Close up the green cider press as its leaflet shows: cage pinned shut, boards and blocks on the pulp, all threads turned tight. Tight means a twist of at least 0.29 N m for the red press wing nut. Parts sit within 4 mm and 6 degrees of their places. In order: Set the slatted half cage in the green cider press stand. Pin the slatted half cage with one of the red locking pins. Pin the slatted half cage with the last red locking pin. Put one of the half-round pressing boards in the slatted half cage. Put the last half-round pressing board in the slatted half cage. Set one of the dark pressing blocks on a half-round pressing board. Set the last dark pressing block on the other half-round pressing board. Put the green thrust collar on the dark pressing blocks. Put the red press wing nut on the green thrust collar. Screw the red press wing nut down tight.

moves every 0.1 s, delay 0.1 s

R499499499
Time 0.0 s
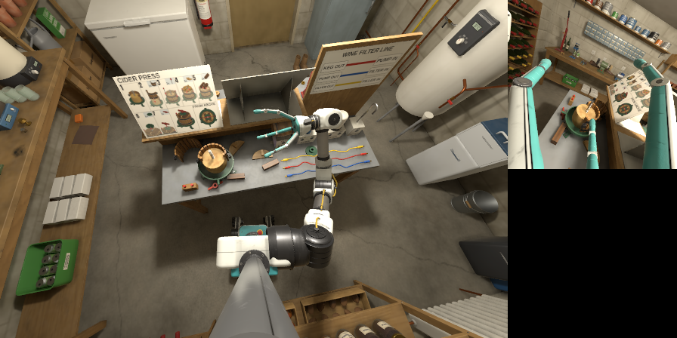C569 R508649342403507476477506597175t500404700i583548700m417548700e590713304

B499503500
B497511500
B495522500
B492533500
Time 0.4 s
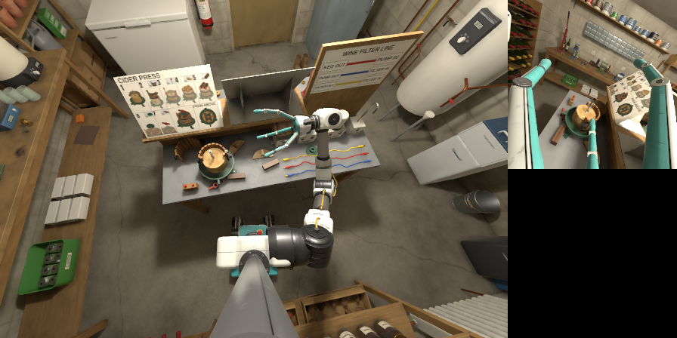C569 R506649342403506476477507597175t500404700i583548700m417548700e588713304

B489543499
B486552499
B485558499
B484563499
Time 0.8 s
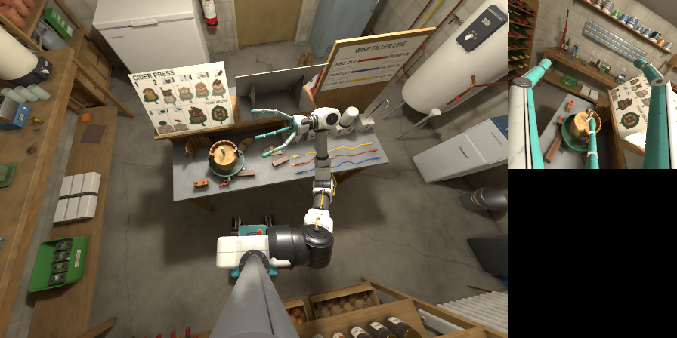C569 R504649342403506476477507597175t500404700i583548700m417548700e589713305

B483566499
B482568500
B482568500
B483566499
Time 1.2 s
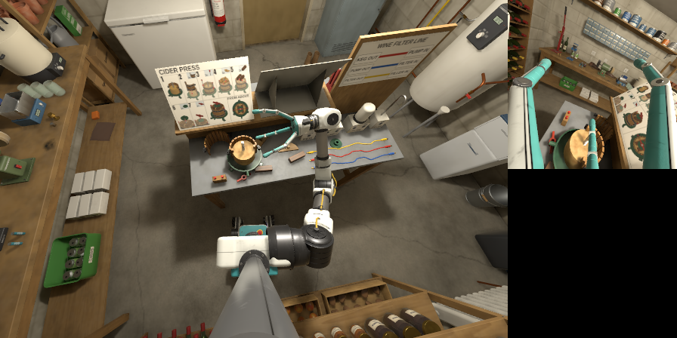C569 R506649342403507476477507597175t500404700i583548700m417548700e592713305

B484562499
B486556499
B488548500
R502499499 B490539500
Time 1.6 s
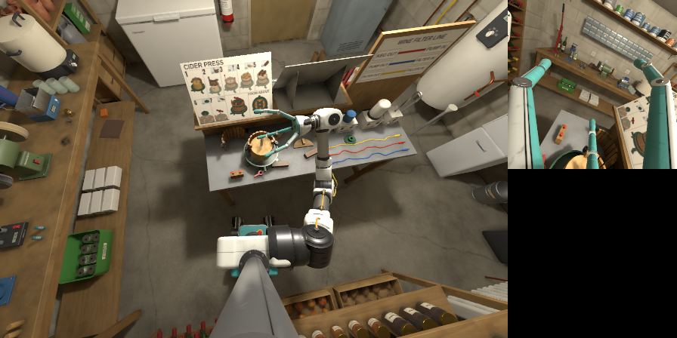C569 R508649342403507476477507597175t500404700i583548700m417548700e594713305

B492529500
B495518500
hold
hold
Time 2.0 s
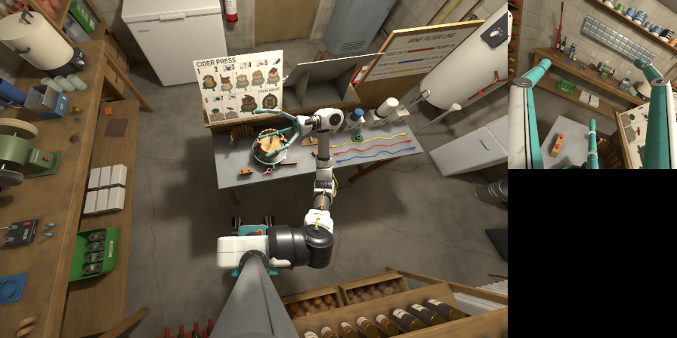C569 R510649342403507476477507597175t500404700i583548700m417548700e594714304

hold
hold
hold
hold
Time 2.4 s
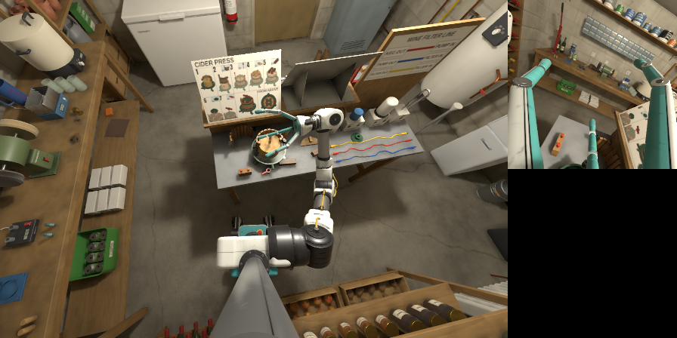C569 R509649342403506476477507597175t500404700i583548700m417548700e590714303

hold
hold
hold
hold
R484515502505501494500t500503500i497499500m503499500
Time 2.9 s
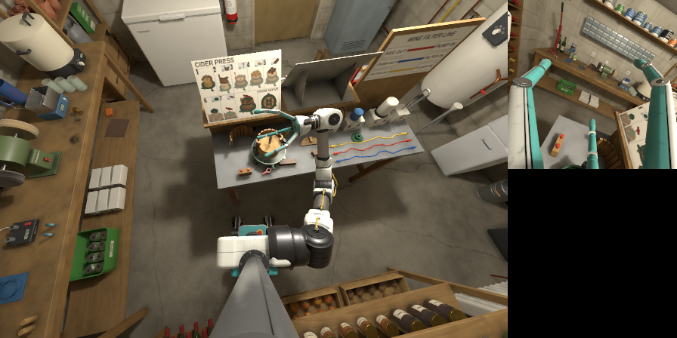C569 R508649342403507476477507597175t500404700i583548700m417548700e590713304

R470532505510502489500t500509500i492496500m508496500
R457546507515503484500t500512500i490494500m510494500
R454552508517503482500t500511500i491494500m509494500
R455552509519503482500t500511500i491494500m509494500
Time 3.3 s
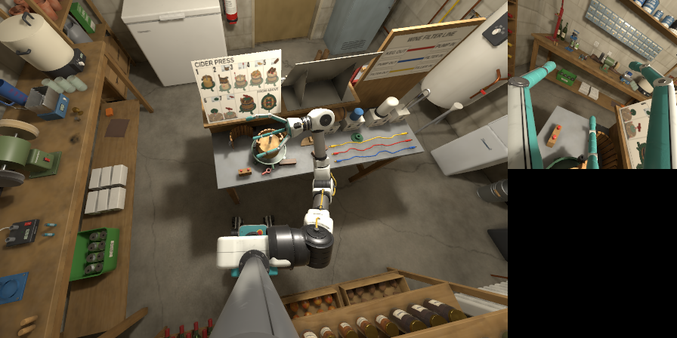C569 R499660344404519480479499598157t500415700i573543700m427543700e589713304

R458550510520503482500t500511500i491495500m509495500
R462547510520503482500t500511500i490495500m509495500
R466545510520503483500t500511500i490495500m510495500
R469543511521502483500t500511500i490494500m510495500
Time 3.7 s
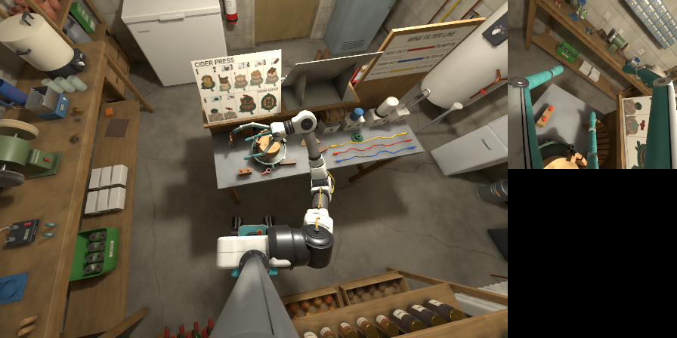C569 R487677348409540488480483596129t500430700i561536700m438536700e587713306

R471541511521502483500t500511500i491494500m510494500
R473538511521502483500t500511500i490494500m510494500
R475535510521501483500t500511500i490494500m510494500e494494508
R478531509520501483500t500511500i490494500m510494500
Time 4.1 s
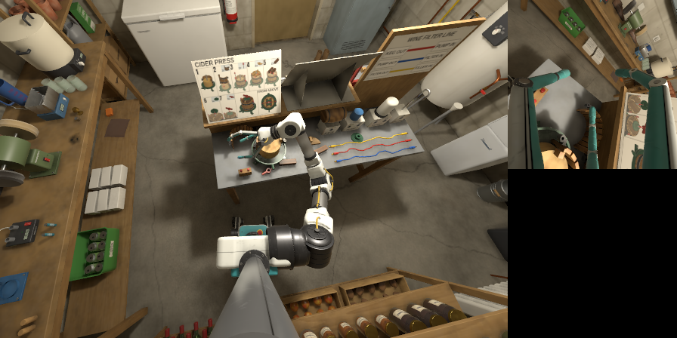C569 R479691353418557501477466591099t500445700i549528700m451528700e586711308

R480527507519500482500t500512500i490494500m510494500
R482523506519500481500t500512500i490494500m510494500
R483520505518500480500t500512500i489494500m510494500
R484518505518499480500t500502500i498499500m502499500
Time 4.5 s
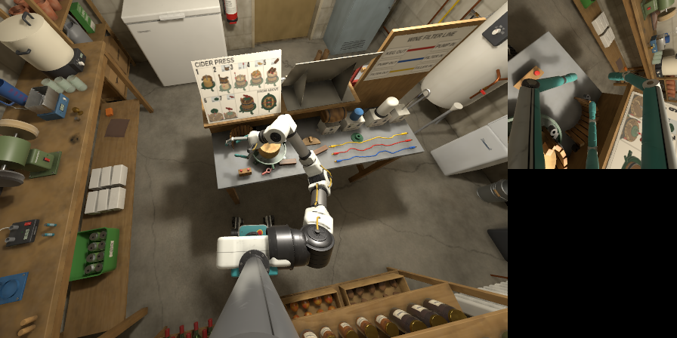C569 R473701356430570514469453583069t500461700i536520700m464521700e584708312

R484516504517499480500t500509498i489494498m512493498
R485515503517499479500t500503500i497499500m502499500
R486513502516499479500t500501500i499499500m501499500e479479520
R486512501516498478500t500499501i501500501m499500501e476478520
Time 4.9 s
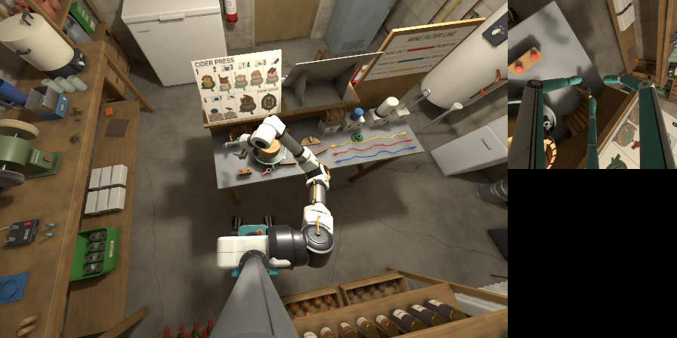C569 R470707358446580527458446573052t500468699i528516699m472516699e579701318

R487511501515498478500m501499500e478471521
R487510501514498478500e481458524
R488510501514498477500e482447526
R488510501513498477500e480440526
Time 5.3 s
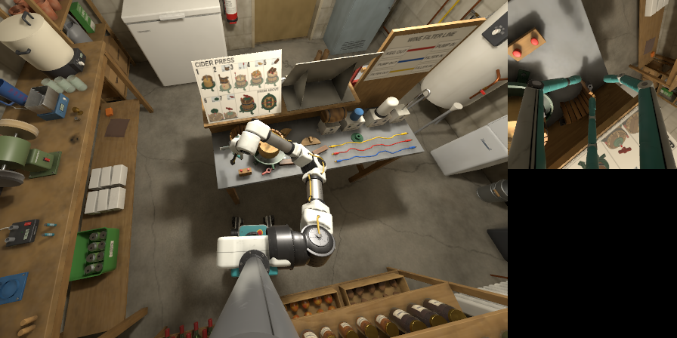C569 R467711360464585540444447563053t500467700i528516700m471516700e572693325

R489509501513498477500e474437523
R489509500512498477500e469436520
R490508500512498476500e463436516
R490509500511498476500e456437512
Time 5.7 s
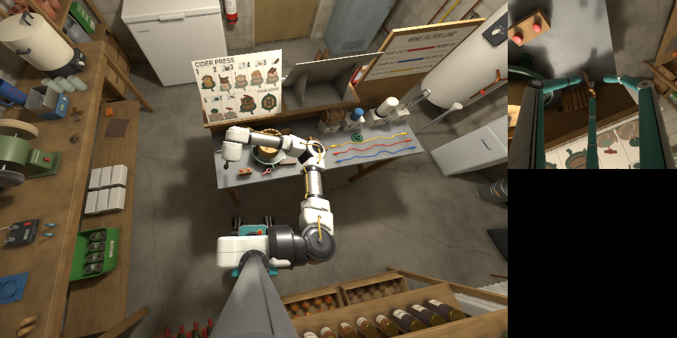C569 R465715361484584551430454555052t500467700i528516700m472516700e564674332

R490509501511498476500e451439507
R490509501511498476500e446441502
R490509501510498476500e442447497
R490509502510499476500e440457493
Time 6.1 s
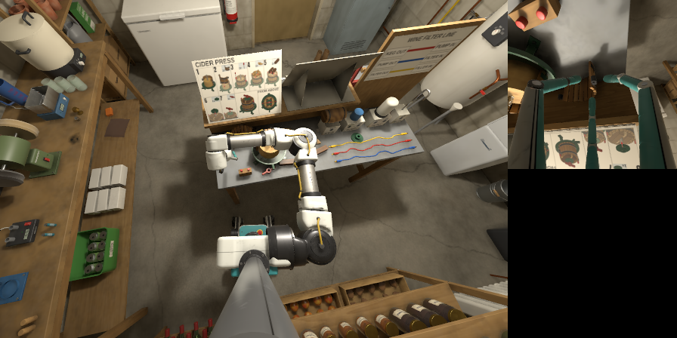C569 R464718362504579561418467548052t500467700i528516700m472516700e550655335

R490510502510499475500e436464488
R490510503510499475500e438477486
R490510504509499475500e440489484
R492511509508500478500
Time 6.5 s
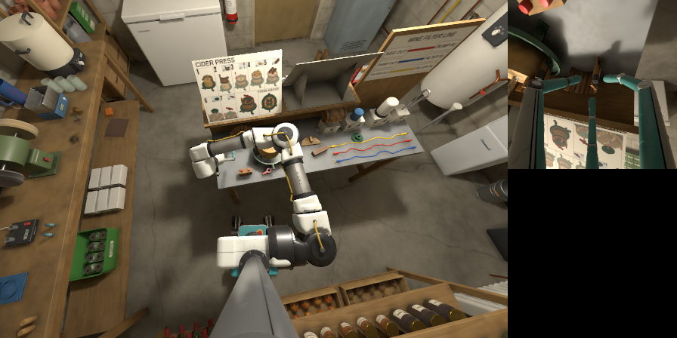C569 R463720364523568569412485544052t500467700i528516700m472516700e530642333

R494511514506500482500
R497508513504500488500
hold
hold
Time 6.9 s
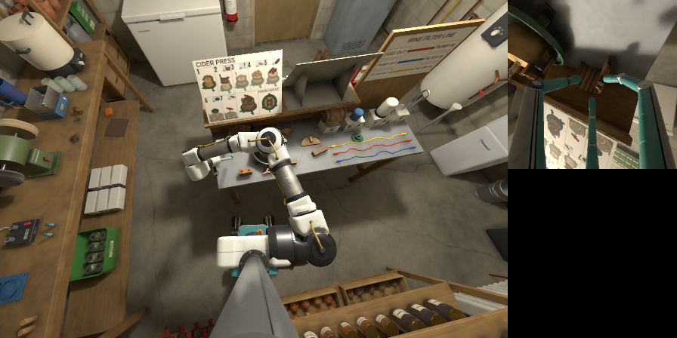C569 R462723368535558573410499544052t500467700i528516700m472516700e517643329

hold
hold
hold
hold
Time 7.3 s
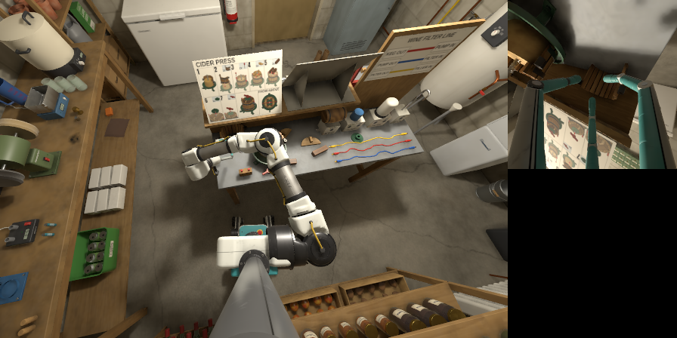C569 R462723369536558574410500544052t500467700i528516700m472516700e516643328

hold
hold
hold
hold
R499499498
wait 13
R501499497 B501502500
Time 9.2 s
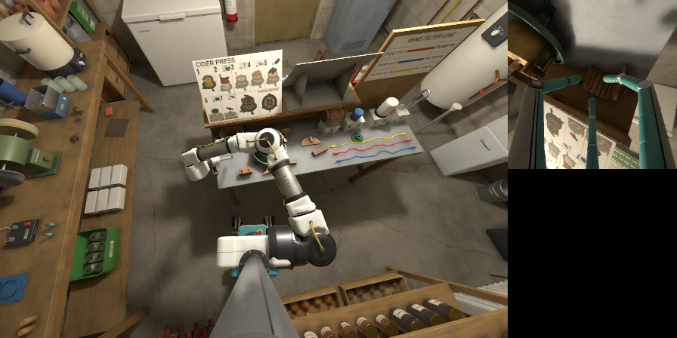C569 R462723368536558574410500543052t500467700i528516700m472516700e516643328

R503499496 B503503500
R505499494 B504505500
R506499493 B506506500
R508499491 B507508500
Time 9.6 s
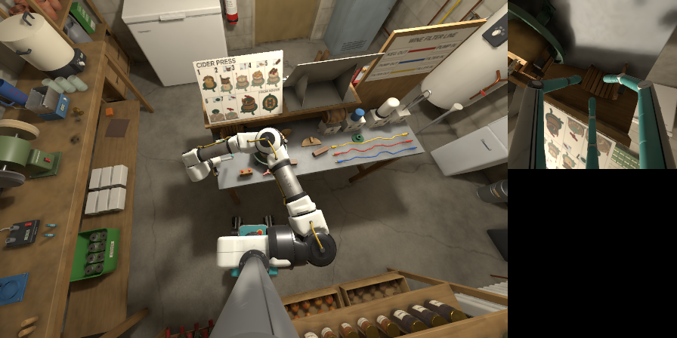C569 R463723367535558574410500543052t500467700i528516700m472516700e516643328

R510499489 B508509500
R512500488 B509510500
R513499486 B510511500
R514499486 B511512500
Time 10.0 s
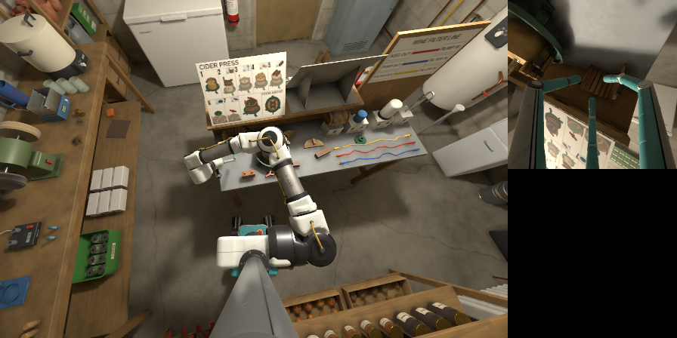C569 R466723365535558574410500543052t500467700i528516700m472516700e519642329

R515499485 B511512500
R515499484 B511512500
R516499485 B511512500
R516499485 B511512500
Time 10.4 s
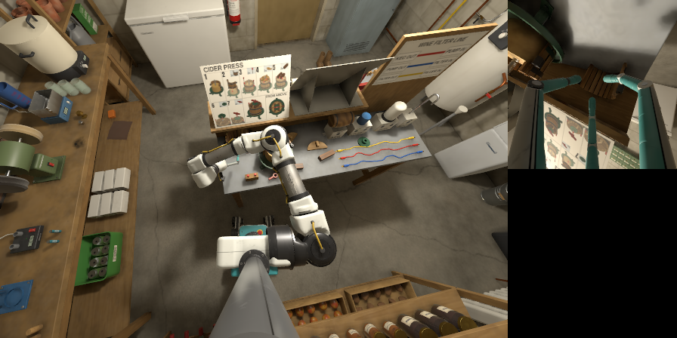C569 R471723360535558574410500543052t500467700i528516700m472516700e522641329

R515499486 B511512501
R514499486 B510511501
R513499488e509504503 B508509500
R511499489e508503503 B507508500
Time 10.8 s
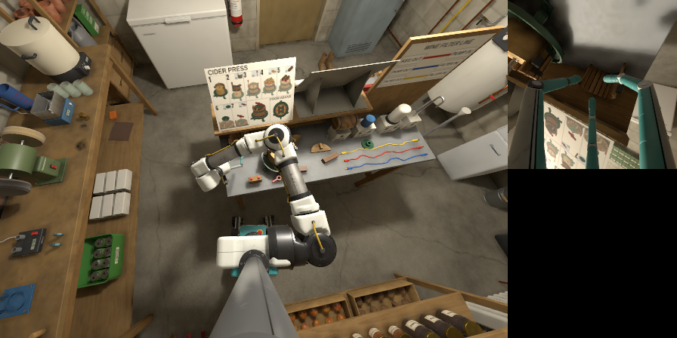C569 R476723356535558574410500543052t500467700i528516700m472516700e525640330

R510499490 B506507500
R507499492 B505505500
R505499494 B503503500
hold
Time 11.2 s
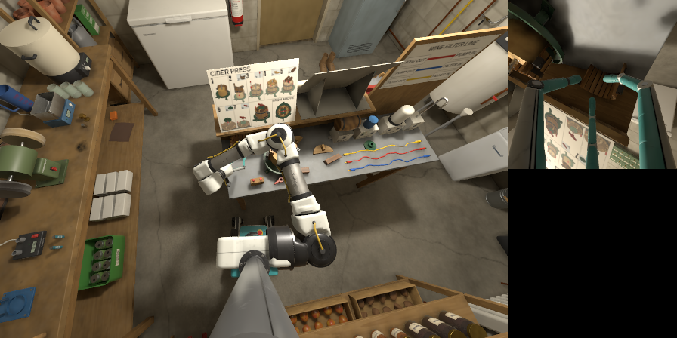C569 R479722353535558574410500543052t500467700i528516700m472516700e527640330

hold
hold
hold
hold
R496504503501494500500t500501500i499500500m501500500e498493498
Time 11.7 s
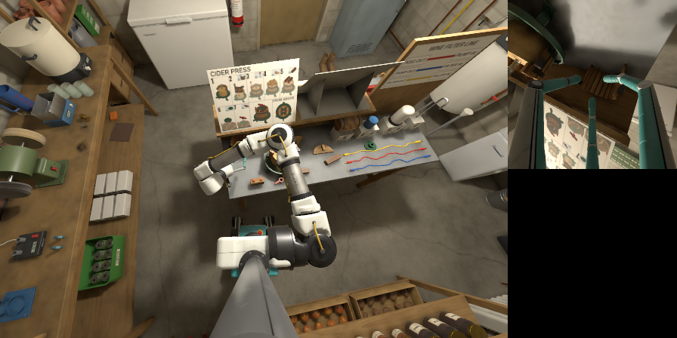C569 R480722352536558574410500543052t500467700i528516700m472516700e527640331

R493508508503488499500e495484496
R491512512504483499500
R489514513505482499500
R489515513506481498500
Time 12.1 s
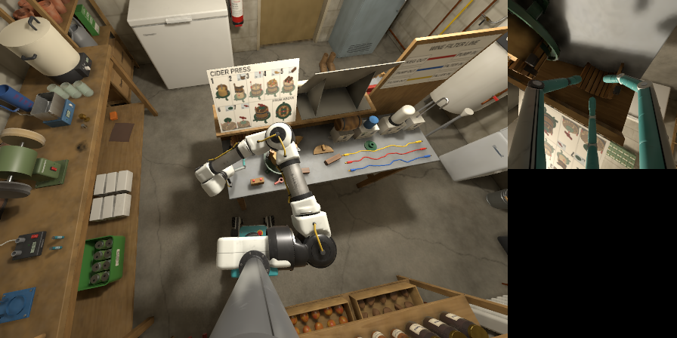C569 R478724354529556578406500535051t500468700i528516700m472516700e525636330

R489514513506482498500
R492510509505487498500
hold
hold
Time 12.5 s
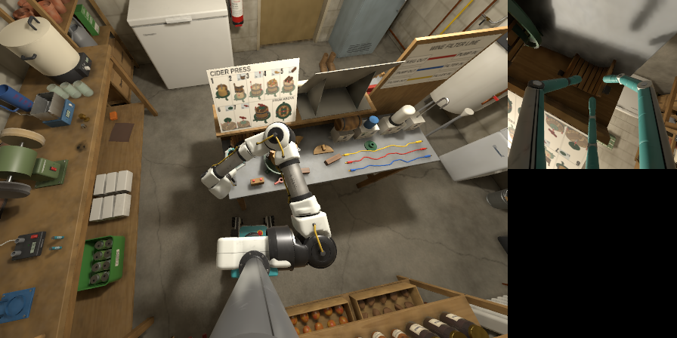C569 R474728359515550585401500517051t500468700i527516700m472516700e524635329

hold
R499499499500499500500
hold
hold
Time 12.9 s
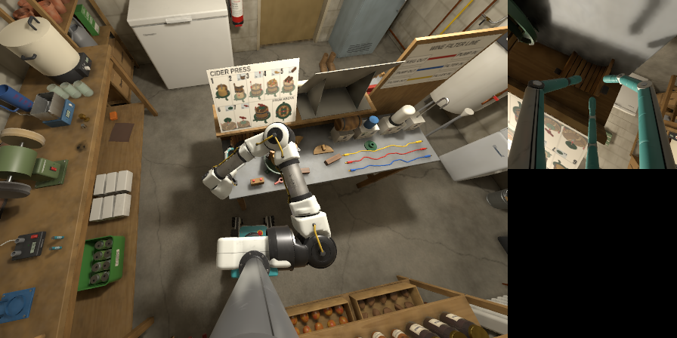C569 R473728360513549586401500514051t500468700i527516700m472516700e524635329

hold
R495501507500498500500
R490503515500496500500
R486505522500494500500
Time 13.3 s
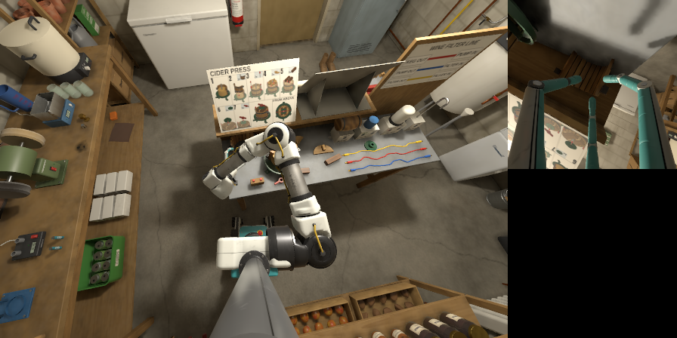C569 R473728360512549586401500514051t500468700i527516700m472516700e524634329

R484505524500493500500
R484505524500493500500
R485505525501494500500
R487505525
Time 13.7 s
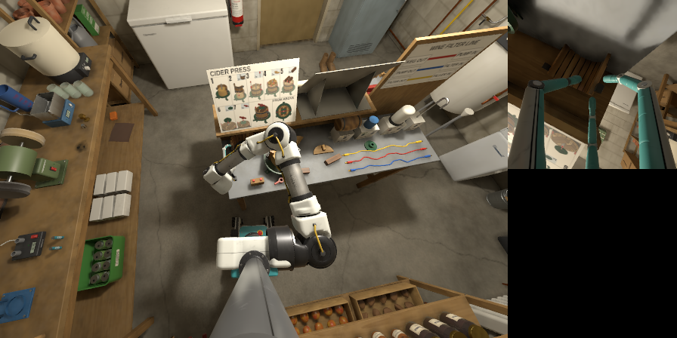C569 R468730367506549587400500507051t500468700i527516700m472516700e525634329

R489504526500499500500
R491503526500502500500
R493502527500506500500
R494502526499510500500
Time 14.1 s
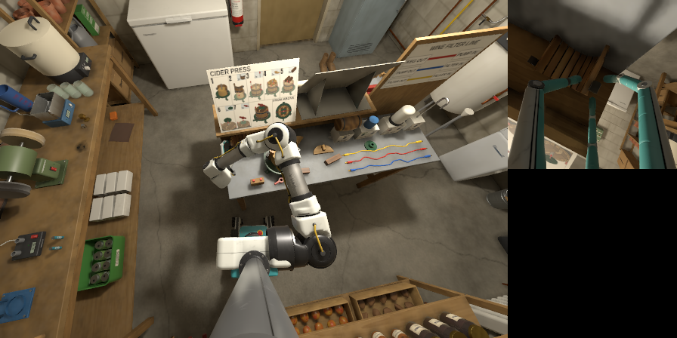C569 R465732375505549587400500505051t500468700i527516700m472516700e525636329

R495501525499514501500e488518499
R496500524500517500500e485520498
R497499523500519500500e480522496
R499499520500520500500e479521495
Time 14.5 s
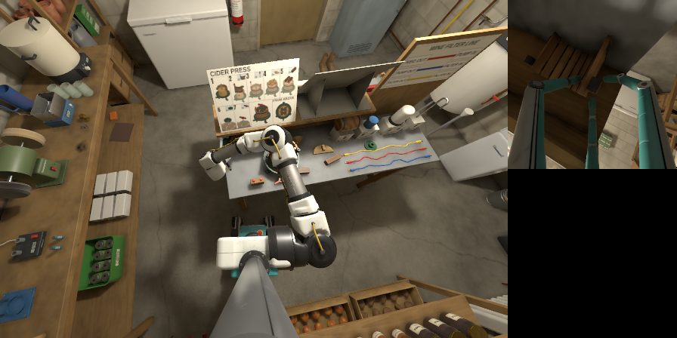C569 R464733384516550585402500518051t500468700i527516700m472516700e522640329

R502497518500520500500e481520495
R505497514501519500500
R506496512501516500500
R505497508501512500500
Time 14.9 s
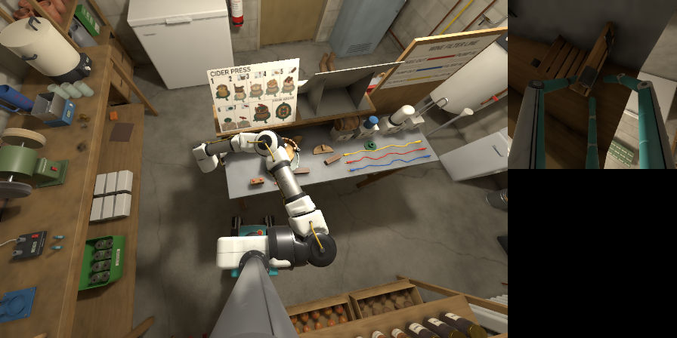C569 R466733390534550580408500539051t500468700i527516700m472516700e516647328

hold
hold
hold
hold
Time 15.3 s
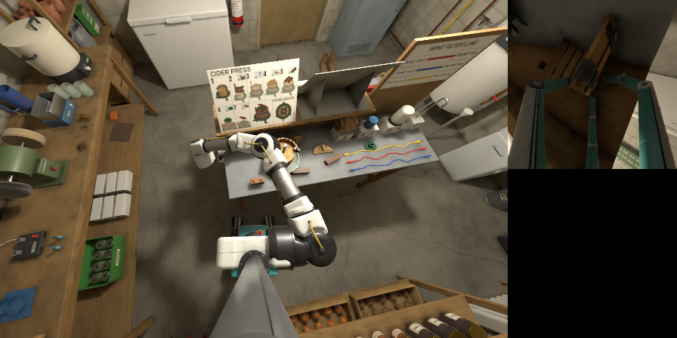C569 R468733392542549576412500548051t500468700i527516700m472516700e513649327

hold
Rt500508501i492495500m509495500
Rt500513499
Rt500513499
Rt500514498m502499500
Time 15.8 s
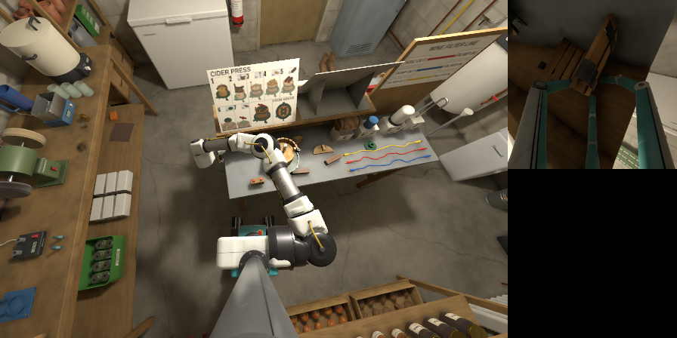C569 R468733392542549576412500548036t500476700i521512700m479512700e513649327

Rt500513498
Rt500513498
Rt500514496
Rt500515495
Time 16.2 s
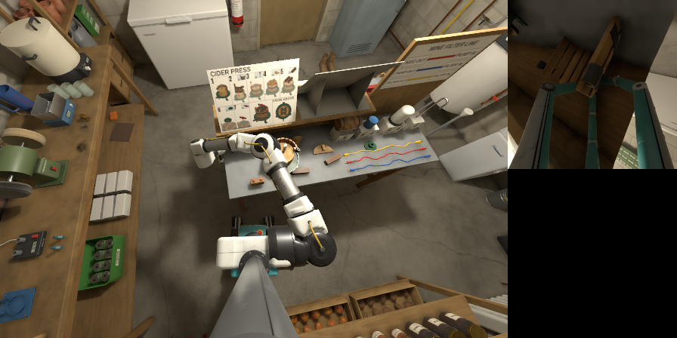C569 R468733392542549576412500548023t500491698i519513700m481511699e513649327

Rt500516494i499495499m500498500
Rt500517493i499491498m499496500
Rt500517492i498486497m499492499
Rt500517492i497483496m499489498
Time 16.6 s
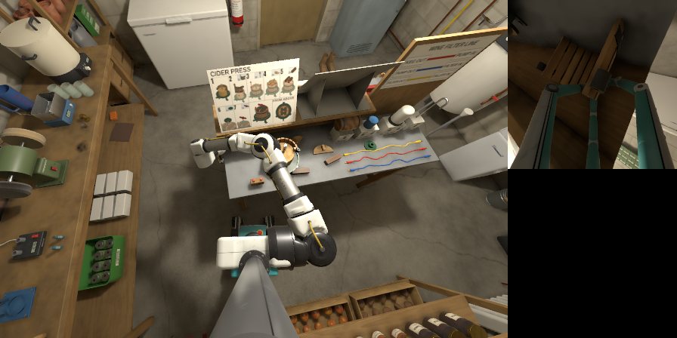C569 R468733392542549576412500548022t500497697i520516700m481514700e513649327

Ri495482496m500486498
hold
hold
hold
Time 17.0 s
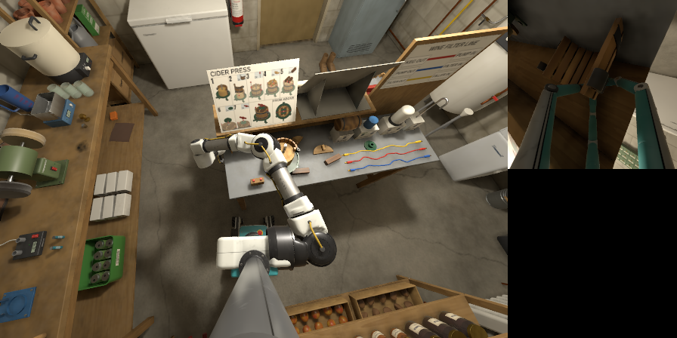C569 R468733392542549576412500548021t500496697i519515699m480512700e513649327

hold
R499497499
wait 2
R499496492
R499495484
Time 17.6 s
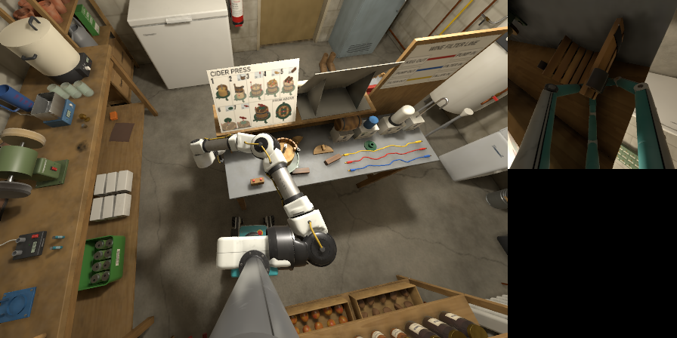C569 R467732392542549576412500548021t500496697i519515699m480512700e513649327

R498495476
R497495473
R496495472
R496495472
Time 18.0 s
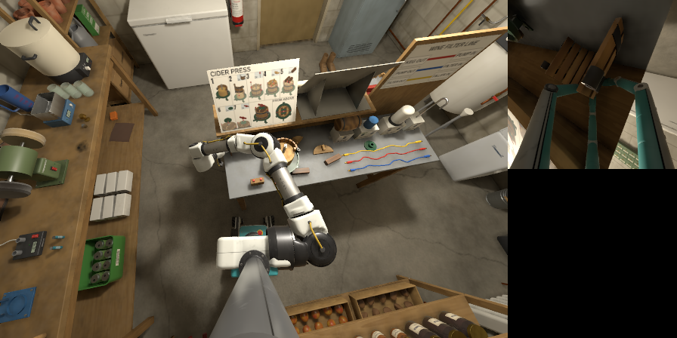C569 R467731385541549577412499548021t500496697i519515699m480512700e513648327

R495495472
R495495472
R495493472
R496490473
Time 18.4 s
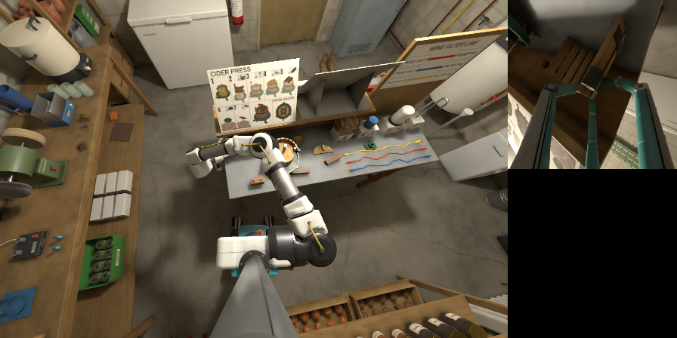C569 R466730377541549577412499548021t500496697i519515699m480511700e511646326

R498487474
R499486476
R500488482
Re500500500
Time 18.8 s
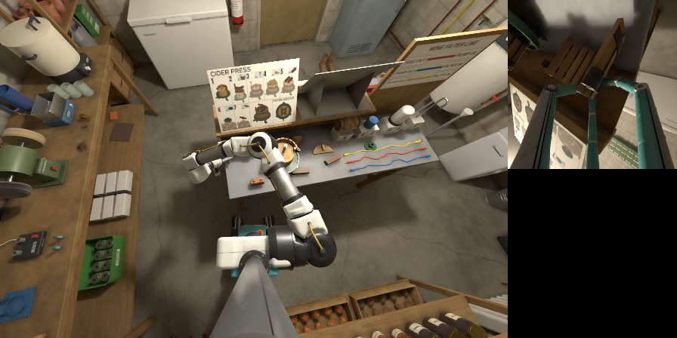C569 R465727370541549577412499548021t500496697i519515699m480511700e510644325

hold
hold
hold
hold
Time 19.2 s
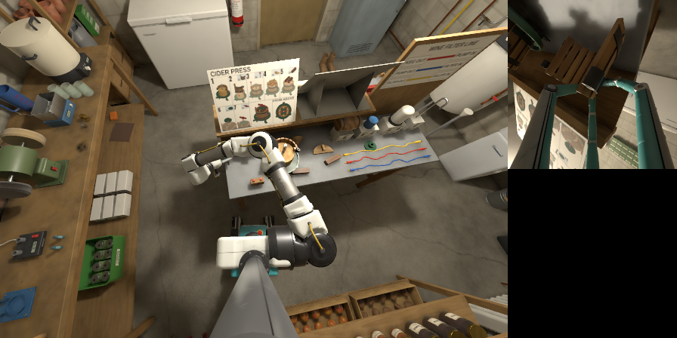C569 R465726368542549576412500548021t500496697i519515699m480511700e510643325

R508485491499505505500
R516471483498511510500
R524459476498516515500e528467507
R527455472497519516500e527457502
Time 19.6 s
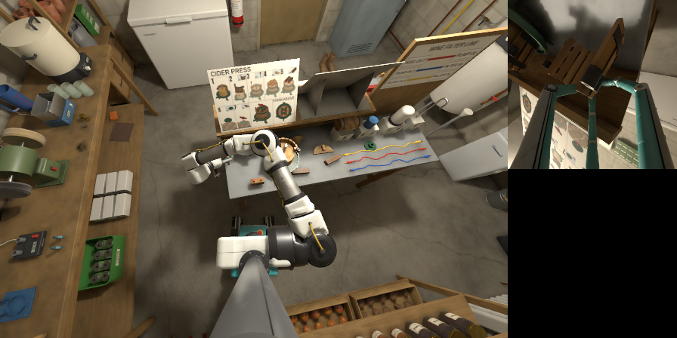C569 R468722365543553573415495553021t500496697i519515699m480511700e513642326

R528453472498521516500e525449497
R528452472498522515500e522445492
R528454472498523514500e524444489
R528457473498523514500e524443485
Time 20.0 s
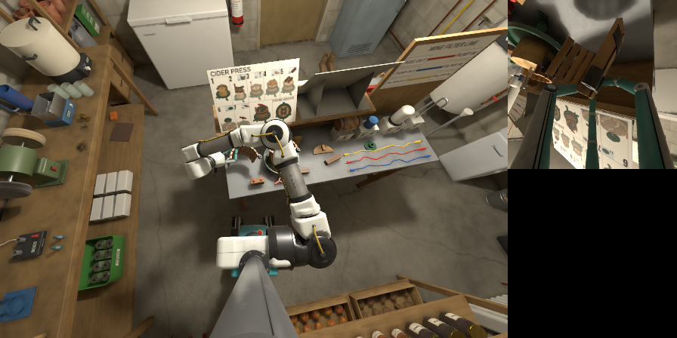C569 R477709357547562562431483570021t500496697i519514699m480511700e521627326

R529461474498523514500e526445483
R530465476499523514500e529449482
R530471478499523514500e534461487
R530476480499523514500e540473493
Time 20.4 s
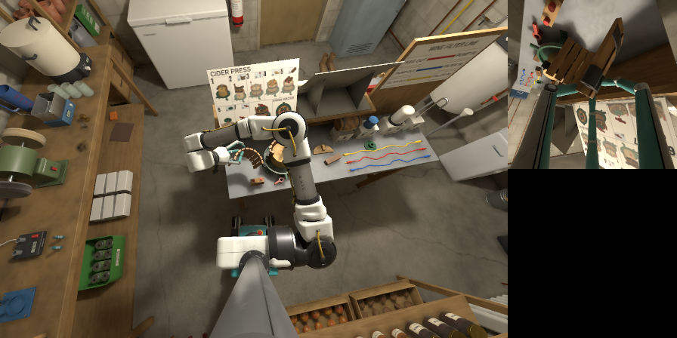C569 R486698348550571550452475584021t500496697i519514699m480511700e529610321

R531481483499523514500
R532484484500522514500
R532488486500522514500
R532491487500522514500
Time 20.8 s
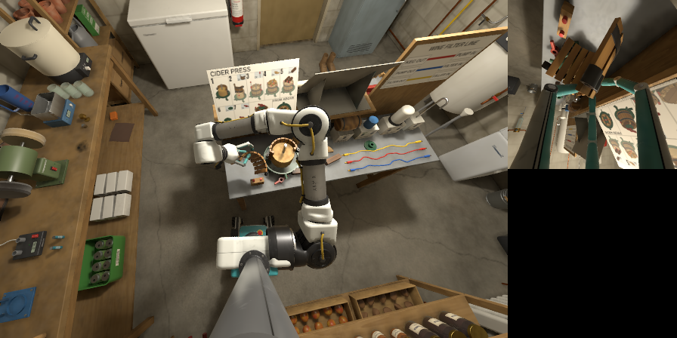C569 R496693342549579537478470593021t500495697i519514699m480511700e541602320

R532495488500523514500
R533497489499523514500
R533499490499523514500
R533501490499523514500
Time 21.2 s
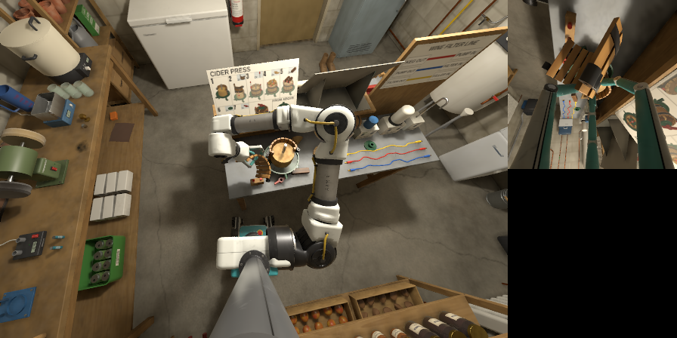C569 R506692338543586526506468595021t500495697i519514699m480511700e557602320

R533503491499523513500e555509494
R533503492498523512500e555509491
R533504492497524512500e554511489
R533504492497524511500
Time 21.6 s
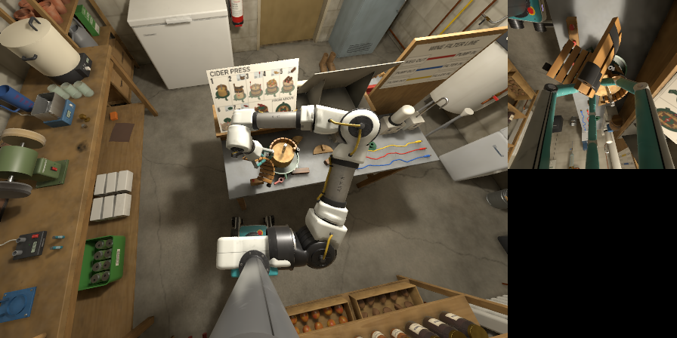C569 R515694335535592515533472590021t500495697i519513699m480511700e573604318

R533504492497524511500
R533505492496524510500i500497501m501499500
R533505492496524510500i501495501
R533505492495525509500t500518492i500492501m502497499
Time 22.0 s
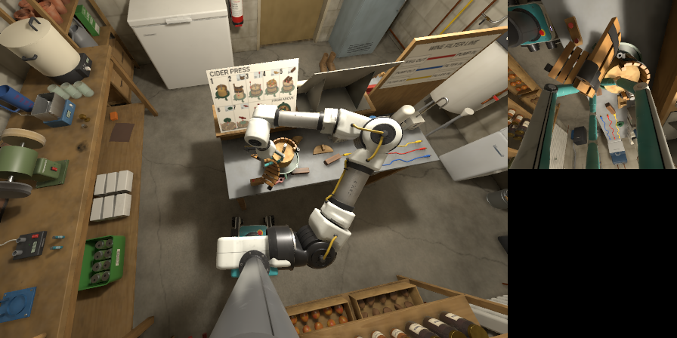C569 R525696332527596504558481579022t500497697i520516700m481515700e590608314

R533505492495525508500t500514494i499486499m501490499
R533505492494525507500i496483497m501485498
R533505493493525506500i494482495m502484497
R533505493493525506500
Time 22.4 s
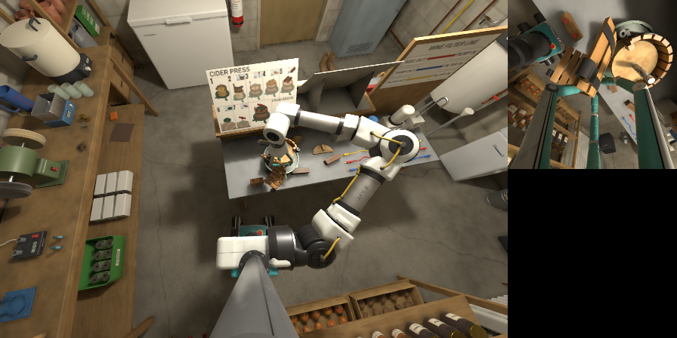C569 R535698330517598493578491562022t500497697i520514701m482515700e604615308

R533505493492524505500
R533505493492524505500
R532506493491524505500
R530506494491524504500
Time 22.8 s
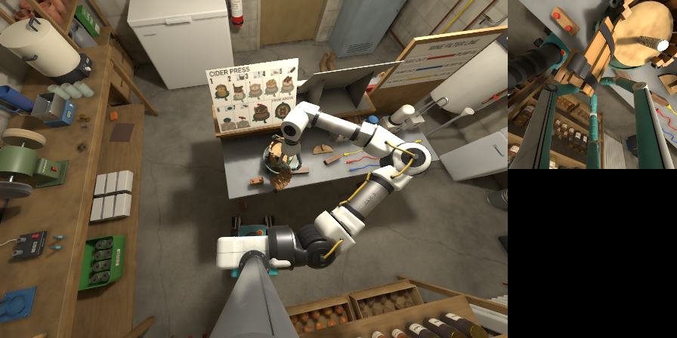C569 R545700327508598481592500540021t500495698i520512700m482513699e616622301

R529506494490524504500
R527506495490524504500
R525507497489524504500
R523507498488523504500
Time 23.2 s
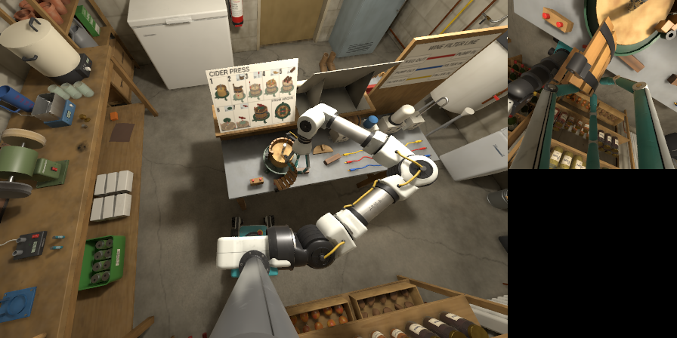C569 R553702325497595470599508514022t500495698i520512700m482513699e625629294

R521508499487523504500
R518508500487522504500
R515508502487522505500e511514487
R512509503486521505500
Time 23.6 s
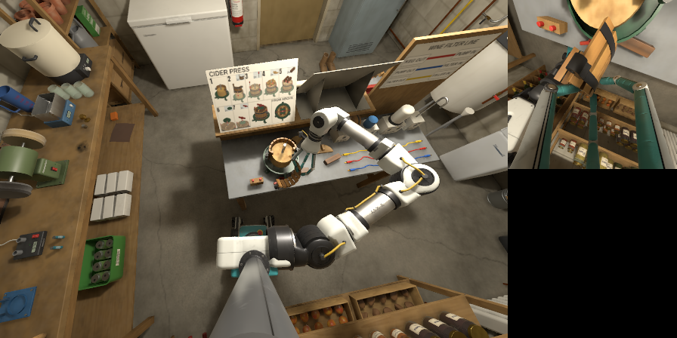C569 R559705324484590459599512488022t500495698i520512700m482513699e630635289

R509509505485521506500
R506510506484520507500
R503510508484520507500
R500511509484519508500
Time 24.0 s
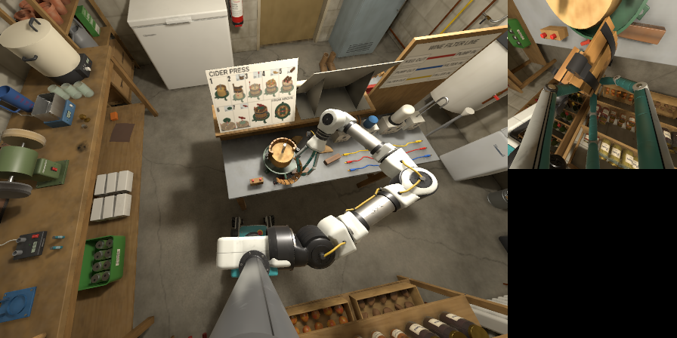C569 R561708326469581451592514465022t500495698i520512700m482513699e632639287

R497511511483518508500
R495512512482517509500
R493511513481516508500
R493512515481516508500
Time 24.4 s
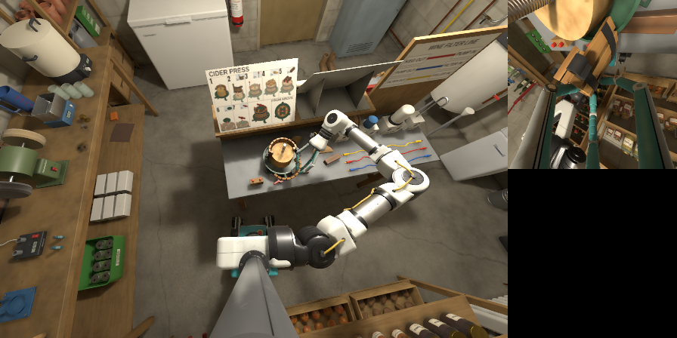C569 R559711329452568444582513445022t500495698i520512700m482513699e631644288

R492511518481514508500
R492511523483513507500
R491507526487509505500e480512529
R492503527e480507526
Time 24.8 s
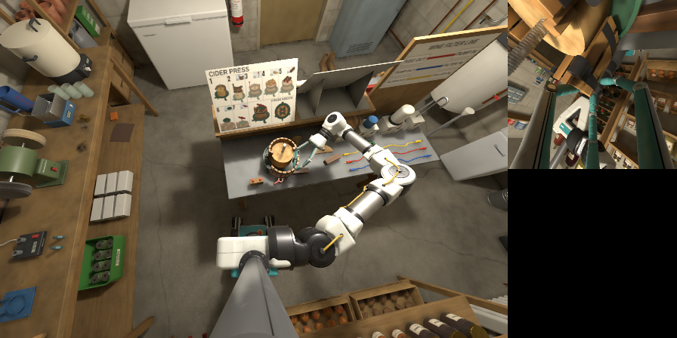C569 R556713334440553441573508432022t500495698i520512700m481513699e628649294

R494500520
Ri499498500m499499501
Ri499496500m499498501
Rt500516493i498493499
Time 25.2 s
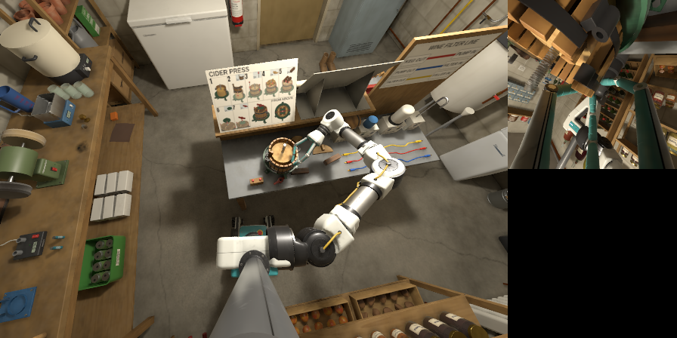C569 R554714341436548440570504429022t500497697i520516700m481514700e623651301

Rt500513495i498485497m500492499
R498498499t500512496i495482496m501488498
Rt500511496i494481496m502485497
hold
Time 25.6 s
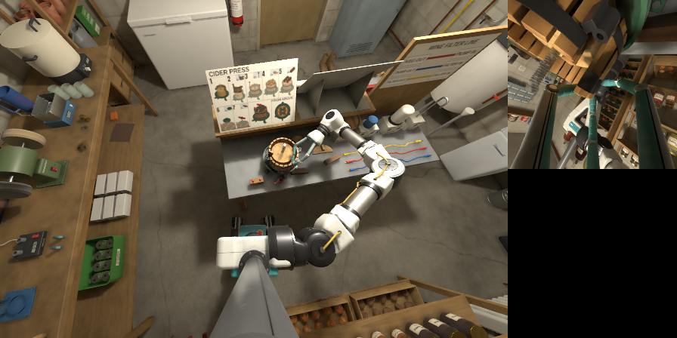C569 R554714341436548440570505429022t500496698i519516700m480513700e623651301

hold
hold
hold
R499498498
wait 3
R502502498499504506500
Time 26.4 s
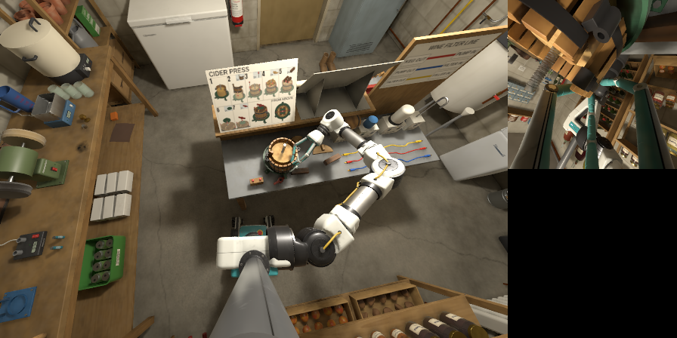C569 R554714341436548440570505429022t500494698i519514699m479510700e623651301

R504506498498508511500
R505510499498510513500
R504511500498508511500
R501510502499505507500
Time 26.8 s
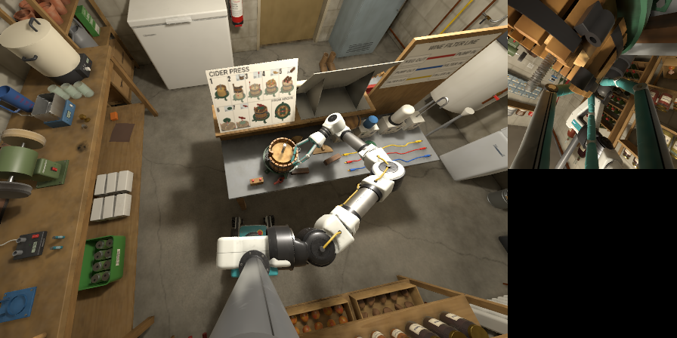C569 R555716341429542443565509425022t500494698i518514699m479510700e625654299

R499509503
R498506503501501500500
R498503503503501497500
R497500503505500494500
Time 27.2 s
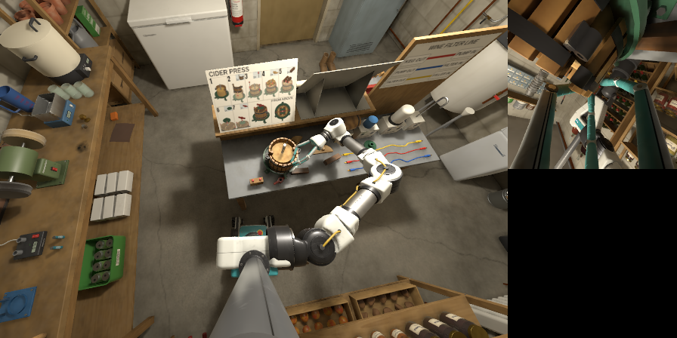C569 R555719342424537446562512422022t500494698i518514699m479509700e625658298

R497498503507500492500e503498496
R497497502506500493500i501496500m503503500
Ri502494500m504504500
Rt500514495i503491500m505504500
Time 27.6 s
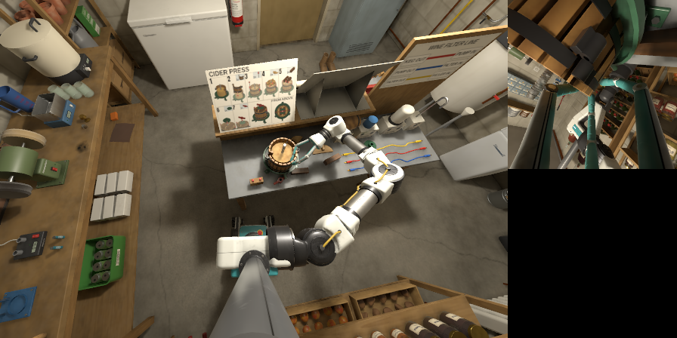C569 R554720344427545448562512423022t500494698i518514700m480511700e626656297

Ri502486499m504498499
Ri499485498m502493499
Rt500510497i497483497m500488498
hold
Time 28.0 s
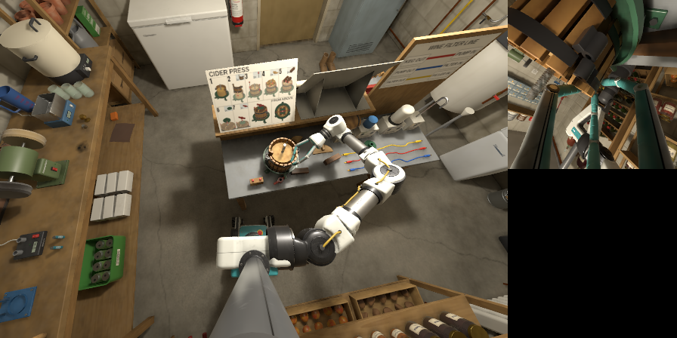C569 R554720344428547449562512423021t500497698i519516700m483515700e626656297

Ri500494499m498496500
R499499499t500512496i501492499m497497500
R500498499499500502500i501489498m496495500
R500498499497500504500t500511497i501486498m497493500
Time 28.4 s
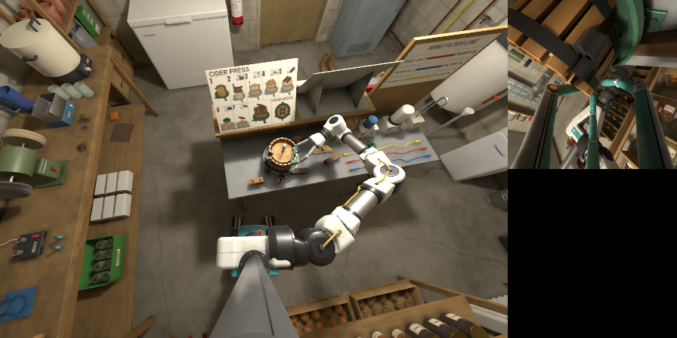C569 R554720344428547449562512423022t500496699i519515700m481513700e626656297

R500497499496500506500i500485497m498491499
R500496499496500507500i498484497m500490499
R499496499497500505500
hold
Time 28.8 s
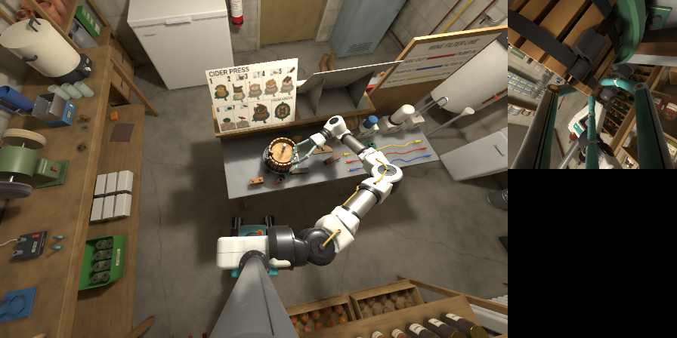C569 R554719344426542448562512422023t500494700i520513700m478511700e625658298

hold
hold
R499498498
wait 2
R499499498
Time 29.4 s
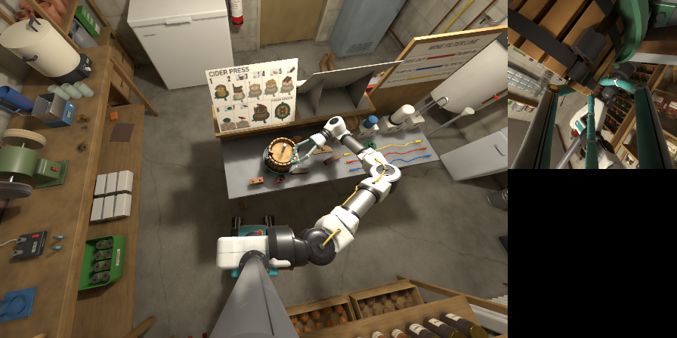C569 R554719344425539447561512422024t500493701i520513700m478509700e625659298

R499500499
R499501499
R499502499
R499501498500502501500
R500500498500504500500
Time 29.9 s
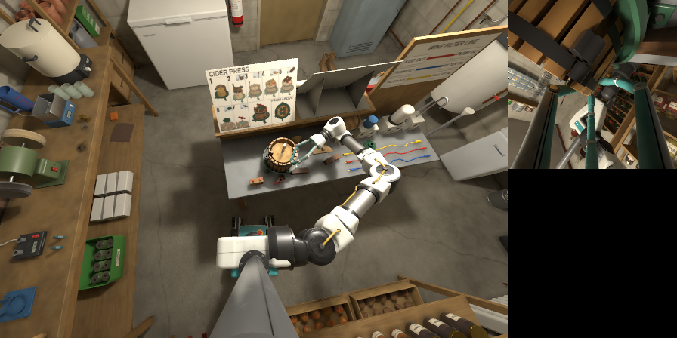C569 R554719344425539447561512422023t500493701i519513700m478509700e625659298

R500499498500506500500
R500498498500506500500
R499498499501505499500
R499498500502503498500
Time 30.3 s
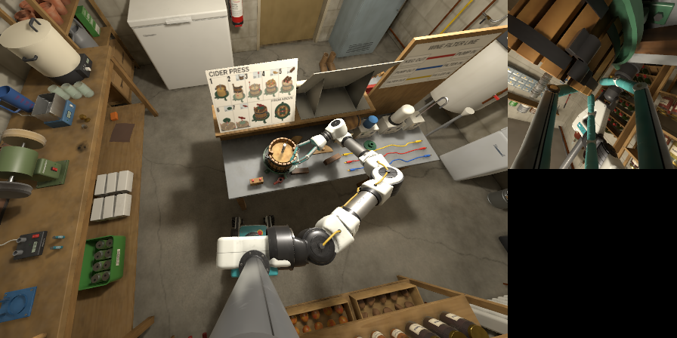C569 R554719344422539451557512419023t500493701i519513700m478509700e627659296

R498497501503501496500
R498497502504500496500
R498497503504500495500
R498498503504500496500
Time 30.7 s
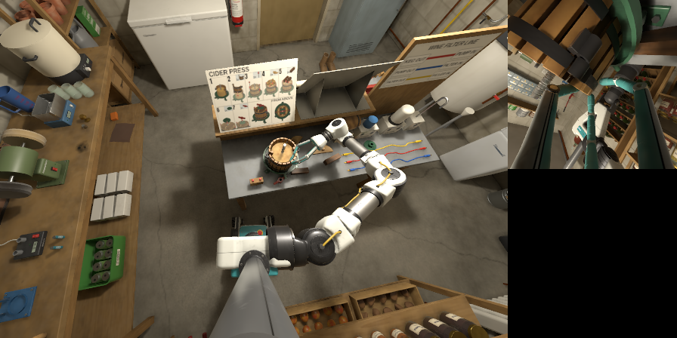C569 R554719345422542453556512418023t500493701i519513699m478509700e628658295

R498498502
hold
hold
hold
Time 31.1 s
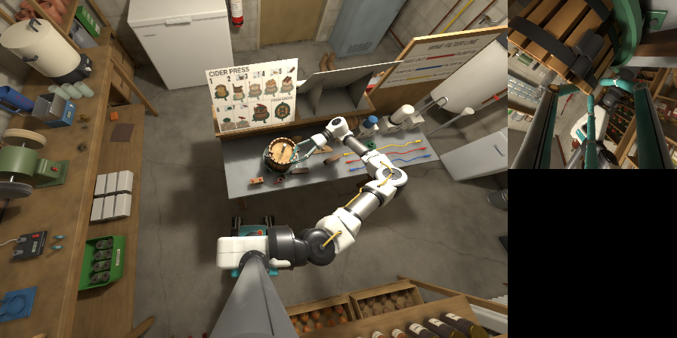C569 R554719346424546454557513419023t500493701i519513699m477510700e628657295

R499498500501501500500
R499498500501503500500
R499498499501504500500
R499498499500504500500
hold
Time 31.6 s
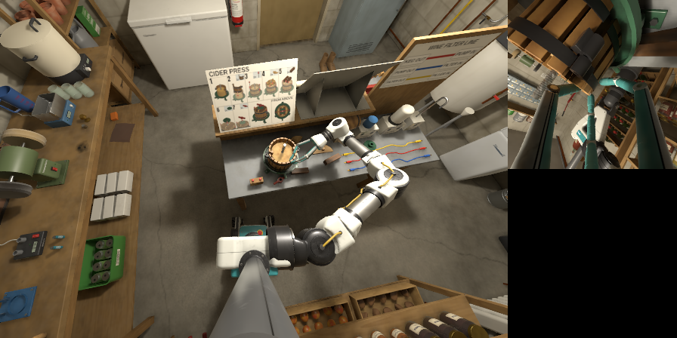C569 R554719346423546456555513417023t500493701i519513699m477510700e629657293

hold
hold
hold
Rt500492499i505503500m497502500
Rt500494498i508505500m496503500
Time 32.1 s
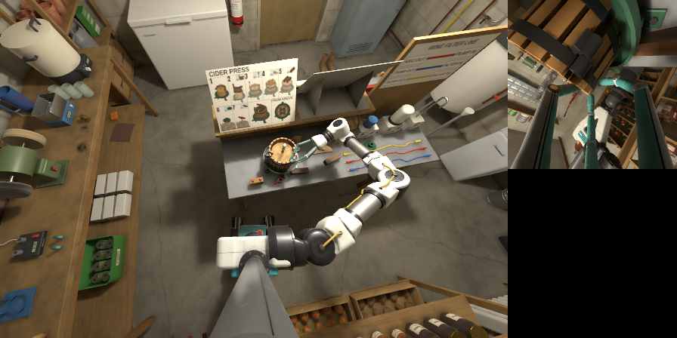C569 R554719346422546457553513416024t500493701i519513699m477510700e629657292

R499498499i510506500m494503500
Rt500491500i505504500m497502500
Rt500489501i499499500m501501500
Rt500489500i497497500
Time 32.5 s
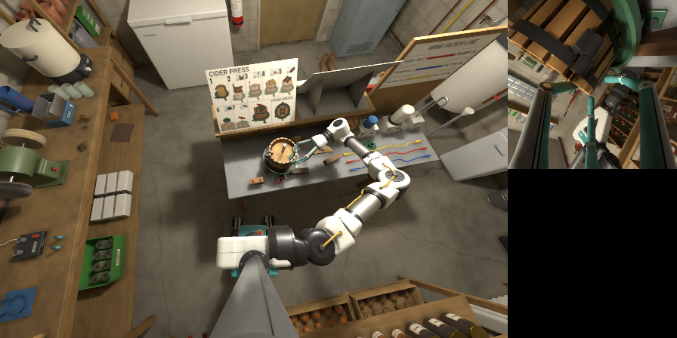C569 R554719346422546457553513416042t500482699i528518699m472513700e629657292

Rt500491500i497497500m502501499
hold
hold
Rm500501500
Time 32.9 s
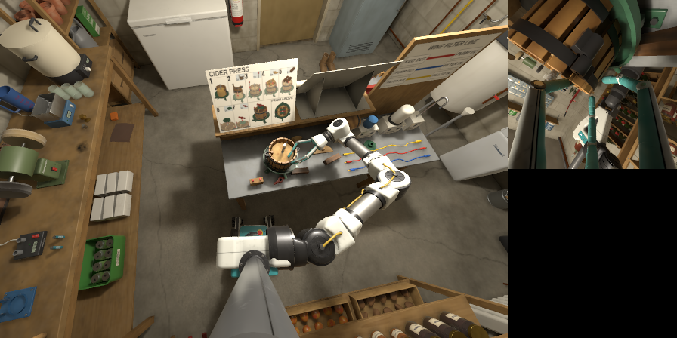C569 R554719346422546457553513416045t500471700i525515699m475514699e629657292

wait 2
R504488496t500505500i496497500m504498500
R508478492501500499500
R505468483504499496500t500505500i496497500m504498500
R496466474508497493500t500504500i496498500m504498500
R481472466513495489500t500504499i495497499m505497499e516480471
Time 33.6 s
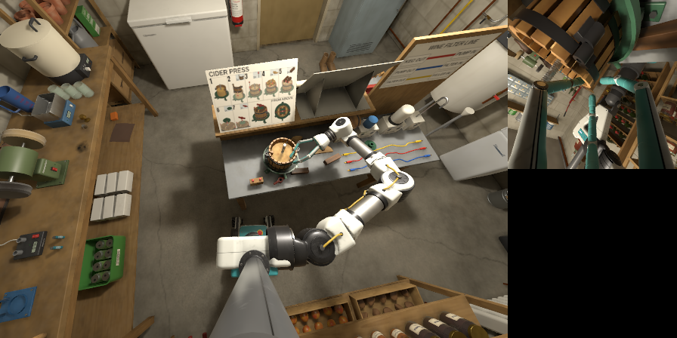C569 R556715344422547458553513416036t500476699i521512699m479512699e631655289

R468479463516493487500t500512497i486492496m514492496
R458489463517491485500t500502500i498499500m502499500
R451496466517490484500t500497502i504502502m496502502
R445503471517489484500t500493502
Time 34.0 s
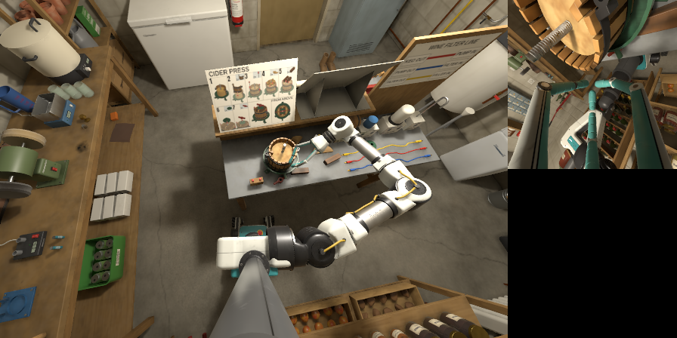C569 R549708334432562462560518422014t500485698i511506697m489507697e636649281

R440509476516488484500
R435515480516487484500e476478539
R432520484515487484500e464476551
R431522488515486484500e452472559
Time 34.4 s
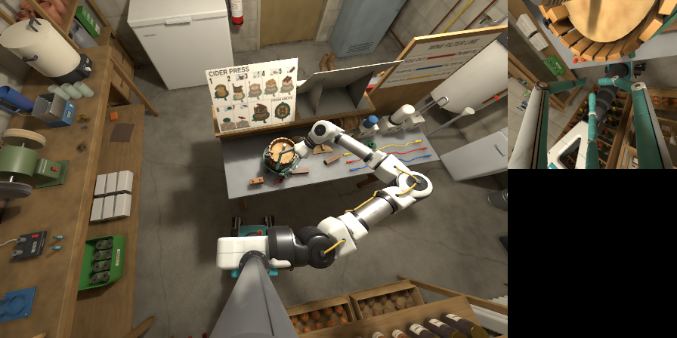C569 R533712326449579466573519434029t500479700i518510700m482510700e632644287

R433523490515486484500e444472561
R439520491515486484500e439471557
R446516492515486485500e436470550
R456511493516486486500
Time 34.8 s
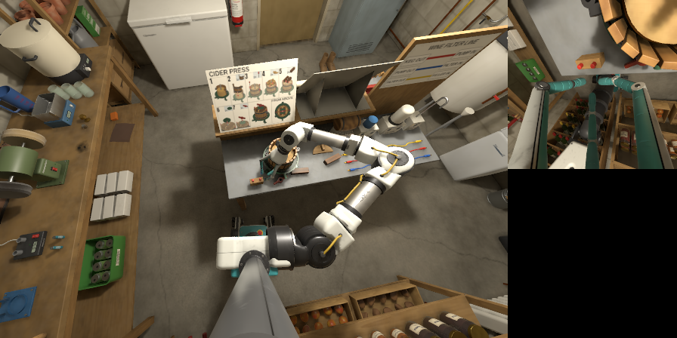C569 R514720323469591473585514449029t500479700i518510700m482510700e615635306

R464508494516486486500
R471505495517486486500
R476504496516486487500
R481509497514487488500
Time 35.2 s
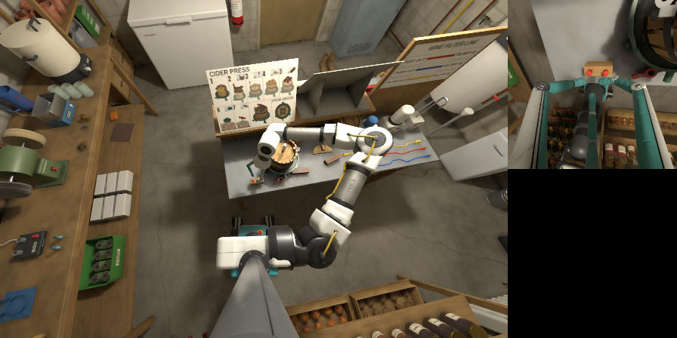C569 R503724322487598486593507464029t500479700i518510700m482510700e596625319

R486515497512489490500
R491514498508493493500
hold
hold
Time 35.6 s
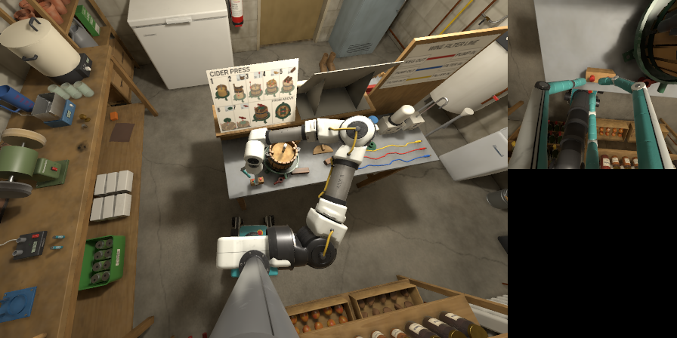C569 R500728323499600499597500477029t500479700i518510700m482510700e582620323

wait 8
R499500499
hold
hold
R499509499
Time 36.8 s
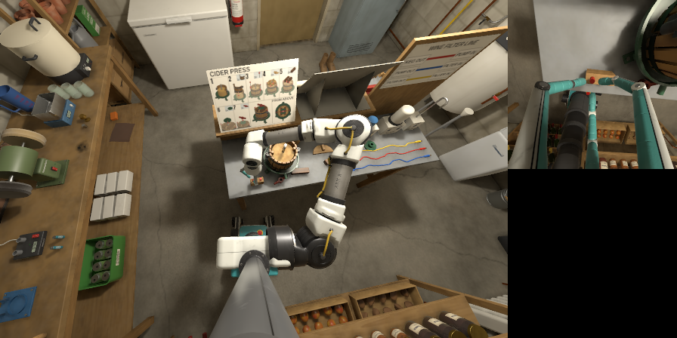C569 R500729323500600500597500478029t500479700i518510700m482510700e580619324

R499518498
R499524498500499500500
R498524498e495511506
R498521498
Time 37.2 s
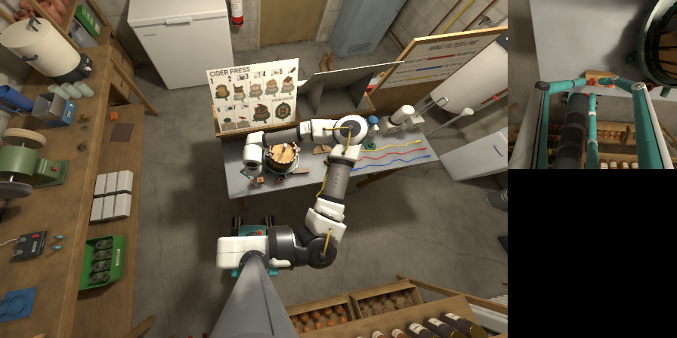C569 R500733323500600500597500478029t500479700i518510700m482510700e579622325

R499518498
R499512498
R499507499
hold
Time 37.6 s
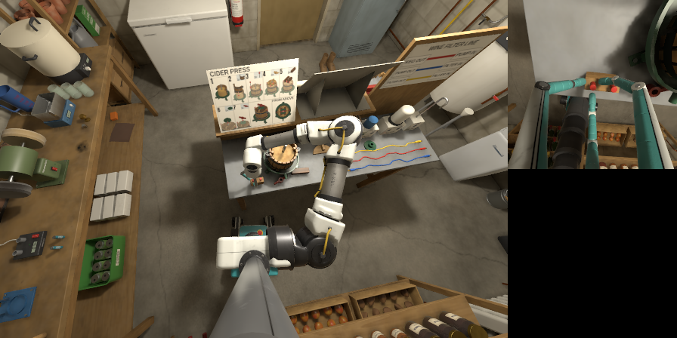C569 R499739322500600500598500478029t500479700i518510700m482510700e577624327

hold
hold
Rt500503500i497498500m503498500
Rt500506500i495497500m505497500
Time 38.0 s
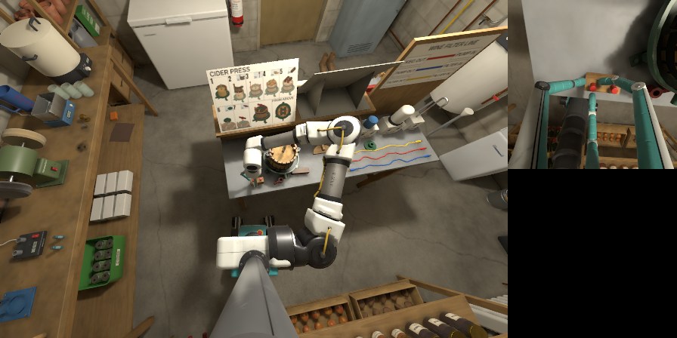C569 R499740323500600500598500478029t500479700i518510700m482510700e577625327

Ri495497500
Rt500506500i495497500m505497500
Rt500506500i495497500m505497500
Rt500506500i495497500m505497500
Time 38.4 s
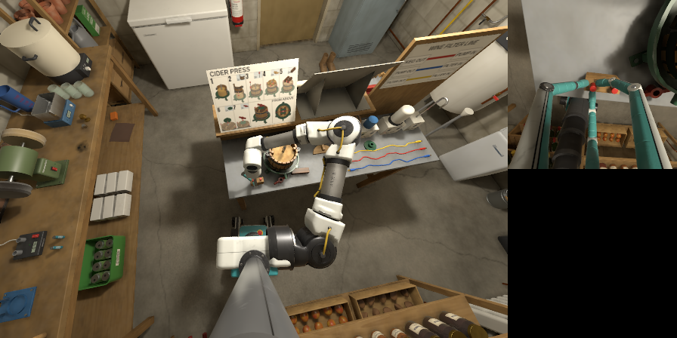C569 R499740322500600500598500478014t500486700i512506700m488507700e577625327

Rt500503499i496498498m504498498
Rt500510495i486492493m514492493
R500497499t500517492i477487488m523487488
R499489499t500519492i474486488m525486488
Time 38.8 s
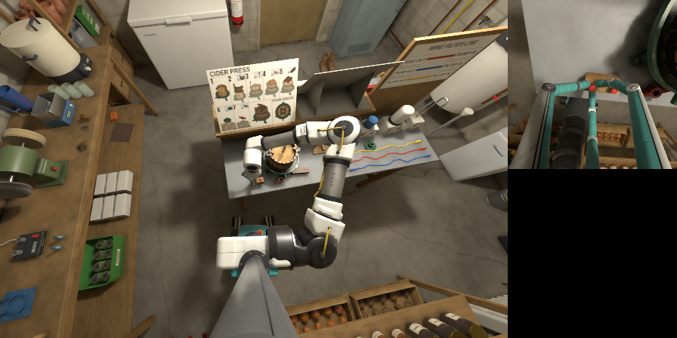C569 R499740322500600500598500478009t500490699i509505699m490506699e577625327

R499479499t500524489i468482483m532482483
R499471499t500525489i467481482m533481482
R499467499i466481481m534480481
R499466499
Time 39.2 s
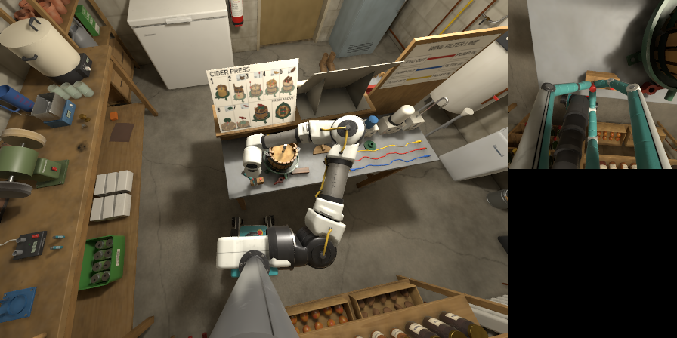C569 R499735322500600500598500478007t500491698i509505699m491506699e578622326

R499467499
R498476499
R499486499
R499494499
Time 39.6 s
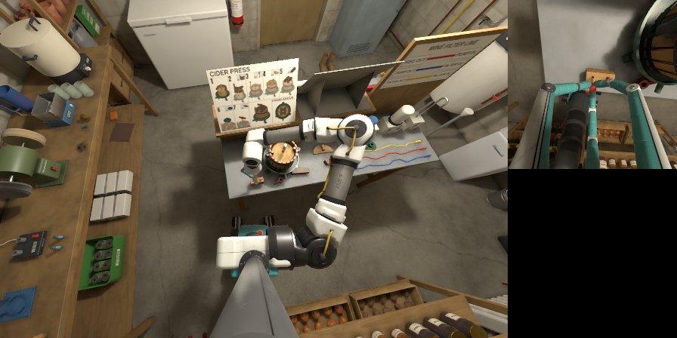C569 R499725323500600500598500478007t500491698i509505699m491506699e581618323

hold
hold
hold
R510480505499493500500
R520462511499485500500e532491482
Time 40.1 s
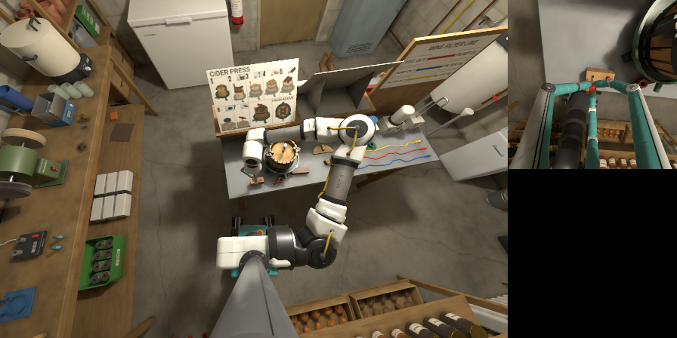C569 R499725323500600500598500478007t500491698i509505699m491506699e581617323

R530446516499479500500e544488474
R535442517499475500500e545490472
R538445519498474500500e544496473
R540452520498474500500e542501474
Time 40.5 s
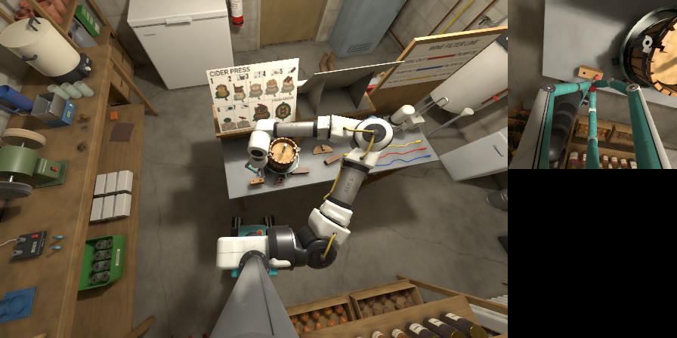C569 R507712327500600499600500496007t500491698i509505699m491506699e592614316

R543461522499474500500e541506475
R546470524500475500500t500523490i465482481m534479481e539510476
R549479525500474500500e537513477
R551486527500474500500
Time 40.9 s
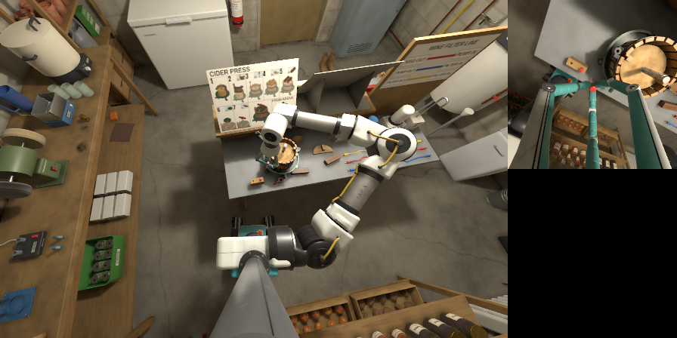C569 R518700333500600498598501521007t500491698i509505699m491506699e604615308

R553493528500474500500
R555497529500474500500
R554500529501475500500
R552501528501475499500e525516481
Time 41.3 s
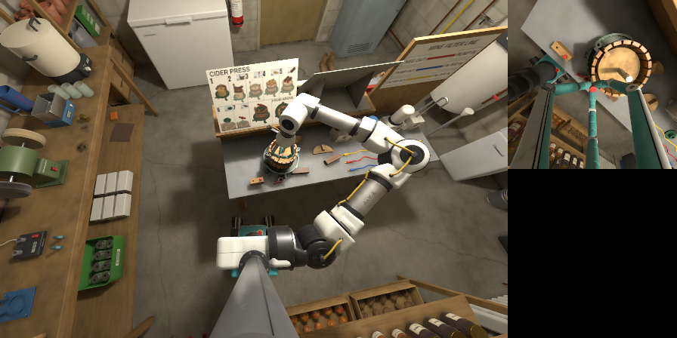C569 R536695343499600498587502550007t500491698i509505699m490506699e615620302

R549501527501474499500e520514484
R545500527501474499500e517512486
R541500526501474500500e513513490
R537500526501474500500e510510492
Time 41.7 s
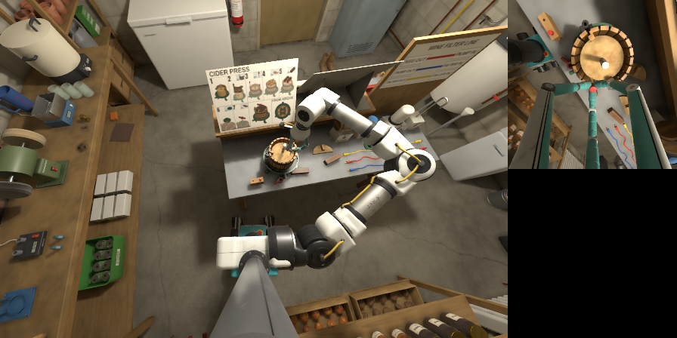C569 R552696352500600498570501571007t500491698i509505699m490506699e621625297

R534500525501474500500
R531501524501475499500
R525506520501478499500
R519511515501483499500
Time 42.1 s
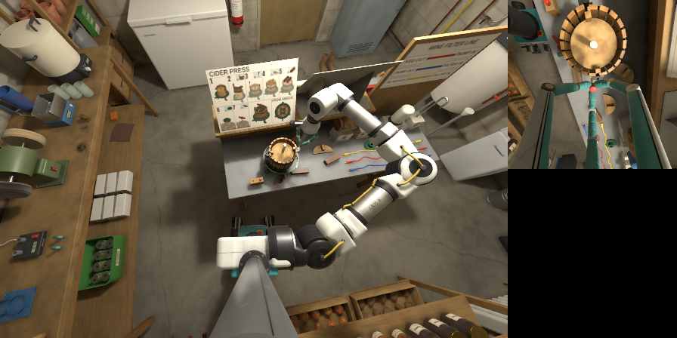C569 R563696360500600499548501588007t500491698i509505699m490506699e623628295

R512511509501489500500
hold
hold
hold
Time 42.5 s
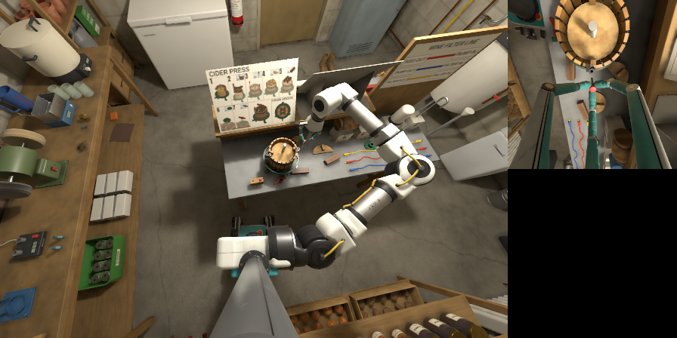C569 R568700364500600500534501594007t500491698i509505699m490506699e624630295

hold
Rt500523491m535480480
hold
hold
hold
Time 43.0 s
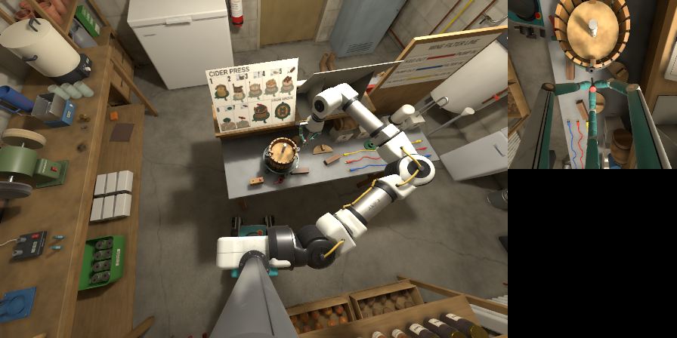C569 R568700364500600500534500594007t500491698i509505699m490506699e624630295

hold
R494499498
R489500497
R486501496
R487501496
R490502497
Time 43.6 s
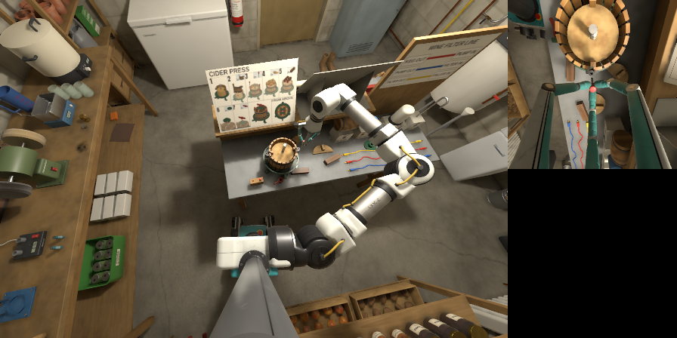C569 R566700364500600500534500594007t500491698i509505699m490506699e623630296

R494503498
R497505498
R498506499
hold
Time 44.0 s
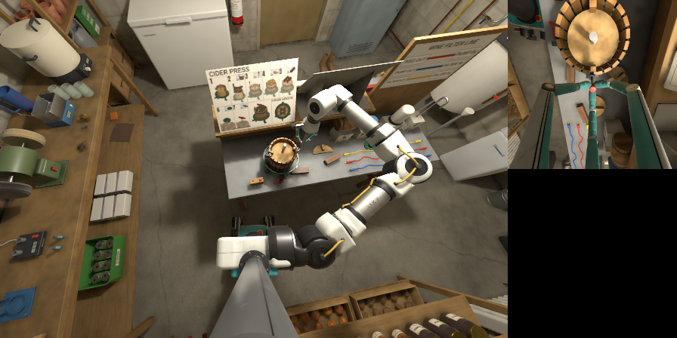C569 R564701363500600500534500594007t500491698i509505699m490506699e623630297

R499502499
hold
hold
hold
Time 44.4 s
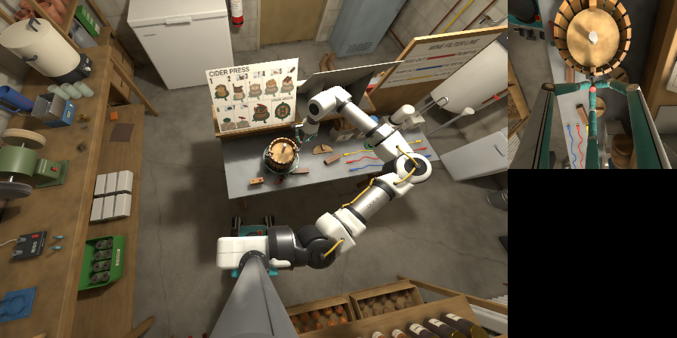C569 R564703363500600500534500594007t500491698i509505699m490506699e623631297

R499502499
R499505500
R500506502
R501505504
R501503504t500522491i464482480m536480480
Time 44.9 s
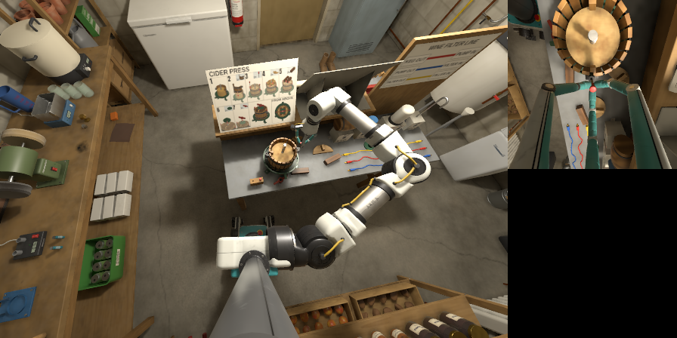C569 R564704364500600500534500594007t500491698i509505699m490506699e623631297

R500502503
R499503501
R499505500
R499506498
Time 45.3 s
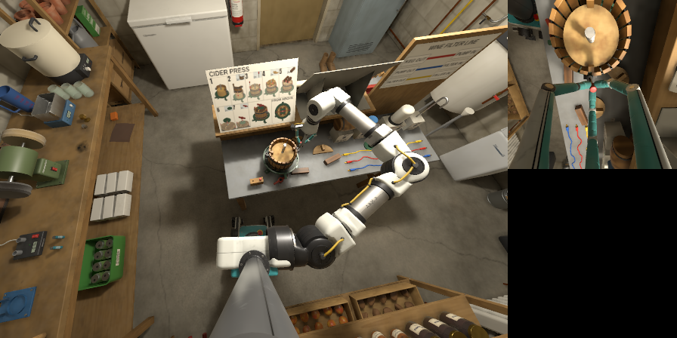C569 R564706365500600499534501594007t500491698i509505699m490506699e623632298

R499507498
R499505498
hold
hold
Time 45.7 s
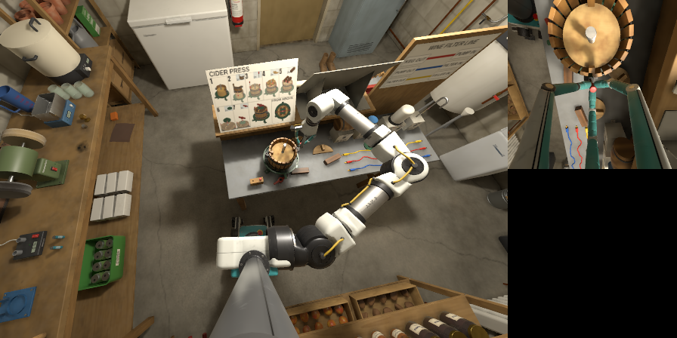C569 R564707365500600500534500594007t500491698i508505699m490505699e623633298

hold
R499496499
R499491499e501495497
R499490499
hold
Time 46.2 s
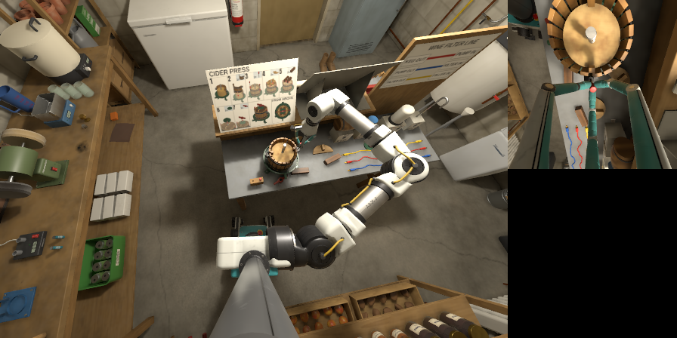C569 R564707364500600500534501594007t500491698i508505699m490506699e623632297

hold
hold
R499498499
hold
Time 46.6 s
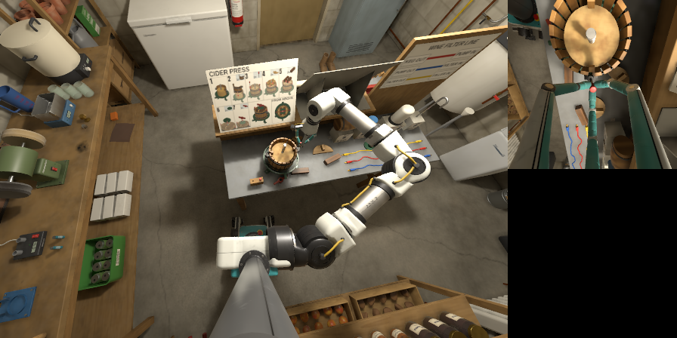C569 R564705364500600500534500594007t500491698i508505699m490506699e623631297

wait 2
R498498498
R498497497
R499498499
R501499502
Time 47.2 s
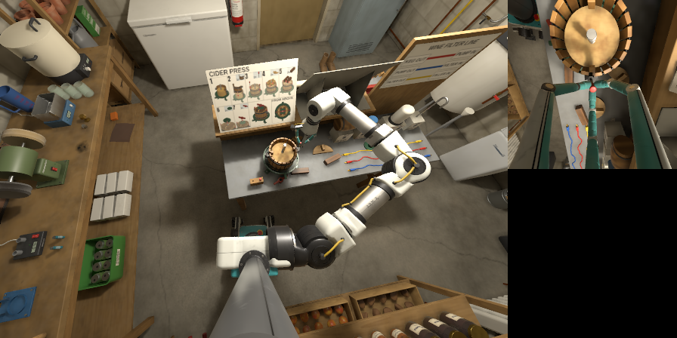C569 R564705364500600500534500594007t500491698i508505699m490506699e623631297

R501500503
R500501502t499521492m537480479
R499503500
R499505499
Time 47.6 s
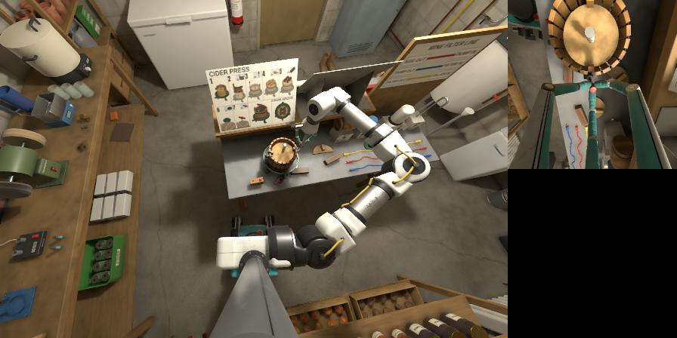C569 R565705365500600500534501594007t500491698i508505699m490506699e623631297

R499507498
R499507498
R498505498
hold
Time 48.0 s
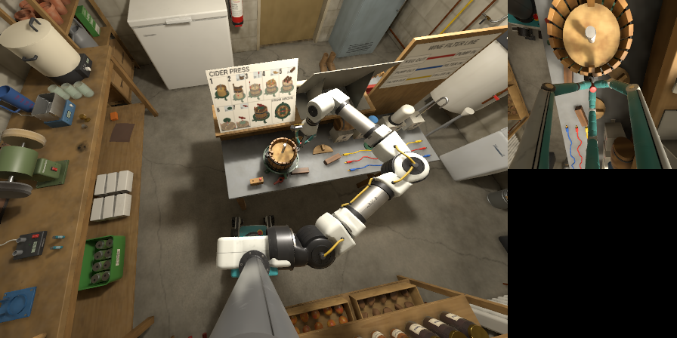C569 R564707365500600499534501594007t500491698i508505699m490505699e623632298

hold
hold
R499496499
R499491499
R499490499
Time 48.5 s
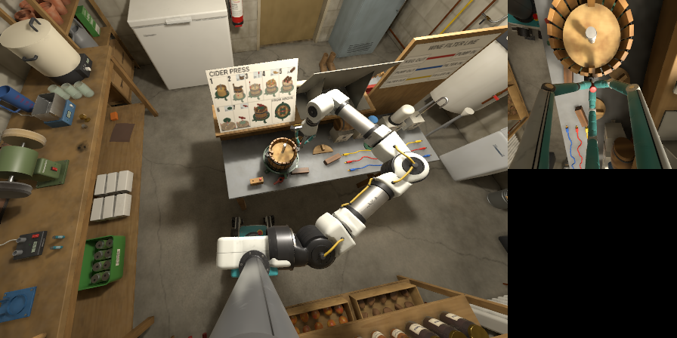C569 R564707365500600500534500594007t500491698i508505699m490506699e623632298

hold
hold
R499497499
hold
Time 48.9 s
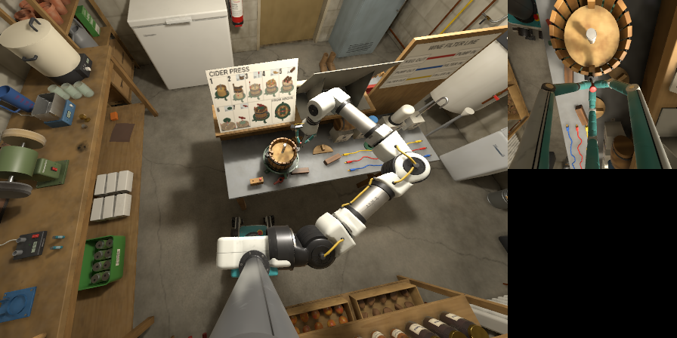C569 R564705364500600500534500594007t500491698i508505699m490506699e623631297

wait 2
R498498498
R498497497
R499498499
R501499502
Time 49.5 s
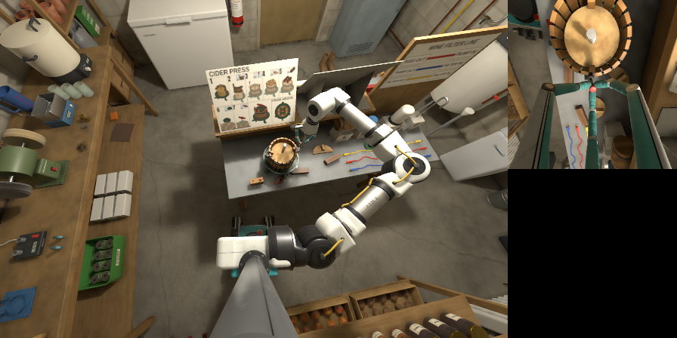C569 R564705364500600500534500594007t500491698i508505699m490506699e623631297

R501501503
R501502503
R499503501
R499505499
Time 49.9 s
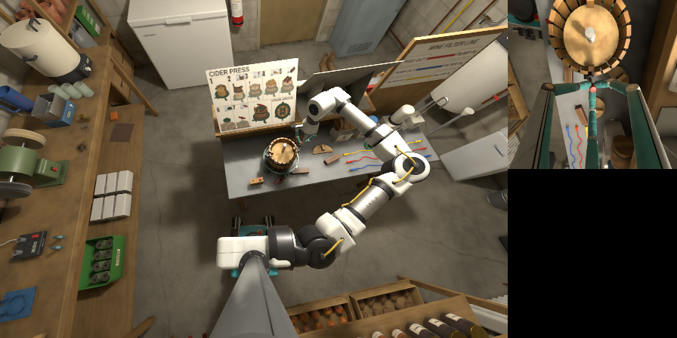C569 R565705365500600500534501594007t500491698i508505699m490506699e623631298

R498506498
R498507498
R499505498
hold
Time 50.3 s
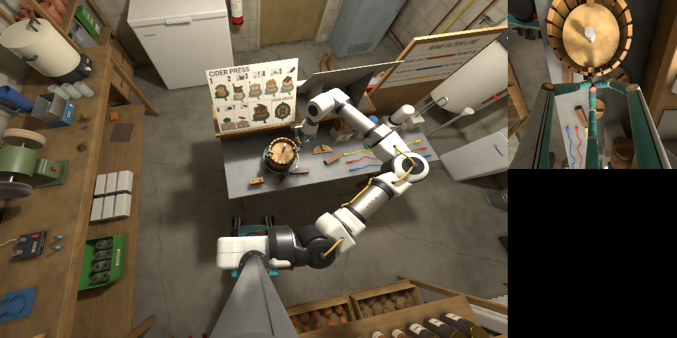C569 R564707365500600500534501594007t500491698i508505699m490505699e623632298

hold
hold
hold
R499496499
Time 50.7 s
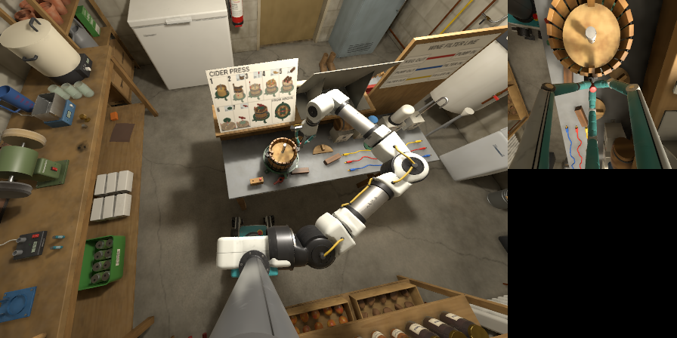C569 R564707365500600500534500594007t500491698i508505699m491505699e623632298

R499491499
R499490499
Rt499520492m537480478
hold
hold
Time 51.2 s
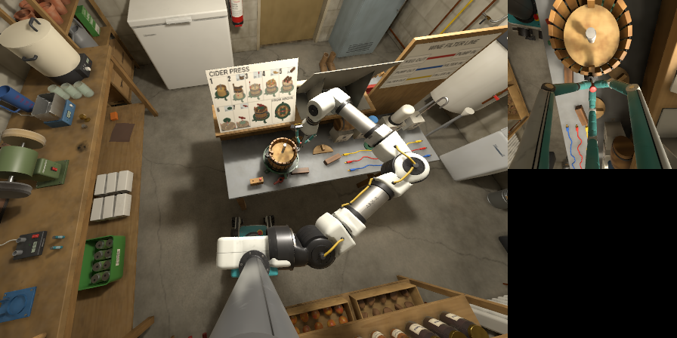C569 R564706365500600500534500594007t500491698i508505699m490505699e623632297

hold
hold
hold
R498497497
hold
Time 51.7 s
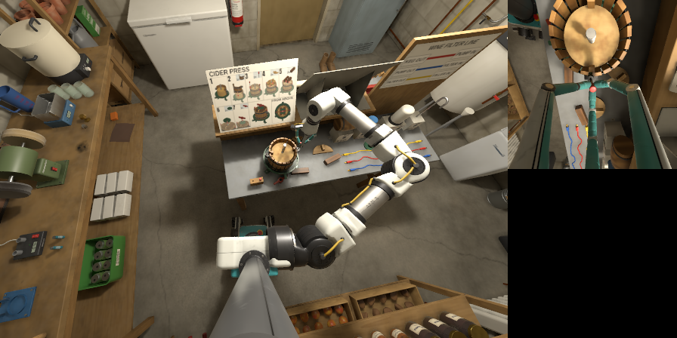C569 R564705364500600500534500594007t500491698i509505699m491505698e623632297

R499497499
R501499503
R501501504
hold
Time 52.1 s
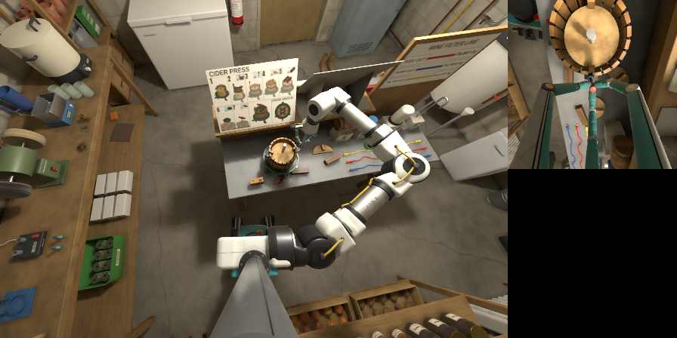C569 R564705365500600500534500594007t500491698i509505699m491505698e623632297

R500503501
R499505499
R499507498
R498508497
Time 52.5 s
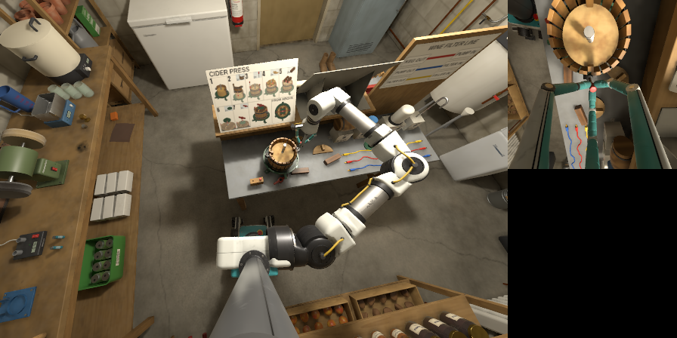C569 R565706365500600499534501594007t500490698i509505699m491505698e623632298

hold
hold
hold
hold
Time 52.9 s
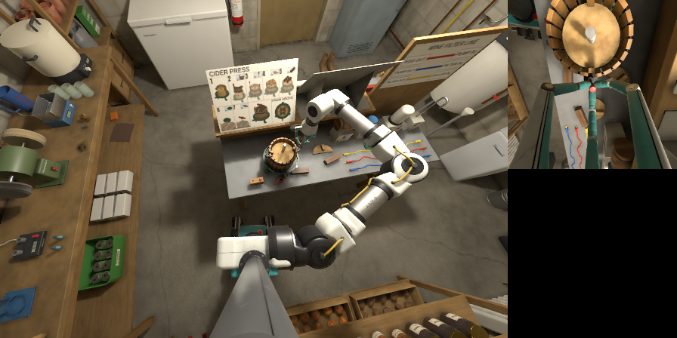C569 R564708365500600500534500594007t500490698i509504699m491505698e623633298

R499496499
R499491498e500495498
R499490498
R499491498
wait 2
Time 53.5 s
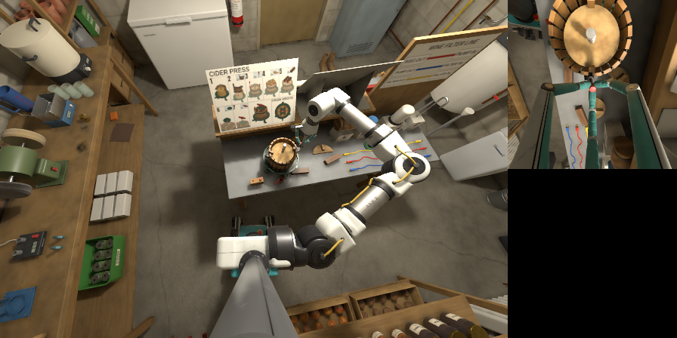C569 R564705364500600500534500594007t500490698i509505699m491505698e623631297

Rt499521493
hold
hold
R499499497
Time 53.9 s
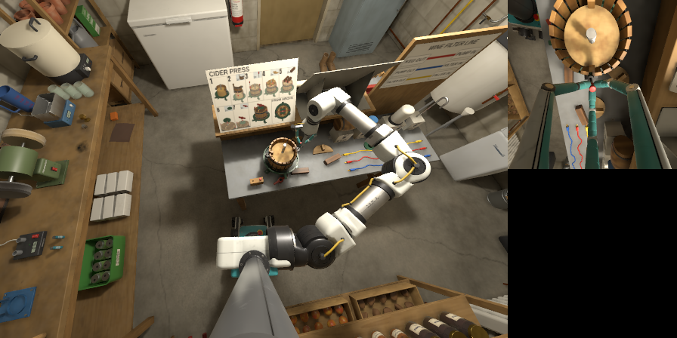C569 R564705364500600500534500594007t500490698i509504699m491505698e623631297

R500500495
R502500494
R504500495
R504500497
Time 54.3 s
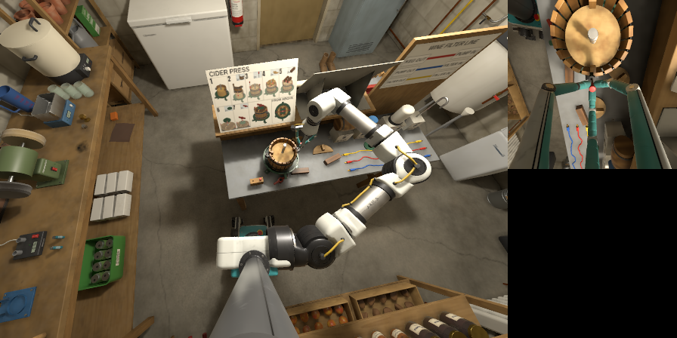C569 R565705364500600500534500594007t500490699i509504699m491505698e623631297

R504499498
hold
hold
R499499501
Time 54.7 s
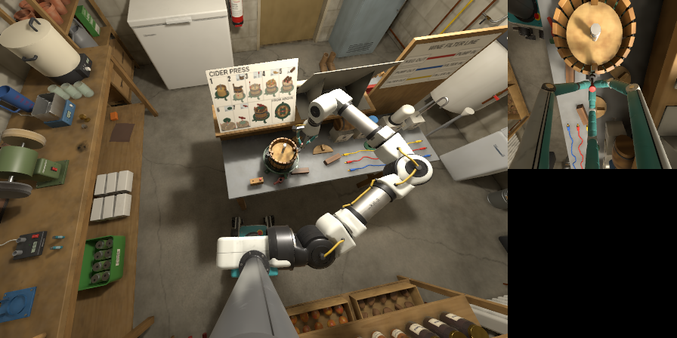C569 R566706363500600500534500594007t500490699i509504699m491505698e624632295

R497499503
R496499505
R495499506
R496499505
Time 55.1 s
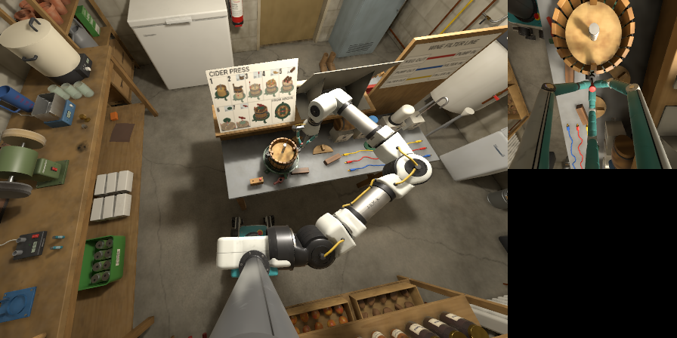C569 R566706364500600500534500594007t500490699i509504699m491505698e624632296

hold
R497498500
hold
R497498498
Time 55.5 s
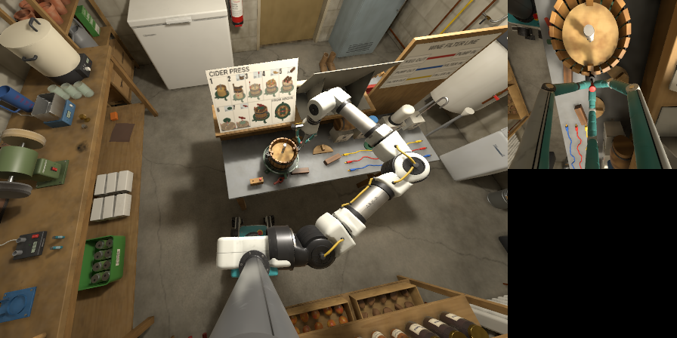C569 R565706365500600500534500594007t500490699i509504699m491505698e623631297

hold
hold
Rt499522491i464483480m536481479
R499499499
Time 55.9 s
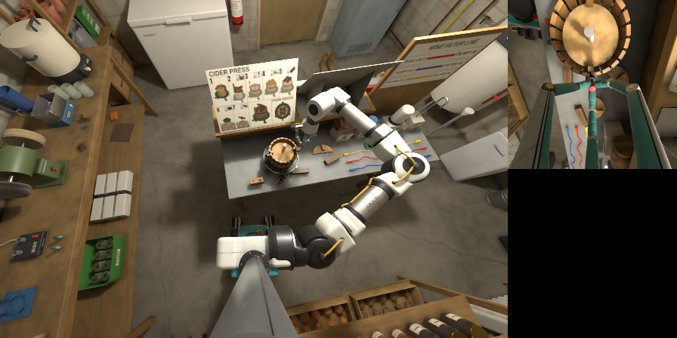C569 R565706365500600500534500594007t500490699i509504699m491505698e623631297

hold
hold
R498499497
R498499495
R497499494
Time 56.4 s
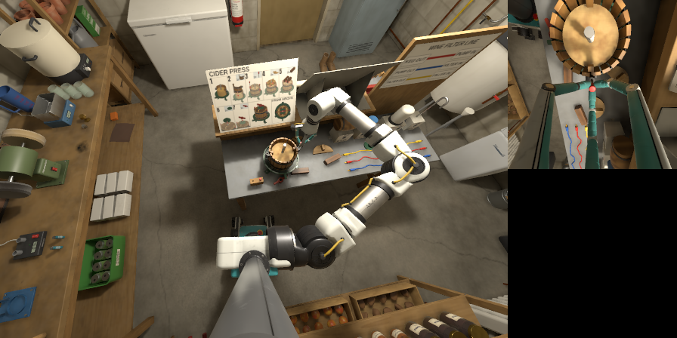C569 R565706365500600500534500594007t500490698i508505699m491505698e623631297

R498500496
R498502497
R499504499
R499505499
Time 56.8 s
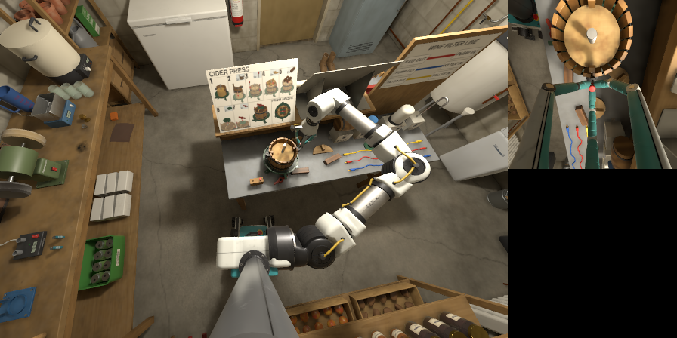C569 R564706364500600500534500594007t500490699i508504698m491505698e623632297

R499505499
R499504499
hold
hold
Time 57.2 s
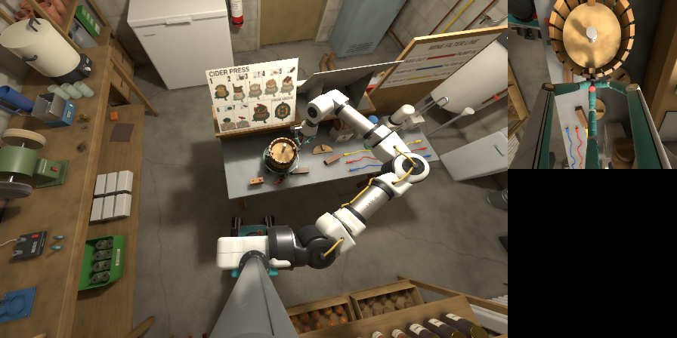C569 R564708364500600500534500594007t500490699i508504698m491505698e623632297

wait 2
R499504499
R499509499
R499513499
R499514499
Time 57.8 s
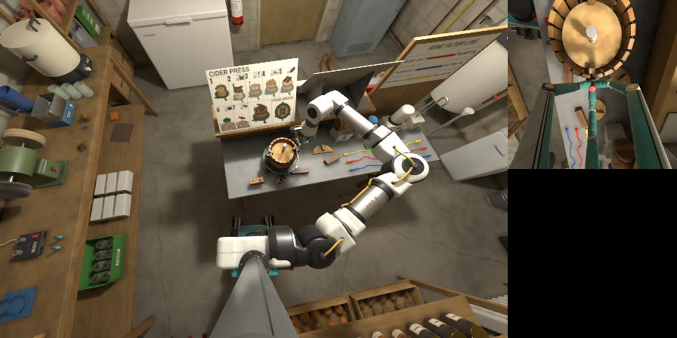C569 R564709364500600500534500594007t500490699i509504698m491505698e623633297

R499512499
R499509499
hold
hold
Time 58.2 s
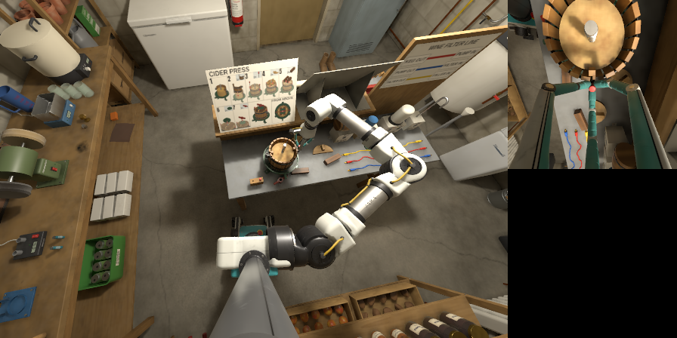C569 R564714364500600500534500594007t500490698i508505698m491505698e623635298

hold
hold
Rt499516494i473486486m528486486
Rt500506498i490495496m510495496
Rt500499500i501500500m499500500
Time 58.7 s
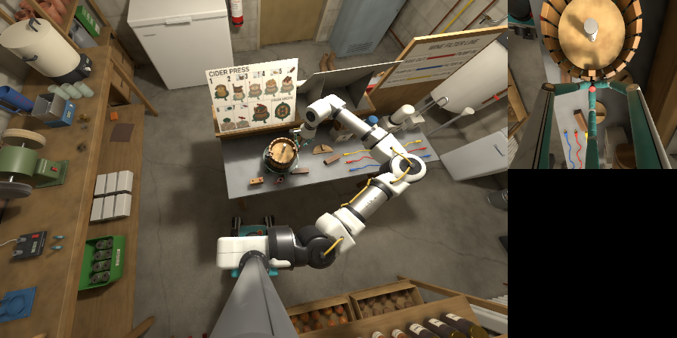C569 R564714364500600500534500594008t500490698i508505698m490505698e623635298

Ri501500500m499500500
Rt500498500i501500500m499500500
Rt500497500i502500500m499501500
hold
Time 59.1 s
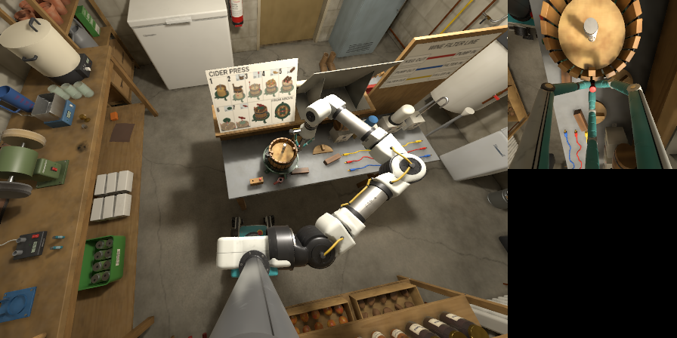C569 R564714364500600500534500594011t500489698i510507699m488506699e623635298

Rt500496501i502500500
Ri502500500m501500500
Rt500496501
Ri503500500
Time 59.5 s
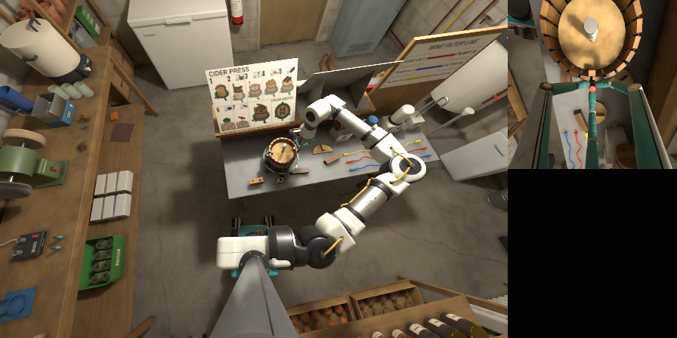C569 R564714364500600500534500594014t500487698i510507698m487507699e623635298

hold
Ri503499500
hold
hold
R497486498t500491501i509502501m495502500
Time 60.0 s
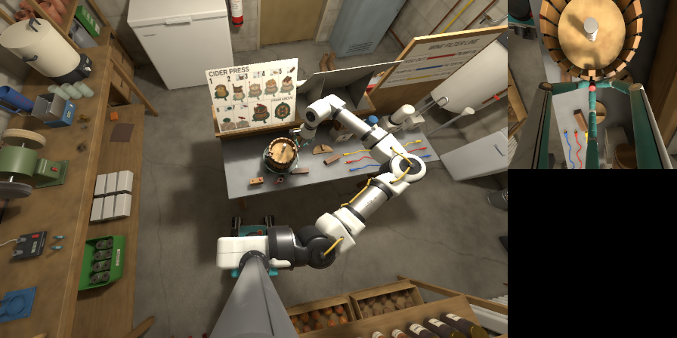C569 R564714364500600500534500594014t500486698i511507698m488507699e623635298

R496474496500501500500t500489501i510503501m494503500e500491497
R489465486500506500500t500490501i511503502m495503501e501487494
R480465474500512499500e502485492
R472472462500518499500t500502500i499500500e503487491
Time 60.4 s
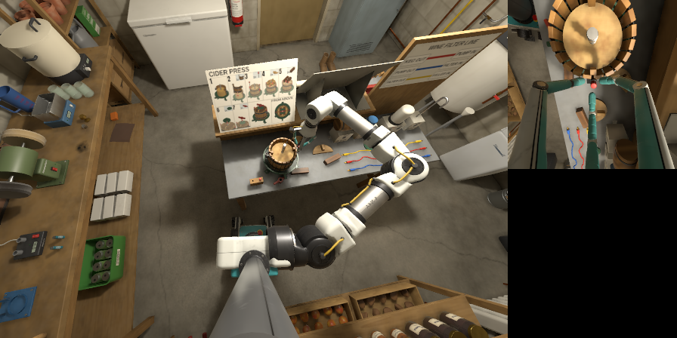C569 R563708363500600500536500593033t500475699i522511700m482510699e623633297

R467480454500522499500t500504500i496500500e503490492
R463489451499525500500e502491494
R460495452499526500500i498500500
R458502456498526500500
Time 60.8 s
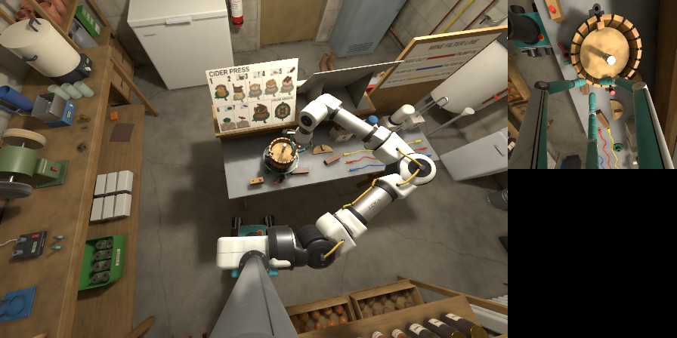C569 R553702349500600500557500582030t500479699i519511700m482510700e623628295

R456508461497526499500
R454514465497526499500
R453518468497526498500e477492523
R454521471497526498500e473492525
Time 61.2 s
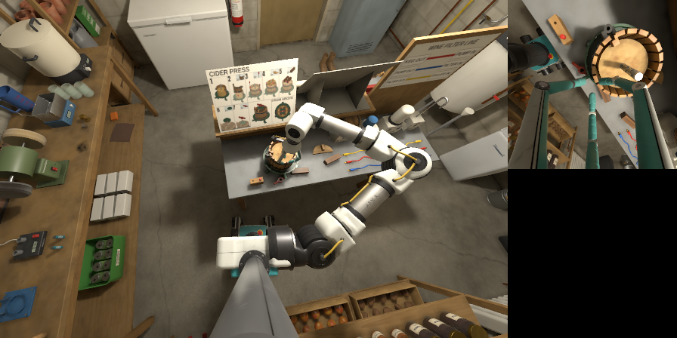C569 R540705338501600498577501563029t500479699i518511700m482510700e619626299

R455522475498526498500
R458522478498526499500
R462523481499526499500
R466522484500526499500
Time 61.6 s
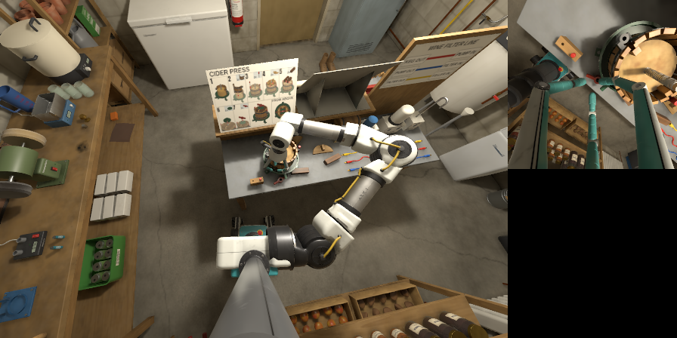C569 R527712330503600495592500540029t500479699i518511700m482510700e610623308

R469522487502526499500
R473521490503526500500
R475521492503526500500e480499513
R477521493504526501500
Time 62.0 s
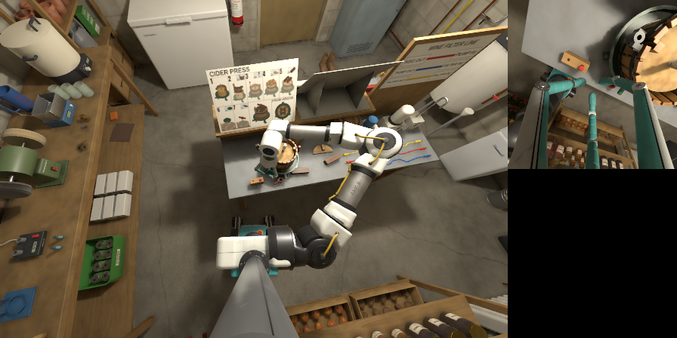C569 R519718326503600495599498516029t500479699i518511700m482510700e601623314

R479522494504526501500
R481526495504523501500
R485529495503518501500
R490523497502512501500
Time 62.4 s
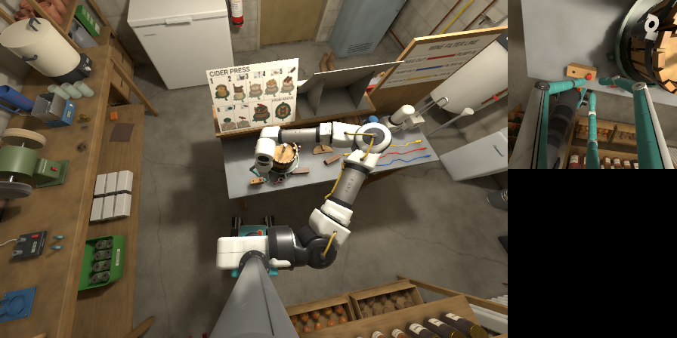C569 R512726325501600499599499486029t500479699i518511700m482510700e595622318

hold
hold
hold
hold
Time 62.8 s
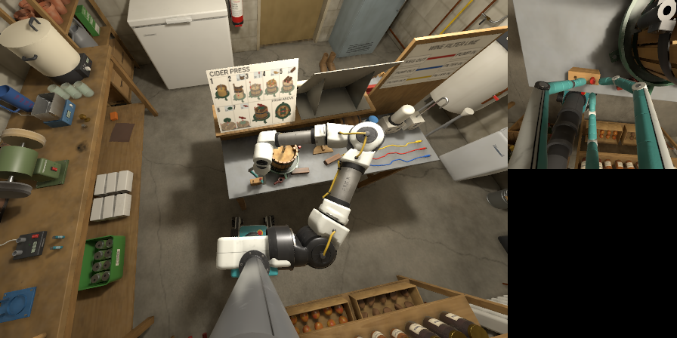C569 R510731324500600500598500479029t500479699i518511700m482510700e592624321

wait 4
R499509499
R499518499500500499500
R499524499e494513507
R499523499e495510506
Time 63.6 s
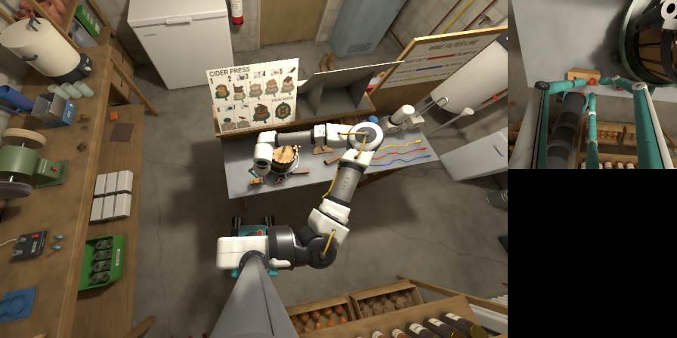C569 R510733324500600500598500479029t500479699i518511700m482510700e591626321

R499515499
hold
hold
hold
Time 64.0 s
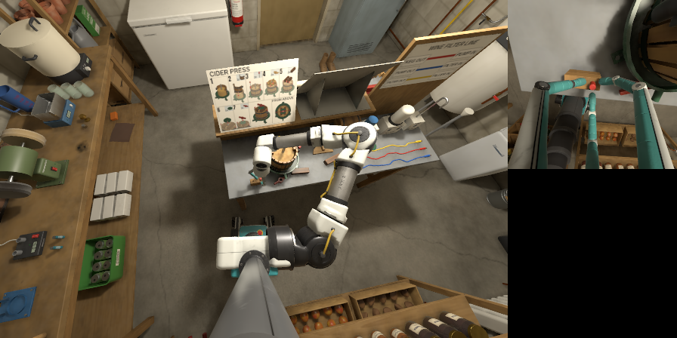C569 R510739324501600500598499478029t500479699i518511700m482510700e589628323

hold
Rt500503500i497498500m503498500
Rt500505500i496497500m505497500
Rt500505500i496497500
Rt500505500i495497500m505497500
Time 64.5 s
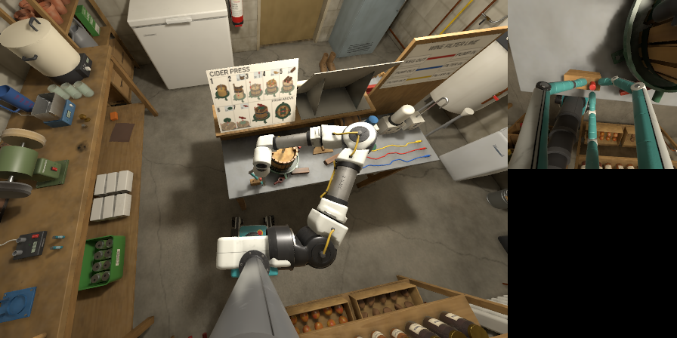C569 R510740324501600500598499479023t500482699i516509700m485509700e589628323

Rt500505500i495498500m505497500
Rt500505500i495498500m505497500
Rt500505500i496498500
Rt500509496i487492494m513493494
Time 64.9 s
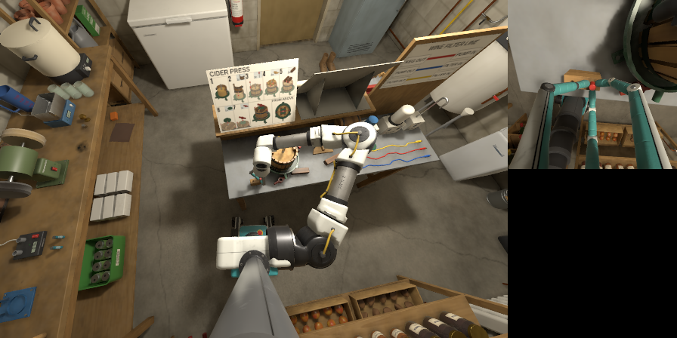C569 R510740324501600500598499479012t500488700i511507700m490506700e589628323

Rt500519491i475485487m525486487
Rt500521490i472483485m528484485
R499498499t500522491i472483485m529483485
R499489499t500525489i468481482m533481481
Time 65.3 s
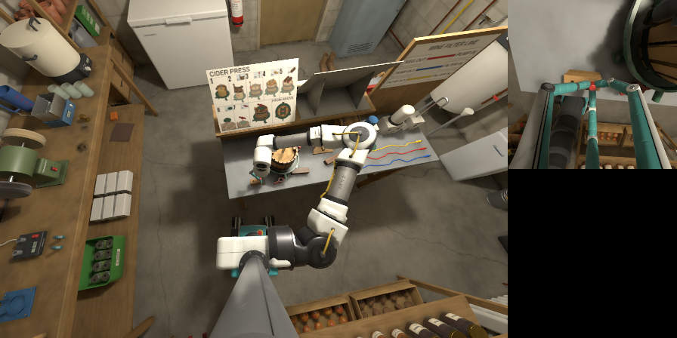C569 R510740324501600500598499479008t500490698i509506699m492505699e589628323

R499479499i467480481m533480481
R499471499t500525489m534480481
R499467499
R498466499
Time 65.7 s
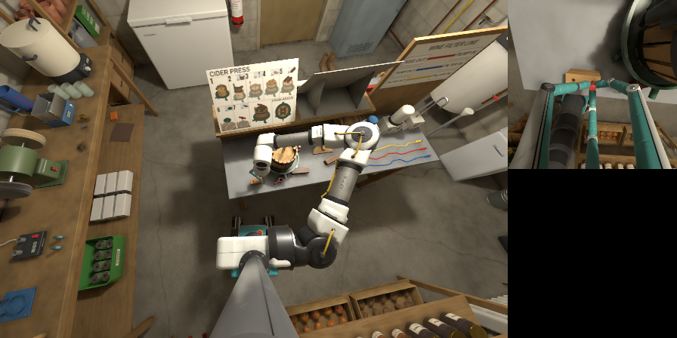C569 R510735324501600500598499478007t500490698i509506699m492505699e590626322

R498467499
R499476499
R499486499
R499494499
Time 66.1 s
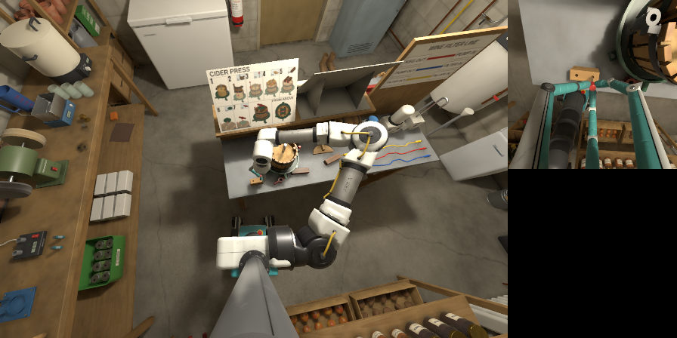C569 R510725324501600500598500478007t500490698i509506699m492505699e592622319

hold
hold
hold
R500494503500507500500
R501490508500515500500e505494495
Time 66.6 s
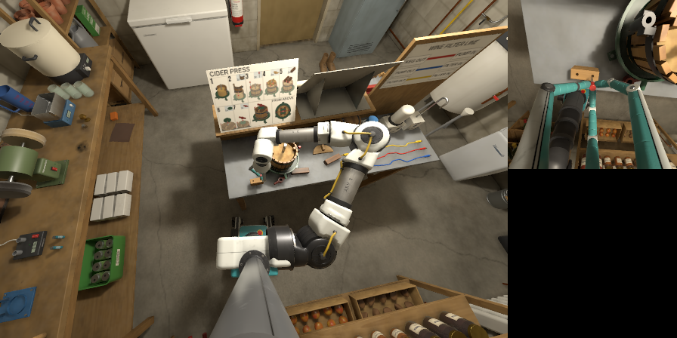C569 R510724324501600500598499479007t500490698i509506699m492505699e593621319

R502486513500521500500e505493494
R502485514500524500500e505490493
R502485515500524500500
R502484515500525500500
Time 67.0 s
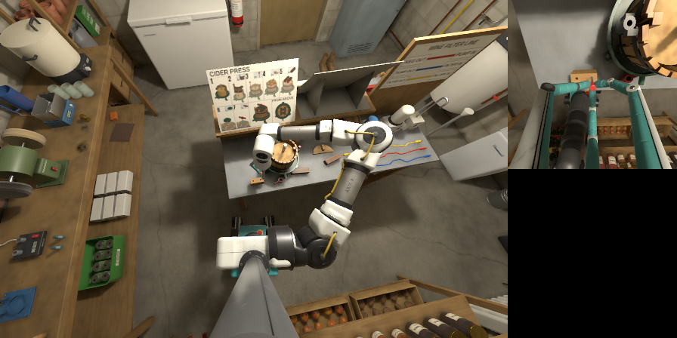C569 R511721328500600500592499462007t500490698i509506699m492505699e593619318

R502484515500525500500
R502484515500525500500
R502484515500525500500m533479480
R502485514501525500500
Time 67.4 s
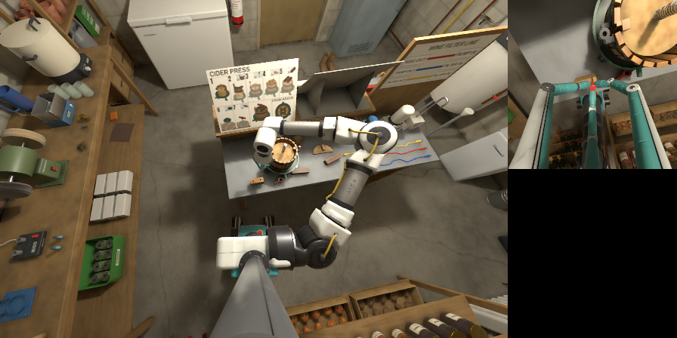C569 R512716333500600499579500438007t500490698i509506699m492505699e594616316

R502485514501525499500
R502484514501525499500
R502484514500525499500
R502484515500525500500e501491495
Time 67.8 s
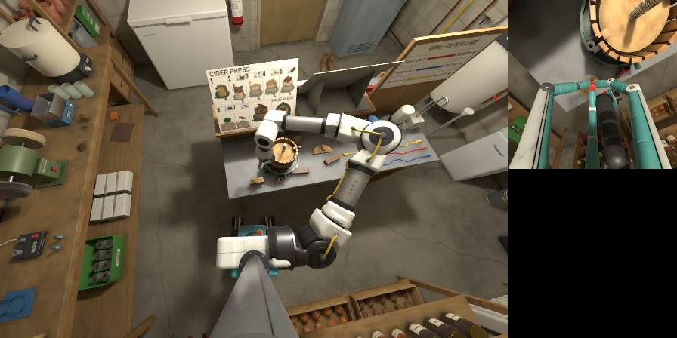C569 R512712337500600500560500420007t500490698i509506699m492505699e594614315

R502485515500525500500
R502484515500525500500
R502484514500525500500
R502484515500525500500
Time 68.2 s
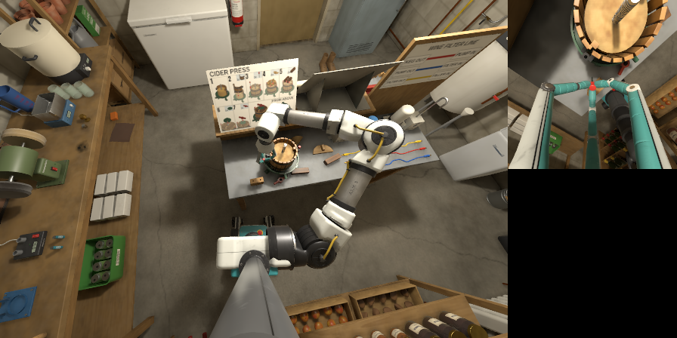C569 R513708342500600500536499407007t500490698i509506699m492505699e594611314

R502485515501525500500
R502484514501525500500
R502485514501525500500
R502485514500524500500e497492496
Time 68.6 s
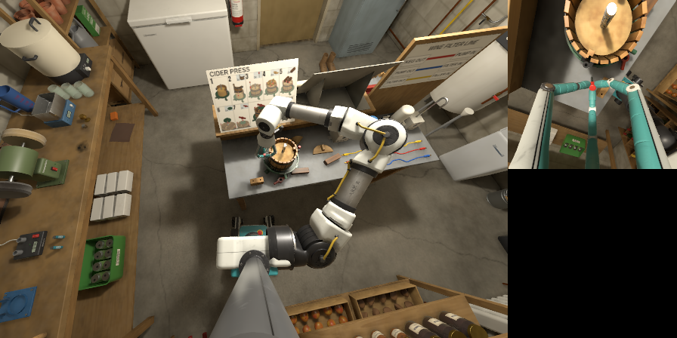C569 R514704347500600499513499401007t500490698i509506699m492505699e593609312

R502485515500524500500
R502487515500524499500
R501494512500522499500t500524490i466479480
R501501510500518500500
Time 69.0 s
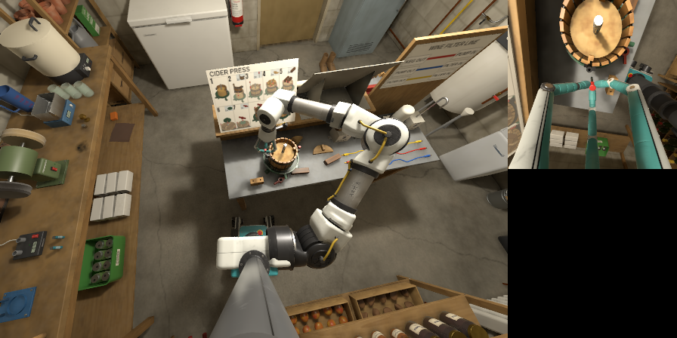C569 R515699352500600500484500401007t500490698i509506699m492505699e592606311

R501504506500512500500
hold
hold
hold
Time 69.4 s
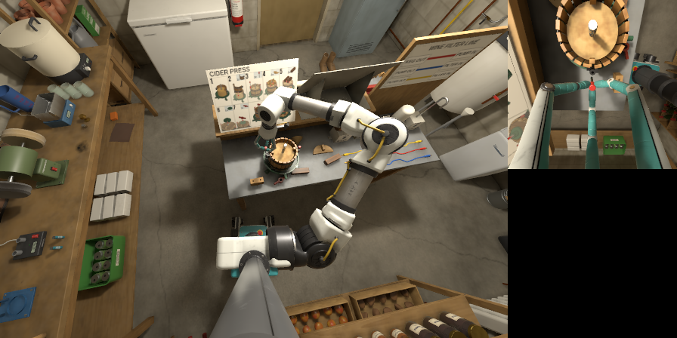C569 R516699354500600499468499405007t500490698i509505699m492505699e591606311

hold
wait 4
R503501499
R507503498
R508505498
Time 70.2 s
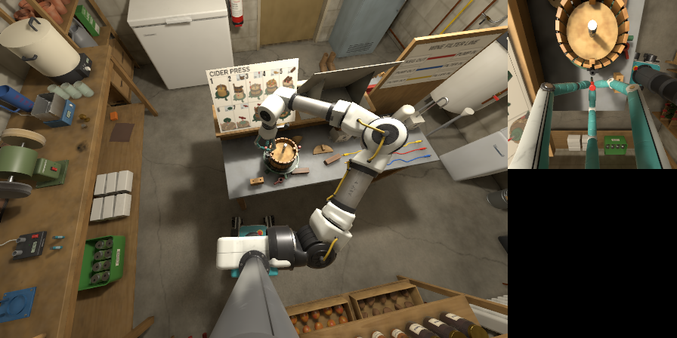C569 R516700355500600499468499405007t500490698i509505699m492505699e591606311

R506505498
R502506499
R500507499
hold
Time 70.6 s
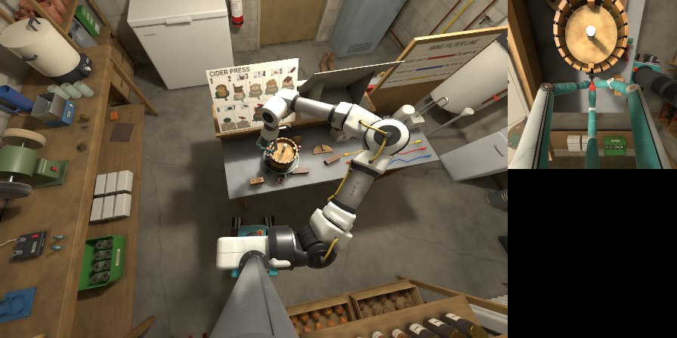C569 R518701354500600499468499405007t500490698i509505699m492505699e593607311

R499503499
hold
hold
hold
R500502499
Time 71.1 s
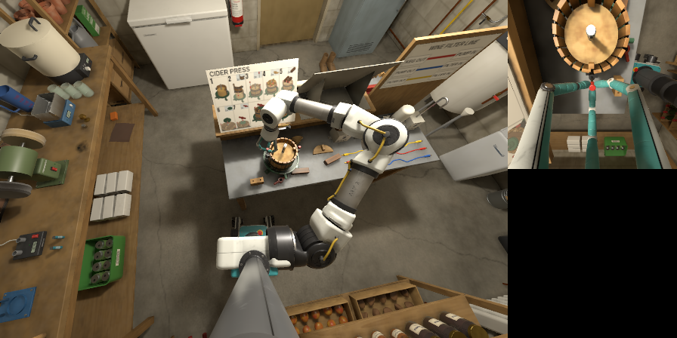C569 R518703354500600499468499405007t500490698i509505699m492505699e593608312

R500505500
R501506502
R502505503
R501503502
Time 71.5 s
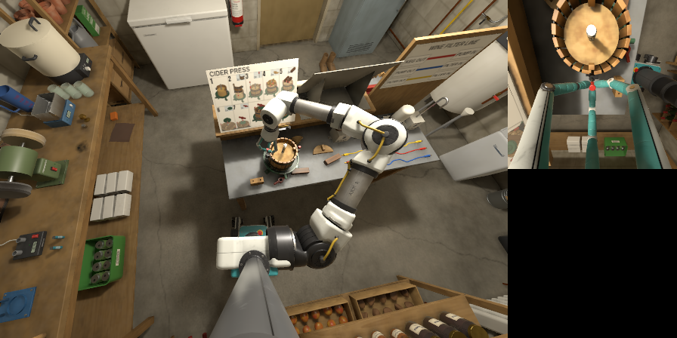C569 R519704355500600499468499405007t500490698i509505699m492505699e593608312

R501502501e505508502
R500503500e504511504
R499505499e506513504
R499507498e504511504
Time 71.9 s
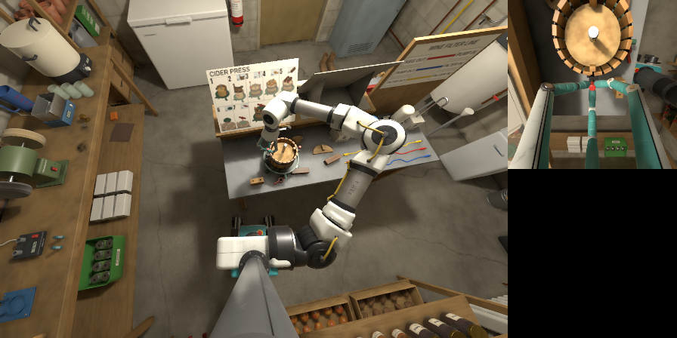C569 R519706356500600499468499405007t500490698i509505699m492505699e594610313

R498507497e504509503
hold
hold
hold
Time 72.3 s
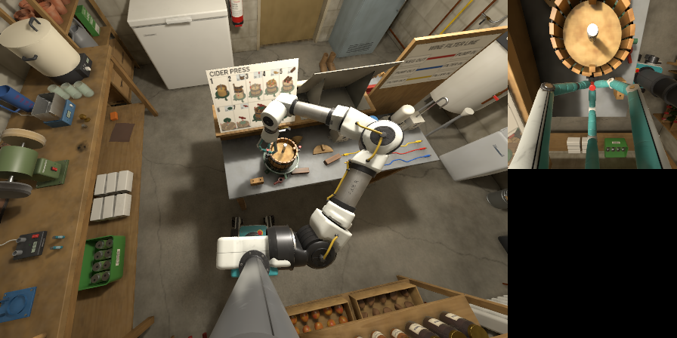C569 R519708355500600499468499405007t500490698i509505699m492505699e594613314

hold
R499499499
hold
R499500499
R499505499
R499510498
R499514498
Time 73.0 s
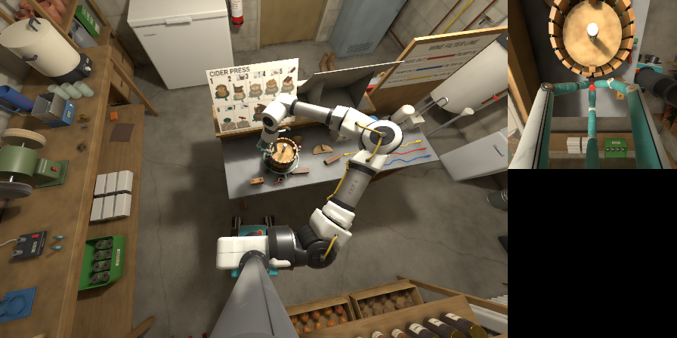C569 R519709355500600499468499405007t500490698i509505699m492505699e594613314

R498515498
R498512499
R499509499
R499505499
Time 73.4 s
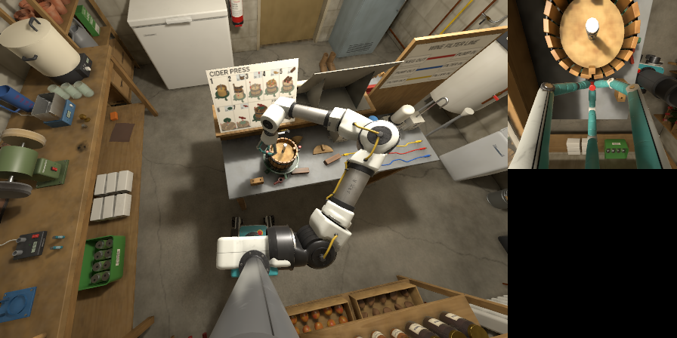C569 R519713355500600499468499405007t500490698i509505699m492505699e594615315

hold
hold
Rt500518493i474483486m526484486
Rt500506498i491494496m509494496
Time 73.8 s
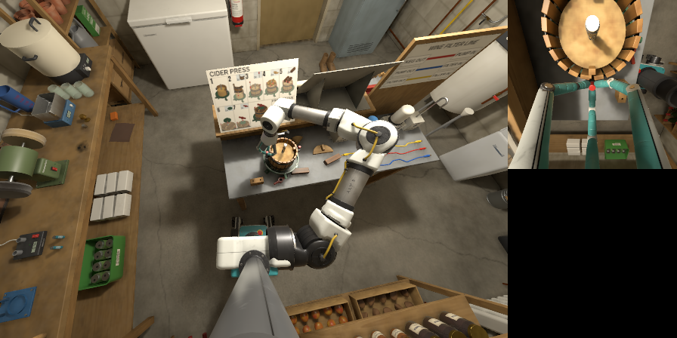C569 R519714355500600500468500405007t500489698i509505699m492504699e594616316

Rt500499500i500501500m499500500
Ri501501500m499501500
Rt500499500i501501500m499501500
Rt500499500i501501500m499501500
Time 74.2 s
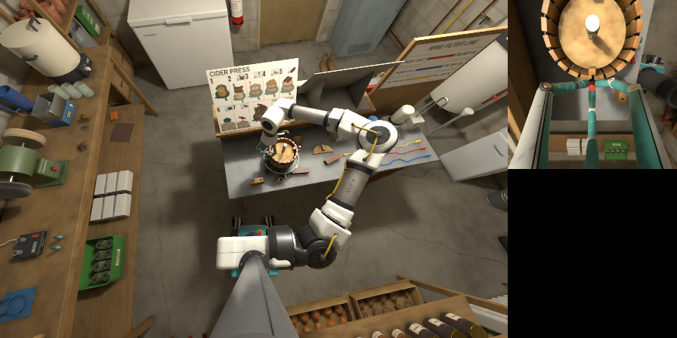C569 R519715355500600499468499405012t500487698i511507699m490505699e594616316

Rt500499500
Ri501500500
hold
Rt500499500i502501500m498501500
hold
Rm498501500
hold
Rt500501500
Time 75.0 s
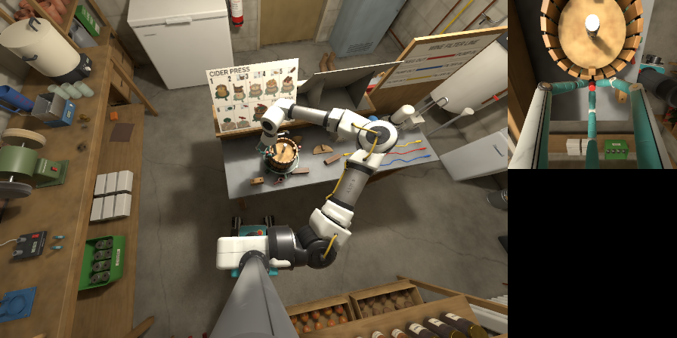C569 R519715355500600499468499405017t500485698i513508699m487507699e594616316

hold
R499497499t500497500i503501500m497502500
R499488499t500491500i508504500m492505500
R499477499t500491501i509504501
R498466502502497502500t500494501i508504501
R496459505503493504500i502501501
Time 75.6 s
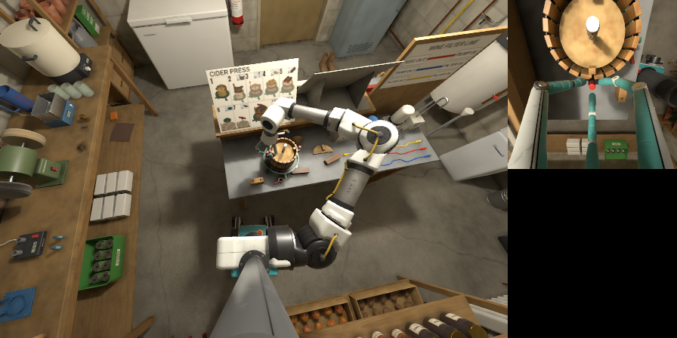C569 R519712355500600499468499405032t500478699i519511699m480511699e594615315

R494459509506489506500e514492487
R493461512507486508500e516495487
R492464514509484509500
R492466516510483509500i500500499
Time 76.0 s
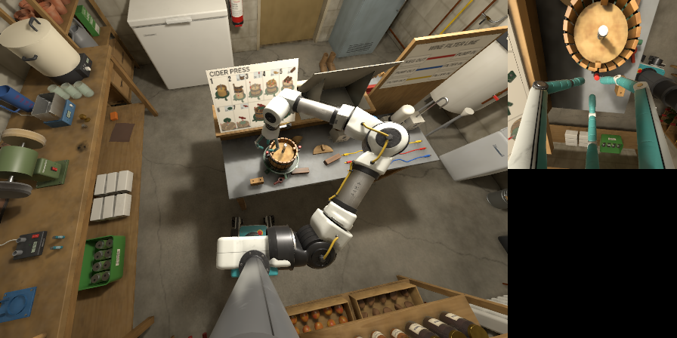C569 R517700358494600504476503403036t500476699i522512700m479512699e597612311

R491467516511482509500
R491467517511482509500
R490467516512482509500
R491469515511483508500
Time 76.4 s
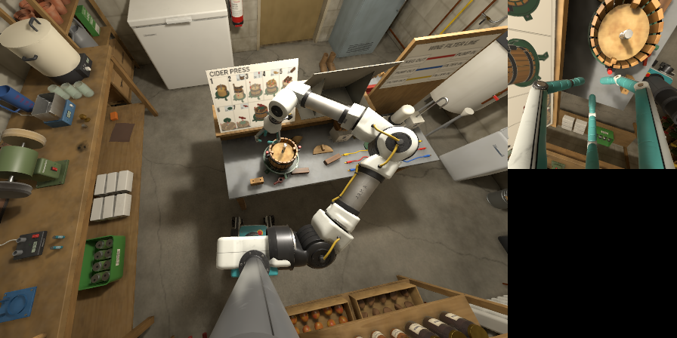C569 R514690364483598512494512401036t500476699i521512699m479512699e602612309

R493477511509488506500
hold
hold
hold
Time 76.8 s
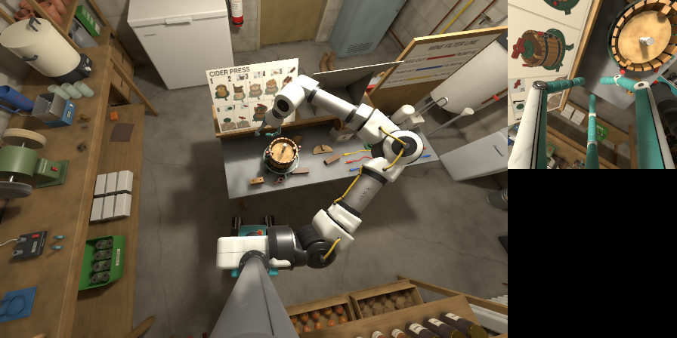C569 R511682369474595519508521403036t500476699i522512699m479512699e605614307

hold
hold
B500498500
B499490500
B498479500
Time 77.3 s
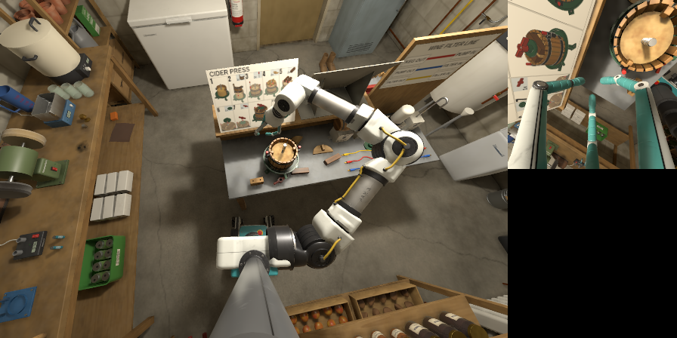C569 R511682369473594519508522403036t500476699i522512699m479512699e606614307

B498467500
B497456499
B496447499
B495441499
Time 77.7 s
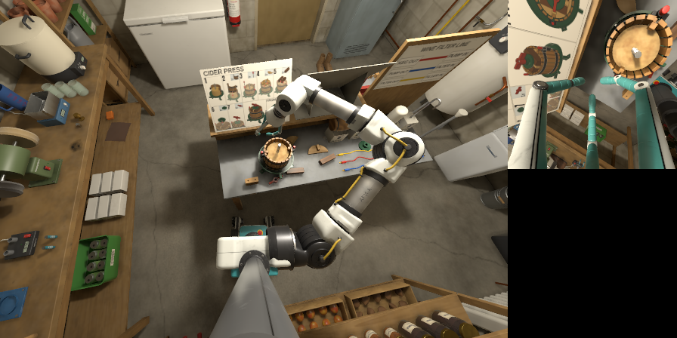C569 R514682369474595519508522403036t500476699i522512699m479512699e611614306

B495437500
B495434500
B495433499
B495434499
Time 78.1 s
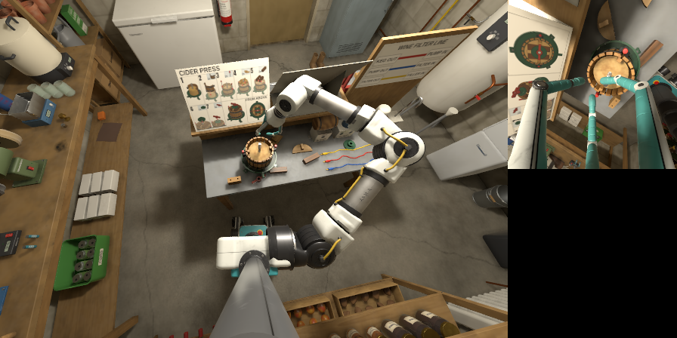C569 R513682369473594519508522403036t500476699i522512699m479512699e608614306

B495436499
B496441499
B496447499
B497456499
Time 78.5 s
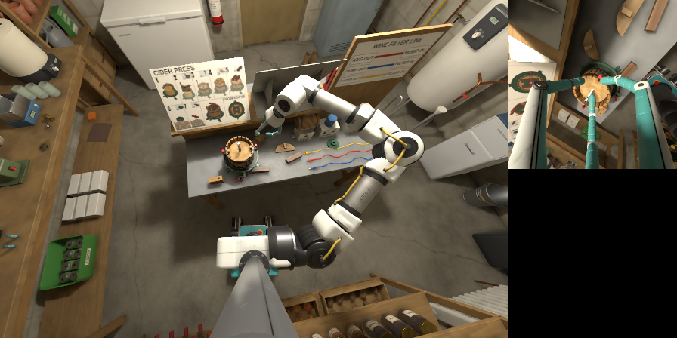C569 R511682369473594519508522403036t500476699i522512699m479512699e605614307

B497466500
B498477500
B499488500
R495498499500500499500
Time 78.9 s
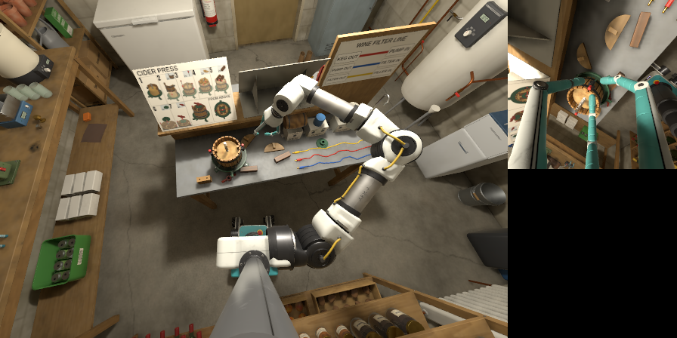C569 R509682369473594519508522403036t500476699i522512699m479512699e601613307

hold
hold
hold
hold
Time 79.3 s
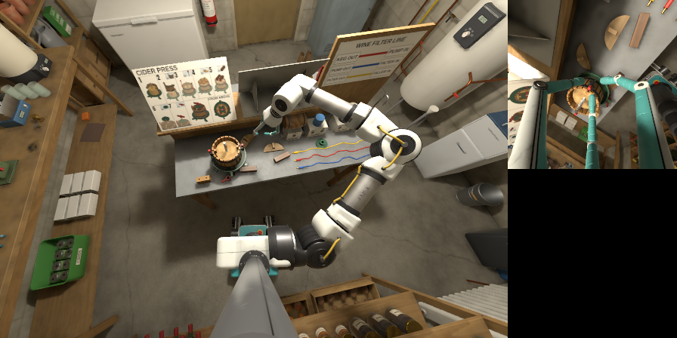C569 R509682369474595519508522403036t500476699i522512699m479512699e603613307

hold
hold
R500499498
hold
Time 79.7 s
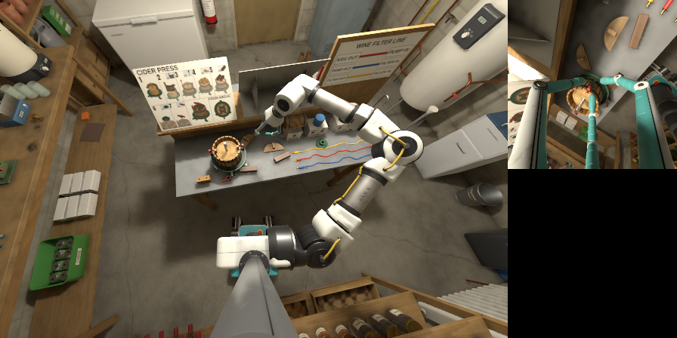C569 R511682369473594519508522403036t500476699i522512699m479512699e605614307

hold
hold
R495513505505494502500
R491526511509488505500
R488539515514484507500
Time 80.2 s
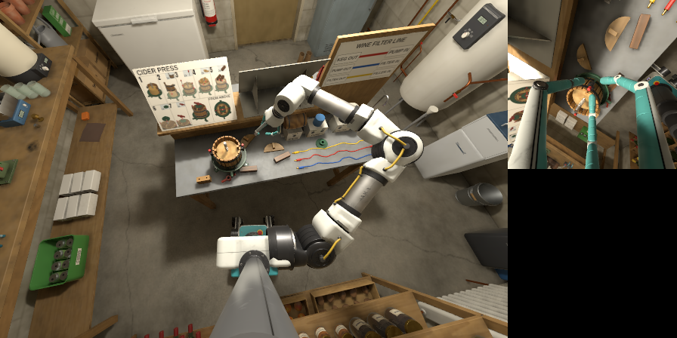C569 R511683370472594520510524404036t500476699i522512699m479512699e606614307

R487543517516482507500
R487544518517482507500
R486544518518482507500
R486545518518482507500e512538503
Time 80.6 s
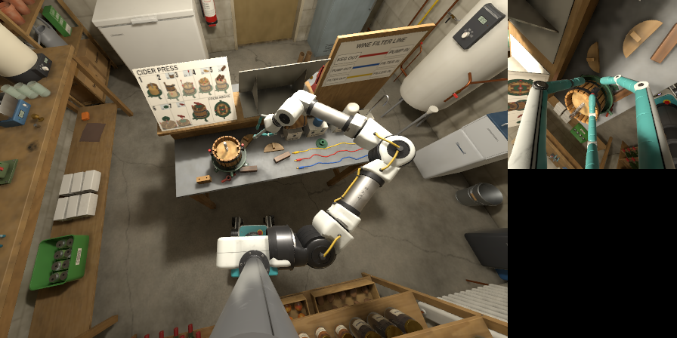C569 R506696376461587529526540412036t500476699i522512699m479512699e609624309

R486545518519483506500
R486545518520483505500
R485545518521484505500
R485546518521484505500
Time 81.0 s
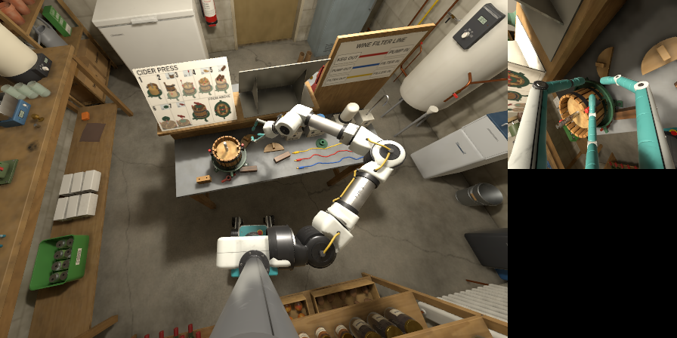C569 R501710383449578537538558428036t500476699i522512699m479512699e612635310

R486546518521485505500
R486546518522486504500
R486546519522487504500
R484545517519489503500e492544507
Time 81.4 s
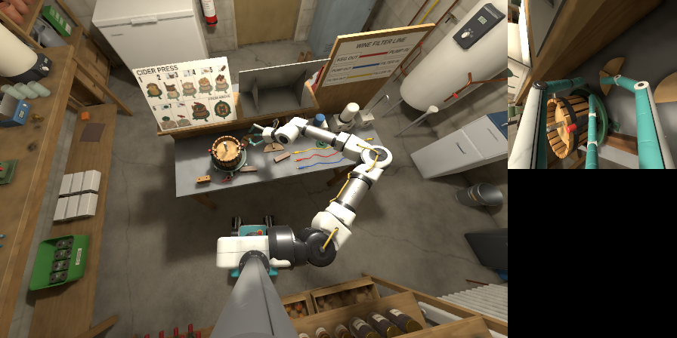C569 R496724389439566544545574450036t500476699i522512699m479512699e612648312

R485542515515492502500e490541507
R488530510
hold
hold
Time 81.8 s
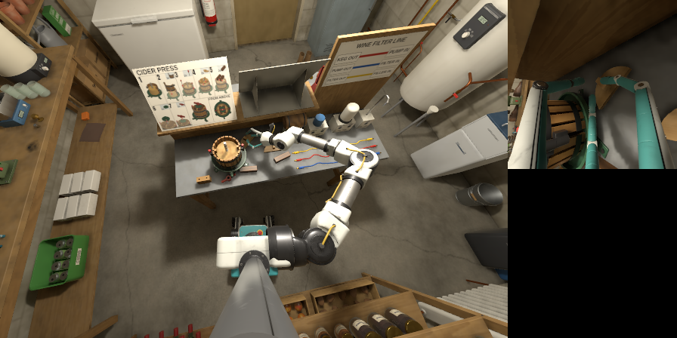C569 R492735394434558547547581465036t500476699i522512699m479512699e610660314

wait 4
R498499498
hold
hold
hold
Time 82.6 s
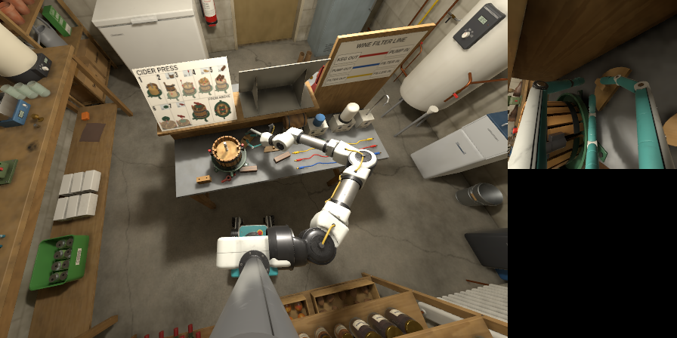C569 R492736395434558548547582466036t500476699i522512699m479512699e609661315

hold
R498498497
hold
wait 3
R495507500
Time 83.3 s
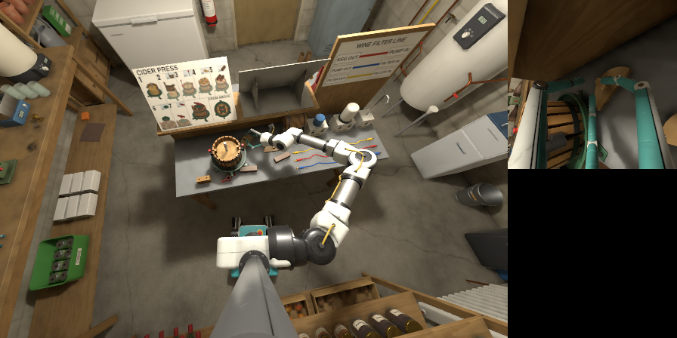C569 R491736394434558548547582466036t500476699i522512699m479512699e609661315

R491515503501500500500
R488521504
R488522505
R489519504
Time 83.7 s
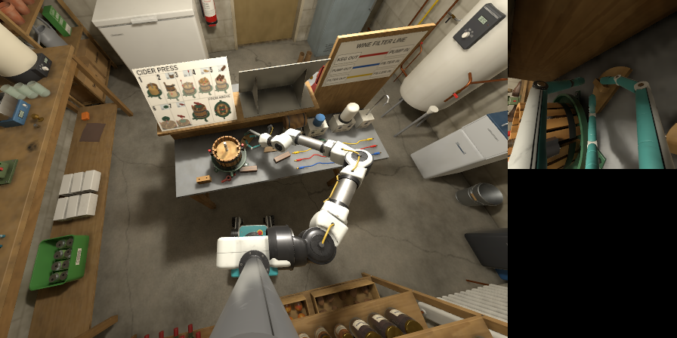C569 R489741396434557548547582466036t500476699i522512699m479512699e607663316

R491516503
hold
R495505500
hold
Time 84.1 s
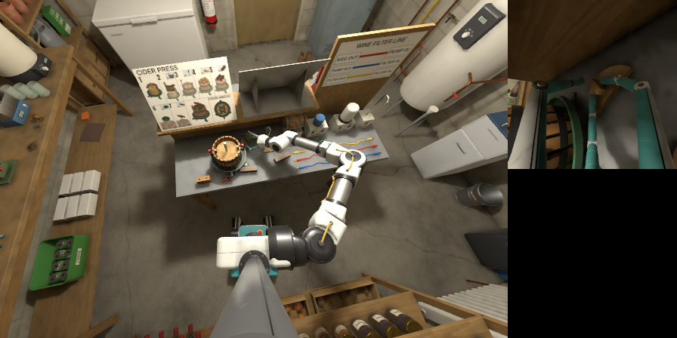C569 R487746397433557548546582467036t500476699i522512699m479512699e604668317

R498500498
hold
hold
Rt500504500i491495500m509495500
hold
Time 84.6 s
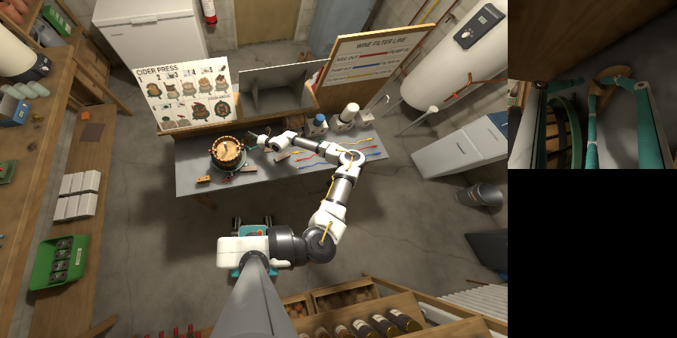C569 R487746397434557548546582467036t500476699i522512699m479512699e603668318

Ri492495500m508495500
Ri495497500
Ri496498500m503498500
Ri494497500m505498500
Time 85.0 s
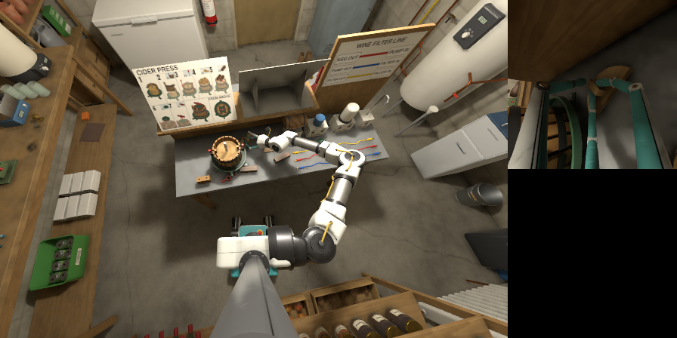C569 R487746397434557548547582467021t500480699i513507700m486507700e603668318

Ri493497499m507498499
Ri492497498m509498499
Rm510498497
Ri491499496m511499496
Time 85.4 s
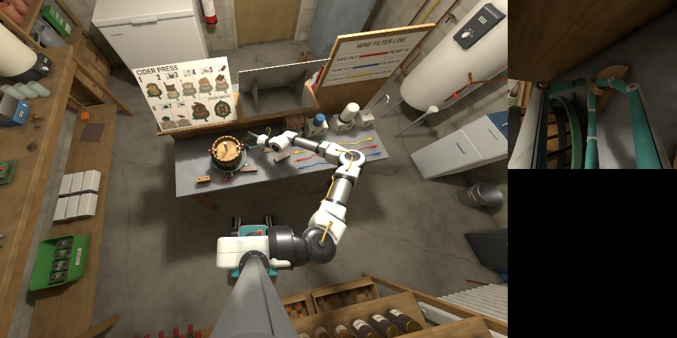C569 R487746397434557548546582467019t500480699i512506701m488506701e603668318

hold
hold
hold
R499492498
R499486498
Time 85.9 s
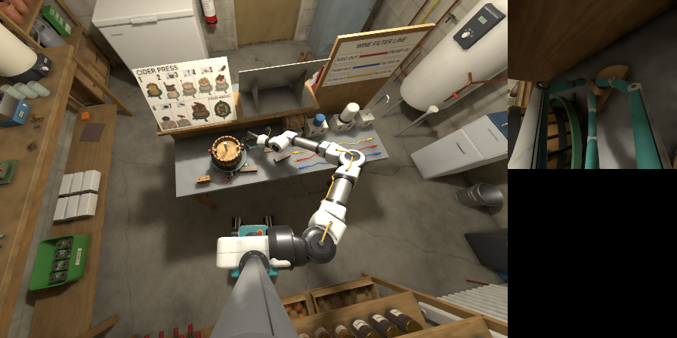C569 R487746397434557548546582467019t500480699i513507700m489507700e603668318

R499480498
R498479497
R498484497
hold
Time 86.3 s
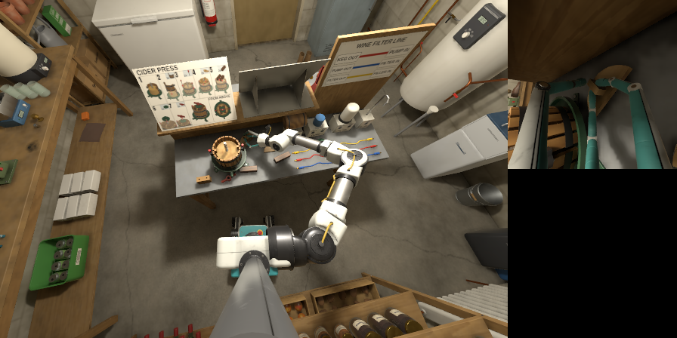C569 R487742397434557548546582467019t500480699i513507700m489507700e604665318

R498495498500499500500
hold
hold
hold
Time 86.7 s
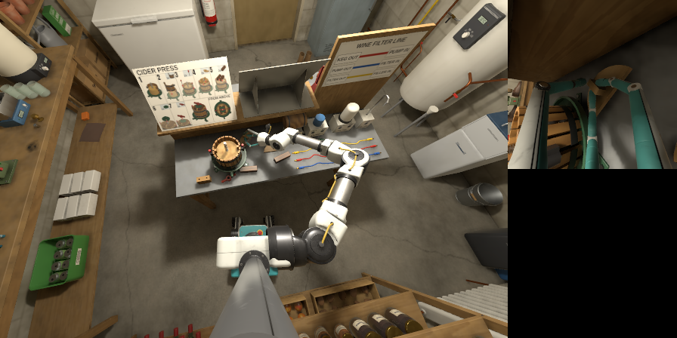C569 R487740397433557548547582467019t500480699i513507700m489507700e605665317

hold
hold
R513481495499500497500
R528463493497500493500
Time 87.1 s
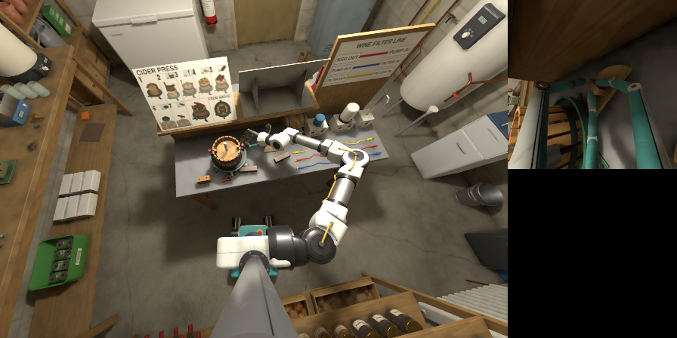C569 R487740397433557547547582467019t500480699i513507700m489507700e605665317

R541446491496500491500e529461480
R545439489495501489500e530457477
R539436487495503488500e522451480
R529434485495507487500
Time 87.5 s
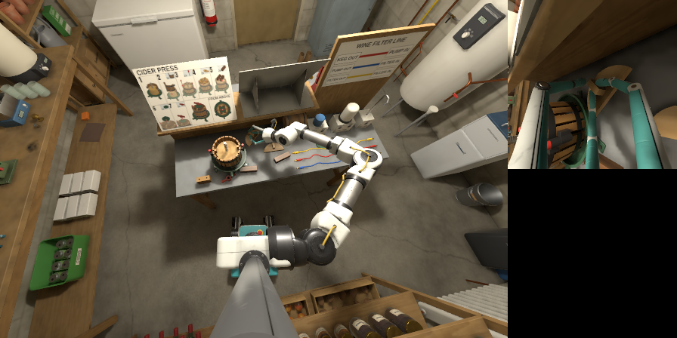C569 R498728396438564546553577464019t500480699i513507700m489507700e612655313

R508436482497512487500
R488442480498518488500
R468453481501522489500
R455461483503525491500
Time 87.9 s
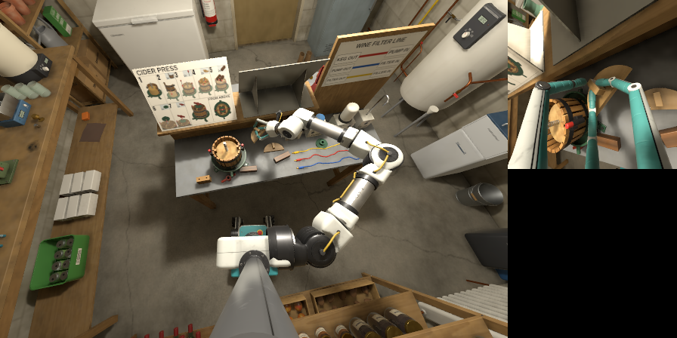C569 R504709391451572548558569456019t500480699i513507700m489507700e612637310

R447468483506526494500e428447528
R442472484508526496500e419454528
R439476482509526499500e414463526
R437479482510525501500e408471523
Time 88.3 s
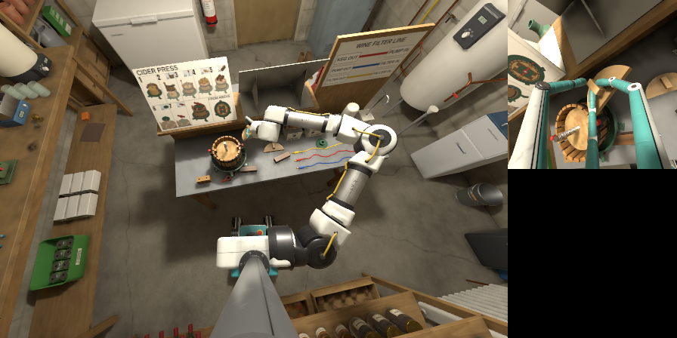C569 R491699387471573562550566444019t500480699i513507700m489507700e593620318

R436486480511524505500e407481519
R436493478511522508500
R440506477509519513500
R447518476507514516500
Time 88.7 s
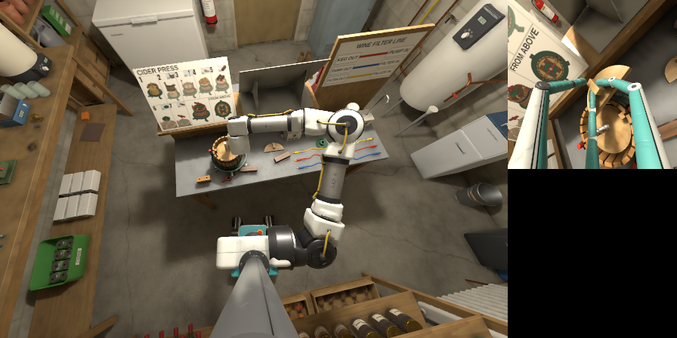C569 R474694382487566574533574441019t500480699i513507700m489507700e565612324

R462526476504509515500
R477526478502505511500e473519508
R489518483
R495510489501501503500
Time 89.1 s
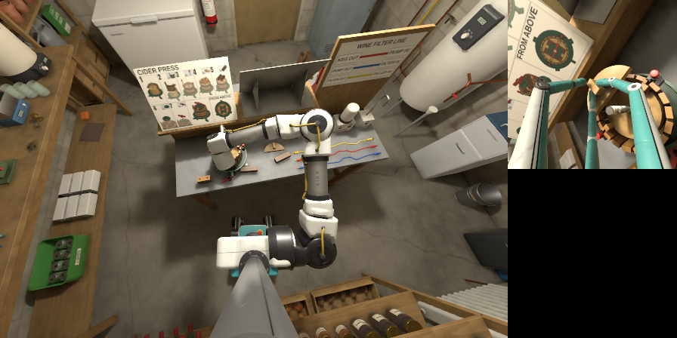C569 R461700375487560579513580442019t500480699i513507700m489507700e550617328

hold
hold
hold
hold
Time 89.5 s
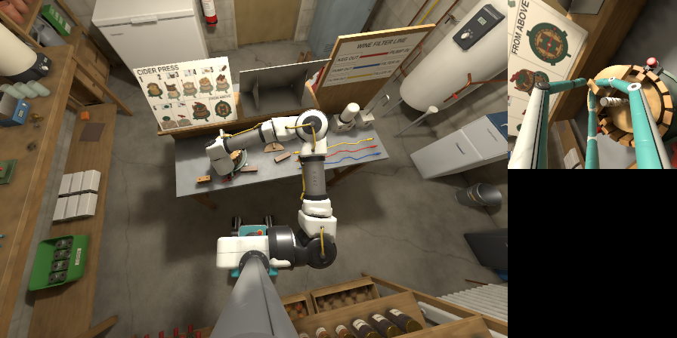C569 R460702373486558580511581442019t500480699i513507700m489507700e548618328

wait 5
R500499500
hold
hold
hold
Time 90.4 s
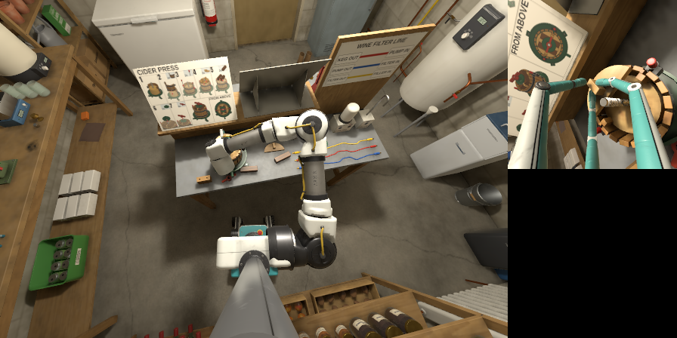C569 R460702373486559580511581442019t500480699i513507700m489507700e548619328

hold
R500502496499500499500
R500504494498499499500
R500507493
R499508495499499499500
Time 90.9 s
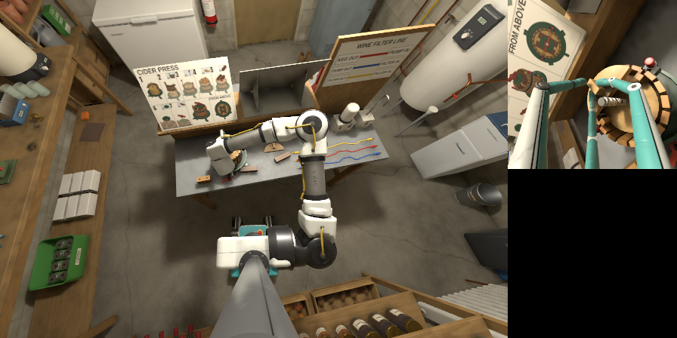C569 R460704373487560579511580441019t500480699i513507700m489507700e548619328

R499509497
R499509498
R499511498
R499513498
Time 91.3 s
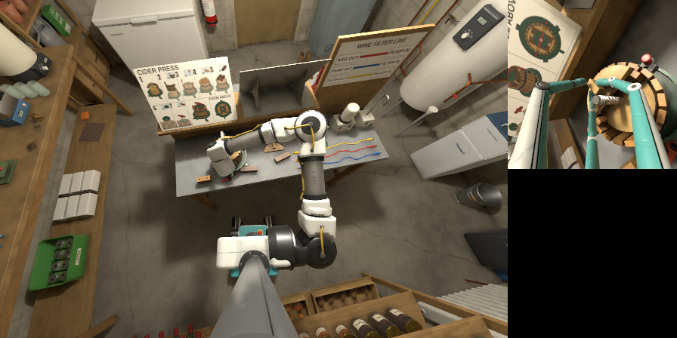C569 R460707372486560579512580441019t500480699i513507700m489507700e547620329

R499514498
R499514499
R499512499
R499510499
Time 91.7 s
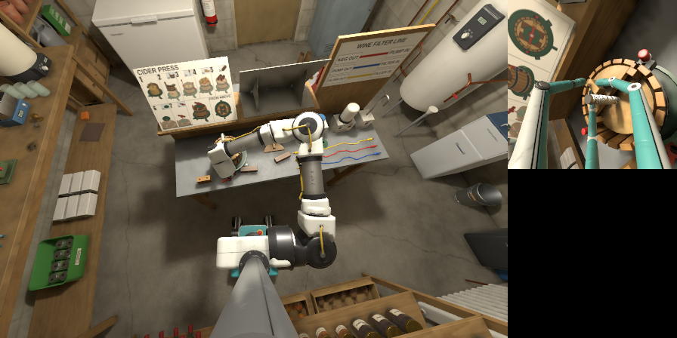C569 R460710372486560579512580441019t500480699i513507700m489507700e546623330

R499506499
hold
hold
hold
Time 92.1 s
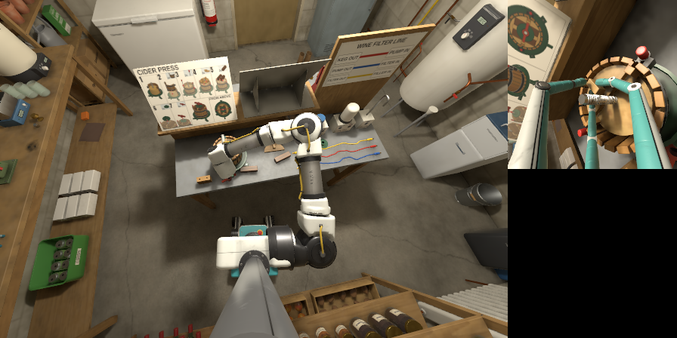C569 R460713372486560579512580441019t500480699i513506700m489506699e546625331

Rt500498500i507504500m493504500
Ri509506500m491506500
Ri509506500
Ri503502500m498502500
Ri497499500m503499500
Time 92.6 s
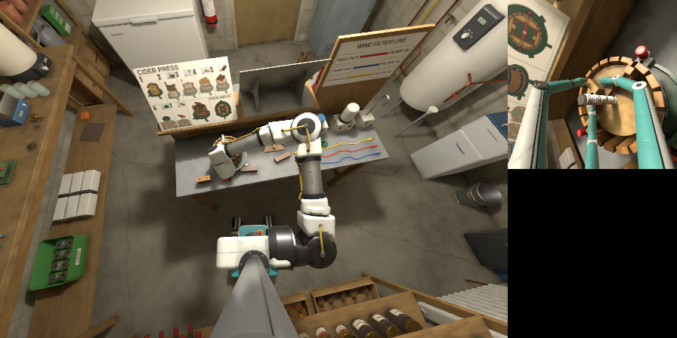C569 R460713372486560579512580441033t500478699i521511699m481511699e546625331

Rm504498500
Ri497499500m503498500
hold
Ri499500500
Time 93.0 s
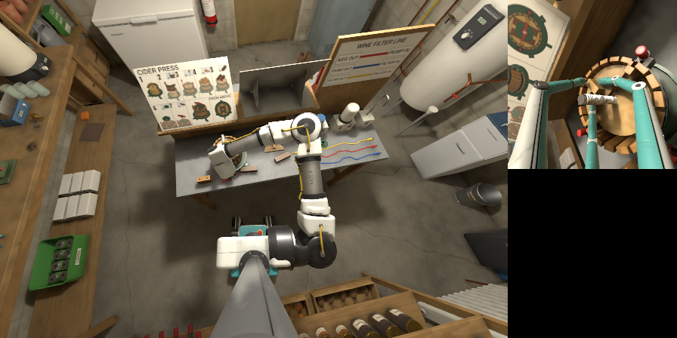C569 R460713372486560579512580441028t500478699i518510699m485509699e546625331

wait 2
R499487499t500497500i504502500m494503500e502491497
R500474499e506482494
R503458501499500500500t500498500
R509449504497500500500
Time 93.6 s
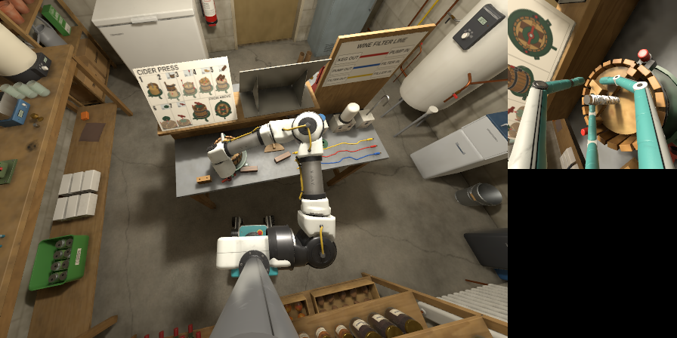C569 R460709372486560579512580441036t500475699i521512699m479512699e546623330

R518441511495500500500
R528438516493500500500
R539443520490500500500e562478483
R548454521488500499500
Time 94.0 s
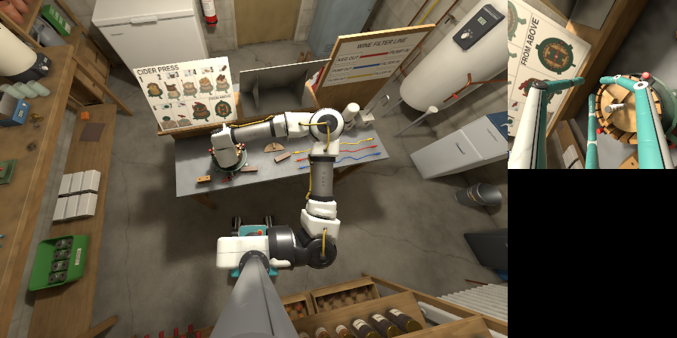C569 R466692375487564575512577437037t500475699i521512699m479512699e557614327

R555479519486501496500
R558505515485502494500
R557528511486503492500
R554543508487504492500
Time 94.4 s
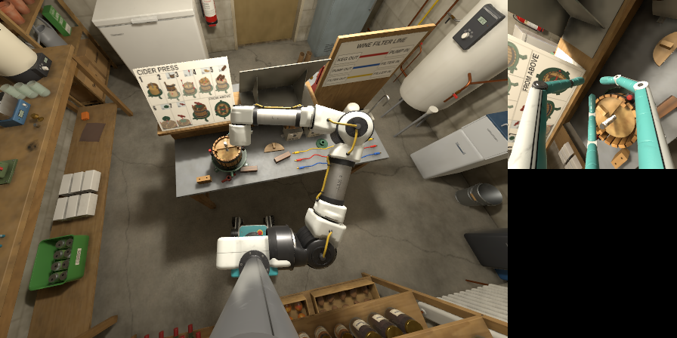C569 R483687380490575565514566426037t500475699i521512699m479512699e574612322

R552550506488504492500e528524501
R552552505488503493500e527525500
R553552503488502494500e532526497
R555551503488502496500e536530495
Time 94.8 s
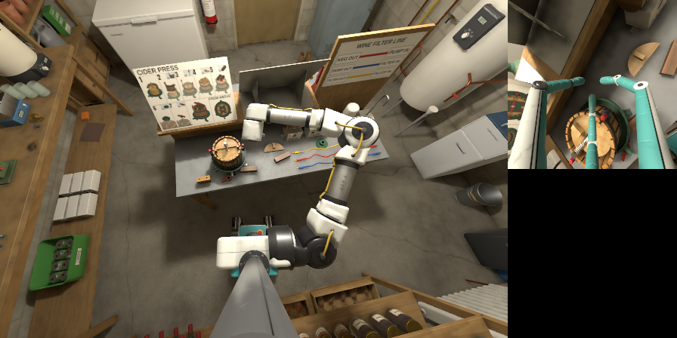C569 R500703382499583555516554418037t500475699i522512699m479512699e584619322

R556550502488501499500e543532490
R558549502488501502500e546534486
R559548501488500504500e549533481
R557546501489500505500
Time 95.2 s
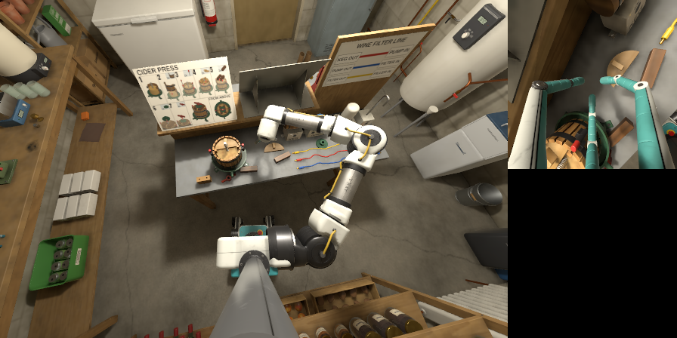C569 R518719382500590544516543411037t500475699i522512699m479512699e595628320

R546544502491500505500
R533540503493500504500
R518529502
hold
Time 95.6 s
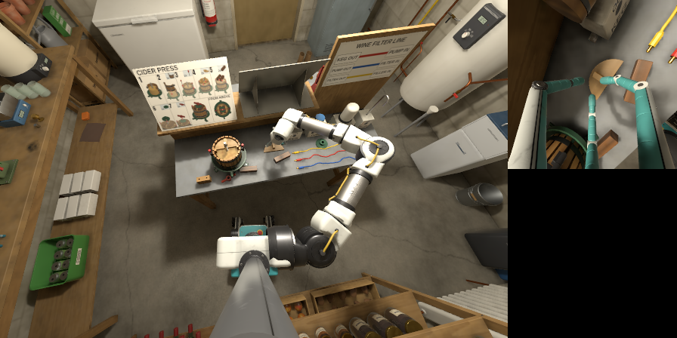C569 R531733383495594535514535407037t500475699i522512699m479512699e607637315

hold
R500500499
hold
hold
hold
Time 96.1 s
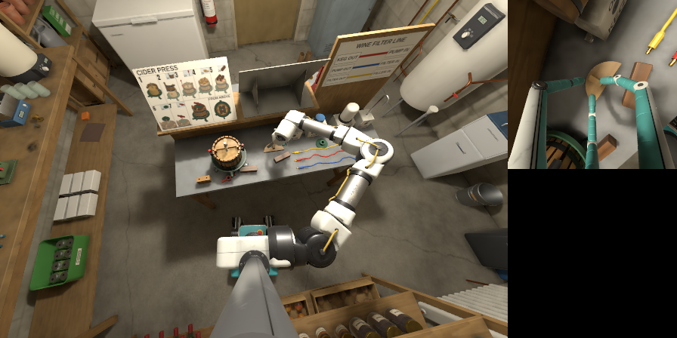C569 R533736383495594534514534407037t500475699i522512699m479512699e608640314

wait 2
R499508502
R499517504
R499524505
R499524505
R498520504
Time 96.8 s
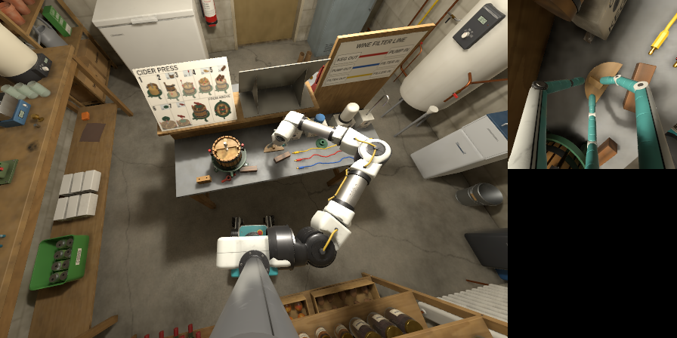C569 R533740384495594533514534407037t500475699i522512699m479512699e607642315

R498517503
R499511501
hold
hold
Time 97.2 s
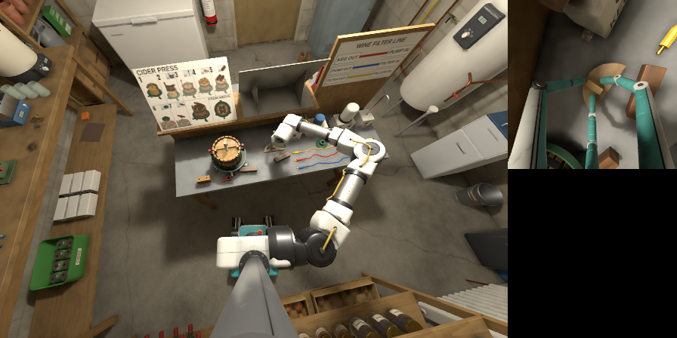C569 R532746386495594533514534407037t500475699i522512699m479512699e606645317

hold
R499499499
hold
Rt500505500i491495500m509495500
hold
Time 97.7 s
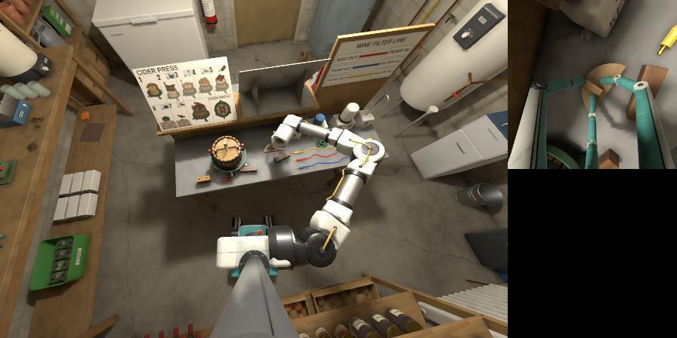C569 R533747386495594534514534407036t500475699i521512699m479512699e606646317

Ri492495500m508496500
Rt500502500
Rt500503500i497499500m504498500
Ri495498500m506497500
Rt500504500i493498499m507497499
Rt500504499i492498498m509496498
Ri491497496m509496496
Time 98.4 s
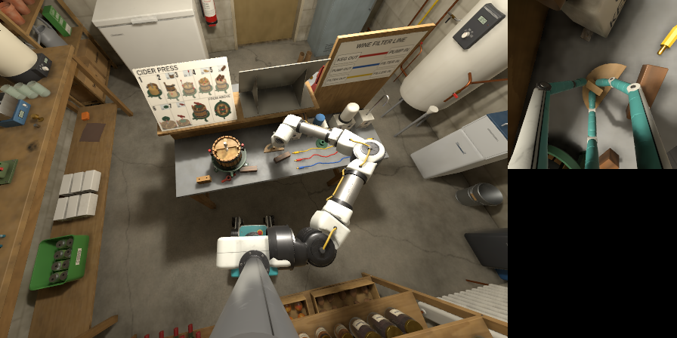C569 R533747386495594534514534407019t500480700i512507700m488507700e606646317

Rt500503498m509497496
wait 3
R499493499
R499486499
R499481499
R499480499e504490496
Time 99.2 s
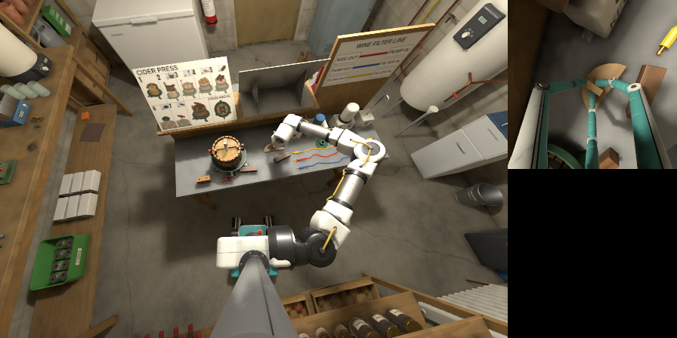C569 R533745386495594534514534407019t500480699i512507700m488507700e606645316

R499485498
R499490499
hold
hold
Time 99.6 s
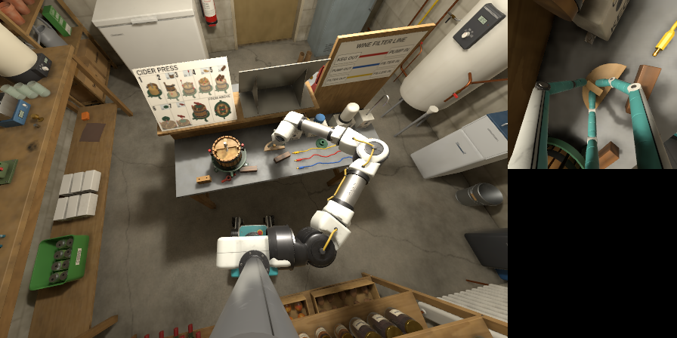C569 R533741386495594534514534407019t500480699i512507700m488507700e607642316

hold
R495488488499492500500
R491478478497484500500
R488468469496477500500
R487465465496475500500
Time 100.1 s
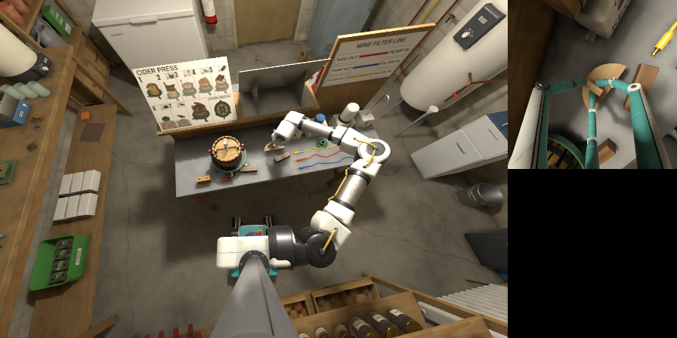C569 R532739383493594532519533408019t500480699i512507700m488507700e608641314

R487465464496474500500
R487465464496473501500
R487466466497473501500
R486467467497473501500
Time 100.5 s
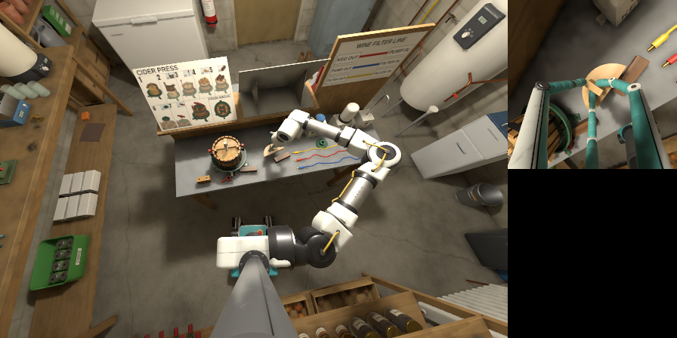C569 R527728372485596526544530415019t500480699i512507700m488507700e613639310

R486470471498473500500e508494491
R485473474499473499500e505493494
R485476477499473499500
R485479479500473498500
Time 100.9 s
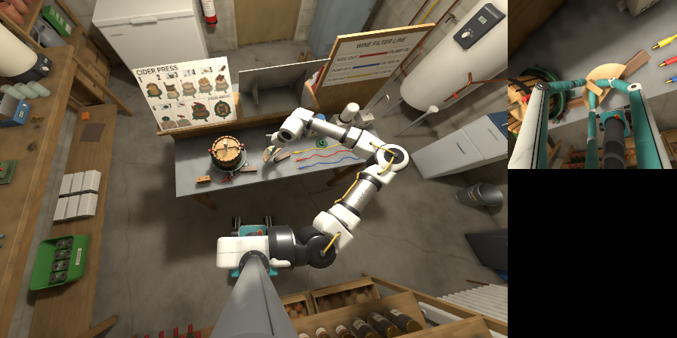C569 R523719363478596518566528431019t500480699i512507700m488507700e615637307

R485481482500473498500
R484482484500473498500
R484484486500474498500
R484485487500474498500
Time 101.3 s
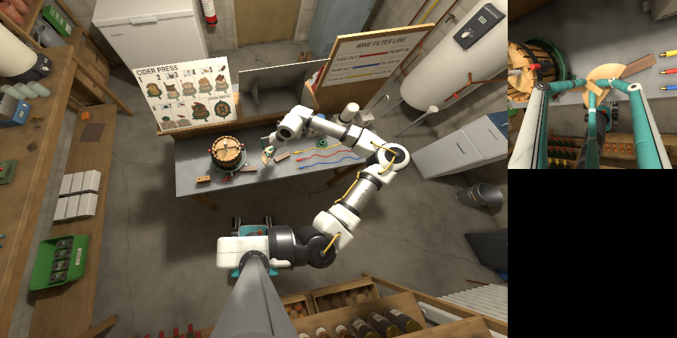C569 R518713357476596512584527453019t500480699i512507700m488507700e614635308

R484486489501474498500
R484487490501473498500e490497508
R484489491501473498500
R484489492501473498500
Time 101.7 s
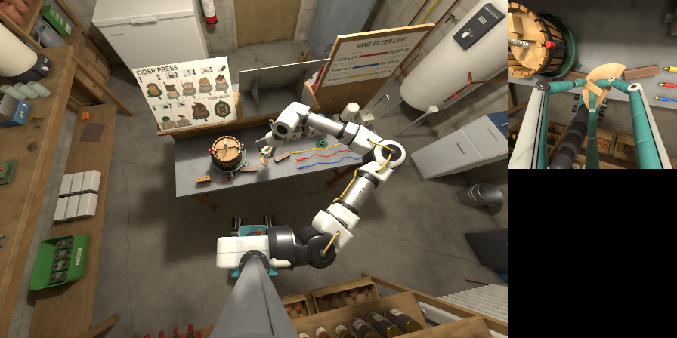C569 R514709353476597505594525478019t500480699i512507700m488507700e611635311

R484490492501473499500
R484491492501473499500
R484491494501474499500
R484492494501474499500
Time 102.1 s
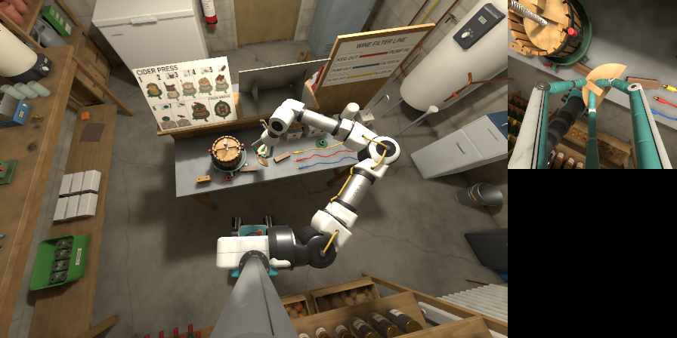C569 R509706350477597499597523507019t500480699i512507700m488507700e607634314

R483492495501474499500
R483493495500473499500e482500512
R483493496500473499500e481499512
R483493496500473499500
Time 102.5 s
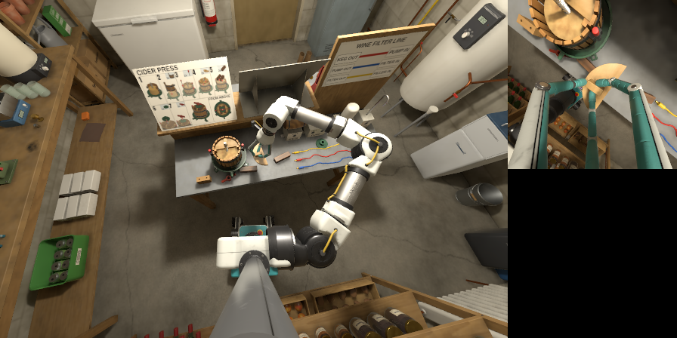C569 R505704348479598494592522534019t500480699i512507700m488507700e601634318

R483494496500473500500
R483493496500473500500
R482494497500473501500
R482494497500474501500
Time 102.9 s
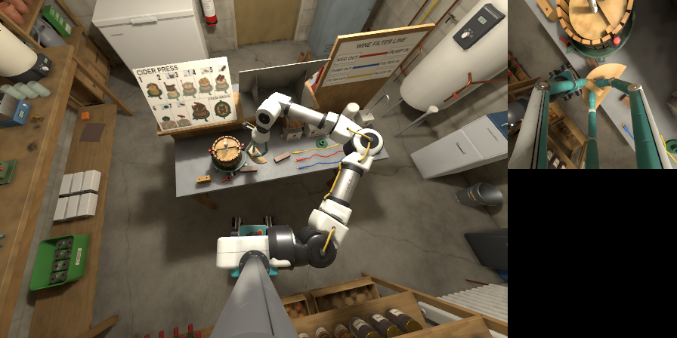C569 R500703347482598488578522559019t500480699i512507700m488507700e595634322

R481494497500474501500
R480494497499474501500
R479494497499473501500
R478494497499473502500e473500512
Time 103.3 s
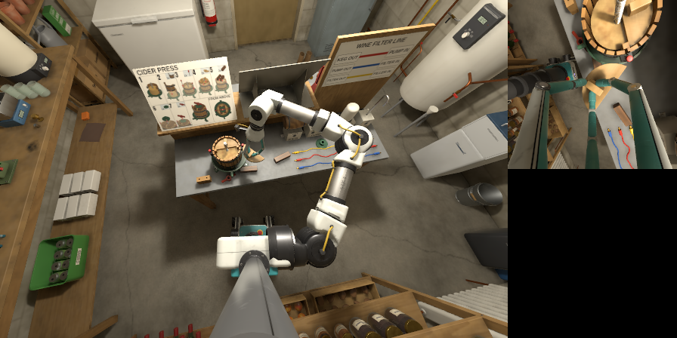C569 R495701346485597483558523578019t500480699i512507700m488507700e588635325

R477495498499473502500
R476495498498474502500
R474495498498474502500
R471496499497474502500
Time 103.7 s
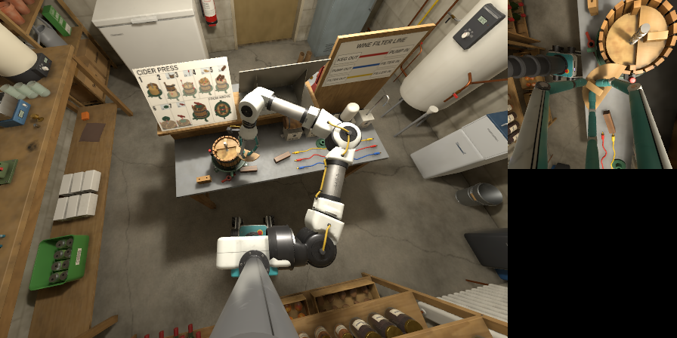C569 R489700345489597478533525591019t500480699i512507700m488507700e579635329

R465496501497473501500
R459498503497473500500
R451500506496474499500
R447503508496475498500
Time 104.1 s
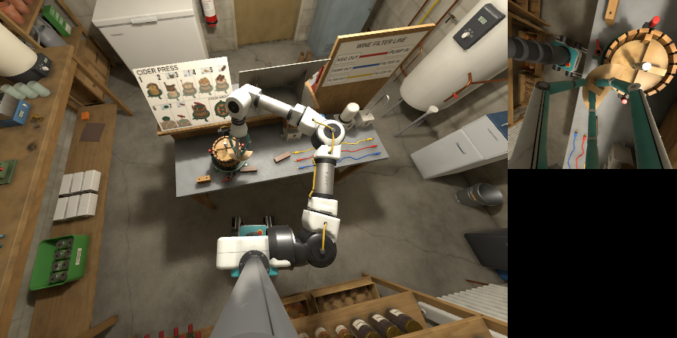C569 R479699345495596472506529596019t500480699i512507700m488507700e565636332

R454508511497480498500
R465513512498486499500
R480512510
R491507506500497500500
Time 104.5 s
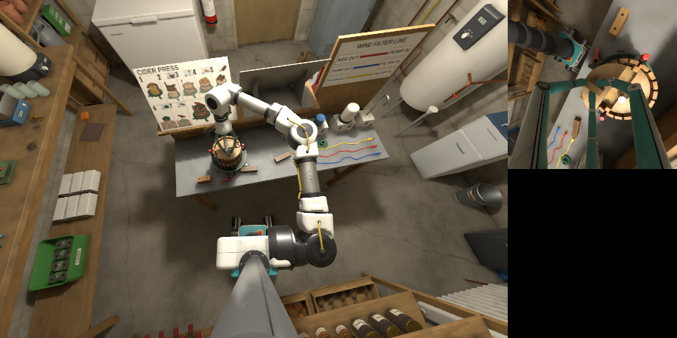C569 R467701348504594467484533593019t500480699i512507700m488507700e544639334

hold
hold
hold
hold
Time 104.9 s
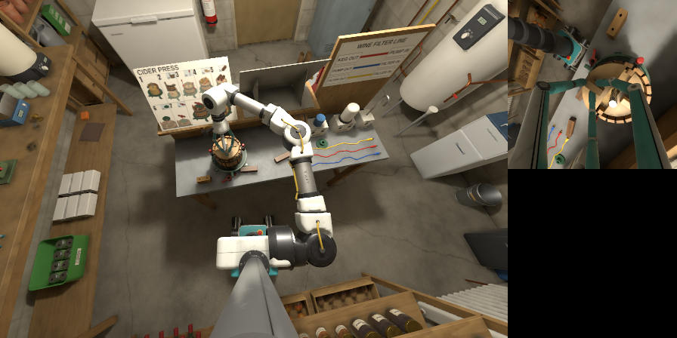C569 R465703350505594467482533593019t500480699i512507700m488507700e541640333

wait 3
R499502501501500499500
R498504504501501498500
R498507505
R498508503
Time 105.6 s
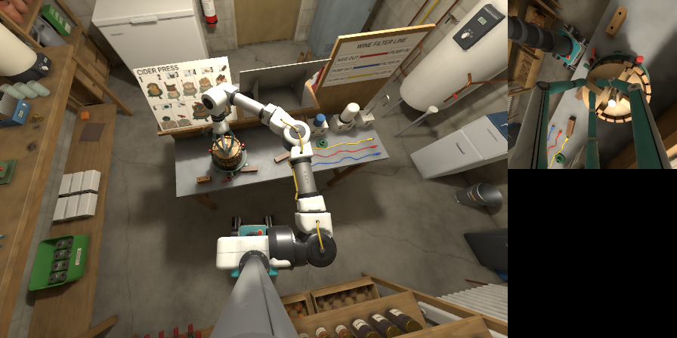C569 R464704351505595468482533593019t500480699i512507700m488507700e540640333

R499509501
R499509499
R499511499
R499513499
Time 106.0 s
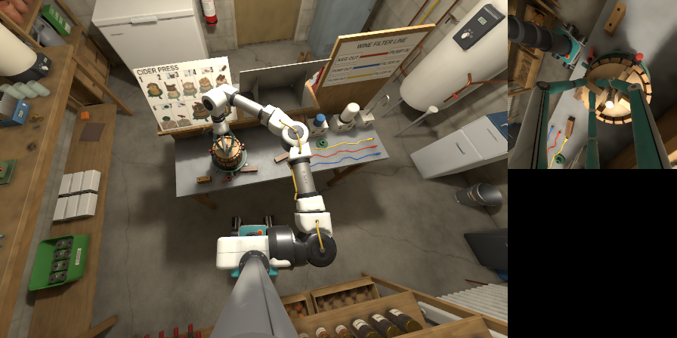C569 R464707352506595468483533593019t500480699i512507700m488507700e539641333

R499515499
R499515499
R499513499
R499510499
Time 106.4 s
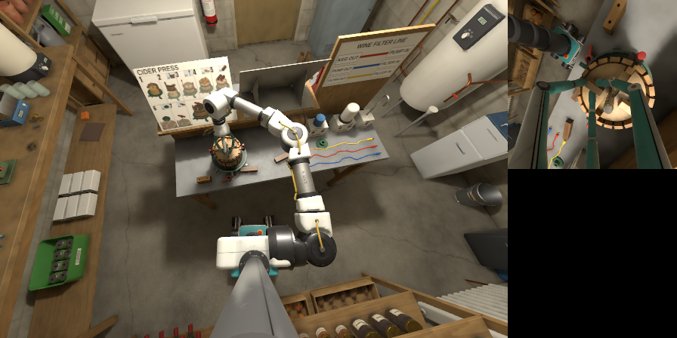C569 R464712352506595468483533593019t500480699i512507700m488507700e539644334

hold
hold
hold
Rt500497501i505503500m495503500
Rt500494501i509505500m491505500
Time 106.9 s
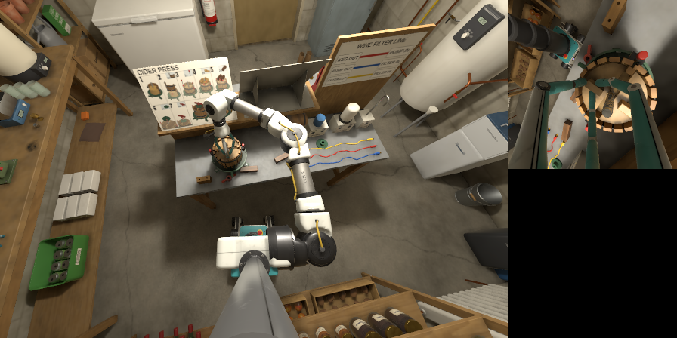C569 R464713352506595468483533593019t500480699i512507699m488507700e539645334

Rt500493501i509506500m490506500
Rt500498500i504503500m496503500
Rt500502500i498499500m502499500
Rt500504500m504498500
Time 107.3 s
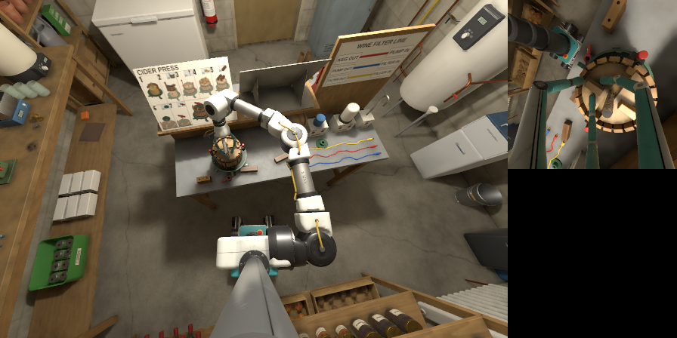C569 R464714352506595468483533593037t500474700i521512699m479512700e539645334

Ri497498500
hold
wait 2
R499487499t500496499i505503500m495503500
R500475497501501500500t500490499i510506500m490506500e500485499
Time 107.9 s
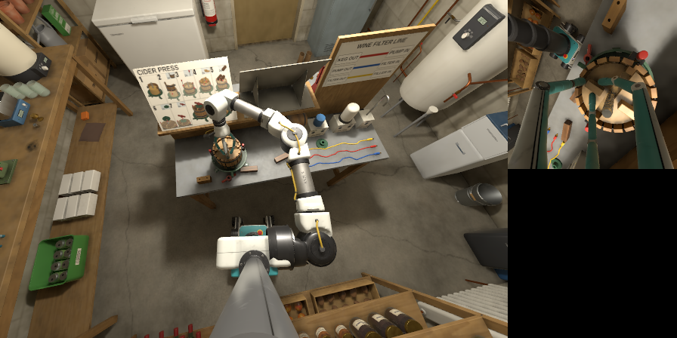C569 R464714352506595468483533593029t500478700i517510699m482510700e539645334

R502466492503506500500t500486500i514508500m486508500e512477498
R504466486506512500500t500484500i515509500m485508500e523474498
R507474480508518501500t500484500i515509500m485508500e535479499
R509482477509521502500t500483500i515509500m485509500
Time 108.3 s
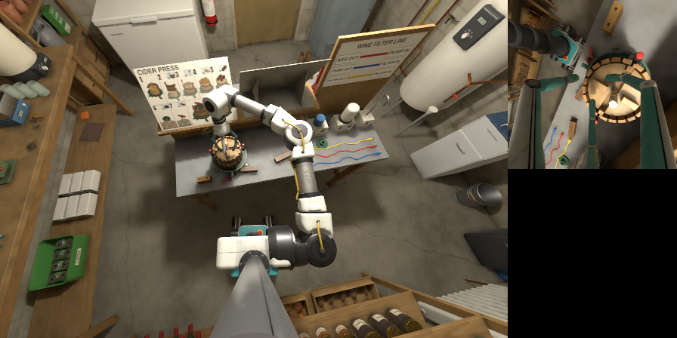C569 R465705350504596471490529595067t500460699i534520700m465520700e542640334

R510489474509523502500t500483500i515509500m485509500
R510493473509524503500t500484500i515509500m485509500
R509495473509524503500t500484500i515508500m485509500
R509495474508524504500t500484500i515508500m485509500
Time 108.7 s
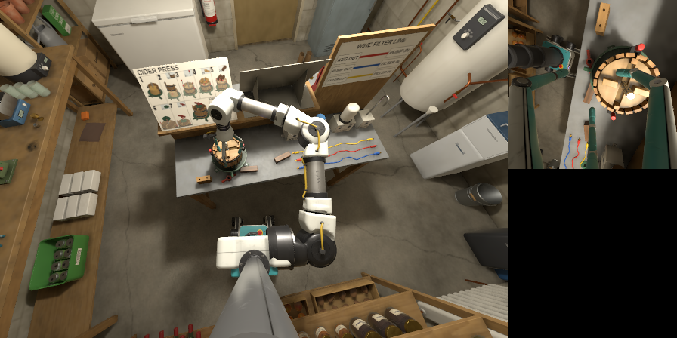C569 R467702344496598482513519597113t500437700i554531700m446531700e555634333

R509496475508524504500t500485500i514508500m487508500
R509497477507524504500
R508498478506525504500
R507498480506525504500
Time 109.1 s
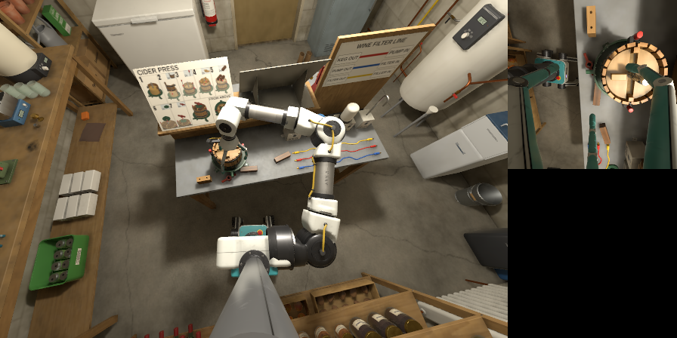C569 R470701337488599493537511592148t500420700i570540700m431540700e566631331

R507499481506525504500e520485491
R507499483506525504500
R507500485505525504500
R506501486505525503500
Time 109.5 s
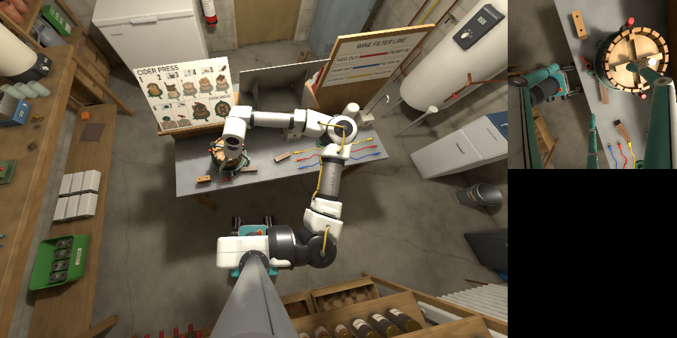C569 R472701333483598503560508580148t500420700i570540700m430540700e572626329

R506502488504525503500
R505502488505525503500
R505502489505526504500
R505502490505526504500
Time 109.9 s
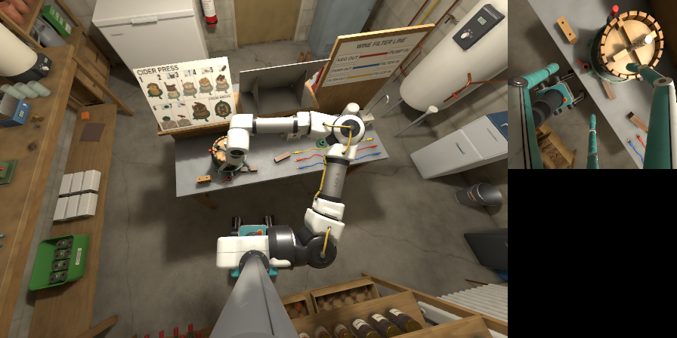C569 R474701330482598512577507564148t500420700i570541700m430540700e575622326

R505502490504525505500e503484492
R504503491504525505500
R505503492504525505500
R504503492505525506500
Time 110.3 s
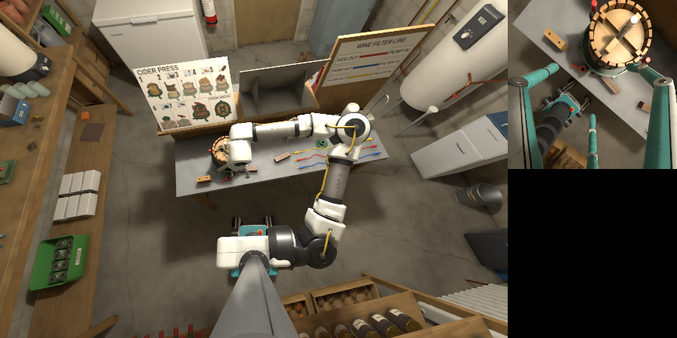C569 R476702328481596523592509538148t500420700i570541700m430540700e575616324

R504503493505525506500
R504504494505525506500
R504504494505525507500
R504505495505525507500
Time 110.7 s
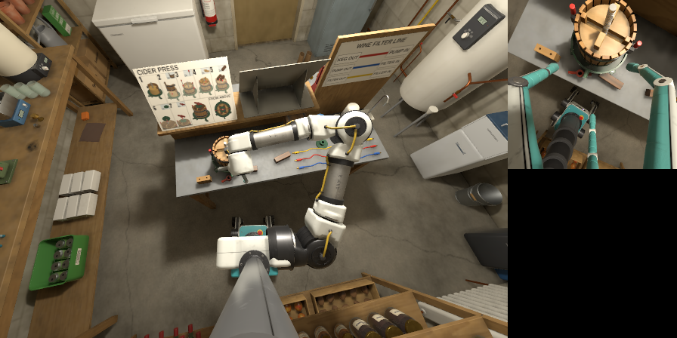C569 R477703327483593532598514513148t500420700i570541700m430540700e573612323

R504505495505524507500
R504505495505524508500
R504505496505524509500e487492498
R504505496505524509500e485491498
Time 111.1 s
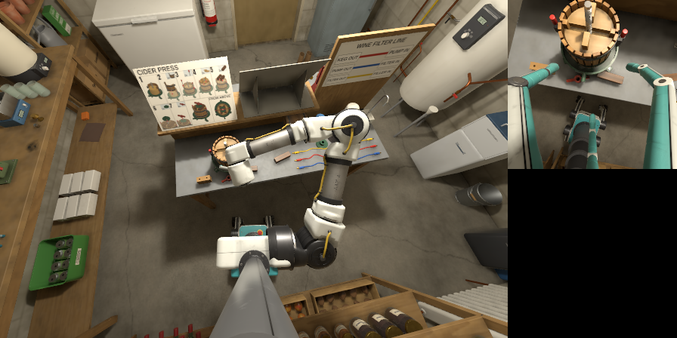C569 R479705326485590541597522488148t500420700i570541700m430540700e569609322

R504505496506524509500
R504505496506523510500
R504506496506523511500
R504507496506523511500
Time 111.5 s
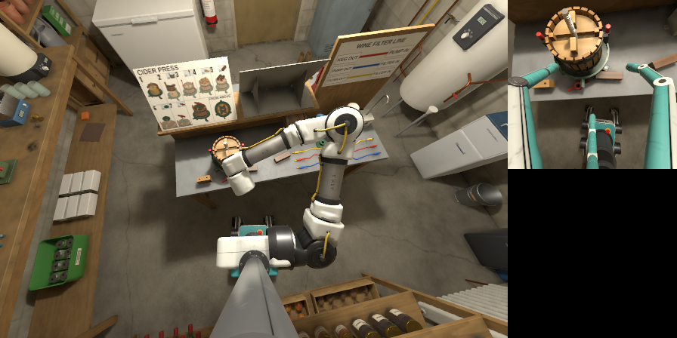C569 R481707326487586550588533466148t500420700i570541700m430540700e564606322

R504508496506522512500
R504508496507522512500
R505508497507522513500
R506509497507521513500
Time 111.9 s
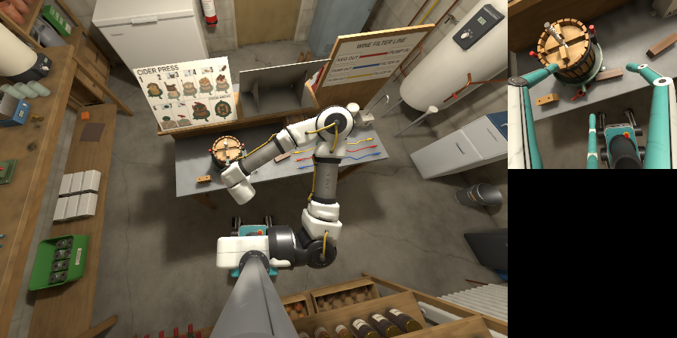C569 R483709326489581558573546449148t500420700i570541700m430540700e558607323

R506510497508521514500e477510507
R506511497508520515500e475512506
R507512498508520515500
R507514498508519516500
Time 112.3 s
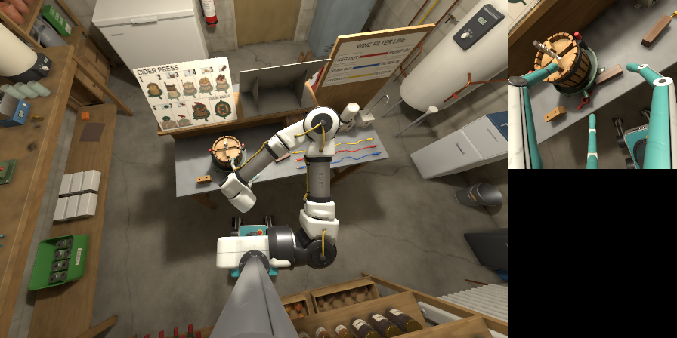C569 R485712326491574566552560439148t500420700i570541700m430540700e550610325

R509518499508519516500
R511523500509518517500
R514531502510517517500e470535511
R517538505511515517500e465533508
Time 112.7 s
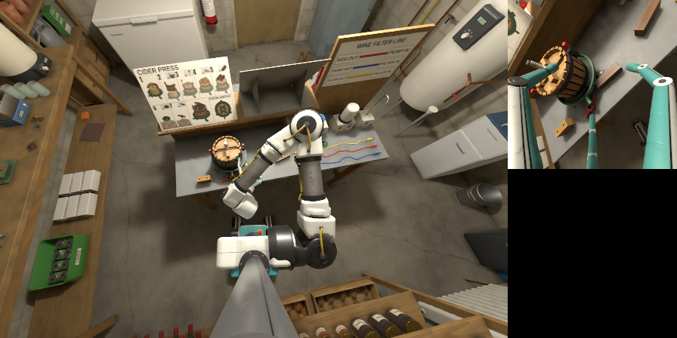C569 R489717327493567574528573437148t500420700i570541700m430540700e543617328

R516540511510512515500e472531507
R512537516508509512500e484530507
R508525514e495520505
R504514508
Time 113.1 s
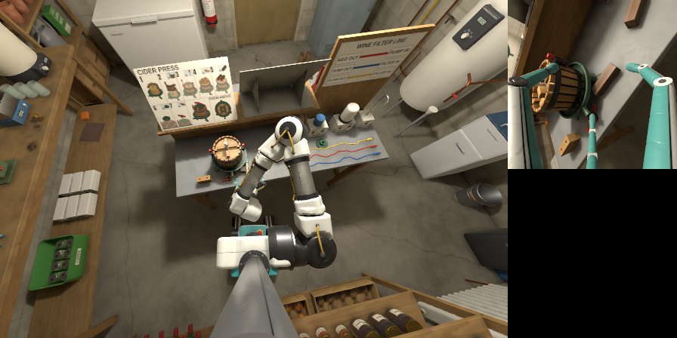C569 R493729331493558581507581442149t500420700i570541700m430540700e534628330

hold
hold
hold
hold
hold
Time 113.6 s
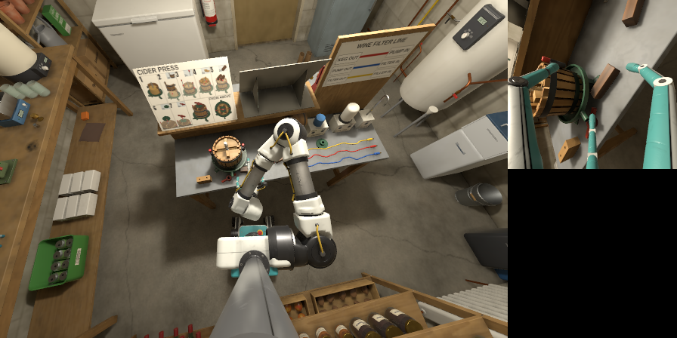C569 R494731332493557582505582443149t500420700i570541700m430540700e533630331

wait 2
R497509513500500501500
R495519527
R494527537
R495527539
R495523533e511505504
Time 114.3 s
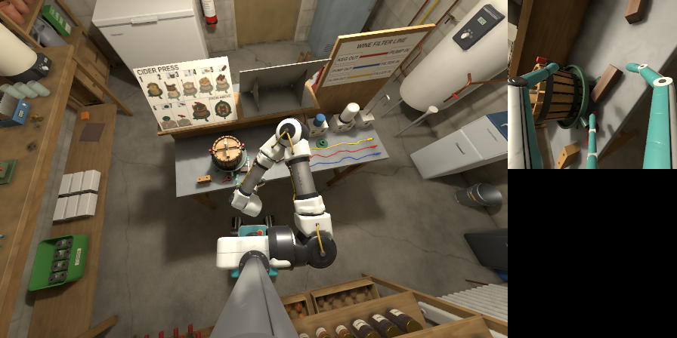C569 R493735339493557582504582443149t500420700i570541700m430540700e536632332

R497517525
R498511515
R499506507499500500500
hold
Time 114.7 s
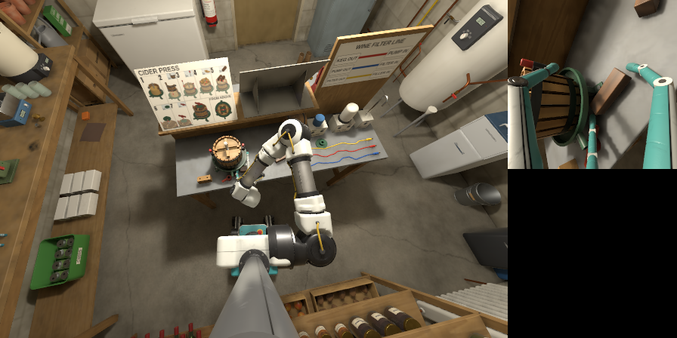C569 R492744349493557582504582443149t500420700i570541700m430540700e538636334

R499499500
hold
hold
Rt500504500i493496500m507496500
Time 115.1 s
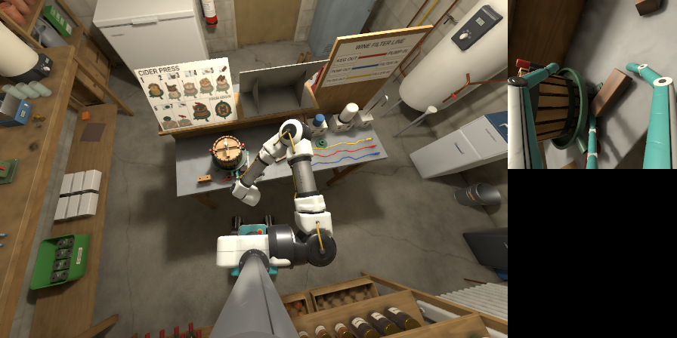C569 R492744350493558581504582443149t500420700i570541700m430540700e539636334

Ri491495501m508495501
Ri492495500m508495500
Ri493496500m506496500
Ri494497499m505497499
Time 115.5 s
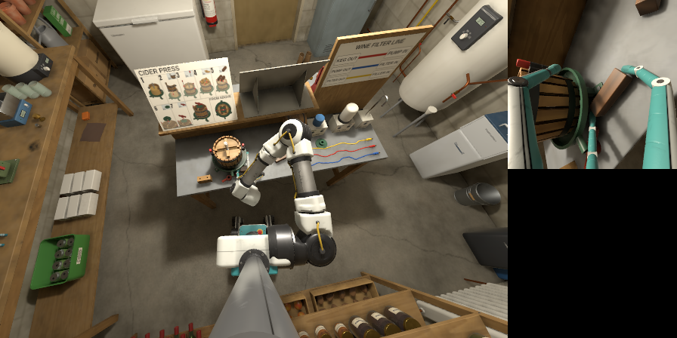C569 R492744350493558581504582442132t500423700i561535700m439535700e539636334

Ri493496499m506497499
Ri492496499m507497499
Ri489495500m509497500
Ri487496500m512496500
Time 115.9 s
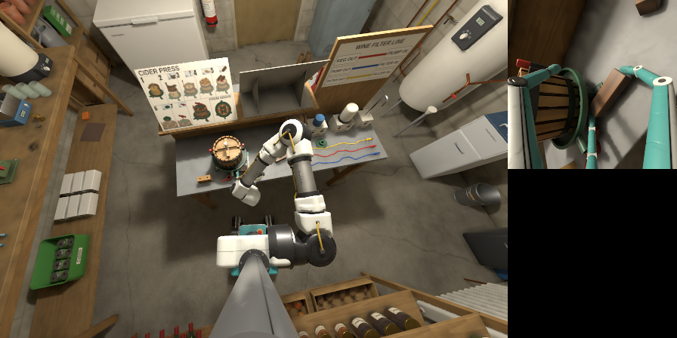C569 R492744350493558581504582442129t500423700i559533699m440533699e539636334

Ri485497501m516496500
Ri483498502m519496501
hold
hold
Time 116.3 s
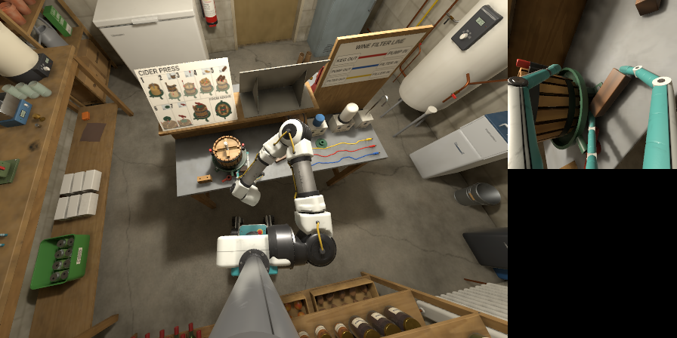C569 R492744350493558581504582442128t500423700i559533699m441532699e539636334

hold
R499497494
R500495488
R500495482
R500495479
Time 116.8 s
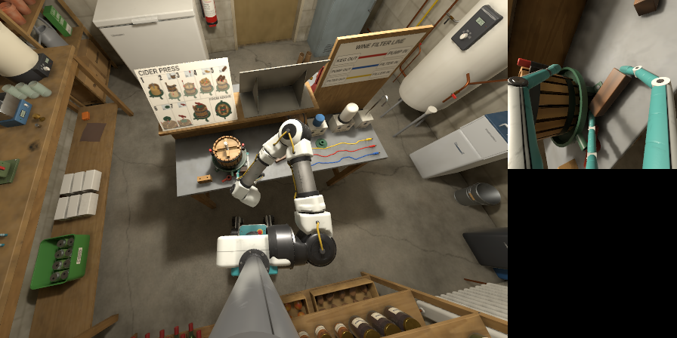C569 R492744348493558581504582442128t500423700i559533700m441532699e539636334

R500494480
R500491481
R500486487e497492498
R499483492e499486497
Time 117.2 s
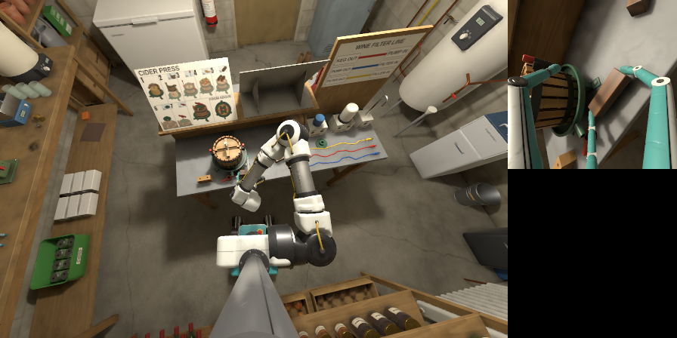C569 R492742342493558581504582442128t500423700i559533700m441532699e537637334

R499486496e502488498
hold
hold
R499498499
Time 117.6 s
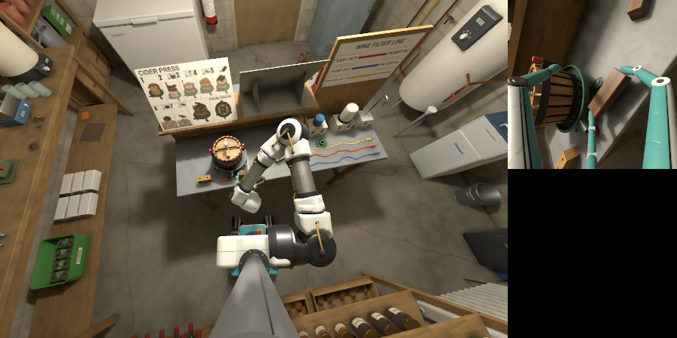C569 R492738341493558581504582442128t500423700i559533700m441532699e536634333

hold
hold
R492477496495495498500
R484456493490489495500e533442487
R476436490485484494500e548421476
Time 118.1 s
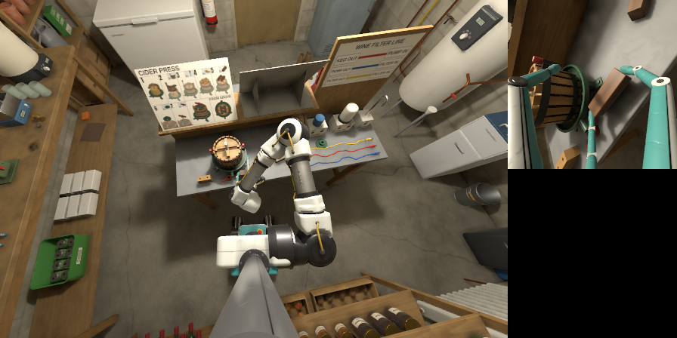C569 R492737341493558581505581442128t500423700i559533700m441532699e537633333

R473430488484482494500e557419470
R470432489484480495500e561431467
R469437490486478496500e560447468
R467444492488477497500e555463473
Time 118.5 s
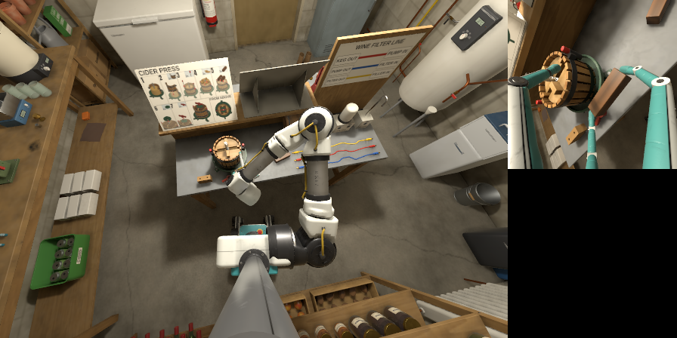C569 R485719338485571569521570432128t500423700i559533700m441532699e552610326

R466451494490475498500e549477478
R466458497492475499500
R466464498494474500500
R466470500496474501500
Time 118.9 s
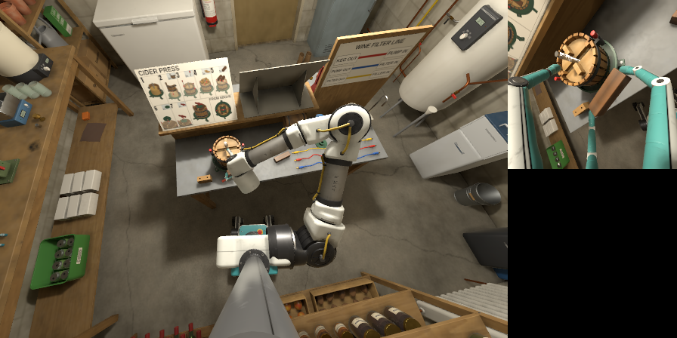C569 R474704335472579554541561432128t500423700i559533700m441532699e566599318

R466475501498473502500
R466480502500473503500e521516505
R466483503501474504500e518519508
R468485504502474505500e516522509
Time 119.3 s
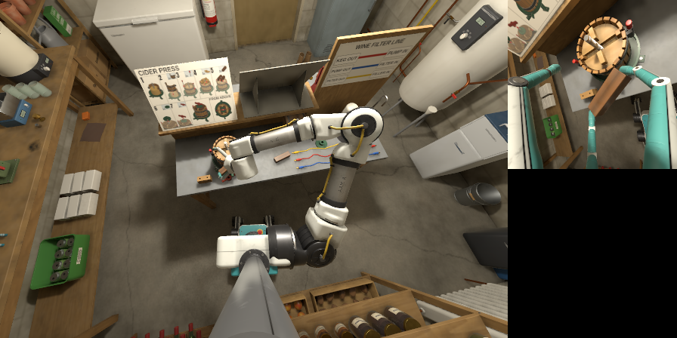C569 R463696334458580542558559444128t500423700i559533700m441532699e573602318

R469487505503474506500
R471489509503474506500
R474491512504475507500
R477494516504475507500
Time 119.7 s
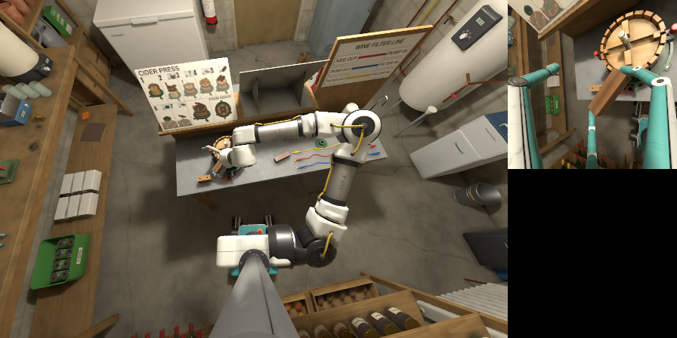C569 R452692335444577530568564463128t500423700i559533700m441532699e577609321

R481496520504475507500
R486499526503475508500
R491502533502475508500
R498506540501475509500
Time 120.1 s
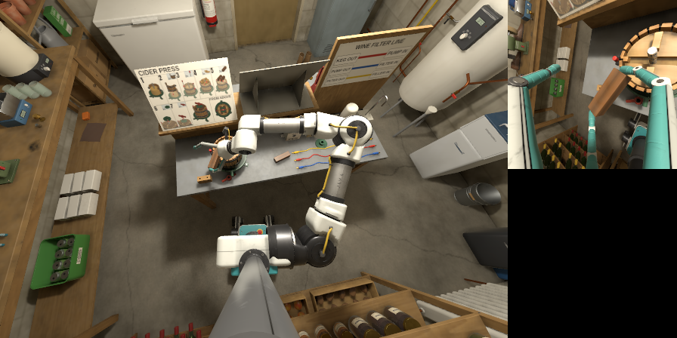C569 R445690340433572516570569483128t500423700i559533700m441532699e581624326

R504510547500475509500
R510515550500476510500
R513518549500477510500
R514522537500483508500
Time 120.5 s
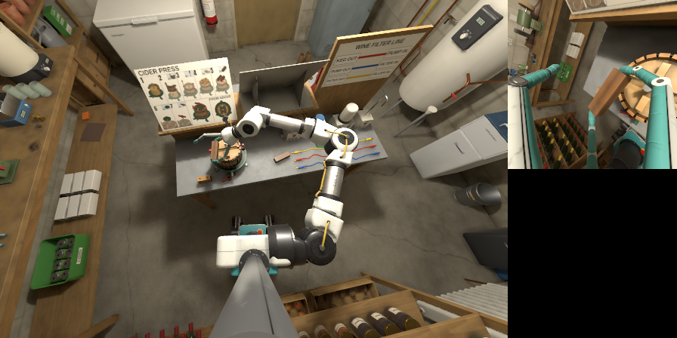C569 R445692352425566496566575501128t500423700i559533700m441532699e584649330

R514522523501489506500
R510517510
hold
hold
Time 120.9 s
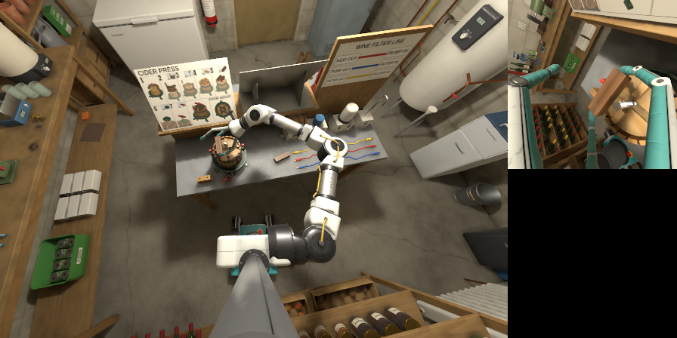C569 R449699361422561485560580511128t500423700i559533700m441532699e584664329

hold
hold
R499499499
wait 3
R501502500501501498500
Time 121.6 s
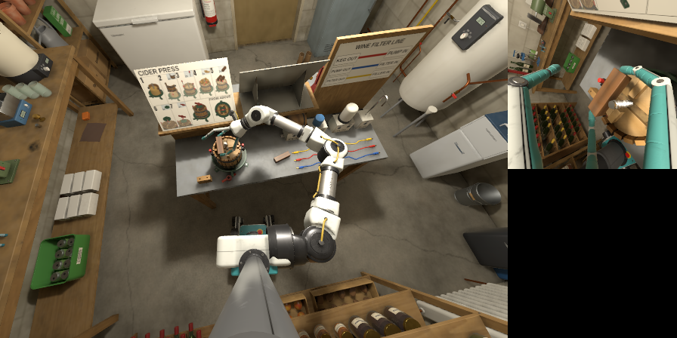C569 R449700361422560485559580511128t500423700i559533700m441532699e584665329

R503506500501501497500
R503510500501501496500
R502513500501501497500
R500514499
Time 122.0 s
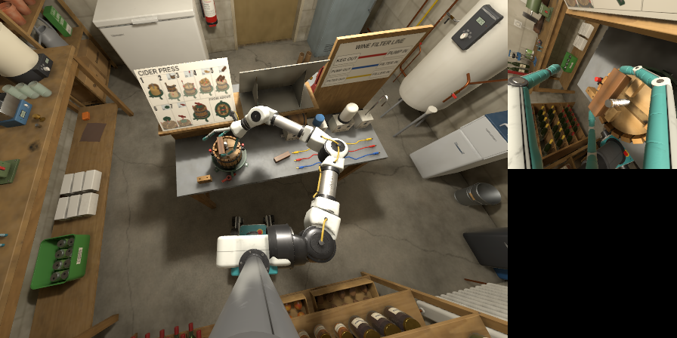C569 R451702362423562486561578511128t500423700i559533700m441532699e584664329

R499515499
R499513499
R499511499
hold
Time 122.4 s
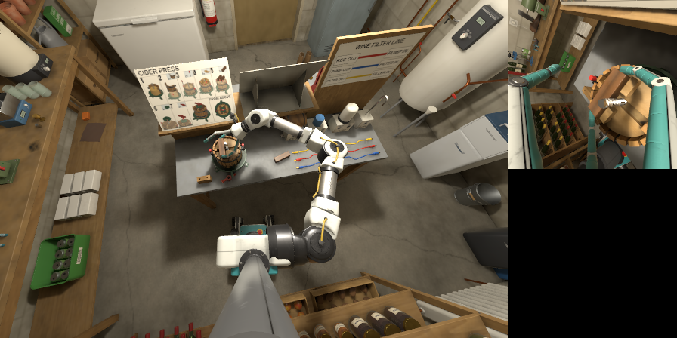C569 R451707362424563487562577512128t500423700i559533700m441532699e584666329

hold
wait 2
Ri498500500m501500500
Ri500501500m500501500
Rt500499500i501501500m499501500
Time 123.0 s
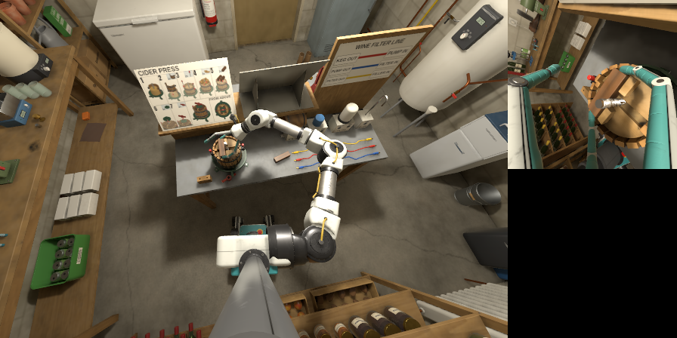C569 R451708362424563487562577512130t500423700i560533700m440532699e584667329

Rt500499500
Rt500501500
R499498499t500503500
R499497499t500504500i499500500
Rm501500500
R499497499
Re501498500
Ri498500500
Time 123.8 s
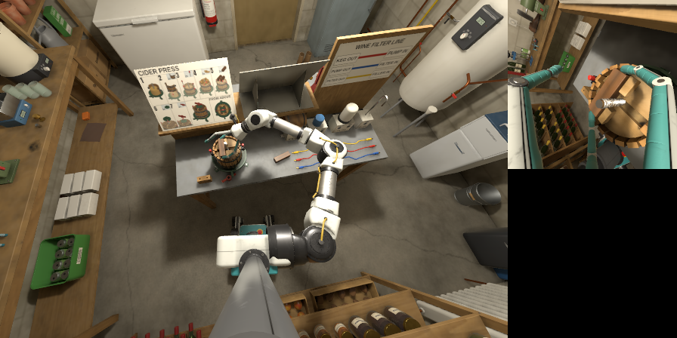C569 R451708362424563487562577512129t500427700i561534700m440533699e584666329

hold
Rm502500500
hold
hold
R500486498t500497500i501501500m499501500
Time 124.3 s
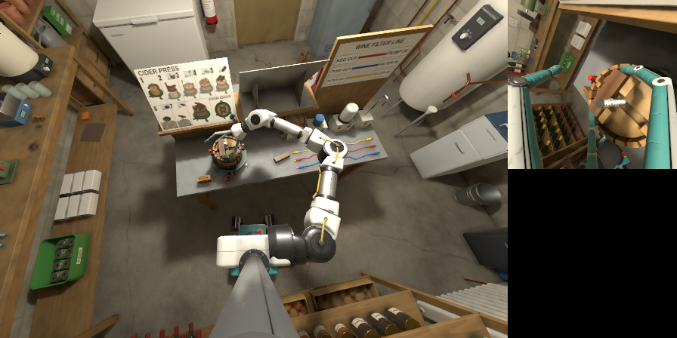C569 R451707362424563487562577512128t500427700i561534700m440533699e584665329

R502475498500501500500t500493500i509506500m491507500
R513470498500505498500t500493500i510507500m488509500
R527478496501511496500i507505500m492505500
R543493496501517493500i502501500m498501500
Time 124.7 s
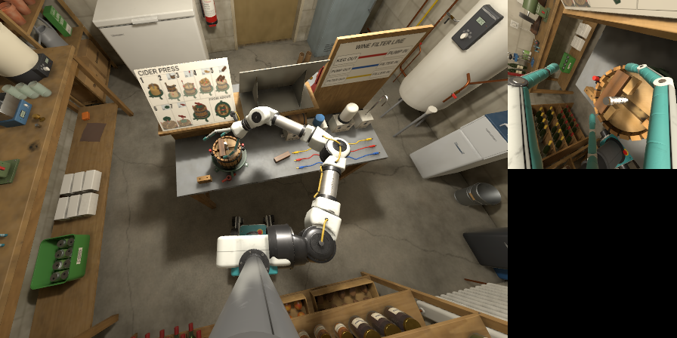C569 R453701362424564488563577510149t500420700i570540700m430541699e586662329

R554507495501521492500e552474474
R560516495500524492500e556476468
R563521495500525493500i499500500e554479465
R564523494499525494500e552482462
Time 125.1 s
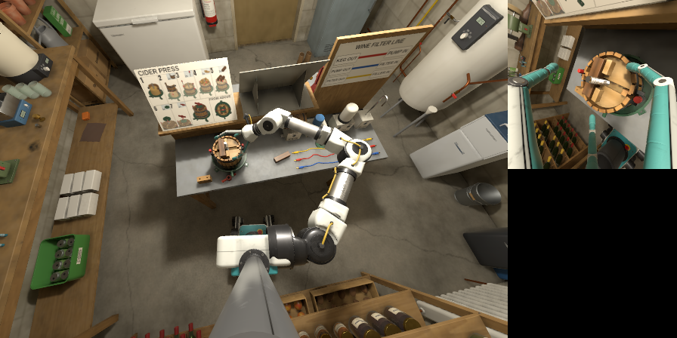C569 R469703362428570506570572496150t500419700i571540700m429541699e600654322

R565524494498525495500
R566524495497526495500
R567524496497526496500
R568523496497526496500
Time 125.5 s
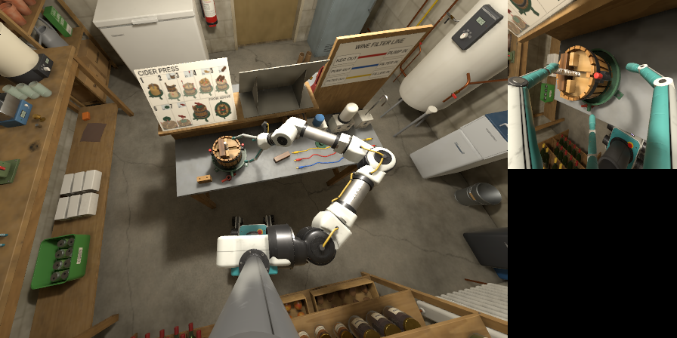C569 R490711362436573523569568475149t500419700i570540700m429541699e615649311

R568523496497526497500e538498455
R567523497498526498500
R566523498499527499500
R564523498500527500500
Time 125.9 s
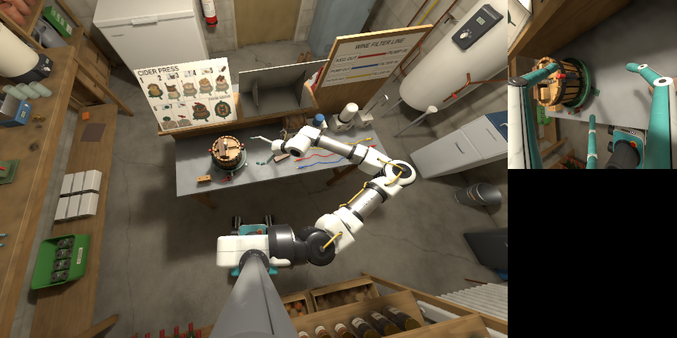C569 R512719363446575538561566455149t500419700i570540700m429541699e627648297

R563522499502527500500
R562522500503526501500
R559523501505525502500
R549527503504521502500e515509467
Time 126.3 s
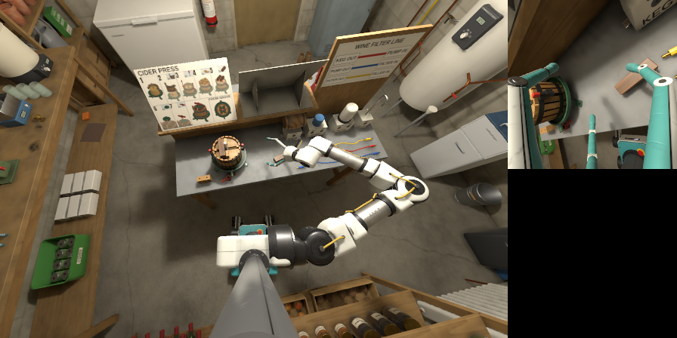C569 R532726364458574553545567441149t500419700i570540700m429541699e636651283

R535528505504516502500e509507480
R519522505503510501500e503506492
hold
hold
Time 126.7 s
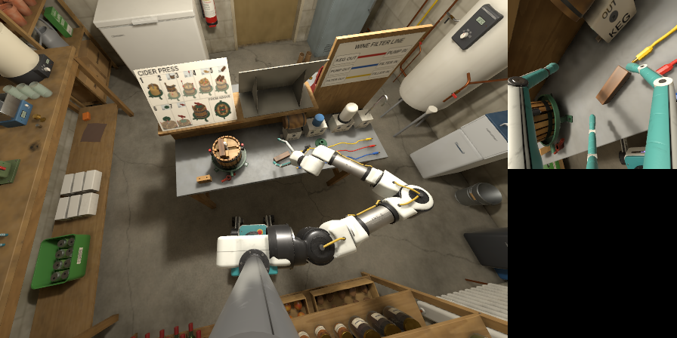C569 R544734367466571562533571437149t500419700i570541700m429541699e639654275

R500500499
hold
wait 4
R497508503
R496516507
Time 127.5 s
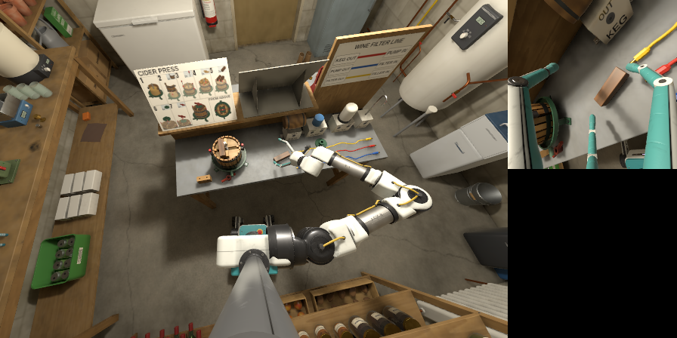C569 R545735367467570563532571437149t500419700i570541700m429541699e639655276

R494522510
R494522510
R494519508
R496516506
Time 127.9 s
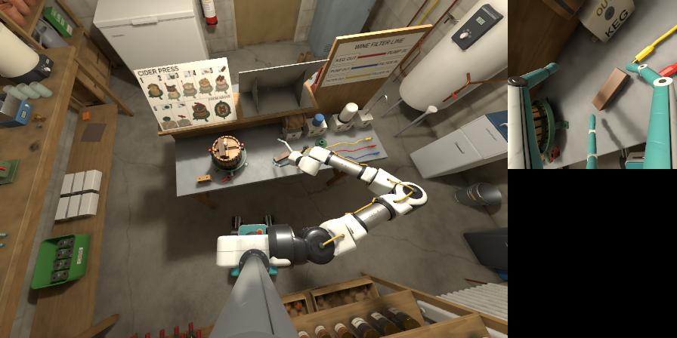C569 R544741370467571563532571437149t500419700i570541700m429541699e637657280

R497511503
hold
hold
R498500499
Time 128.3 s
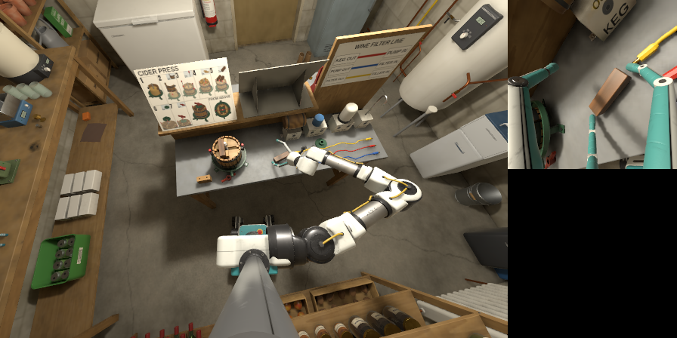C569 R543745372467571563532571437149t500419700i570541700m429541699e636658282

hold
hold
Rt500505500i493496500m508495501
Ri491495501m510494501
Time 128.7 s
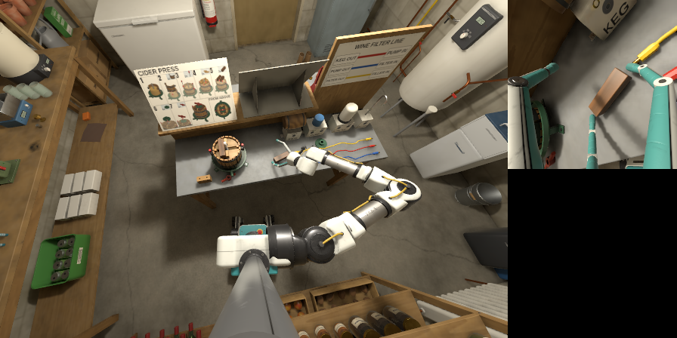C569 R543745372467570563532571437149t500419700i570540700m430541699e636658283

Ri492495501m509495501
Ri493496500m507496500
Rm505497499
Ri495497499m505497499
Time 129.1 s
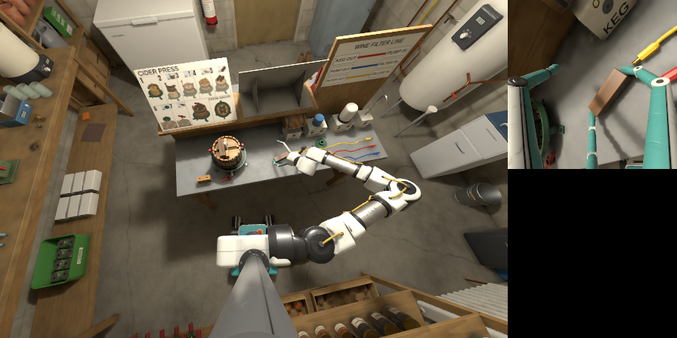C569 R543745372467571563532571437130t500424700i560535700m440534700e636658283

Ri494497499m507497499
R499498499i492497499m510497499
Ri489497500m512497500
Ri485496500m514497501
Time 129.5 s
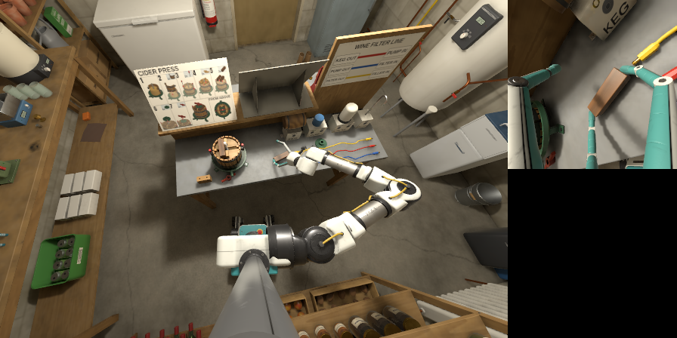C569 R543745372467571563532571437128t500424700i560533699m442532698e636658283

Ri481496501m516498502
hold
hold
hold
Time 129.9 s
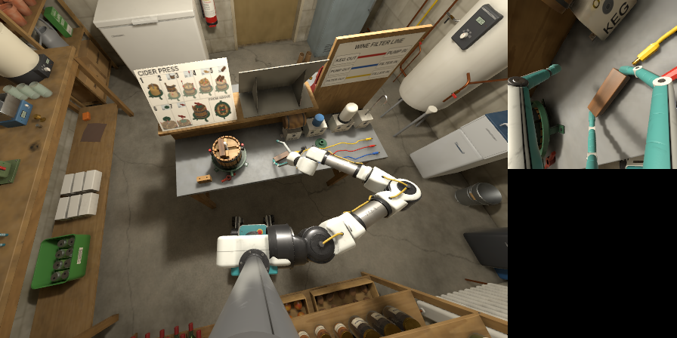C569 R543745372467570563532571437128t500424700i558532699m441533699e636658283

R499493499
R499487499
R499481499
R499480499e502492495
R499484499499500500500e502492496
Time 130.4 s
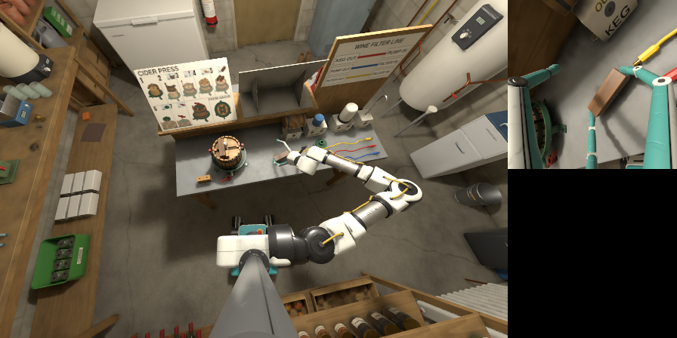C569 R543743372467570563532571437128t500424700i558532699m441533700e636658282

hold
hold
hold
hold
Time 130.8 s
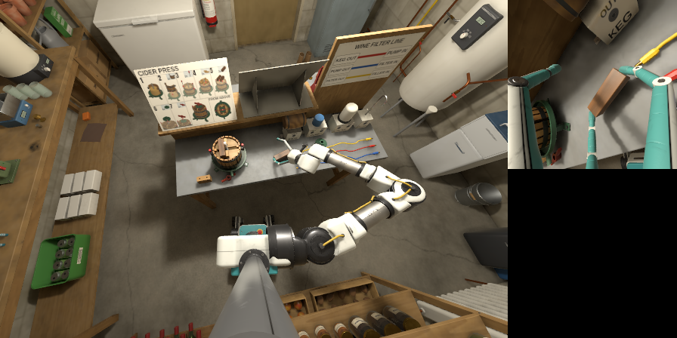C569 R543739372467571562532570437128t500424700i558532699m441533700e636656281

R482483497499493498500
R466468494497485498500
R451454493496478497500
R445450492496475498500e488478522
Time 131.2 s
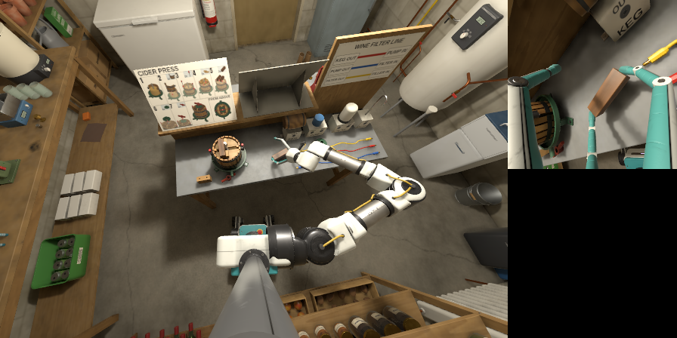C569 R537734371463573558538569438128t500424700i558532699m441533700e635654283

R444449492497473498500
R445450493498473499500
R446452495498473499500
R448455496499473499500
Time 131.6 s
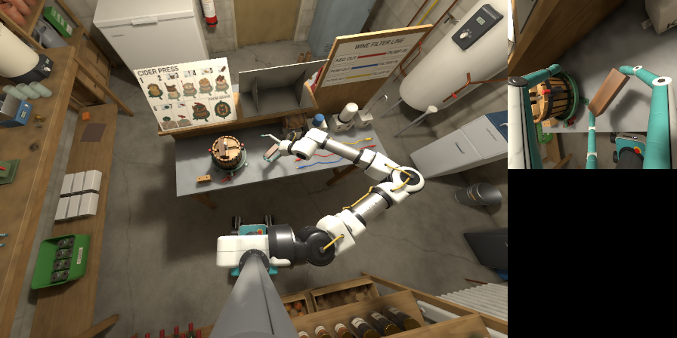C569 R520719368451576544556566449128t500424700i558532699m441533700e631647291

R450459497499473498500
R451462498500473498500
R452465499500473499500
R451469500500473500500
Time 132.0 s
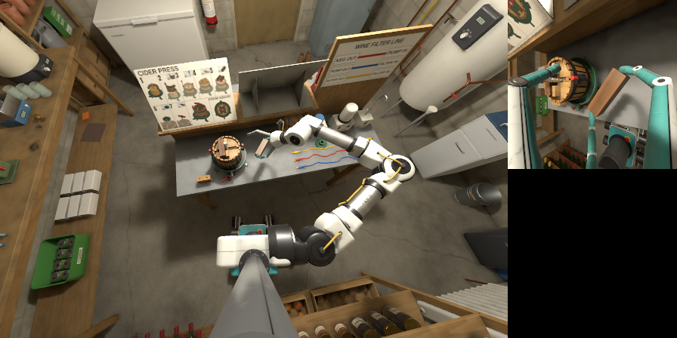C569 R504707366443577528570563466128t500424700i558532699m441533700e623644301

R449473501500473501500e465501535
R447477502501473502500
R444482503501474503500
R442487503500474504500
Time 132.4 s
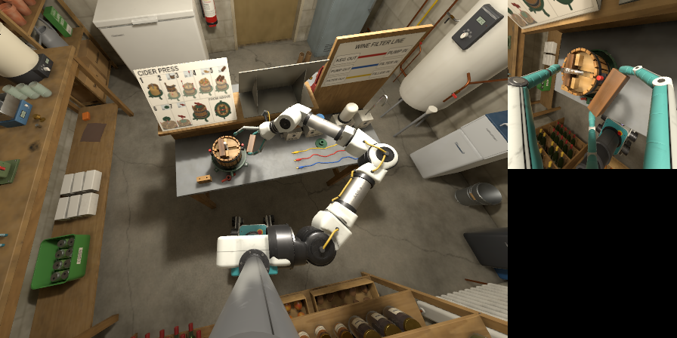C569 R489699365437577510576564488128t500424700i558532699m441533700e613643312

R441493503500475505500
R442498502500477506500
R451506500501483505500
R464513498501490504500
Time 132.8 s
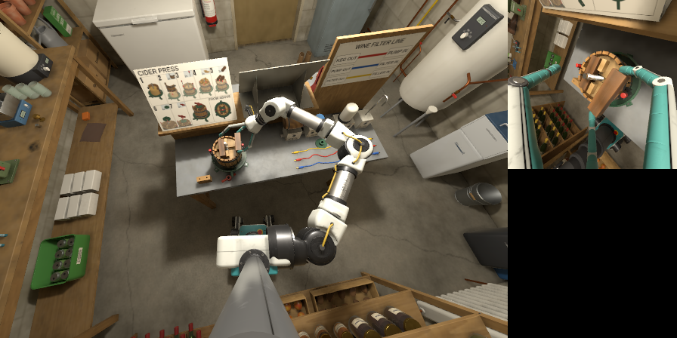C569 R471697365433574492574567507128t500424700i558532699m441533700e597648323

R479513497
hold
hold
R498500499
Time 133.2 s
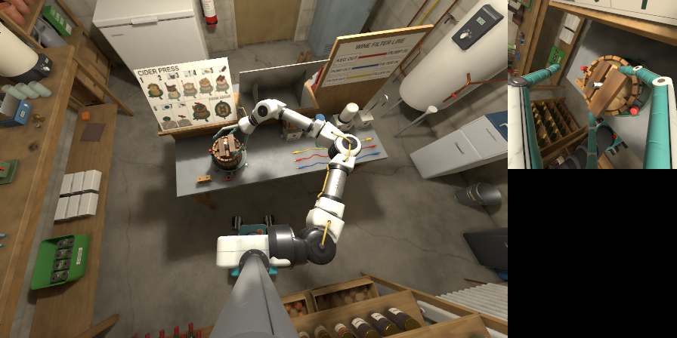C569 R464700364432572488571569512128t500424700i558532699m441533700e590653327

hold
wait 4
R496501498501499498500
R494504497501499497500
R493509497501499497500
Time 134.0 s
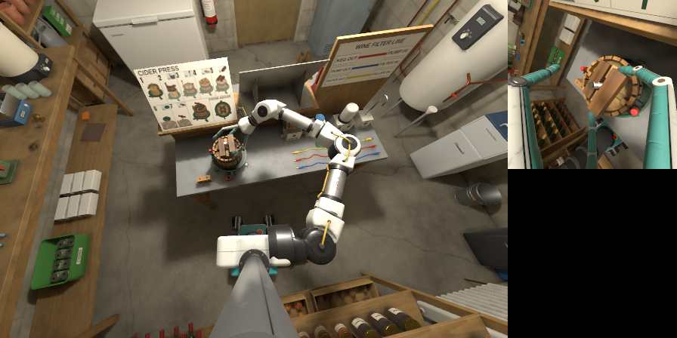C569 R464701365432572489571569512128t500424700i558532699m441533700e590653327

R495512497
R497514498
R499514498e500505500
R499513498
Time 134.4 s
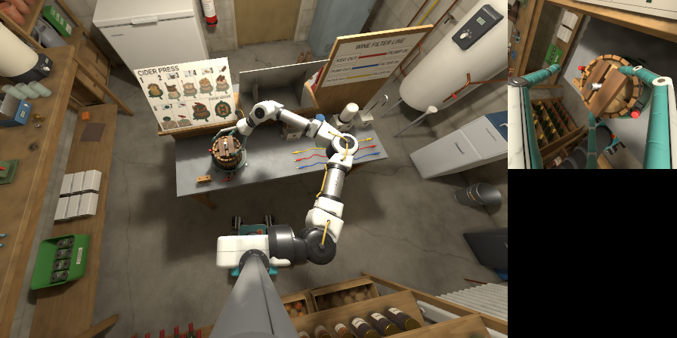C569 R463704364434574489573567513128t500424700i558532699m441533700e588653328

R499510499
R499506499
hold
hold
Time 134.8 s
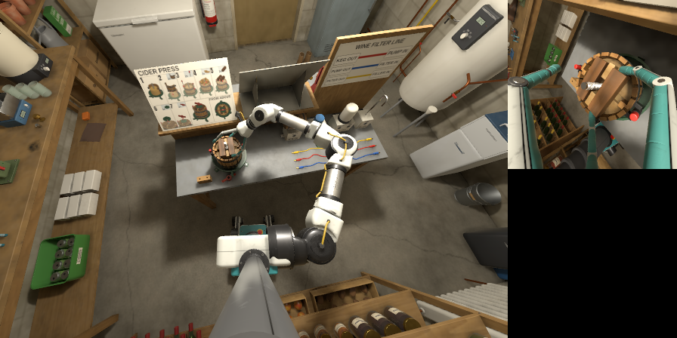C569 R463708364434574489573567514128t500424700i558532699m441533700e588655328

hold
Ri498500500m503499500
Ri499500500m501500500
Rt500499500i500501500m500501500
Rt500498500i500501500m499501500
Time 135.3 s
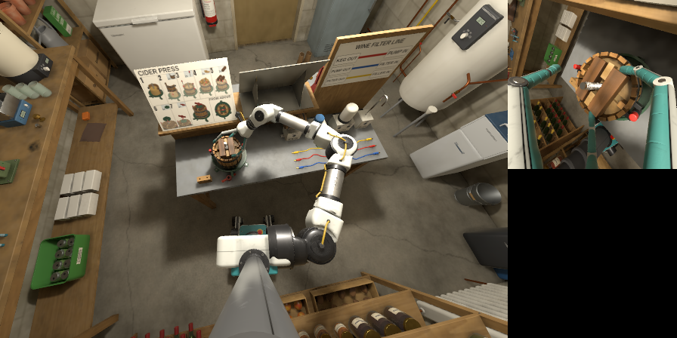C569 R463709364434574489573567513129t500424700i560533699m440533699e588655328

R499498499t500499500
Rt500501500
R499497499t500503500i500499500
Rt500504500
R499497498
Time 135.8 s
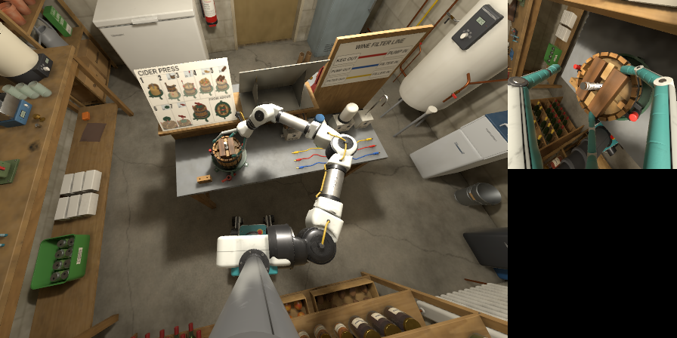C569 R463708364434574489573567514131t500424700i560534699m439534699e588655328

hold
Ri499500500
hold
R499499499
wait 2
R499486499t500505500i493498501m506498500
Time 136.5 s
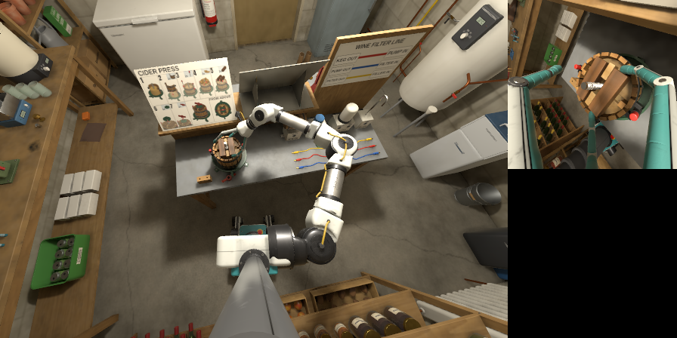C569 R463708364434574489573567514129t500427700i561533699m439534699e588654328

R501475499500501499500t500511500i488495501m511495500
R512468500498504498500t500512500i498500501m501501500
R526472501495509496500t500512500
R544484503491514495500t500512500
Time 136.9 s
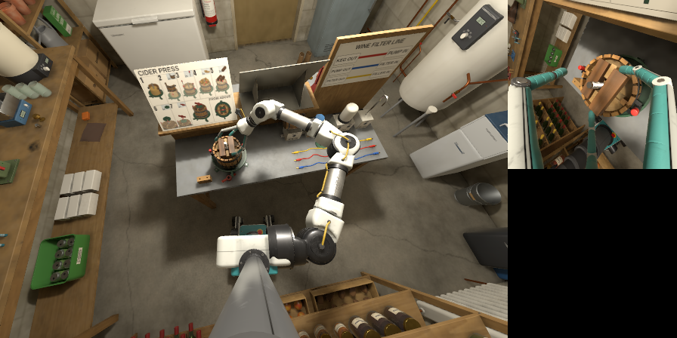C569 R465702364434575489574567512120t500439700i560533699m439534699e589651328

R556497505489518494500t500512500i499501500
R563507505488520493500t500512500e541493476
R566511506487521493500t500512500e541495474
R567513506487521492500t500512500e539495473
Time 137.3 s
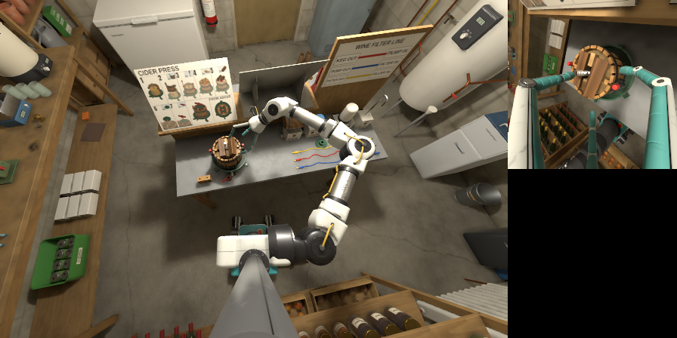C569 R482701366437578493578562490109t500455700i559534700m440535699e599648322

R567514506488521492500t500501500i498499500m503498501e536496473
R567515506488521492500t500506498i486492500m515491500e533498474
R567515506489522491500t500503500i499499500m502499500e532497472
R567517506489522491500t500505501i498499500m502499500e529498473
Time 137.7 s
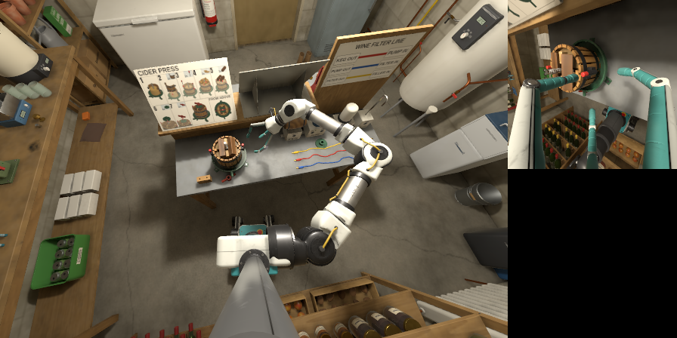C569 R503705369442581496577553465090t500464699i551529700m449530700e610646314

R567518506489522490500t500502501i497498500m503498500e526497474
R567519506490522490500i490494500m510494500e523497476
R567519506490522490500i490494500m510494500
R568520506491523490500i490494500m510494500
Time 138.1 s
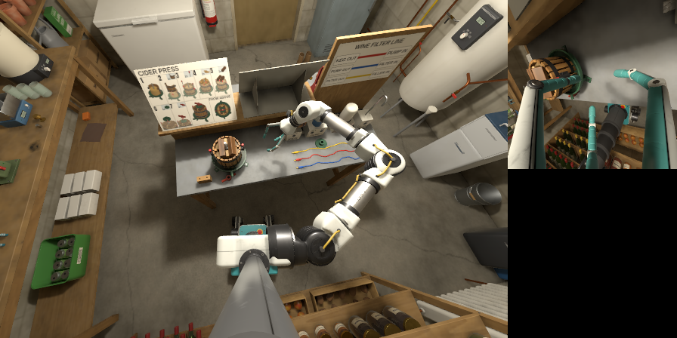C569 R524712372450586499570540441080t500467700i546526700m454527700e619645306

R568520506491523490500i490494500m510494500
R568520506492523490500i490494500m510494500
R567519507493523490500i490494500m511494500
R564519507493523490500t500511498i488493498m512493498e511498486
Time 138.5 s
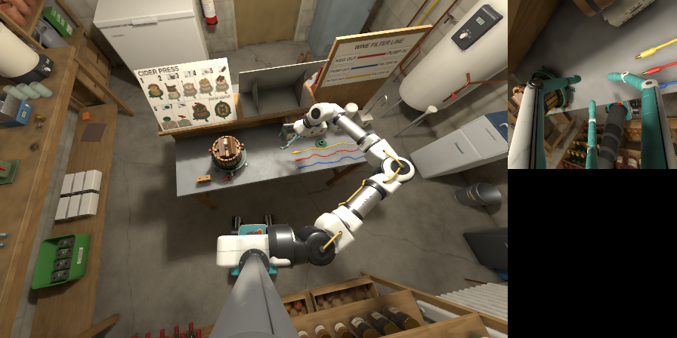C569 R543718374458591502559529424063t500467700i535520700m464520700e625646300

R562518507493524490500t500501500i498499500m501499500
R558516507493524491500t500501500i496498500m504498500
R555515508493524491500t500494501i502501501m498501501
R552513509493524492500
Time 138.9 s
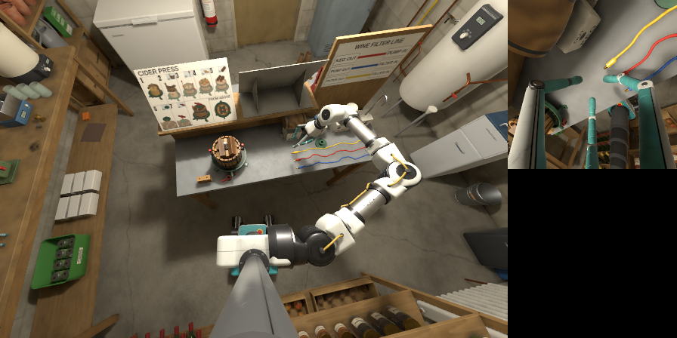C569 R566725377469595504537516409048t500471699i527515699m473515699e628645295

R549512509493524492500
R546511510494524492500
R544510510494524492500
R542509510495525492500
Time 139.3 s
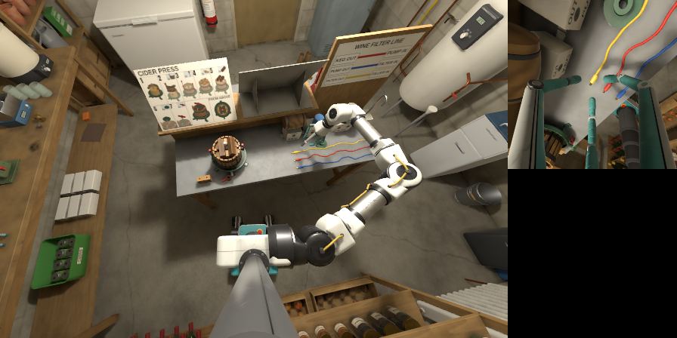C569 R582730381477597504513507401052t500468700i528516700m472516700e628645294

R541509510495525492500
R539508511495525492500
R538508511495525492500e491497512
R537507511496525492500
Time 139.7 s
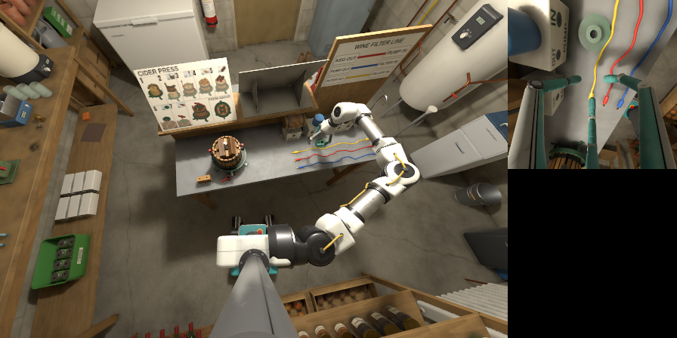C569 R595733384486599503487501401052t500468700i528516700m472516700e627645296

R538507511496525492500
R538507511497525493500
R537508511497524493500
R531515511498521493500
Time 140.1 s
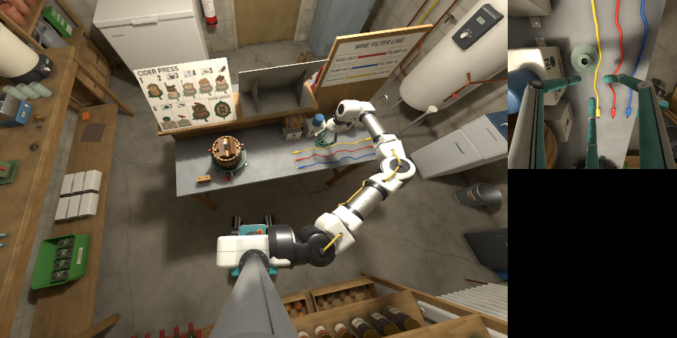C569 R608735388494600501461499408052t500468700i528516700m472516700e624644299

R523519511499517494500
R514517507500511496500
R506510504
R502503500500503499500
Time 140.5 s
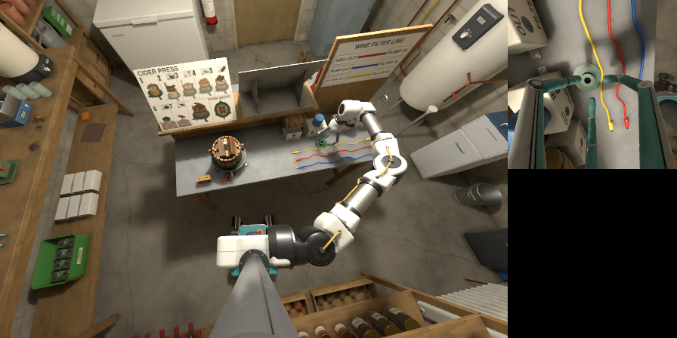C569 R616741391500600500445500416052t500468700i528516700m472516700e621646303

hold
hold
hold
hold
hold
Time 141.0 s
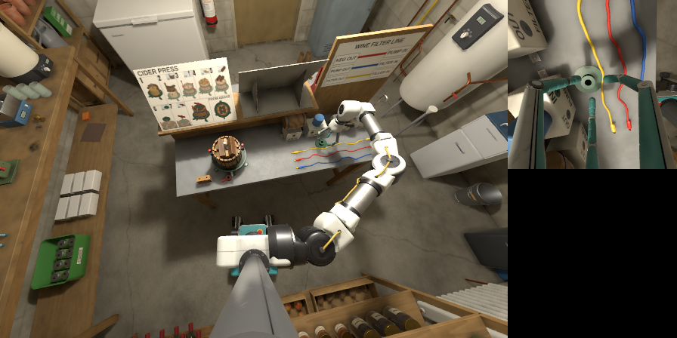C569 R616742391500600500444500417052t500468700i528516700m472516700e621647304

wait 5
R481492487501492500500t500495500i505503500m496503500
R463486475501484501500t500489500i510506500m491506500
R446481465502477502500t500485500i513508500m487508500
R440479461502474502500t500483500i514509500m485508500
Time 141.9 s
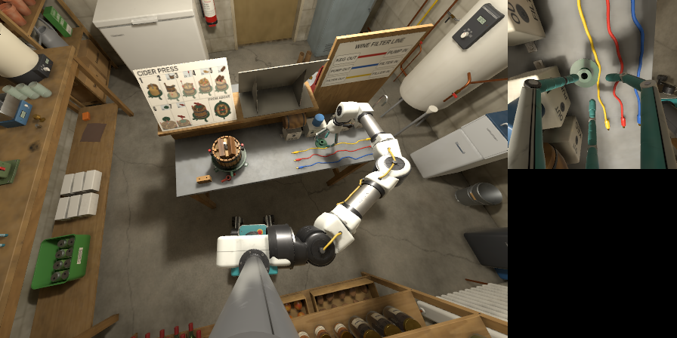C569 R610740387500600501452501412068t500460700i535520700m466520700e622646301

R438480460501474502500t500483500i515509500m485508500e513490480
R438480460501473502500t500483500i515509500m485509500e510489483
R438480461501473503500t500484500i515508500m485509500
R439481462501473502500t500484500i515508500m485509500
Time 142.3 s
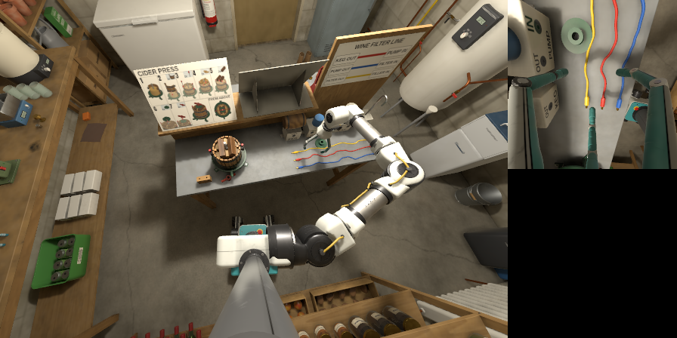C569 R591734376498600503478502402113t500437700i554532700m446531700e627642294

R439480465501474502500t500485500i514508500m487508500
R439480467501474502500
R439481469500474502500
R439481472500473501500e491491511
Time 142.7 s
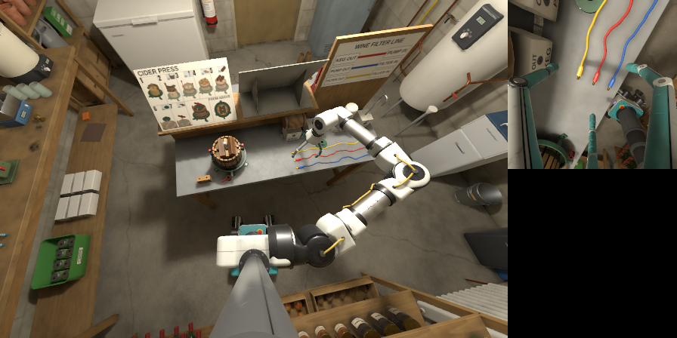C569 R573728365495600503506504400148t500419700i570540700m431540700e629639292

R440481475500473501500e488488514
R439481476500473501500e484488518
R440481478500473501500e482489520
R440482478500473501500e479489522
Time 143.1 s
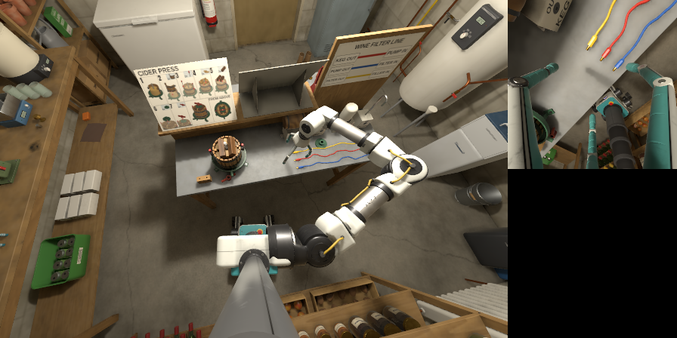C569 R554723358493600502534504406149t500419700i570541700m431541700e625636297

R440482480500474501500e477488523
R439482480501474501500e474488524
R439482481501474501500e473488524
R440482482501473501500e469488525
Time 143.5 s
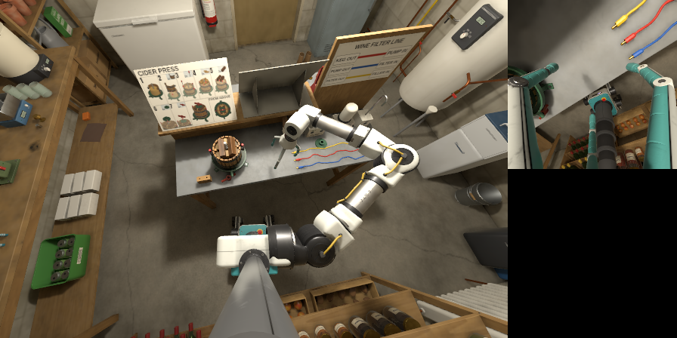C569 R536717352493600501559505420149t500419700i570541700m431541700e617631304

R439481484501473501500
R439481488501473501500
R438482493501473502500
R438482498501474502500
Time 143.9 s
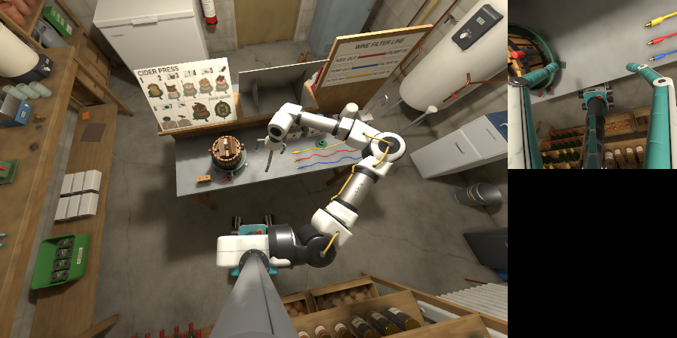C569 R518712347492600499580506440149t500419700i570541700m431541700e606627313

R437482503501474502500
R436482508502474502500e451495525
R435482514502473502500e447496524
R434481519503473503500
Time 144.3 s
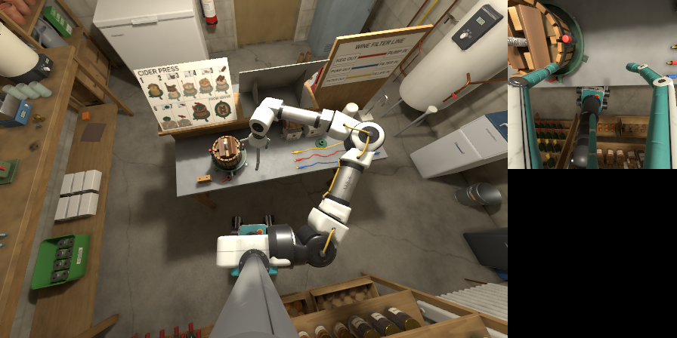C569 R501707348491600498592508461149t500419700i570541700m431541700e591625322

R434481522503474503500
R433481524503474503500
R434482524503474503500
R435483524503474503500
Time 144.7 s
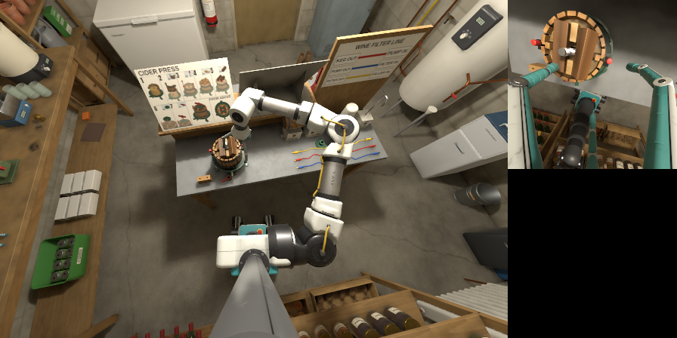C569 R479701355489599497599511493149t500419700i570541700m431541700e573625329

R444493520503478502500
R455503515503483502500
R472507509
R485506504502495501500
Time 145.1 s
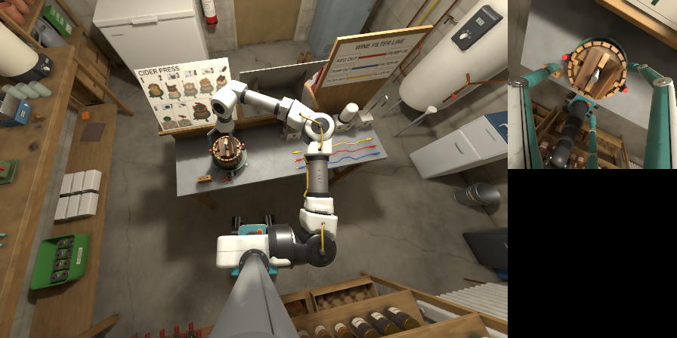C569 R462700362487599497598513516149t500419700i570541700m431541700e556627332

hold
hold
R499499499
hold
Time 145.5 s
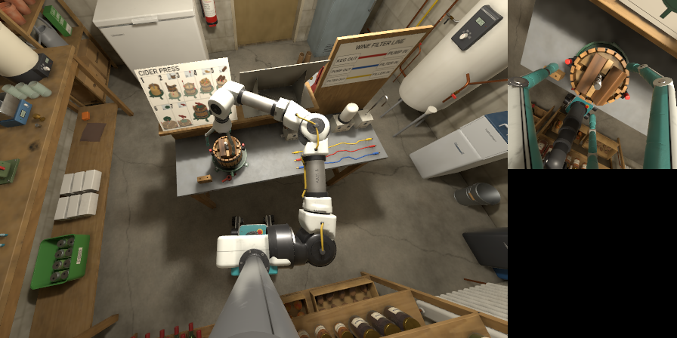C569 R460701363487599497597513519149t500419700i570541700m431541700e553629333

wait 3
R499509499500501500500
R500518500500503500500
R500525500
R499524500499503499500
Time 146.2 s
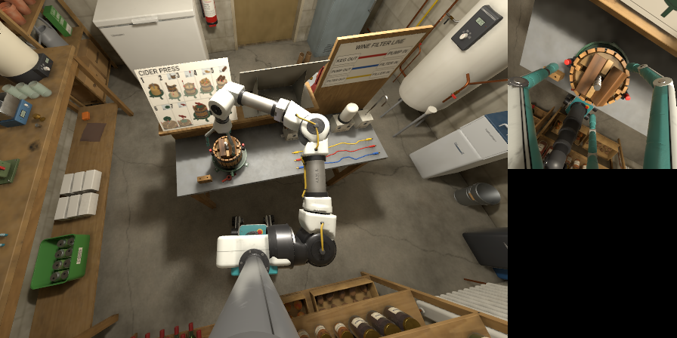C569 R460703363487599498597514518149t500419700i570541700m431541700e553630333

R498522499
R498518499
R498512499
hold
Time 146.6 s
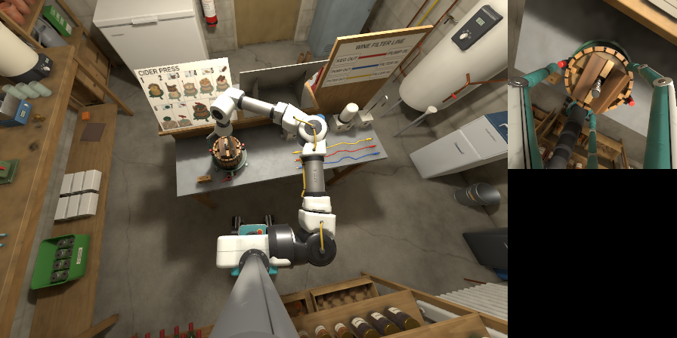C569 R460710363487599497598513515149t500419700i570541700m431541700e553633334

hold
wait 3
R499500499
hold
hold
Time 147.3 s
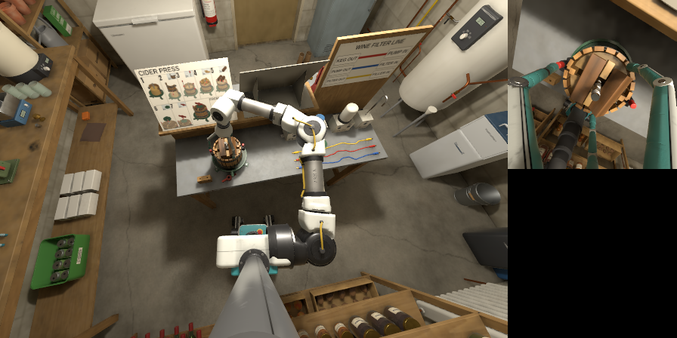C569 R460712363487599497598513515149t500419700i570541700m431541700e552634334

Rt500505500i492495501m508495501
hold
Ri493496500m507495500
Ri495497499m505497499
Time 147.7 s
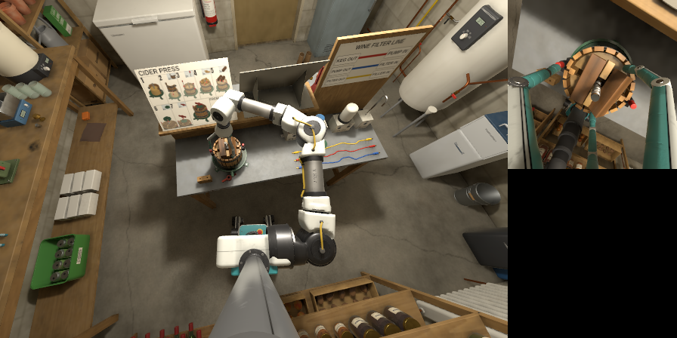C569 R460712363487599497598513515135t500424700i563536701m438536701e552634334

Ri495497499m505497499
Ri494497499m505497499
Ri492497499m507497499
Ri490496500m509497500
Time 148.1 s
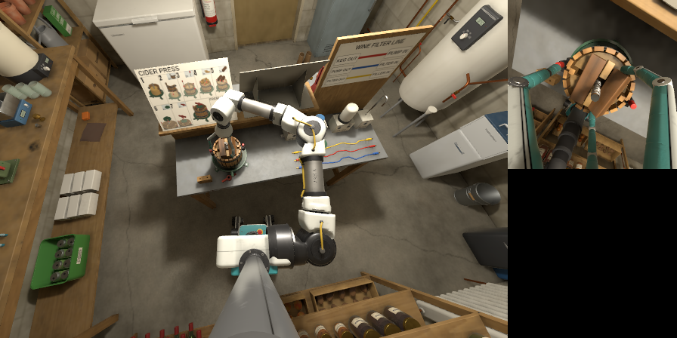C569 R460712363487599497598513515130t500424700i560534699m440533699e552634334

Ri487496500m512496500
Ri485495501m514496501
Ri482495501m517496501
Ri481495501m519496501
hold
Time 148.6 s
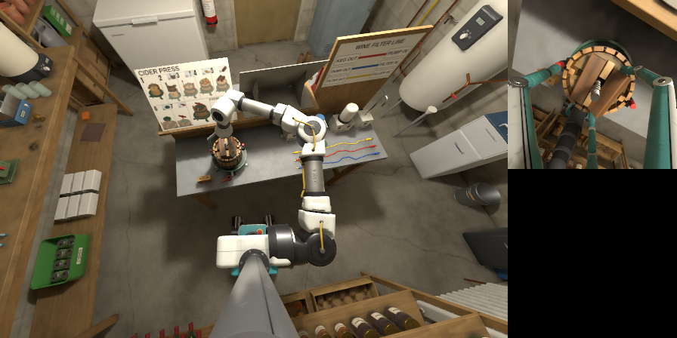C569 R460712363487599497598513515128t500424700i559533699m441533699e552634334

hold
R499493499
R499486499
R499481499
R499479498
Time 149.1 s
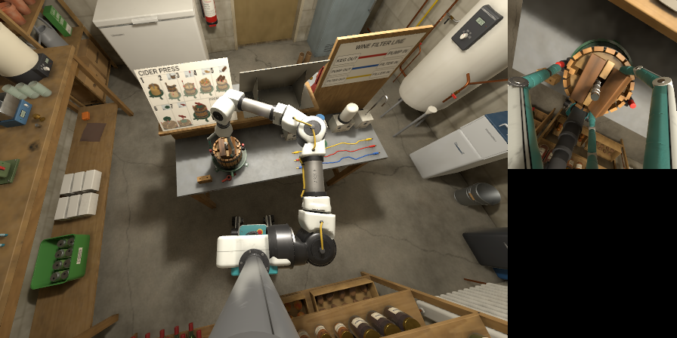C569 R460711363487599497598513515128t500424700i559533699m441533699e552634334

R499485498
R499490499
hold
hold
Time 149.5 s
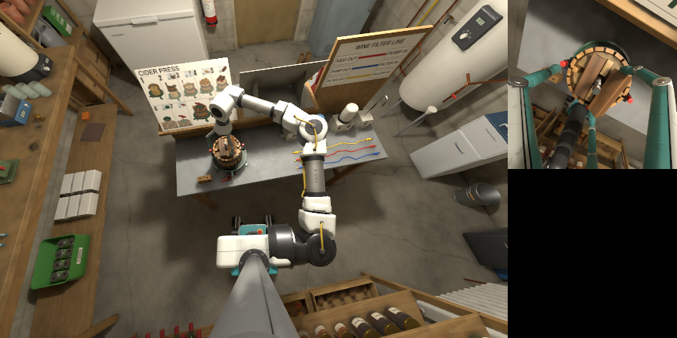C569 R460706363487599497598513515128t500424700i559533699m441533699e552631333

hold
hold
R502498500499500507500
R505497500498499514500
R509495501497499521500
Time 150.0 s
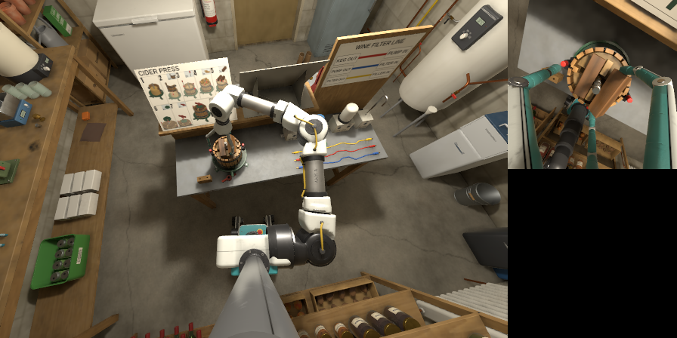C569 R460706363486599497598514515128t500424700i559533699m441533699e553632333

R511494501497499523500
R512494501496499524500
R511495501496499524500
R510496502496499524500
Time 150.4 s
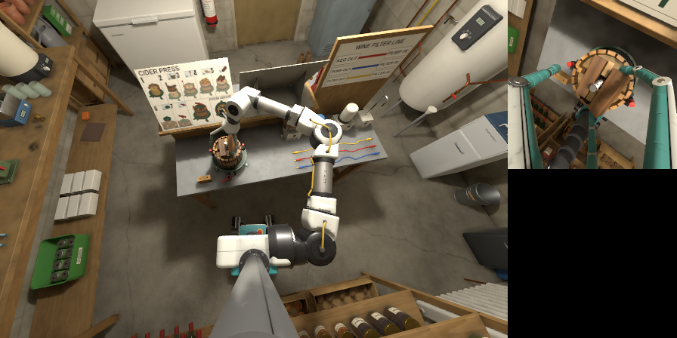C569 R461704363464593494592536516128t500424700i559532699m441533699e569639333

R510496501496499524500
R510496501497499524500
R510496501497499524500
R510497501497499524500
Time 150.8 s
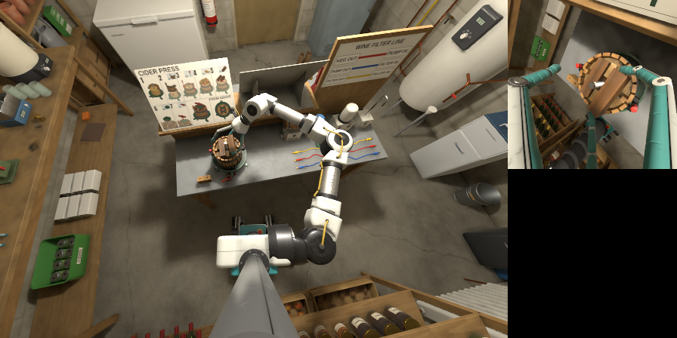C569 R463702364442581489579559515128t500424700i559532699m441533699e583652330

R509497502497500523500
R506498501497500517500
hold
hold
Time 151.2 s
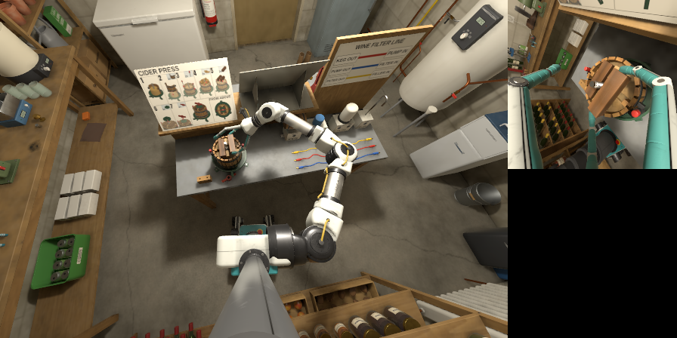C569 R465700364425564486563577513128t500424700i559532699m441533699e593665325

R499499499500500502500
hold
hold
hold
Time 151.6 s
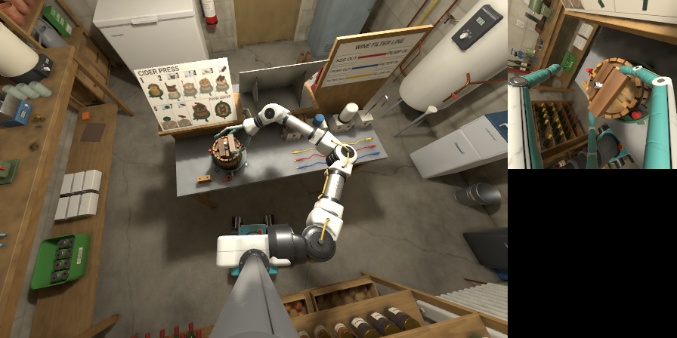C569 R465700365422561486560579512128t500424700i559532699m441533699e594668324

hold
hold
R495501499501500495500
R492503498502501491500
R489505498502501488500
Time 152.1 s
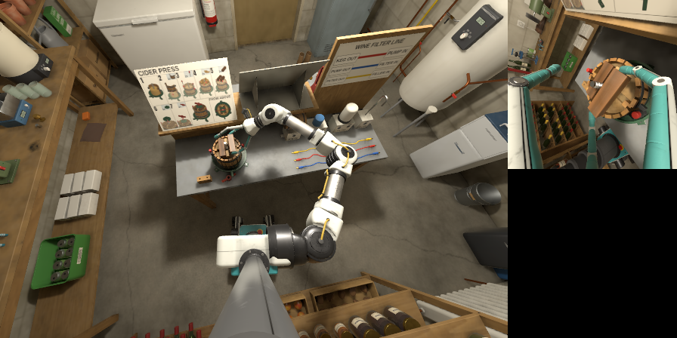C569 R465700365422561486560579512128t500424700i559532699m441533699e594667324

R489507498502501487500
R492510498
R495512498
R498514498
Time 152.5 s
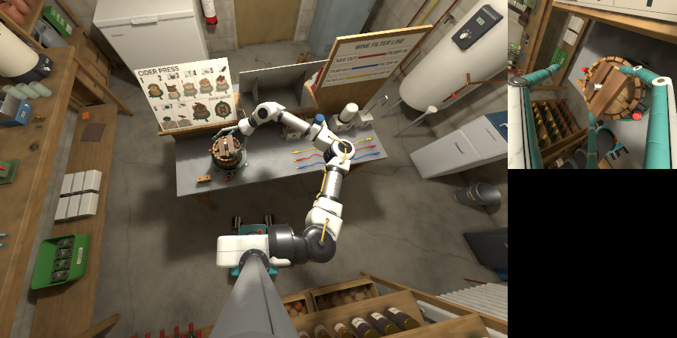C569 R462703364430570488569571513128t500424700i559532699m441533699e589662328

R499513498
R499512499
R499510499
hold
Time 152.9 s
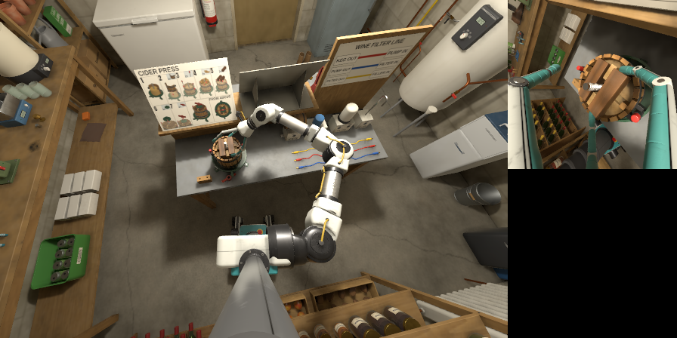C569 R462708364431572488570570513128t500424700i559532699m441533699e588663328

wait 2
Ri498500500m502500500
R499499499i499500500m501500500
Rt500499500i500501500m500501500
Rt500498500i500501500m500501500
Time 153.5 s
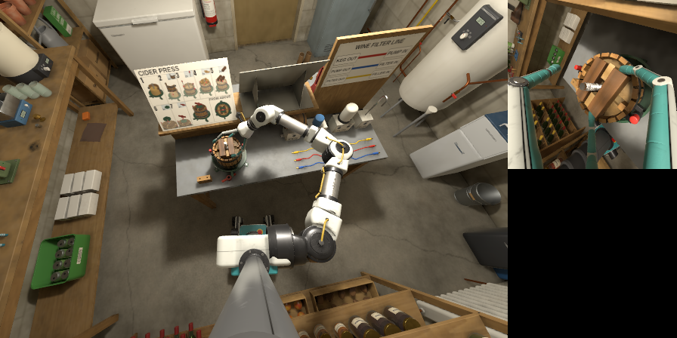C569 R462709364431572488570570513130t500423700i560532699m440533699e588664328

R499498499t500499500m500501500
Rt500502500
R499497499t500504500
R499497498t500504500
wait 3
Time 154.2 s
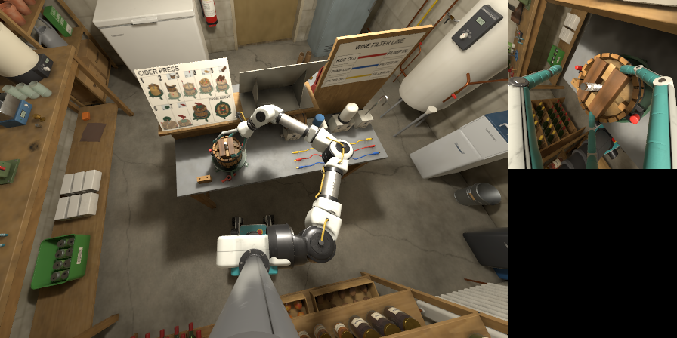C569 R462709364431572488570570513128t500427700i561533699m439534699e588664328

R499498499
R499497499t500499500i500501500m499501500
Ri500501501
R499497499
R499497499
R499496499i504503500m496503500
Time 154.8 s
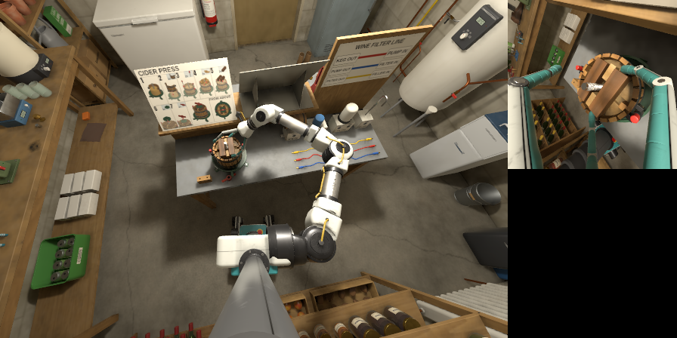C569 R462708364431572488570570513130t500426700i561534700m438534699e588663328

R499492499t500499500
R499486499
R499478499
R499474498
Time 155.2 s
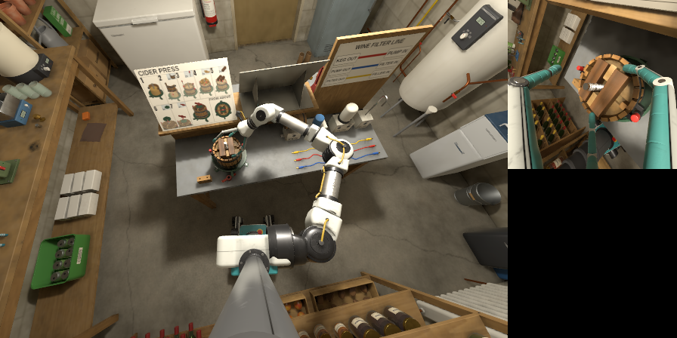C569 R462706364431572488570570513137t500426700i565537700m435537699e588663328

R499477498
R499484498
hold
hold
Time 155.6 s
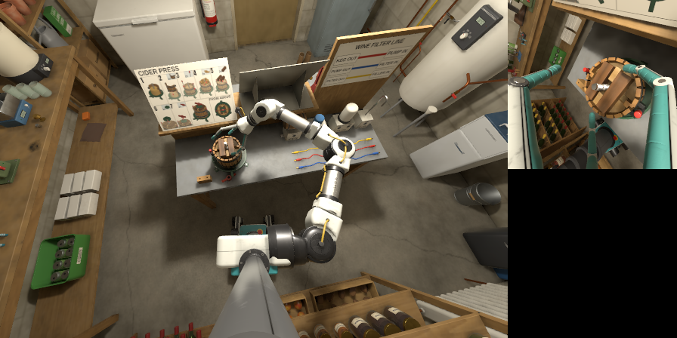C569 R462700364431572488570570513137t500425700i565537700m435537699e588659328

hold
Ri500501500
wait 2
R519503501496506497500t500505500i496498500m506497501
R539506503492512495500t500510500i491495500m511494501
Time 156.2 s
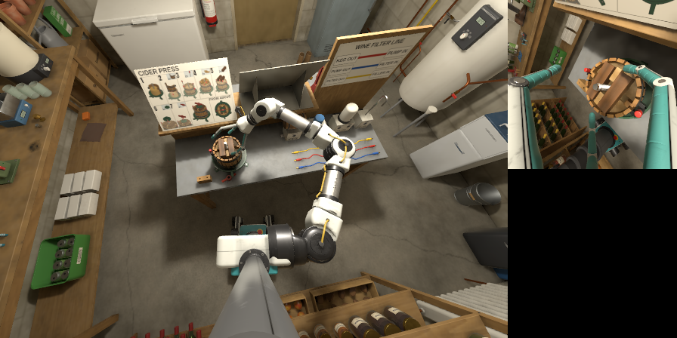C569 R462699364431572488570570513137t500425700i565537700m435537699e588659328

R558509505489518493500t500511500i490494500m511494500
R565510505487520493500t500511500i490494500m509495500
R567511504487520492500t500511500i490494500m510495500
R566512505486521492500t500511500i490494500m510494500
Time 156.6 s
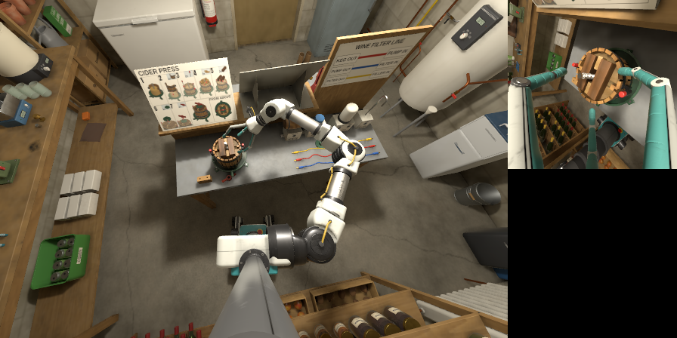C569 R477702366434574491575566496111t500438700i554531700m447530700e598658323

R566512505487521492500t500511500i490494500m510494500
R566513505487521491500t500511500i490494500m510494500
R566514505488521491500t500512500i490494500m510494500
R566515506488521491500t500512500i490494500m511494500
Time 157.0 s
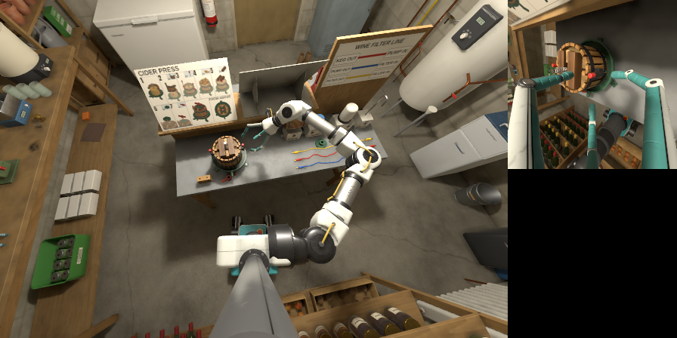C569 R497706368438579495576558470081t500453700i541524700m460523700e610657315

R566517506489521490500t500501500i499499500m502499500
R566517506489521490500t500509498i489494498m511494498
R566518506490521490500t500503500i497499500m503499500e523494477
R566518507490522490500t500505500i496498500m503498500
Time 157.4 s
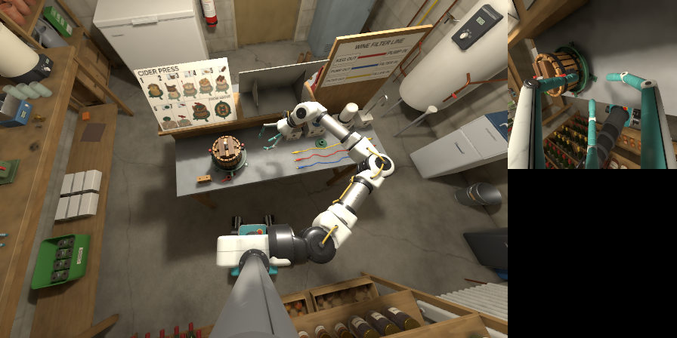C569 R518712371445584498571545446061t500463699i532518699m469518699e619656307

R566520507491522489500t500508499i490494498m511494498
R565519507491522489500t500501500i499499500m499500500
R565519506492522489500m497502501
R564519507492523490500
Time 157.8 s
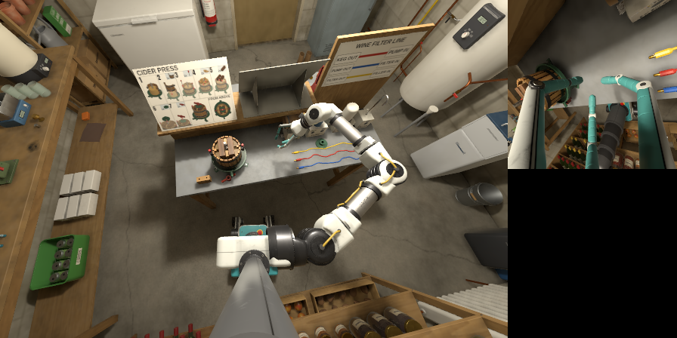C569 R540717373455589501560532427040t500472699i523513698m478513698e625653299

R562518507493523490500
R558517508493523491500
R554514508493523491500e505497493
R551513508493523491500e503497496
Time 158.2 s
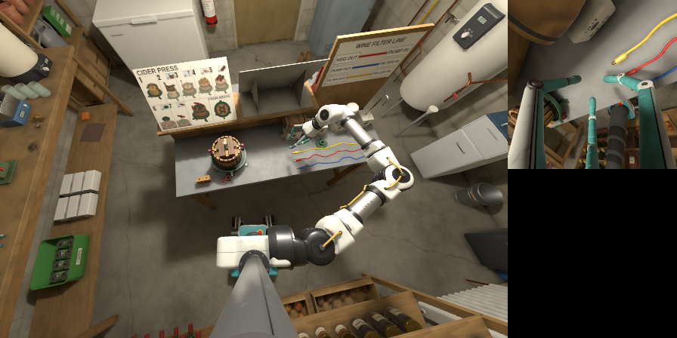C569 R558722375463593503546521413052t500468699i528516699m472516700e628653294

R548512509493524491500e501497498
R546511510494524491500e500497500
R543510509494524492500
R542509510494524492500
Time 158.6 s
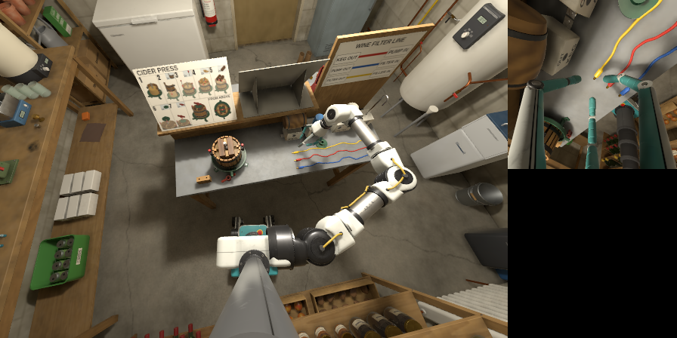C569 R576728379473596504521510403052t500468699i528516699m472516700e629652293

R540508510494524492500
R539507511495524492500
R537507510495524492500
R537506510495524492500
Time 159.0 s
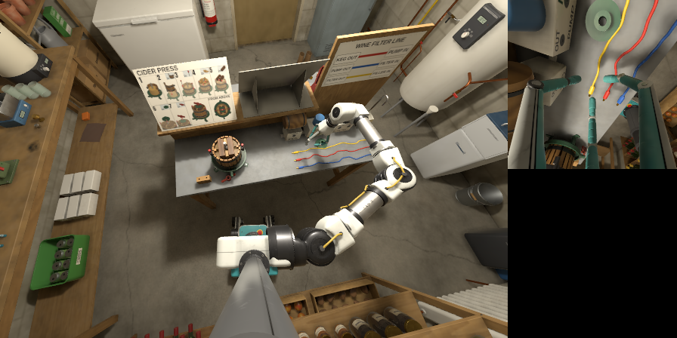C569 R590731382482598503496502400052t500468699i528516699m472516700e628651294

R536506510496524492500
R536506511496524492500
R536507511497525492500
R536508511498524492500
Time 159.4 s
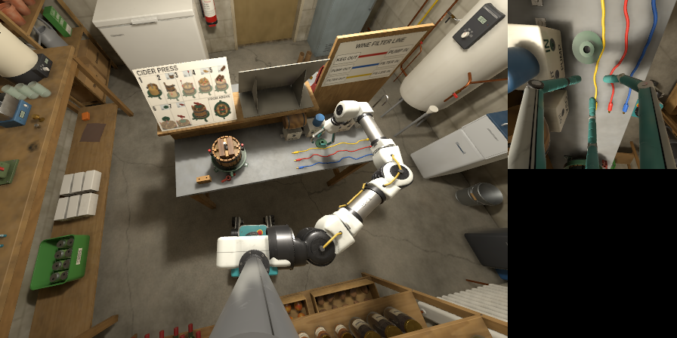C569 R602734386490600501470499404052t500468699i528516699m472516700e626651297

R530514511498521493500
R524519511499517494500
R515517508
R507510504500506497500
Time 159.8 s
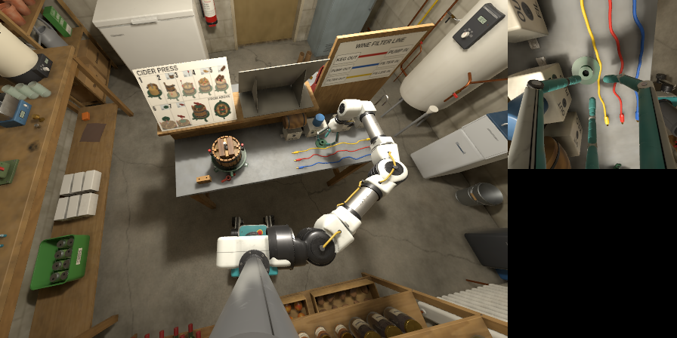C569 R612737389497600500450499413052t500468699i528516699m472516700e623652301

hold
hold
hold
hold
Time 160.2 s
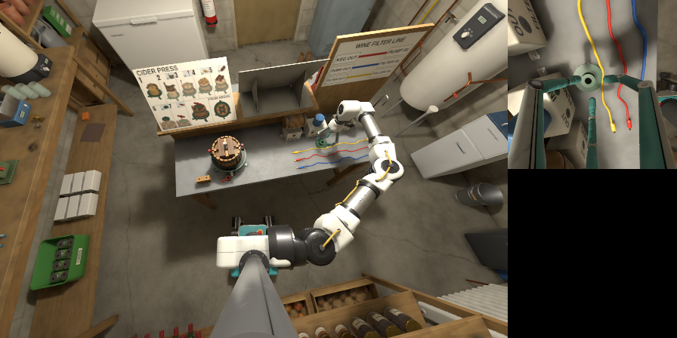C569 R615741391500600500444500417052t500468699i528516699m472516700e622653302

hold
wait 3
R499508501
R499517503
R498523504500500501500
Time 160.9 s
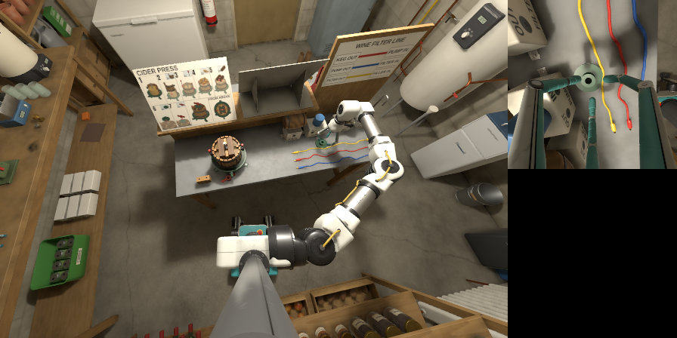C569 R615741391500600500444500417052t500468699i528516699m472516700e622653302

R498524505
R498520504
R499517503
R499511502
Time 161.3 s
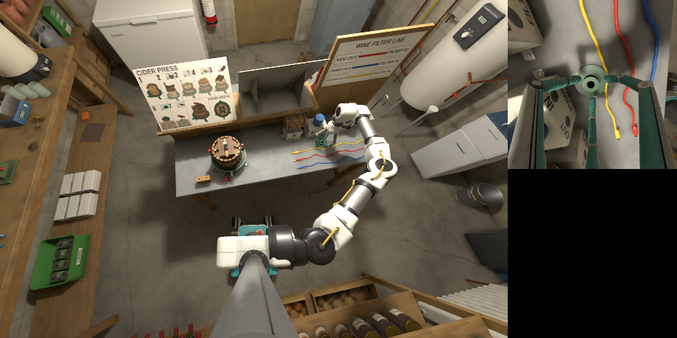C569 R615748392499600500444499417052t500468699i528516699m472516700e620657304

hold
hold
R499499499
hold
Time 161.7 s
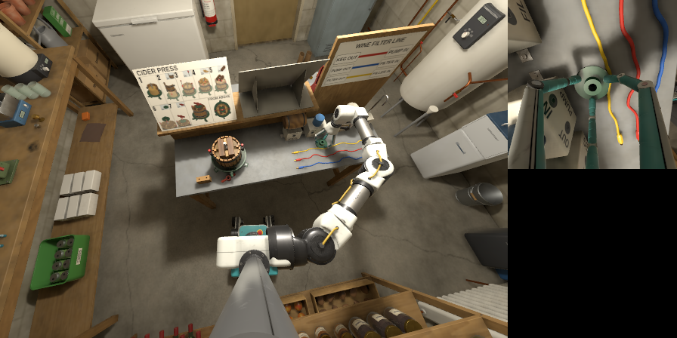C569 R615752393499600500444499417052t500468699i528516699m472516700e619658305

hold
Rt500505500i495497500m505497500
Rt500511500i491495500m510494500
Rt500507500i495497500m506497500
Rt500508498i490495498m510494497
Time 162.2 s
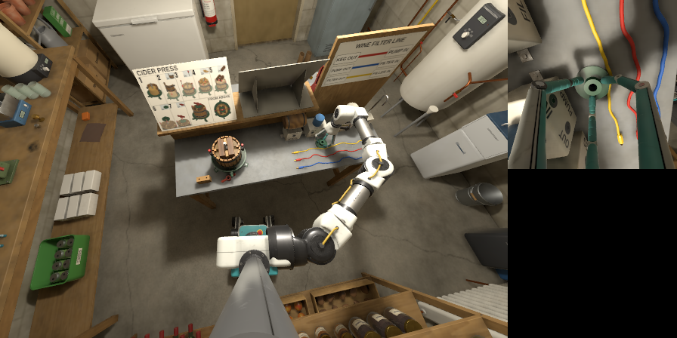C569 R615752393499600500444500417036t500476699i521512699m479512700e619658305

Rt500517494i478487492m522487491
Rt500520493i474485490m525485490
R498495500m524487491
R497489503t500518495
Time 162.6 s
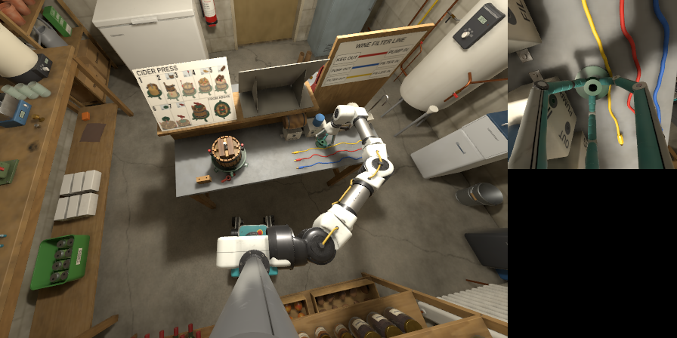C569 R615752393499600500444500417028t500480698i519511699m483509698e619658305

R496483505i475485490
R496477504t500519494i473484489m525487490
R497477501i472483488m526486489e497491504
Rt500521493i469482487m529485488
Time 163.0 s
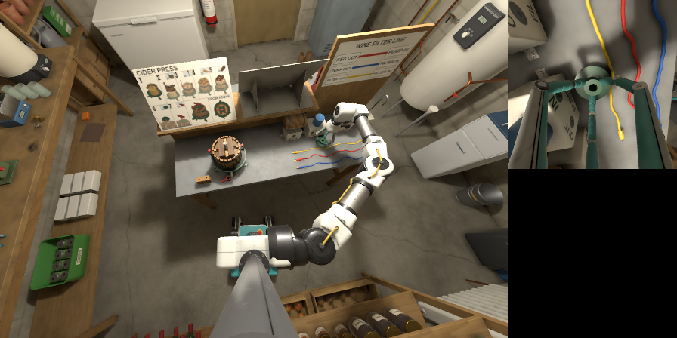C569 R614748395499600500444500417028t500480698i519511699m483510698e618657306

Rt500524492i467480485m531483487
Rt500523492m531484487
Ri468481485m530484487
Rt500522492i469481486m529485487
hold
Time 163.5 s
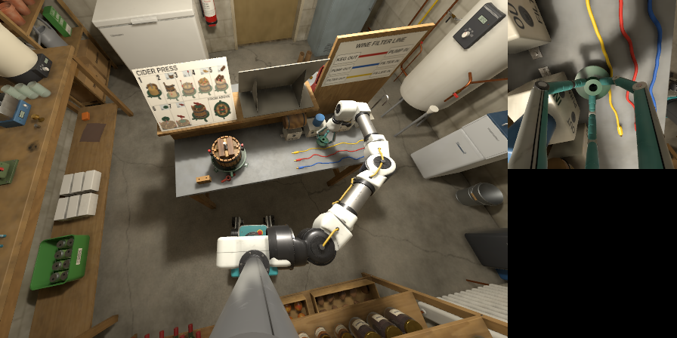C569 R614745395499600500444500417028t500480698i519511699m483510698e618655306

Rt500521493m529486488
hold
hold
hold
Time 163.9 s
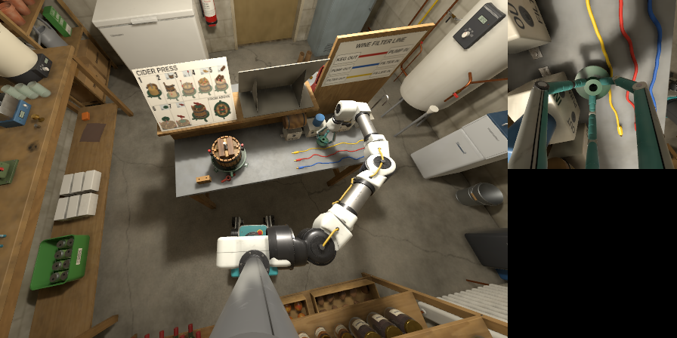C569 R614745395499600500444500417028t500481698i519511699m484510698e618655306

R498496498
hold
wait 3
R480487491500498500500
R461477483500497500500
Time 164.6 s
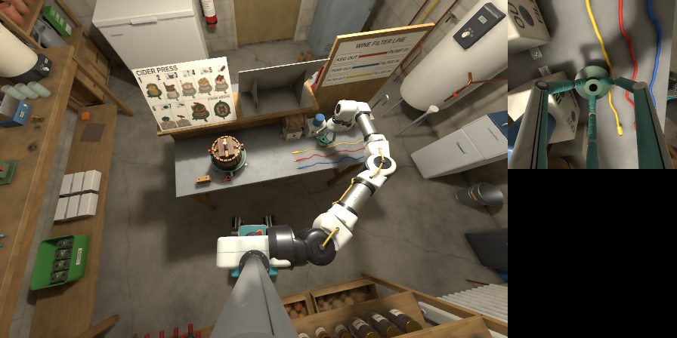C569 R613745394499600500444500417028t500481698i519511699m484510698e618655306

R444467477500495500500
R438464473499495499500
R436463473499495500500
R435464474498495500500
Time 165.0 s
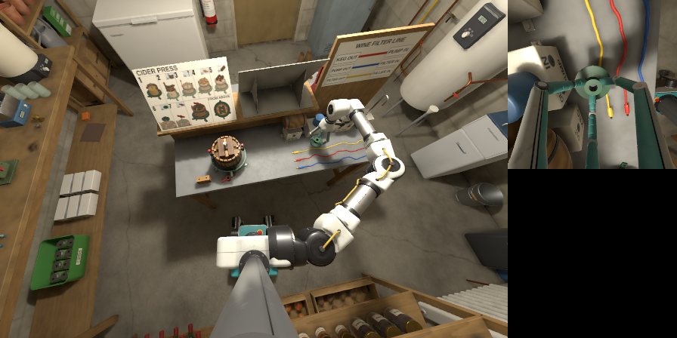C569 R598736388500600500448500415028t500481698i519511699m484510698e621650303

R435464475499495500500e496484503
R434465476499494500500e492484507
R433466478499494500500e488484511
R432467479499493500500e484485515
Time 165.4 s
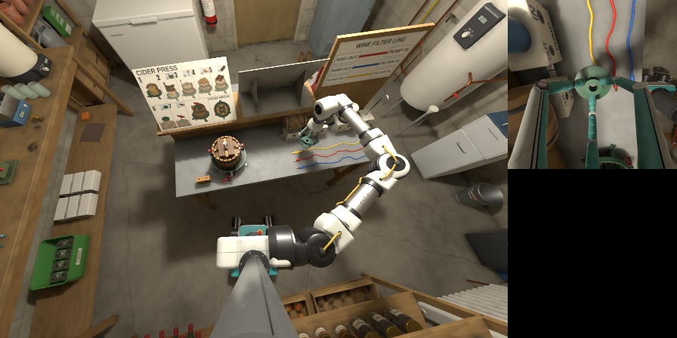C569 R578726381500600499453500412028t500481698i519511699m484510698e621645303

R431468481499493499500e480486518
R430469484500493499500e477485520
R429470486500492499500e471484523
R428471487500492499500
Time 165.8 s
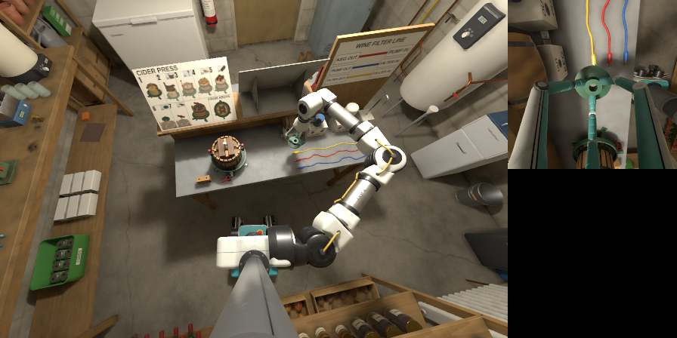C569 R557717376501600499460500409028t500481698i519511699m484510698e615640308

R428471488500492499500
R428472488500492499500
R428472489500491499500
R428473488500491499500
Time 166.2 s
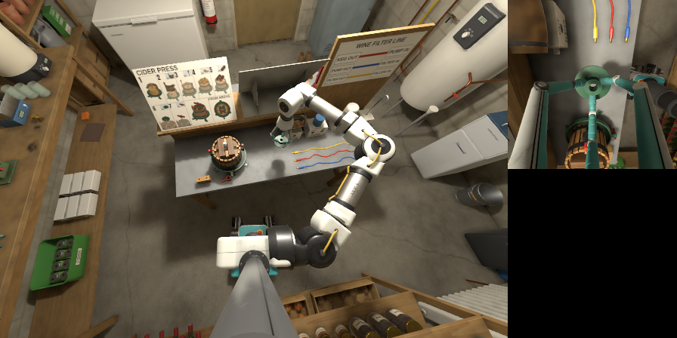C569 R536709372503600499468500405028t500481698i519511699m484510698e604634315

R428474489500491499500
R427475489500492499500t501520494i468482486m529487488e449484521
R426476489501492500500e446483519
R426477489501493500500
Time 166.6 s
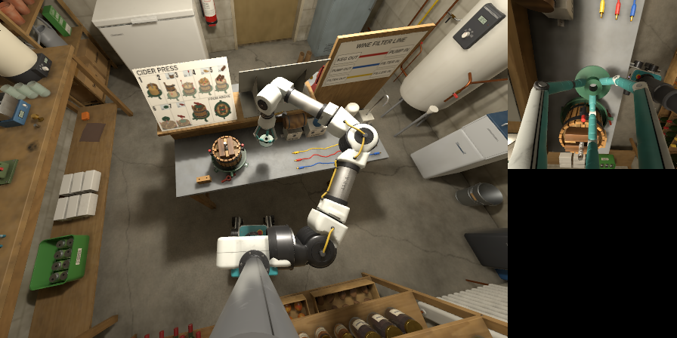C569 R514701369504600499477500403028t500481698i519511699m484510698e590630323

R426479489501493501500
R426481490500493501500
R426482490500493502500t501519494i469483486m528487489
R426483490500494502500
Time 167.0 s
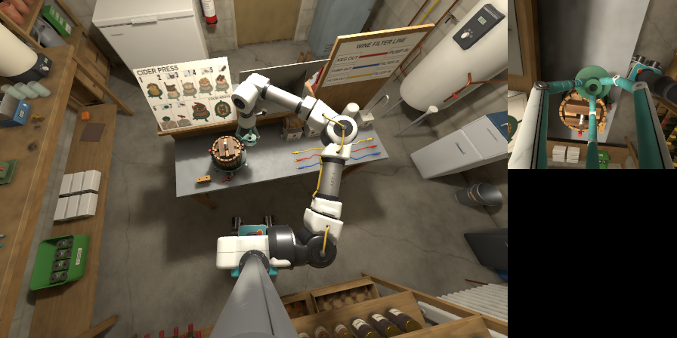C569 R492696367504600500484501401028t500481698i519511699m484510698e572625328

R426485490500494503500
R429487490500494503500
R442496492t501518494i470483487m527487489
R457504493501497502500t501518494
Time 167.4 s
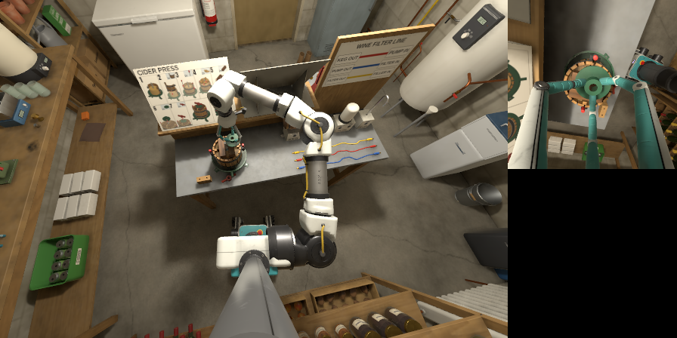C569 R470692364501600500491500400028t500481698i519511699m484510699e553624330

R475507496501498501500t501518494
Rt501519494i469483486m528487489
hold
hold
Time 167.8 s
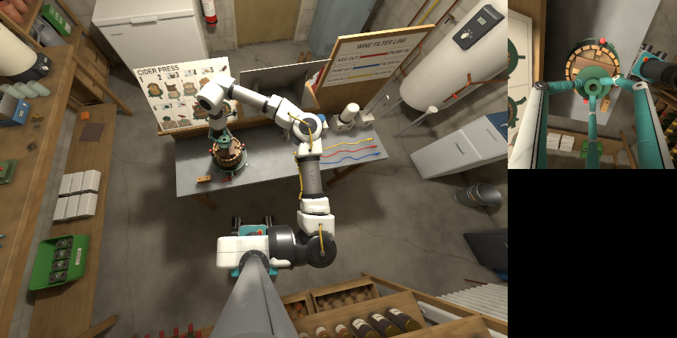C569 R462694363500600500493500400028t500481698i519511699m484510699e545626331

hold
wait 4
Rt501518495m528488489
hold
hold
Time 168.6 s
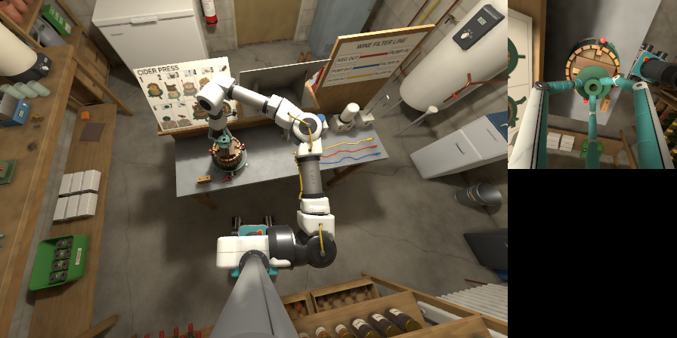C569 R462694363500600500493500400028t500480698i519511699m484510699e545626331

R499499498t501518494i470484486m527488489
Rt501517495i471484487m526488490
hold
R500498499t501516495i472484488m525489490
hold
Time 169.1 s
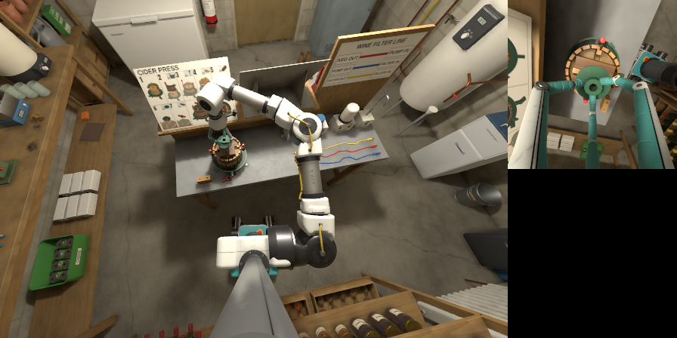C569 R462694363500600500493500400028t500480698i519511699m484510699e545626331

Rt501516495i472485488m524489491
R499498499t501516495
R499500499t501516495
R499503499t501515495m524490491
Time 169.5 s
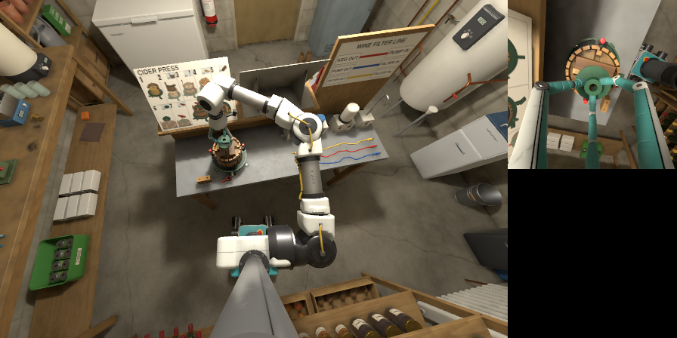C569 R462694363500600500493500400028t500480698i519511699m483510699e545626331

R499505499499501500500
R499505499
R499505499
R499504499t501516495m525489490
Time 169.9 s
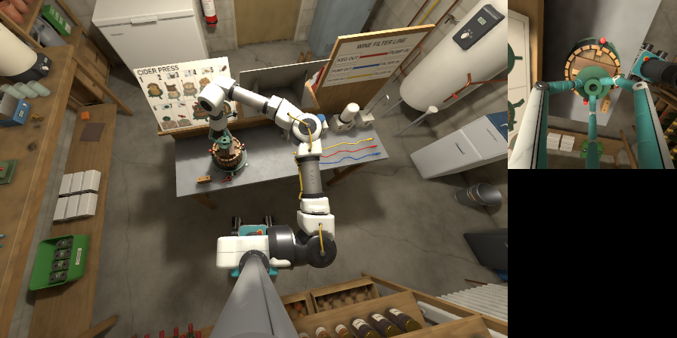C569 R462696363500600500493500400028t500480698i519511699m483510699e545627331

R499503499
hold
hold
hold
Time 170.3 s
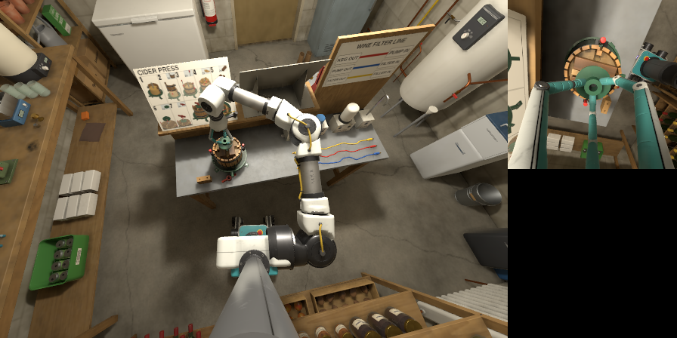C569 R462697363500600499492499400028t500480698i519511699m484510699e545628331

hold
R499503498
R499509498
R499514498t501515496m524490491
R499516499
R500516499
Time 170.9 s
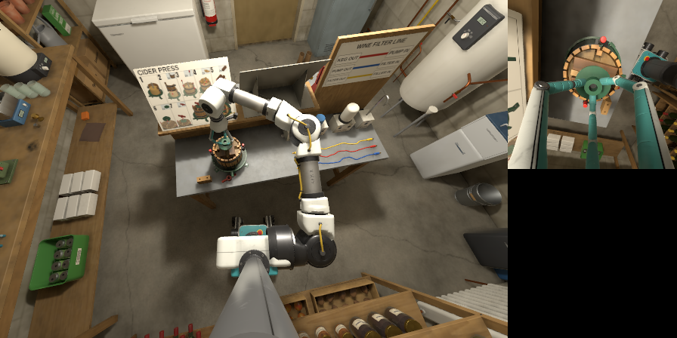C569 R462700363500600499492499400028t500480698i519511699m484510699e545629332

R500515498
R499513498
R499509499t501515495i473485488m523490491
R499505499t501514495m522491492
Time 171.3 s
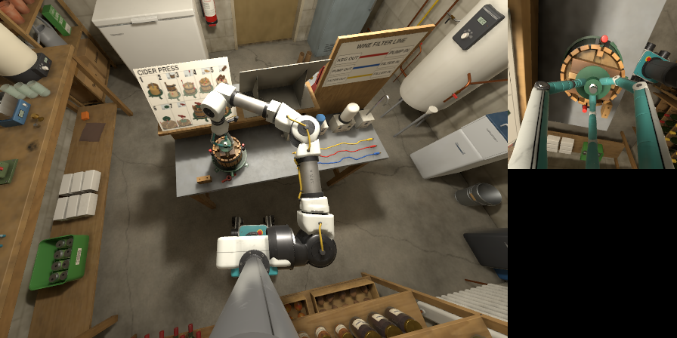C569 R462704363500600499492499400028t500480699i519511699m483510699e546632332

hold
Rt501515496m523490492
Rt501516495i469483486m524489491
Rt501517495i468482485m526489490
Rt501517495i470484487
R499500499t501513496i477488491m519492493
Rt500504499i492496498m507497498
Rt500499500i501500500m499500500
Rt500499500i501500500m499501500
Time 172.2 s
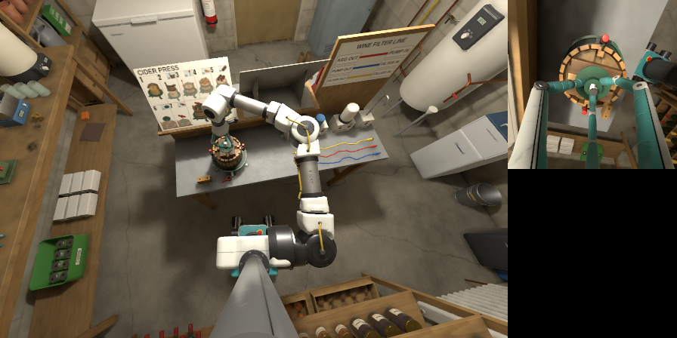C569 R462707363500600499492499400030t500480698i520511699m483511699e546632333

Rt500498500i501501500m499501500
Rt500498500i501501500m498501500
Rt500496500i503502500m497502500
Rt500498500i502501500m498501500
Rt500498500m497501500
Rt500498500
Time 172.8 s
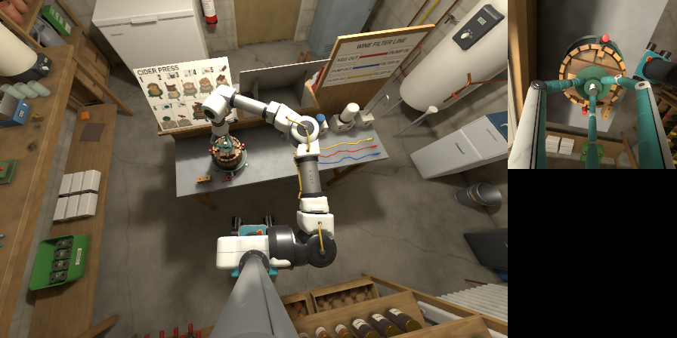C569 R462707363500600499492499400039t500475699i523514699m478513699e546633333

Rt500498500i501500500m498501500
Rt500499501
Rt500499501
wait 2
R499489498
R499480498
R499471498
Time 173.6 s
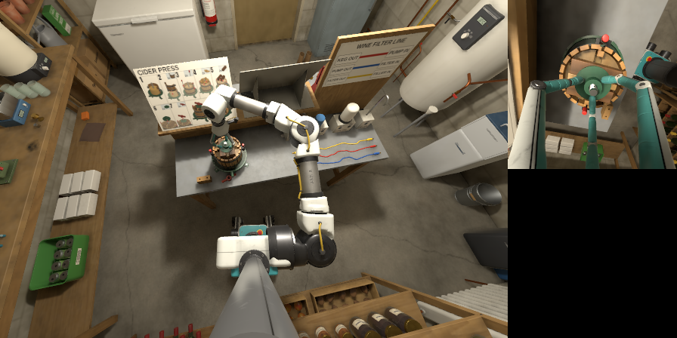C569 R462707363500600499492499400042t500472700i524514699m476514699e546632333

R499469499
R499476499
R499486499
hold
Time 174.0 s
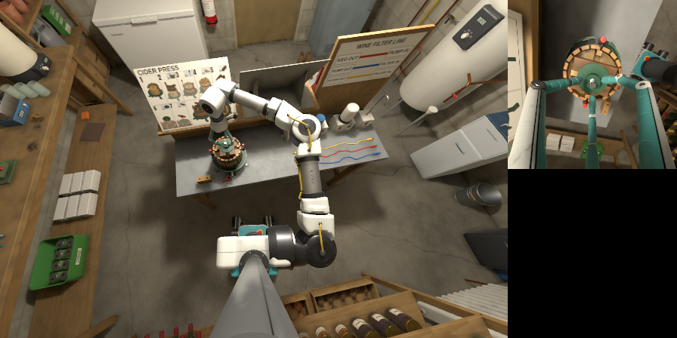C569 R462698363500600499492499400042t500472700i524514699m476514699e545628332

hold
hold
R511496488506503496500t500503500i498499500m501499500
R524495477511507493500t500505500i496498500m503498500
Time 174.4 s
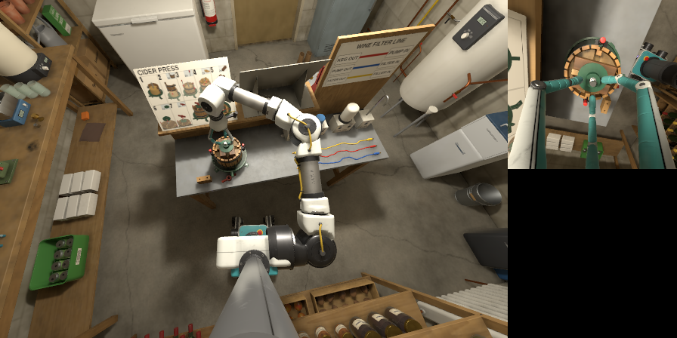C569 R462697363500600499492499400042t500472700i524514699m477514699e545628331

R533497469516510490500t500505500
R537503466518511490500t500505500i496498500m503498500e522469489
R535511466518511490500t500503500i497498500m503498500
R532516467517511490500t500503499i496498499m503498499
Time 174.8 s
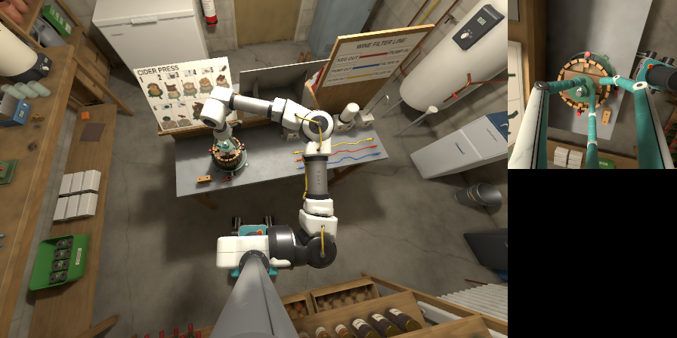C569 R472697356510598515483517403031t500479700i519511699m480511699e551620329

R522513475513508493500t500509497i489494497m511494497
R512507485t500501500i499500500m500500501
Rt500497502i503502502m498501502
Rt500495502i506503502
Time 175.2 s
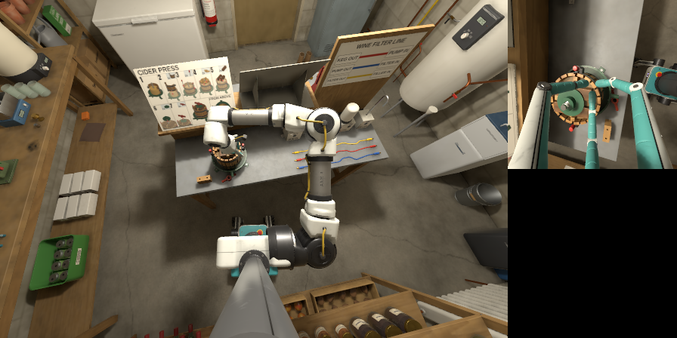C569 R480700350518594528477531408020t500483698i514508698m485508698e554614327

Rt500498500
hold
hold
B497506500
B490516500
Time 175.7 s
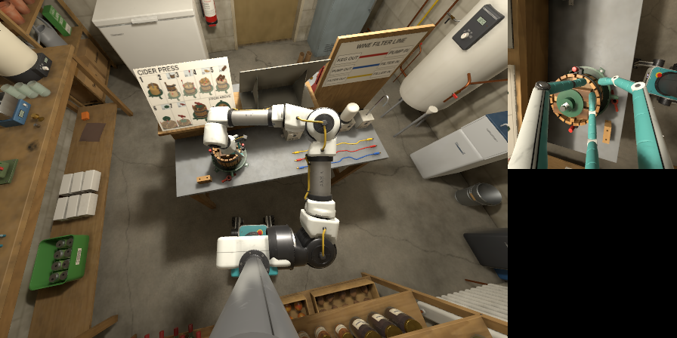C569 R480700350519594527477531408028t500480699i518510700m483510700e553614327

B483529500
R493499496 B477540499
B473549499
B469554499
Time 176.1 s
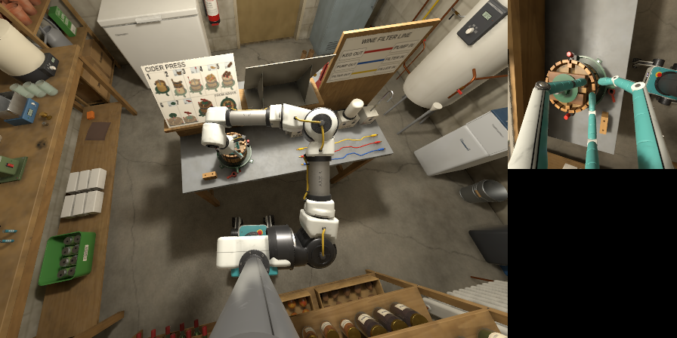C569 R477700349518594527477531408028t500480699i518510700m483510700e550614328

B467556500
B467556500
B469553499
B472547499
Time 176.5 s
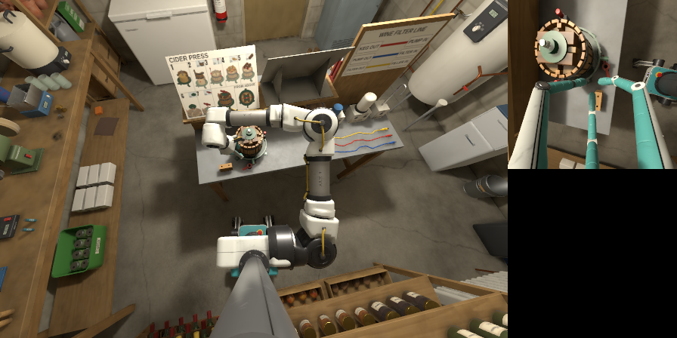C569 R479700350519594528477532408028t500480699i518510700m483510700e554614329

B477539500
B483529500
B490517500
hold
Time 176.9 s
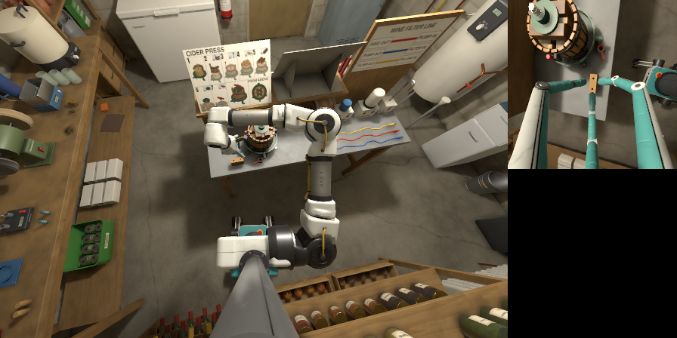C569 R482700350519594528477532408028t500480699i518510700m483510700e558614328

hold
hold
hold
hold
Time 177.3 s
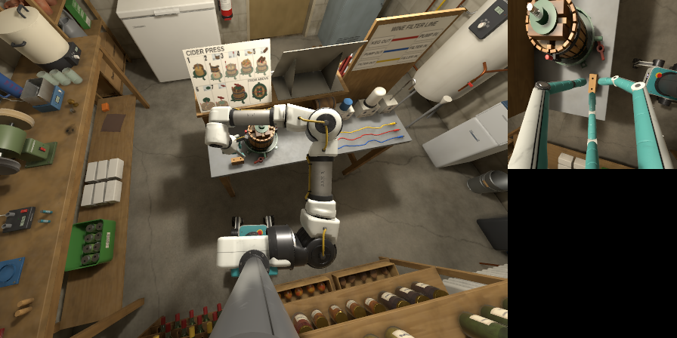C569 R481700350519594527477531408028t500480699i518510700m483510700e555614326

hold
hold
hold
hold
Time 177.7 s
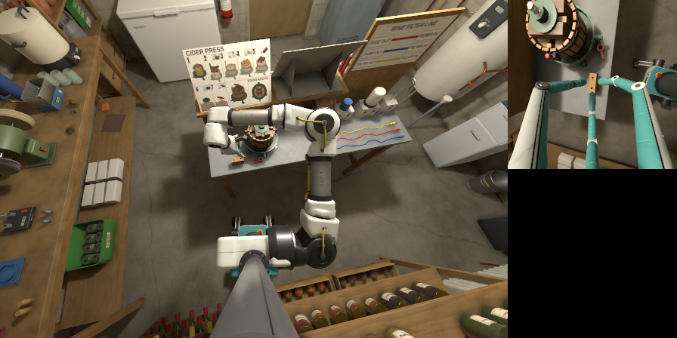C569 R480700349519594527477531408028t500480699i518510700m483510700e554614327

hold
R507512501506503497500
R515526503512507495500
R522538504518509493500
R525542504520510493500
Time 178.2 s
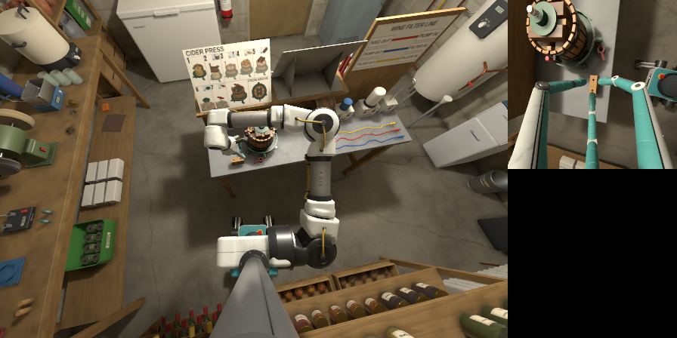C569 R482703350521593531476536410028t500480699i518510700m483510700e552614327

R526543505521510493500
R527543505522510493500
R527544505522510494500
R527544506523510494500
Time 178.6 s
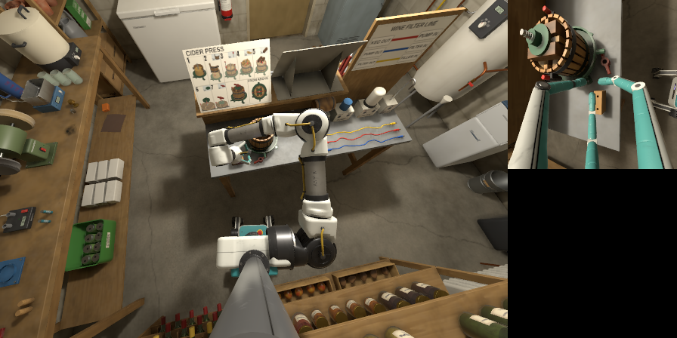C569 R491716353532582547470556423028t500480699i518510700m483510700e546616327

R526544506523509495500
R526545506523508495500e461532505
R521545505519506496500e465536505
R516542503514505497500e469536504
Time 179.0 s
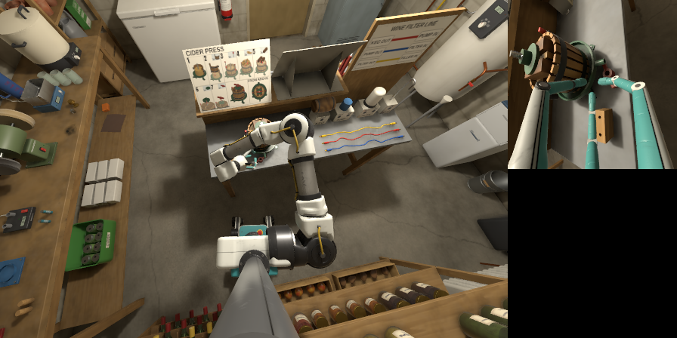C569 R500729357542567561467574442028t500480699i518510700m483510700e535623329

R509530501
R504516500
R501506499502500500500
R500501499
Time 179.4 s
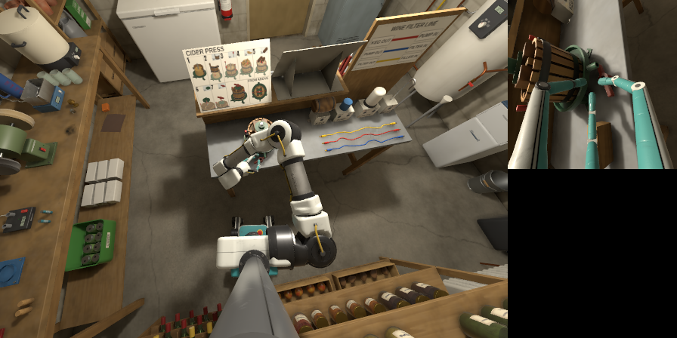C569 R505739358547558567466582453028t500480699i518510700m483510700e528632330

hold
hold
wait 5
R498499499
hold
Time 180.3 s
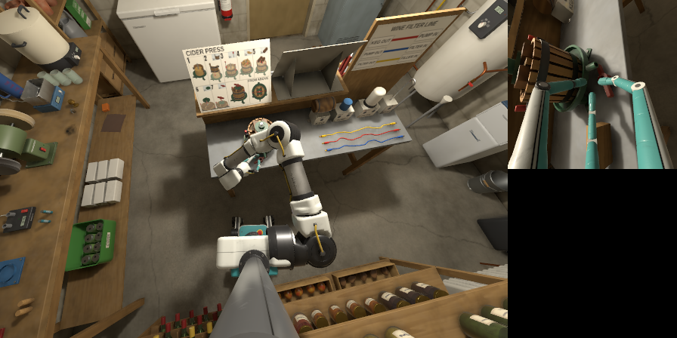C569 R505740358546557568466582454028t500480699i518510700m483510700e527632330

hold
hold
hold
R501508500
R502516501500501500500e509526507
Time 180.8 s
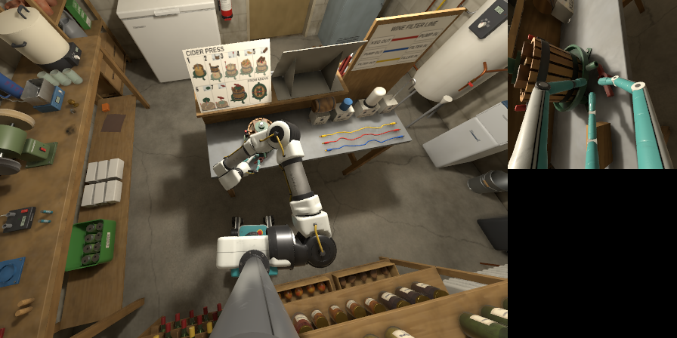C569 R505740358546557568466582454028t500480699i518510700m483510700e527632330

R503523501e509532508
R503524501
R502522499500501499500
R500519499
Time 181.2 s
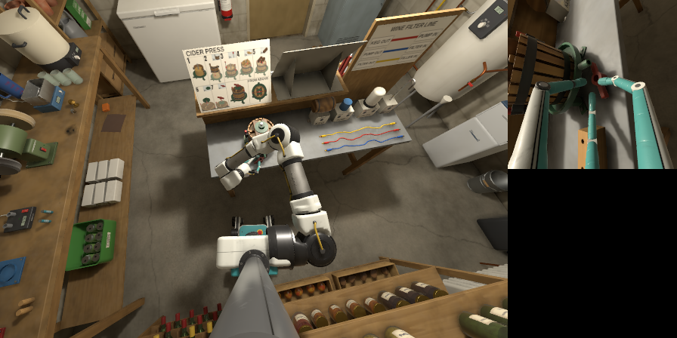C569 R506747359547557567466582454028t500480699i518510700m483510700e529640332

R499513499
hold
hold
hold
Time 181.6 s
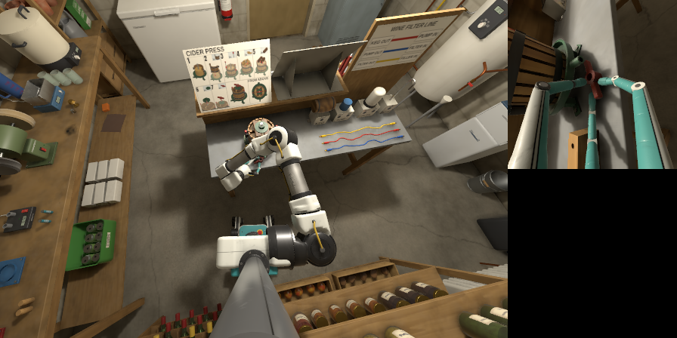C569 R506752359548557567466582454028t500480699i518510700m483510700e528645332

hold
Rt500502500i491495500m509495500
hold
Ri492495500m508496500
Ri491495499m506497499
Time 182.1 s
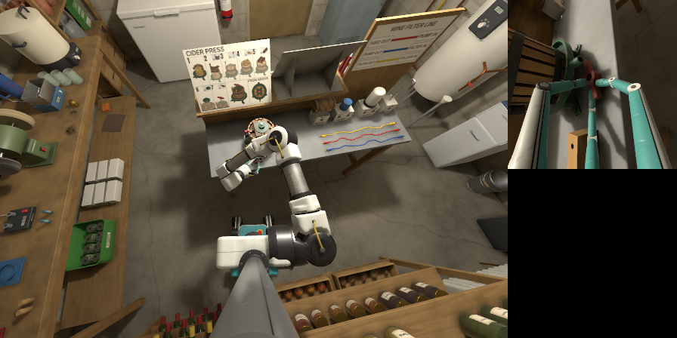C569 R506752359548557567466582454018t500482699i512507700m488506700e528645332

Ri489494498m509496498
Ri487494497m513496497
Ri484495495m516496495
Ri483496494m518498494
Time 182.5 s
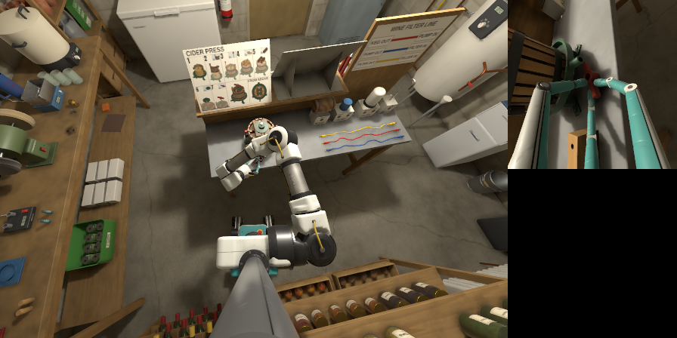C569 R506752359548557567466582454014t500482699i511504701m490503701e528645332

Ri483499494m518500494
hold
hold
R492498493500501500500
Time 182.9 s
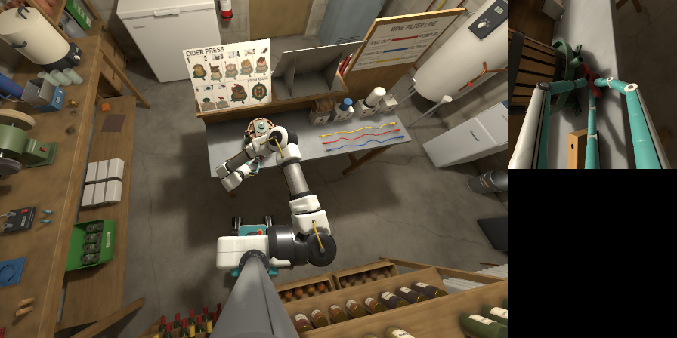C569 R506752359548557567466582454015t500482699i511505702m491505701e528645332

R485498488
R476498482500503500500
R472498479500503500500
R472499479500503500500
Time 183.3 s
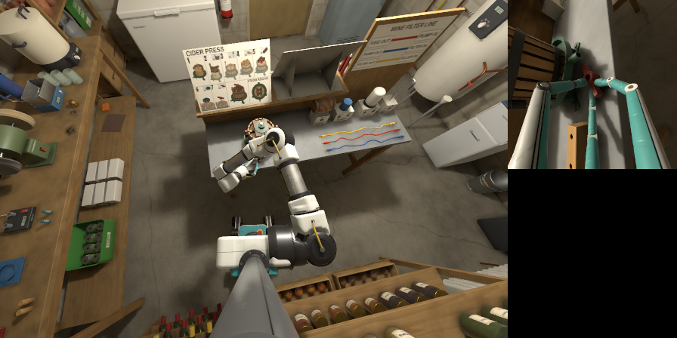C569 R502751356549557566465582455015t500482699i512505702m491505701e525646332

R476500482500503500500
R483500488
hold
hold
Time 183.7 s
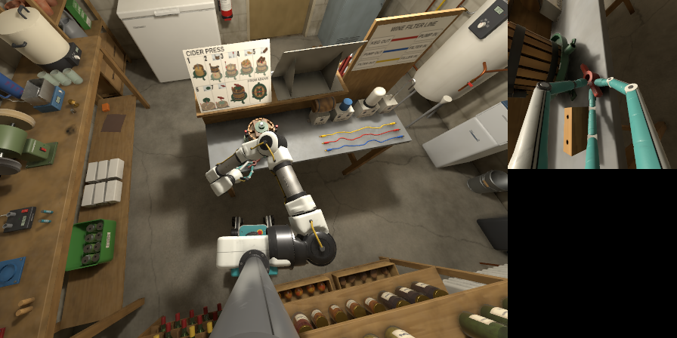C569 R495752351551557564464582455015t500482699i512505702m491505701e519649330

hold
hold
Rt500496500i509505500m492505499
Rm494504498
Ri509505499m493503498
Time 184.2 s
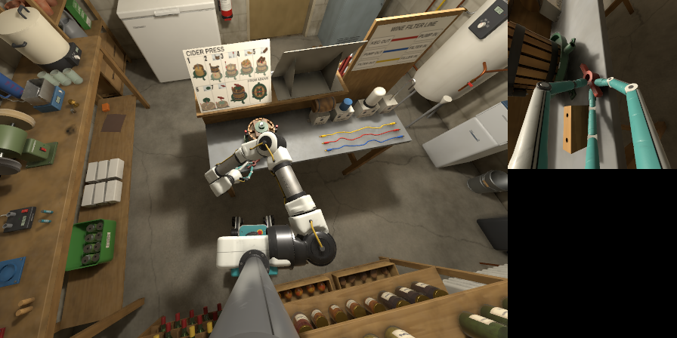C569 R495752350551557564464582456017t500481699i513506701m491506700e518650330

Rm491504500
Ri500501499m495502501
Ri498500499
hold
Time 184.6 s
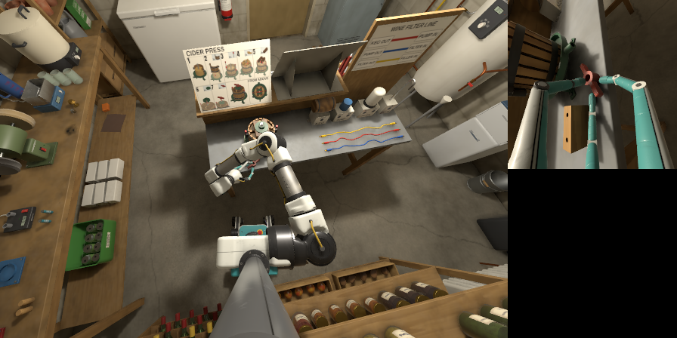C569 R495752350551557564464582456033t500478699i521511700m480511699e518650330

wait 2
R500487499t500494500i505504500m495503500
R500475499t500489500i510506500m491505500
R500466499497498499500
R501465499492495498500t500495500i505503500m495503500
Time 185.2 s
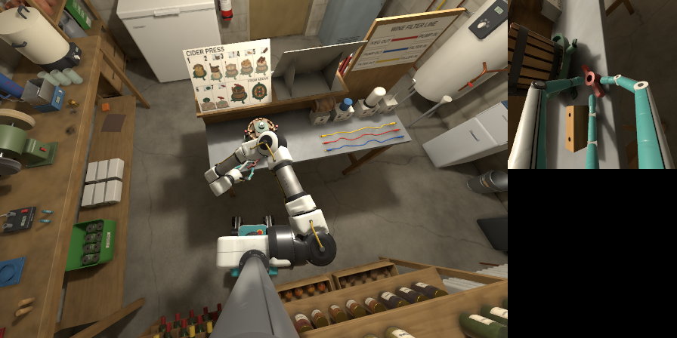C569 R495749350551557564464582456043t500472699i524514700m476514700e519648330

R503472500487492497500
R504478501483489497500
R505485501481487497500
R505489502480486497500
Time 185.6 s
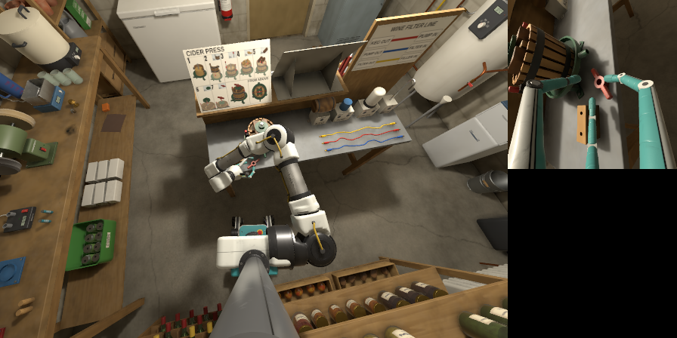C569 R496740350548563561469577445054t500467699i529517700m471517700e526639331

R505491501479485497500
R505493502479485498500
R505494502480484498500
R505495502481484499500e537489501
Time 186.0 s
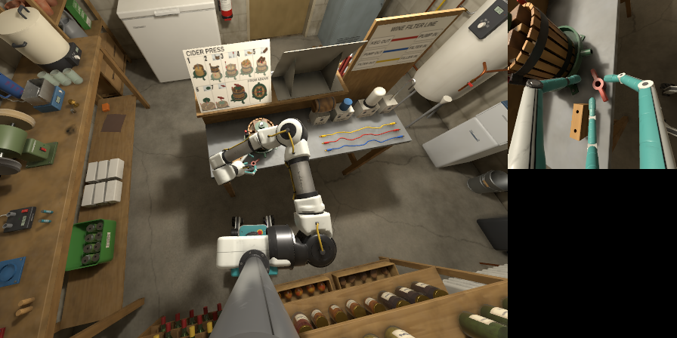C569 R497738350541574553481563425054t500467699i529517700m471517700e537633332

R505495502481483499500
R505495502481482500500
R505496502482482500500
R505497501482482501500
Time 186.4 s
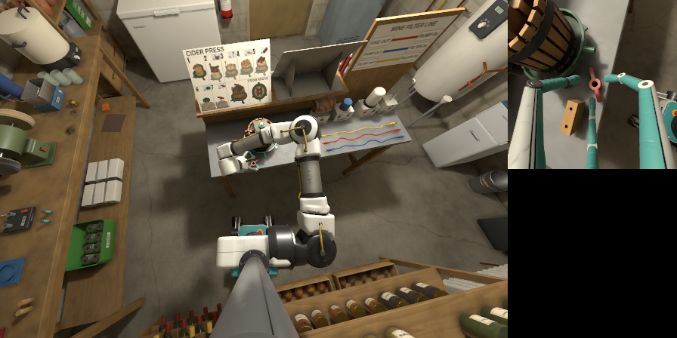C569 R498737351534584543497547412054t500467699i529517700m471517700e548630332

R505497502483481502500
R505497502483481502500
R506497502484480503500
R506498502484480503500
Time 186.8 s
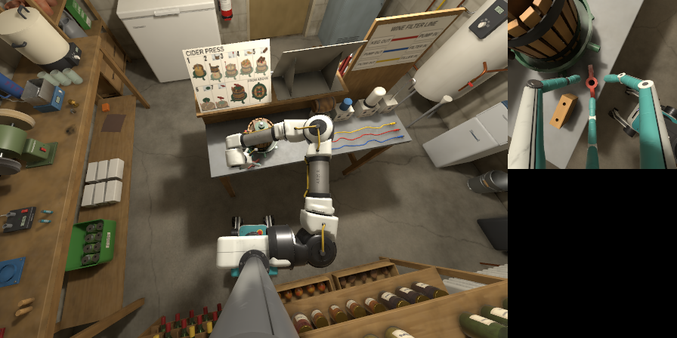C569 R499737351525591532515529405054t500467699i529517700m471517700e560630332

R505498502485480504500
R505498503485480505500
R505499503486479505500
R505499502486479506500
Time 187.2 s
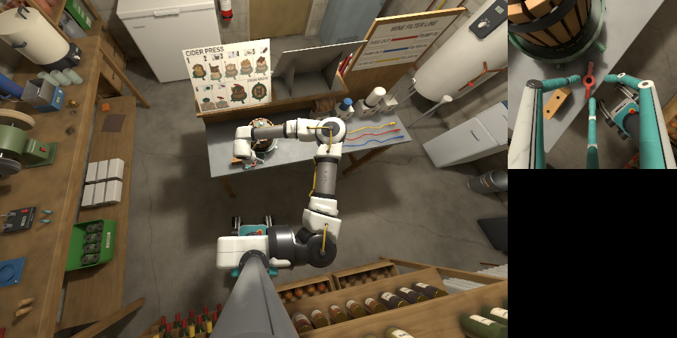C569 R500737351516597521534514407054t500467699i529517700m471517700e570633331

R505500502487479507500
R504501503487479507500
R504507504489481507500
R502512505491484506500
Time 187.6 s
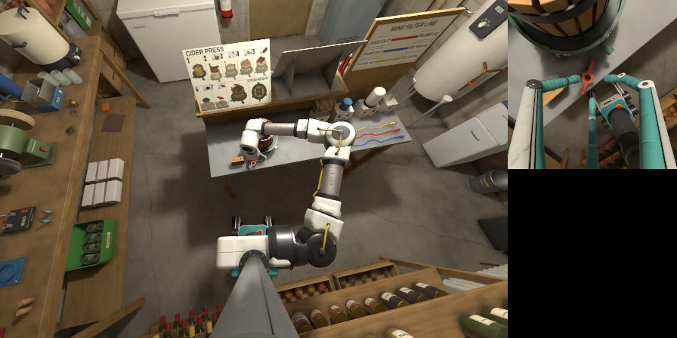C569 R501738351506599508554504416054t500467699i529517700m471517700e580637329

R500511504494489504500
hold
hold
hold
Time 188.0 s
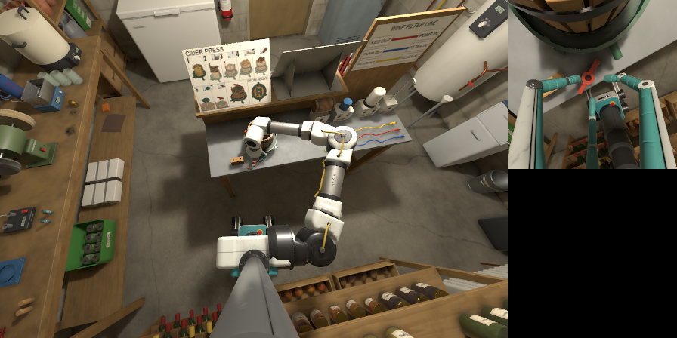C569 R501741352500600501565500424054t500467699i529517700m471517700e583643329

hold
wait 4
R498508500500501500500
R496517502500502500500
R495523503e493513504
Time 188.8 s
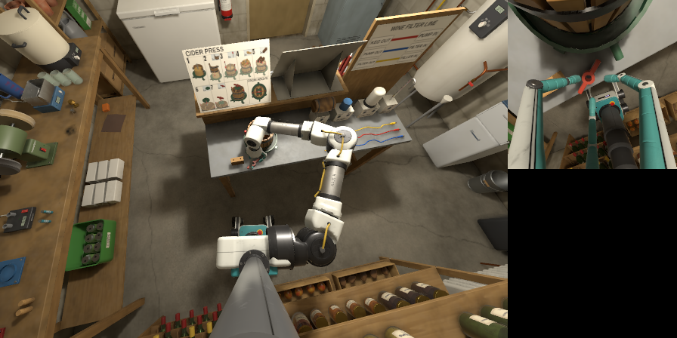C569 R501741352500600500566500424054t500467699i529517700m471517700e583643329

R494523504e492512504
R495521504500501500500e494511503
R496517503
R497512502
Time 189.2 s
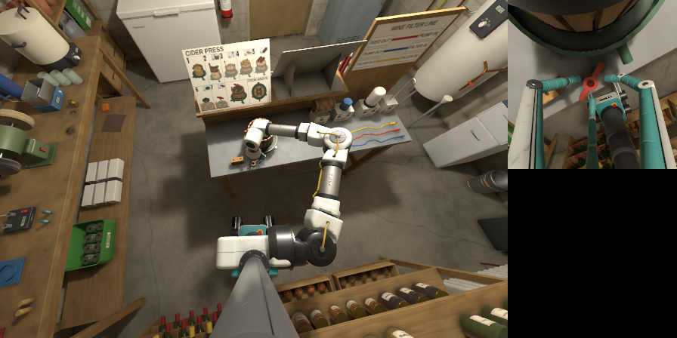C569 R500749353500600500564500423054t500467699i529517700m471517700e580646330

hold
hold
hold
hold
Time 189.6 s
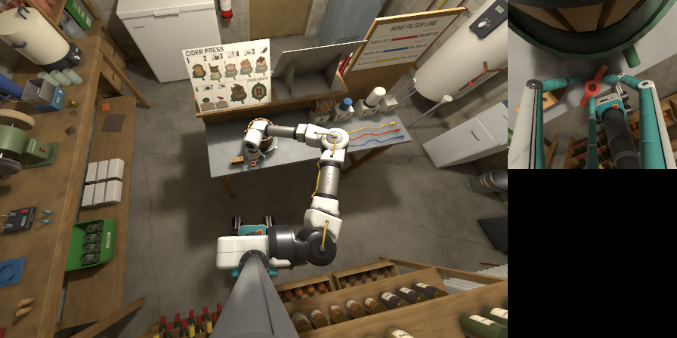C569 R499752354500600500564500423054t500467699i529517700m471517700e579648331

Rt500505500i495497500m505497500
Rt500511500i490494500m510494500
Rt500512500i489494500m510494500
Rt500502500i498499500m501499500
Rt500507498i489494497m511494497
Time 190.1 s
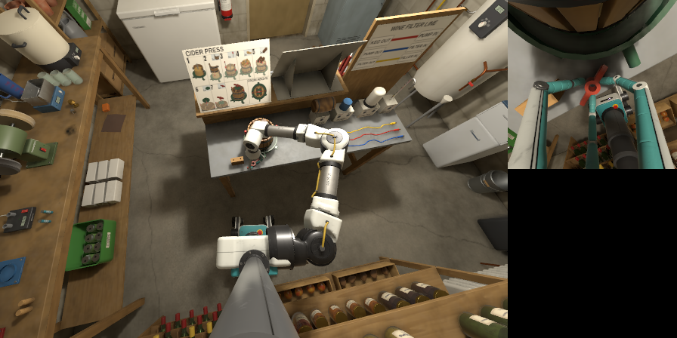C569 R499752354500600500564500423032t500478699i519511700m480512700e579648331

Rt500518494i477486491m524486491
Rt500529490i465480484m535479484
Rt500528489i467480483
R499495499t500520493i476484489m522486490
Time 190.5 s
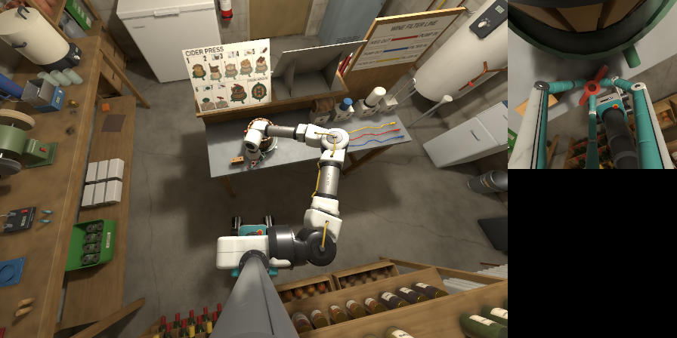C569 R499752354500600500564500423025t500481698i516511699m485509698e579648331

R499489498t500518494i478484490m521488491
R499483498i478483490
R500480499
R500482499
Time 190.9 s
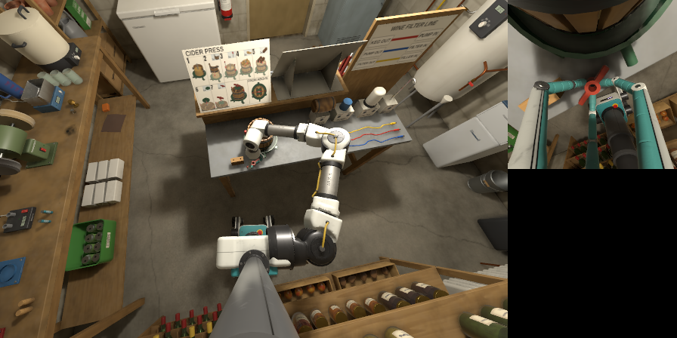C569 R499749354500600500564500423025t500481698i516511699m485509698e580647330

R499487499t500521493i474480488m525485489
R499492499t500523492i471478485m529483487
Rt500526491i468476483m532482485
hold
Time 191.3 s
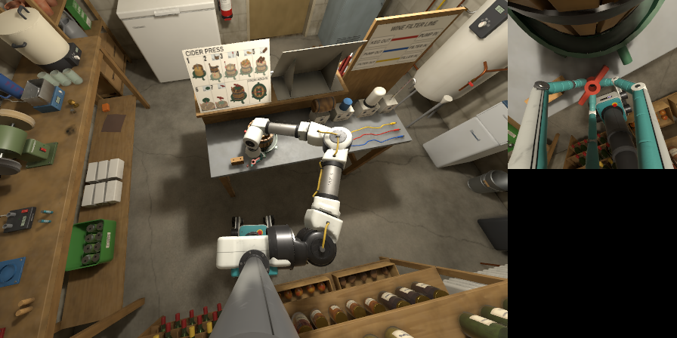C569 R499746354500600500564500423025t500481698i516511699m485509698e580645330

Rm531482485
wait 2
R503482497500493500500
R507466496500485500500
R510451495500479500500
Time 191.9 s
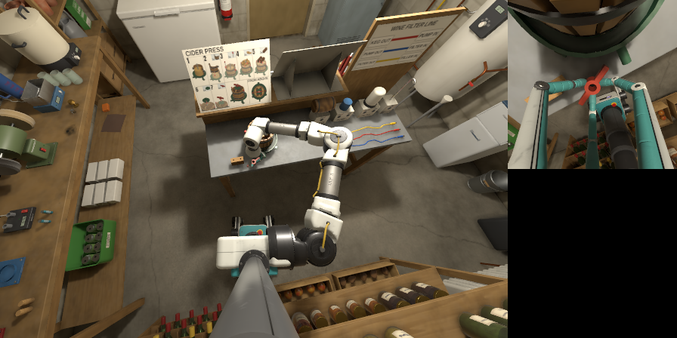C569 R500744354500600500566500425024t500481698i516510699m485509698e581645330

R512446495500476500500
R512447498500476500500
R511448501500475500500i468475483
R510452505500475500500
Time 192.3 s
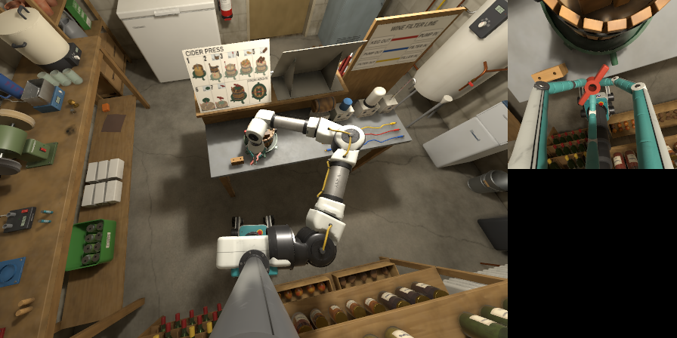C569 R504728353500600500583501444024t500481698i516510699m485509698e586638327

R509454509500475500500e509483492
R509458514499476500500e504484494
R508459518500476499500
R507462521500475500500
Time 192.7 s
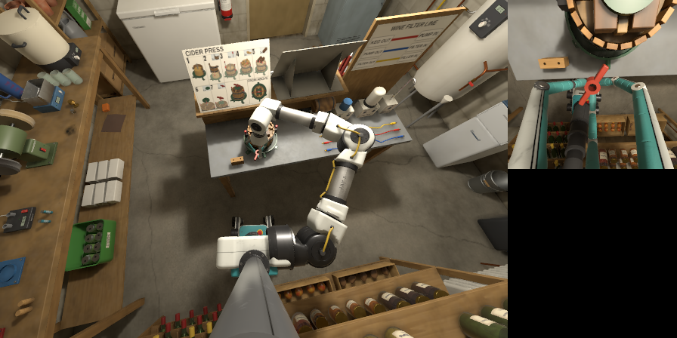C569 R507714356499600500594501467024t500481698i516510699m485509698e589632324

R506463523500475500500
R506466526500475500500
R505468530500475500500
R504471533500475499500
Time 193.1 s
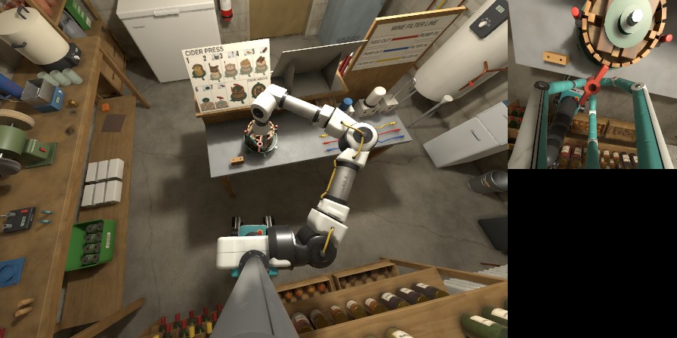C569 R509703364499600499600501493024t500481698i516510699m485509698e589629323

R503473537500475500500i469475483
R503476541501476500500
R502480546501476500500
R502483549501476500500
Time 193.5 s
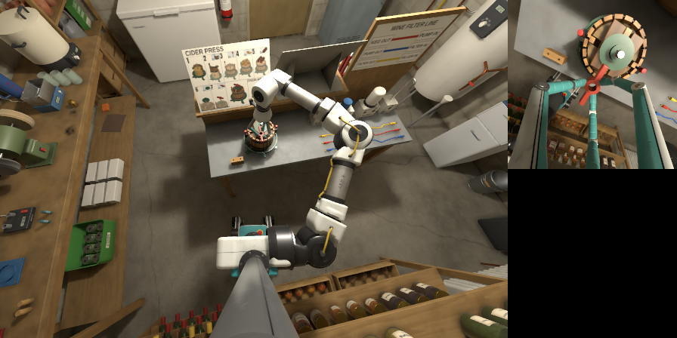C569 R510696375499600499598501520024t500481698i517509699m486509698e585628325

R501486550501476500500
R500494543501479500500
R500502533501484500500m529482486
R500506520501490499500
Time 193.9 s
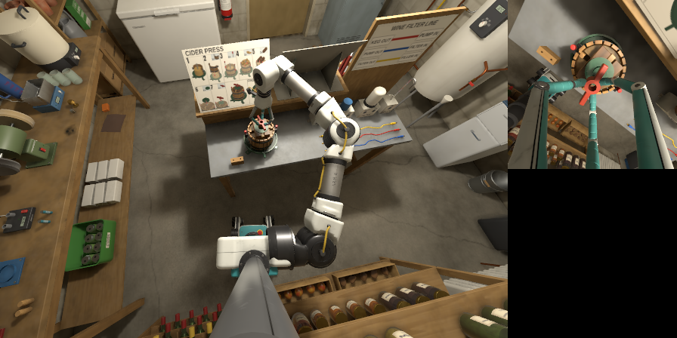C569 R511692390499600499590501543024t500480698i517509699m486509698e576629328

hold
hold
hold
hold
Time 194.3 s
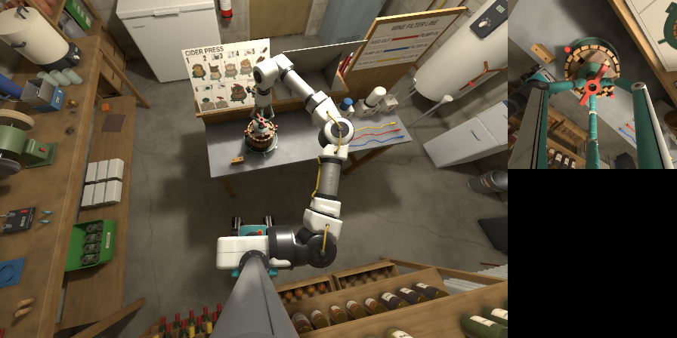C569 R511694394500600499587500548024t500480698i517509699m486509698e572630329

hold
Rt501526490m528482486
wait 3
R499502498
R500505497t501527490i468476483m527482487
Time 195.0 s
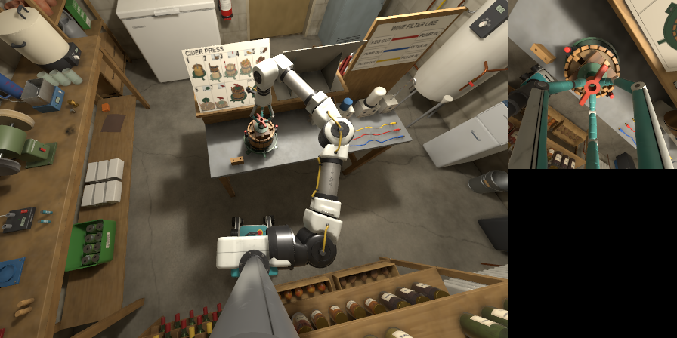C569 R511694394500600500587500549024t500480698i517509699m486509698e572630329

R500508497
R500508497
hold
R499502498500504500500
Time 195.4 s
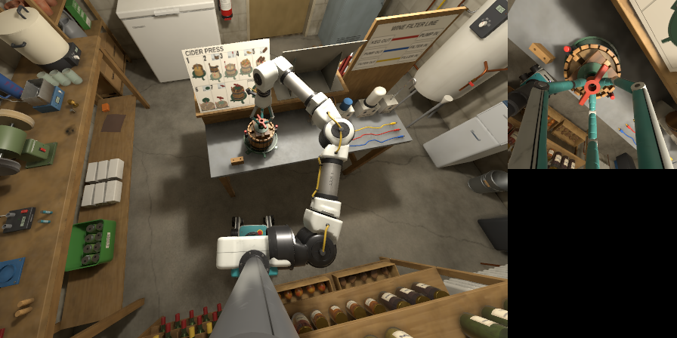C569 R511696394500600500587500549024t500480698i517509699m486509698e573631329

R499502498500523500500e501499499
R499502498500546500500
R498502497500565500500
R498502498499574500500t501526491m526482488
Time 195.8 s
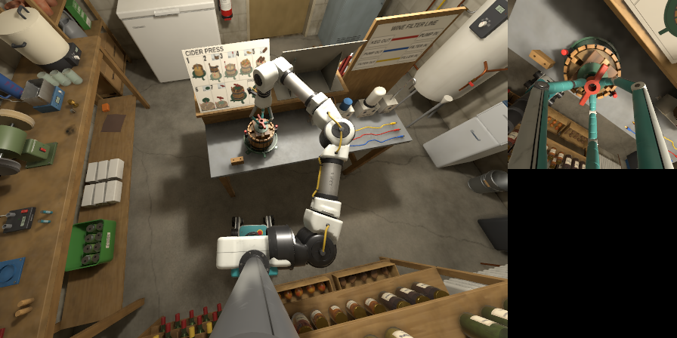C569 R511697394500600500595500532024t500480698i517509699m486509698e573631330

R498502498499578500500t501527491m525482488
R497502498499579500500t501527491
R497502498500579500500t501527490e498497500
R497502499500579500500
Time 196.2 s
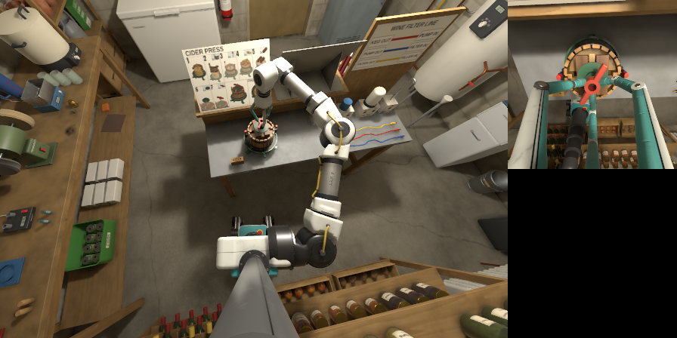C569 R511697394499600500589500455024t500480698i517509699m486509698e573629329

R497501499500579500500
R497501499499579500500
R498501500499580500500t501527490m524481488e496496500
R498501500499576500500t501527490
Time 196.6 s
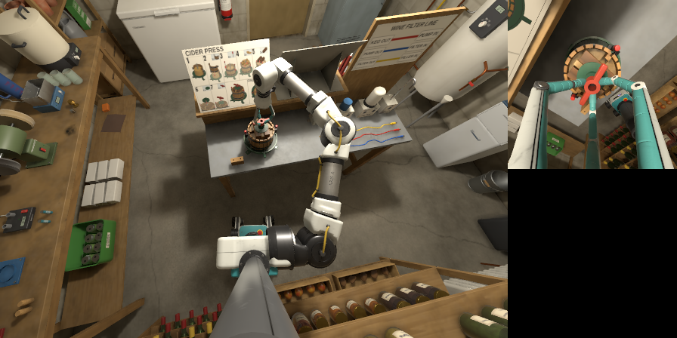C569 R510697394499600500527500404024t500480698i517508699m486509698e572628329

R498501499500556500500t501527490
R498501499500533500500t501527490i467477482
Rt501527490m523482488
Rt501527490m523482489
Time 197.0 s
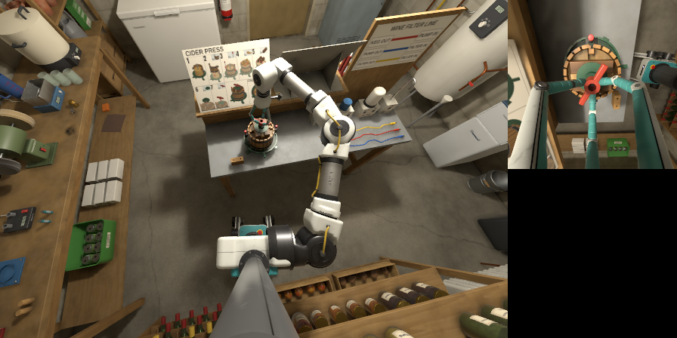C569 R510697395499600500465500406024t500480698i517508699m486509698e572626329

R498501499500502500500t501527490i467477483
Rt501527490
Rt501527490
R499501499500496500500t501527490
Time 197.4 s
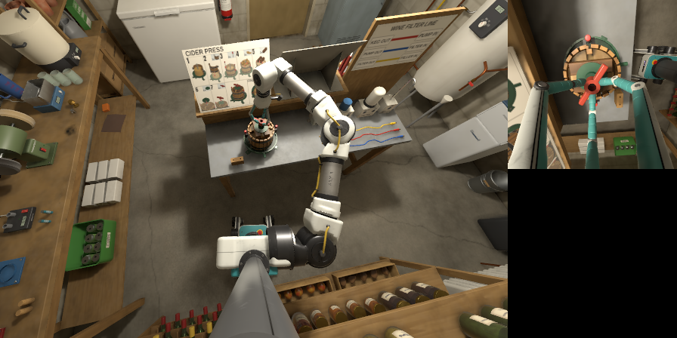C569 R510697395499600500458500409024t500480698i517509698m486508698e571626329

R499501498500477500500t501527490
R499501498500454500500t501527490m523482489
R499501498500435500500t501528490
R499501498500426500500t501528490i468474482m524485489
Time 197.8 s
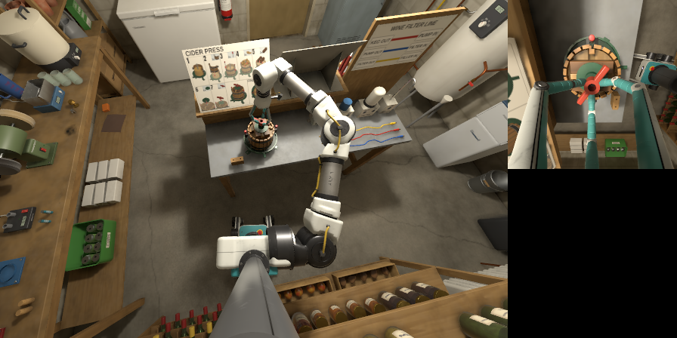C569 R510697395499600500474500403024t500480698i515510698m484507698e572627329

R499501498500422500500t501527490e501505501
R499501498501421500500t501527490i470474482
R500501498501420500500t501527490i471474483m525486489
R500501498501420500500t501527490
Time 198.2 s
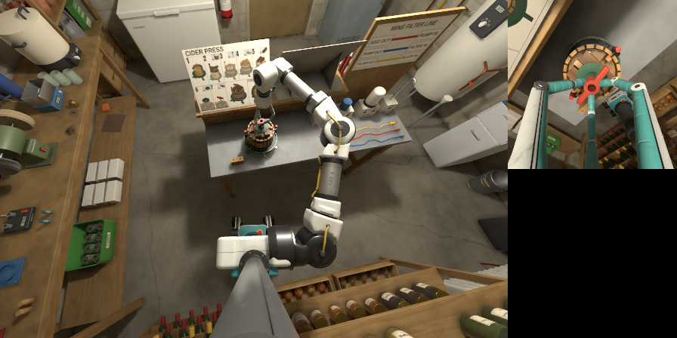C569 R511697394499600500550500414024t500480698i514510698m484507698e572628329

R500501498500420500500t501527490m525487490
R500501499500420499500t501527490i471473483
R500501499500420499500t501528490
R500501499500424499500t501527490
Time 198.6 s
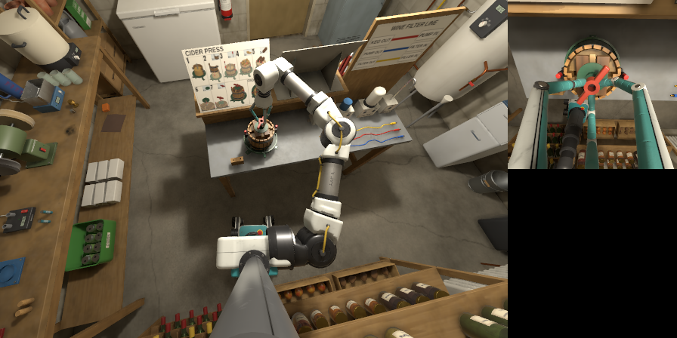C569 R511697394499600500598501480024t500480698i515510698m484507698e573630329

R500499499500444500500
R500496499500466500500t501527490i471472483m525487490
R500493498
R500491498
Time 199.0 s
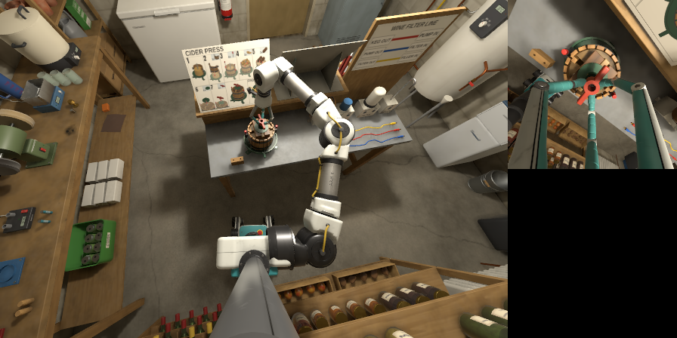C569 R511697394500600500590500544024t500480698i515510698m484507698e573631329

R500491498
Rt501527490i471472483m524488490
Rt501527490
Rt501528490
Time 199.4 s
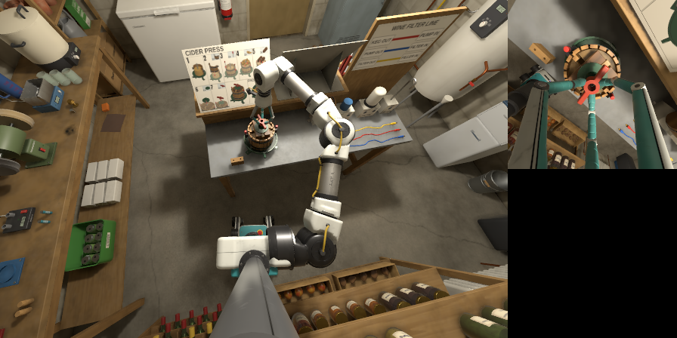C569 R512696394500600499587500549024t500480698i516509698m485507698e573631329

Rt501528490
Rt501528490
Rt501528489
Rt501528489
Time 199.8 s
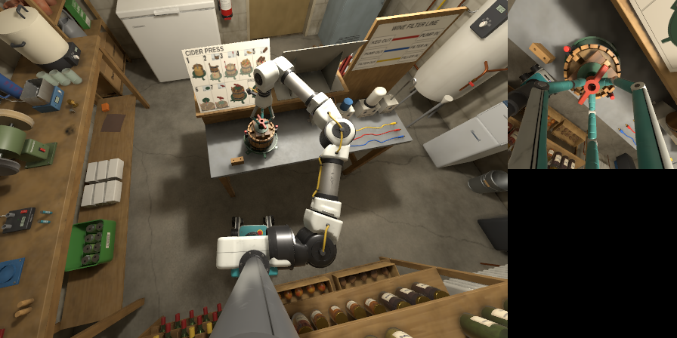C569 R512696393500600500587500549024t500480698i516509699m485508698e574631328

Rt501528490
Rt501528490m523488491
Rt501528490m522488491
Rt501528490
Rt501528490
R500494499t501527490i471473483m522489491
R500495499t501527490m521489491
R500496499t501527490
R500496500t501528490
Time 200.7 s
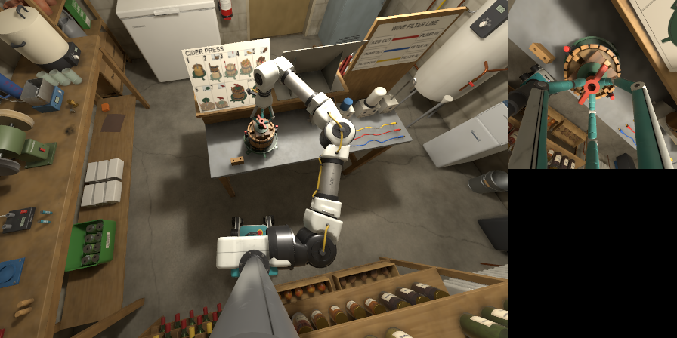C569 R512696394500600500587500549024t500479698i517508699m485508699e574631329

R499496500t501528490i470473482
R498495499t501528490i470472482
Rt501528489
R498495498t501528489
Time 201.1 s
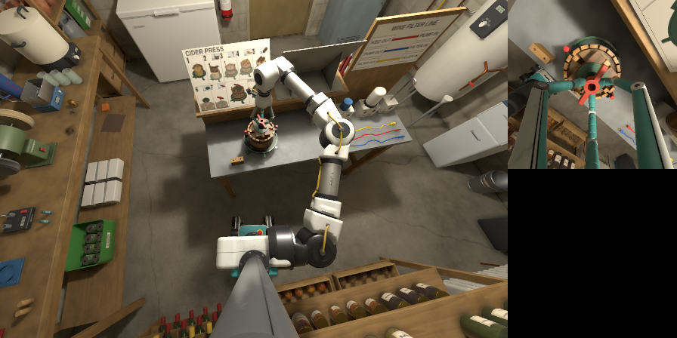C569 R512696394500600500587500549024t500479698i516508699m485508699e573631329

R499495497t501528489i471473482
R500495497t501528489
R501495497t501528489m521488491
R501495498t502528489
R501495499t502528489m520488491
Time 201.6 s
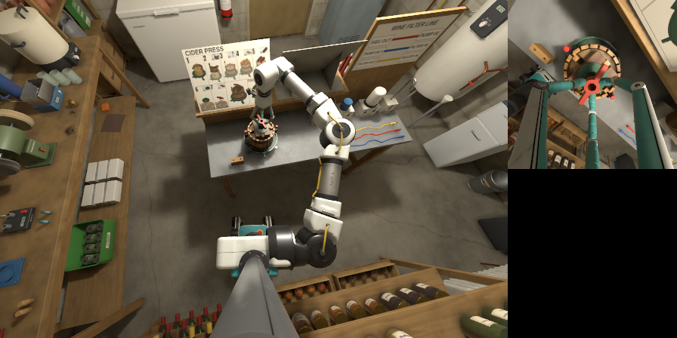C569 R512696394500600500587500549024t500480698i517508699m486508699e574631329

R501496500t502528490
R500496500t502528490
Rt502528489i470473482
Rt502528490i470472482
R499495499t502528490
R499495498t502528490
R499495498501504500500t502528489
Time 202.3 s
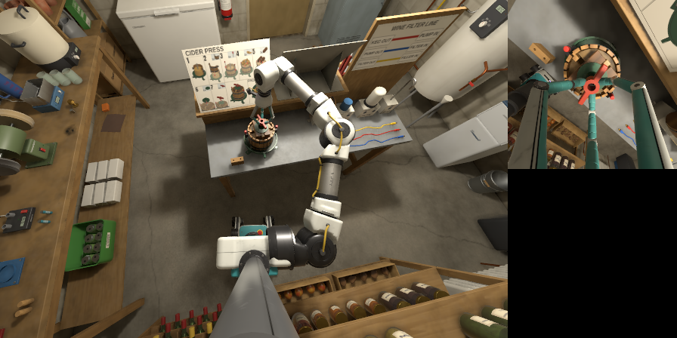C569 R512696394500600500587500549025t500479698i516508699m485508698e574631329

R500496498501523500500t502528490
R499496497500546500500t502528490e499496499
R499496497500565500500t502528490i470474483e498494499
R499495497500574500500t502528490m518485492e498494499
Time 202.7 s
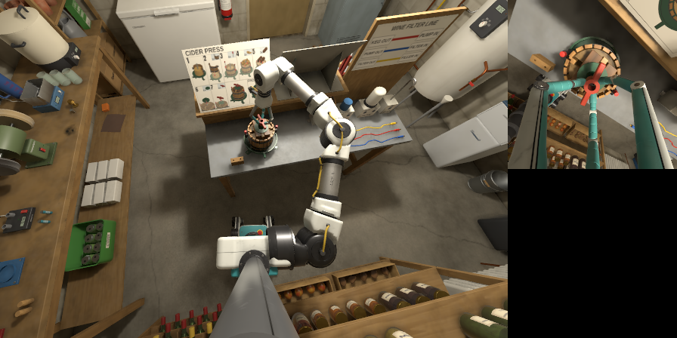C569 R512696394500600500597500524025t500479698i518505699m487511698e574631329

R499495497500578500500t502531488i464478480m517481491e498494499
R498495497500578500500t502527490i464481481m515478491e497494499
R498495497500579500500t502527490i464483482m514477491
R498495497500579500500t502527490m515476490
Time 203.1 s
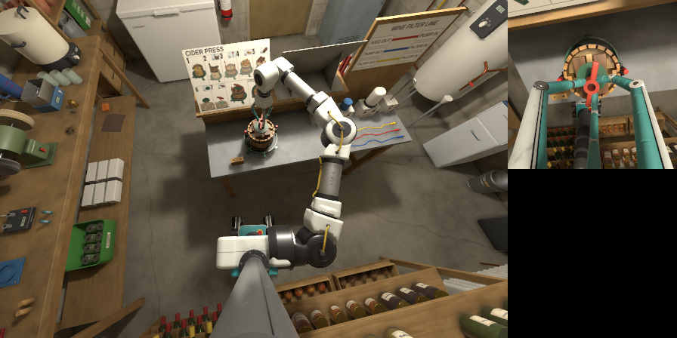C569 R512697393499600500584500446024t500480698i518502698m488512698e574629328

R497495498500579500500t502527490i466484483m515476490
R497495498500579500500t502527491m516476490
R496495498500579500500t502527490i467484483m517476489
R496495499500575500500t502529489m518475489
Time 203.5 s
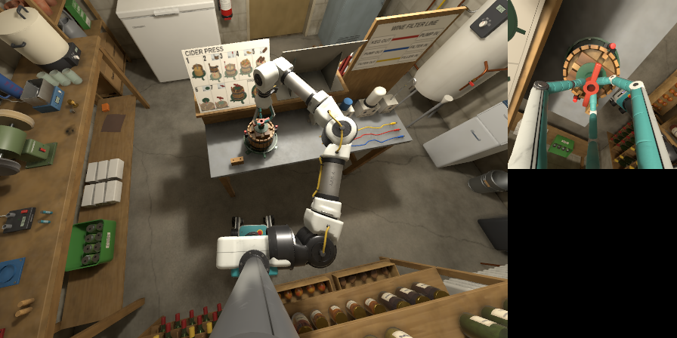C569 R511697393499600500516500401024t500480698i516505698m485511699e573627328

R496495499500555500500t502528490i468483484
R497495499500533500500t502528490
Rt502528490m519474489
Rt502527490i468483484m519474488
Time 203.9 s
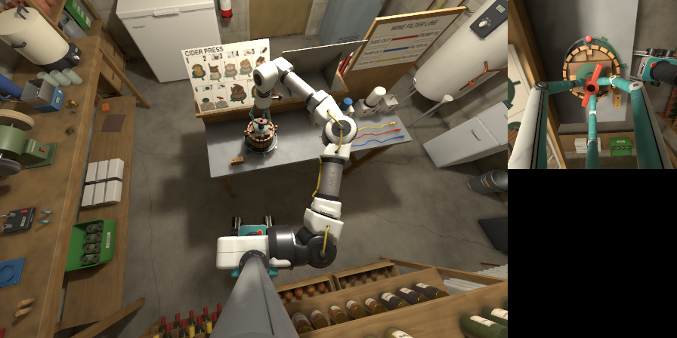C569 R511697393499600500460499408024t500480698i515505698m485510699e572626328

Rt502526490i469484484
Rt502526491m519474488
Rt501520493i477488489m515481491
Rt500507498i492495497m505493498
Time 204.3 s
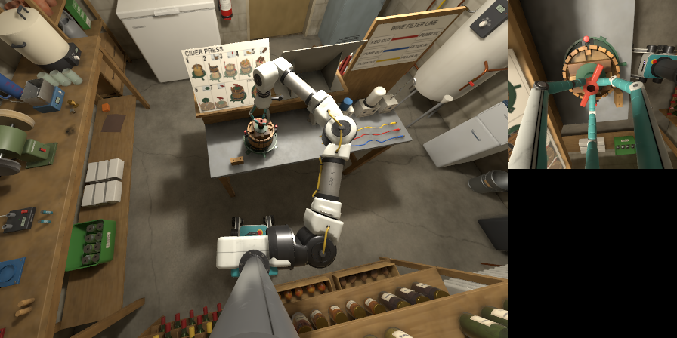C569 R511697393499600500457499410024t500480698i515506698m484509699e572626328

Rt500499500i501500500m500501500
Rt500499500i501500500m499500500
Rt500499500i501500500m498500500
R498499499500499499500t500498500i500500499m497500500
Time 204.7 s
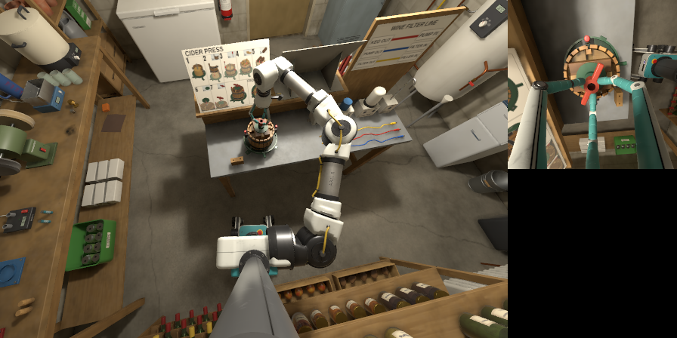C569 R510696394499600500457500410029t500477699i518507699m483511699e572626328

Ri501501499m497501500
Rt500498500m497500500
R500498499t500500499
R502491499503500499500t500502500
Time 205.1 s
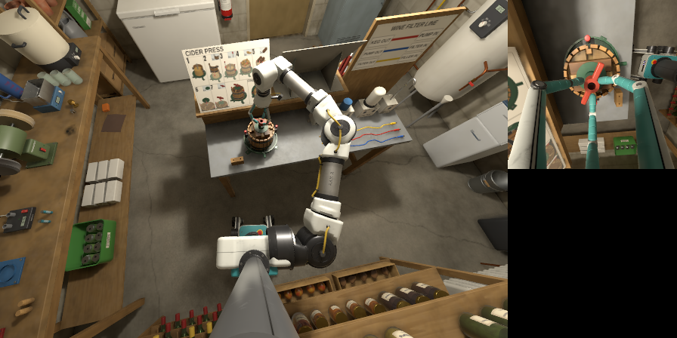C569 R510696394500600500458500409034t500475699i520508698m480512700e572626328

R504483500507500497500t500503500m500500499
R507481500512500494500e511479489
R510484501516500492500m501499500e513476487
R512489502519500491500t500499500i502502500m498500500
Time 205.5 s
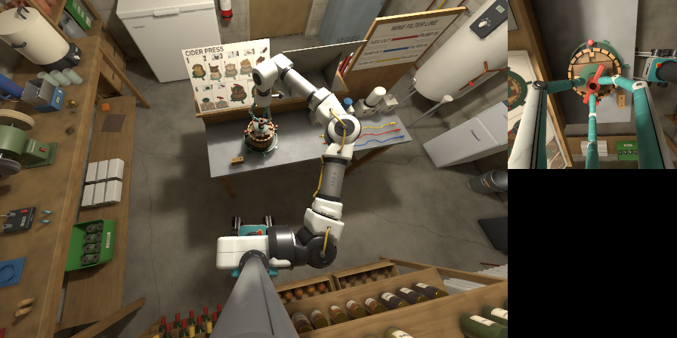C569 R512692395503600507458508410032t500478698i519508698m480512699e573622327

R513492503521500490500t500498501i503503501m498501501
R513493503521500490500t500497501i503503501
R512494502520500490500i501502501
R509495501515500493500i500502500
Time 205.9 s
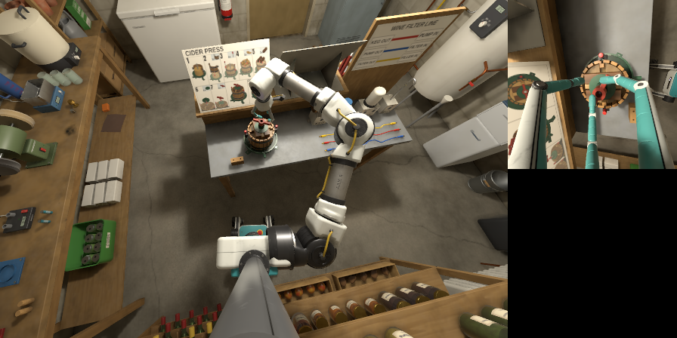C569 R517689398513595529460532414038t500475699i522511699m478513700e578615322

Ri500501500
hold
Rt500499500
hold
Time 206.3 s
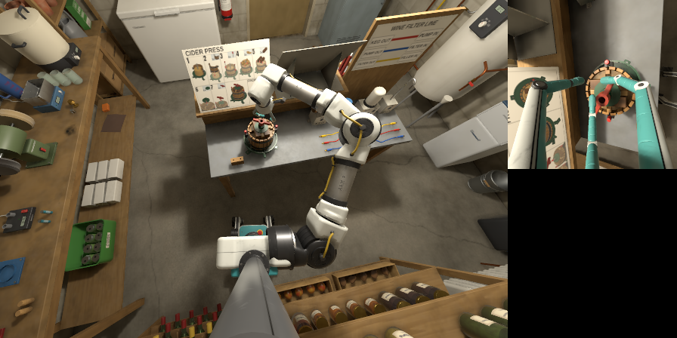C569 R519688399517591538462542418038t500475699i522513699m478513700e579611320

hold
Rt500506501i499500502m501499501
Rt500530503i500502507m499500507
Rt500562497i484495511m514491510
Rt500583480i475492510m521486510
Rt500570471i478493505m519488505
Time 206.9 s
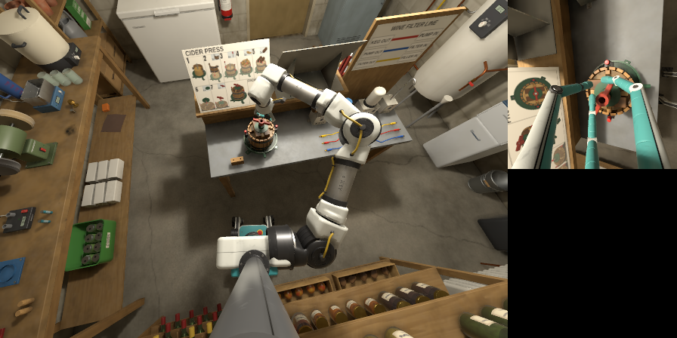C569 R519688399517591538462542418025t500508703i520514708m479512707e579611320

Ri489497501
Ri492496499m506497500
Rt500499501i493496497m505499499
Rt500475518i492493489m503500490
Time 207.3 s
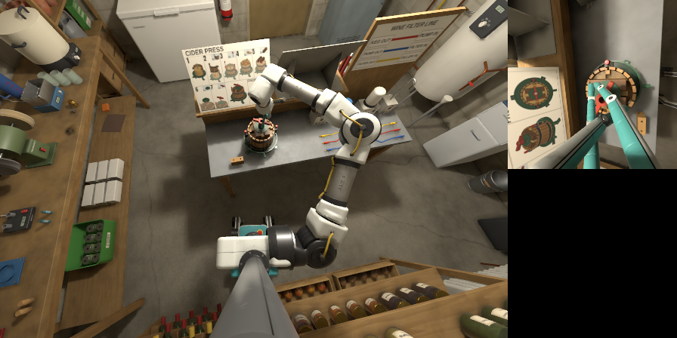C569 R519688399517591538462542418048t500577674i501509713m496499713e579611320

Rt500453524i506497466m497506466
Rt500437521i514501444m488512444
Rt500451508i517503452m488512449
Ri510503473m488511477
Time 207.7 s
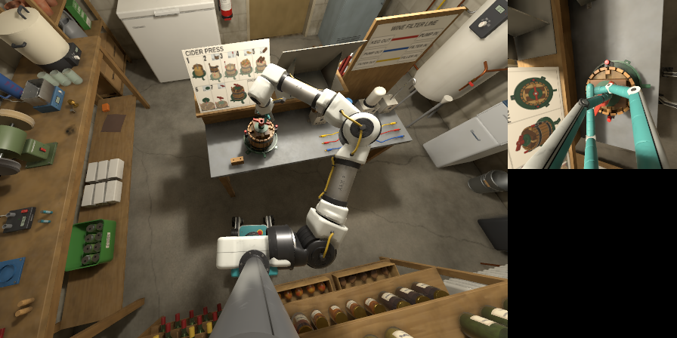C569 R519688399517591538462542418016t500533697i502505679m500495674e579611320

Rt500481504i504503491m497507492
Rt500495500i503501494m496503496
Ri502500494
R499504499
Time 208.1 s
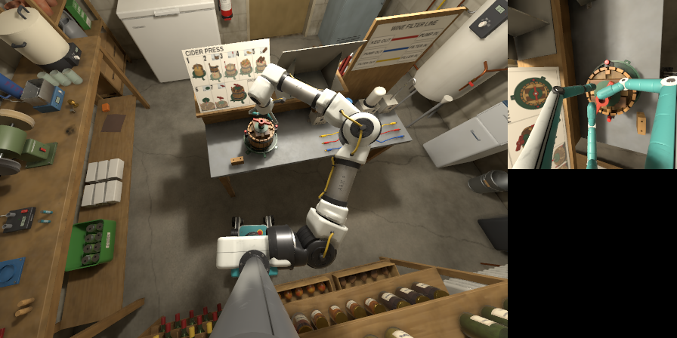C569 R519688399517591538462542418009t500502700i513508651m487507650e579611320

R499513499i500500498
R501519497
R503519494
R503514483
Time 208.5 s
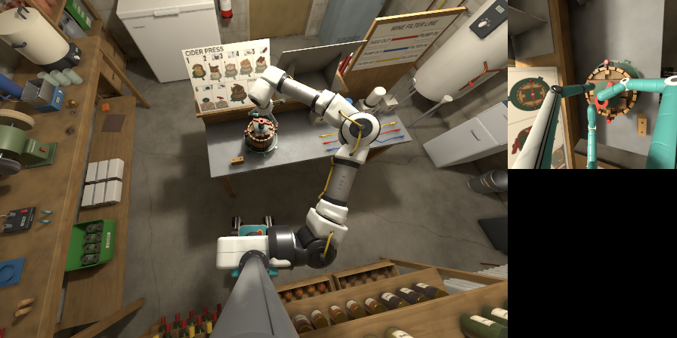C569 R520691399517591538462542418008t500500700i514508646m487507646e580612321

R500507469
R490503460
R476500459
R463500468e479491503
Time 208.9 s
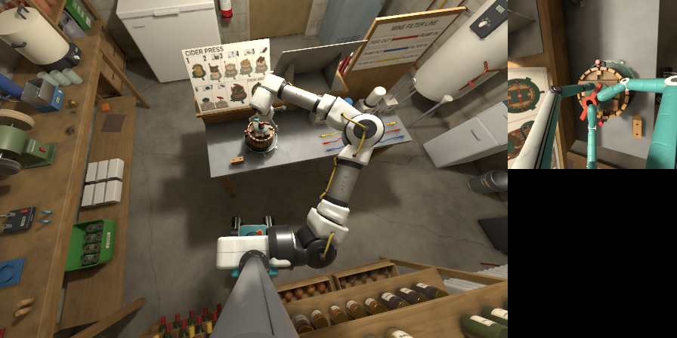C569 R520695392517591539462542418009t500498700i513508646m487507646e583612319

R453500484
R452500503t500503499
R458500522
R472500536t500503499
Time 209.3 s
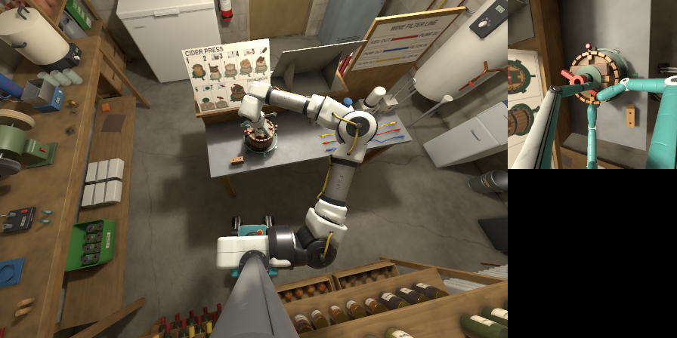C569 R508695386518591539462542418009t500499700i513508646m487507646e574610321

R489499545
R509500544
R527500538t500498501
R541500523t500496501
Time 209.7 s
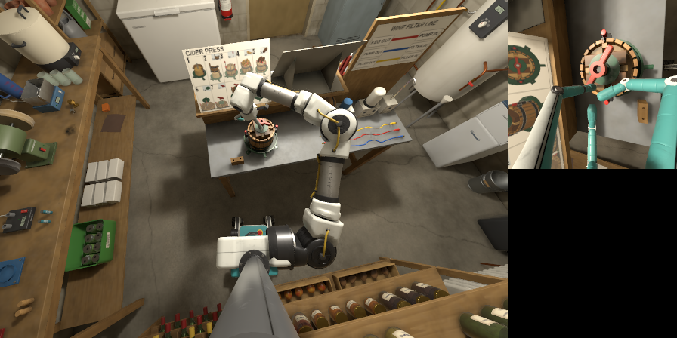C569 R503695397518591538462541418010t500504698i513508646m487507646e566614325

R548500505t500495502
R545500485
R535499467t500497502e540490483
R518499456
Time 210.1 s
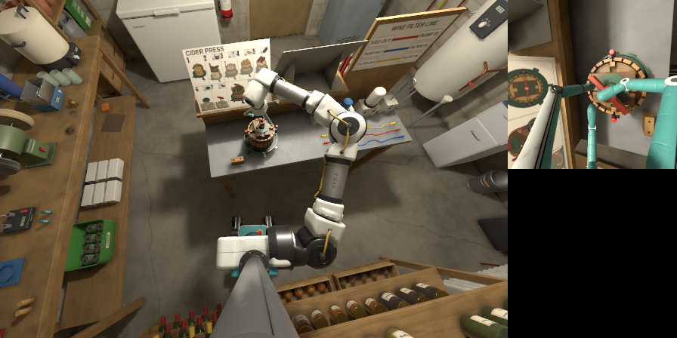C569 R516696402517591538462542418008t500500700i513508646m487507646e576615323

R499499451
R480500456t500501499
R464500466t500502498
R454500483t500503498
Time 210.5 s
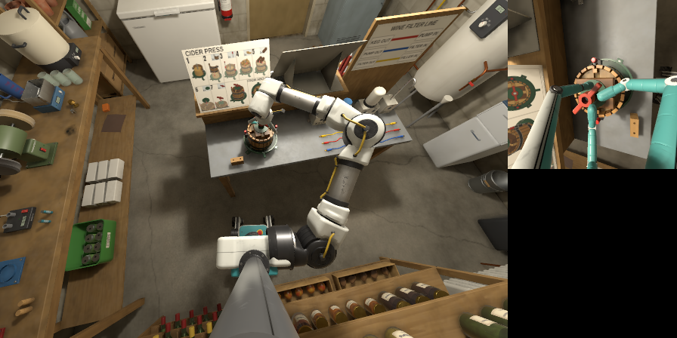C569 R518696389517590539462543418010t500497701i513508646m487507646e582611319

R450500502t500504498
R457499521t500504499
R470499536t500504499
R488500544
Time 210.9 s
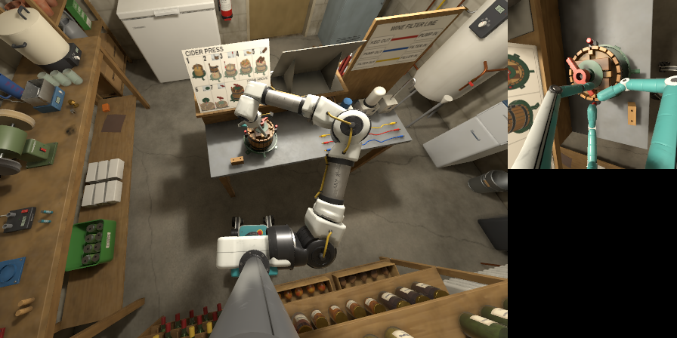C569 R505696387518591538462542418008t500500699i513508646m487507646e571611323

R508500545
R526500537501500500500t500498501
R541500524t500497501
R547500506t500496502e537500491
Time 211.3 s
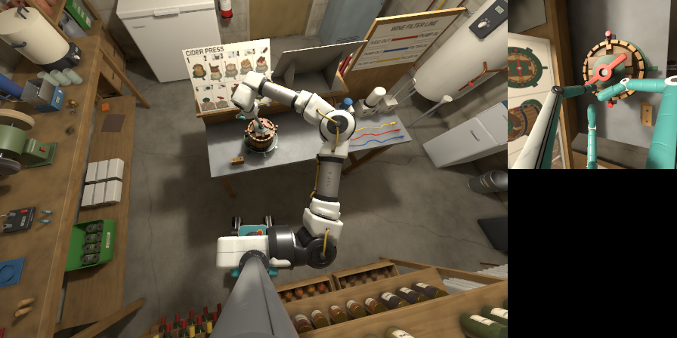C569 R505697400518591538462542418011t500504698i513508646m487507646e567616326

R546500486t500495502
R535500469
R520499456t500497501
R500500452
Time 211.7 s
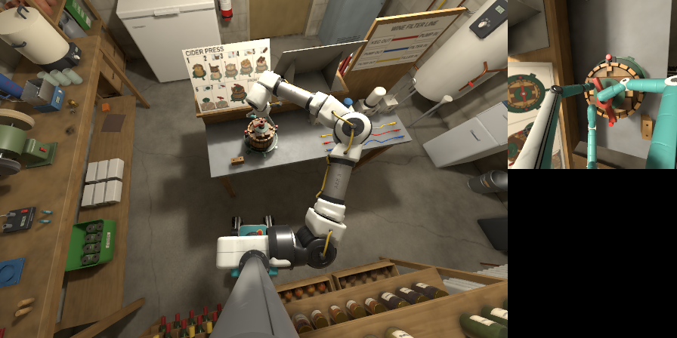C569 R517697401518591539462542418008t500500700i513508646m487507646e579615322

R481500455t500501499
R465500466
R454500482t500504498e467495509
R451499501t500504499
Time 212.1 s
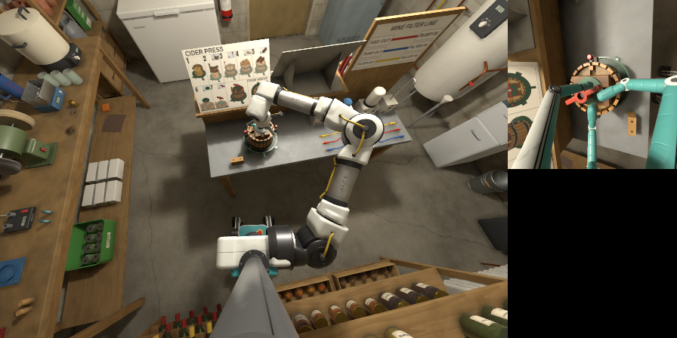C569 R516697387518590539462543418011t500496701i513508646m487507646e580612320

R456499520t500505499
R469499534t500504499
R487500544
R507500545
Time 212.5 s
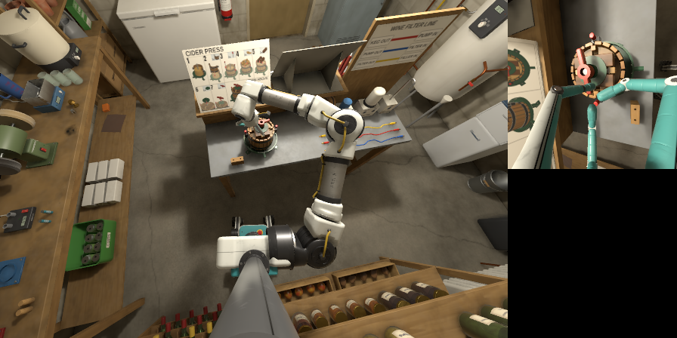C569 R503698390518591538462542418009t500502699i513508646m487507646e568613325

R525500539t500498501
R539500525t500497501
R547500507t500496501
R545500487t500496501
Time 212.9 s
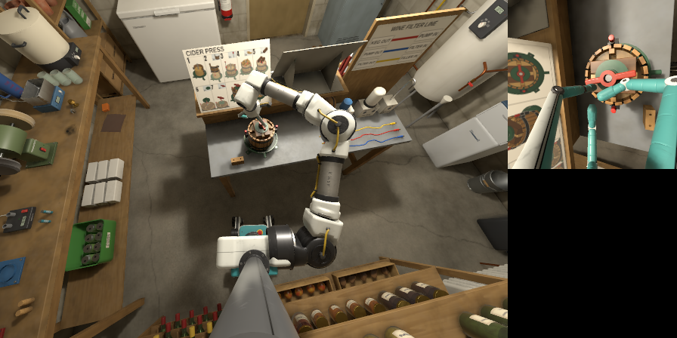C569 R506698402518591538462542418011t500504698i513508646m487507646e569617326

R537499470t500496501
R521500457t500497501e534489483
R502500452t500499501e518487487
R483500455
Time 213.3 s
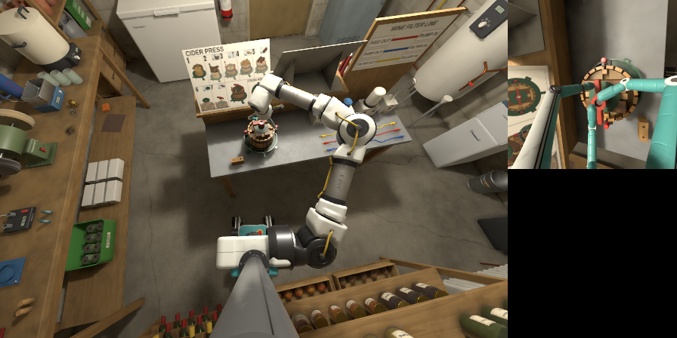C569 R520698397517590539461543418009t500498700i513508646m487507646e581615321

R465500464t500502500
R455500481t500504499
R450500499t500505498
R456500519t500505498
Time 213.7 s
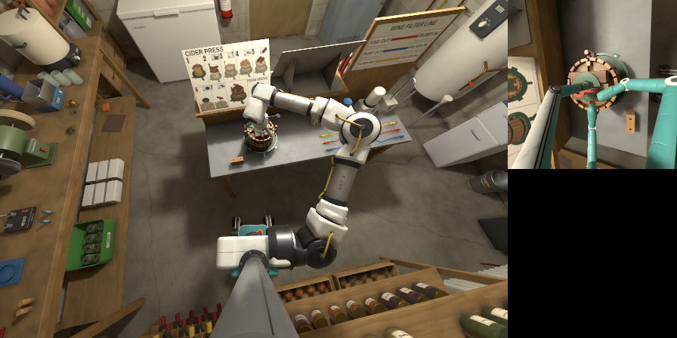C569 R514698386518590539462543418011t500496701i513508646m487507646e577611321

R467500534t500504498
R483499541
R499499539
R509499531t500499501
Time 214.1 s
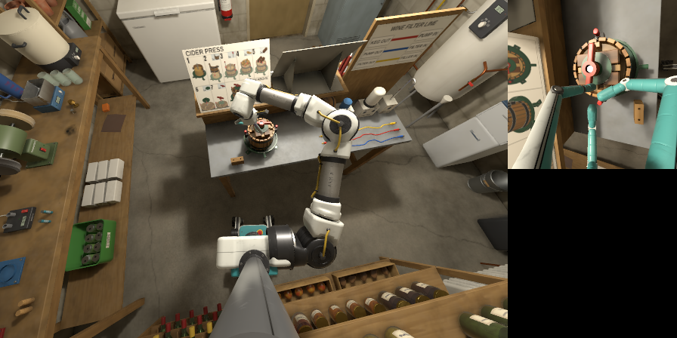C569 R502699391518591538462542418010t500503699i513508646m487507646e566614326

R514499522t500498501
R513499514t500496502
hold
Rt500495502
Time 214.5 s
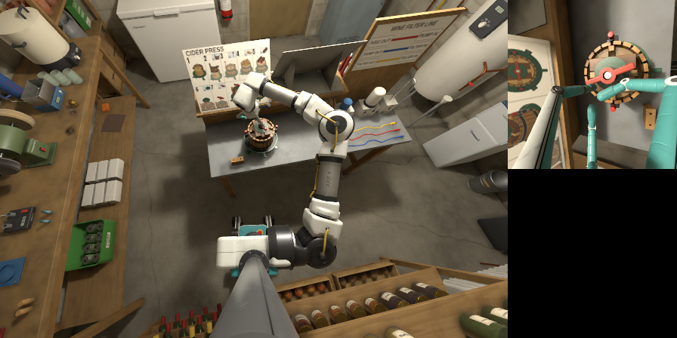C569 R505699402518591538461542418010t500503699i513508646m487507646e566617327

hold
Rt500495502
Rt500495502
Rt500494502
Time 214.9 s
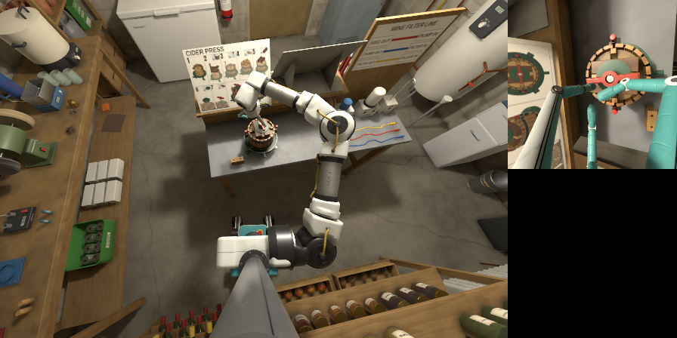C569 R506699402518591538462542418009t500502699i513508646m487507646e567617327

hold
R502499501
R506499503
R509499504t500495501
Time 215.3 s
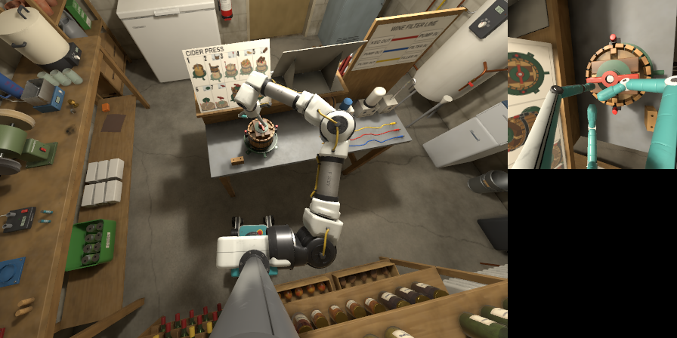C569 R506699403518591538462542418008t500500700i513508646m487507646e567617327

R511499504
R513499503t500494502
R514499502
Rt500492503
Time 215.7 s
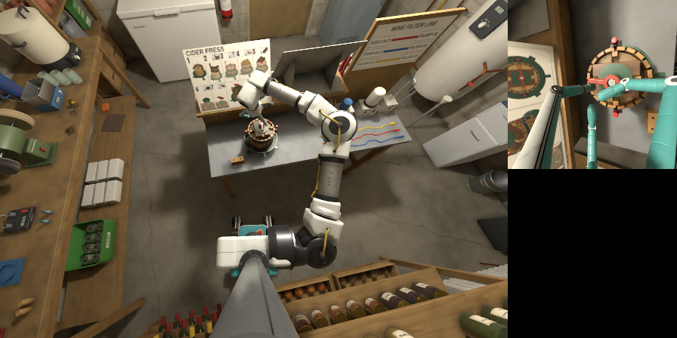C569 R508699404517591538462542418010t500502698i513508646m487507646e569618326

R510499500
Rt500490504
Rt500489504
hold
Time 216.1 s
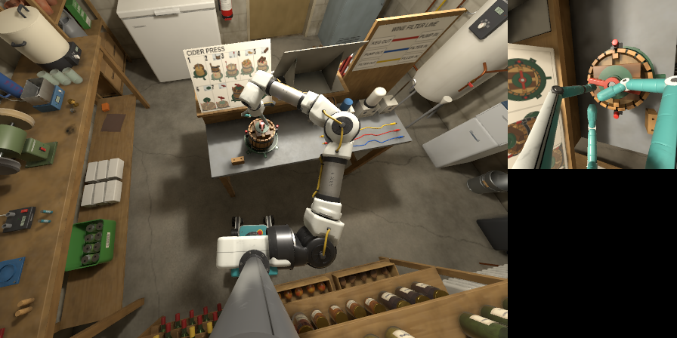C569 R510699404517591539462542418010t500503698i513508646m487507646e572618326

Rt500488504
Rt500487505
R502498499
R496494497t500486505
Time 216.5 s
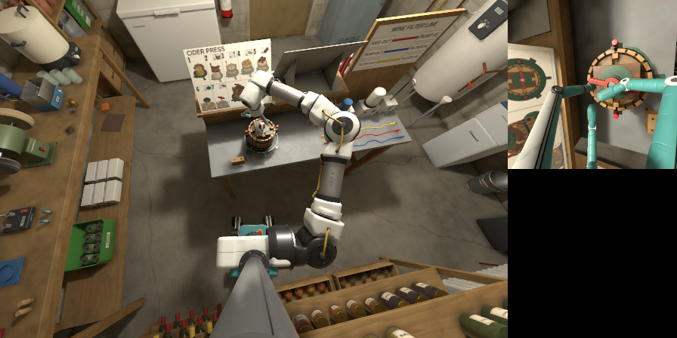C569 R511699404517591539462542418010t500503699i513508646m487507646e573618326

R496484492e493490497
R499472484
R505465471
R509464459t500507498
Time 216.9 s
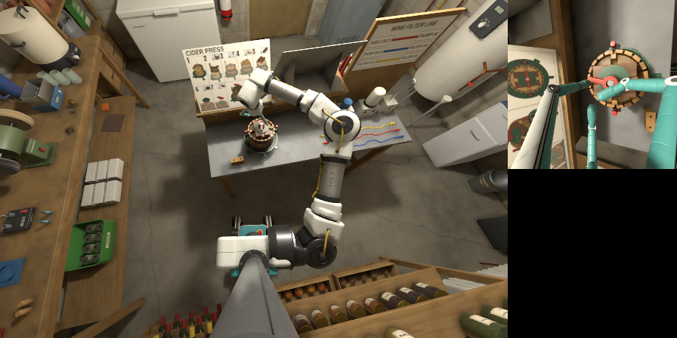C569 R509694401518591539462542418015t500489703i513508646m487507646e570615325

R512465451t500510497
R514467450t500509497
R511475461
R506485476
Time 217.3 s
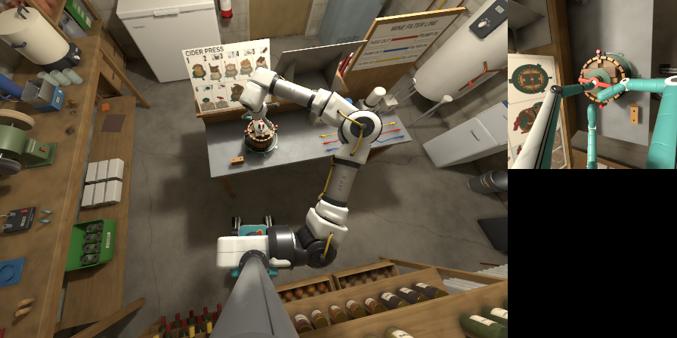C569 R512683388517590539462543418008t500499700i513508646m487507646e577607319

hold
hold
hold
hold
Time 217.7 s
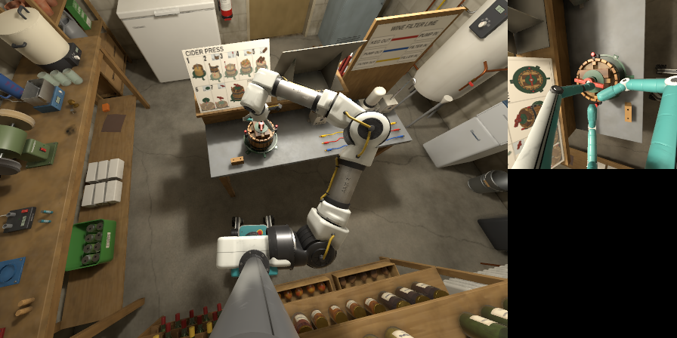C569 R513681384518591539462542418008t500500700i513508646m487507646e580605317

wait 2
Rt500488503i505502513m495503513
Rt500459508i522513539m478513539
Rt500441507i549528550m451529550
Rt500439500i557533535m442533535
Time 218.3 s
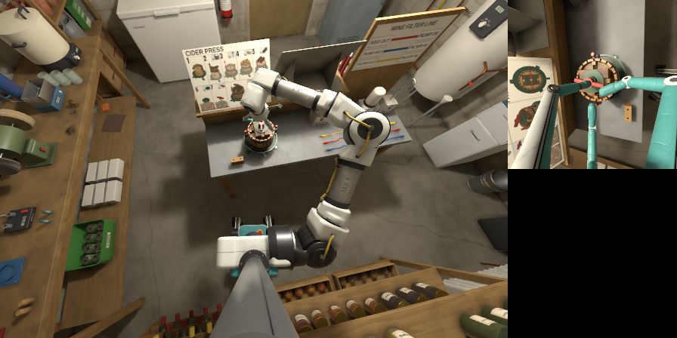C569 R513681384518591538462542418032t500482705i522512665m478512665e580605317

Rt500446491i537521513m463521513
Ri519511501m481511501
Rt500484495i508504499m493504499
hold
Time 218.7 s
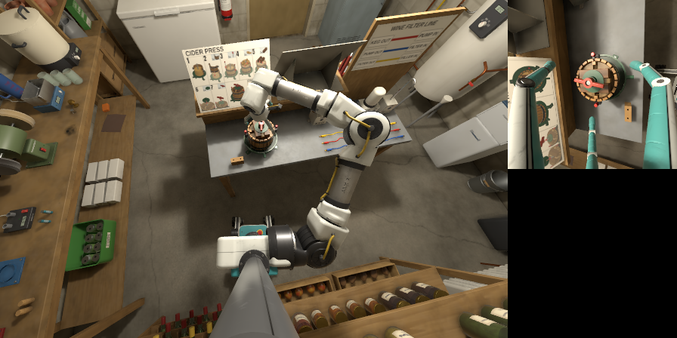C569 R514681384518591538462542418170t500407701i579545700m421545700e580605317

hold
hold
hold
hold
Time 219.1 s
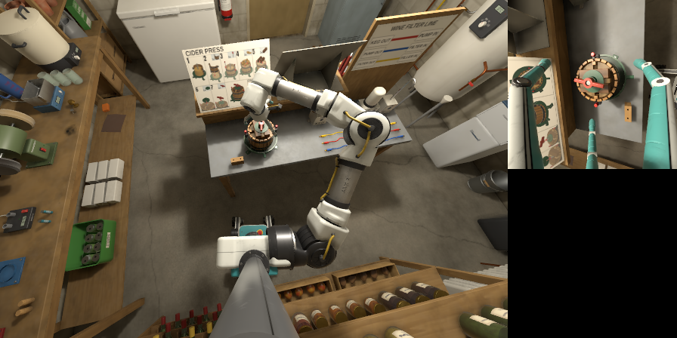C569 R514681384518591538462542418175t500404699i583548699m417548699e580605317

hold
hold
hold
hold
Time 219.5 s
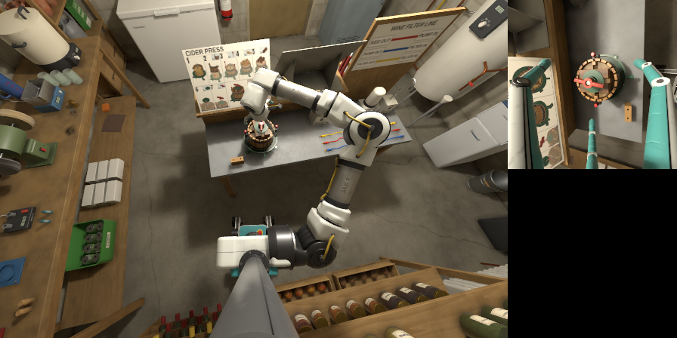C569 R514681384518591538462542418175t500404699i583548699m417548699e580605317

done
